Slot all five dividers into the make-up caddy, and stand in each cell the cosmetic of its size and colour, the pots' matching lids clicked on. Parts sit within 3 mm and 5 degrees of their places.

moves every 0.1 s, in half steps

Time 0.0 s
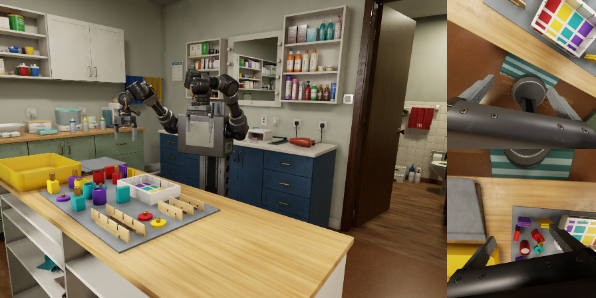C510 R372558627499600498592500460110e379494688 L475540590500600498410501543110e506484640

R496502494 L496500494
B500500502
B500500509
B500500519
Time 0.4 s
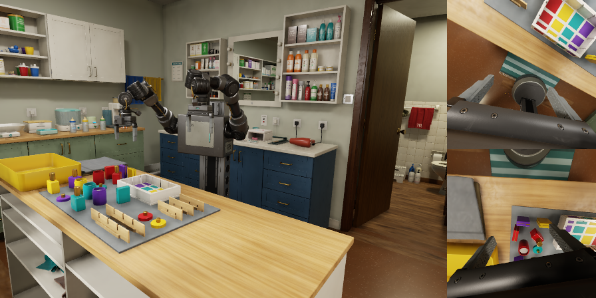C510 R374558626499600498592500461110e379494687 L477540590500600498409501541110e507484640

B500500529
R502500492 L502500492 B500500539
L502500492 B500500547
B500500554
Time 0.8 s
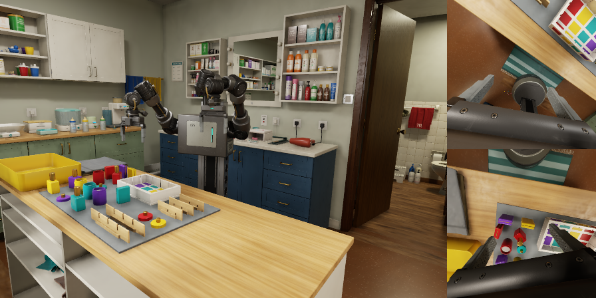C510 R389558615499600498596500472110e386494677 L495540591500600498405501530110e518484644

R500502492 L500500494502498500500 B500500562
B500500569
L502500494 B500500573
B500500579
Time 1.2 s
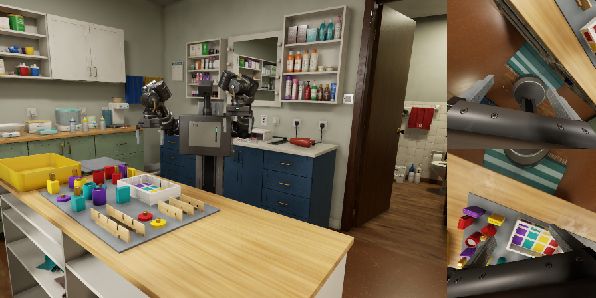C510 R417558599500600498600500492110e401494661 L526540598500600499401501510110e536484654

B500500582
R500500494 B500500585
B500499587
B500499587
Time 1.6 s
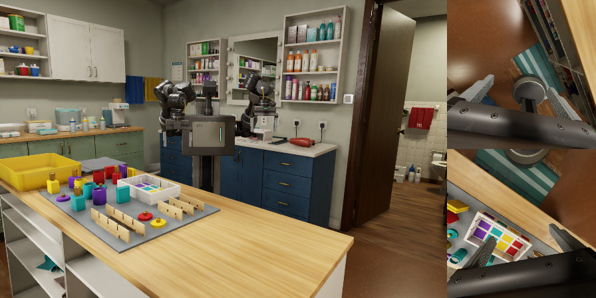C510 R454558589500600498599500516110e423494645 L560540614501600499401501486110e557484671

B500499586
B500499584
B500499582
R467496508 L468484506 B500499576
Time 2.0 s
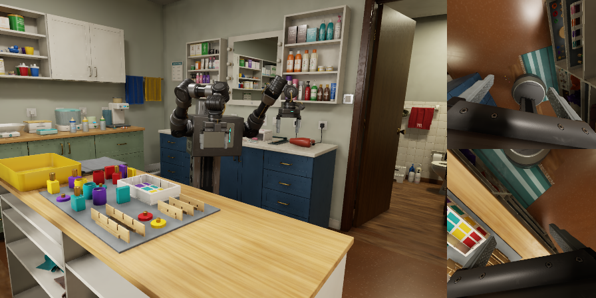C510 R497559587498600499592502539110e442492635 L594543636499600500407499462110e570482693

R453494509 B500499570
L470488502 B499499563
R496508496 L500506494 B500499557
L516514493502500502500 B501499552
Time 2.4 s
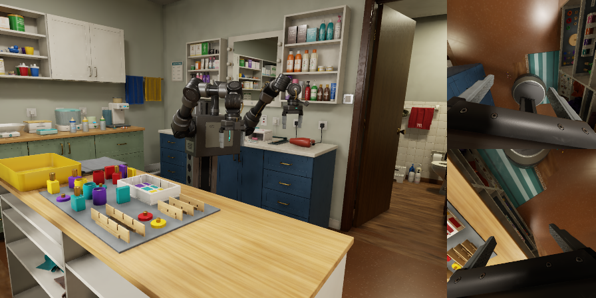C510 R520558593501600498584500555110e459491629 L606541659501600500415500447110e577480713

L506506496 B501499544
R486502499 B500499535
L486494497 B500499523
R492504498 L496498494 B501499514
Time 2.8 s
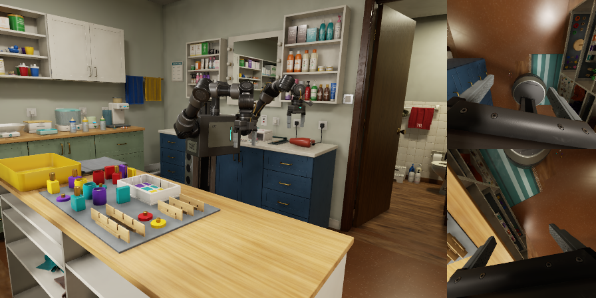C510 R532557598501600498578500562110e471491628 L612540671501600500420501439110e580481723

R498506496 L504504492
B507499499
B516499495
B527499494
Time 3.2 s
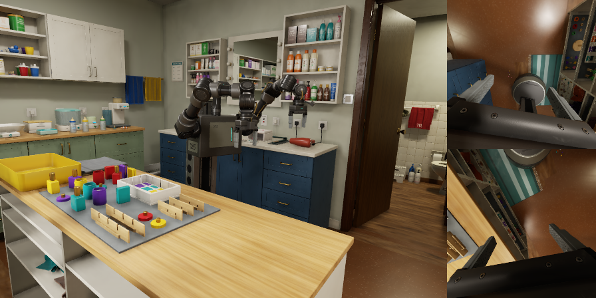C510 R532557594501600498580500561110e472491625 L614540666501600499419500441110e581481720

B536499496
R504510494502500502500 B545499495
B553500493
B561500491
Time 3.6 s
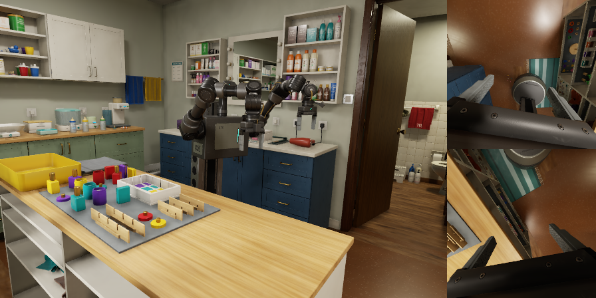C510 R539557576500600499581501558110e479491612 L623540646501600500418500443110e590481702

B566500488
R496506496 B570499484
B571500484
B573500483
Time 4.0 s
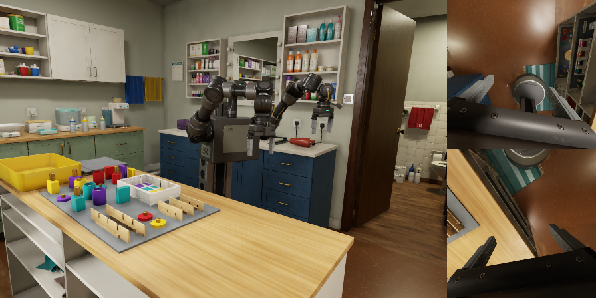C510 R547558549500600499584501554110e488492589 L635541614501600500415501448110e604481673

B572500483
B569500481
B566500481
R504510498 L508508494500502500500 B561499477
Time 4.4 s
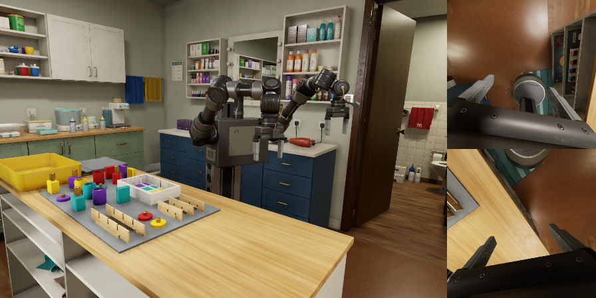C510 R549557523501600499587499549110e500492566 L640538583502600500412502453110e619481644

R522512499 B555499483
L527512512 B547500488
B537500493
B527500493
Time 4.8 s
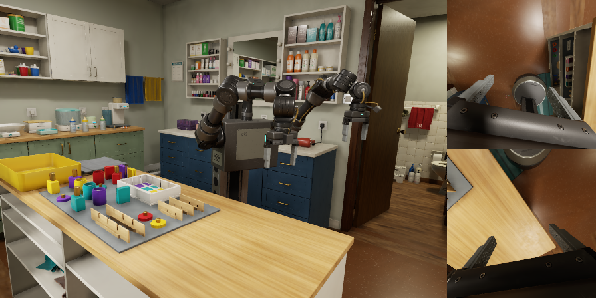C510 R559558506499600499589502546110e508491551 L652542563500600500410500456110e632481625

B516500495
B507500498
hold
hold
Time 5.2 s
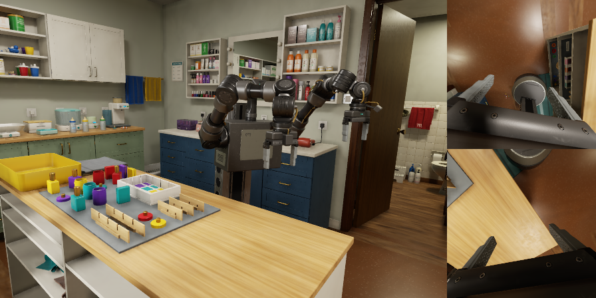C510 R555559502501600499589500545110e503492544 L648540558502600500410502457110e627481618

hold
hold
hold
R490506495
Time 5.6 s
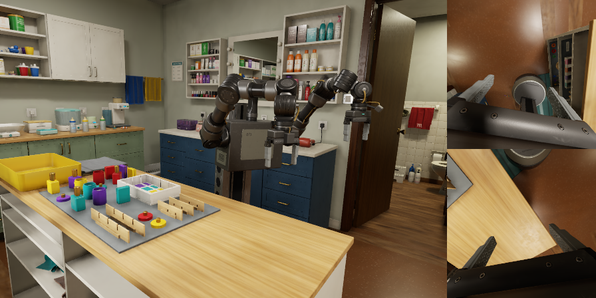C510 R558558504500600499589501546110e503491545 L651541560501600499410500457110e627481618

hold
hold
hold
hold
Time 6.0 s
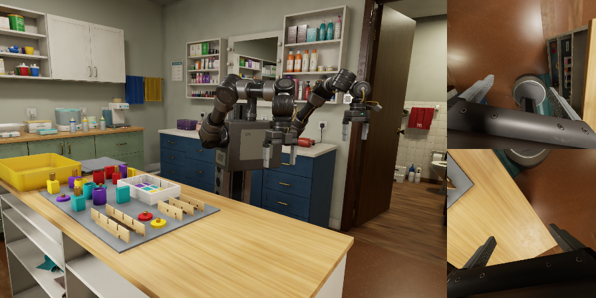C510 R557558504500600499589501545110e503491545 L650541560501600499410501457110e627481618

L496500496
R494506500502500498500
R500510504502496496500 L496500498
R510516509506492494500
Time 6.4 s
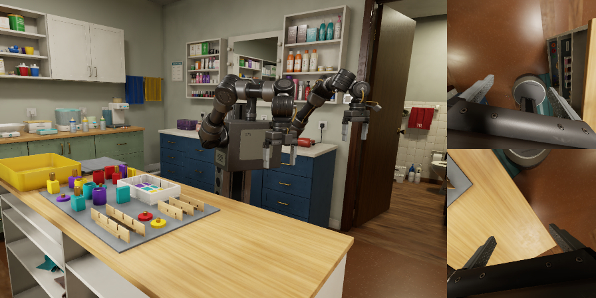C510 R557558504501600500588499547110e503492544 L649541560501600500410501457110e627481618

R517522511511488491500
R523528515515482487500
R529532520517478481500
R535534524519474477500
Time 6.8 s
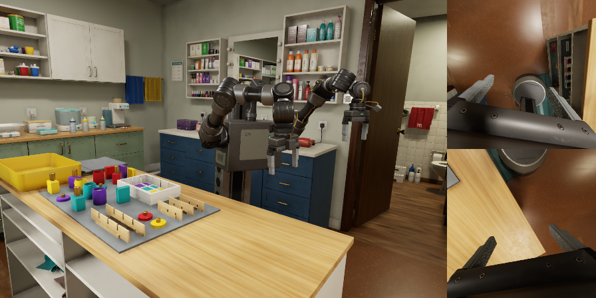C510 R562563507510599510581486556110e501495541 L650541560501600500410501457110e627481618

R540532528522472473500
R544530531524470467500
R546526535526468461500
R544520535527464455500e504556468
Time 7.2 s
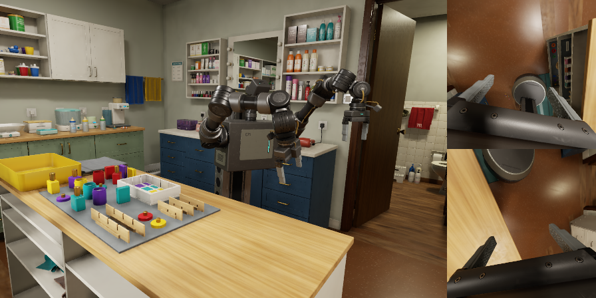C510 R572568513527592529562460567110e496504534 L650541560501600500410501457110e627481618

R542508535525464449500e500564466
R540496530523466443500
R535484526524466435500
R523470515520468429500
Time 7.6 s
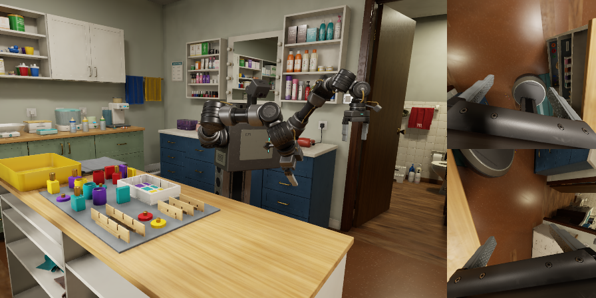C510 R579567519549571551525433569110e488518526 L650541560501600500410501457110e627481618

R508458502516474425500
R491446487511478418500
R468440468505486412500
R439440444497494408500
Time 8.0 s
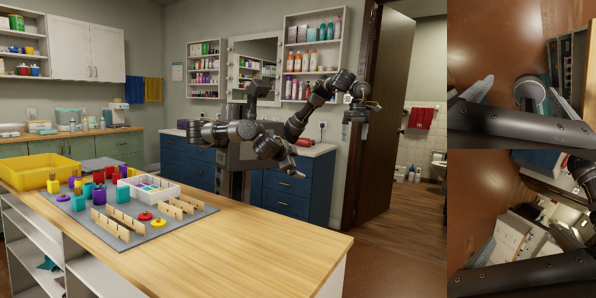C510 R577556517570535562477429566110e474535521 L650541560501600500410501457110e627481618

R407452420487504407500
R370472400477516413500e407602513
R340498390467528420500
R316520389458538431500
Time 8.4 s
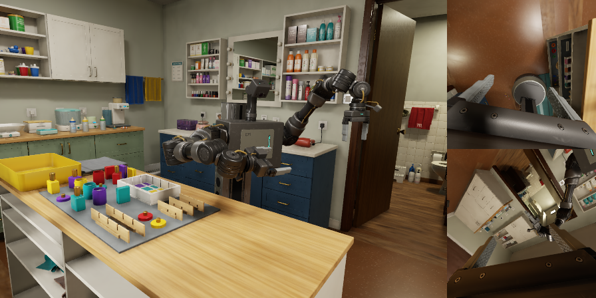C510 R552551499586500550453463580110e452555524 L650541560501600500410501457110e627481618

R298538398449544445500
R289546413444548459500
R280548431440550470500
R275546447437550484500
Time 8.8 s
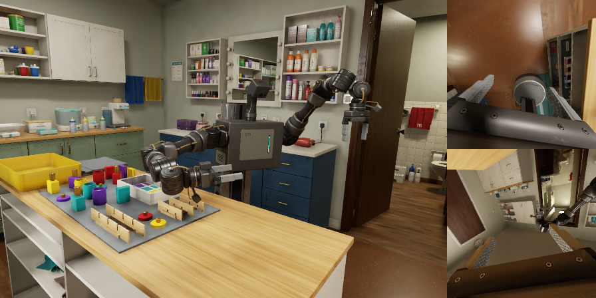C510 R511559484597490523478507597110e426566538 L650541560501600500410501457110e627481618

R272542461440550498500
R273540469451550513500
R285538475468550526500
R299536474488550533500
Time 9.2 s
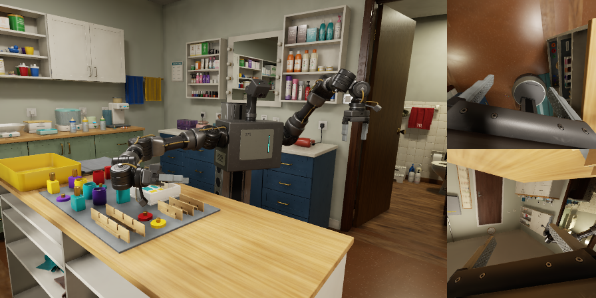C510 R469566479599504491507536593110e406561556 L649541560501600500410501457110e627481618

R313536477506550538500
R325530480520548541500e452404575
R336522488527546544500e464388570
R336512488533546550500e478364561
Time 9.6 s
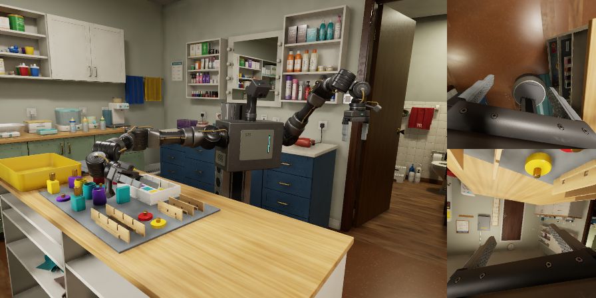C510 R440571477590527465526531591110e398551567 L650541560501600500410501457110e627481618

R329488486535550558500e495340550
R354476489533544556500e512348533
R388468491529538550500e525362523
R416466491525532544500e533376516
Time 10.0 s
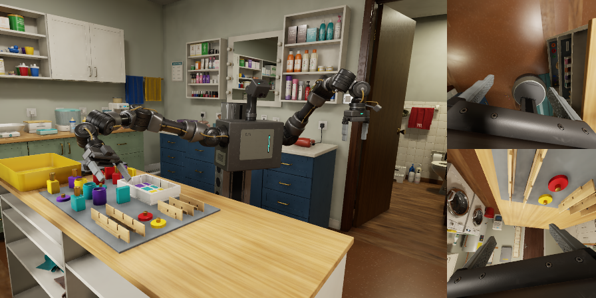C510 R414566478561563452542526587110e400528570 L650541560501600500410501457110e627481618

R433462488523528543500e544380509
R451462489524524541500e554386501
R471466488524520537500e562394494
R485474489526518532500e565408492
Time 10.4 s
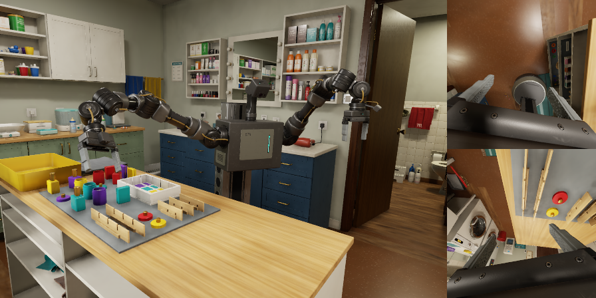C510 R406558477534583456548525584110e410511565 L650541560501600500410501457110e627481618

R497486490527516526500e567420486
R502496494527516522500e567428482
R506506496529514520500
R510512497527514516500
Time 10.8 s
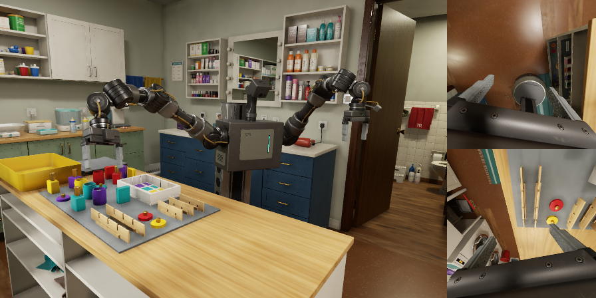C510 R407557478516594469553518583110e422504557 L650541560501600500410501457110e627481618

R514518499527514512500
R514520499525514510500
R514520499524514507500
R514520497522514507500
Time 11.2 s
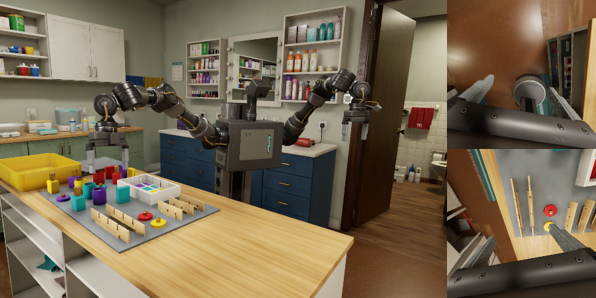C510 R410560480507598484560508580110e432504548 L650541560501600500410501457110e627481618

R514520495520512507500
R514518493516510505500
R512516493514508505500
R510514493512508503500
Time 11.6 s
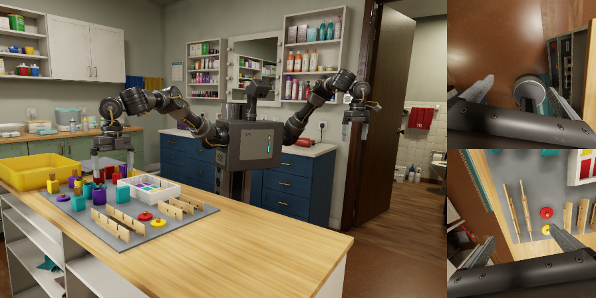C510 R413563480502600494565503576110e440505543 L650541560501600500410501457110e627481618

R508514492510508503500
R508512492508506502500
R505508490
R503506490504502500500
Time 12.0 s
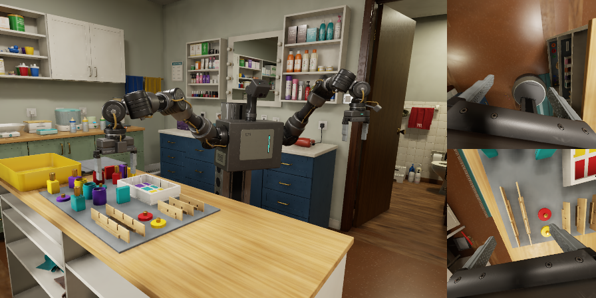C510 R415565481500600499567501574110e443507540 L650541560501600500410501457110e627481618

hold
hold
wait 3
R495506490
hold
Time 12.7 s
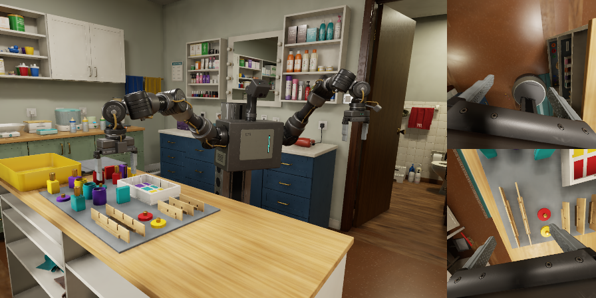C510 R415565481500600500568500574110e444507539 L650541560501600500410501457110e627481618

R495506490
hold
hold
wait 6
R499512488
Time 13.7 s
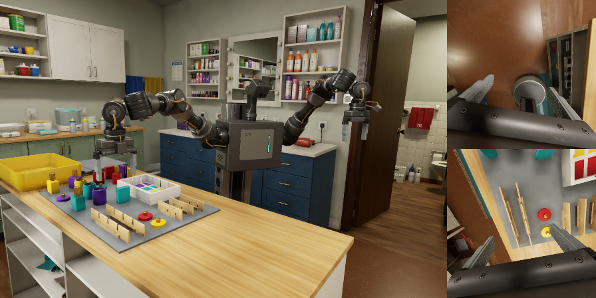C510 R415565481500600500567500574110e444507539 L650541560501600500410501457110e627481618

R503524488500500498460
R507548490500500498460
R509568490500500500460
R511588491500500500460
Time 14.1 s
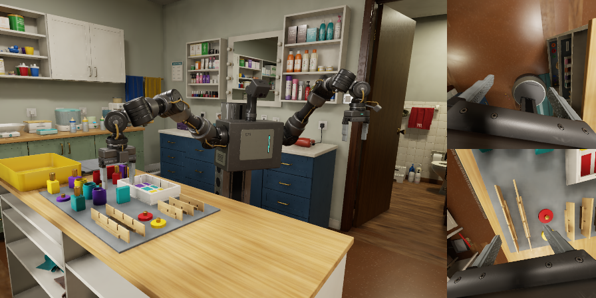C510 R416575481499600500567501574079e441509540 L650541560501600500410501457110e627481618

R513596489500498498460
R513594489500498498460
R509582488500500498460
R506562492500500498474
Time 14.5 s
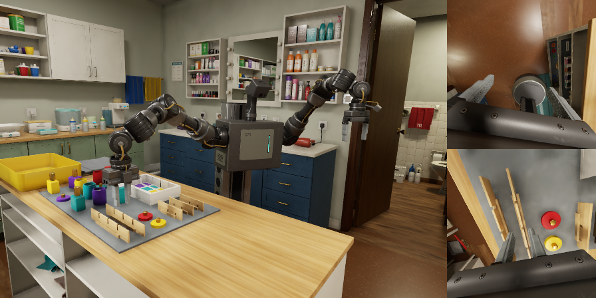C510 R419591480500600500567500574021e435514540 L650541560501600500410501457110e627481618

R502542492500500498500
R500522492
hold
R498506492
hold
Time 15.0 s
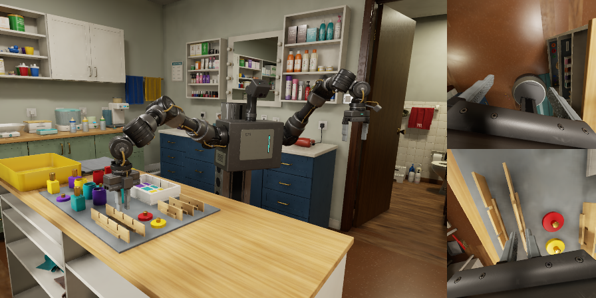C510 R419594480500600500566500575017e434516540 L650541560501600500410501457110e627481618

hold
R498516494
R498528494
R498540494
R498542492
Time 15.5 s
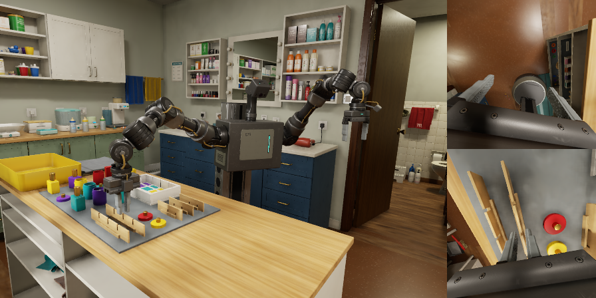C510 R419598481500600500566500575017e433518540 L650541560501600500410501457110e627481618

R498538492
R500530492
R500520492
hold
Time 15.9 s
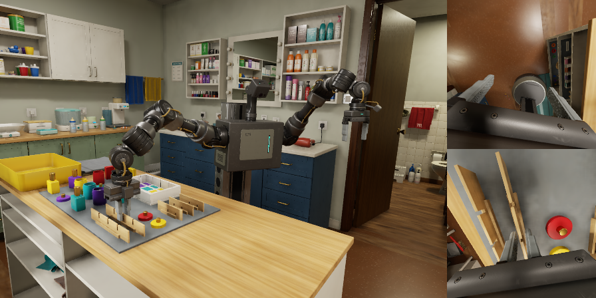C510 R419603480500600500566500575017e432521539 L650541560501600500410501457110e627481618

hold
R498504492500502500483
hold
hold
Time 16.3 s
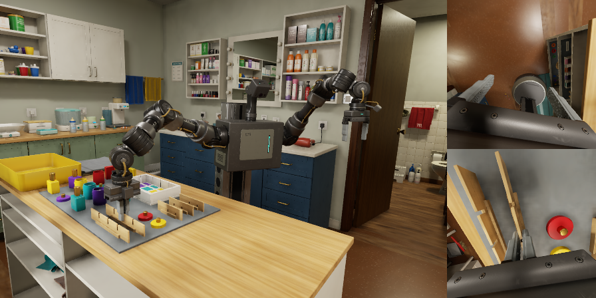C510 R419603480500600500567501574004e432521539 L650541560501600500410501457110e627481618

R498506494502500498500
R498502492
R498490492
R500472494
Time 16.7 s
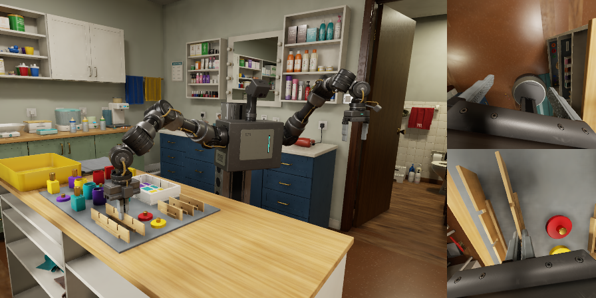C510 R419602480500600500567500575004e432520539 L650541560501600500410501457110e627481618

R500450506
R499434524
R497430556e459410582
R497440588
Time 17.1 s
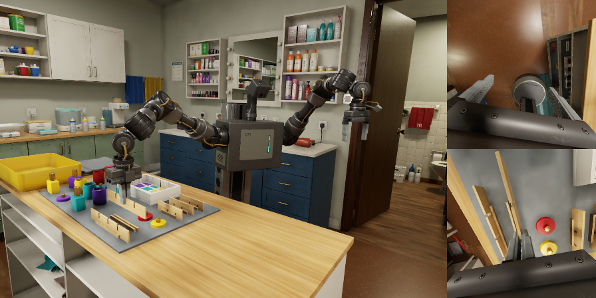C510 R419589488500600500567500574004e429512545 L650541560501600500410501457110e627481618

R498454610e424420628
R497466618e430426634
R497476622e444430637
R497484624e454438638
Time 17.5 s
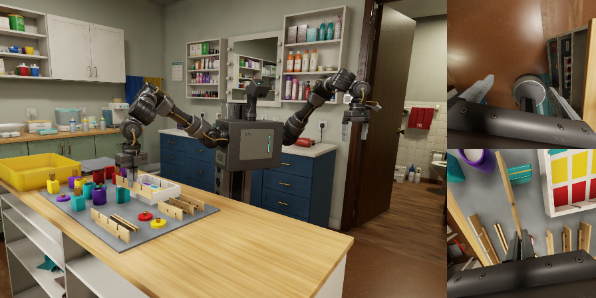C510 R419582511500600499567500574004e415503567 L650541560501600500410501457110e627480618

R497490626e460450636
R497494626e464462636
R495500624e470470634
R495506624e480474635
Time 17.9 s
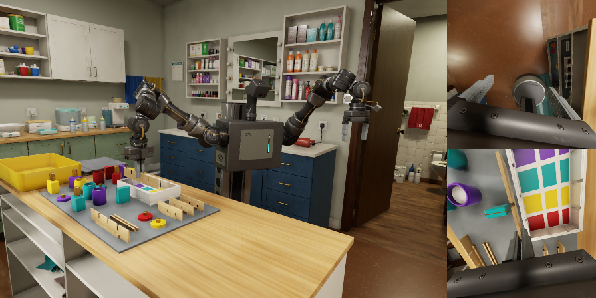C510 R419581535500600500567500575004e405499589 L650541560501600500410501457110e627481618

R495512624
R497520618
R497530592
R496536560
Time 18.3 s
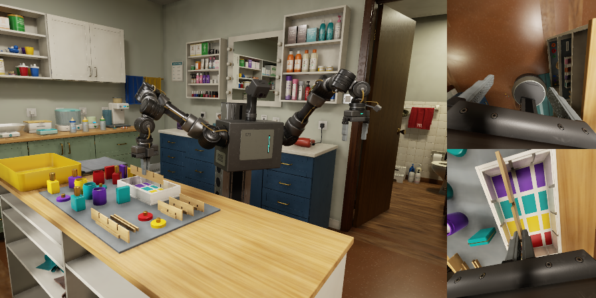C510 R418585556500600500567500574004e401501610 L650541560501600500410501457110e627481618

R496534528
R498528508
R498516498
hold
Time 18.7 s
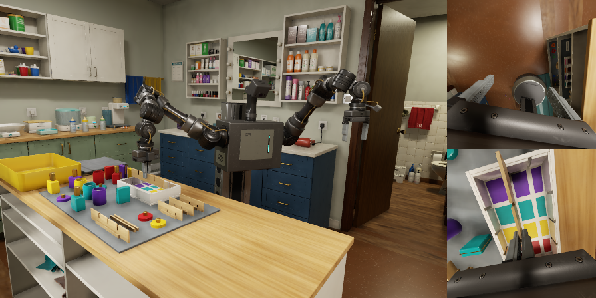C510 R418589559500600501567500574004e399503612 L650541560501600500410501457110e627481618

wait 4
R498502494
hold
hold
hold
R496502498
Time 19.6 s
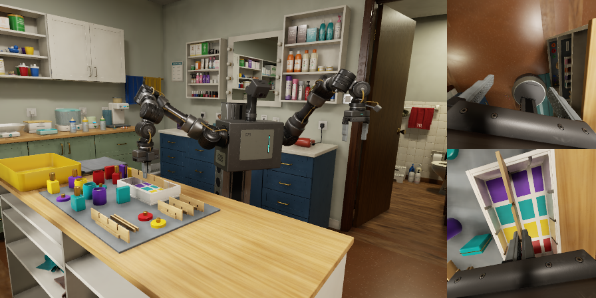C510 R418589558500600501567500574004e399503612 L650541560501600500410501457110e627481618

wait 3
R498502496
hold
R498506496500498500500
R496512498498498498500
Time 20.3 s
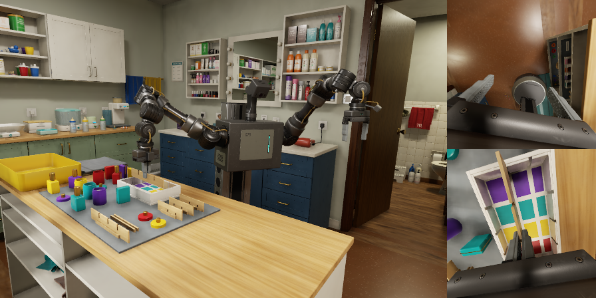C510 R418589558500600501567500575004e399503612 L650541560501600500410501457110e627481618

R496514498498498498500
R496514498
R498512496
R498510496
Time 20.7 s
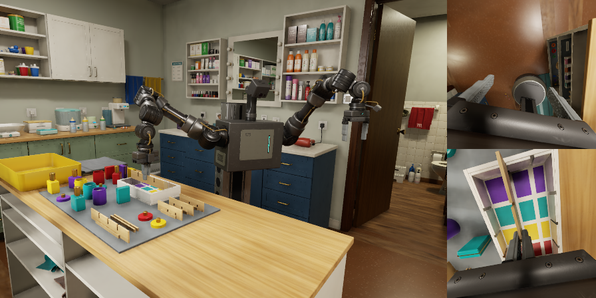C510 R418591559500600500566500575004e398505612 L650541560501600500410501457110e627481618

hold
hold
hold
R498512496
R498522496
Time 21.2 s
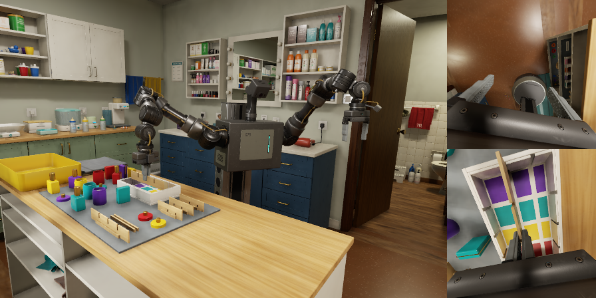C510 R418592558500600500566500575004e398505612 L650541560501600500410501457110e627481618

R498530496
R498532496
R498532496
R498530498
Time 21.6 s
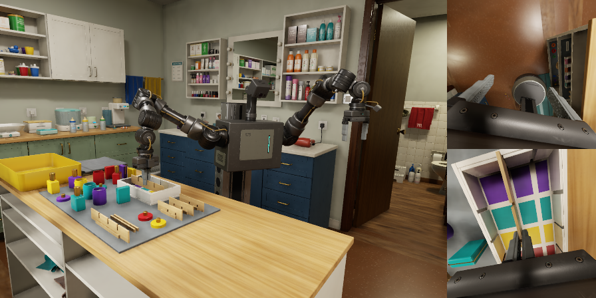C510 R418598558500600500566500575004e396508610 L650541560501600500410501457110e627481618

R498526498
R498520498
R498512496
hold
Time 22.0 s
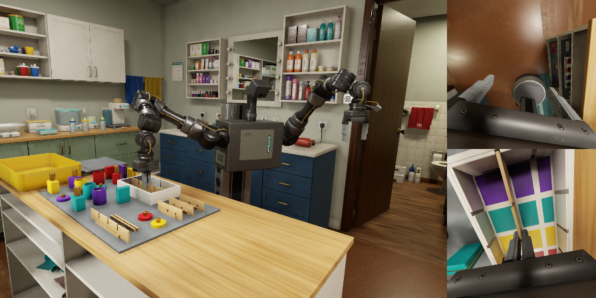C510 R418601558500600500566500575004e395510609 L650541560501600500410501457110e627481618

hold
hold
R498506496500500498510
hold
hold
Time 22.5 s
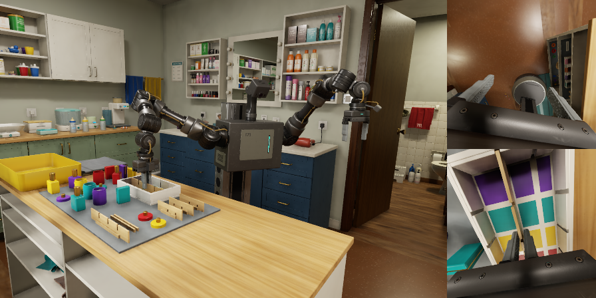C510 R418601558500600500566500575014e395510609 L650541560501600500410501457110e627481618

R498506498500500500500
R498500498
R498488498
R496474496
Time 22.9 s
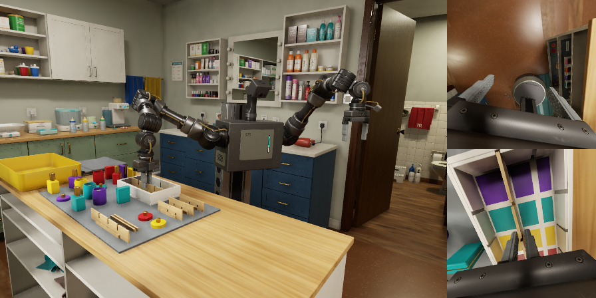C510 R418600558500600500566500575014e396510609 L650541560501600500410501457110e627481618

R496458494
R497448488500500498503
R494454464
R492466433
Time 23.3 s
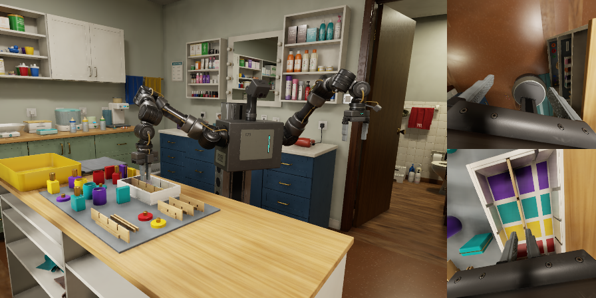C510 R418590555500600500566500575017e398505610 L650541560501600499410501457110e627481618

R490482403
R489488385
R487494377e543462410
R487496377e551460409
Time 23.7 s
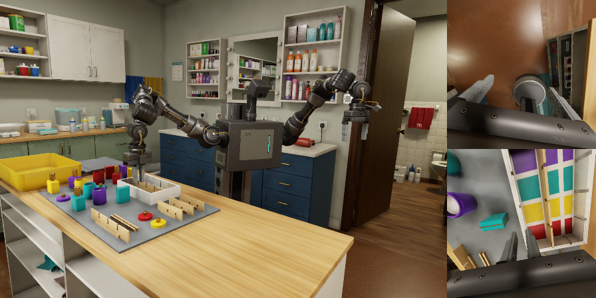C510 R415588534500600500566500575017e402504593 L649541560501600500410501457110e627481618

R487498375e556466407
R489502373
R489506373
R489508373
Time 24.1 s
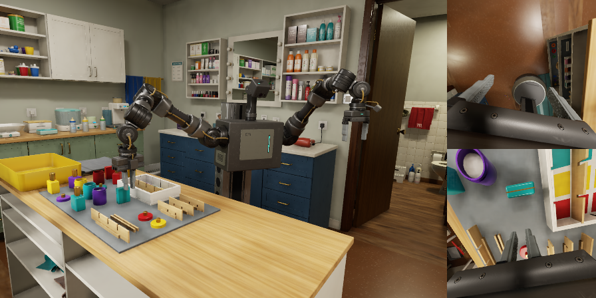C510 R413587511501600500566499575017e411504571 L650541560501600500410501457110e628481618

R489510373500500500500
R490512371
R490516369
R488520367498502500500
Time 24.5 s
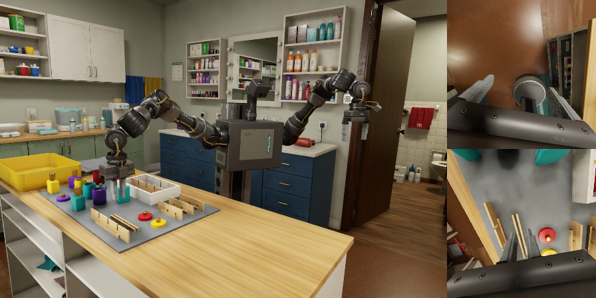C510 R411589488500600501566499575017e426510549 L650541560501600499410501457110e628480618

R487524375
R488528389
R491530417498500500500
R491530441
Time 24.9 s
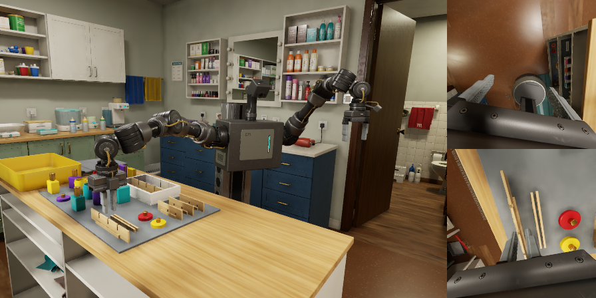C510 R410593472499600501566500575017e441528532 L650541559501600500410501457110e628481618

R494520464496500498500
hold
hold
hold
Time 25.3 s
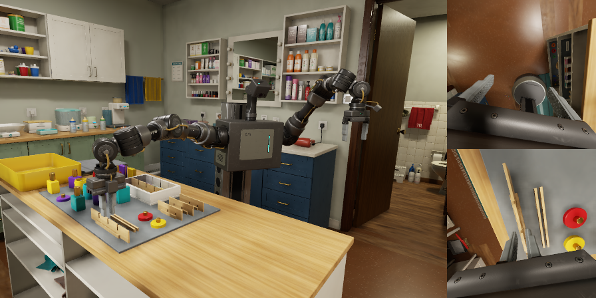C510 R410595470500600500566500575017e441532531 L650541560501600500410501457110e627481618

R495506484
hold
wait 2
R495516484
R495528482
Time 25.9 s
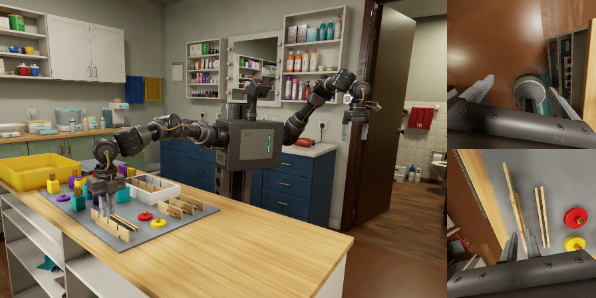C510 R410596470500600499566501575017e441532531 L650541560501600500410501457110e627481618

R495542484500502498500
R495544484
R495540484
R497530484
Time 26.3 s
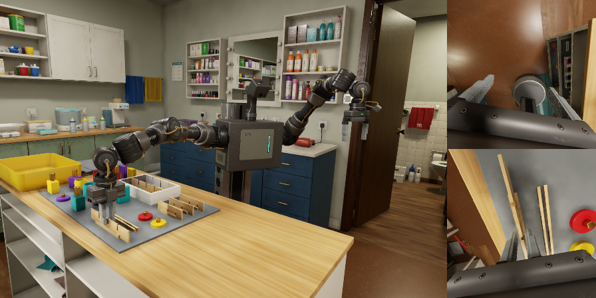C510 R410602470500600500566500575017e440535530 L650541560501600500410501457110e627481618

R497520484
hold
hold
R495506484500502498483
hold
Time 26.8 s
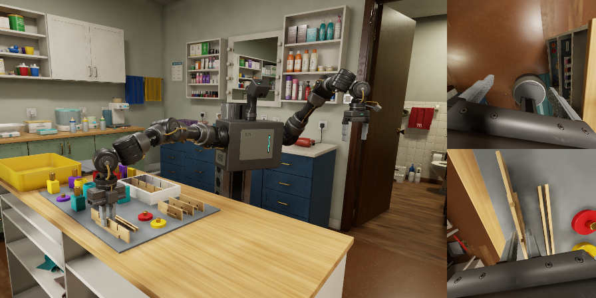C510 R410603470500600500566500575017e440536530 L650541560501600500410501457110e627481618

hold
R497508484498500500500
hold
hold
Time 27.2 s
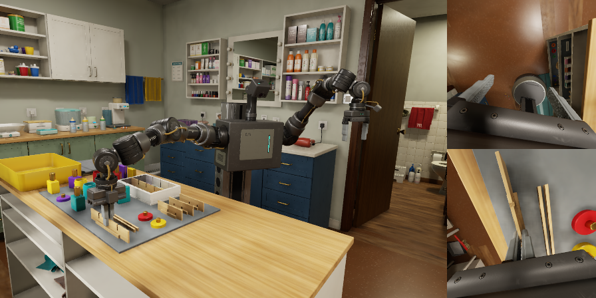C510 R410603470500600499566501575004e440536530 L650541560501600500410501457110e627481618

R495504484
R495492484
R495476486
R496456496
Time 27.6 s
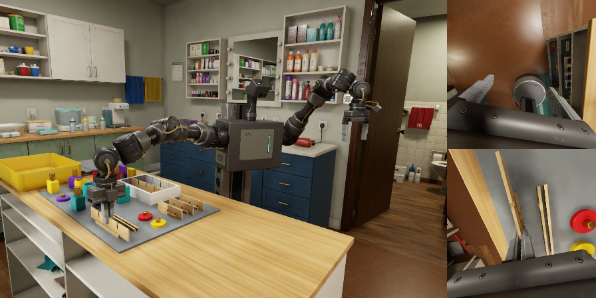C510 R410601470500600499566501575004e440534530 L650541560501600500410501457110e627481618

R499444514500502498500
R507442547
R511448579502500498500
R516458603
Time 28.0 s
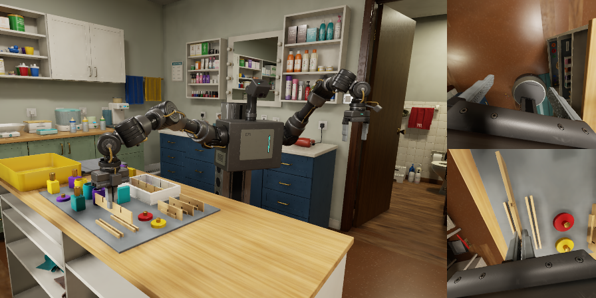C510 R411590479500600499567501574004e435518539 L650541560501600500410501457110e627481618

R517468615e420376636
R519476617e418406639
R517482617
R519486617
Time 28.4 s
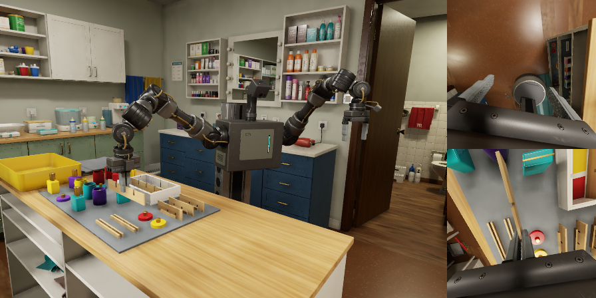C510 R415584502500600499566501575004e418504561 L650541560501600500410501457110e627481618

R517488619e450448629
R517492619e468444628
R517494621
R519498619
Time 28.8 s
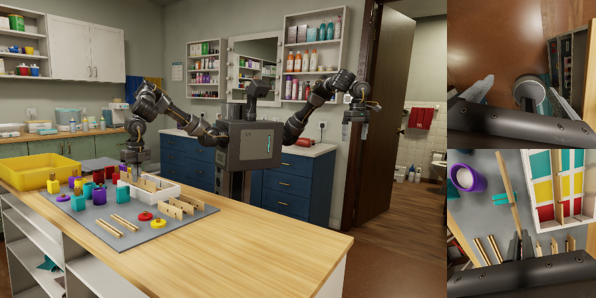C510 R419582525500600499566501575004e408500583 L650541560501600500410501457110e627481618

R517498619
R517504621
R517506619
R517512615
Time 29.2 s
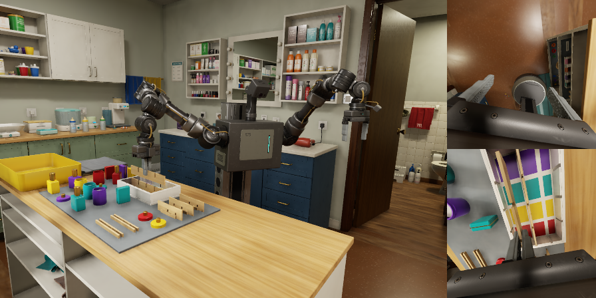C510 R423582548500600499566501575004e402499604 L650541560501600500410501457110e627481618

R514518607e502490608
R511528585e501496586
R507532556502500498500
R502532528
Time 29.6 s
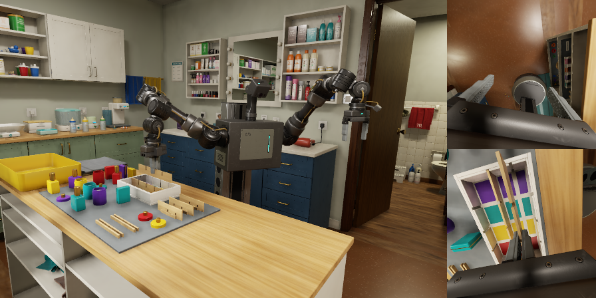C510 R426586566500600500566500575004e399503618 L650541560501600500410501457110e628480618

R500526508
R498516498
hold
R496502496
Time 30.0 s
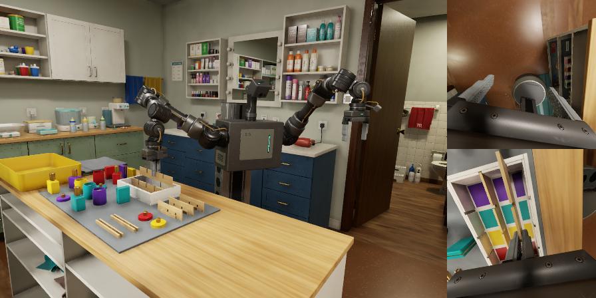C510 R426589567500600501566500575004e398504618 L650541560501600500410501457110e628480618

hold
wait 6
R496506498
R496510500
R496512498
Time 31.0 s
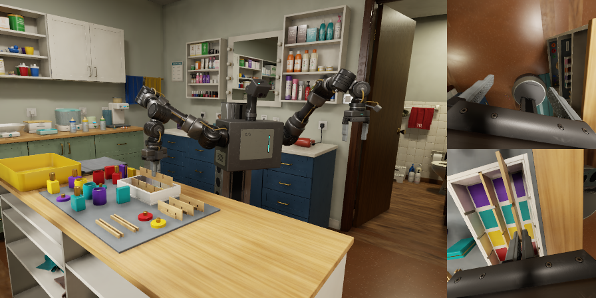C510 R426590567500600501566500575004e398505619 L650541560501600500410501457110e628480618

R496512498
R496512496
R496510496
hold
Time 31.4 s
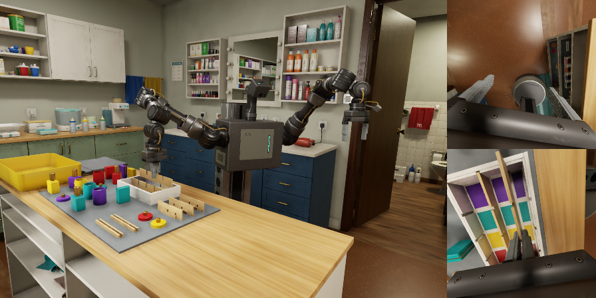C510 R426592567500600501566500575004e397506618 L650541560501600500410501457110e628480618

R498504496
hold
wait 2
R496512498
R496520498
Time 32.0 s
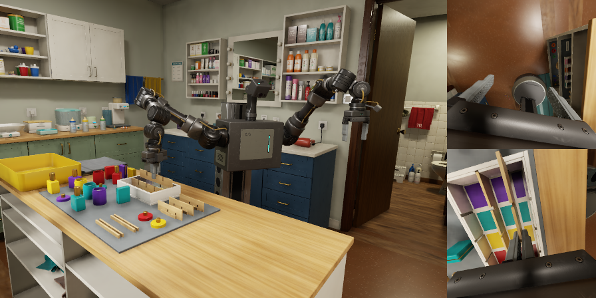C510 R426593568500600501566500575004e397506618 L650541560501600500410501457110e628480618

R498528496
R498532496
R498532496
R496530496
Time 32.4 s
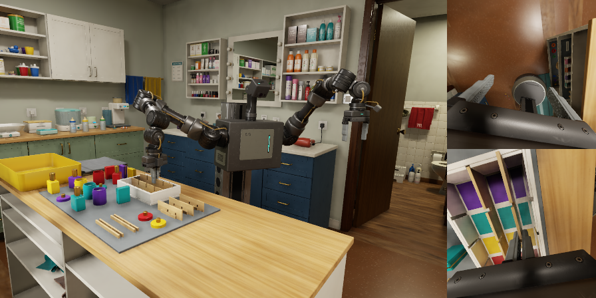C510 R426598567500600500566500575004e395509616 L650541560501600500410501457110e628480618

R496526496
R496520498
hold
hold
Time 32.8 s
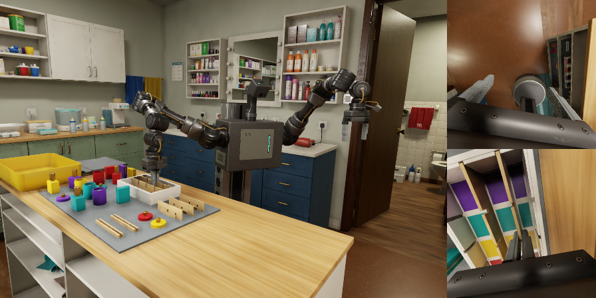C510 R426601567500600500566500575004e395511615 L650541560501600500410501457110e628480618

hold
hold
R496506496500500500510
hold
hold
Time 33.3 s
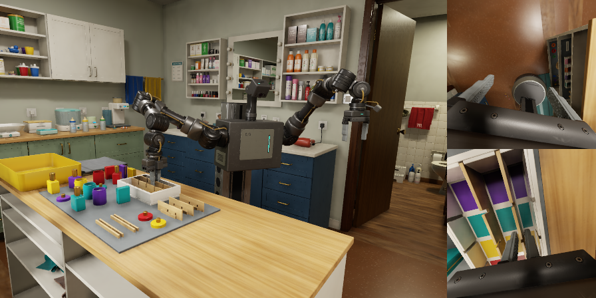C510 R426601567500600500566500575014e394511615 L650541560501600500410501457110e628480618

hold
R498494498
R498482498
R498464496
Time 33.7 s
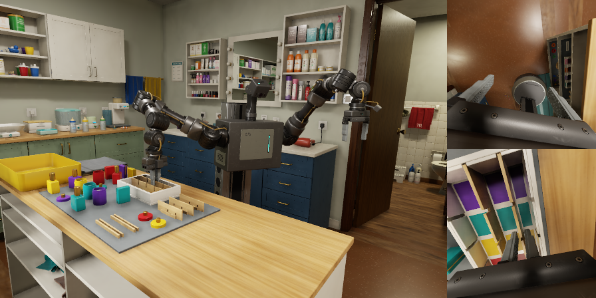C510 R426599567500600500566500575014e395510615 L650541560501600500410501457110e628480618

R498452494
R505450478500500498503
R517458455
R530472428
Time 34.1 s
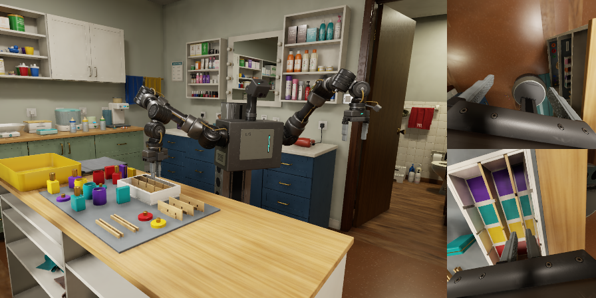C510 R428589563500600500566500575017e398505614 L650541560501600499410501457110e628480618

R540484404
R544492392
R547496389
R548498391
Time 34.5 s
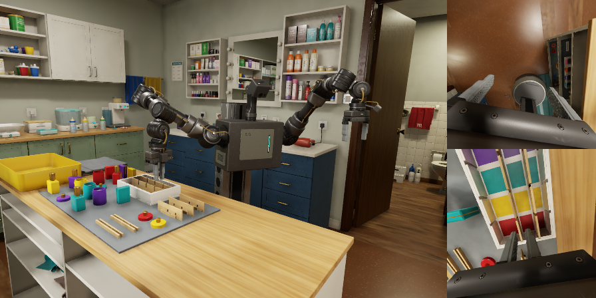C510 R437587543500600501566499575017e401503594 L650541560501600500410501457110e628480618

R548502391
R548506391
R549508389
R549512389
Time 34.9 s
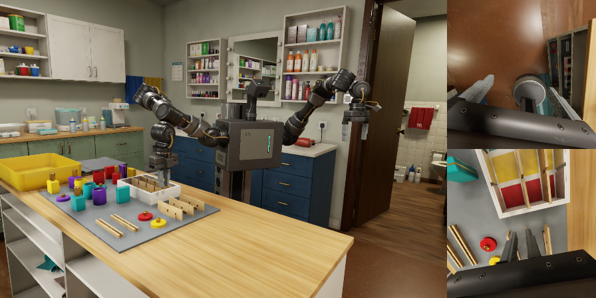C510 R446588523500600501566499575017e410503573 L650541560501600500410501457110e628480618

R551514389
R548520395498500500500
R544524402
R533528424
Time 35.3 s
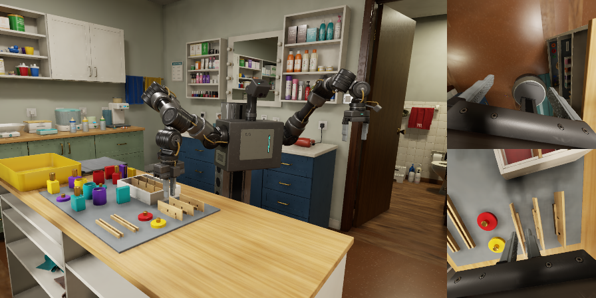C510 R455592504500600501567500575017e424502556 L650541560501600500410501457110e628480618

R521528449
R510522473
hold
hold
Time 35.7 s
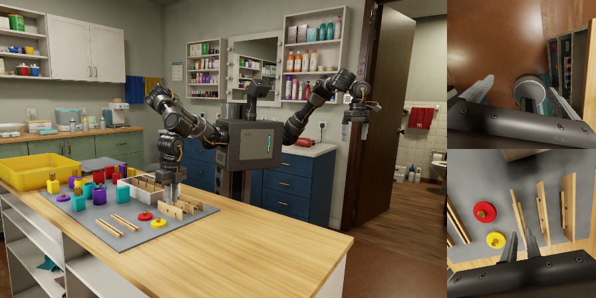C510 R457595499500600500566500575017e429504550 L650541560501600500410501457110e628480618

hold
hold
hold
R500514496
R502524498
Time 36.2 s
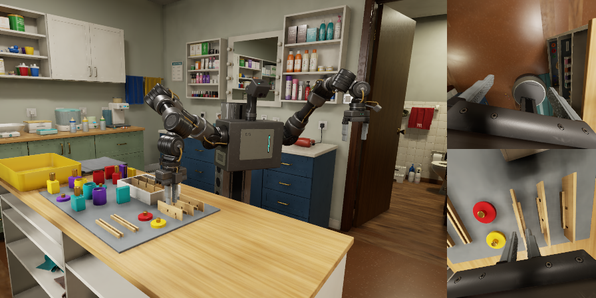C510 R457596500500600500566500575017e429504550 L650541560501600500410501457110e628480618

R502536498
R500540496
R498536496
R498528496500500498483
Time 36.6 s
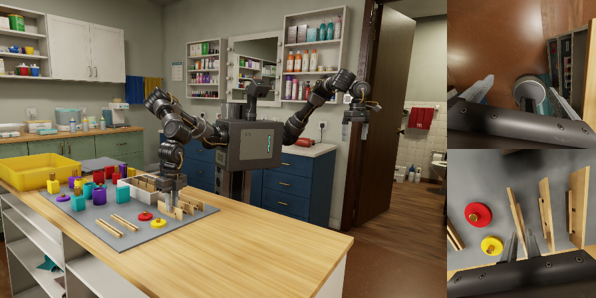C510 R458602499500600500566500575017e429507548 L650541560501600500410501457110e628480618

R500516498
hold
hold
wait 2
R500500496
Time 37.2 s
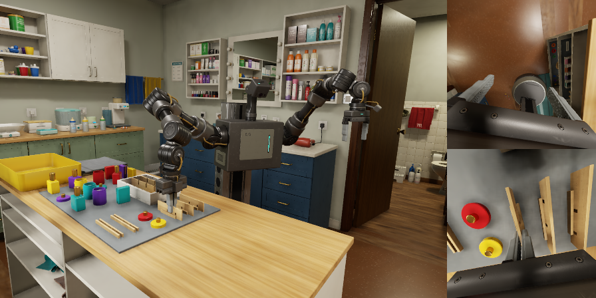C510 R458603500500600500566500575004e428509548 L650541560501600500410501457110e628480618

R500490496
R498474498500498500500
R496456506500492500500
R491444516500484500500
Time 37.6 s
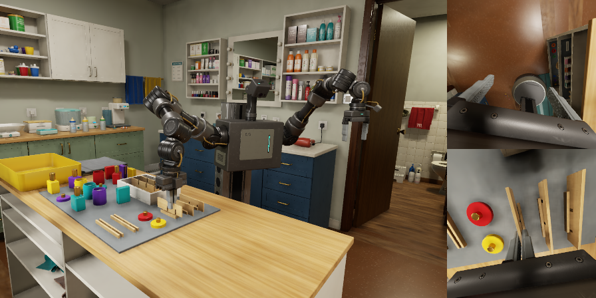C510 R457599500500600500565500576004e428506550 L650541560501600500410501457110e628480618

R482446535500468500500
R473454553502454500500
R466464566502442500500
R464472568502438500500e478450575
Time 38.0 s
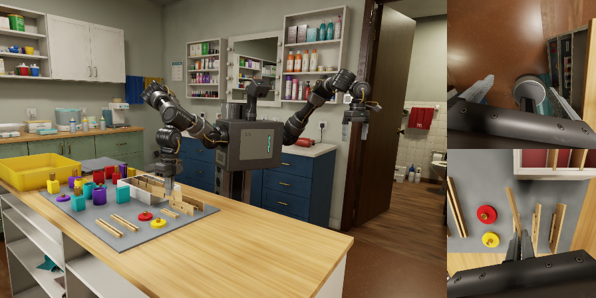C510 R453589509500600500542500591004e422500560 L650541560501600500410501457110e628480618

R464480570500436500500e477456577
R464484570500438500500
R466486572502436500500
R464488572502436500500
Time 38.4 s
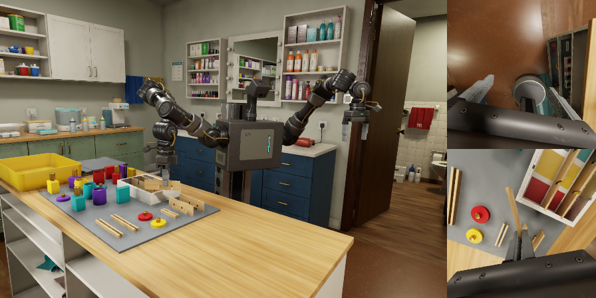C510 R447585524500600500501500600004e414498574 L650541560501600500410501457110e627481618

R464492570502438500500
R464494570500438498500
R464498570500438498500
R464500570500436498500
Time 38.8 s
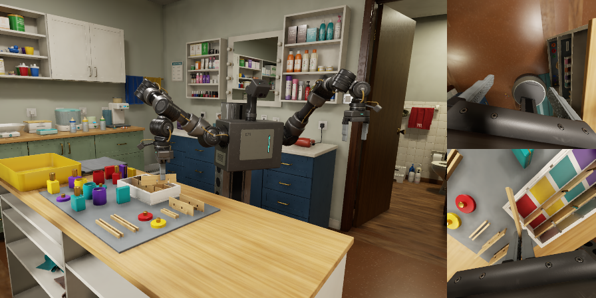C510 R441584538501600500460501592004e407498588 L650541560501600500410501457110e627481618

R464506568500438500500
R466512562500444500500
R473520547500456500500
R480524531502470500500
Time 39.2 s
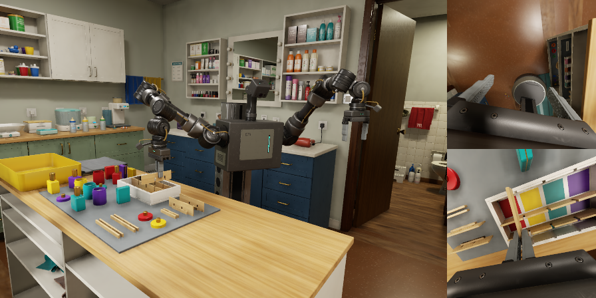C510 R435585550500600500430501571004e402500600 L650541560501600500410501457110e627481618

R489526513
R496524502
hold
hold
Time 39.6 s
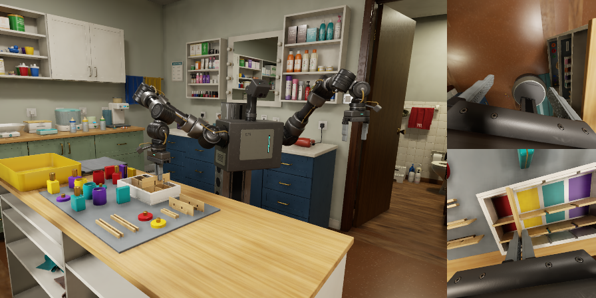C510 R434589552500600501425499567004e401502600 L650541560501600500410501457110e627481618

R496502498
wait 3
R498502496
hold
R498502496498498498500
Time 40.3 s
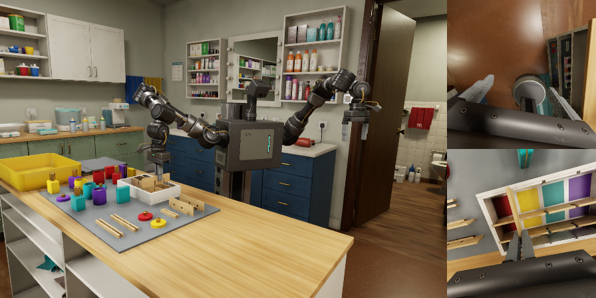C510 R434589552500600501426499567004e401502600 L650541560501600500410501457110e627481618

hold
R496504498
R496506498e518470509
R498510498
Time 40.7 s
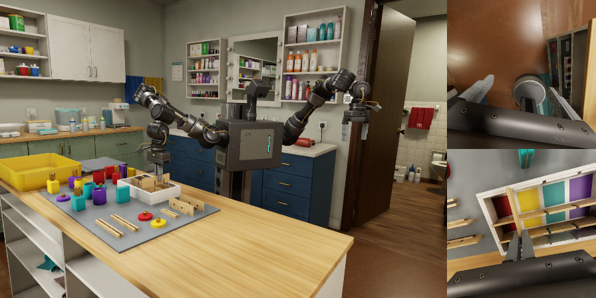C510 R434590552500600500425500566004e401502601 L650541560501600500410501457110e627481618

R498512498
R498514498
R496514498
R496514496
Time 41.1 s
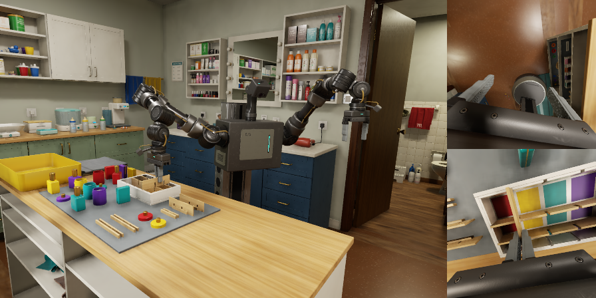C510 R434592553500600500425500566004e400503600 L650541560501600500410501457110e628480618

R498514496
R498514496
R498514498
R496514498
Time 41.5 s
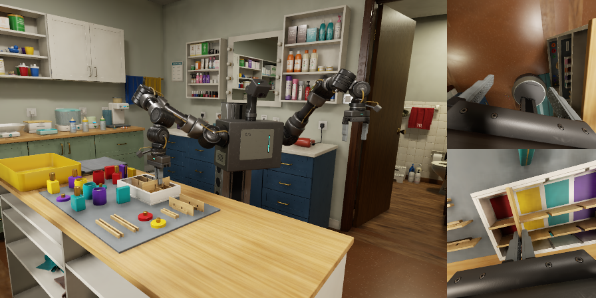C510 R434594552500600500425500566004e400504599 L650541560501600500410501457110e628480618

R496514498
R498514496
R498514496
R498514498
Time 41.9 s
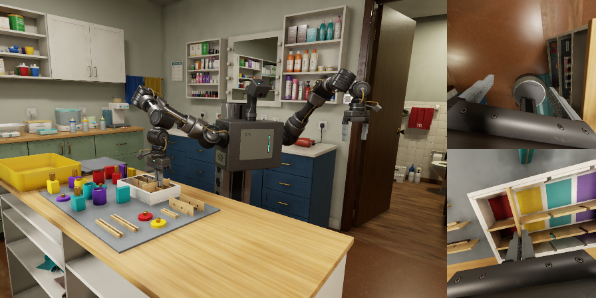C510 R434596552500600500425500566004e399505598 L650541560501600500410501457110e628480618

R498514498
R498512498
R496512498
R496514498
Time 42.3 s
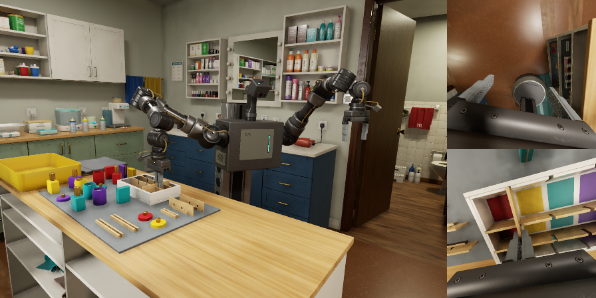C510 R434598552500600500425500566004e399506597 L650541560501600500410501457110e628480618

R498514496
R498514496
R498514498
R498512498
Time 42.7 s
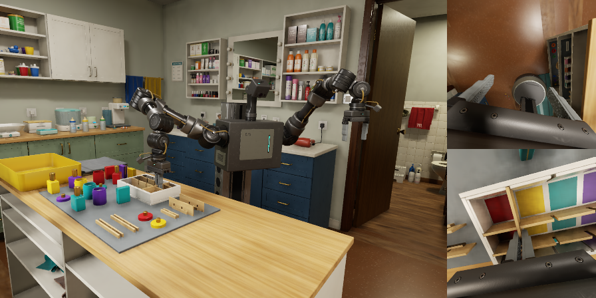C510 R434600552500600500425500566004e398508596 L650541560501600500410501457110e628480618

hold
R494504500 L498500498
R496504498
hold
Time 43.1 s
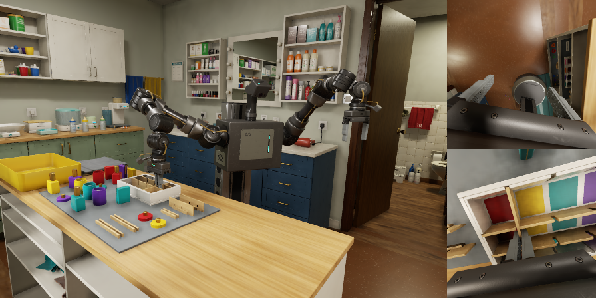C510 R434601553500600500425501566004e398508597 L650541560501600500410501457110e628480618

hold
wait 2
R498504498500500500511
R498504496
hold
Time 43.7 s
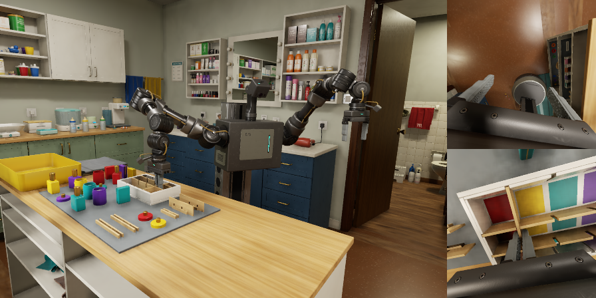C510 R434601553500600500425500566013e398508596 L649541560501600500410501457110e628480618

R496504496500500498500
R496502498 L498500498
R498490498
R498476498
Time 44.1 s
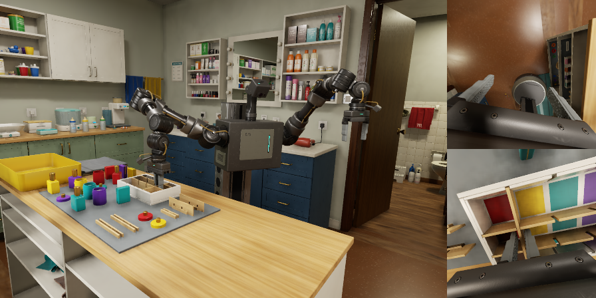C510 R434600552500600500425500566015e398508596 L649541560501600500410501457110e628480618

R498460496500498500500
R500448492500494498500
R511450481500478498500
R522464465500460498500
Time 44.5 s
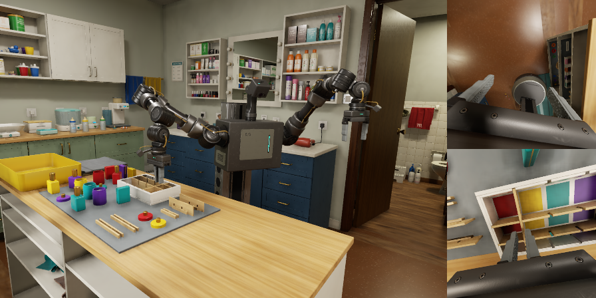C510 R435591551500600500421500562015e401503599 L649541560501600500410501457110e628480618

R531480450500444500500
R535488442500436500500
R540494440498432498500
R540496440498432498500
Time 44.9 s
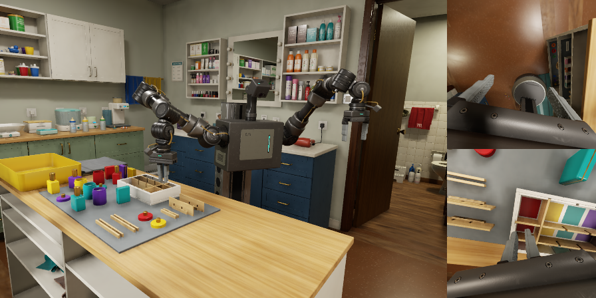C510 R442588541500600500403500525015e405501588 L649541560501600500410501457110e628480618

R540500440500432498500
R540504440500432500500
R540508440500432500500
R540508440498432498500
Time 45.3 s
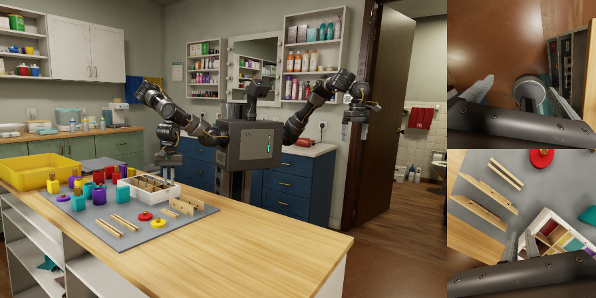C510 R450588531500600500402500480015e411500576 L649541560501600500410501457110e628480618

R540510440498432498500
R540514440498432498500
R535520444500438500500
R531526450500446500500
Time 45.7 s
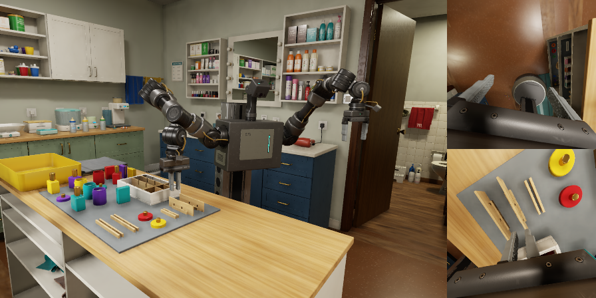C510 R458590520500600500420500440015e420498565 L649541560501600500410501457110e628480618

R524528463500460498500
R513526477498474498500
R505518488
hold
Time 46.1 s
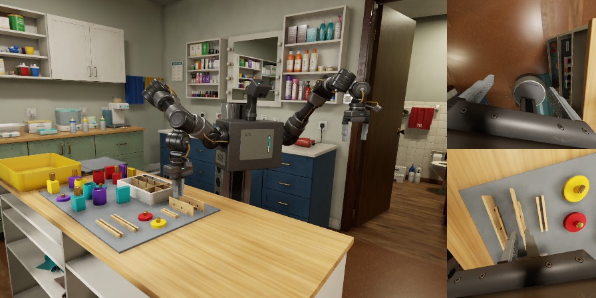C510 R461595515500600500434500425015e424499559 L649541560501600500410501457110e628480618

hold
hold
hold
R496514496
R496526496
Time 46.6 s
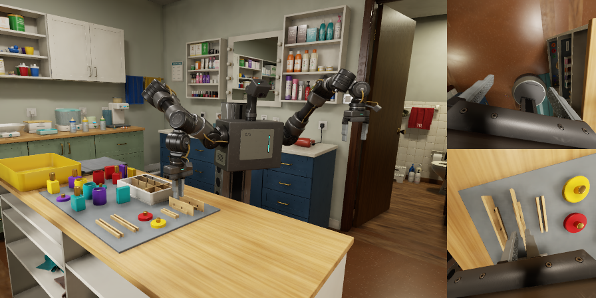C510 R461595515500600499434500425015e424500559 L649541560501600500410501457110e628480618

R498536496
R500538496
R500534496
R498526496500500500485
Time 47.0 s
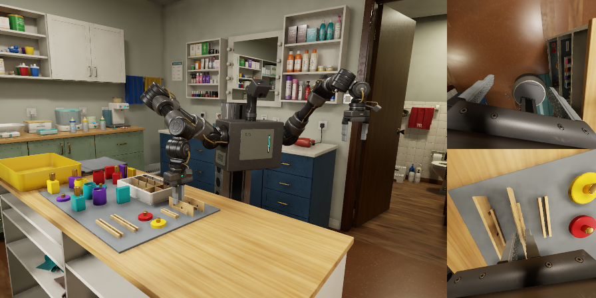C510 R461602515500600500434500425015e424503556 L649541560501600500410501457110e628480618

R498516496
hold
hold
hold
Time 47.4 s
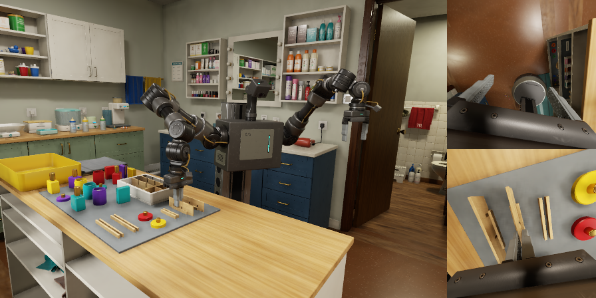C510 R461604515500600500434500425004e424504555 L649541560501600500410501457110e628480618

hold
R498500498
R498488498
R498472498
R494454504500506498500
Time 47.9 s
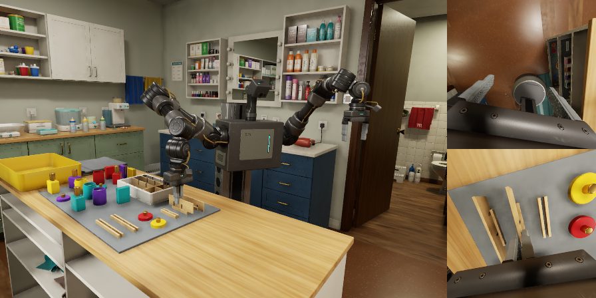C510 R461600515500600500434500425004e424503556 L649541560501600500410501457110e628480618

R485442513500514498500
R470442530500532500500
R455448547502548500500
R446462561502560500500
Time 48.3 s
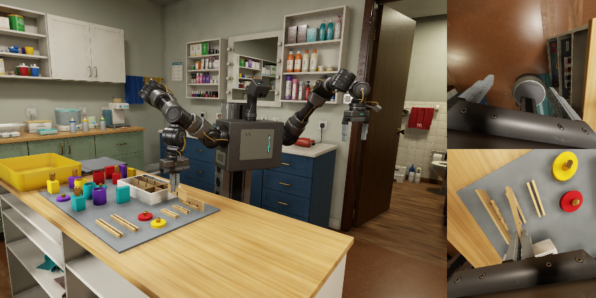C510 R456589522500600500418500442004e419499566 L649541560501600500410501457110e628480618

R440470565502564500500e469468584
R440478565502564500500e473470585
R440482565502564500500e475474587
R440488565500564500500e479478587
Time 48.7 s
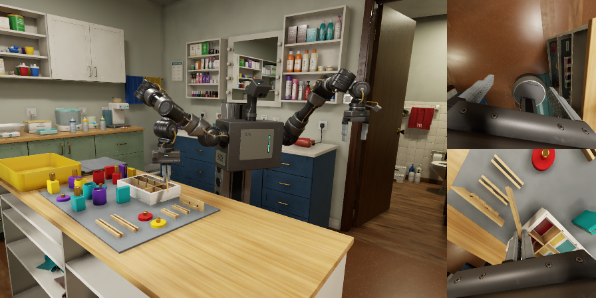C510 R445585535501600500402500481004e409499581 L649541560501600500410501457110e628480618

R440490565500564500500
R440492565500564500500
R442496565502564500500
R442500563502562500500
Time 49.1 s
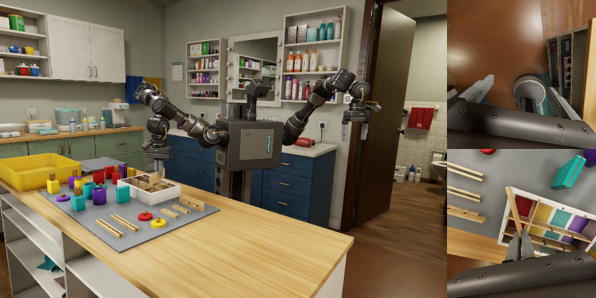C510 R434583548500600500403500524004e403500597 L649541560501600500410501457110e628480618

R442504561500562498500
R444510559500560498500
R449516557500556498500
R461522542502542500500
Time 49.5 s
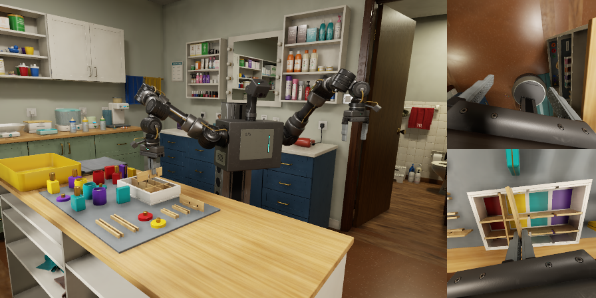C510 R424585560501600500419501559004e400502612 L649541560501600500410501457110e628480618

R472526526500528500500
R485528509500514500500
R492524502
hold
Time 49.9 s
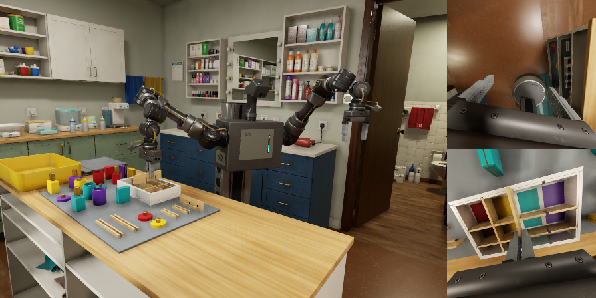C510 R422589563500600500425500566004e398505616 L649541560501600500410501457110e628480618

hold
hold
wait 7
R498504496
R498508498
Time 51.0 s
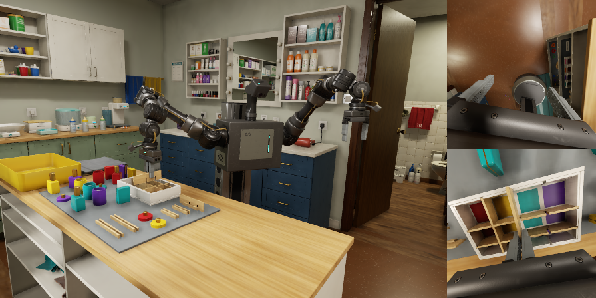C510 R422590563500600500425500566004e398505616 L649541560501600500410501457110e628480618

R498510498
R498512498
R498514498
R496514496
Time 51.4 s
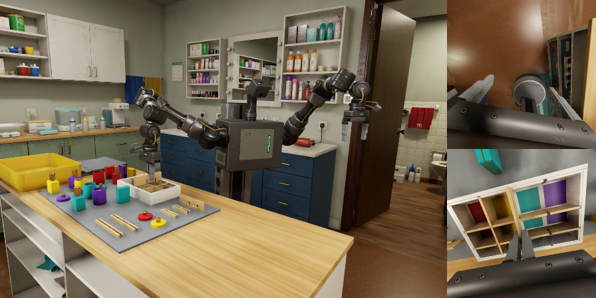C510 R422592563500600500425500566004e397506615 L649541560501600500410501457110e628480618

R496514496
R496512496
R498514498
R498514496
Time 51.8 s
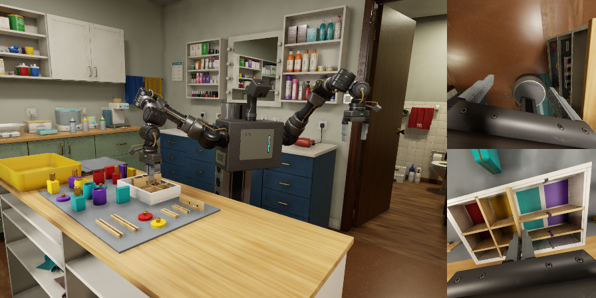C510 R422594563500600500425500566004e397507615 L649541560501600500410501457110e628480618

R498514496
R498514496
R498514498
R498514498
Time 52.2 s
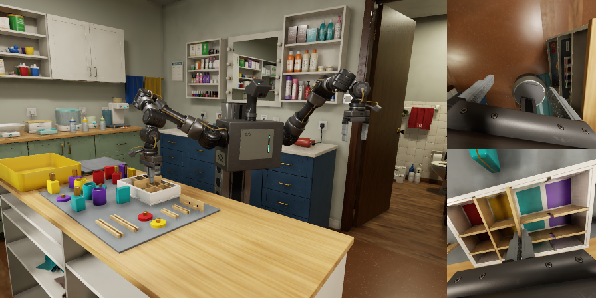C510 R422596563500600500425500566004e396508614 L649541560501600500410501457110e628480618

R496514496
R496514496
R496514496
R498514498
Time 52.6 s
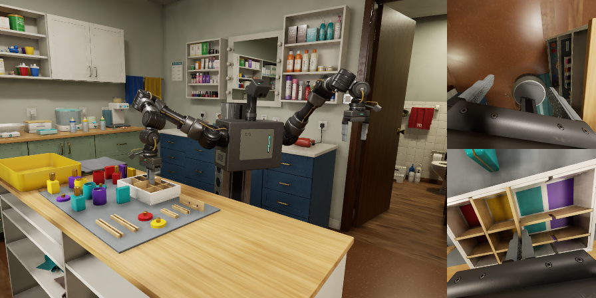C510 R422598563500600500425500566004e395509613 L649541560501600500410501457110e628480618

R498514498
R498514498
R498514496
R498514496
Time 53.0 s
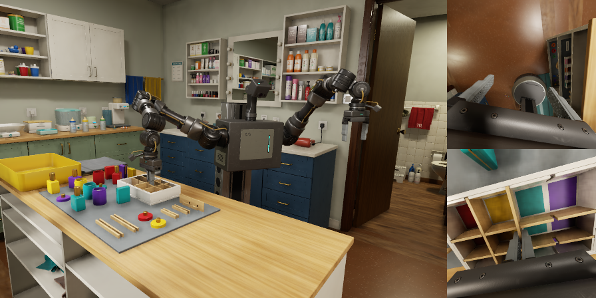C510 R422600563500600500425500566004e395511613 L649541560501600500410501457110e628480618

R498512496
hold
hold
R496504498 L498500498
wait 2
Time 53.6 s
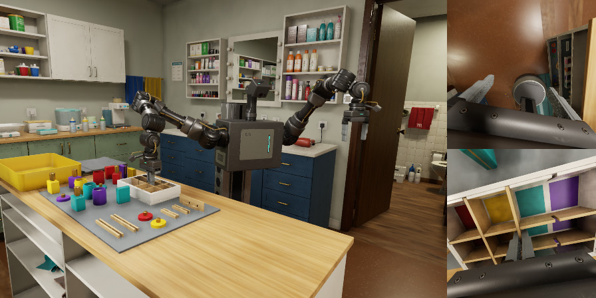C510 R422601563500600500425500566004e395511612 L649541560501600500410501457110e628480618

hold
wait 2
R498504496500500500511
hold
hold
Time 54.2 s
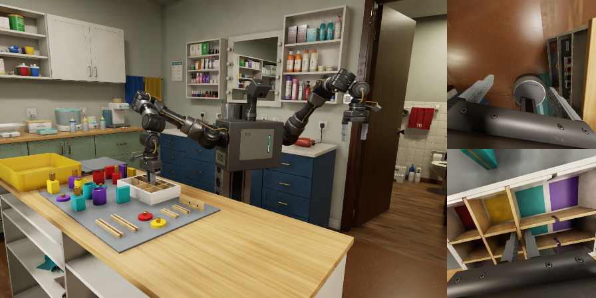C510 R422601563500600500425500566015e395511612 L649541560501600500410501457110e628480618

hold
R498496498500500498500 L498500498
R498482498
R498466496500502498500
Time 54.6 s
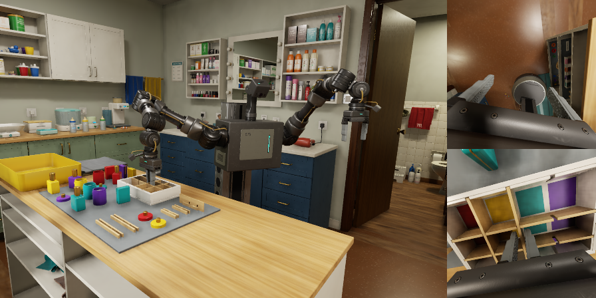C510 R422599563500600500425500566015e395510613 L649541560501600500410501457110e628480618

R502452492500504498500
R515450485500514500500
R532460470500528500500
R553474453500546498500
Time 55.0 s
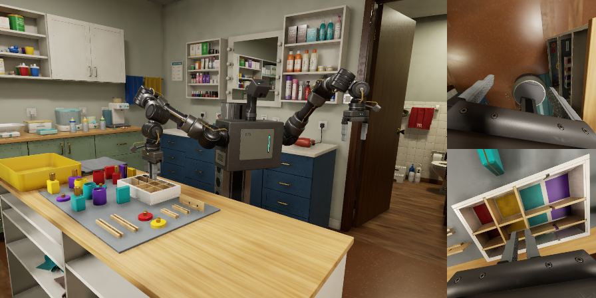C510 R426590560499600500434500575015e398505612 L649541560501600499410501457110e628480618

R570484438500560498500
R578492432500568498500
R582496431500570498500
R582500429500572498500
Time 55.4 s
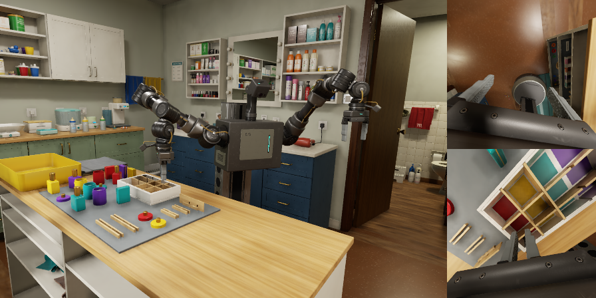C510 R442587547500600500472500596015e402503595 L649541560501600500410501457110e628480618

R582502429500572498500
R584506429500574498500
R584508431500572498500
R584510429498572498500
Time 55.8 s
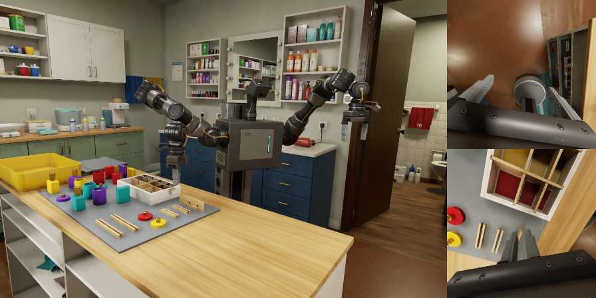C510 R458588534500600501520499598015e411500576 L649541560501600500410501457110e628480618

R582514431498570500500
R578520434498566500500
R568524442500558498500
R551526453500546498500
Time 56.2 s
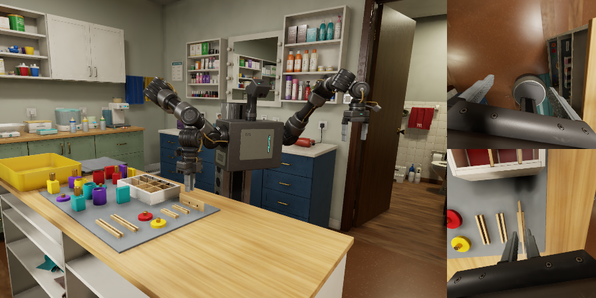C510 R473592523500600501558499581015e425497560 L649541560501600500410501457110e628480618

R532524468498530498500
R515520481498516500500
R507512490498506498500
hold
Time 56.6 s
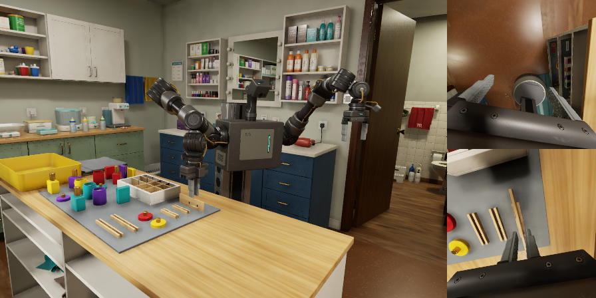C510 R476595520500600501566500575015e430498554 L649541560501600500410501457110e628480618

hold
hold
hold
R496512498
R494524498
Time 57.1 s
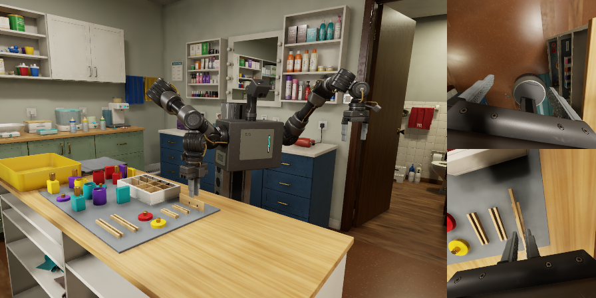C510 R476596520500600500566500575015e430499554 L649541560501600500410501457110e628480618

R494534496
R496538496
R498534496
R500526498500500500485
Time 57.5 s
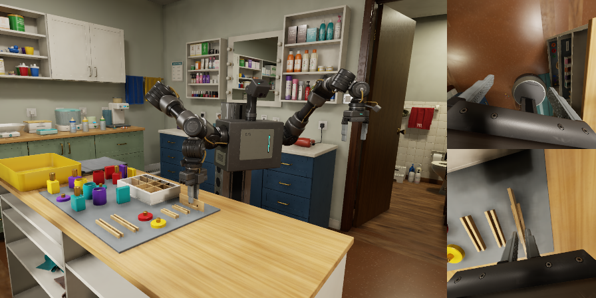C510 R476602520500600501566500575015e430502552 L649541560501600500410501457110e628480618

hold
R498506496
hold
R498500496
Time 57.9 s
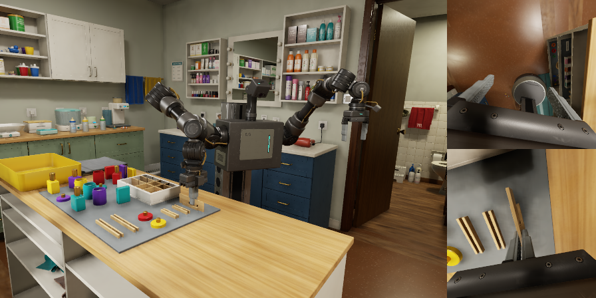C510 R476603520500600501566500575004e430503551 L649541560501600500410501457110e628480618

R498488496
R496472498
R490452503500494500500
R477438513500486500500
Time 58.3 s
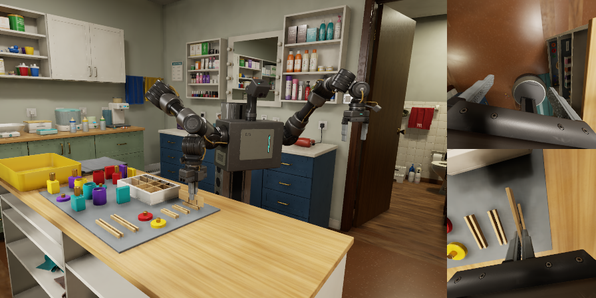C510 R475597521500600501565500576004e429500553 L649541560501600500410501457110e628480618

R454438531500470500500
R431446550500456500500
R412458563500446500500e450466597
R404466568500440500500e448474603
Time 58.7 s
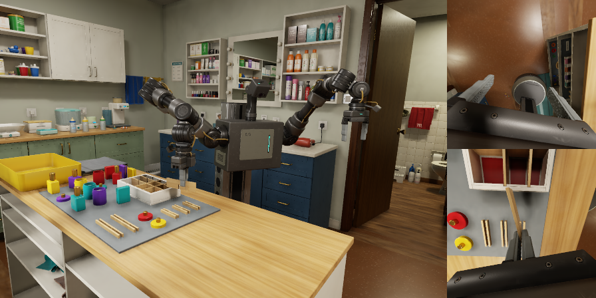C510 R462587531500600500540500592004e418498568 L649541560501600500410501457110e628480618

R400474572500436500500e447482611
R400482572500434500500e453486613
R400488572500434500500e467484618
R399490574500434502500e489462628
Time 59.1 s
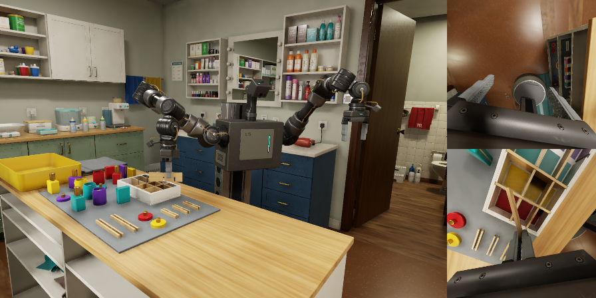C510 R444583545501600500497500600004e404501589 L649541560501600500410501457110e628480618

R399494574500434502500e498460630
R397496576500434500500e502468632
R399502576502434500500
R399506574500436500500
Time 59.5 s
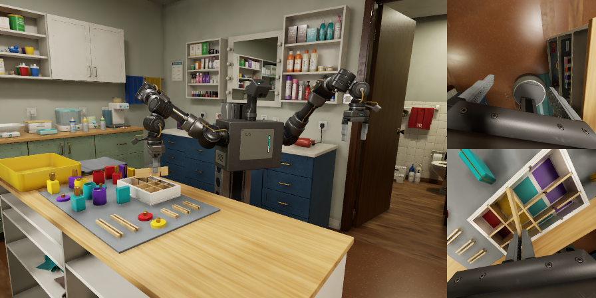C510 R426583561500600500454500589004e401500612 L649541560501600500410501457110e628480618

R406512569500438500500
R419516557500446500500
R437522542500458500500
R456526529500472500500
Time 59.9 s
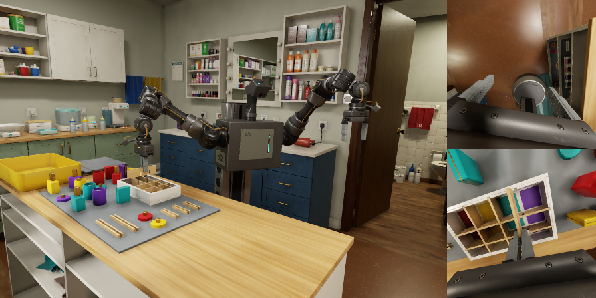C510 R412586572500600500428500570004e399504627 L649541560501600500410501457110e628480618

R477526513500484500500
R490522501
R496516496
hold
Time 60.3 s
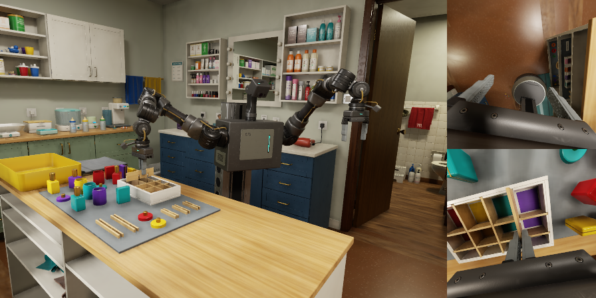C510 R410589573500600501425499566004e398506629 L649541560501600500410501457110e628480618

hold
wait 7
R498506496
R498510496498500498500
R498514498
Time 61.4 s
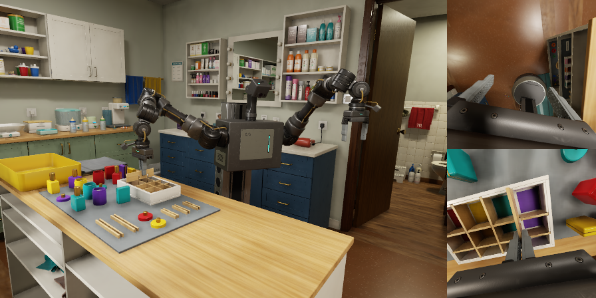C510 R410590573500600500425500566004e398507628 L649541560501600500410501457110e628480618

R496514498
R496514496
R496514496
R498514496
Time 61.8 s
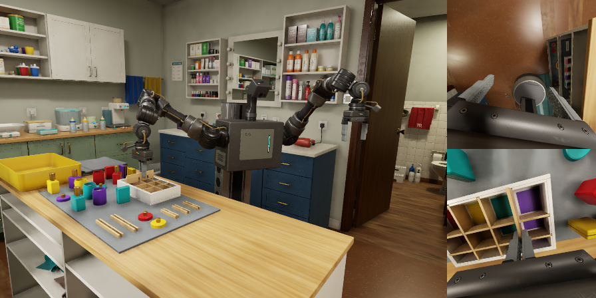C510 R410593573500600500425500566004e397508628 L649541560501600500410501457110e628480618

R498514496
R498514496
R496514498
R496514498
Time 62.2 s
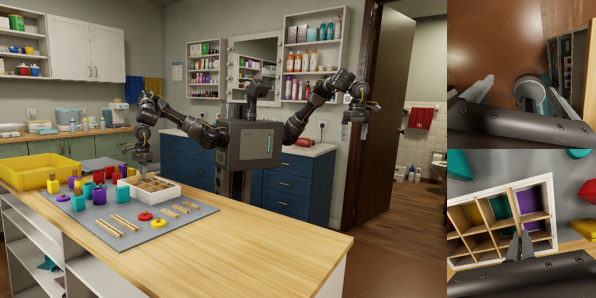C510 R410595573500600500425500566004e396510628 L649541560501600500410501457110e628480618

R496514498
R498514496
R498514496
R498514496
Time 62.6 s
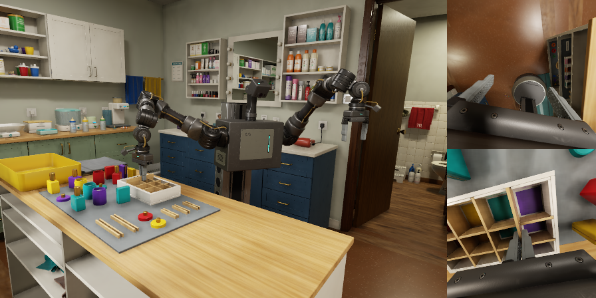C510 R410597573500600500425500566004e396511627 L649541560501600500410501457110e628480618

R498514498
R498514498
R498514498
R498514498
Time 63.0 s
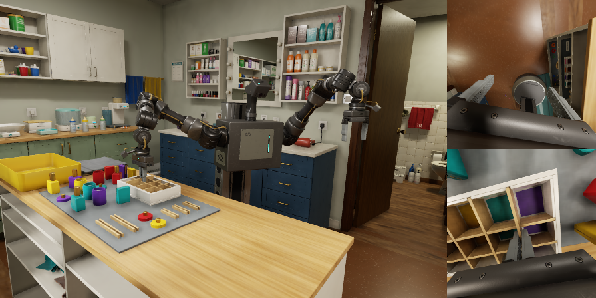C510 R410599573500600500425500566004e395512627 L649541560501600500410501457110e628480618

R496514498
R496514498
R498514498
R498510496
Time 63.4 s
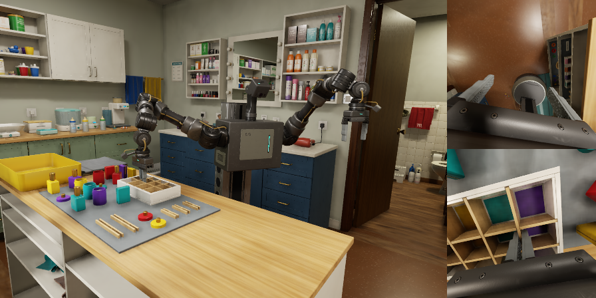C510 R410601573500600500425500566004e394513627 L649541560501600500410501457110e628480618

hold
R496504500500500500500 L498500498
R496504498
hold
L498500498
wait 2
R498504496500500498511
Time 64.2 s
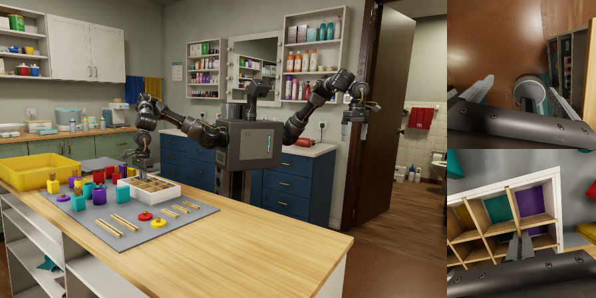C510 R410601573500600500425500566004e394513627 L649541560501600500410501457110e628480618

hold
hold
hold
hold
R498490496
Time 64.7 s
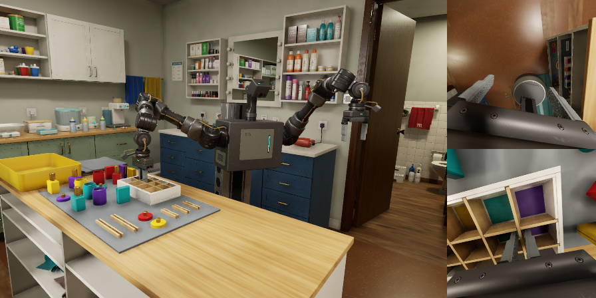C510 R410601573500600500425500566015e394513626 L649541560501600500410501457110e628480618

R496474496
R492454496
R484446495500500498540
R459450488500500498540
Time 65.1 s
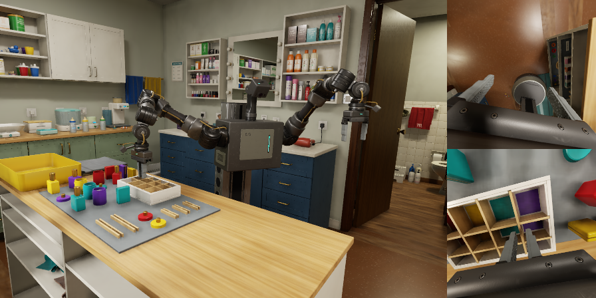C510 R409592573500600500425500566026e397509628 L649541560501600500410501457110e628480618

R429462480500500498540
R402474470500500500531
R386480467
R382486465e521462483
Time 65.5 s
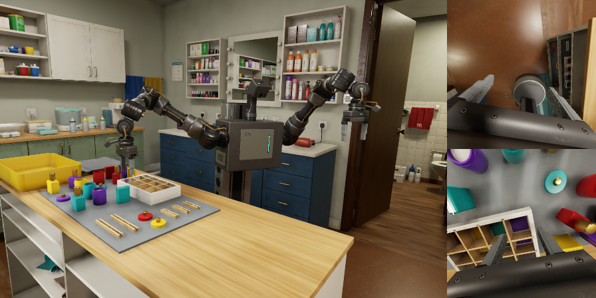C510 R390586568500600501425500566064e398505624 L649541560501600500410501457110e628480618

R380490467e524456471
R378494465e520464463
R378498465e514476459
R374506463
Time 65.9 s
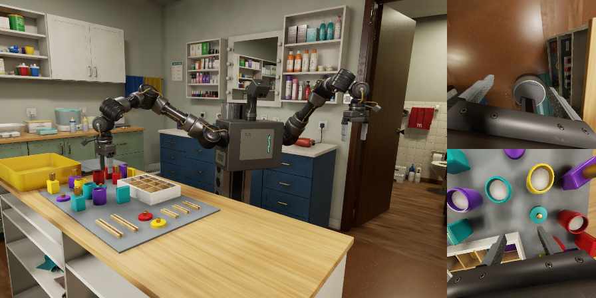C510 R368584563500600500425500566064e399504610 L649541560501600500410501457110e628480618

R374510463
R382516463
R396522466500502500500
R423526473
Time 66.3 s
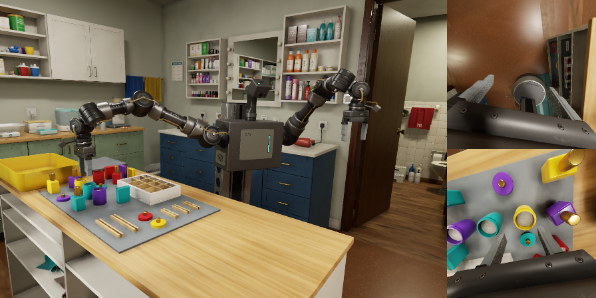C510 R348587557500600500425500566064e398512590 L649541560501600500410501457110e628480618

R449528481
R473520488
hold
hold
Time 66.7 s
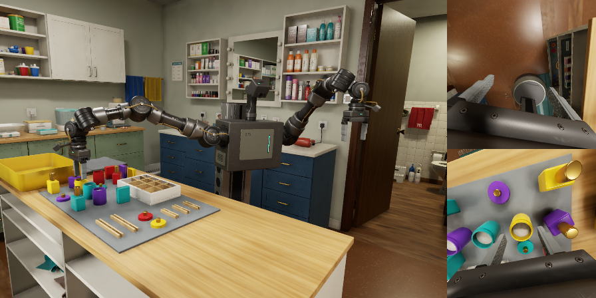C510 R345590556500600500425500566064e397518584 L649541560501600500410501457110e628480618

R490502491
hold
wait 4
R490512491
R490522491
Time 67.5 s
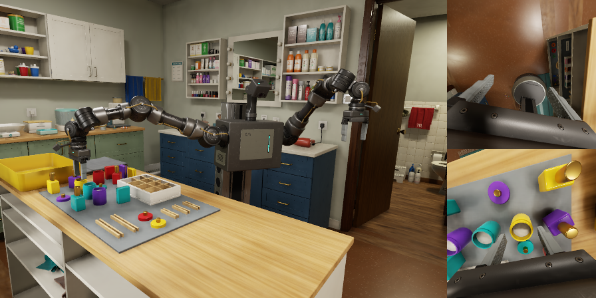C510 R344590556500600500425500566064e397518584 L649541560501600500410501457110e628480618

R492534492
R490536491
R490532493
R492526494
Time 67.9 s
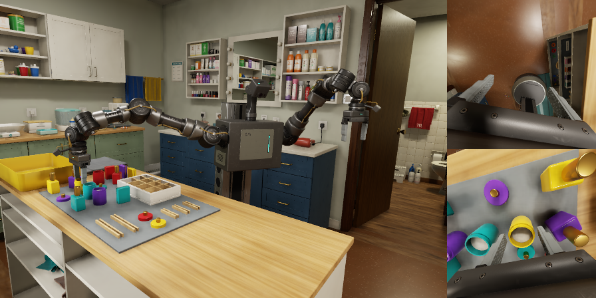C510 R344596556500600500425500566064e396521585 L649541560501600500410501457110e628480618

hold
hold
hold
R490502493500500498481
hold
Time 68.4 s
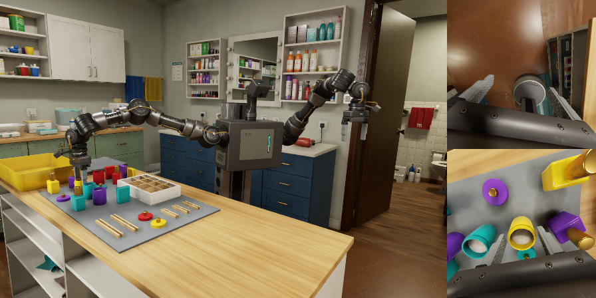C510 R345597556500600500425500566064e395521586 L649541560501600500410501457110e628480618

hold
hold
R490502491
R490490491
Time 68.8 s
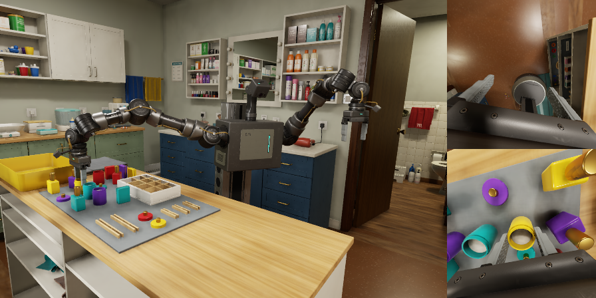C510 R345597556500600500425500566052e395522585 L649541560501600500410501457110e628480618

R492470492500502498504
R502442492
R519422489
R545414487
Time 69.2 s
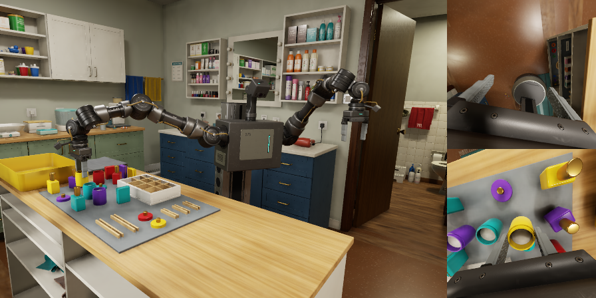C510 R347586556500600500426500567052e398515585 L649541560501600500410501457110e628480618

R573418484
R597436484
R609454484
R615470485500498498500
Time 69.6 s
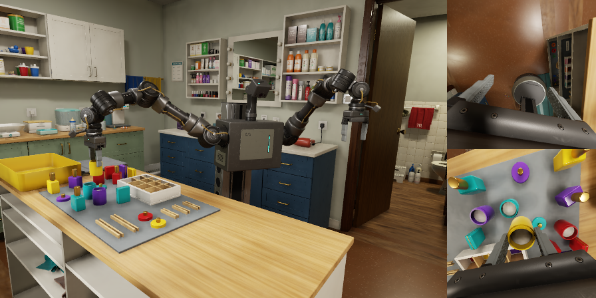C510 R367574554500600500426500567052e403501595 L649541560501600500410501457110e628480618

R619480483e536426596
R621492481e533440584
R623500481
R623508481
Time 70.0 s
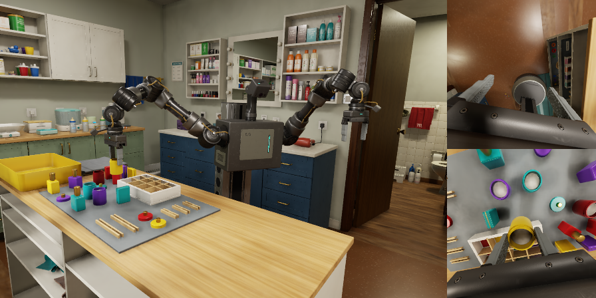C510 R391572551499600500425499566052e406494604 L649541560501600500410501457110e628480618

R621514481
R617524483
R609530482
R589538485
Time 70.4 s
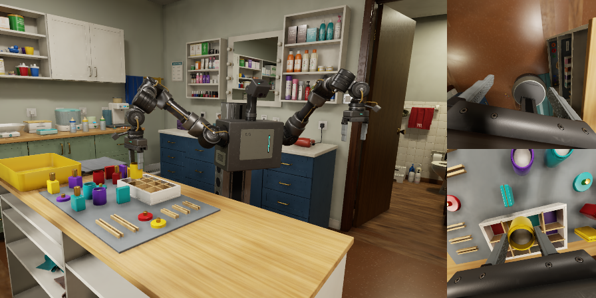C510 R413576548499600500425499566052e405494606 L649541560501600500410501457110e628480618

R561540488
R531536492
R510528493
R500516496
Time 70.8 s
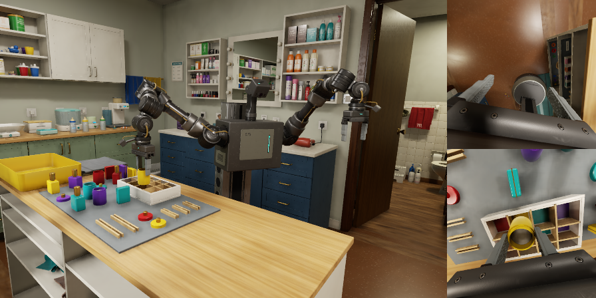C510 R419582547500600500425500566052e403498603 L649541560501600500410501457110e628480618

hold
hold
hold
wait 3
R498516496
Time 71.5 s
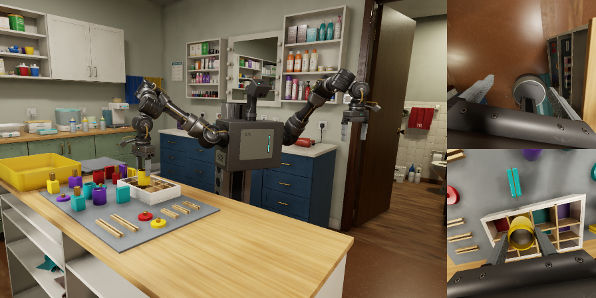C510 R419582547500600500425500566052e403498603 L649541560501600500410501457110e628480618

R498528496
R500540496
R498544498
R498544498
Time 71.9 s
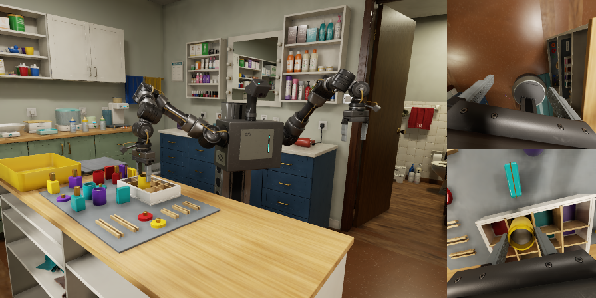C510 R419589547500600501425500566052e401502601 L649541560501600500410501457110e628480618

R498542498
R498532496
R498524496
R498512496
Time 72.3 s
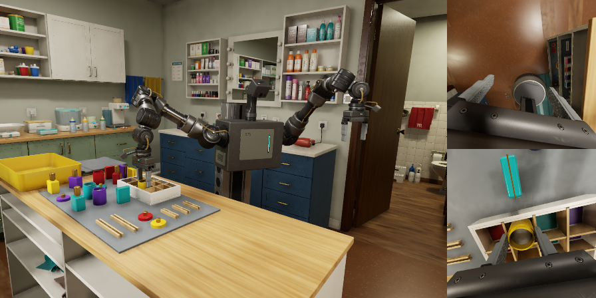C510 R419595547500600500425500566052e399505600 L649541560501600500410501457110e628480618

hold
hold
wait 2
R498504498500500498510
R498504498500500498509
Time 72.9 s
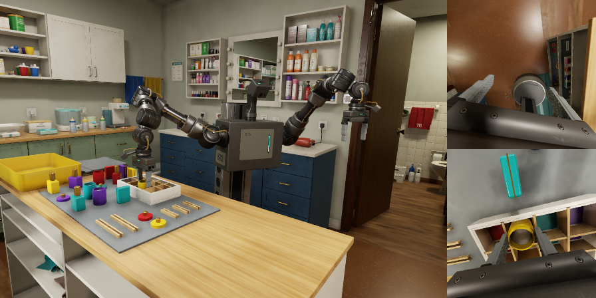C510 R419595547500600500425500566055e399506600 L649541560501600500410501457110e628480618

hold
hold
R498494496
R498480496
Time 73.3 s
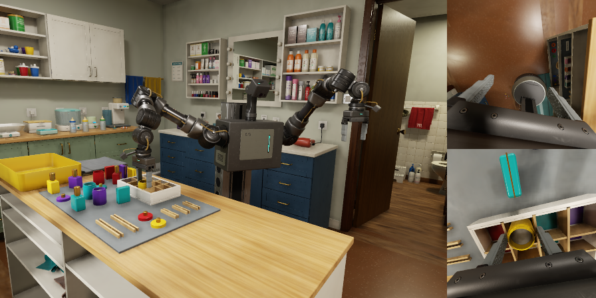C510 R419594547501600500425500566061e399505600 L649541560501600500410501457110e628480618

R494464496
R490450493
R471448482500500500503
R442458469
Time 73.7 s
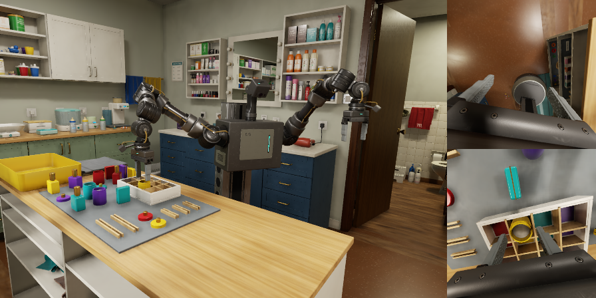C510 R417585547500600500425500566061e401501602 L649541560501600500410501457110e628480618

R415474453
R399490444
R389502439
R387510437
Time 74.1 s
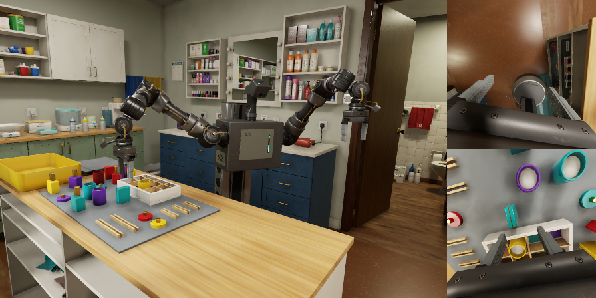C510 R399582538501600500425500566064e403500594 L649541560501600500410501457110e628480618

R393518440
R401528442
R425536454
R450538467
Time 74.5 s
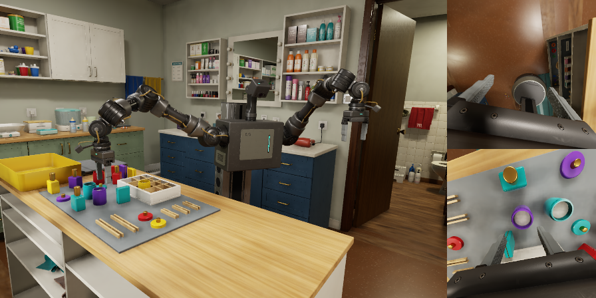C510 R381586528501600500425500566064e405506579 L649541560501600500410501457110e628480619

R475530479
hold
hold
hold
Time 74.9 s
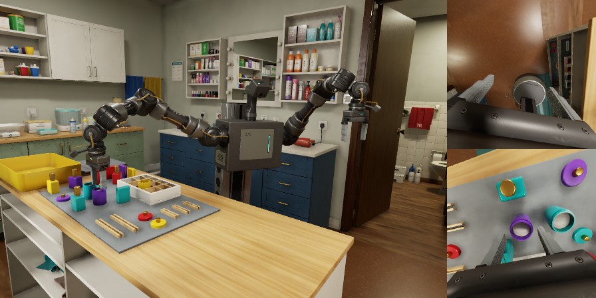C510 R378589527500600500425500566064e404509577 L649541560501600500410501457110e628480618

hold
hold
R496512492
R496522492
R496534492
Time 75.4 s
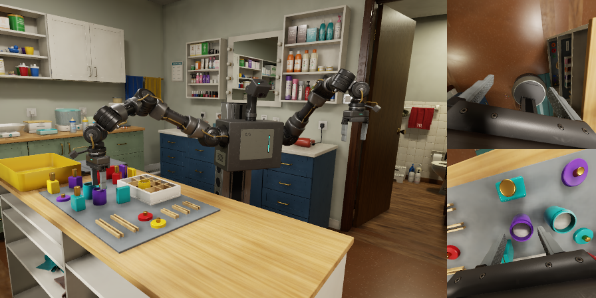C510 R378591527500600500425500566064e404510577 L649541560501600500410501457110e628480618

R496538492
R498534492
R498524492
R498514494
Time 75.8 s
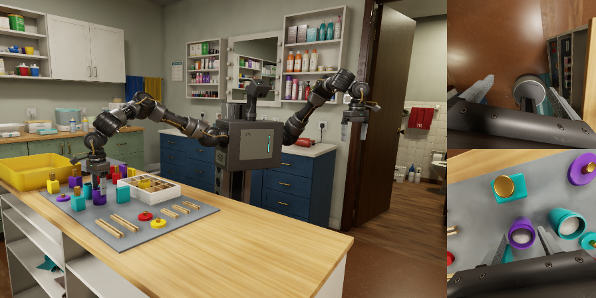C510 R378596526500600500425500566064e402513577 L649541560501600500410501457110e628480618

hold
hold
R496502492500500500481
hold
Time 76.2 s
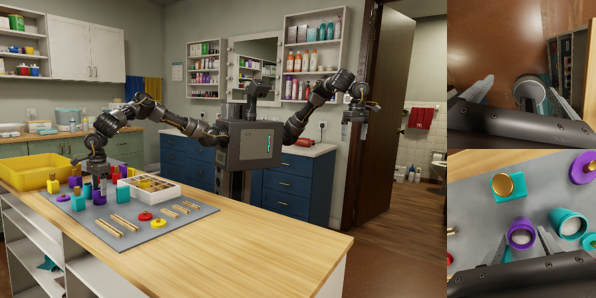C510 R378597527500600500425500566064e402514577 L649541560501600500410501457110e628480618

hold
R496502492500500498500
R496500492
R496488494
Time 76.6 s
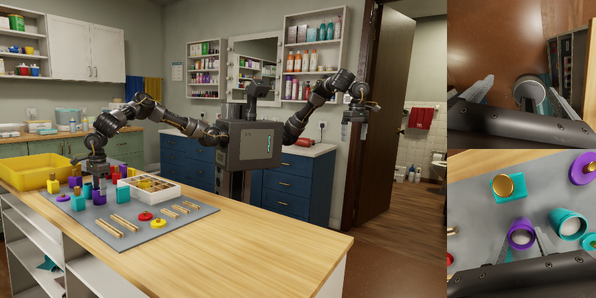C510 R378597526500600500425500566052e402514577 L649541560501600500410501457110e628480618

R500472498500500500504
R509454521
R519444545
R528442576500500498500
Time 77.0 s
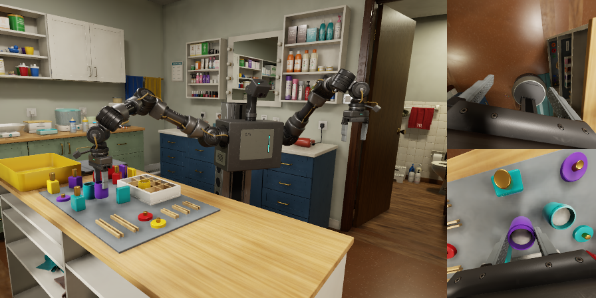C510 R380589531499600500425500566052e403507583 L649541560501600500410501457110e628480618

R535446592
R538456602
R540464607
R542474607
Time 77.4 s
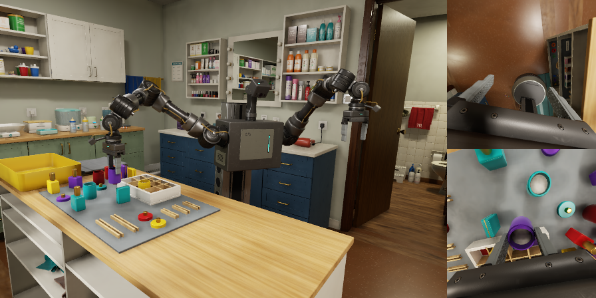C510 R388580550500600499425500566052e403498605 L649541560501600500410501457110e628480618

R540486603
R531504580
R521520555
R508526527
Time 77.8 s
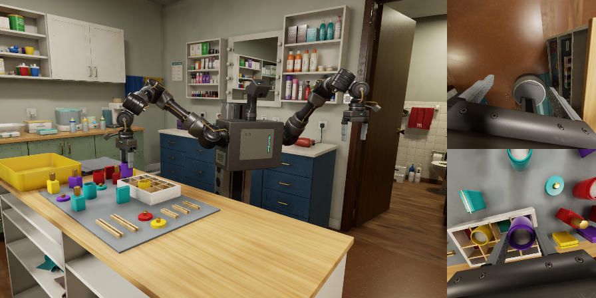C510 R395579567500600500425500566052e404496622 L649541560501600500410501457110e628480618

R502524508
R498514498
R498508496
hold
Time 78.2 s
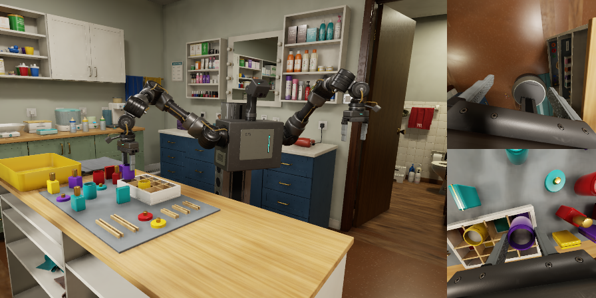C510 R395582568500600500425500566052e403498623 L649541560501600500410501457110e628480618

hold
hold
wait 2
R496512496
R496526496
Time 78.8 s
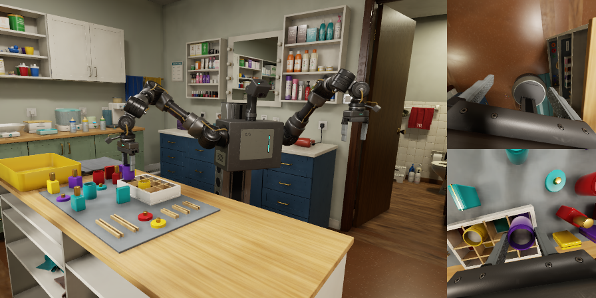C510 R395583568500600500425500566052e402498623 L649541560501600500410501457110e628480618

R496540496
R496544496
R498544496
R498540496
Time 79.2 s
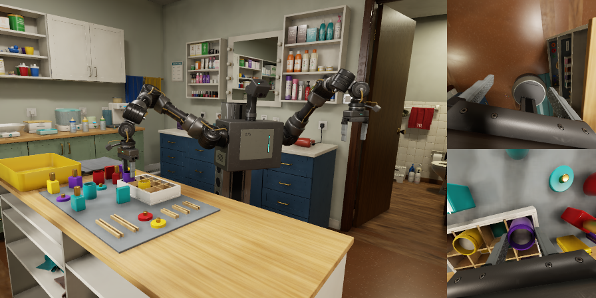C510 R395591568500600500425500566052e400502622 L649541560501600500410501457110e628480618

R498532496
R496524498
R496514498
hold
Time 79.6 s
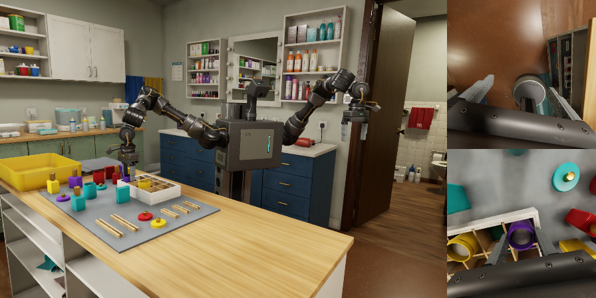C510 R395595568500600500425500566052e398505622 L649541560501600500410501457110e628480618

hold
hold
R498504498500500498510
R498504498500500498509
hold
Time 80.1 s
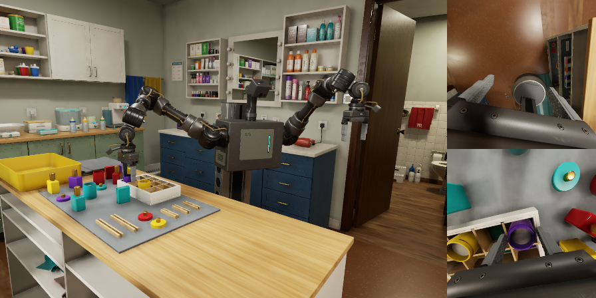C510 R395595568501600500425500566061e398505622 L649541560501600500410501457110e628480618

hold
R496500496
R496488496
R496474496
R500460492
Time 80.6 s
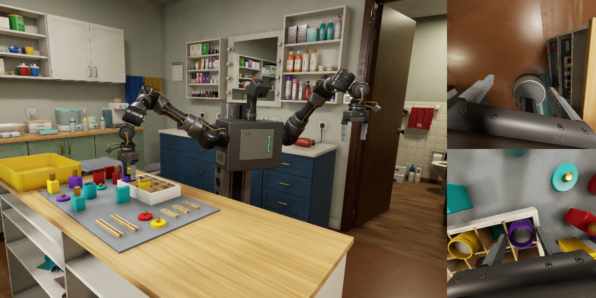C510 R395592568501600500425500566061e399504622 L649541560501600500410501457110e628480618

R505454484500500500466
R520462459
R536476434
R549490409
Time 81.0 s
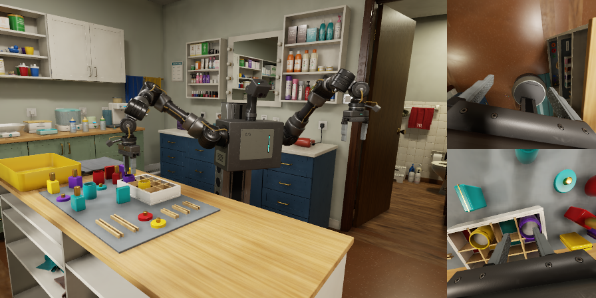C510 R399585562500600500425500566039e401499617 L649541560501600499410501457110e628480618

R556498399
R562504391
R562506391
R562510391
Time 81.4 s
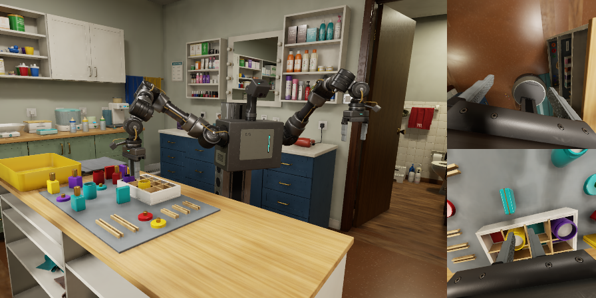C510 R411584543500600501425500566027e403500599 L649541560501600500410501457110e628480618

R562512391
R562514391
R562514391
R562516391
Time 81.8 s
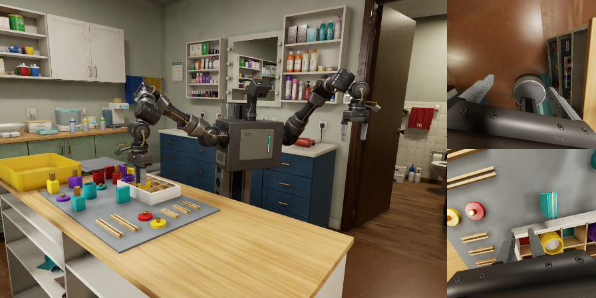C510 R423586523500600501425500566027e408502578 L649541560501600500410501457110e628480618

R564518394
R564520394
R564520392
R562524393
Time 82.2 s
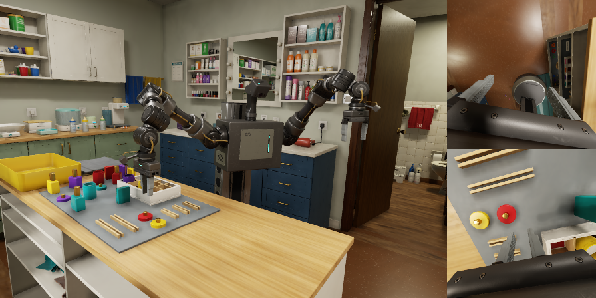C510 R435589503500600501425500566027e420504559 L649541560501600500410501457110e628480618

R562526393
R558530401
R551532413
R536532438
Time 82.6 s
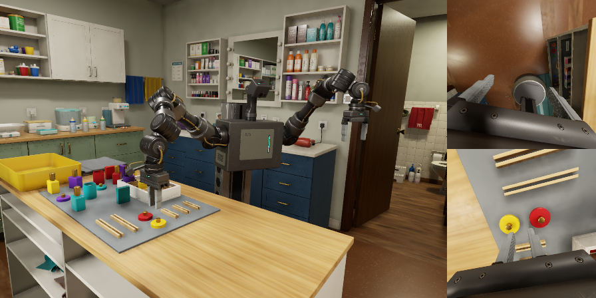C510 R446595485500600501425500566027e436508543 L649541560501600500410501457110e628480618

R522526459
R509516479
hold
hold
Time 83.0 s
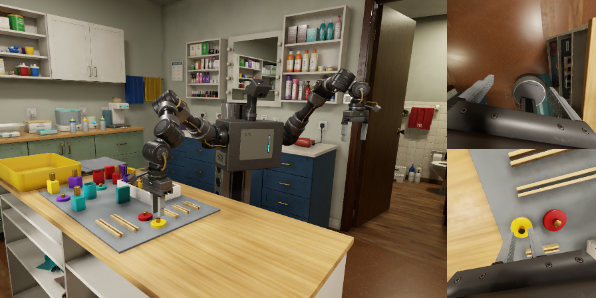C510 R449598480500600500425500566027e440510539 L649541560501600500410501457110e628480618

hold
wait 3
R500506496
R502506494
hold
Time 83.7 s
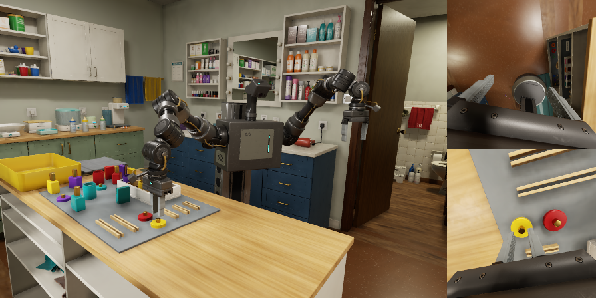C510 R449598480500600500425500566027e440510539 L649541560501600500410501457110e628480618

hold
hold
R500512498
R500520498
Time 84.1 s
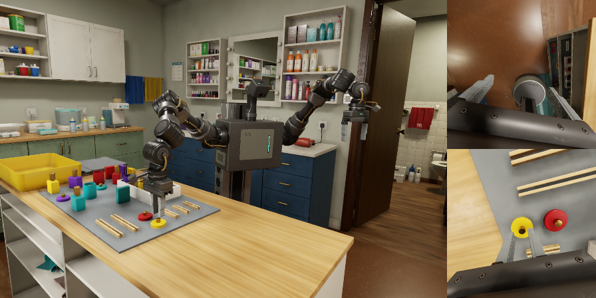C510 R449599480500600500425500566027e440511539 L649541560501600500410501457110e628480618

R500530498
R500534496
R500532496
R500524496
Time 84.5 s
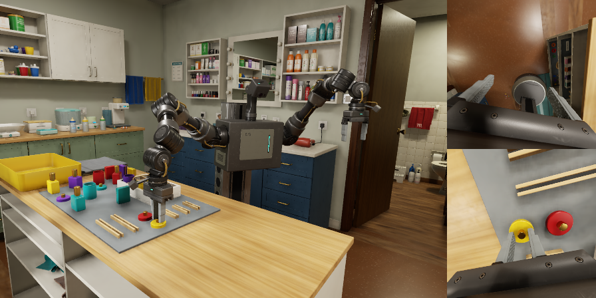C510 R449604480500600500425500566027e439513538 L649541560501600500410501457110e628480618

hold
hold
hold
R500504496500500500480
hold
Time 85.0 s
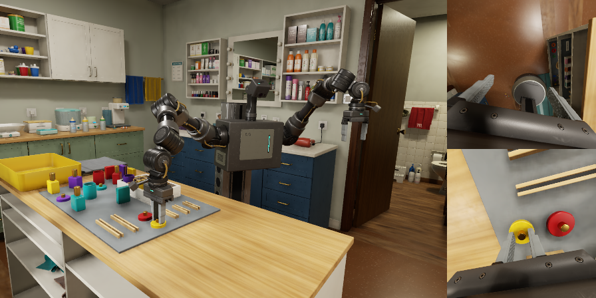C510 R449604480500600500425500566025e439514538 L649541560501600500410501457110e628480618

hold
hold
hold
hold
R500498496
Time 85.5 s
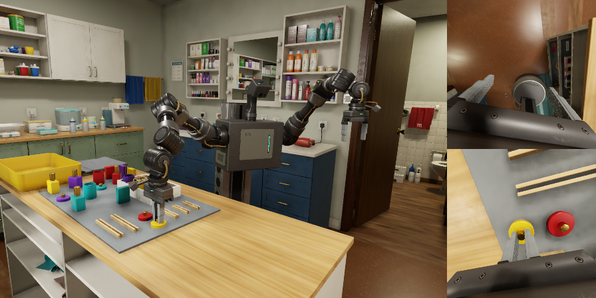C510 R449604480500600500425500566014e439514538 L649541560501600500410501457110e628480618

R500484496
R494470506
R484458527
R473456554
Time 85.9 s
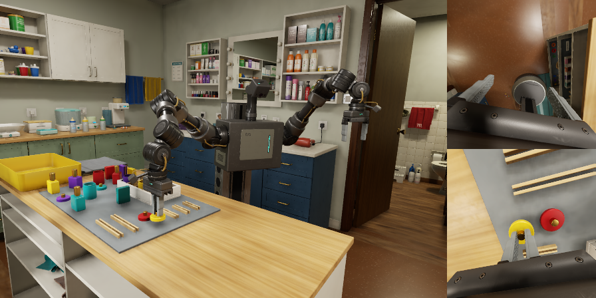C510 R448598484500600499425500566014e438510541 L649541560501600500410501457110e628480618

R461454576
R455458591
R452462595
R452466597
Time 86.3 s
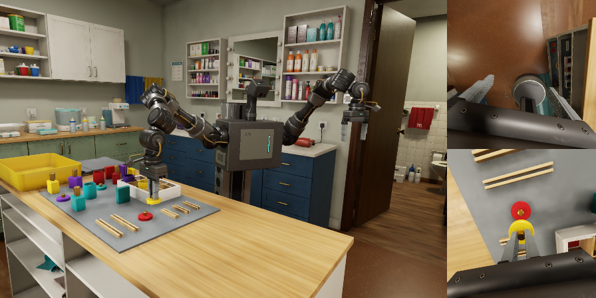C510 R440589501500600499425501566014e423504556 L649541560501600500410501457110e628480618

R452468599
R450472599
R448474601e455464612
R448476601e475448617
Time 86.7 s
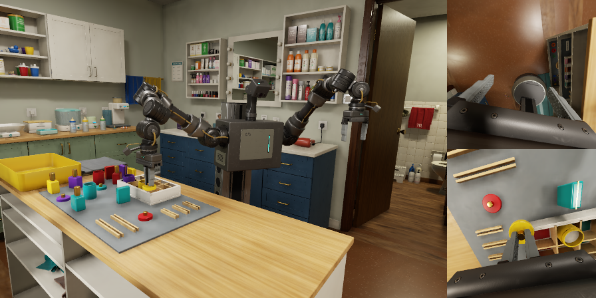C510 R431584521500600499425501566014e410502574 L649541560501600500410501457110e628480618

R448478603e485444621
R450484601e489452622
R452490597e489466620
R457502582e494474604
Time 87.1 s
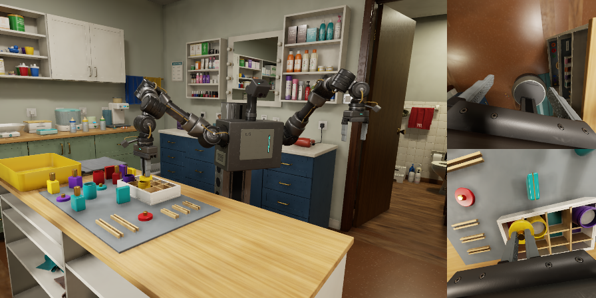C510 R422581540500600499425500566014e405498594 L649541560501600500410501457110e628480618

R466512560
R478520535
R489522513
R496518500
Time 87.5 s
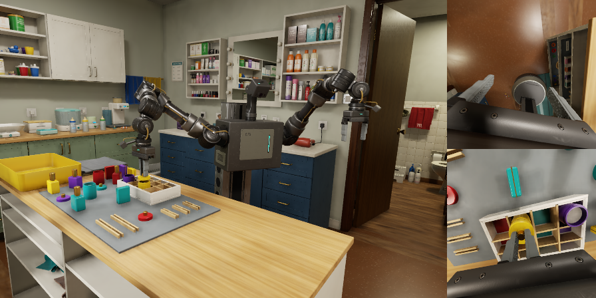C510 R419584547500600500425500566014e402499603 L649541560501600500410501457110e628480618

R498512496
R498504496500500498500
hold
hold
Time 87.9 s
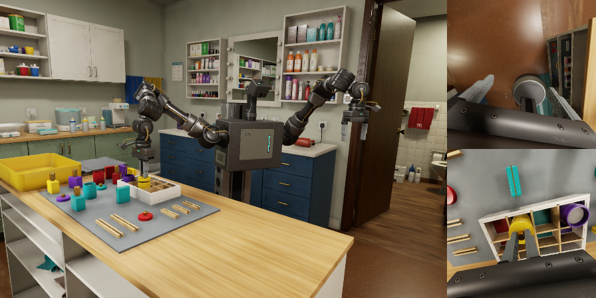C510 R419584547500600500425500566014e402500603 L649541560501600500410501457110e628480618

hold
hold
R496502496
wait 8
R496502496507500488500
R492502494515500477500
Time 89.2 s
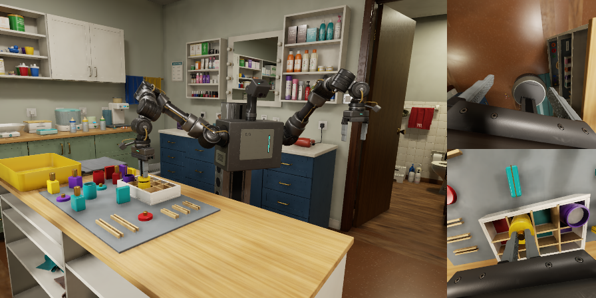C510 R418584547504600502425501566014e402500602 L649541560501600500410501457110e628480618

R490504491522500469500
R493508490522500469500
R494510492517500477500
R496512494511500485500
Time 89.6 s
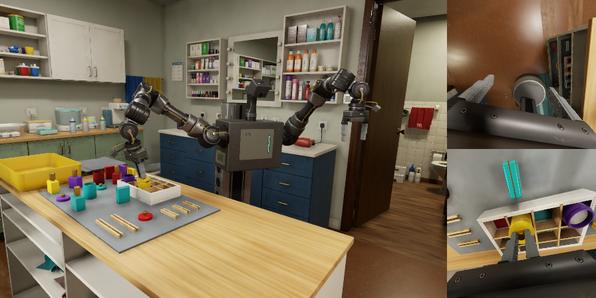C510 R417585546521597515426506567014e402502594 L649541560501600500410501457110e628480618

R500510498
R502506500500500498500
R504504500496500504500
R502504498491500510500
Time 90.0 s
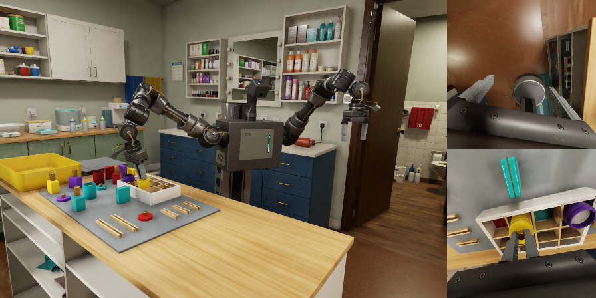C510 R418586547521597515426506567014e402503594 L649541560501600500410501457110e628480618

R502506498487500517500
R502508498483500523500
R502508500481500525500
R502508498481500523500
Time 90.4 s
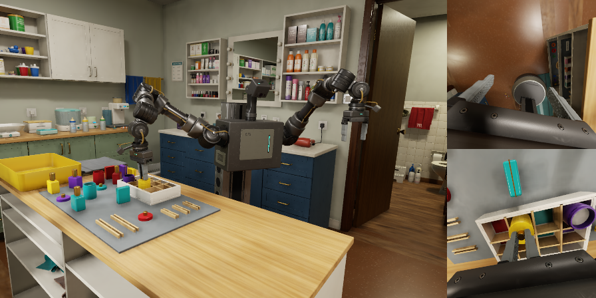C510 R419587547505600504425502566014e401502600 L649541560501600500410501457110e628480618

R500506498487500515500
hold
hold
hold
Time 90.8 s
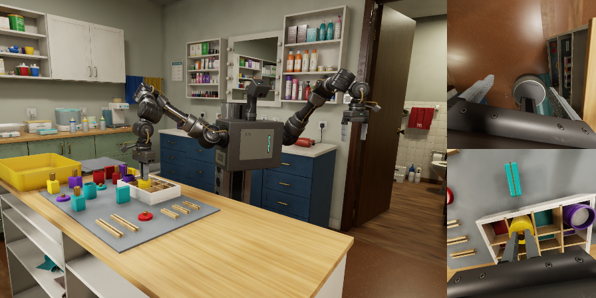C510 R419588547500600500425500566014e401502602 L649541560501600500410501457110e628480618

R498508496
R498516496
R498522496
R496526496
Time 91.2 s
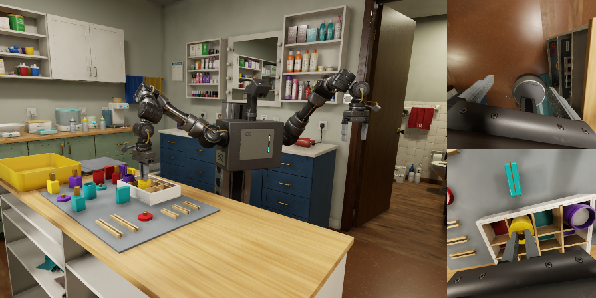C510 R419588547500600499425500566014e400502602 L649541561501600499410501457110e628480618

R496528496
hold
hold
R498512496
R498504496502500498510
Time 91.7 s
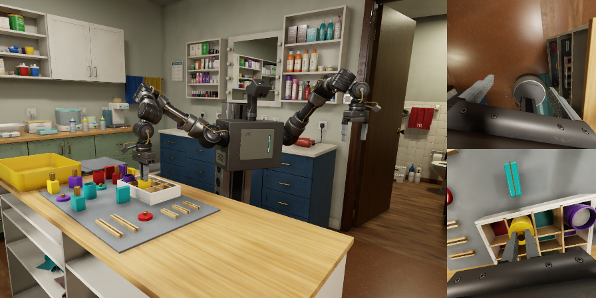C510 R419588547500600499425500566014e400502602 L649541560501600499410501457110e628480618

R498502496502500498509
hold
R498502498
R498500498
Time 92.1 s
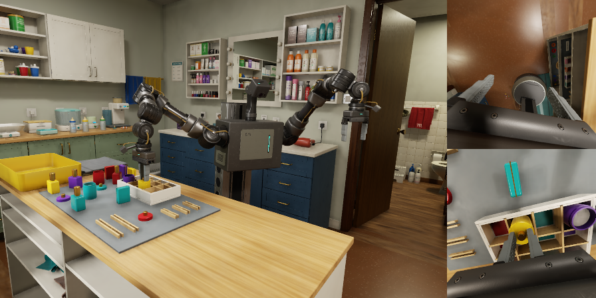C510 R419588547500600500425500566023e401502602 L649541560501600500410501457110e628480618

R496488498
R496474498
R488462501500496500500
R477460511500492498540
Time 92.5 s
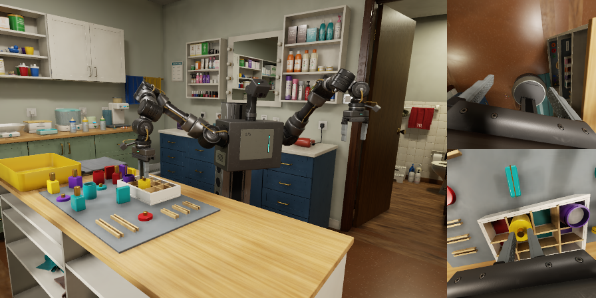C510 R418584548500600500425500566023e402500603 L649541560501600500410501457110e628480618

R450466525500484498500
R426480540500478498500
R405492553500470500500
R396498558498466500500
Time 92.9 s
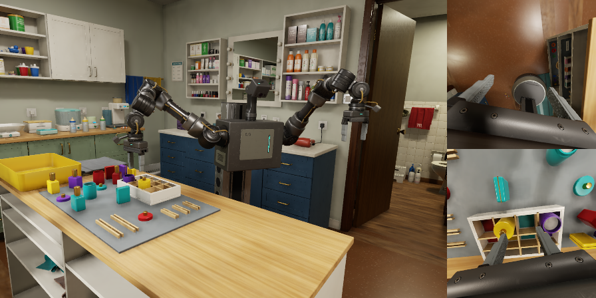C510 R406579555500600500416500555064e403497612 L649541560501600500410501457110e628480618

R394504560500464500500
R394506560500466500500
R396510560500466500500
R394512560500466500500
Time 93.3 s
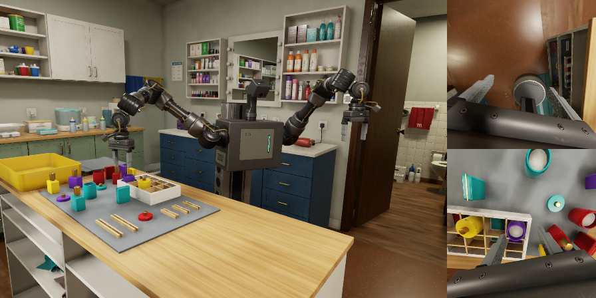C510 R387579568500600500406500534063e403497621 L649541560501600500410501457110e628480618

R394516560500464500500
R392518560500464500500
R394522558500466500500
R397526556500468500500
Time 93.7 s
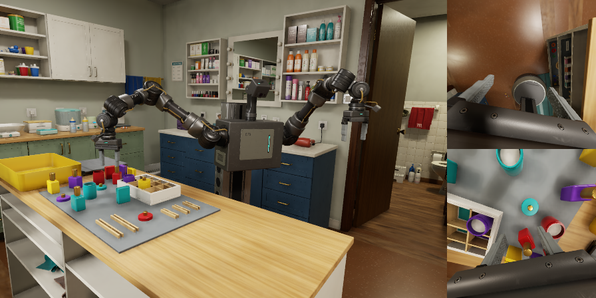C510 R367582580500600500401500512063e402499622 L649541560501600500410501457110e628480618

R403530552500470500500
R417532545500474500500
R440532531500482500500
R463528518500490500500
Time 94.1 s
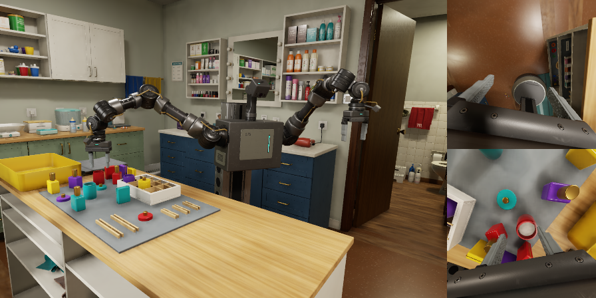C510 R352587589501600500400501494063e398504619 L649541560501600500410501457110e628480618

R482520507
R490510501500498500500
hold
hold
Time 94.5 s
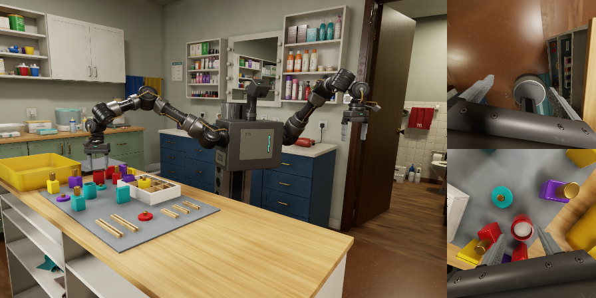C510 R350589590500600500400500491063e398505618 L649541560501600500410501457110e628480618

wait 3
R492504500
hold
hold
R494504500
hold
R494504500
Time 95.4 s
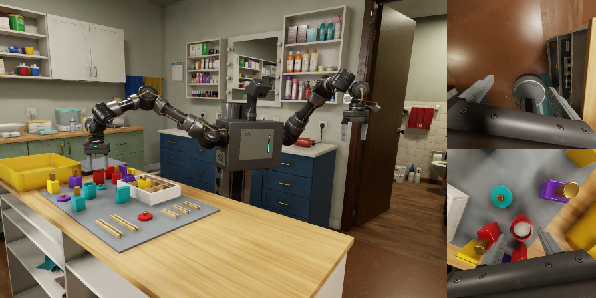C510 R350589590500600500400500492063e398505618 L649541560501600500410501457110e628480618

R494506500500498498500
R494510498500492498500
R492514498500484500500
R492518498500474500500
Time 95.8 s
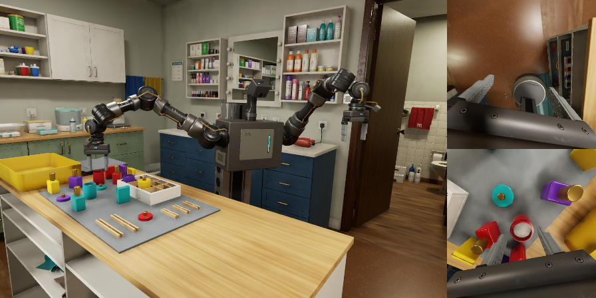C510 R350591590500600500401500484063e397506618 L649541560501600500410501457110e628480618

R492524500500476500500
R494532500500484498500
R494534498
R494530498
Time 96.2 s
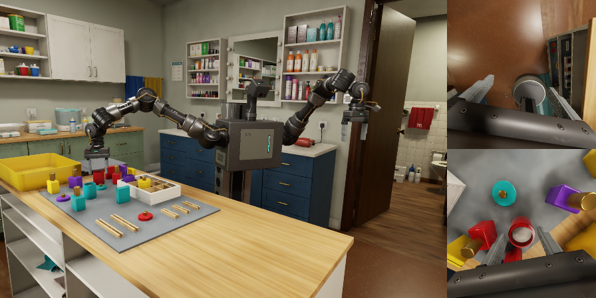C510 R350596590500600500403500474063e396508618 L649541560501600500410501457110e628480618

R494520500
hold
hold
hold
R494506498500500500482
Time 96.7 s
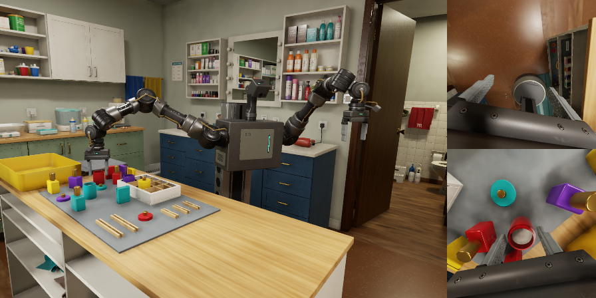C510 R350597590500600500403500475063e396509618 L649541560501600500410501457110e628480618

hold
hold
hold
R494496500
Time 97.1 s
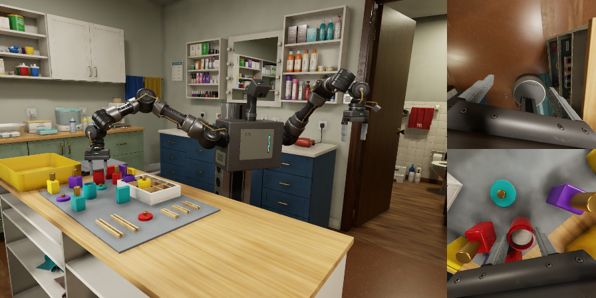C510 R350597590500600500403500474052e396509618 L649541560501600500410501457110e628480618

R494484500
R503466490500498498500
R517452475500496498500
R537446454500490500500
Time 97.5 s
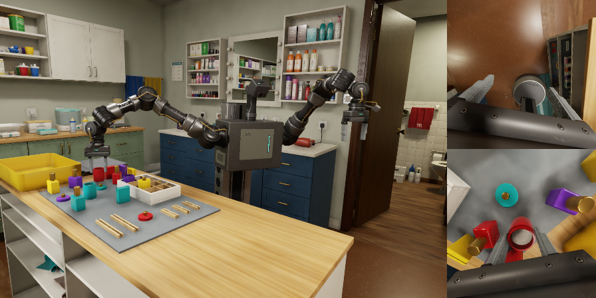C510 R351591588500600500404500473052e398505617 L649541560501600500410501457110e628480618

R556448437500486500500e552424533
R568456426500482498500
R577462424500482498500
R581468423500480498500
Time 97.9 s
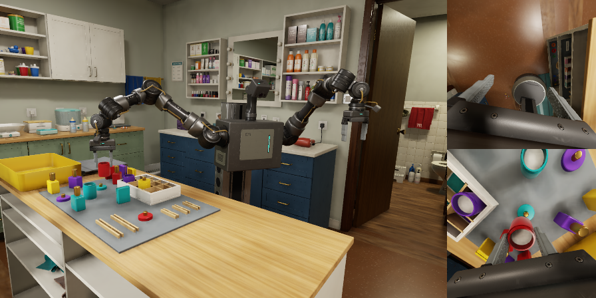C510 R365582575500600500407500463052e403497614 L649541560501600500410501457110e628480618

R583470425498480498500
R586474427498480498500
R590478429498480498500e526466528
R592480431500480498500e508488527
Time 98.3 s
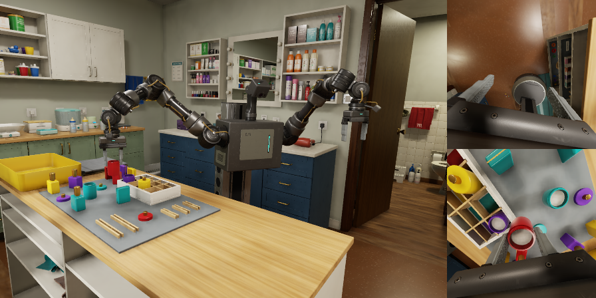C510 R382576562500600500413500451052e407491611 L649541560501600500410501457110e628480618

R594480433500480498500e509488519
R594484437500480498500
R598486440500480498500
R604488442500478498500
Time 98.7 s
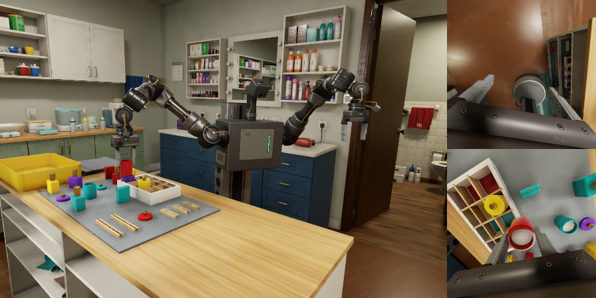C510 R400573550499600500420500440052e407492607 L649541560501600500410501457110e628480618

R605490444498478498500
R603496448498480498500
R601502452498482496500
R586510461500484496500e514490475
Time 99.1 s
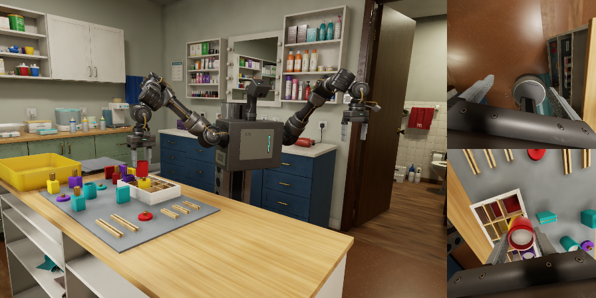C510 R421571541499600500429499429052e410489599 L649541560501600500410501457110e628480618

R566518470500488498500e503502478
R537522482500492498500
R515524489
R502518494
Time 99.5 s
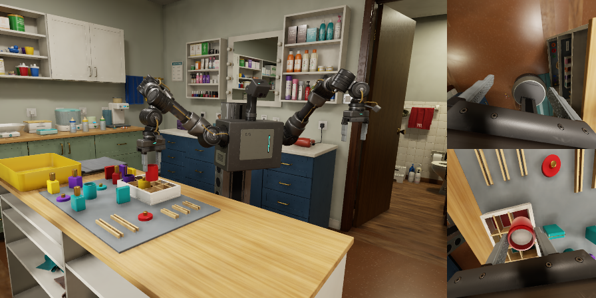C510 R430574537500600500434500425052e409493593 L649541560501600500410501457110e628480618

hold
hold
hold
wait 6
R500500496
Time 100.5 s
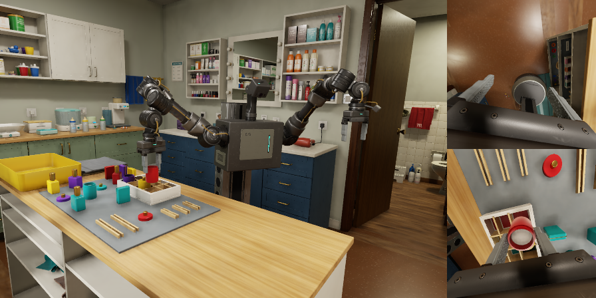C510 R430575537500600500434500425052e408494593 L649541560501600500410501457110e628480618

hold
hold
hold
R498516496
R498532494
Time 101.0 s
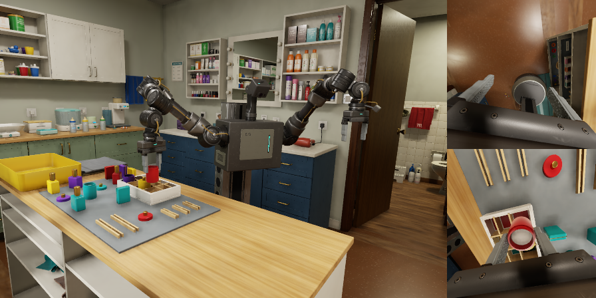C510 R430576537500600500434500425052e408494592 L649541560501600500410501457110e628480618

R498548494
R498552496
R498554498
R498550496
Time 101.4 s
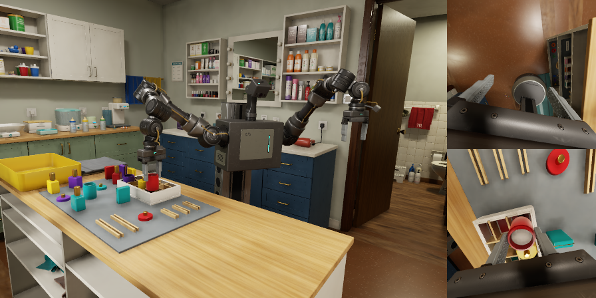C510 R431585537500600500434500425052e405500590 L649541560501600500410501457110e628480618

R498548496
R500544498
R500536498
R498526498
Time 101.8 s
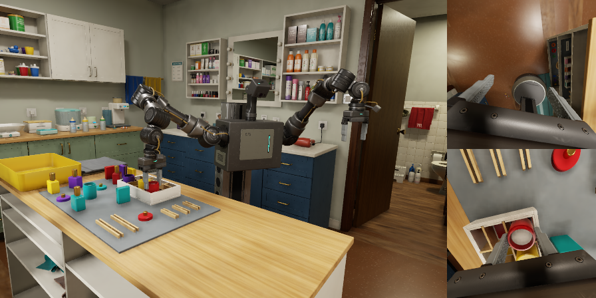C510 R431593537500600500434500425052e403504587 L649541560501600500410501457110e628480618

hold
R498508498
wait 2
R498504496500500498510
hold
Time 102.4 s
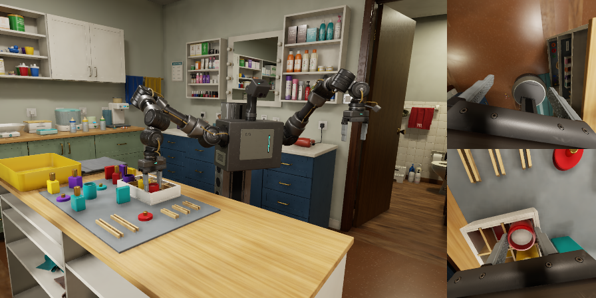C510 R431595537500600500434500425052e402505587 L649541560501600500410501457110e628480618

hold
hold
hold
hold
R498494498
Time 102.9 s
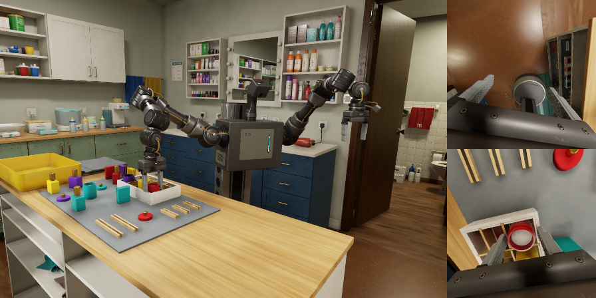C510 R431595537500600500434500425062e402506587 L649541560501600500410501457110e628480618

R496480498
R494464498
R490450497
R470450498500500500503
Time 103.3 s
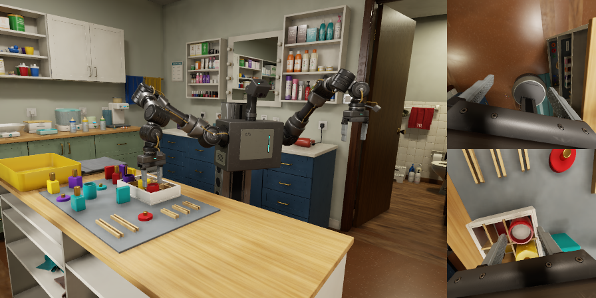C510 R430589537500600500434500425062e404502589 L649541560501600500410501457110e628480618

R438460502
R406476502
R384486503
R376494503
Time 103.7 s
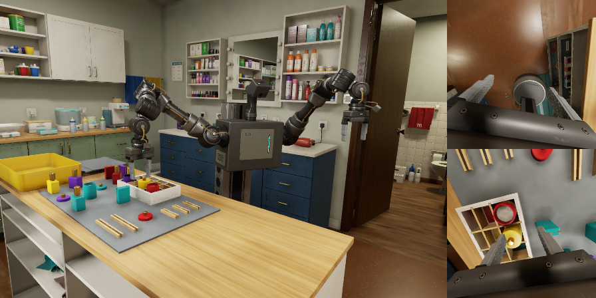C510 R415582538500600500434500425065e404499595 L649541560501600500410501457110e628480618

R376498505
R376502503
R374506503
R374512503
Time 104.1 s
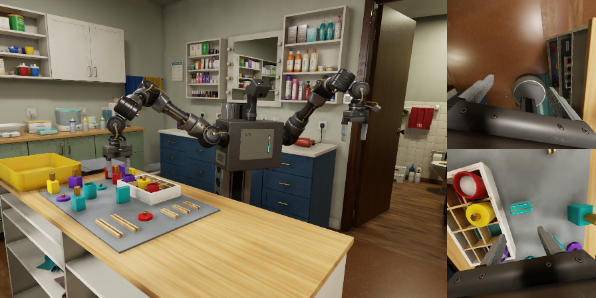C510 R391582539500600500434500425065e403500595 L649541560501600500410501457110e628480618

R374516503
R380522499
R390526498
R412532495
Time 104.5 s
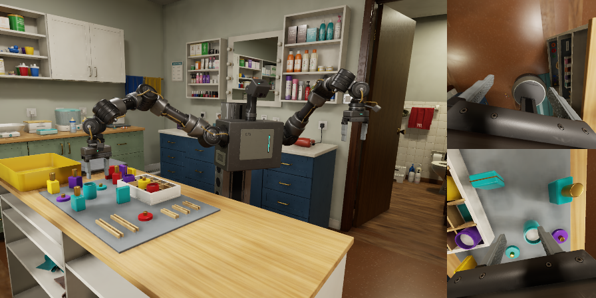C510 R369585541500600500434500425065e402505587 L649541560501600500410501457110e628480618

R440532494
R466526492
hold
hold
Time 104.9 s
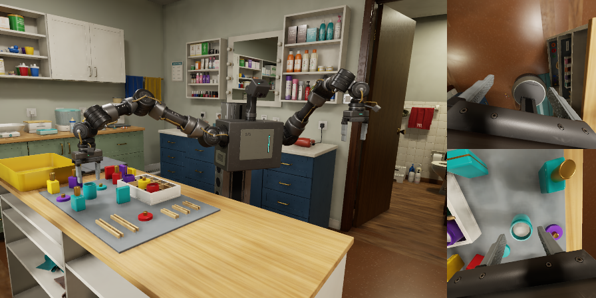C510 R361589541500600500434500425065e401510583 L649541560501600500410501457110e628480618

R496504494
hold
hold
hold
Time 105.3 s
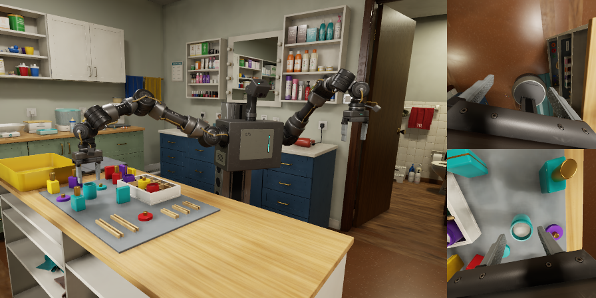C510 R361589541500600500434500425065e401510583 L649541560501600500410501457110e628480618

hold
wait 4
R494512494
R494522494
R494534494
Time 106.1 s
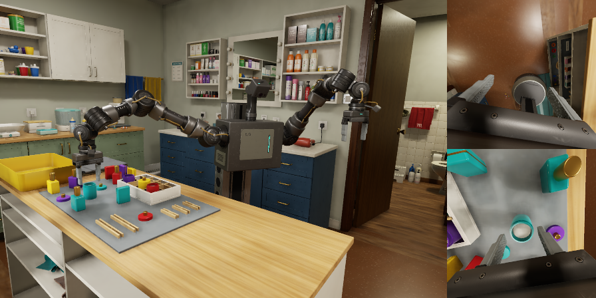C510 R361592541500600500434500425065e400511583 L649541560501600500410501457110e628480618

R494538494
R496534494
R496524494
R496514492
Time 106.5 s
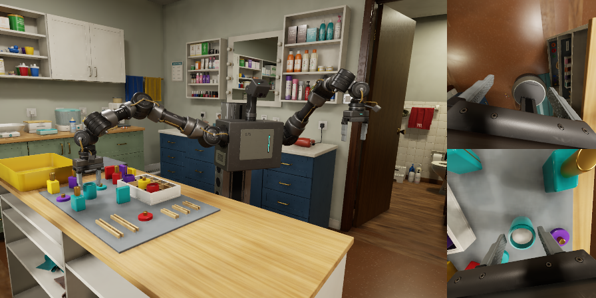C510 R361597542500600500434500425065e399514584 L649541560501600500410501457110e628480618

hold
hold
R494502494500500498480
hold
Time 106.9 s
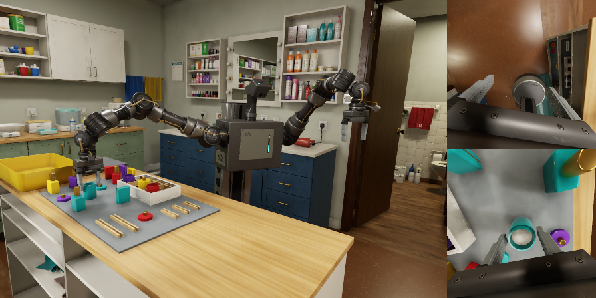C510 R361597541500600500434500425054e399514584 L649541560501600500410501457110e628480618

hold
hold
R494500494
R494488494
R498474494500500500504
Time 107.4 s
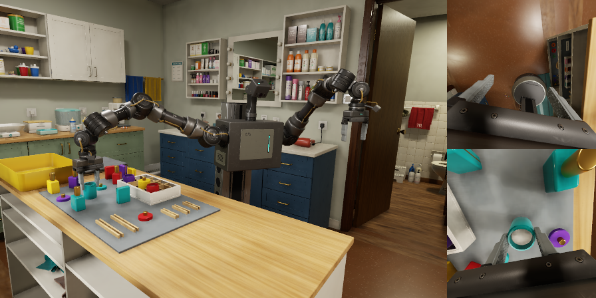C510 R361597542500600500434500425052e399514584 L649541560501600500410501457110e628480618

R516456501
R537444510
R561438520e524408598
R581438527
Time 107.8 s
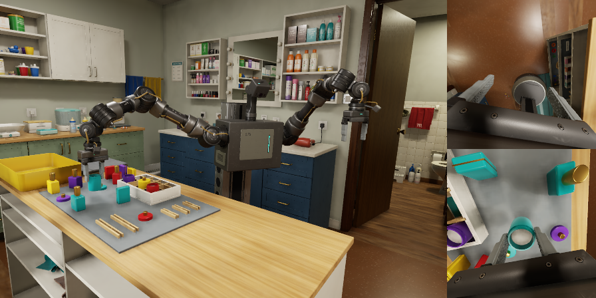C510 R368587544500600500434499425052e401505590 L649541560501600500410501457110e628480618

R590446531
R594450534
R598456534
R598462534
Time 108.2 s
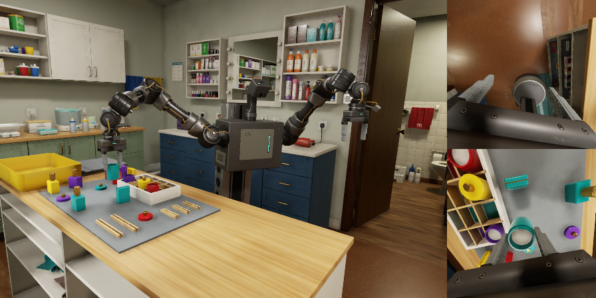C510 R386576550499600499434499425052e405496604 L649541560501600500410501457110e628480618

R598470534
R590480531
R569498522
R547516513
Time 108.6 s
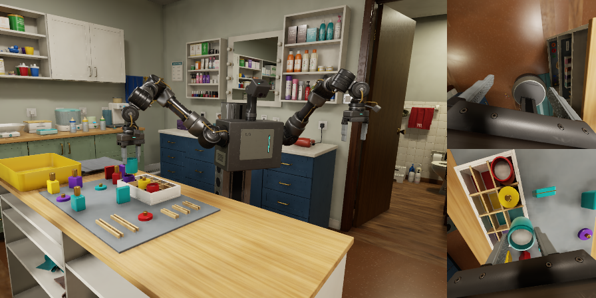C510 R404572557499600500434499425052e407491615 L649541560501600500410501457110e628480618

R522524503
R506522498
R498514496
hold
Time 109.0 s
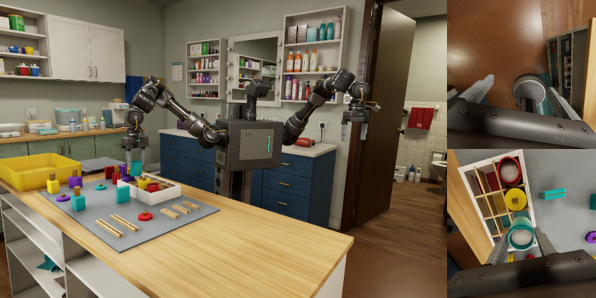C510 R407575558500600500434500425052e406493615 L649541560501600500410501457110e628480618

hold
hold
hold
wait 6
R498514494500500498500
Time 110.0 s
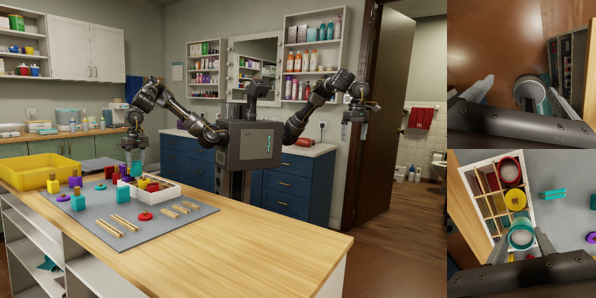C510 R407576558500600500434500425052e406493615 L649541560501600500410501457110e628480618

R498530494
R498546494
R496554496
R496554496
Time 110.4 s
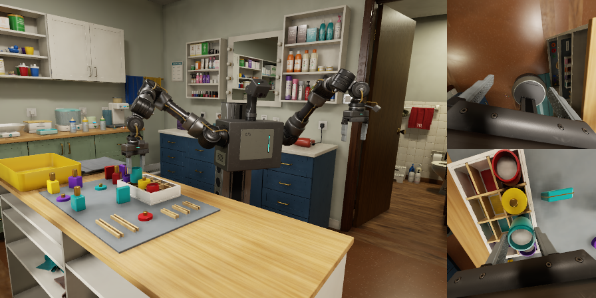C510 R407584558500600500434500425052e403497614 L649541560501600500410501457110e628480618

R498550496
R498546496
R498544496
R496536498
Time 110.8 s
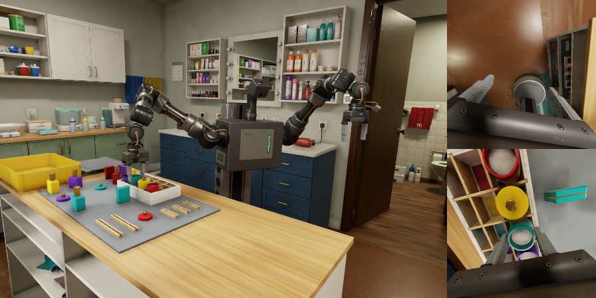C510 R407592557500600500434500425052e399502612 L649541560501600500410501457110e628480618

R498526498
R498514498
hold
hold
R498504496500500498510
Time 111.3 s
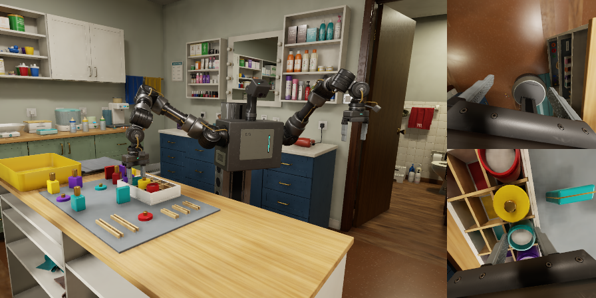C510 R407595558500600500434500425052e398504611 L649541560501600500410501457110e628480618

R498504496500500498509
hold
hold
R496500498
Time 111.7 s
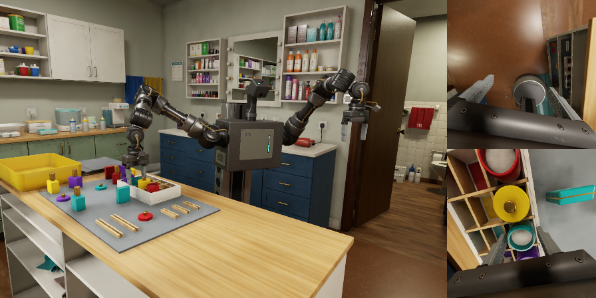C510 R407595557501600500434501425061e398504611 L649541560501600500410501457110e628480618

R496486498
R496470496
R500454492
R505446480500500500466
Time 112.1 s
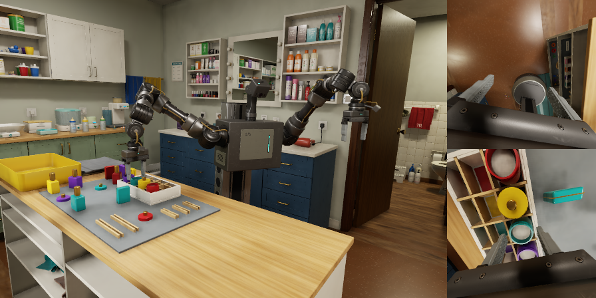C510 R407588557501600500434500425061e400501612 L649541560501600500410501457110e628480618

R517454453
R529468422
R540490396
R545504384
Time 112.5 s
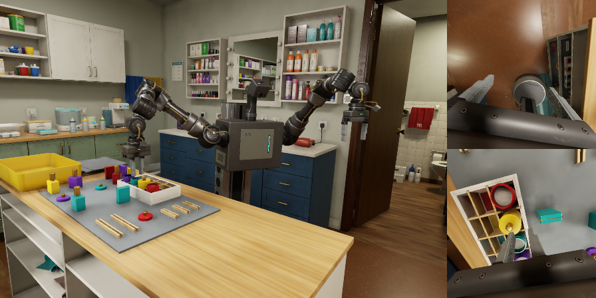C510 R413582543500600500434500425027e404497601 L649541560501600500410501457110e628480618

R549514381
R549518381
R549524381
R547528381
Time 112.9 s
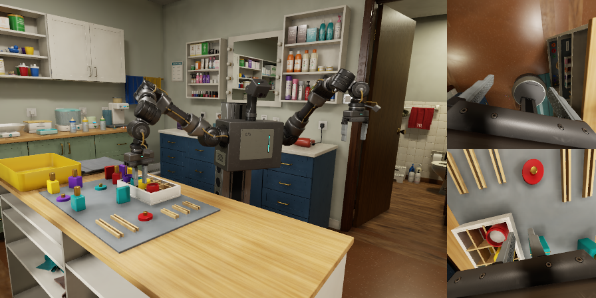C510 R423586521500600501434501425027e409500579 L649541560501600499410501457110e628480618

R547534383
R547538385
R544544394
R538544406
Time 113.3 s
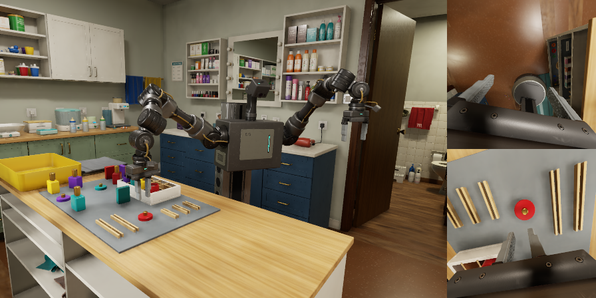C510 R431593500500600501434501425027e420504559 L649541560501600500410501457110e628480618

R528542434
R517534457
R507522480
hold
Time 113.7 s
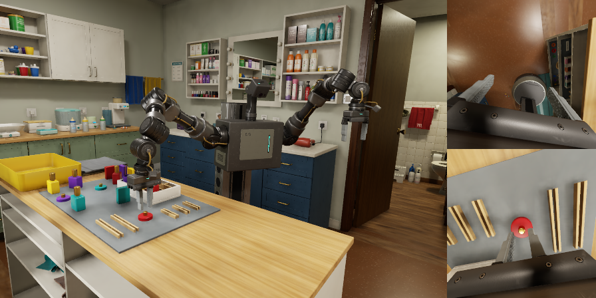C510 R434598494501600500434501425027e426508550 L649541560501600500410501457110e628480618

hold
hold
hold
R498504494
hold
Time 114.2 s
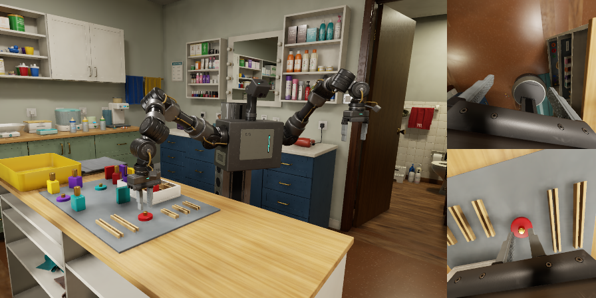C510 R434598494501600500434500425027e425508550 L649541560501600500410501457110e628480618

R498508496
R500514496
R498524496
R498532494500500500500
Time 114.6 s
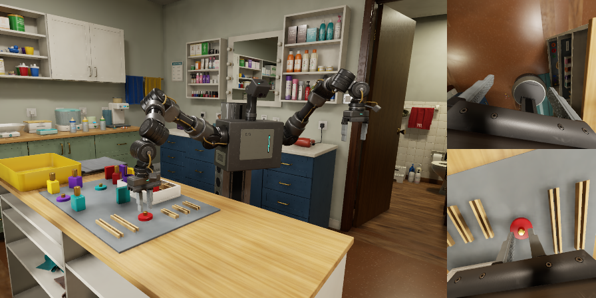C510 R434600494500600500434500425027e425509550 L649541560501600500410501457110e628480618

R498534496
R500530496
R502518496
hold
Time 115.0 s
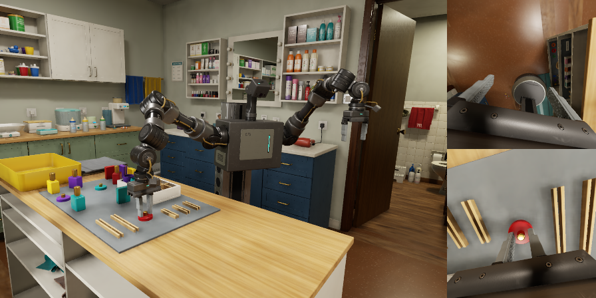C510 R434605494500600500434500425027e425512549 L649541560501600500410501457110e628480618

hold
hold
R498504496500500500480
hold
hold
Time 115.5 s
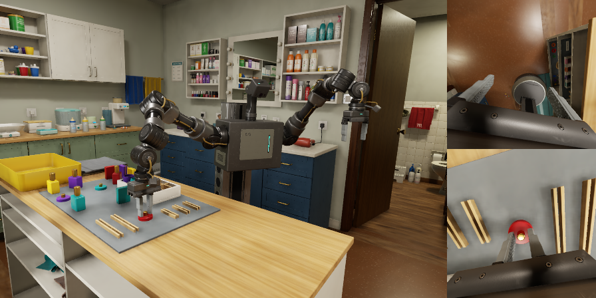C510 R434605494500600499434499425019e424512549 L649541560501600500410501457110e628480618

hold
hold
hold
R500496496
R500482496
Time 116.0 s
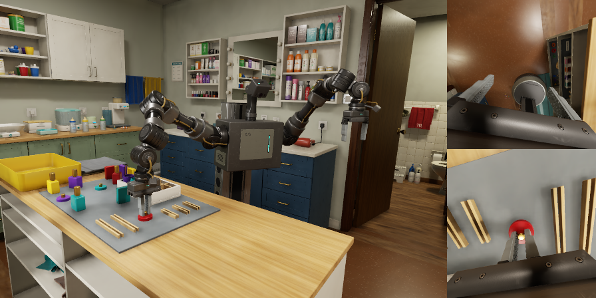C510 R434604494500600499434499425014e424512549 L649541560501600500410501457110e628480618

R499462510
R498444534
R494434566
R491432588502500498500e460436600
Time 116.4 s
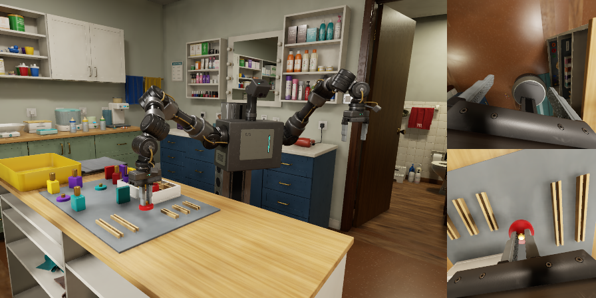C510 R434594500500600499434499425014e421505557 L649541560501600500410501457110e628480618

R488436601e456442610
R488444607
R486452609
R487462611
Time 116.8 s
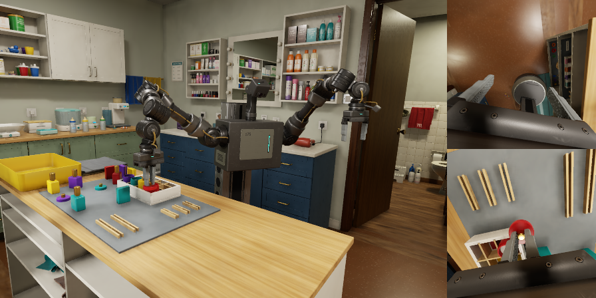C510 R432583520500600499434500425014e411500576 L649541560501600500410501457110e628480618

R488478597
R490500576
R491516546
R495524518
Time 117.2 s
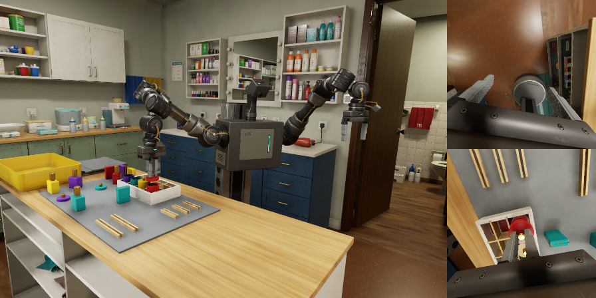C510 R431581536500600500434500425014e405500590 L649541560501600500410501457110e628480618

R498520502
hold
hold
hold
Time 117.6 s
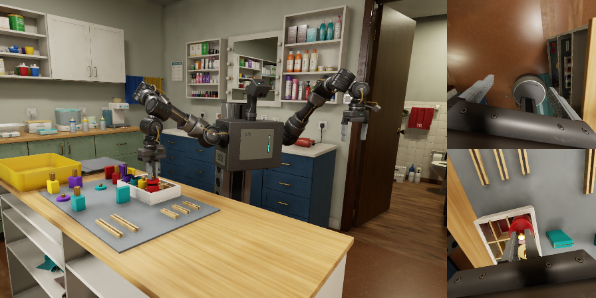C510 R431583537500600500434500425014e404501590 L649541560501600500410501457110e628480618

hold
hold
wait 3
R492506496509500490500
R490512493519500481500e521476491
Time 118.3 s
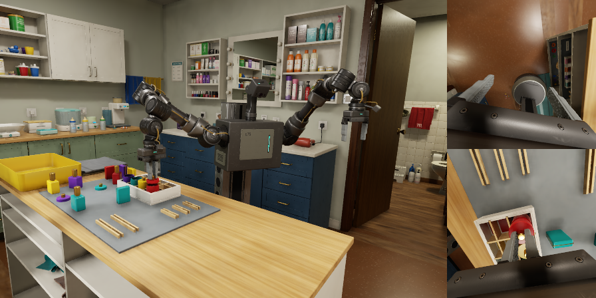C510 R431583537501600501434502425014e404501589 L649541560501600500410501457110e628480618

R488514491526500473500e529470480
R493510490526500473500e529472478
R494508492519500479500e519480483
R498512496513500487500e510488495
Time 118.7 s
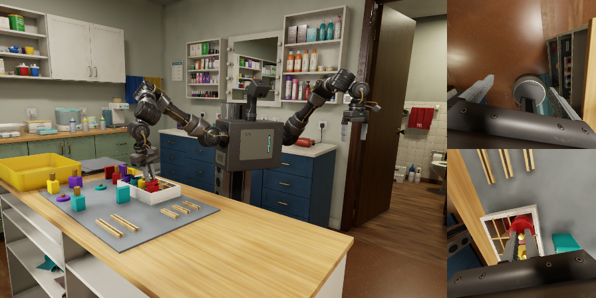C510 R429585536517597517436524427014e408500582 L649541560501600500410501457110e628480618

R500510498e505486510
R502508500500500498500e503484522
R502504500496500504500
R502504500492500508500
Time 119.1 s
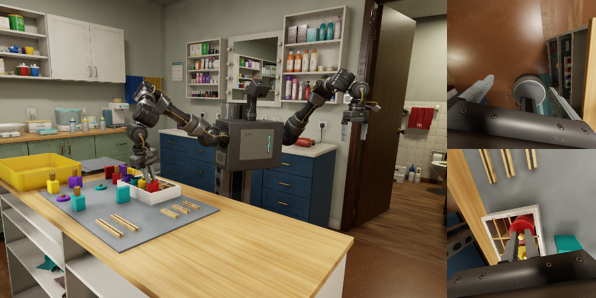C510 R429586536519597518436526428014e407501581 L649541560501600500410501457110e628480618

R502506500485500515500
R502508500479500519500
R502508500477500523500
R500508500479500521500
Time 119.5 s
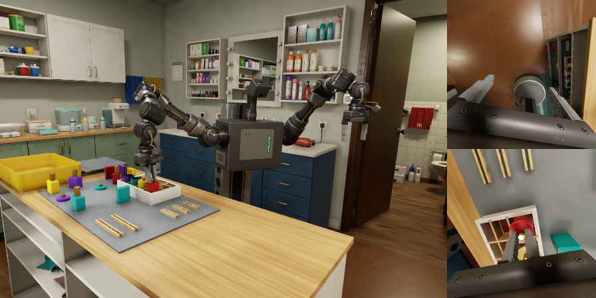C510 R430587537507600506434509425014e405501587 L649541560501600500410501457110e628480618

R500508498485500515500
hold
hold
hold
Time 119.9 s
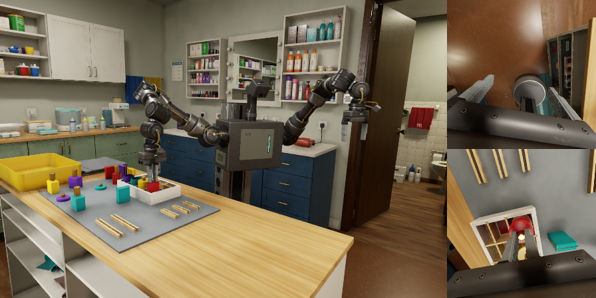C510 R431587537500600499434499425014e405500590 L649541560501600500410501457110e628480618

hold
hold
R496498498
R496494496
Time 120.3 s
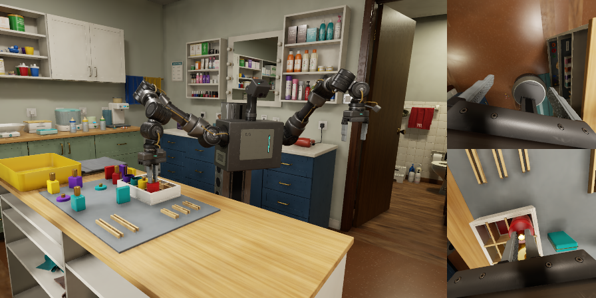C510 R431587537500600500434499425014e405500589 L649541560501600500410501457110e628480618

R496490496
R498488496
R498488498
R498490496
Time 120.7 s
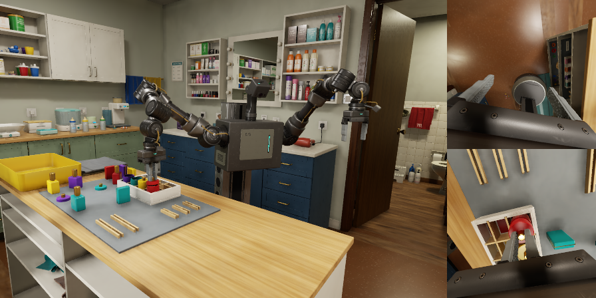C510 R430585537500600500434500425014e406499590 L649541560501600500410501457110e628480618

R496494496
hold
R498502498
hold
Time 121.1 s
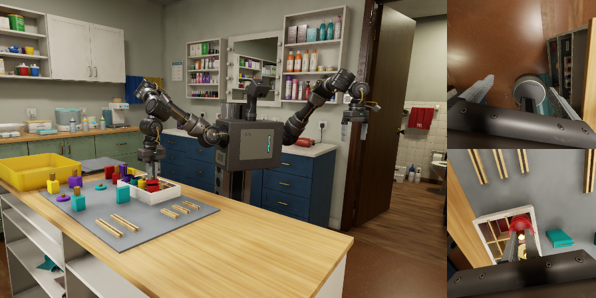C510 R430584537500600500434500425014e406498591 L649541560501600500410501457110e628480618

hold
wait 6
R496504494511500489500
R495506490519500479500
R493508488526500473500
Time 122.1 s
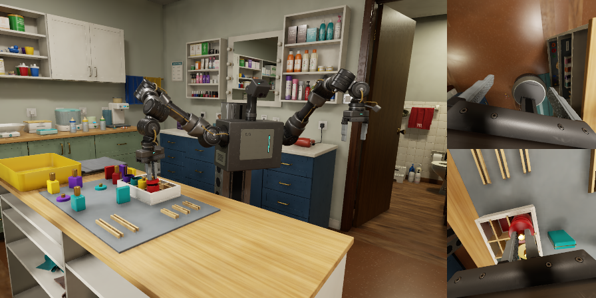C510 R430584537506600505434508425014e406499588 L649541560501600499410501457110e628480618

R495508488525500475500
R496510492521500479500
R498512494513500487500
R500510498
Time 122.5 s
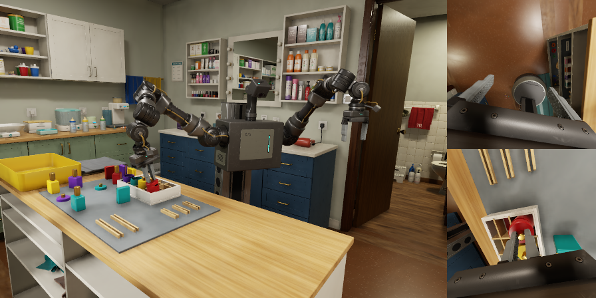C510 R430585536519596519436527428014e408501580 L649541560501600500410501457110e628480618

R502506500
R502504502496500504500
R502506500492500508500
R502506500485500515500
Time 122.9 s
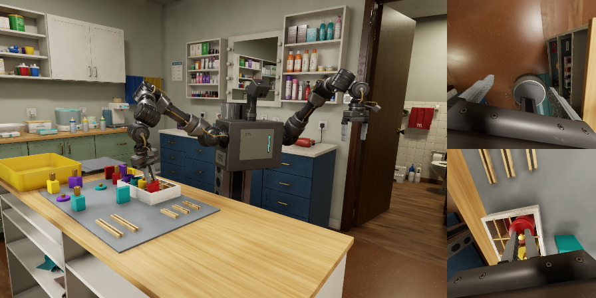C510 R430586536517597517436524427014e407501582 L649541560501600500410501457110e628480618

R502508500479500519500
R502508500477500523500
R500506498477500521500
R500504496485500513500
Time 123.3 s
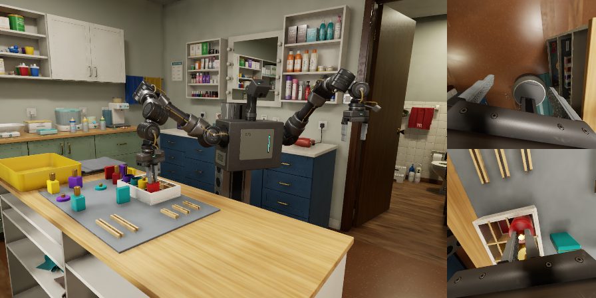C510 R431587537503600503434504425014e405500588 L649541560501600500410501457110e628480618

hold
R498504496
hold
hold
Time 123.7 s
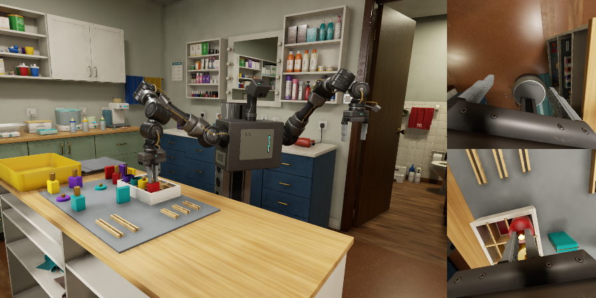C510 R431587537500600500434500425014e405500589 L649541560501600500410501457110e628480618

R498510496
R498518496
R496522496
R496526496500500500500
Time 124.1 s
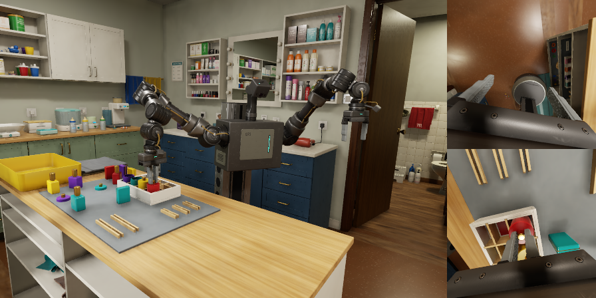C510 R431588537500600500434500425014e405501588 L649541560501600499410501457110e628480618

hold
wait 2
R494522496
hold
R494516496
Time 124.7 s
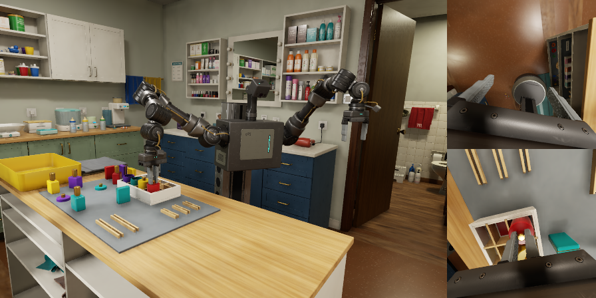C510 R431588537500600500434500425014e404501588 L649541561501600499410501457110e628480618

R494506496
R494502496502500500510
R494502498500500500509
R496502498
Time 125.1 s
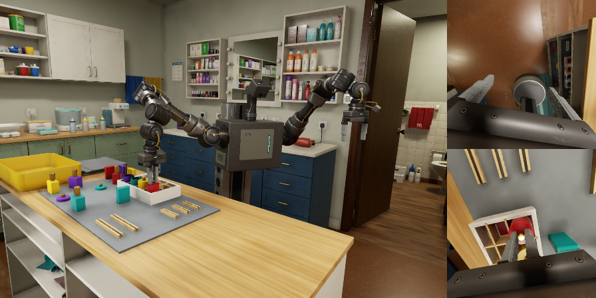C510 R431588537500600500434500425020e405501588 L649541560501600500410501457110e628480618

hold
R498494496
R498482496
R492468500
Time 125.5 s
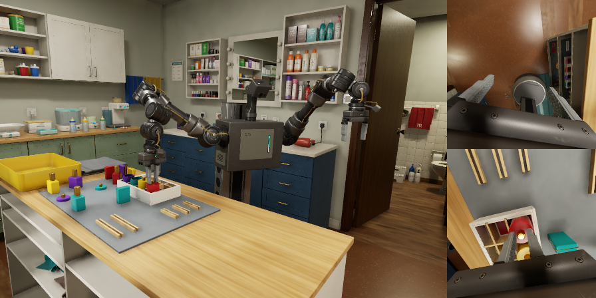C510 R431587537500600500434500425023e405500589 L649541560501600500410501457110e628480618

R484462505
R463466514500500498503
R436480526500502498500
R412496537
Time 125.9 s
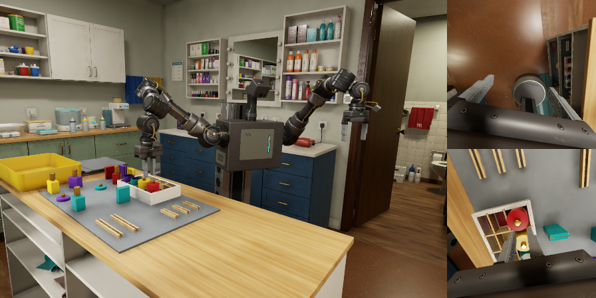C510 R425580540500600500434500425025e405497595 L649541560501600500410501457110e628480618

R397508546500504500500
R393514548
R391518548502504500500
R393522548
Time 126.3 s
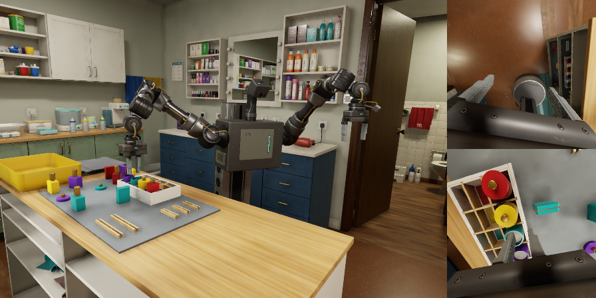C510 R405582549500600500432500427026e402498606 L649541560501600500410501457110e628480618

R393524546500504500500
R393528546
R393530548500502500500
R391534548500502500500
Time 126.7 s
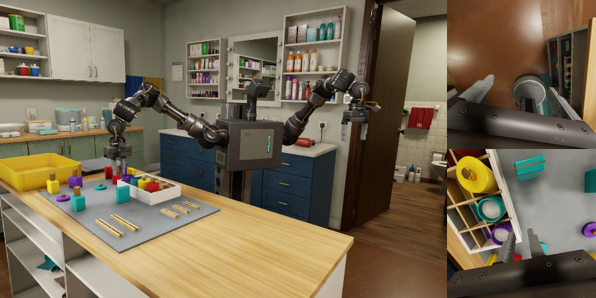C510 R385587559500600500431500428026e400501612 L649541560501600500410501457110e628480618

R393536546500504500500
R397540542
R410542539
R428542528500502500500
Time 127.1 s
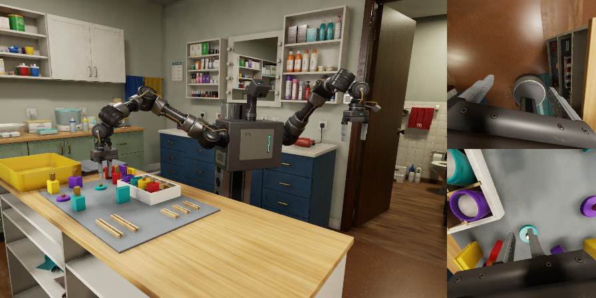C510 R366593568500600500430500429026e397506612 L649541560501600500410501457110e628480618

R453538517
R474528506
hold
R494506498
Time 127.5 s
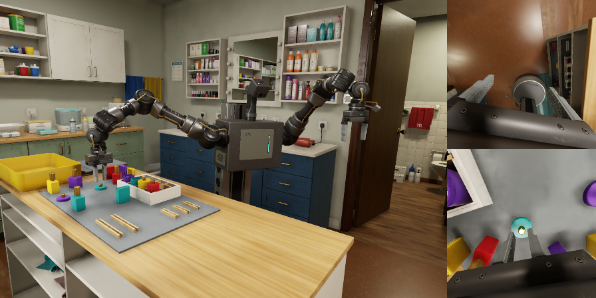C510 R360598571500600500429500430026e395510611 L649541560501600500410501457110e628480618

hold
hold
hold
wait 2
R494504500
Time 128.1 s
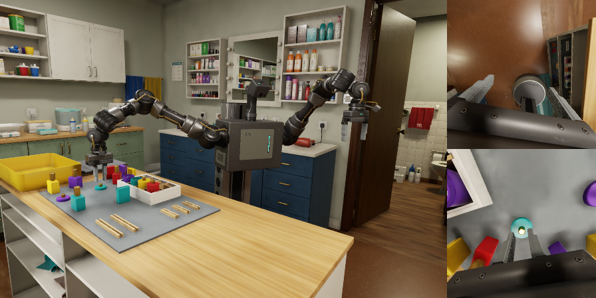C510 R360598571500600500429500430026e395510611 L649541560501600500410501457110e628480618

hold
hold
hold
R494520498
R492534498
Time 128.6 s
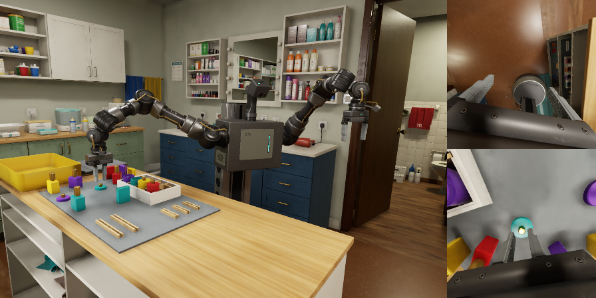C510 R360599571500600500429500430026e395510612 L649541560501600500410501457110e628480618

R494540498
R494534496
R496522498
hold
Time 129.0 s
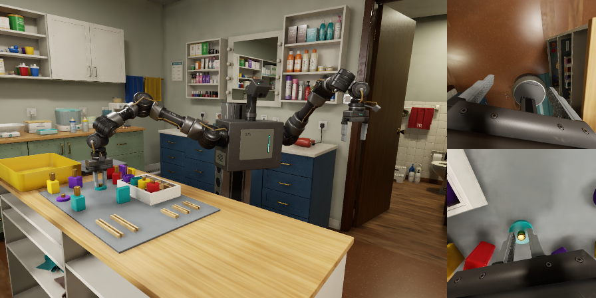C510 R360605571500600500429500429026e393514611 L649541560501600500410501457110e628480618

hold
R494504498500500498481
hold
hold
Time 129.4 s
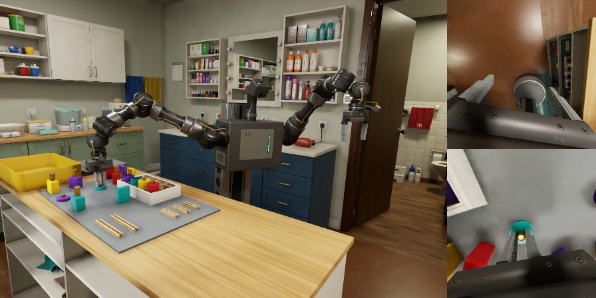C510 R360605571500600500429500429015e393514611 L649541560501600500410501457110e628480618

hold
R496502498
R496492498
R498476498
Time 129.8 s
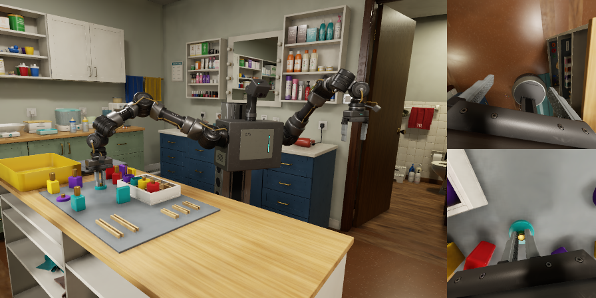C510 R360604571500600500429500429014e394513611 L649541560501600500410501457110e628480618

R512452493e529438550
R531436488
R555430479
R576434474
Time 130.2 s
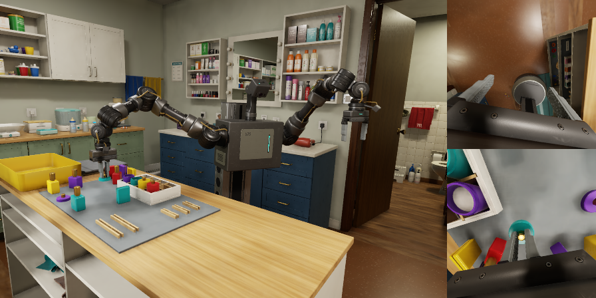C510 R368591569500600500429500429014e397506613 L649541560501600500410501457110e629480618

R592442469
R598450468
R602460468
R604468466
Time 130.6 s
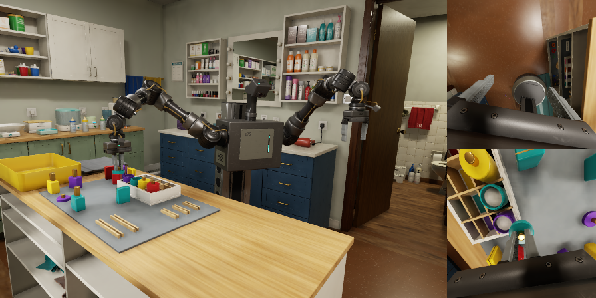C510 R387581563500600500429500429014e402498616 L649541560501600500410501457110e628480618

R602478466
R596490468
R576506474
R551520483
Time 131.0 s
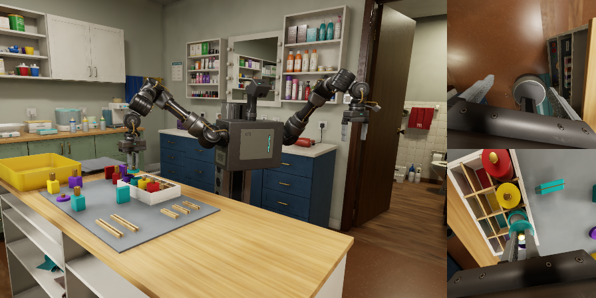C510 R405580558500600500429500429014e404495615 L649541560501600500410501457110e628480618

R523526489
R506524492
R500516494
hold
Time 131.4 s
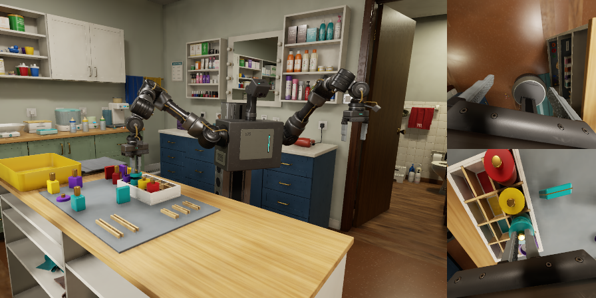C510 R407583558500600500429500430014e403497614 L649541560501600500410501457110e628480618

hold
hold
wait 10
R494506494507500488500
R492510492512500475500
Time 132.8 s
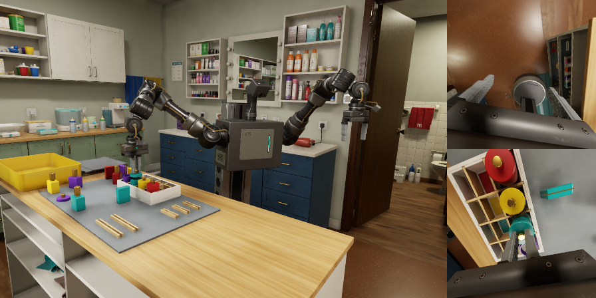C510 R407583558504600502429505430014e402497613 L649541560501600499410501457110e628480618

R491512489516500467500
R490512491514500467500
R492512494512500475500
R494512496509502482500
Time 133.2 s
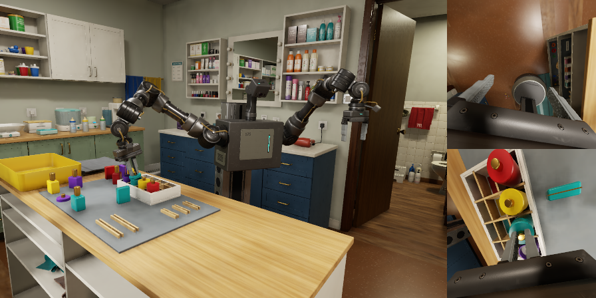C510 R405585557523597511432524431014e401500605 L649541560501600500410501457110e629480618

R498510496504500492500
R502506498
R504504500496500506500
R502504500493500512500
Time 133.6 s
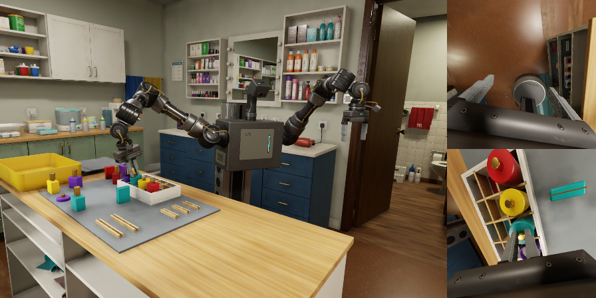C510 R406586557523597511432524431014e401501604 L649541560501600500410501457110e629480618

R502506498489500519500
R502506498489500523500e510480565
R502508496486500529500
R500506498486500527500
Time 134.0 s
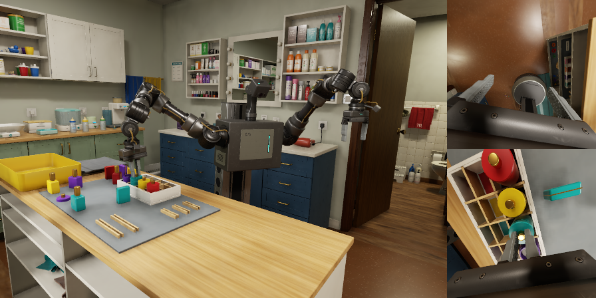C510 R407587557506600503429506430014e400501610 L649541560501600500410501457110e628480618

R500506498489500517500
hold
hold
hold
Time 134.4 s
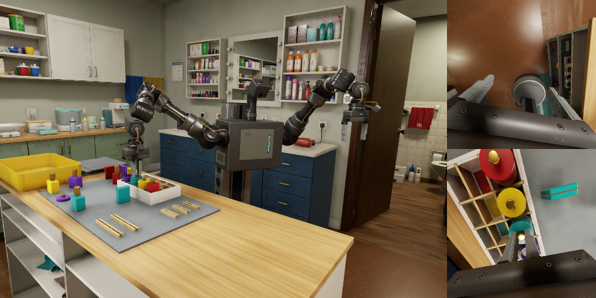C510 R407588558500600500429500430014e400501613 L649541560501600500410501457110e628480618

R496510496
R496516496
R496520496
R496526496
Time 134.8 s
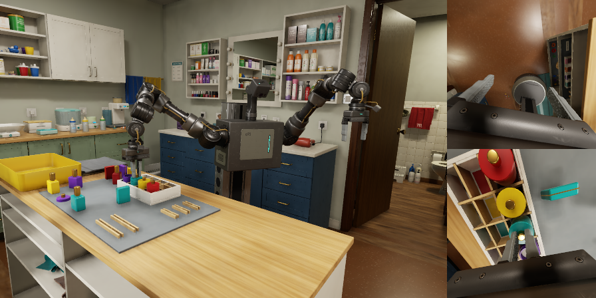C510 R407588558500600499429499430014e400501613 L649541560501600499410501457110e628480618

hold
R496526496502500498500
hold
hold
R496512496
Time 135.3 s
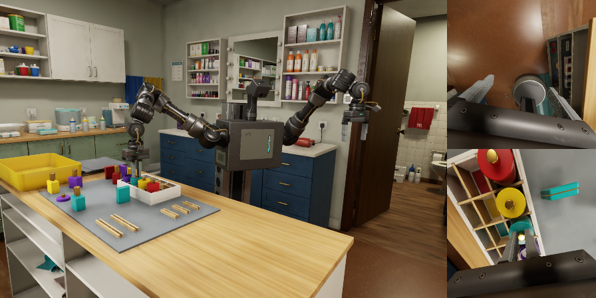C510 R407588558500600499429499430014e400501613 L650541561501600499410500457110e628480618

R498504496502500498510
R498502496502500498509
hold
hold
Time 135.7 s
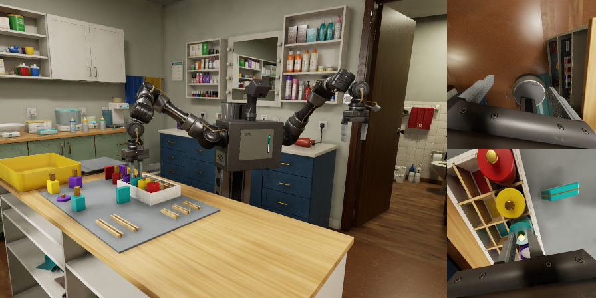C510 R407588557500600500429500430023e400501613 L649541560501600500410501457110e628480618

R498498498
R496488496
R496472494
R507452490500496500500
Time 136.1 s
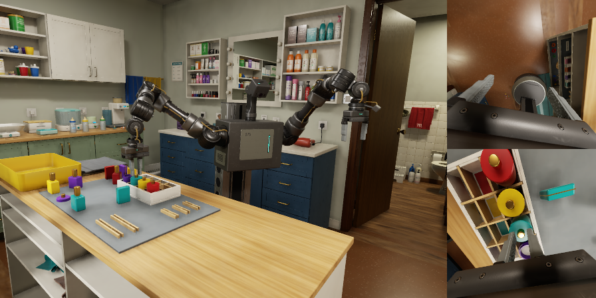C510 R407585557500600500429500430023e401499613 L649541560501600500410501457110e628480618

R519438483500492500510
R542432466500486500500
R561432449500482498500
R572446442500478498500e545448479
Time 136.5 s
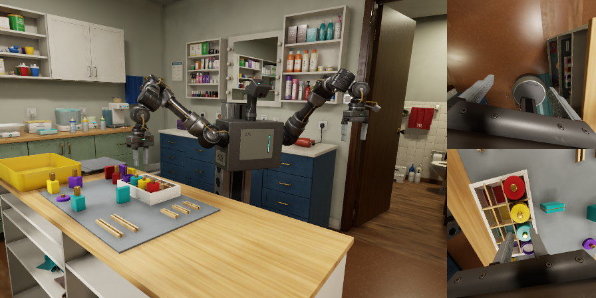C510 R416571551499600500436500423033e407491610 L649541560501600500410501457110e628480618

R567464446500480498500e527470476
R548490461500484498500e515486483
R528508474500490498500
R511512487
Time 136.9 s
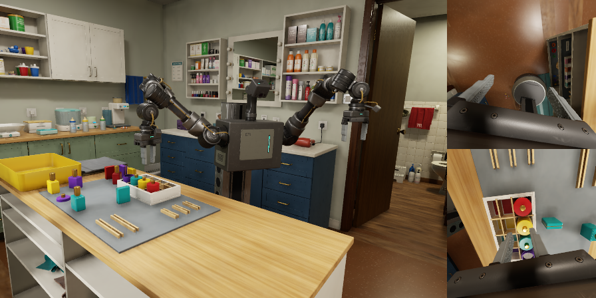C510 R425569544499600501444500417033e409491602 L649541560501600500410501457110e628480618

hold
R498502496498500498500
hold
hold
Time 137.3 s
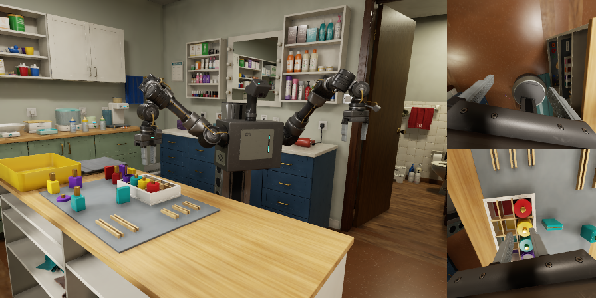C510 R425569544500600500444500417033e408491602 L649541560501600500410501457110e628480618

B498500504
R498502496 B490500514
B479499529
R500500500 L500496504 B468499545
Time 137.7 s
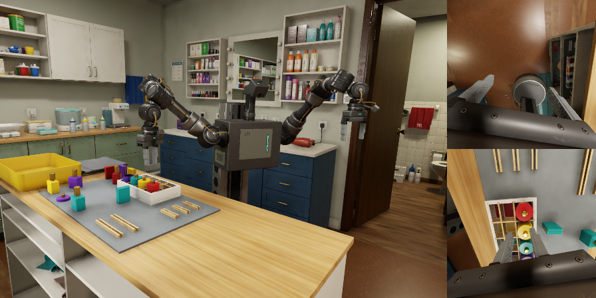C510 R428569542500600500448500415033e409491601 L651540570501600500412501452110e628481625

L502498506 B458498559
L521512513 B451497567
R531480516 B447496576
R525482519 B446496578
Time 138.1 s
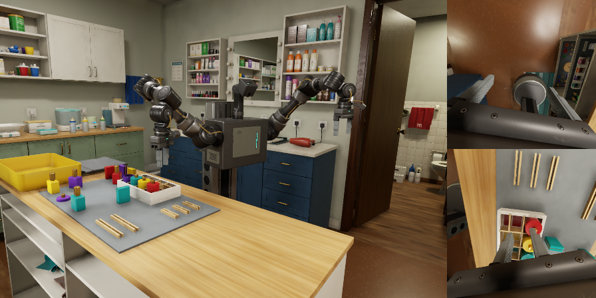C510 R444569543500600500466500406033e413489598 L657541614501600500423501436110e628481665

B447496576
B451496571
B455497563
B462498550
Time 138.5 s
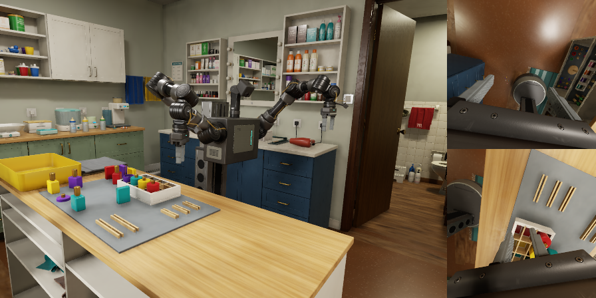C510 R458569546499600500485499401033e417492588 L652541658501600499437500422110e609480696

L484494469 B471498537
R512488503 B483499523
R525476521
R519482523 L527516526 B500499494
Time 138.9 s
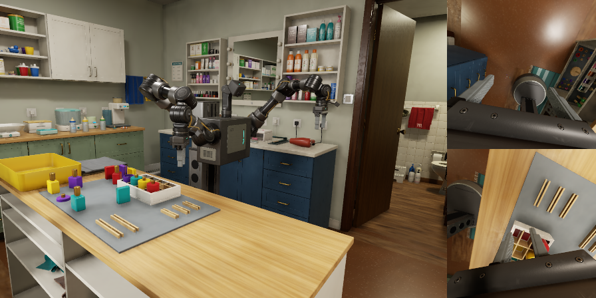C510 R461569547500600500491500400033e418490589 L649541669501600500442501419110e604480712

B502499479
B501499465
R476526471 L472488462 B500499452
R483516481 B499499441
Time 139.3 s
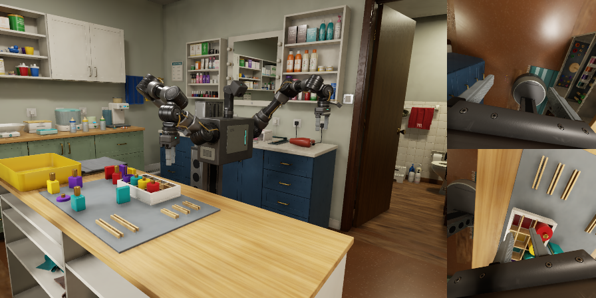C510 R444571550500600501480501402033e409491596 L644540650502600501433502426110e603480700

L502500502 B500499432
R507488510 B500499427
L506504502 B500499424
B500499420
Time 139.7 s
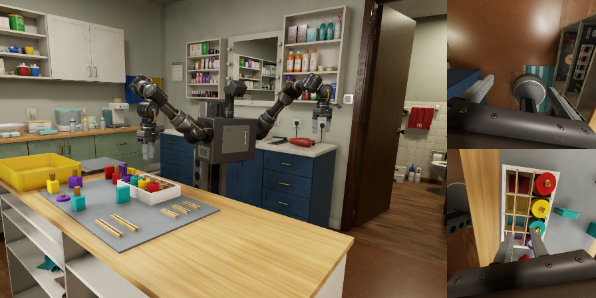C510 R416568566499600500460499408033e390491616 L633541622501600499419500441110e601480678

B500499419
R496506494 B500499420
B500499427
R533482512 B500499439
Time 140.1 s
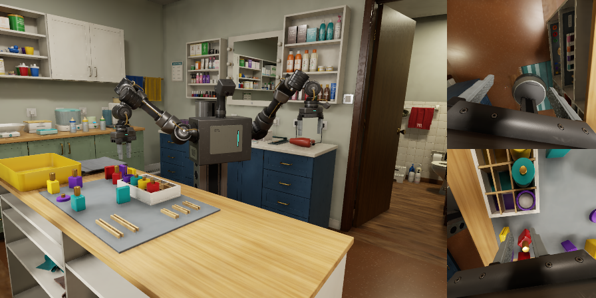C510 R385572583502600501441502419033e376490643 L609540591503600501408503460110e599481657

L537508526 B499499449
B498499459
R494508494 B499499471
L479502483 B499499484
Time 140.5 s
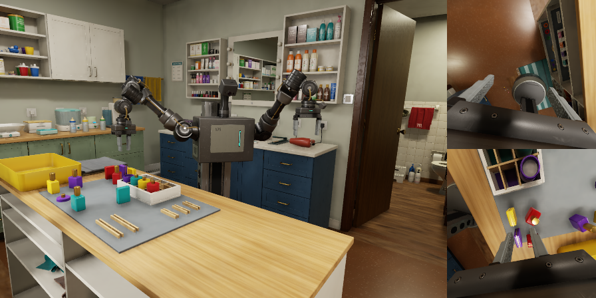C510 R379567601500600499433499426033e370489659 L602540586500600498405500470110e594481646

R485520475 L483506477
hold
R500504494
hold
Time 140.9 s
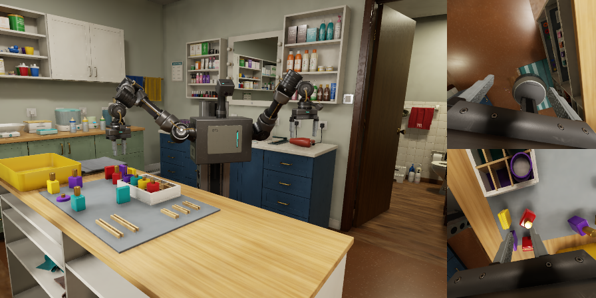C510 R375571596501600501433502426033e370490659 L599541580502600501405502470110e593481644

hold
hold
hold
hold
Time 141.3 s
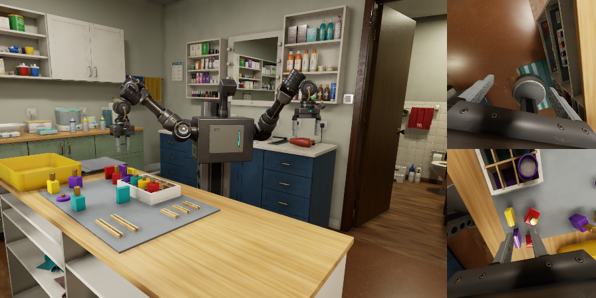C510 R378568599500600499433499426033e370489660 L602540584501600499405500470110e594481646

hold
hold
R512500507 L504504504 B500500500
R523500515
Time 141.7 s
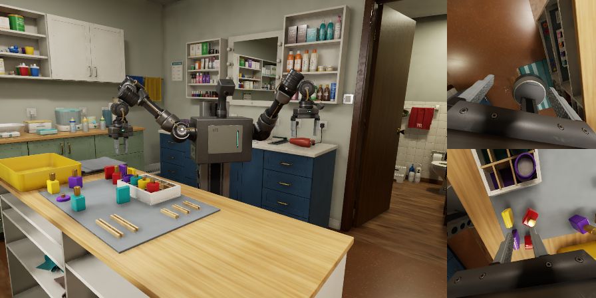C510 R378569599500600500433500426033e370489660 L601540583501600499405501470110e595481646

R533526518500498500500
R535556518
R537574518500498500500
R535570518500498500500
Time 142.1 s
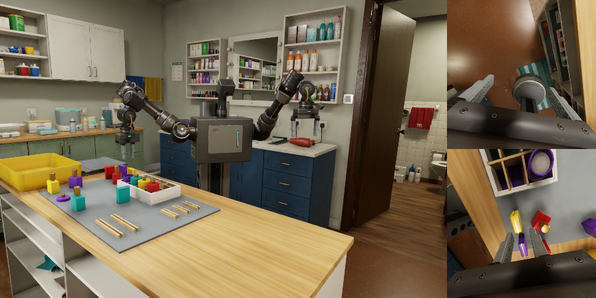C510 R385579602500600500434500425033e367493660 L600541582501600500405501470110e595481646

R529554516
R518538509
R506522502
hold
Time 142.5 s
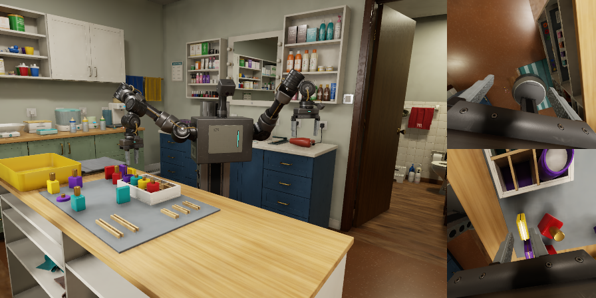C510 R388585604500600500434500425033e364498658 L601541583501600499405501470110e595481646

R498504500
hold
hold
hold
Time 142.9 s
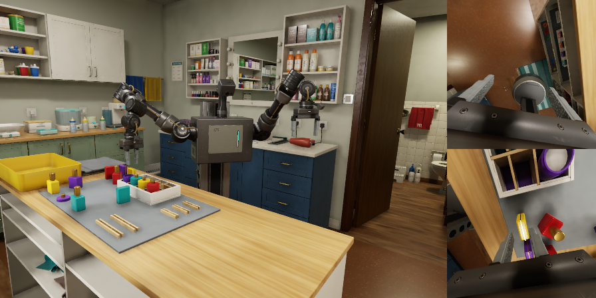C510 R388585604500600500434500425033e364498658 L601541583501600499405501470110e595481646

hold
hold
hold
R502502502
hold
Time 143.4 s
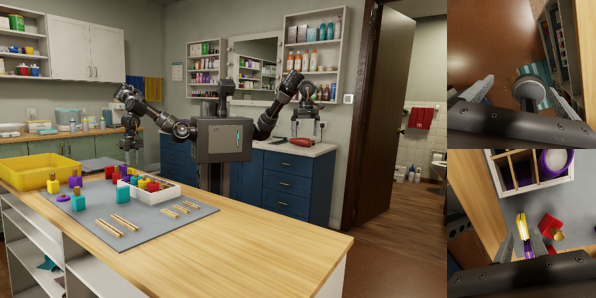C510 R388585604500600500434500425033e364498658 L601541583501600499405501470110e595481646

hold
hold
R496518500
R494532500
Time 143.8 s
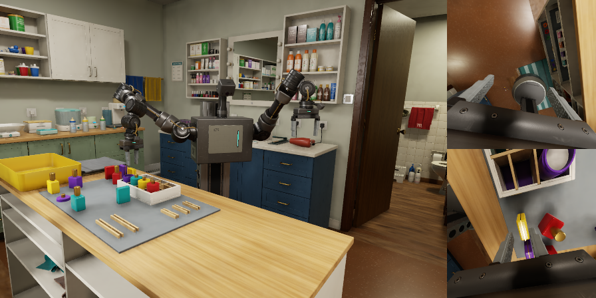C510 R388587604500600500434500425033e363498658 L601541583501600499405501470110e595481646

R492546502
R494550500
R496544500
R498534500
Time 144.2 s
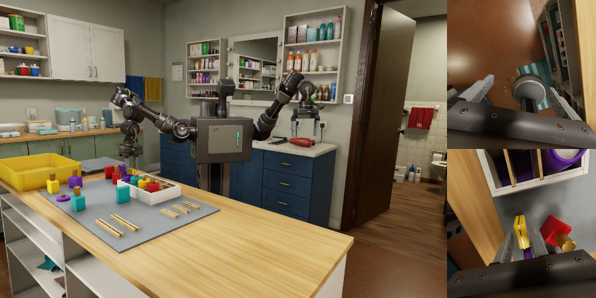C510 R387595604500600500434500425033e360503655 L601540582501600499405501470110e595481646

R500520500
hold
hold
R498502500500502502481
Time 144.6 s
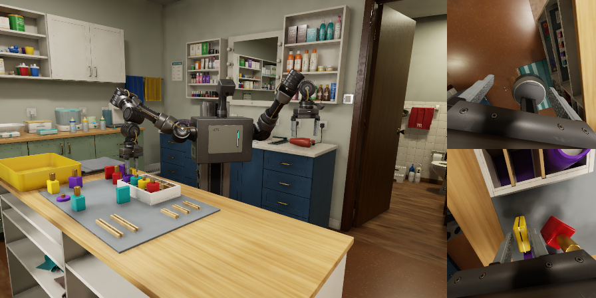C510 R387597604500600500434500425033e359505654 L601540583501600499405501470110e595481646

hold
R498502500500500500500
hold
R500500500
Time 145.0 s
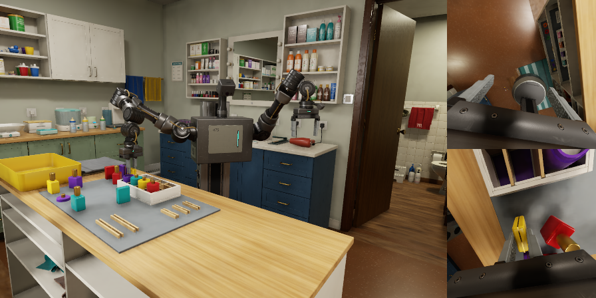C510 R387597604500600500434500425021e360504654 L601541583501600499405501470110e595481646

R500490500
R502474498
R513450489
R527432478
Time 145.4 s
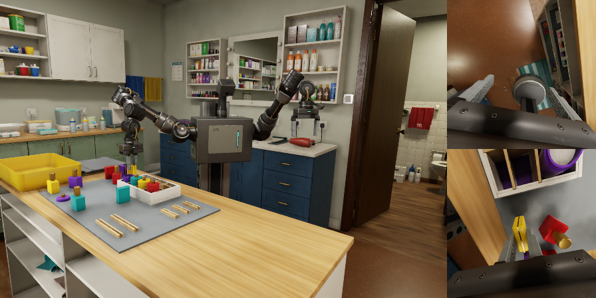C510 R388590603500600500434500425021e361502656 L601540583501600499405501470110e595481646

R550430461
R569440444
R580456433e554444429
R586466427
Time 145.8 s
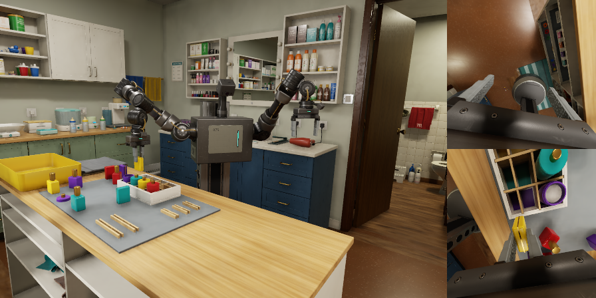C510 R401578593499600500434500425021e369492646 L601540583501600499405501470110e595481646

R588476427
R593484425e561472413
R593492423e559484409
R593500423e556498407
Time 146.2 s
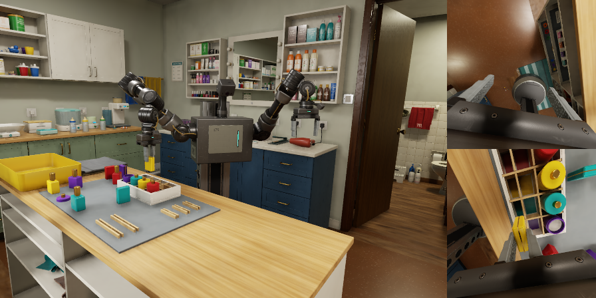C510 R419575579499600500434500425021e381486629 L601540583501600499405501470110e595481646

R589508425e555504409
R582516431e549516411
R563526446e540518428
R540532464
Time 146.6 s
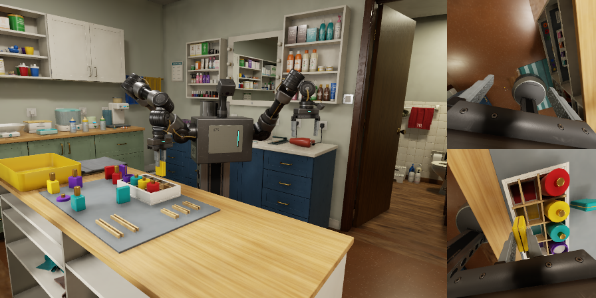C510 R433578567500600501434500425021e391488611 L601541582501600499405501470110e595481646

R519532483 L498502502
R504524494
R498514500
hold
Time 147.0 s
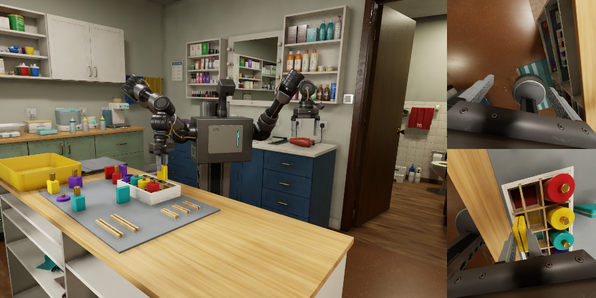C510 R435582565500600500434500425021e393490607 L601540582501600499405501470110e595481646

hold
hold
R500502500
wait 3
R498514498
R498528498502500500500
R498540498
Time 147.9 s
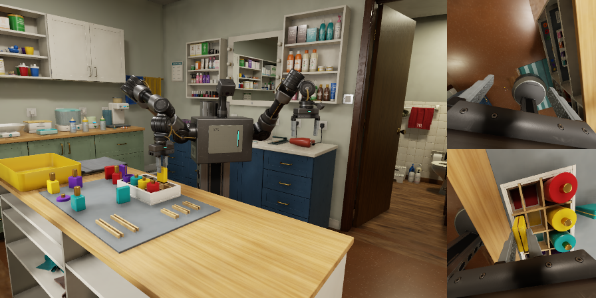C510 R434585565500600501434500425021e393491606 L601540583501600499405501470110e595481646

R500544498
R500544500
R500542500
R500534500
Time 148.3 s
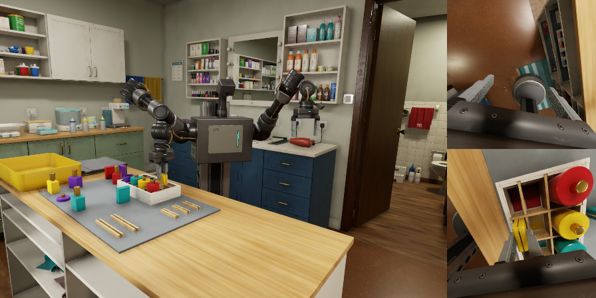C510 R435592565500600501434501425021e393495602 L601540583501600499405501470110e595481646

R498524500
R498514500
hold
hold
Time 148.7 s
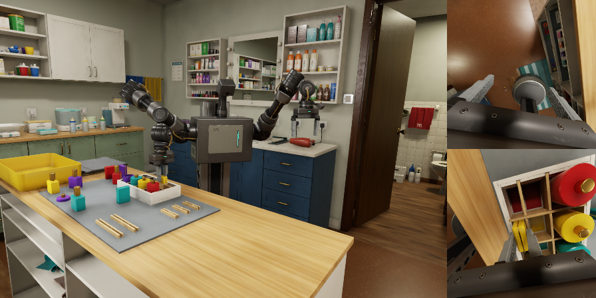C510 R434594565500600501434500425021e393496601 L601540583501600499405501470110e595481646

hold
R500504498
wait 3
R500504500500500500510
R500504500500500500509
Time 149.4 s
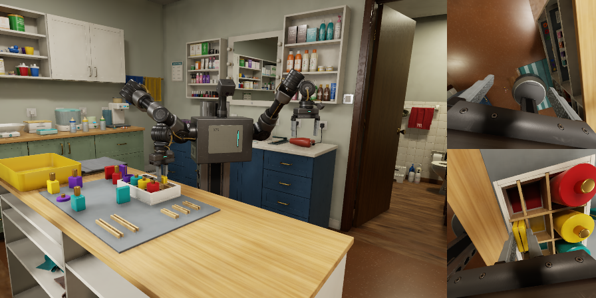C510 R434594565500600501434501425021e393496601 L601540583501600499405501470110e595481646

hold
hold
hold
R498490500
R498476500
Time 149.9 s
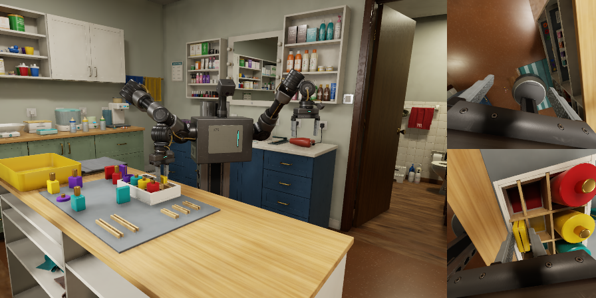C510 R434594565500600501434501425030e393496601 L601540583501600499405501470110e594481646

R496458502
R492446508500500500504
R471450524
R445464545
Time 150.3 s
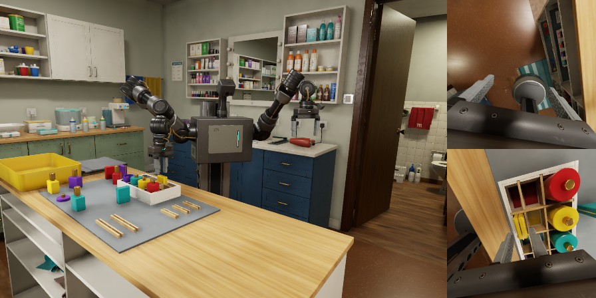C510 R432584567500600501434500425034e391492607 L601540582501600500405501470110e594481646

R420478565
R407486575
R401494580
R401498582e431512612
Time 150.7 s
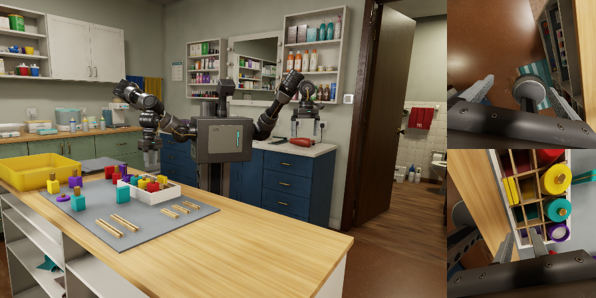C510 R416580580500600500434501425034e374496624 L601540583501600500405501470110e594481646

R401502582500498502500e453496621
R401502582e472480631
R403504582e476492629
R401508582e479504625
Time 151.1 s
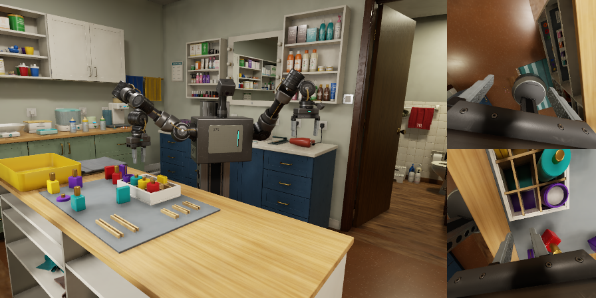C510 R398580596500600500435500424034e366496647 L601540583501600500405501470110e595481646

R399512582e481514621
R397516582
R405520579
R414524571
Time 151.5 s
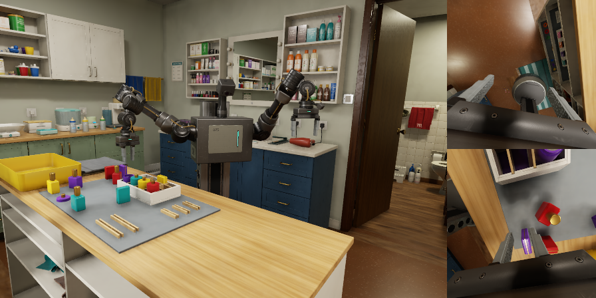C510 R379583611500600500435500424034e362500669 L601540583501600500405501470110e595481646

R435528552
R456528531
R479520515
hold
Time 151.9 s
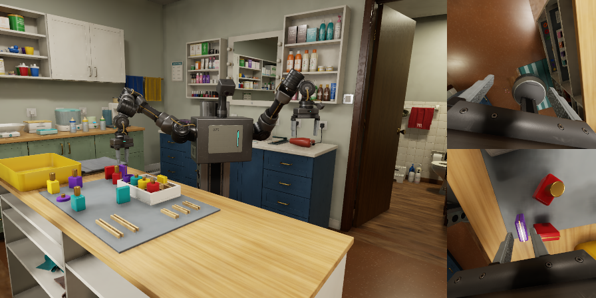C510 R370588619500600500435500424034e361504678 L601540583501600499405501470110e595481646

R498504502
hold
hold
hold
R498514498500502500500
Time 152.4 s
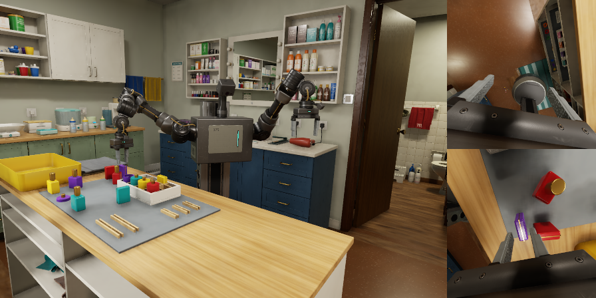C510 R370588619500600500435500424034e361504678 L601540583501600499405501470110e595481646

R500526500
R500538500
R498540500
R498536500500502500500
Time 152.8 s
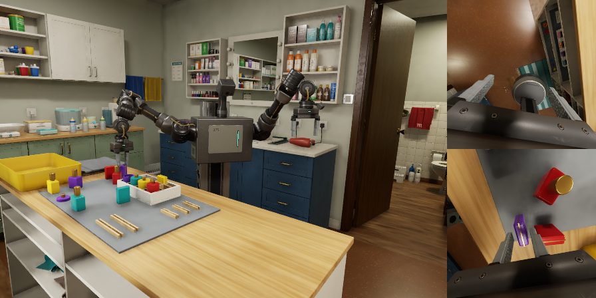C510 R370593619500600500434500425034e359507677 L601540583501600499405501470110e595481646

R500526500
R500516500
R500508500
hold
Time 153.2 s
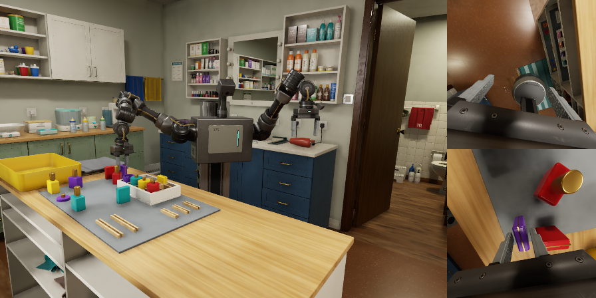C510 R370596619500600500433500426034e358509676 L601540583501600499405501470110e595481646

R500502500500500500480
hold
hold
hold
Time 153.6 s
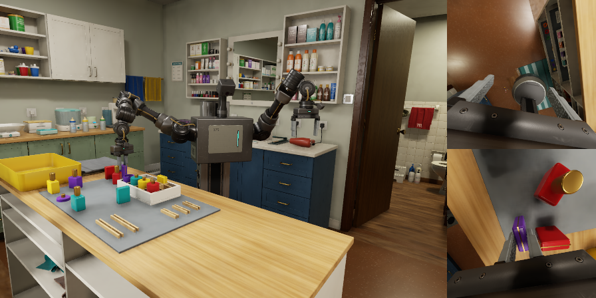C510 R370596619500600500433500426021e358509676 L601540583501600499405501470110e595481646

hold
R498490498
R500476498
R500456498500500500504
R506446496
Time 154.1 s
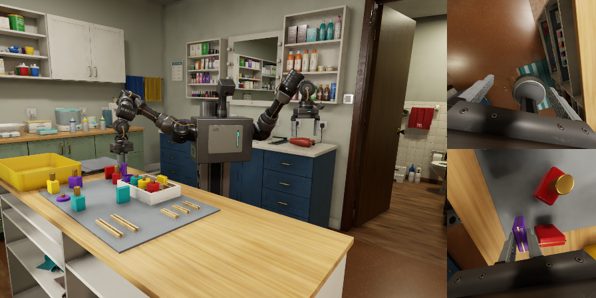C510 R370592619500600500433500426021e360506677 L601540582501600499405501470110e595481646

R523444481
R546450465
R565460446
R578468434500498498500
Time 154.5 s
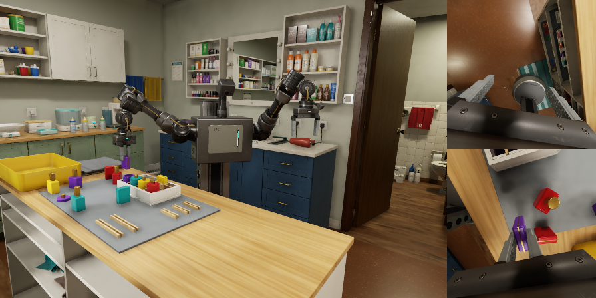C510 R377581613499600500433500426021e363499672 L601540583501600499405501470110e595481646

R586474429
R588480429
R588486429
R588492429
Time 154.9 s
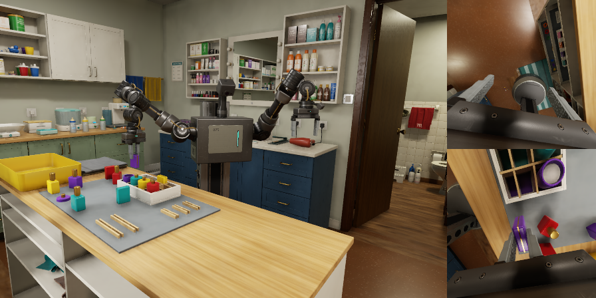C510 R394577600499600501434500425021e366494654 L601540583501600499405501470110e595481646

R584498431
R578508434
R559520449
R540528466
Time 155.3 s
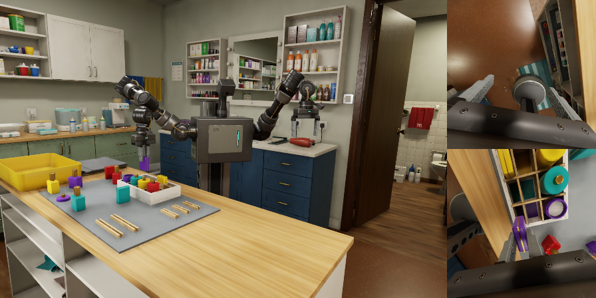C510 R409577588500600501434500425021e374490636 L601540582501600499405501470110e595481646

R517528483
R504522494
R500514500
hold
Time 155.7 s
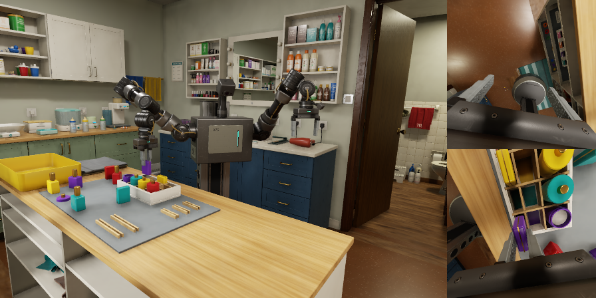C510 R411581586500600500434500425021e374491632 L601540583501600499405501470110e595481646

hold
hold
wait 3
R498514498
R498526500
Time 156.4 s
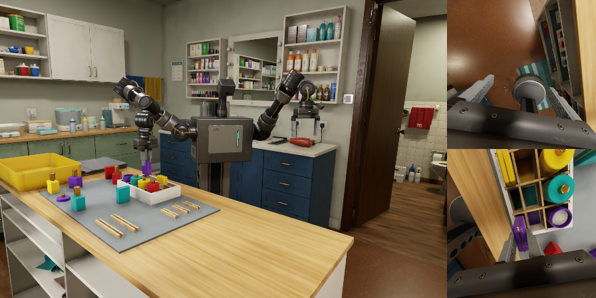C510 R411582586500600500434500425021e374492632 L601540583501600499405501470110e595481646

R498540500
R498544500
R498544500
R500540500
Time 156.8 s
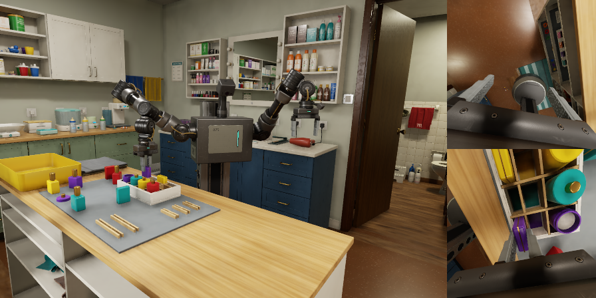C510 R410590586500600500434500425021e372496628 L601540582501600499405501470110e595481646

R500532498
R500524500
R500514500
hold
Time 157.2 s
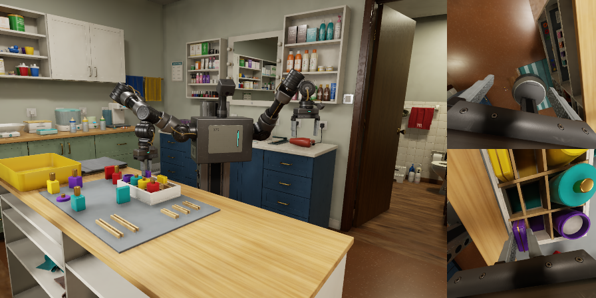C510 R411594586500600500434500425021e371498626 L601540582501600499405501470110e595481646

hold
hold
hold
R500506500500500500510
R500506500500500500509
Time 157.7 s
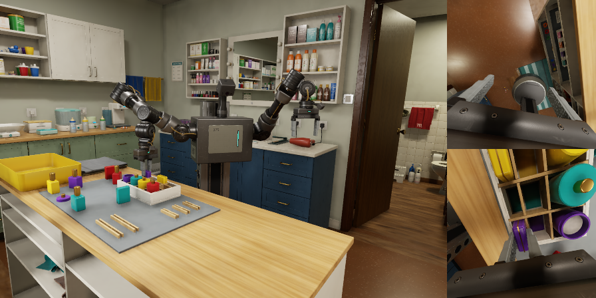C510 R411594586500600500434500425023e371498626 L601540583501600499405501470110e595481646

hold
hold
R500494500
R500480500
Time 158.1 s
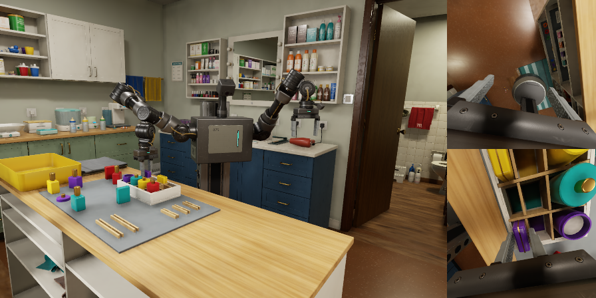C510 R411594586500600500434500425030e371498626 L601540582501600500405501470110e595481646

R498462498
R494450496e516462535
R479454485500500500497
R456468467
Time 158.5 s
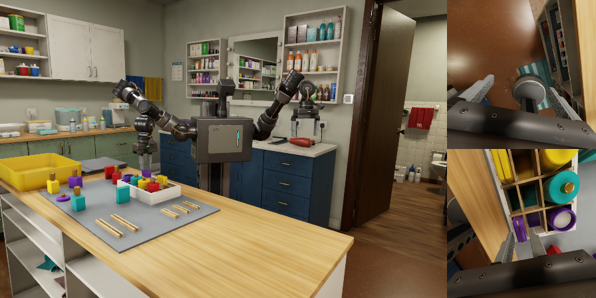C510 R409585585500600500434500425030e373493631 L601540583501600499405501470110e594481646

R431486450
R410498437
R402506432
R398508428
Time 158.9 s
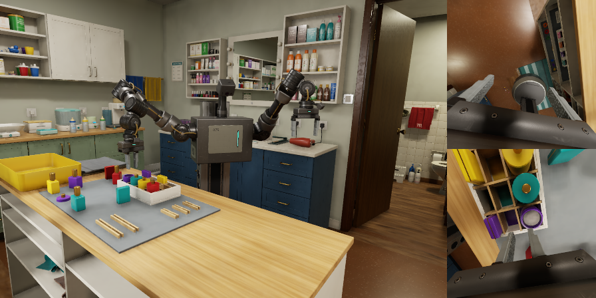C510 R394583574500600500434501425027e372495630 L601540582501600499405501470110e595481646

R398512428
R398516428
R398518430
R400520430
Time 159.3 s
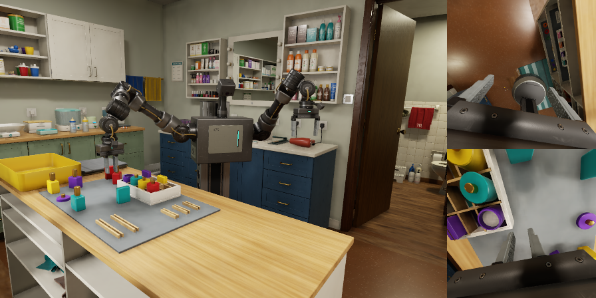C510 R375585561501600501434501425027e374498621 L601540583501600499405501470110e595481646

R400522428
R400524428
R400528428
R400530430
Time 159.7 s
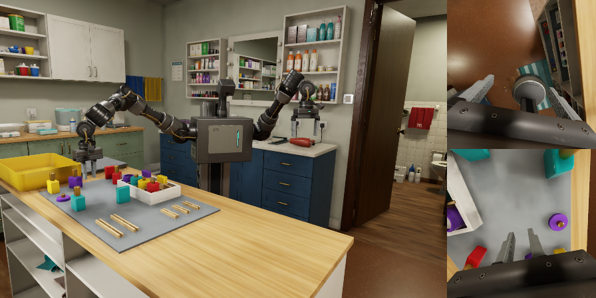C510 R356589547501600501434501425027e380505606 L601540583501600499405501470110e595481646

R404536432
R414538437
R433540450
R456536469
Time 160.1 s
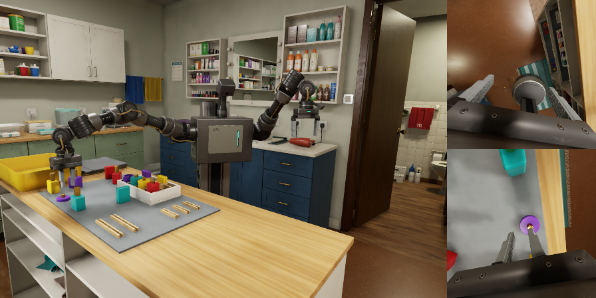C510 R339595536500600501434501425027e385522590 L601540582501600499405501470110e595481646

R475528485
hold
hold
hold
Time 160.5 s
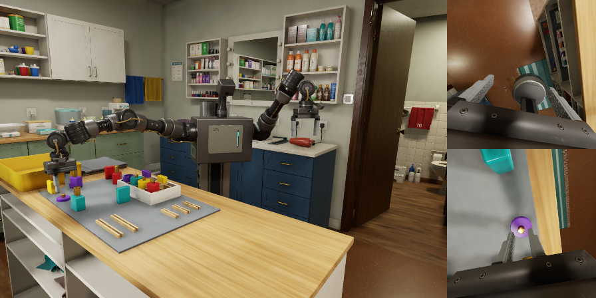C510 R336598534500600500434500425027e385529588 L601540583501600499405501470110e595481646

hold
hold
R500512500
R500520500
R500530500
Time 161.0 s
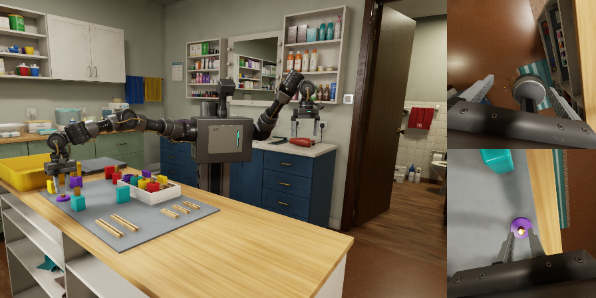C510 R336599534500600500434500425027e385529588 L601540583501600499405501470110e594481646

R500532500
R502530500
R500522500
hold
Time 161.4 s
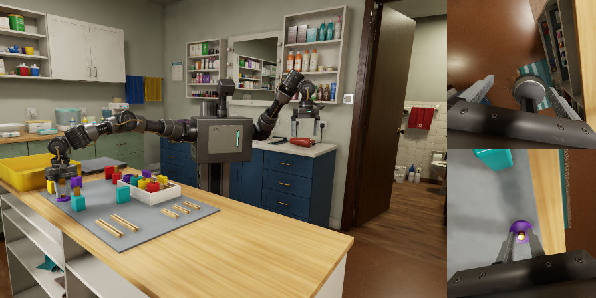C510 R337604534500600500434500425027e384531588 L601540582501600500405501470110e595481646

hold
hold
R500502500500500500480
hold
hold
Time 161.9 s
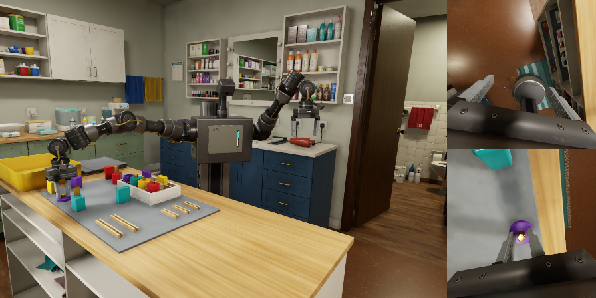C510 R336605534500600500434500425021e384531588 L601540582501600499405501470110e595481646

hold
hold
hold
R500494500
R502480500
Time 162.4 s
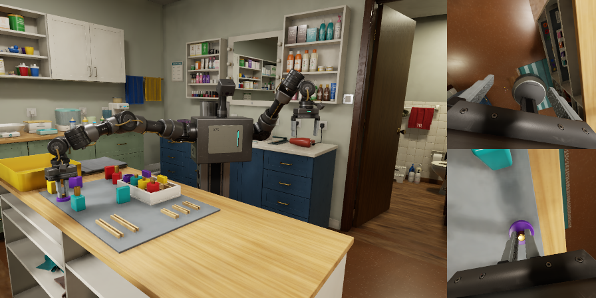C510 R336605534500600500434500425014e384531588 L601540582501600499405501470110e595481646

R514464507
R535454520
R562448536
R581446551
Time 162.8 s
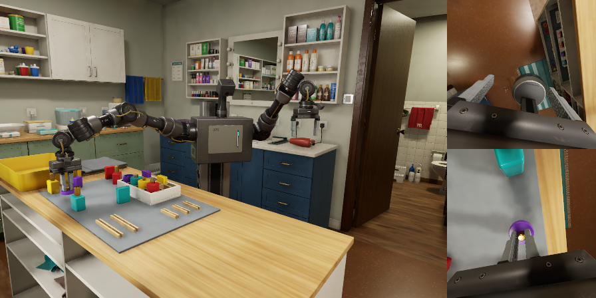C510 R342596537500600500434500425014e384519593 L601540582501600500405501470110e594481646

R595448560
R601454562
R603460560
R603464560
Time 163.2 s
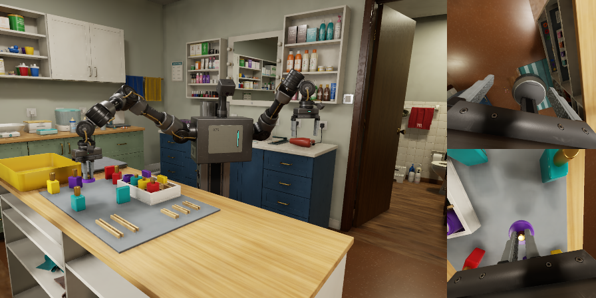C510 R361587548499600500434499425014e380501608 L601540583501600500405501470110e594481646

R605468562
R605472562
R603478562
R601484560500500498500
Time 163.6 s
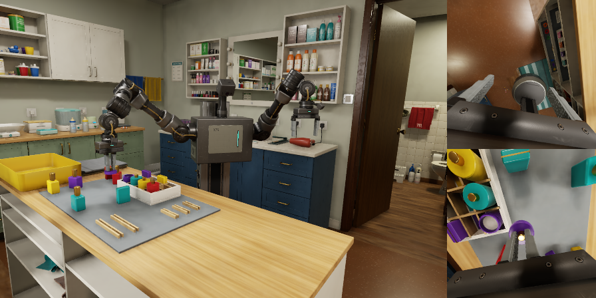C510 R380581560499600499434499425014e378493621 L601540583501600500405501470110e594481646

R589496553
R572508540
R545520525
R521526509
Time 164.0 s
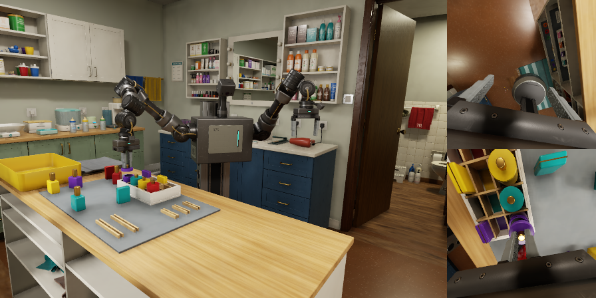C510 R394581568499600499434499425014e377492626 L601540583501600499405501470110e594481646

R506522502
hold
R500506500
hold
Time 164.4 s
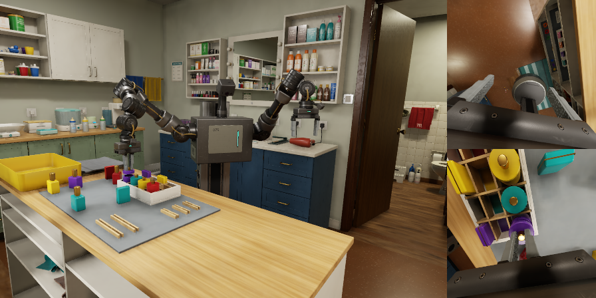C510 R395583568500600500434500425014e376493625 L601540582501600499405501470110e594481646

hold
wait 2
R500502500
hold
hold
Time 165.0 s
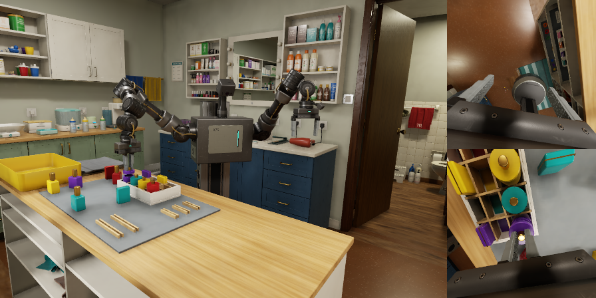C510 R395583568500600500434500425014e376493625 L601540583501600499405501470110e595481646

R498508496511500491500
R494512492521500483500
R495512490529500478500
R495510490527500478500
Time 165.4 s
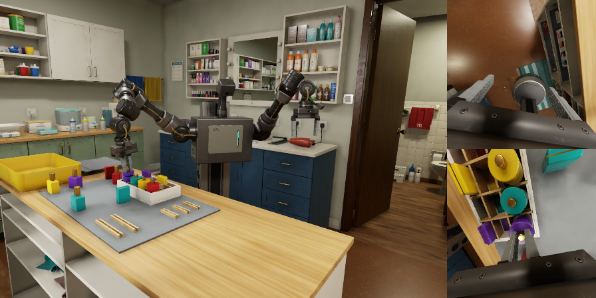C510 R394585567511599513435517426014e378495619 L601540582501600499405501470110e595481646

R498510494521500481500
R498512498513500487500
R500510502
R502508506500500500500
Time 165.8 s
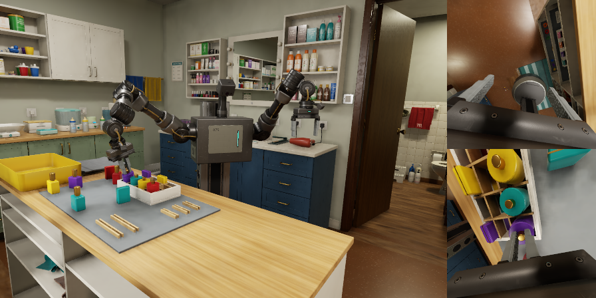C510 R394586567518596521437528428014e380497614 L601540582501600499405501470110e595481646

R504506506496500506500
R504504504491500510500
R504506504483500515500
R504508504479500519500
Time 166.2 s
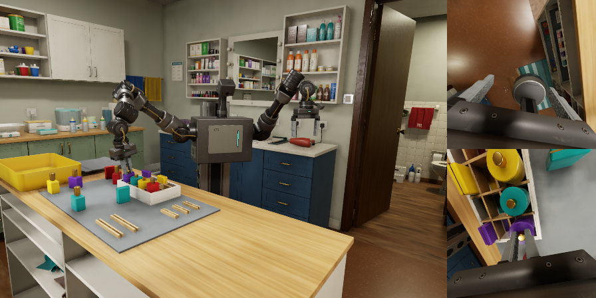C510 R395587568511598514435517426014e378496617 L601540582501600500405501470110e594481646

R502508504475500521500
R502506502475500519500
R502504500483500513500
R500504500
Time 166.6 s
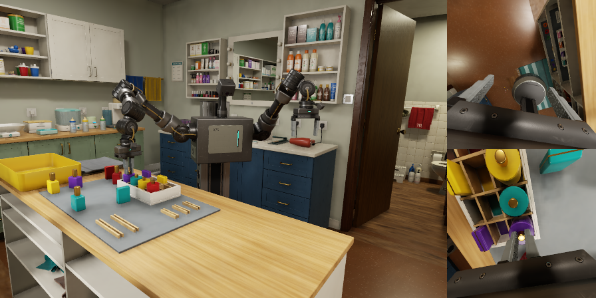C510 R395587568500600500434500425014e375495623 L601540583501600499405501470110e594481646

hold
hold
hold
R500510500
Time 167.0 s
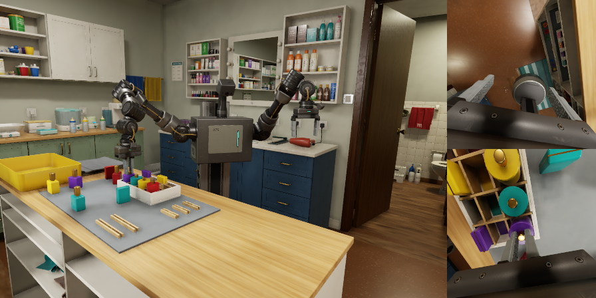C510 R395588568500600500434500425014e375495623 L601540583501600499405501470110e594481646

R500516500
R500522500
R498526498
R498526498
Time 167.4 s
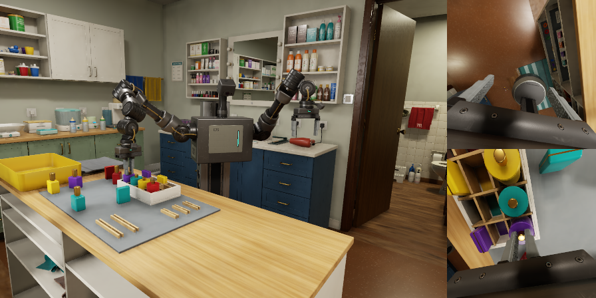C510 R395588568499600499434499425014e375496622 L601540583501600499405501470110e595481646

R498526498
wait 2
R498514500
R498504500502500498510
R500502500502500498509
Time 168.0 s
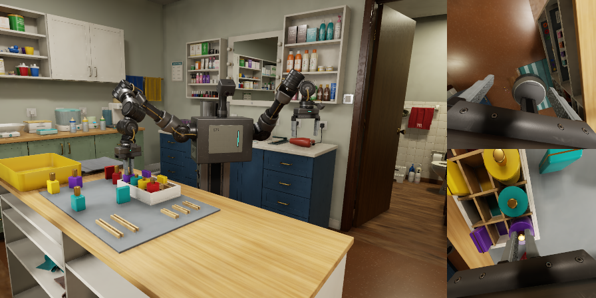C510 R395588568500600500434500425014e375496623 L601541583501600499405501470110e595481646

R500502500
hold
R500500500
R500490500
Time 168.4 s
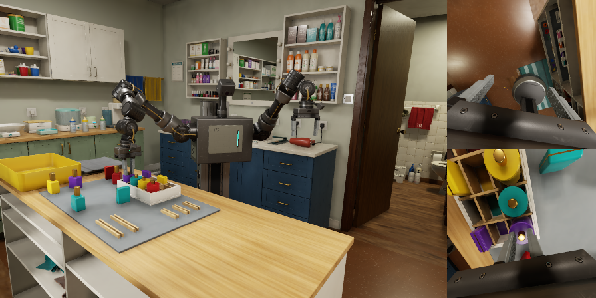C510 R395588568500600500434500425023e375496623 L601540583501600499405501470110e594481646

R498476500
R490462499
R478456501500504502511
R450460503500510500500
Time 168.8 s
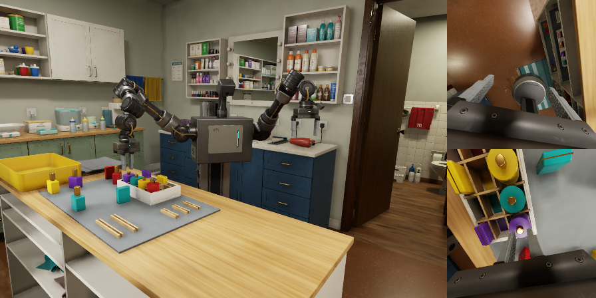C510 R393581568500600500433500425026e377492625 L601540583501600499405501470110e594481646

R422470505500514500500
R395480508500518500500
R389488508500520500500
R383494509500522500500
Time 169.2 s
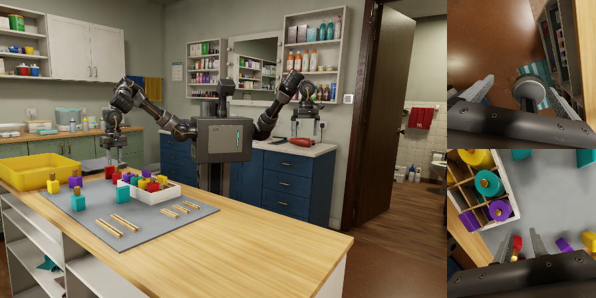C510 R376576569500600500425500433034e374492631 L601540583501600499405501470110e594481646

R385496507500520502500
R383500507500520502500
R383504507500522502500
R385510507500522502500
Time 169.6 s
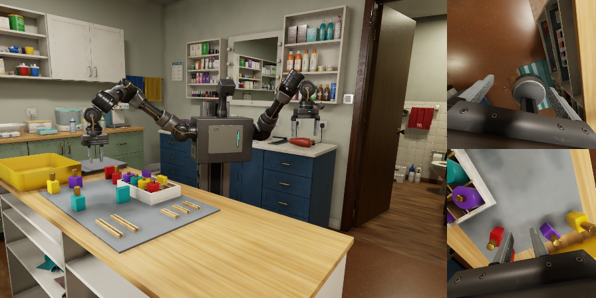C510 R354575571501600500417500444034e372494631 L601540583501600499405501470110e595481646

R385516507500520502500
R395522508500518502500
R413524507500516502500
R440528504
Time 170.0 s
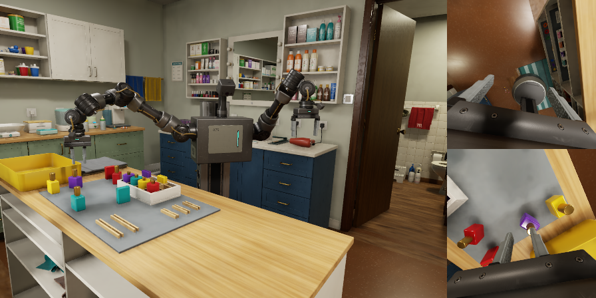C510 R334579573500600500411500455034e370500626 L601540582501600499405501470110e595481646

R466526502500506500500
R486518501
R496508500
hold
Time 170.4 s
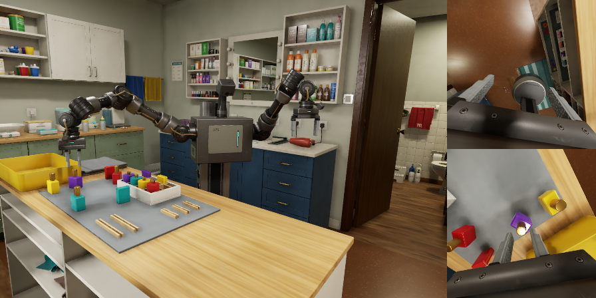C510 R329582573500600500409500458034e369503624 L601540582501600499405501470110e594481646

hold
hold
R500516498
R500528498
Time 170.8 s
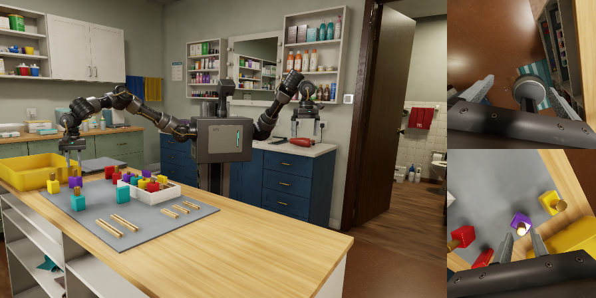C510 R329583573500600500409500458034e369503624 L601540583501600499405501470110e594481646

R500540500
R500542500
R500538502
R500530500
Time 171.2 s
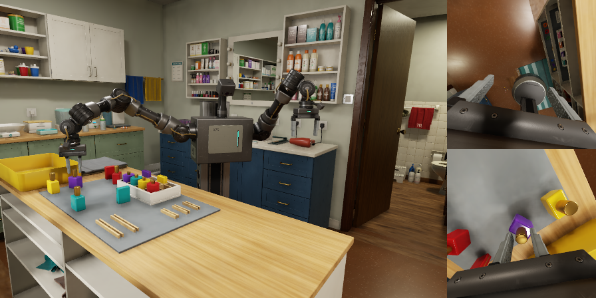C510 R329590573500600500409500458034e366507624 L601540582501600499405501470110e594481646

R500516500
hold
hold
R500504500500500500479
hold
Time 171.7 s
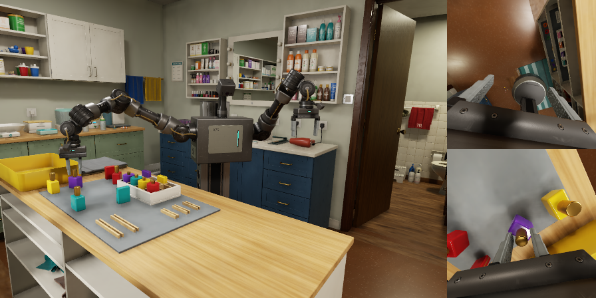C510 R330591573500600500409500458032e366508624 L601540583501600499405501470110e594481646

hold
R500502500
R500500500
R500488500
R504474500
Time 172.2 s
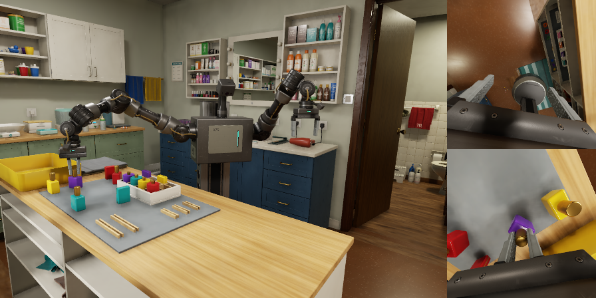C510 R329591573500600500409500458022e366507624 L601540582501600500405501470110e595481646

R526458504500504502500
R552450505500508502500
R580446507500512500500
R596448508500514498500e512458541
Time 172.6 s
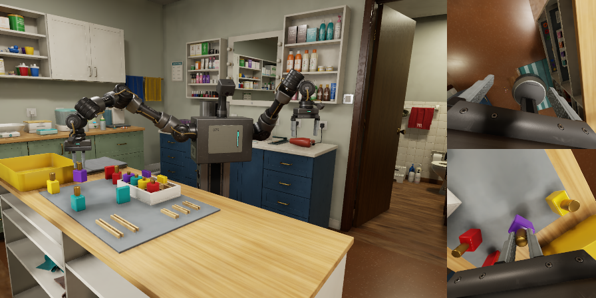C510 R338582573499600500408499462022e368501629 L601540583501600500405501470110e594481646

R608454508500516498500e518454541
R612460509500518498500e524452537
R614462511500518500500
R618464509500518500500
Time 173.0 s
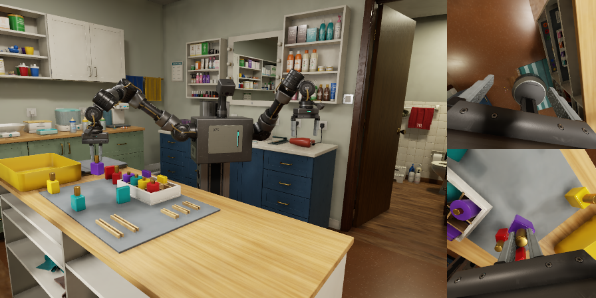C510 R358573575499600500404499472022e371493636 L601540582501600500405501470110e594481646

R618468509500518498500
R618472509502520498500
R616476509502520498500
R618480509500518498500
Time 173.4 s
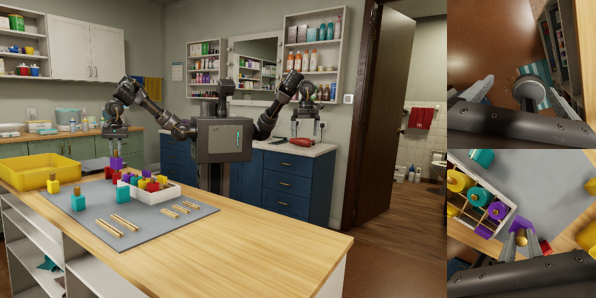C510 R381567577499600500401499485022e375488639 L601540583501600499405501470110e594481646

R614486509500518498500
R608496508500516498500
R584510505500514498500
R560522504
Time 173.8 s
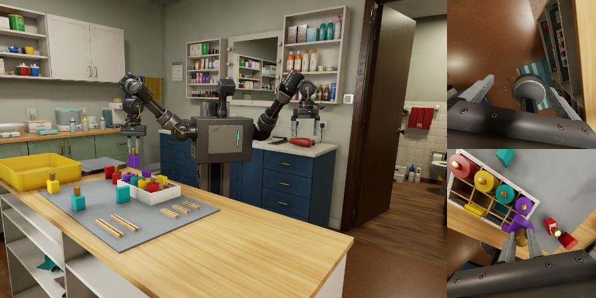C510 R401565578499600500400499495022e378486637 L601540583501600499405501470110e594481646

R530528502500504498500
R510526501
hold
hold
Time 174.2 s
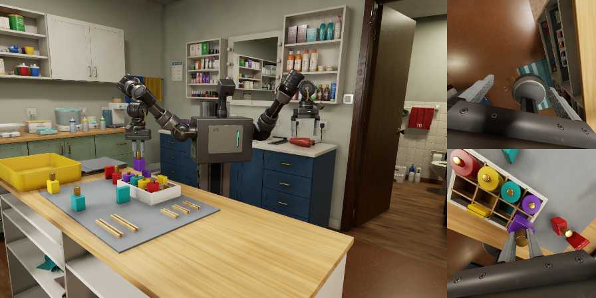C510 R404570579500600500400500497022e377487634 L601540582501600499405501470110e594481646

hold
hold
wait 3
R500516498
R500532498502502500500
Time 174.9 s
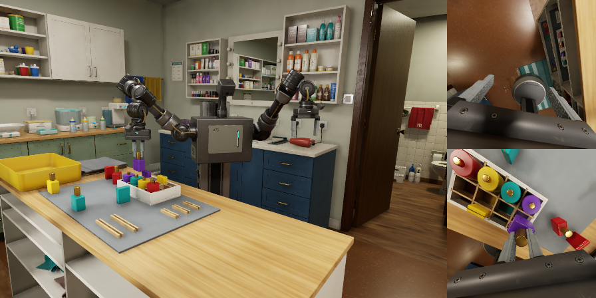C510 R404570578500600499400500497022e377488634 L601540583501600499405501470110e594481646

R500548498
R500554498
R500554498
R500550500
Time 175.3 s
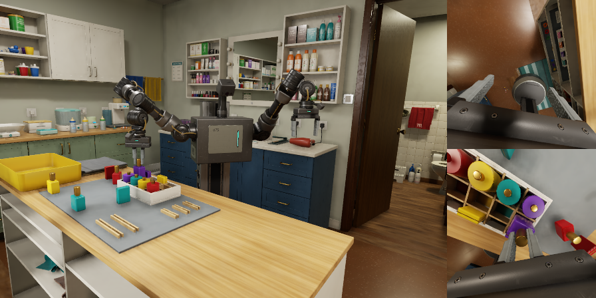C510 R404579578500600501400500498022e374492630 L601540582501600500405501470110e594481646

R500546500
R500544500
R500536500
R498526500
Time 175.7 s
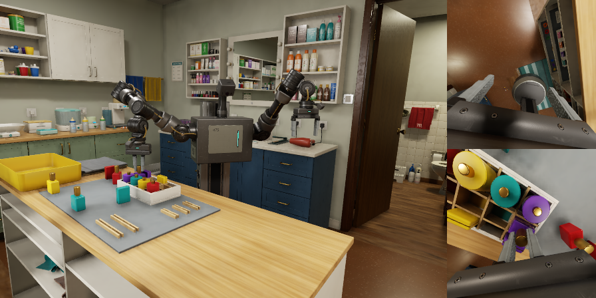C510 R404587578500600501400500498022e372497626 L601540582501600499405501470110e594481646

hold
R500506502
hold
hold
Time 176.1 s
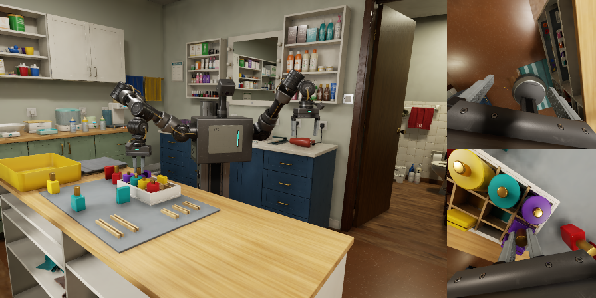C510 R404589578500600500400500498022e372498626 L601540583501600499405501470110e594481646

R500504500
R500504500500498500510
R500504500500498500509
hold
hold
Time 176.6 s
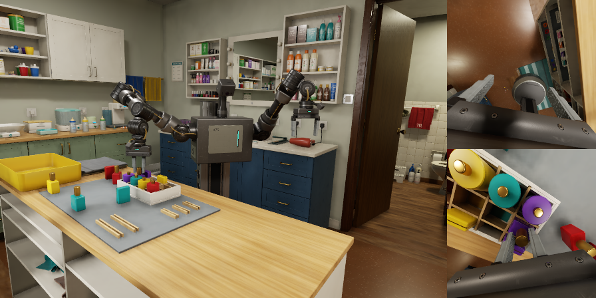C510 R404589578500600500400500497031e372498626 L601540583501600499405501470110e594481646

hold
hold
R500494500
R500482500
R500464498500502500500
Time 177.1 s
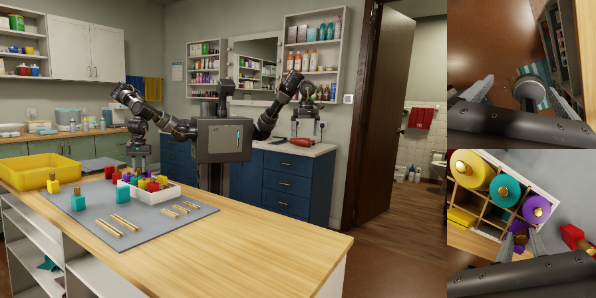C510 R404588578500600500400500497031e372497627 L601540582501600500405501470110e594481646

R500446496
R499444482500508500503
R498458460500518500500
R496478438500530500500
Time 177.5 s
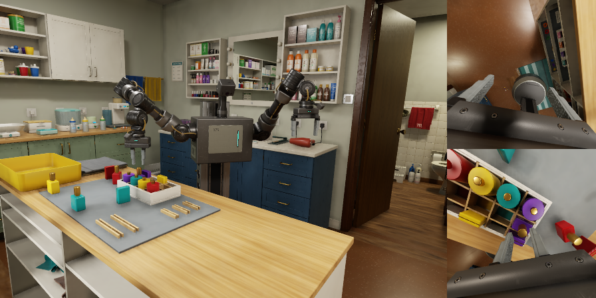C510 R404577575500600500400500502034e376491628 L601540583501600499405501470110e594481646

R495494422500538500500
R493504415500542500500
R495508416500542500500
R495512416500542500500
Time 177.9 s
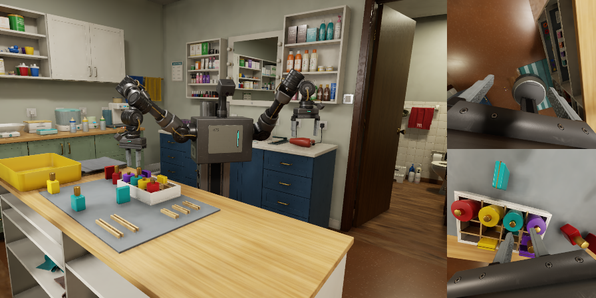C510 R403577560500600501404500529034e383491617 L601540582501600499405501470110e594481646

R495516416498542500500
R493522415498542500500
R493526415498540500500
R493530417500540500500
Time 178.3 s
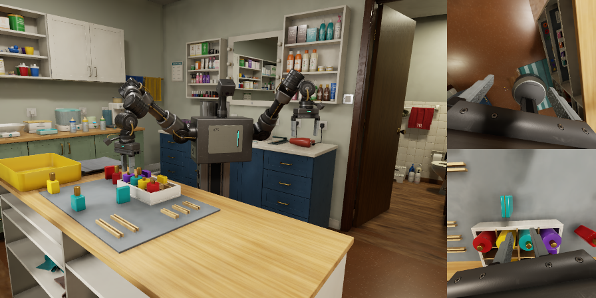C510 R402580544500600500416500554034e391494604 L601540583501600499405501470110e595481646

R494536424498538500500
R498536438498530500500
R498534462498520500500
R497526482
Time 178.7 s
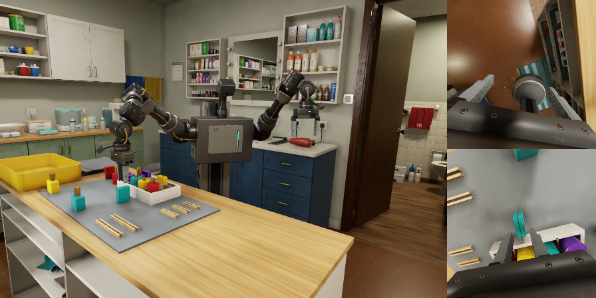C510 R401586531500600500429500570034e397501594 L601540582501600499405501470110e595481646

R498514494
hold
R500502500
hold
hold
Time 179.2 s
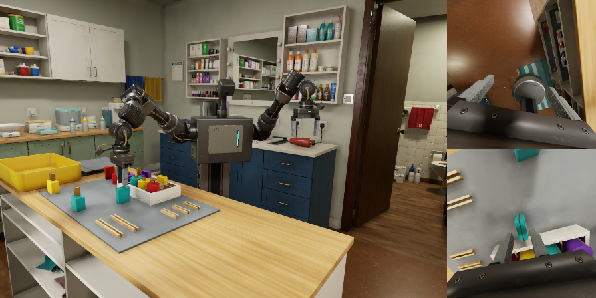C510 R401588530500600500430500571034e397502593 L601540582501600499405501470110e594481646

R500514500
R500526500
R500538500
R498540500
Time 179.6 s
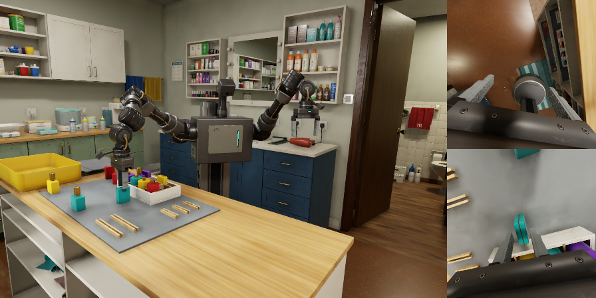C510 R401592531500600500430500571034e396504592 L601540583501600499405501470110e594481646

R500536500
R500526500500500500480
R500516500
hold
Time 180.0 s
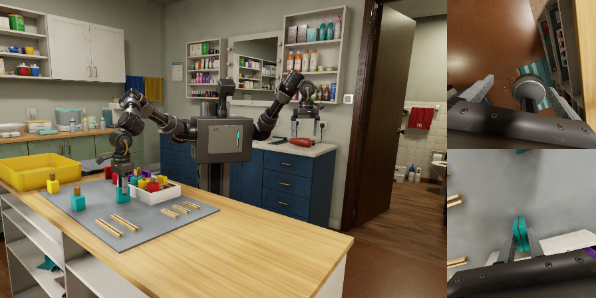C510 R401597531500600500430500571021e395506591 L601540583501600499405501470110e594481646

hold
R500500500
R500488500
R500472500
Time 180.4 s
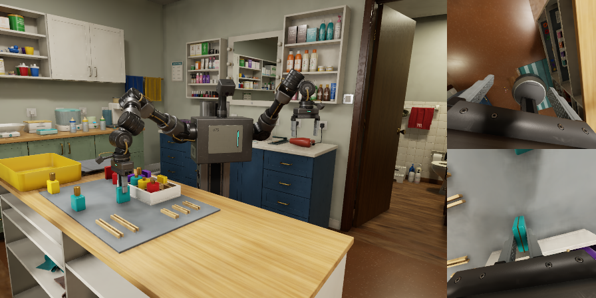C510 R401595530500600500429500571021e395506591 L601540582501600500405501470110e594481646

R502448504500504500504
R505430512500512502500
R514414529500526502500
R521412545500542500500
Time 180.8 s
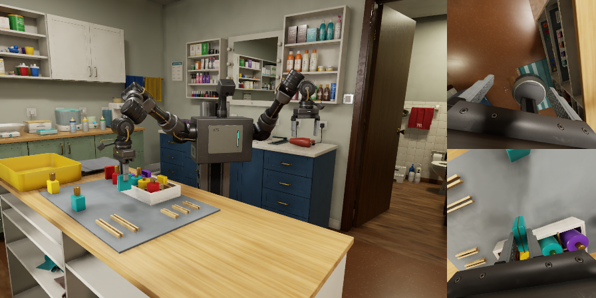C510 R403581534499600500438500578021e397499595 L601540582501600500405501470110e594481646

R527424558500554500500
R528444564502560500500
R530462564502562500500
R532472564502562498500e477474547
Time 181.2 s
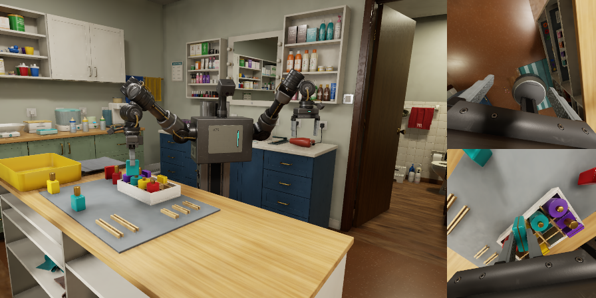C510 R408570546499600499473500596021e392493605 L601540583501600500405501470110e594481646

R532480566502564498500e477478547
R532486566500564500500e481476547
R530492566500562500500e483480545
R530498564502562500500e482486539
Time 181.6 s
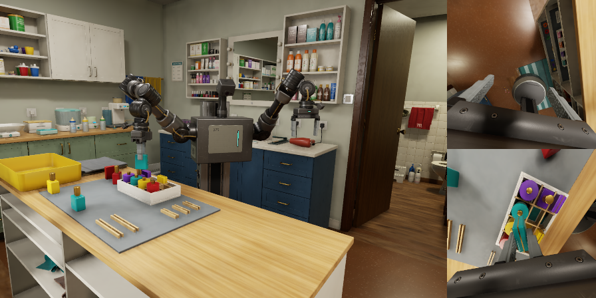C510 R414567558499600499514501599021e388489614 L601540583501600500405501470110e595481646

R530504566502562498500e478498533
R530510564500562498500e480496533
R528516562500560498500e486490533
R527522558502556500500e488492525
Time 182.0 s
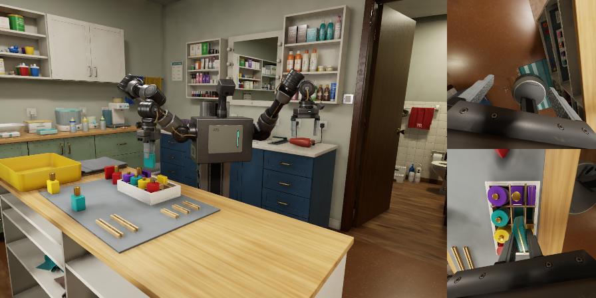C510 R420569570500600500552501585021e383489620 L601540583501600500405501470110e594481646

R521528545502544500500e489502513
R514532529500530500500
R507530512
R502524504
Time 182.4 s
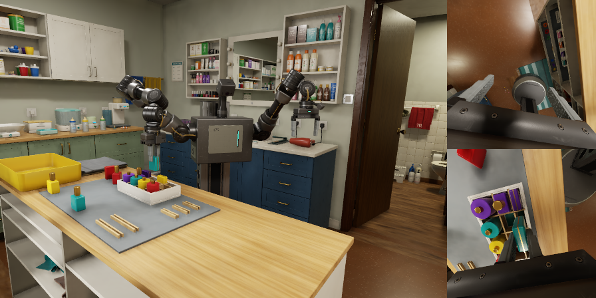C510 R423574576499600500566501575021e381490621 L601540582501600500405501470110e594481646

R500514500
R500508500
hold
hold
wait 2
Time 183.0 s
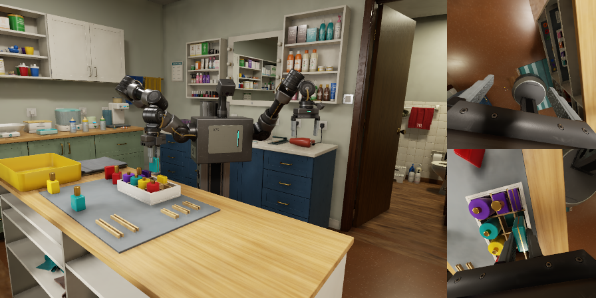C510 R423575576500600500566500575021e381491620 L601540583501600499405501470110e594481646

hold
R500516500500502500500
R498532500
R498548500
R498554500
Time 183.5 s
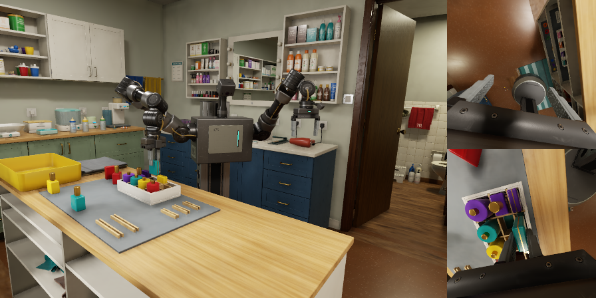C510 R423579576499600500567501574021e380493618 L601540583501600499405501470110e595481646

R500554500
R500550500
R500548500
R500544500
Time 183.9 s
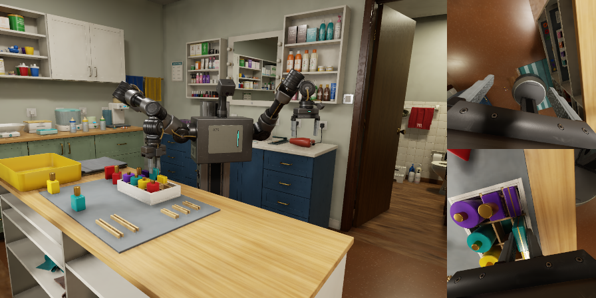C510 R423589576499600500567500574021e379498614 L601540583501600499405501470110e595481646

R500536500
R500526500
R500514500
hold
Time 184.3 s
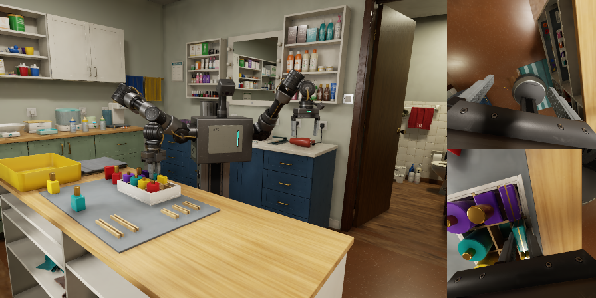C510 R423594576500600500567500574021e379500611 L601540582501600499405501470110e595481646

R500504500
hold
hold
R500504498500500500510
R500504498500500500509
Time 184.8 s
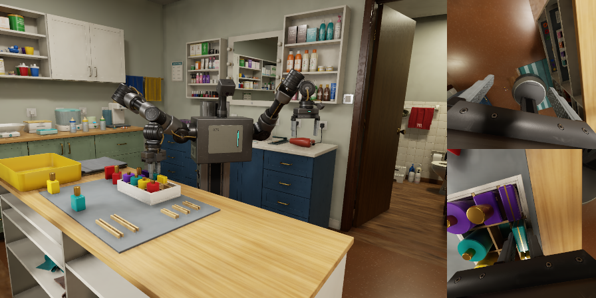C510 R423594576500600500567501574030e379500611 L601540583501600499405501470110e595481646

hold
hold
R500494500
R500480500
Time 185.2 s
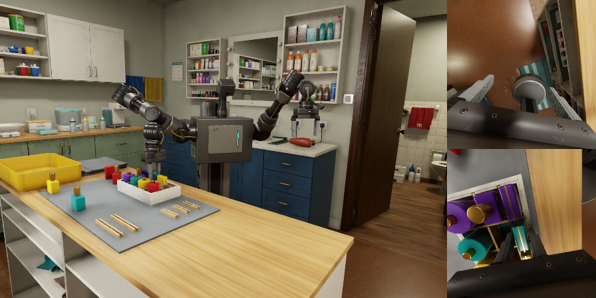C510 R423593576500600500567501574030e379500611 L601540582501600500405501470110e595481646

R498462502500498500500
R494448504500496500500
R479444511500488500504
R457454523500474500500
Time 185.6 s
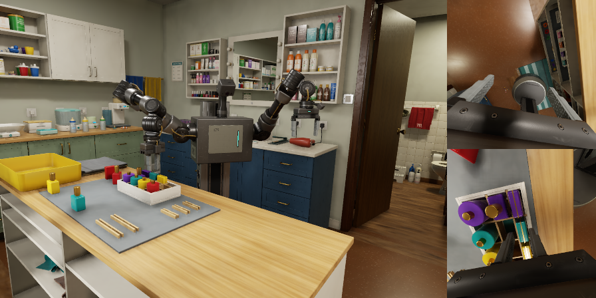C510 R420583577500600499563501578032e378496617 L601540583501600500405501470110e594481646

R430468538502458500500e459494578
R407480549502444500500e458490598
R397488556502436500500e469478614
R390492562500432500500e475480619
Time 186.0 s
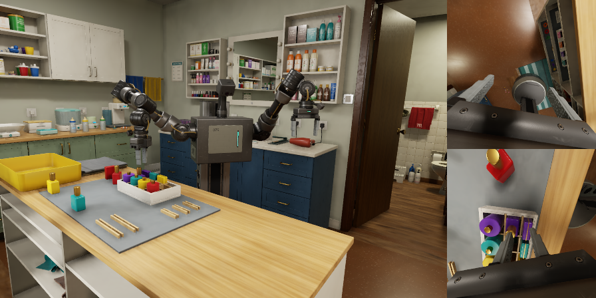C510 R403579586501600500530500595034e370496634 L601540582501600500405501470110e594481646

R390496564500432502500e475492615
R388502562500432502500e478502605
R388508562502432502500e488500597
R386510561502430502500e497496592
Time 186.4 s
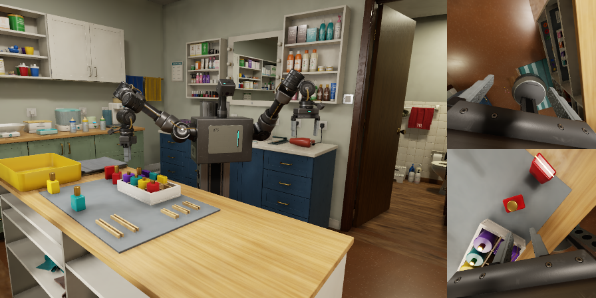C510 R382579598501600500486500599034e365496654 L601540583501600500405501470110e594481646

R390514562500432502500e499498582
R390518560500434502500
R399524554500440502500
R411530547500446502500
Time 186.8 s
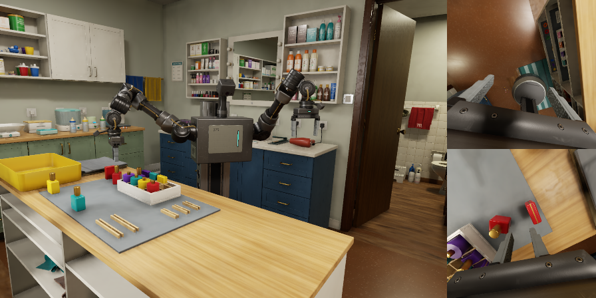C510 R363583609501600500446501584034e364498668 L601540583501600499405501470110e595481646

R434532534500460502500
R459530522502476502500
R479524511502488502500
R492514504
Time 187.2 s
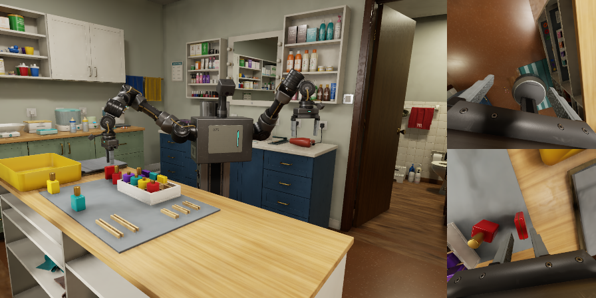C510 R356587613500600500434500575034e363500672 L601540583501600499405501470110e595481646

hold
hold
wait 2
R498514498
R496526496
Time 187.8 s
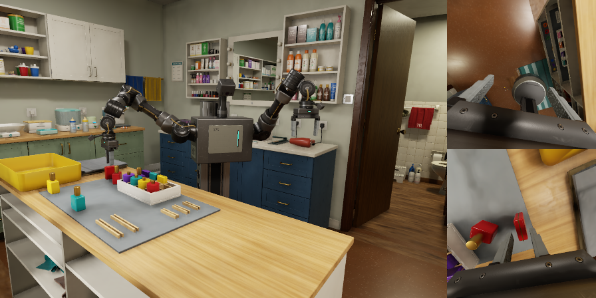C510 R355589613500600501434500575034e362500671 L601540583501600499405501470110e595481646

R496538498
R498540498
R500536500
R500528500500500500480
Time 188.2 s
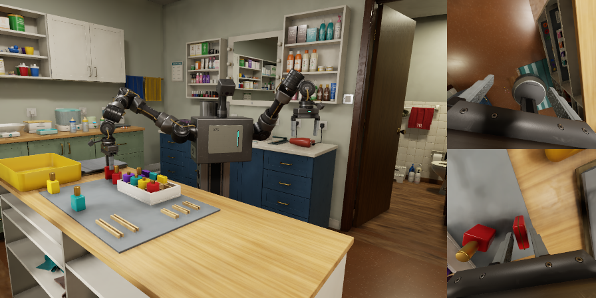C510 R355595613500600501434500575034e360504670 L601540583501600499405501470110e595481646

R500516500
hold
hold
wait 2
R500500500
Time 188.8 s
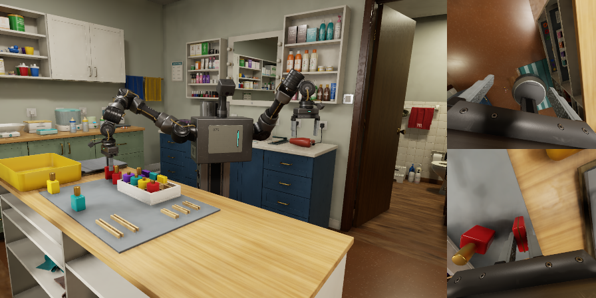C510 R355596613500600500434500575021e359505670 L601540583501600499405501470110e595481646

R500488500500500500504
R500470500
R506444496500502500500
R517422489500508500500
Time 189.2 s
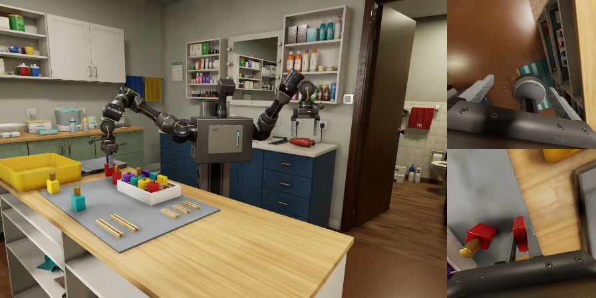C510 R355591613500600500434500575021e361502671 L601540582501600499405501470110e595481646

R538410474500516500500
R556412463500526500500
R577424450500534500500
R587440443500540500500
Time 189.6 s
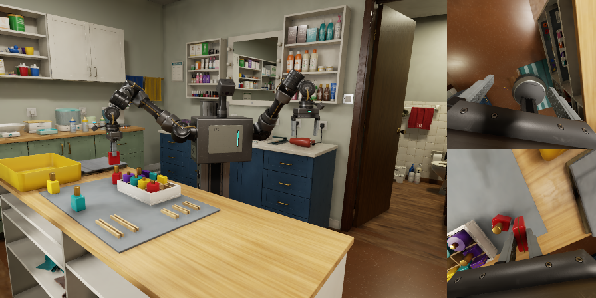C510 R365574606499600500446499584021e367493667 L601540583501600499405501470110e595481646

R596456438500544498500
R600466434498546498500
R606476432498548498500
R606482432500548498500
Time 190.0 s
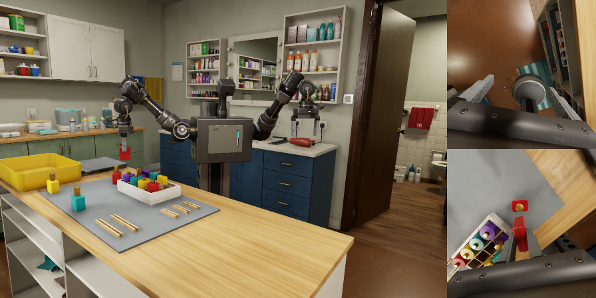C510 R384566594499600500474500597021e372487655 L601540583501600499405501470110e595481646

R606490432500548498500
R606494430500550498500
R608500430498550500500e545484412
R608504430498550498500e546492407
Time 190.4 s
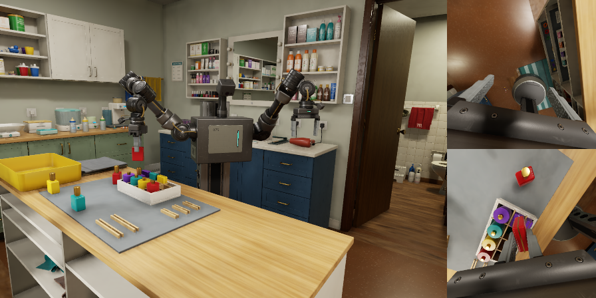C510 R405563581499600501506499600021e380483638 L601540583501600499405501470110e595481646

R606510430498548498500e550496407
R606512430500550498500e554502403
R606516428498550498500e562504403
R606520430498548498500e562514405
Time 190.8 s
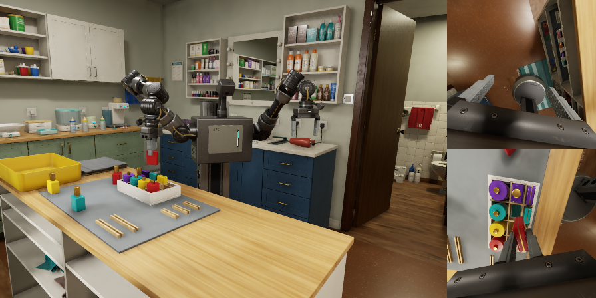C510 R425565568499600501538500593021e390484619 L601540583501600499405501470110e595481646

R602526432498546498500e567514412
R592532439498544500500e565520418
R573534450498534500500e550524433
R550534465498524498500e533524450
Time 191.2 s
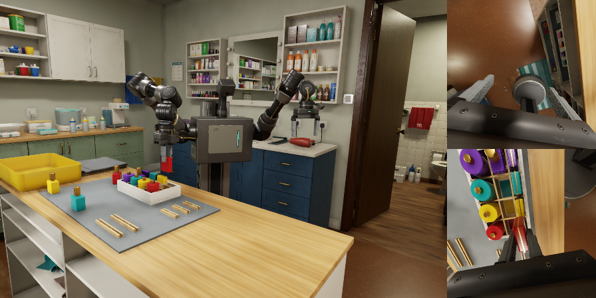C510 R443570557499600500562500579021e402488603 L601540582501600499405501470110e595481646

R525532479
R506526492500506498500
R498516498
R498508500
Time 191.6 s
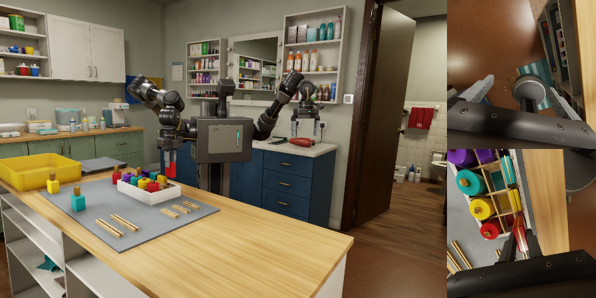C510 R446575555500600500566500575021e403491599 L601540583501600499405501470110e595481646

hold
hold
hold
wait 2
R500516500
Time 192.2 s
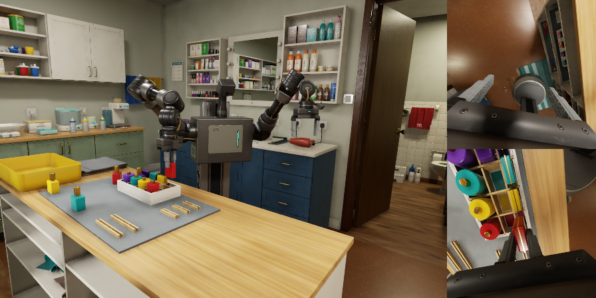C510 R446575555500600500566500575021e403491599 L601540583501600499405501470110e595481646

R500532500500502502500
R500548502
R500552500
R500554500
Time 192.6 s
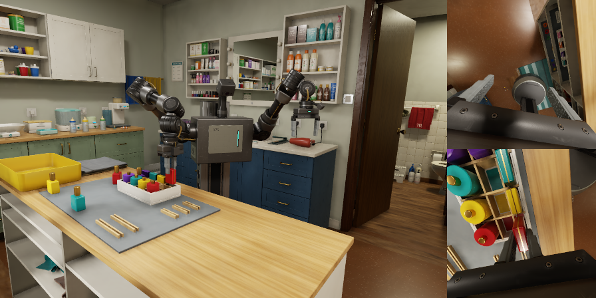C510 R446583555499600500567500574021e403494596 L601540582501600499405501470110e595481646

R498552500
R498548500
R500544500
R500534500
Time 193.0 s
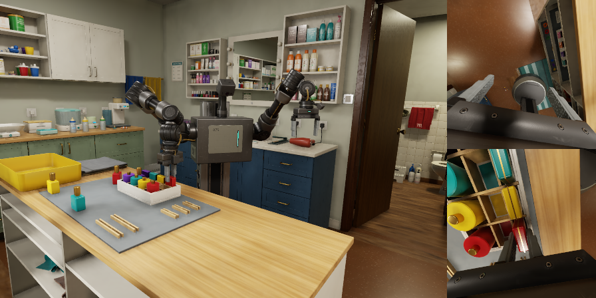C510 R446592555499600500567500574021e403498592 L601540582501600499405501470110e595481646

R500526500
R500514500
hold
hold
hold
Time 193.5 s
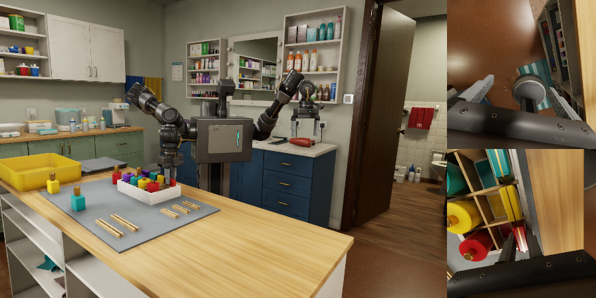C510 R446594555499600500567501574021e402500591 L601540583501600499405501470110e595481646

R500506500500500500510
R500506500500500500509
hold
hold
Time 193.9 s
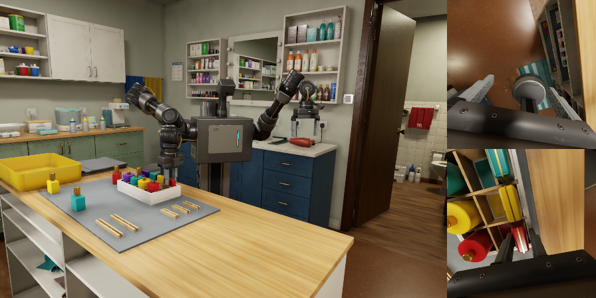C510 R446594555499600500567501574030e402500591 L601540583501600499405501470110e595481646

R498492500
R500478500
R498460500
R494448502
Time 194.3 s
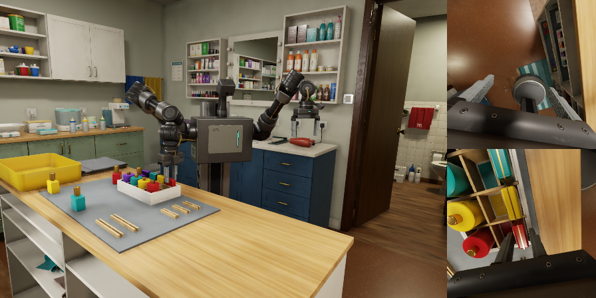C510 R446590555499600500567501574030e402498593 L601540582501600499405501470110e595481646

R473446512500500500504
R442454529
R415468545
R397478554
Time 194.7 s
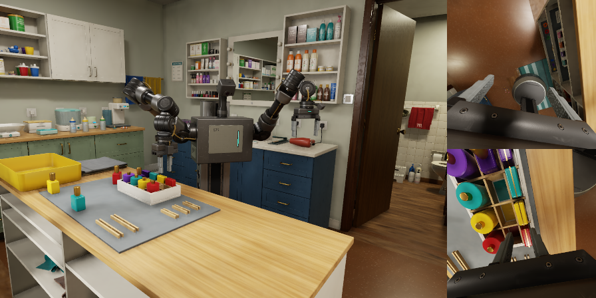C510 R437581559500600500567501574034e394494602 L601541583501600500405501470110e595481646

R388484558e413500585
R386488557e426492594
R386490559e438486603
R386492559e446488603
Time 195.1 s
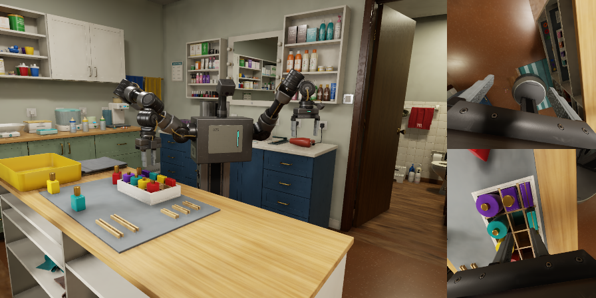C510 R416578571500600500567500574034e378495619 L601540582501600500405501470110e594481646

R384496559e456488604
R384500557e468484602
R384502557e476484599
R384504559e474494595
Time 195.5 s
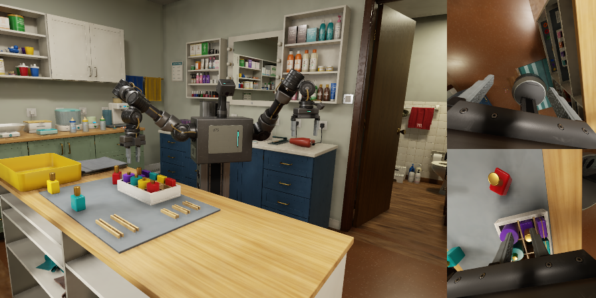C510 R394577582500600500567500574034e370494638 L601540583501600500405501470110e594481646

R388508558e475506583
R395516554e478512573
R413522541
R440524529
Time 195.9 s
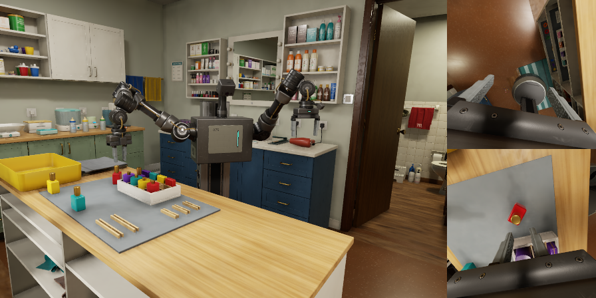C510 R375579592500600500567500574034e365497652 L601540583501600499405501470110e594481646

R467520514
R488512505
R496506500500500500500
hold
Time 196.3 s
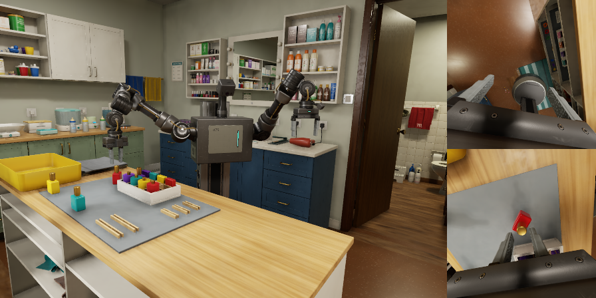C510 R371582594500600500567500574034e363498654 L601540583501600499405501470110e594481646

hold
hold
R500508500500494500500
R500514500500488500500
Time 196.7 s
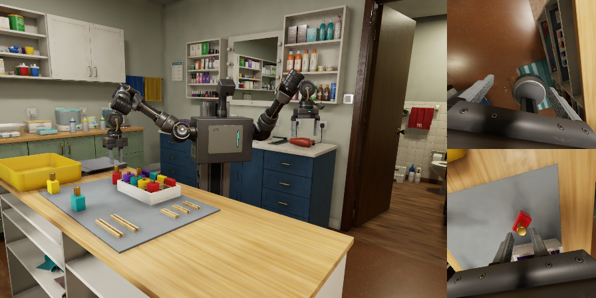C510 R371582594500600500565500576034e363499654 L601540583501600499405501470110e594481646

R500522500500482500500
R500528500500482500500
R500536500500488500500
R500538500
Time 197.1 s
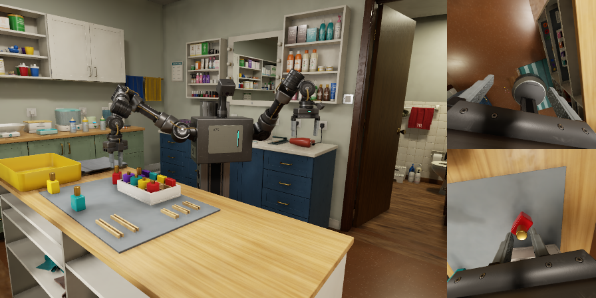C510 R371587594500600500558500582034e362501653 L601540583501600499405501470110e594481646

R500532500
R498524500
hold
hold
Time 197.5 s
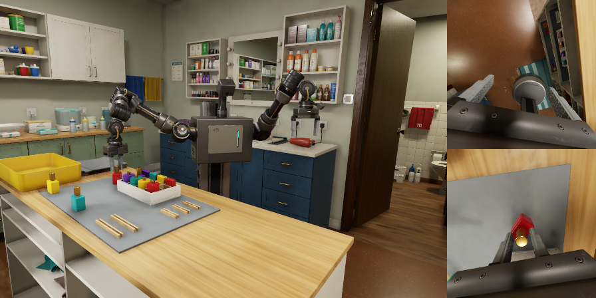C510 R371591594500600500558500582034e360504652 L601540583501600499405501470110e594481646

R500502500
R500502500500500500479
hold
hold
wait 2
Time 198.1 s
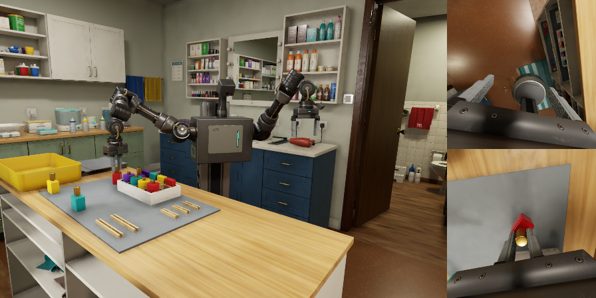C510 R371591594500600500558500582022e360504652 L601540583501600499405501470110e594481646

hold
R500496500
R500482500
R504458496500498500500
R510432493500496500500
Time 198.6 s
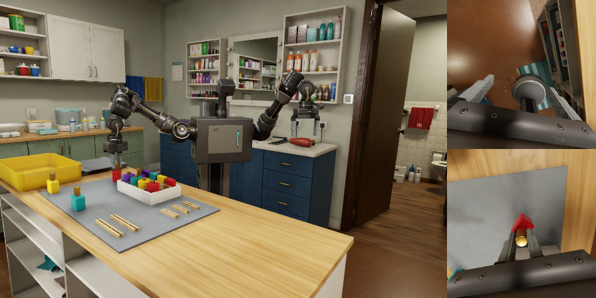C510 R372586593500600500557500582022e361501652 L600540582501600500405501470110e594481646

R527416482500492502500
R546410469500486500500
R567418456500480500500
R581434445500476500500
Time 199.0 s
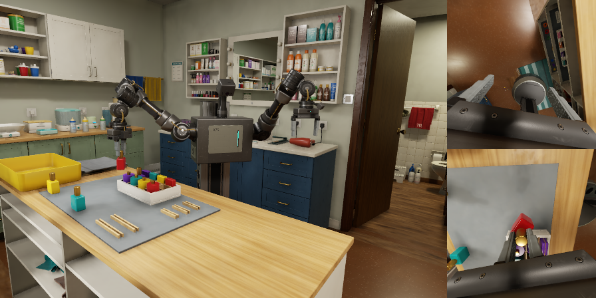C510 R381569587499600500549500587022e369491650 L601540583501600499405501470110e594481646

R592450437500474500500
R596462434500472498500
R598472432500472498500
R600482430500470498500e558476425
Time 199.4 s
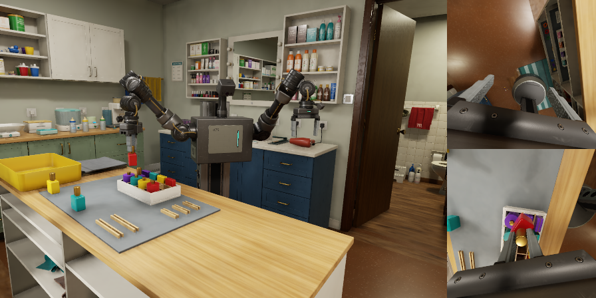C510 R400561575499600500532500595022e380483637 L601540583501600499405501470110e594481646

R602490430500470500500e557486421
R602498430500470500500e553498417
R602504430498470500500e559498417
R600510430498470498500e559506417
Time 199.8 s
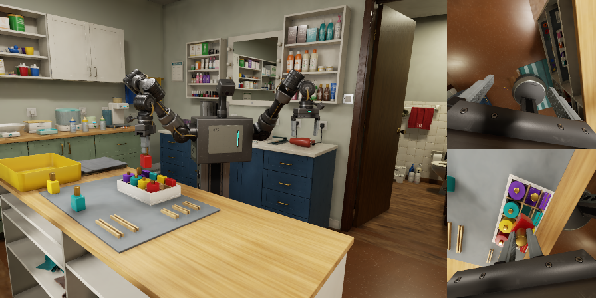C510 R419561561499600500512500599022e391482620 L601540582501600499405501470110e594481646

R598516430498470498500e567508420
R594522433500474498500e565516422
R579528443500478500500e558516433
R559534457498482500500e539518448
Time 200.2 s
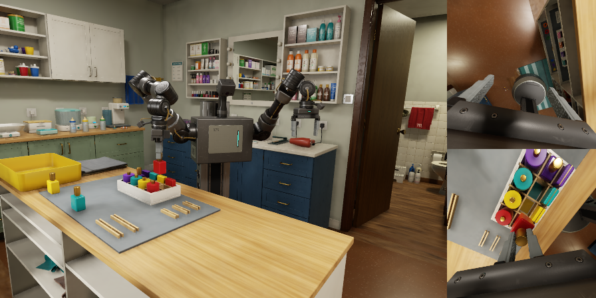C510 R437565550499600501495499600022e403485605 L601540582501600499405501470110e595481646

R534534474e518520467
R513528489498496498500e499520480
R500520498e493514490
hold
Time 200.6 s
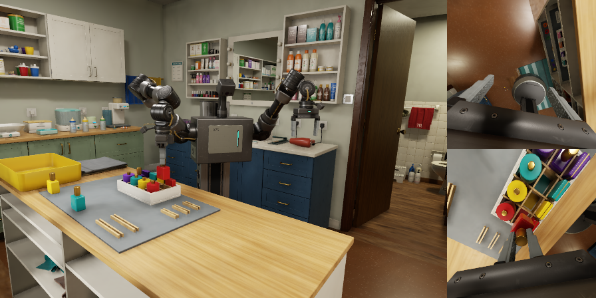C510 R440569547500600500492500600022e405489599 L601540582501600499405501470110e595481646

hold
hold
hold
hold
hold
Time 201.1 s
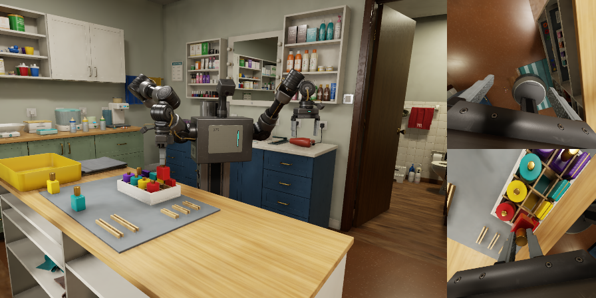C510 R440569547500600500492500600022e404490599 L601540582501600500405501470110e595481646

R500502500
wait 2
R500516500500498500500
R500530500500496502500
R498546500
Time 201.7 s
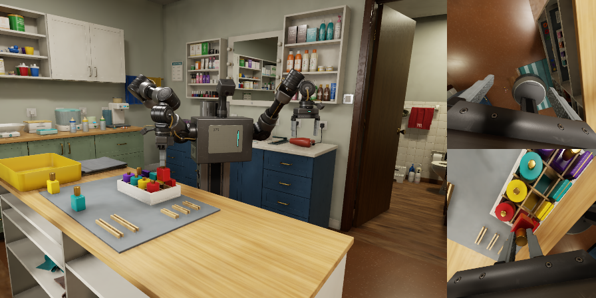C510 R440572547500600500491500600022e404491598 L601540583501600499405501470110e595481646

R498552500500498500500
R498554500
R500552500
R500548500
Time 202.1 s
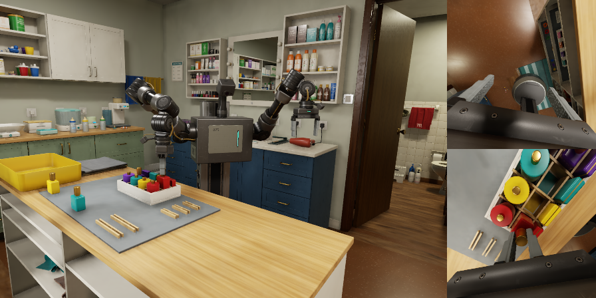C510 R439581547500600500490500599022e402495595 L601540582501600499405501470110e595481646

R500544500
R500534500
R500526500
hold
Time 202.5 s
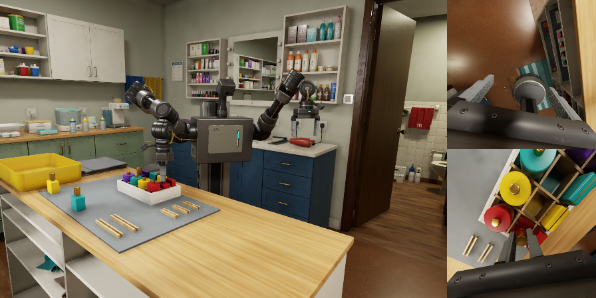C510 R440588547500600500490500599022e402498593 L601540582501600499405501470110e595481646

hold
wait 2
R500502500
hold
hold
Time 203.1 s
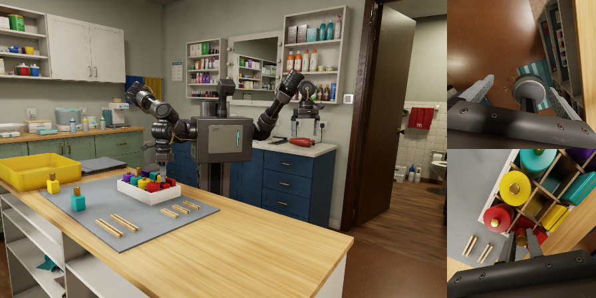C510 R440588547500600500490500600022e402499593 L601540582501600500405501470110e595481646

hold
R500504500500500500510
R500504500500500500509
hold
hold
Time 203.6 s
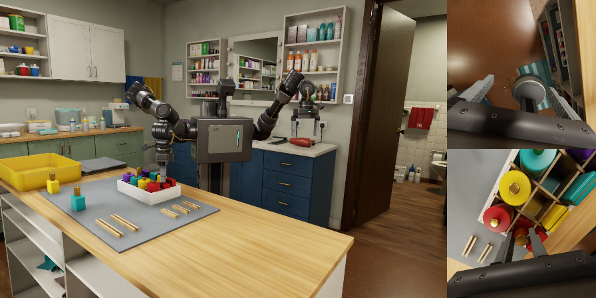C510 R440589547500600500490500599031e402499593 L601540583501600499405501470110e595481646

R498498500
R498484500
R498468500
R498452500
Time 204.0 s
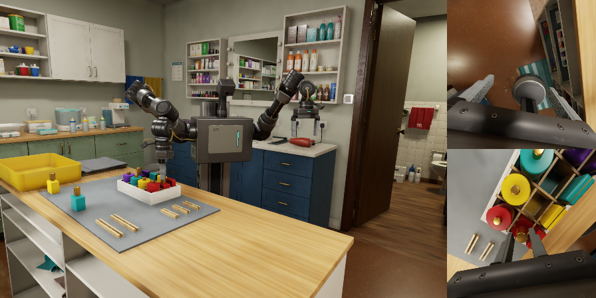C510 R439584547500600500490500600031e402497594 L601540582501600500405501470110e595481646

R486448501500500500504
R458458504
R426472504
R397484506
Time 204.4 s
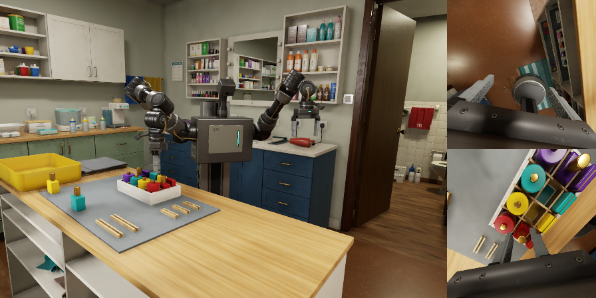C510 R430576548500600500490500599035e399493599 L601540583501600499405501470110e595481646

R383488505
R379492507
R377494507e459496542
R377498509e468494540
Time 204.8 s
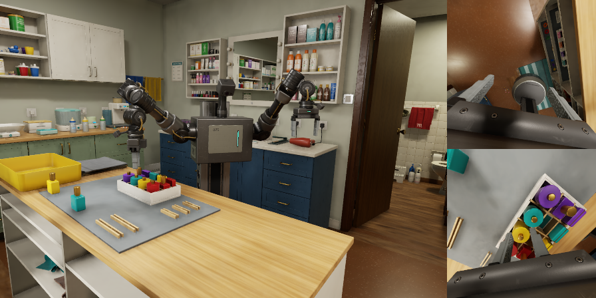C510 R407574549500600500490500600035e388494607 L601540583501600499405501470110e595481646

R375500509
R375500507
R375502507e487492523
R375502507
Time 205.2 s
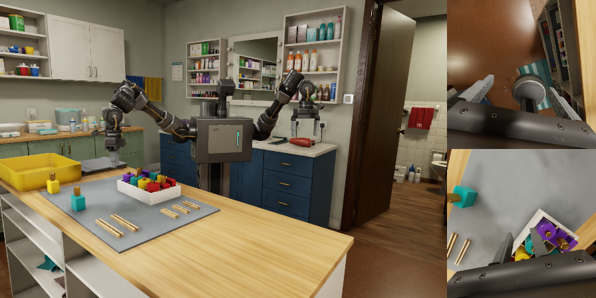C510 R383574551500600500490500599035e382495613 L600540582501600499405501470110e595481646

R377502507
R377504507
R377506507
R376508505
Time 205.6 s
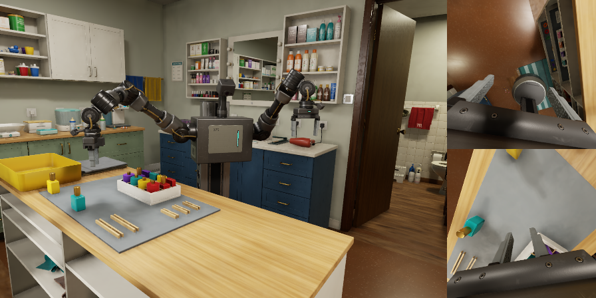C510 R360575552500600500490500599035e380497614 L601540583501600499405501470110e595481646

R375508507
R377510507
R377512507
R378514505
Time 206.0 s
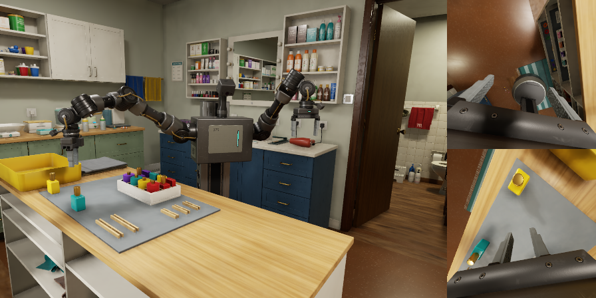C510 R336576554500600500490500600035e380504607 L601540583501600499405501470110e595481646

R381518505
R390522504
R408524505
R438524506
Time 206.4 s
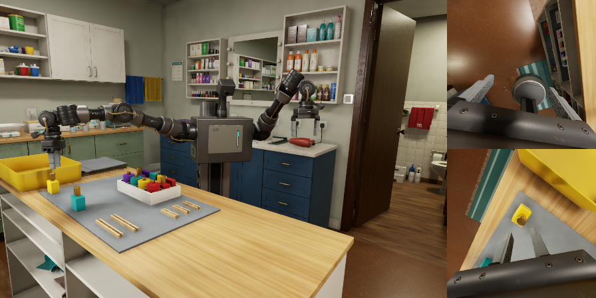C510 R316579555500600500490500599035e377521598 L600540582501600499405501470110e595481646

R464520504
R486512501500500500500
hold
hold
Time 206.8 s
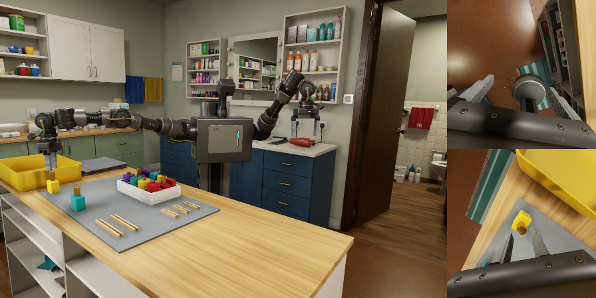C510 R314581555500600500490500599035e375527598 L601540582501600499405501470110e595481646

R500504500
R500504500
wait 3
R500516500
R500528500
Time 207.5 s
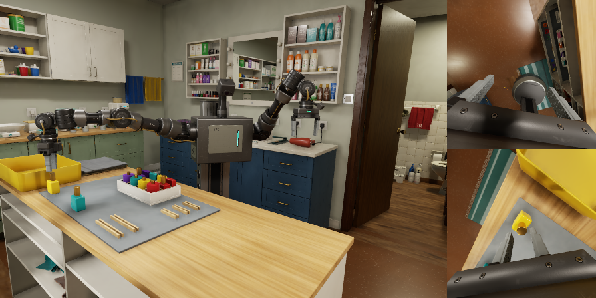C510 R313583555500600500490500599035e375527598 L601540583501600499405501470110e595481646

R500540500
R500542500
R500538500
R502530500
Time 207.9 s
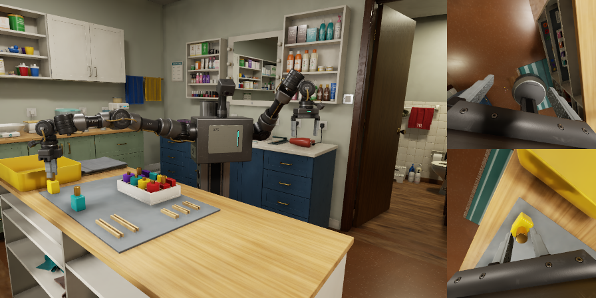C510 R313590555500600500490500599035e374529598 L601540582501600500405501470110e595481646

R500518500
hold
hold
R500502500500500500478
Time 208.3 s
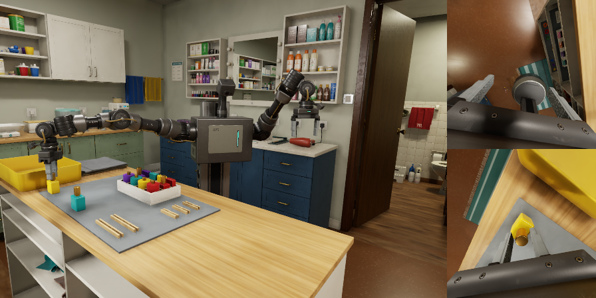C510 R313591555500600500490500599035e373529598 L601540582501600499405501470110e595481646

hold
hold
hold
R500500500
R502488500
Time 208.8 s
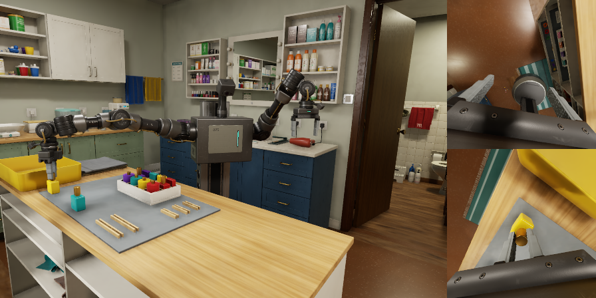C510 R313591555500600500490500599022e373529598 L601540582501600500405501470110e595481646

R506474500
R528462500
R556458499
R588456501
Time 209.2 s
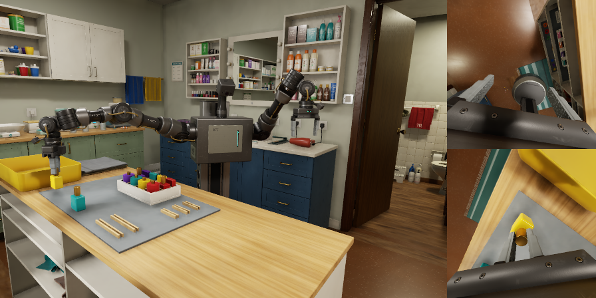C510 R320584555500600500490500599022e376522599 L600540582501600500405501470110e595481646

R608458504500500500500
R618460507
R620464505
R620468505
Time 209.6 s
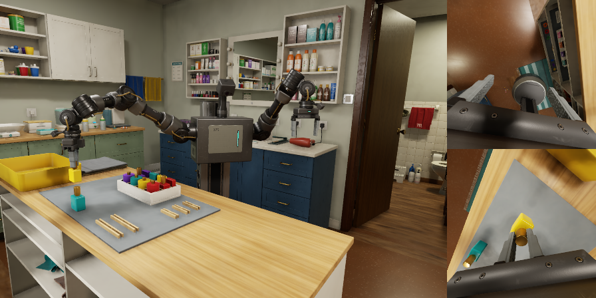C510 R342576556499600500490500599022e378503610 L601540583501600500405501470110e595481646

R620472503
R624474503
R624474503
R624476503
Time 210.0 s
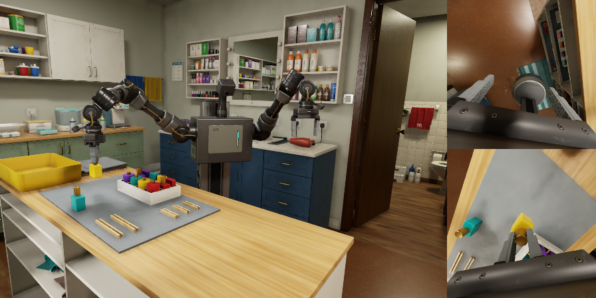C510 R365571556499600500490500599022e379495618 L601540583501600500405501470110e595481646

R622478501e525464515
R622480501
R624482501
R624484503
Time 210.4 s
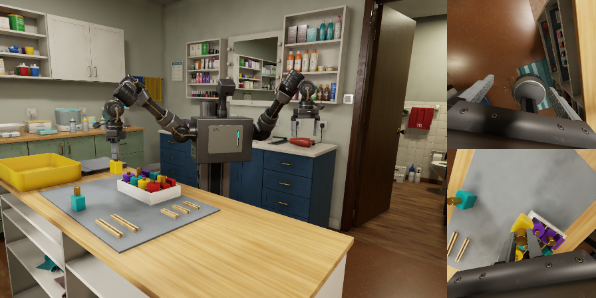C510 R388566557499600500490500599022e383489620 L601540582501600500405501470110e594481646

R624488503
R624490501
R626492501e535484476
R624498501
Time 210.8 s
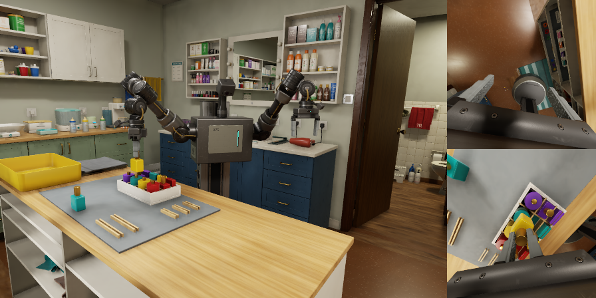C510 R411564557499600500490500599022e389486617 L601540583501600499405501470110e595481646

R614506503
R592520501
R566528500
R536532500
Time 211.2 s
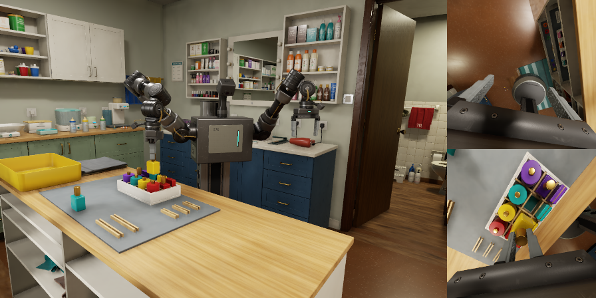C510 R427567558499600500490500599022e395485612 L601540583501600499405501470110e595481646

R514526499
R502516500
hold
hold
R500502500
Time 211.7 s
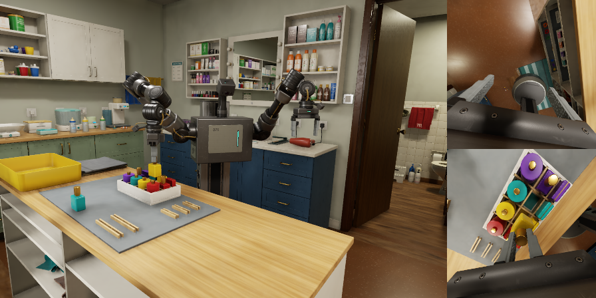C510 R428569558500600500490500599022e394486610 L601540583501600499405501470110e595481646

hold
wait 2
R500516500
R498532500
R498546500
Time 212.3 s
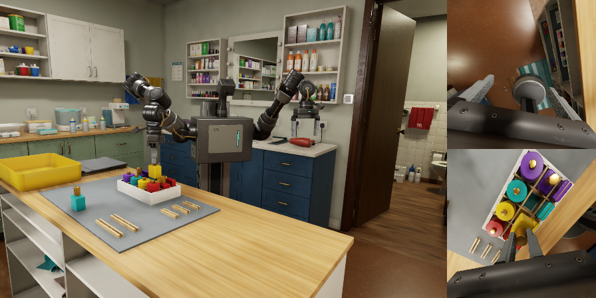C510 R428572558500600500490500599022e394488609 L601540583501600499405501470110e595481646

R498552500500498500500
R500554500
R500552500
R500546500
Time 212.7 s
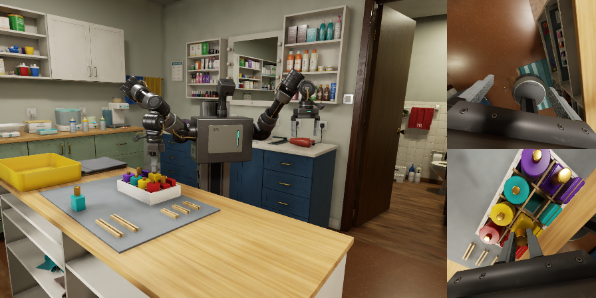C510 R428582558500600500489500599022e392492605 L601540582501600499405501470110e595481646

R500542500
R500534500
R498526500
R500514502
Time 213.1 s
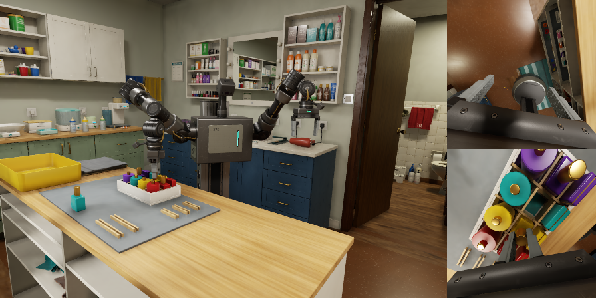C510 R428588558500600500489500599022e391495603 L601540582501600499405501470110e595481646

hold
R500506500
hold
hold
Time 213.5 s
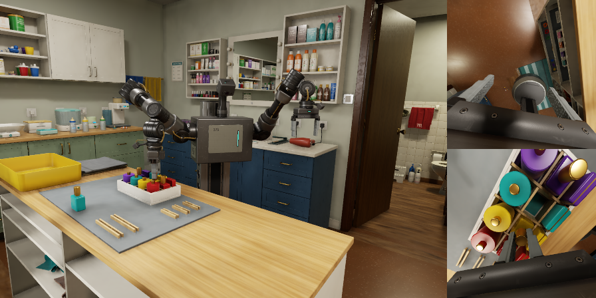C510 R428588558500600500489500599022e391495603 L601540583501600499405501470110e595481646

R500502500500500500500
hold
hold
hold
R500502500500500500510
R500502500500500500509
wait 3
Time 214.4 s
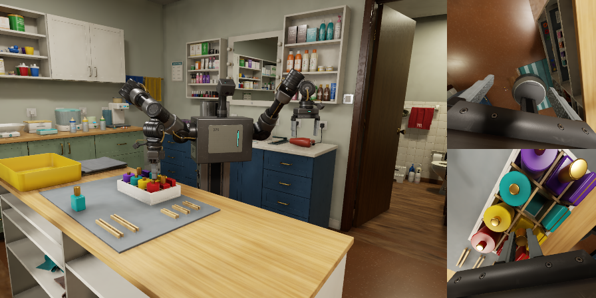C510 R428588558499600500489500599025e391495603 L601540583501600499405501470110e595481646

hold
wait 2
R500498500
R500486500
R498468500
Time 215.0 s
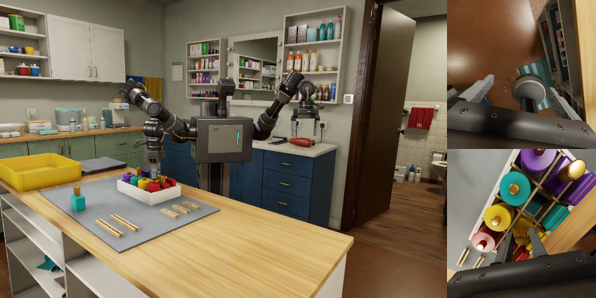C510 R428587558500600500489500599031e391495603 L601540582501600500405501470110e595481646

R494450498
R482442493500500500504
R455448481
R426458470
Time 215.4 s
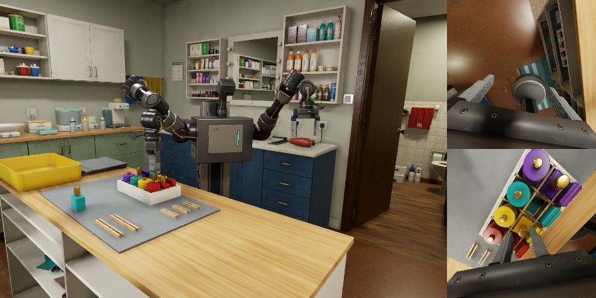C510 R424577556500600499489500599035e392490608 L601540583501600499405501470110e595481646

R402466458
R391472454
R385476451
R385480451
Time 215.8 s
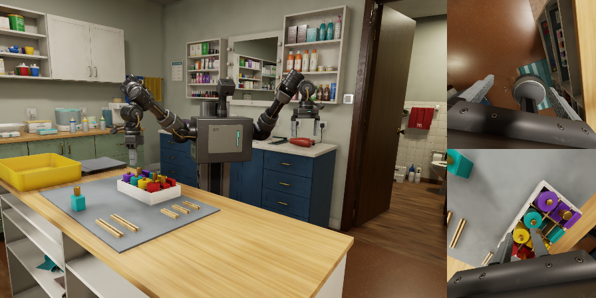C510 R404571548500600500489500599035e390490609 L601540583501600499405501470110e595481646

R385484451
R385486451
R381490449
R383492449
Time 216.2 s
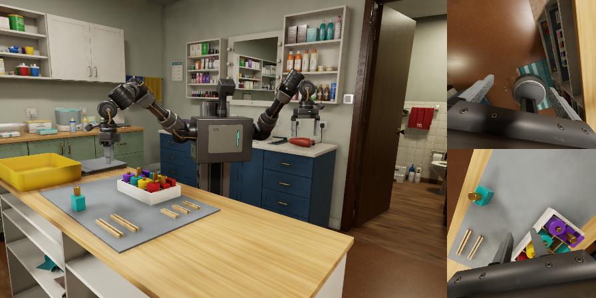C510 R382567539500600500489500599035e395492603 L601540583501600499405501470110e595481646

R383498449
R385502451
R393508454
R410514461
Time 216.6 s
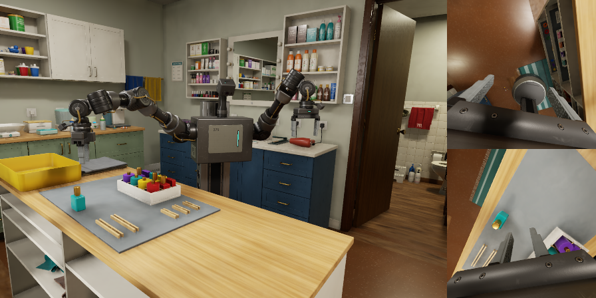C510 R361566530500600500489500599035e400506588 L601540582501600499405501470110e595481646

R437520474
R465522486
R486514495
hold
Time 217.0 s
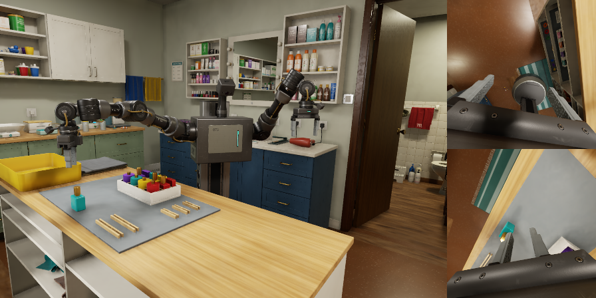C510 R352569526500600500489500599035e398517583 L600540582501600499405501470110e595481646

hold
hold
hold
B507500505
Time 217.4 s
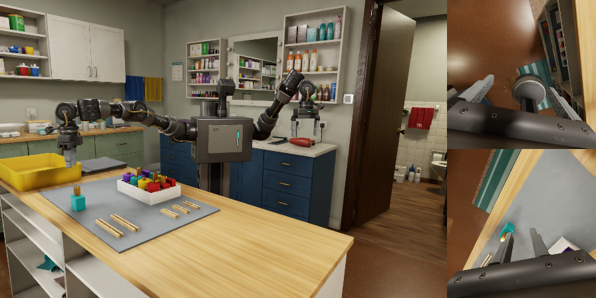C510 R352569526500600500489500599035e398517583 L601540583501600499405501470110e595481646

B518500515
R504504496502500500500 B526501522
R506508492 B522500520
B511500509
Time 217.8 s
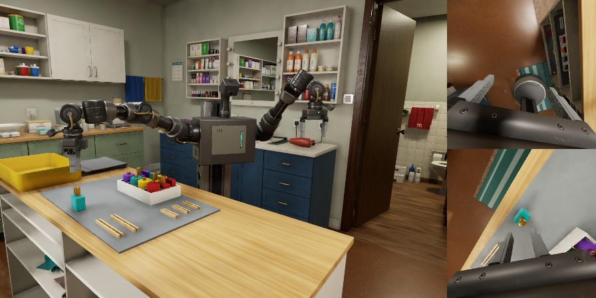C510 R365570509499600501484499599035e407518570 L611542578501600500406501465110e600481643

hold
hold
hold
hold
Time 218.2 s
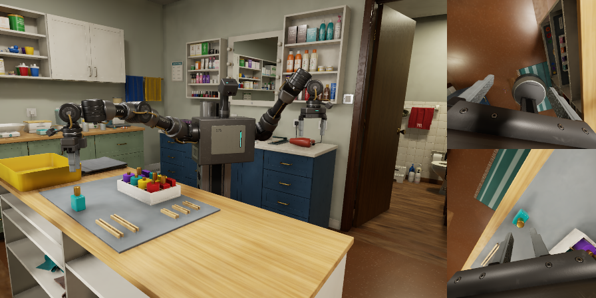C510 R363569511500600500484500599035e407518570 L609540580501600499406501465110e600481643

hold
hold
hold
hold
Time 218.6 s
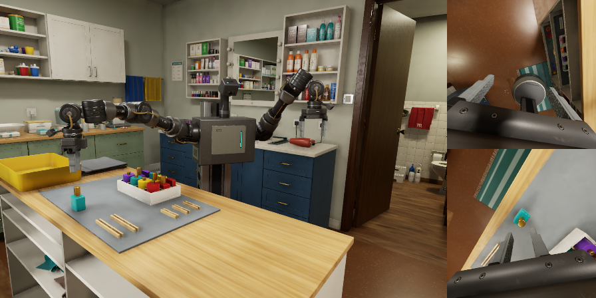C510 R364569511500600500484500599035e407518570 L609540580501600499406501465110e600481643

hold
hold
R500512500
R500522502e498490506
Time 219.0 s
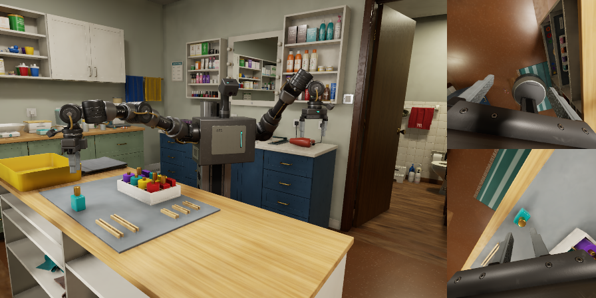C510 R364570510500600500484500599035e407518570 L610540580501600500406501465110e600481643

R500540502e493488510
R502550500
R502548500
R500538500
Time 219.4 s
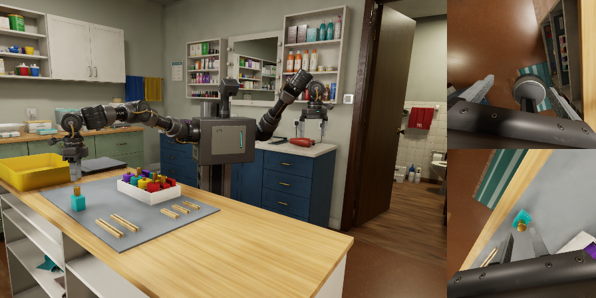C510 R364578510500600500484500599035e406517571 L610540580501600500406501465110e600481643

hold
R500510502
hold
hold
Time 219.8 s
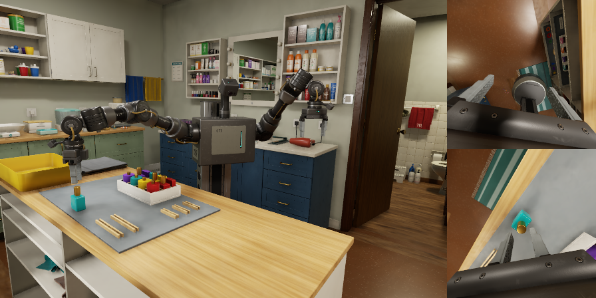C510 R364580511500600500484500599035e405518571 L609540580501600500406501465110e600481643

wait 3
R500516500
R498532500
R498548500
R498552500
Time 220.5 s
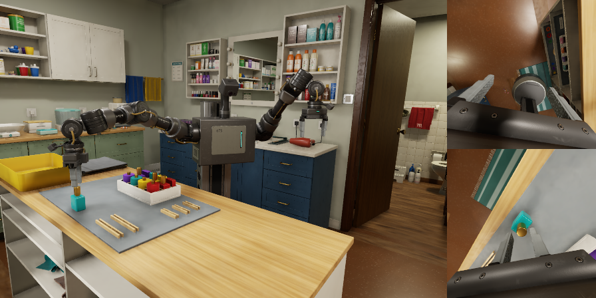C510 R364584510500600500484500599035e404519571 L610540580501600500406501465110e600481643

R500546500
R500534500
R502518500
hold
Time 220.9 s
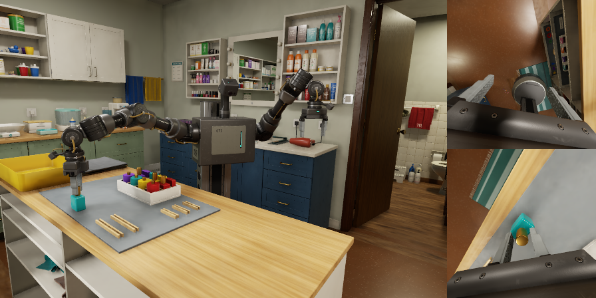C510 R364591510500600500484500599035e402521571 L610540580501600500406501465110e600481643

hold
R498502500498500500478
hold
hold
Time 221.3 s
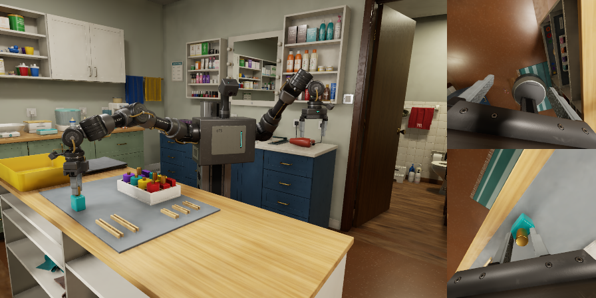C510 R364591510500600500484500599034e402521572 L610540580501600500406501465110e600481643

hold
hold
hold
R502500500
R502488500
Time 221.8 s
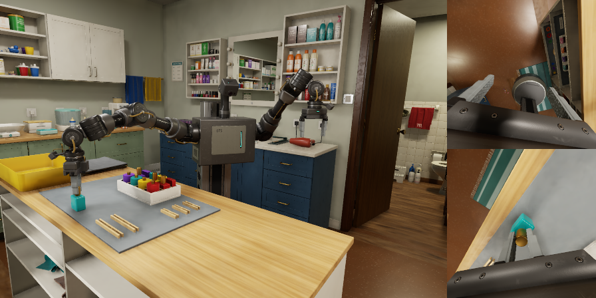C510 R364591510500600500484500599022e402521572 L609540580501600500406501465110e600481643

R504474504
R517458521
R536448542
R557444561
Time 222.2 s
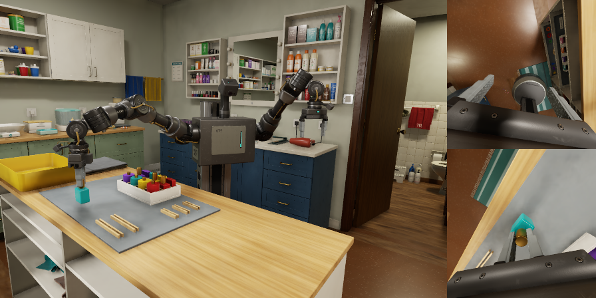C510 R368583515500600499484501599022e402512576 L609540580501600500406501465110e600481643

R570446576
R575452585502500498500
R577456587
R577462587
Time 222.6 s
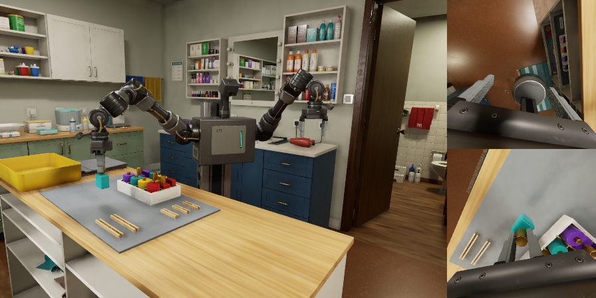C510 R382573531500600499484501599022e396495593 L610540580501600500406501465110e600481643

R579464587
R581466589e469462580
R581470589
R581476589
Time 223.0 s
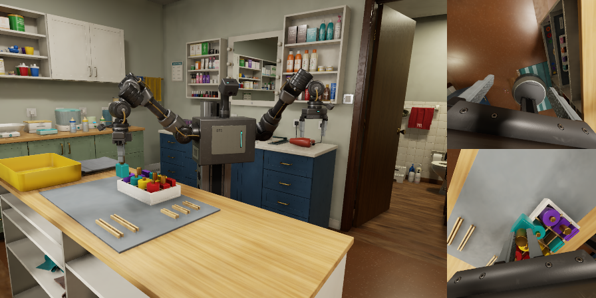C510 R398567548500600499484501599022e389488608 L610540580501600500406501465110e600481643

R581480591
R579486587
R575496583
R560514566
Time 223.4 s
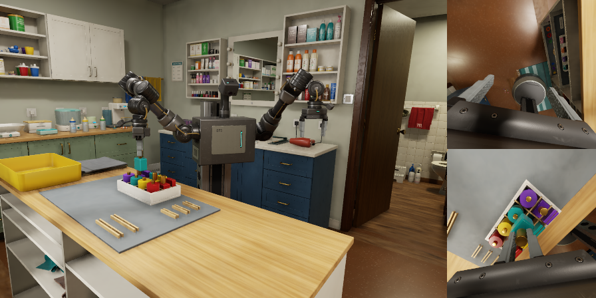C510 R412564564500600499484501599022e385486620 L610540580501600500406501465110e600481643

R539528544
R521532521
R508526506
R502516500
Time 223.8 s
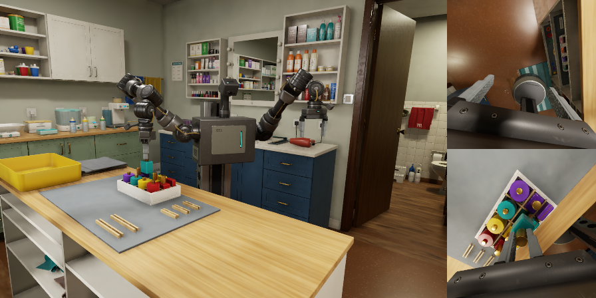C510 R416569568500600500484500599022e382488620 L609540580501600500406501465110e600481643

hold
hold
hold
hold
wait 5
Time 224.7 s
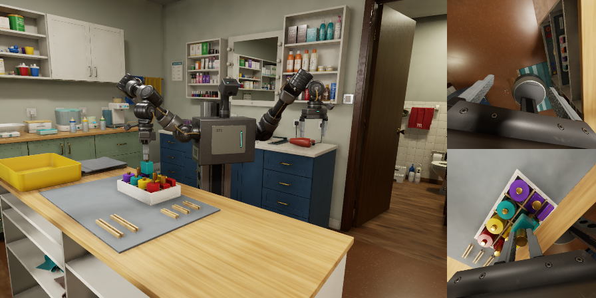C510 R416569568500600500484500599022e382488620 L610540580501600500406501465110e601481643

R500516500500500502500
R498532500
R498546500498500502500
R498552500
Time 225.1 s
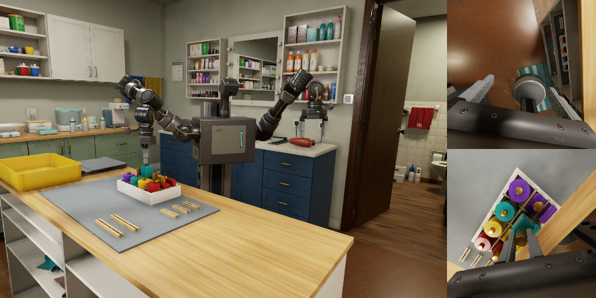C510 R416575568499600499484501599022e381490618 L610540580501600500406501465110e601481643

R500554500
R500552500
R500548500
R500544500
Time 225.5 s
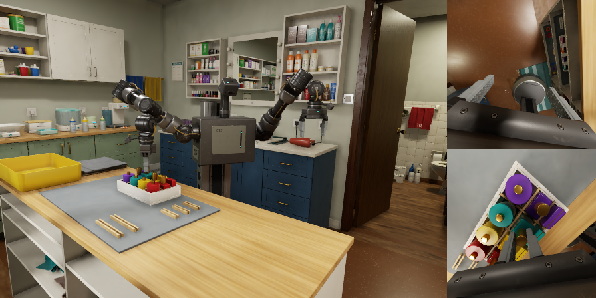C510 R416585568499600499484501599022e378495614 L610540580501600500406501465110e601481643

R500536500
R500526500
hold
hold
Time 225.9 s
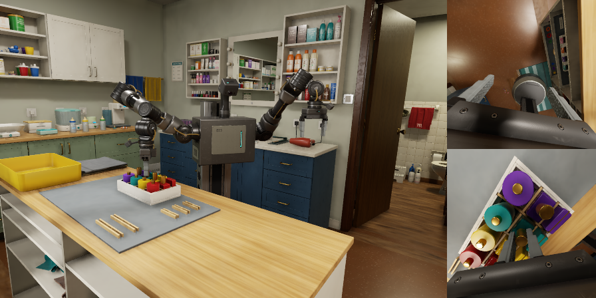C510 R416589568499600499484501599022e377498612 L610540580501600499406501465110e601481643

hold
hold
R500502500500500500500
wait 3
R500504498500500500510
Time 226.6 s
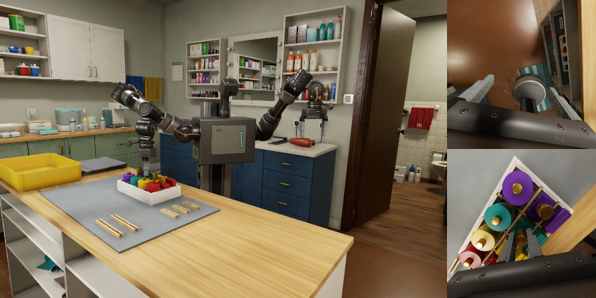C510 R416589568499600498484501599022e378498612 L610540580501600500406501465110e601481643

R500504498500500500509
hold
hold
R498502500
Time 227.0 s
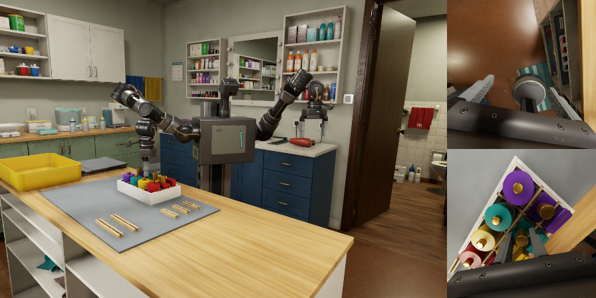C510 R416589568499600499484501599032e378498612 L610540580501600500406501465110e601481643

R500490502
R500476502502500498500
R502456500
R506440500502500500504
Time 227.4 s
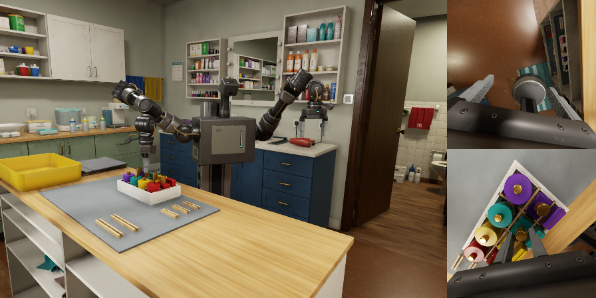C510 R416583568500600499484501599031e378496614 L609540580501600500406501465110e601481643

R524424507
R547416519500500500500
R571416526
R584422531e549444523
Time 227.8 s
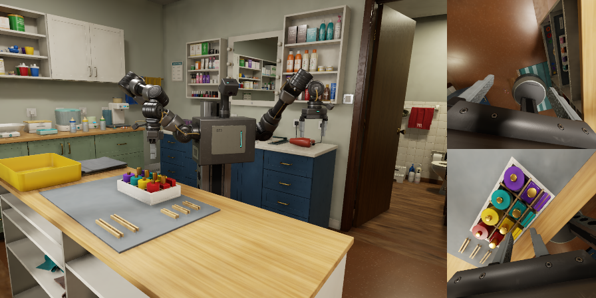C510 R426567572499600499484501599035e385486619 L610540580501600500406501465110e600481643

R588436531e542460506
R584452531502500498500e532476496
R565478524e519492487
R541500514e509502482
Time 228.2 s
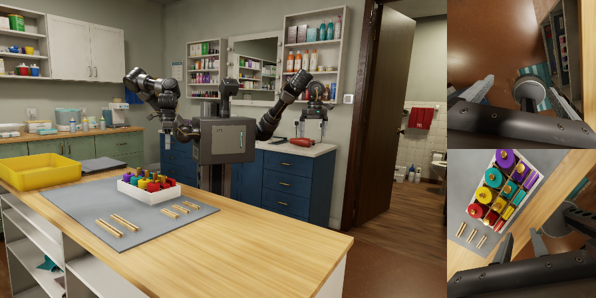C510 R440558577499600499484501599035e391480619 L610540580501600500406501465110e601481643

R520510505e501506486
hold
hold
R500504500
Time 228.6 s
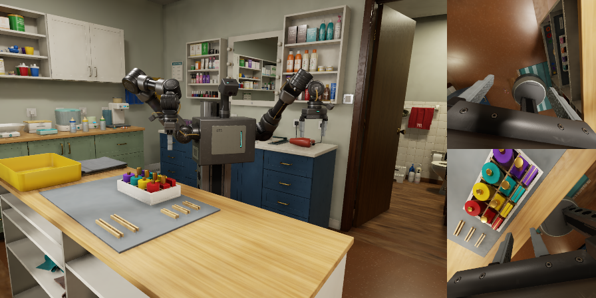C510 R442559577500600500484500599035e391482617 L610540580501600500406501465110e600481643

hold
hold
hold
hold
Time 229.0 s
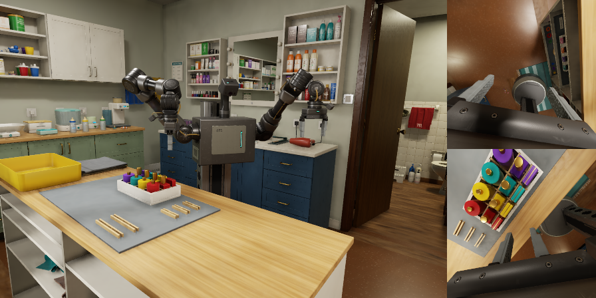C510 R442559578500600500484500599035e391482617 L610540580501600500406501465110e600481643

hold
hold
hold
hold
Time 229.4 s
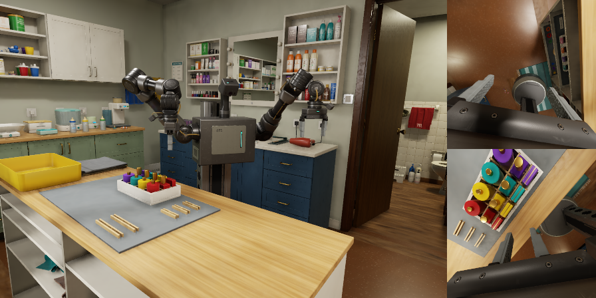C510 R442559578500600500484500599035e391482617 L610540580501600500406501465110e600481643

done
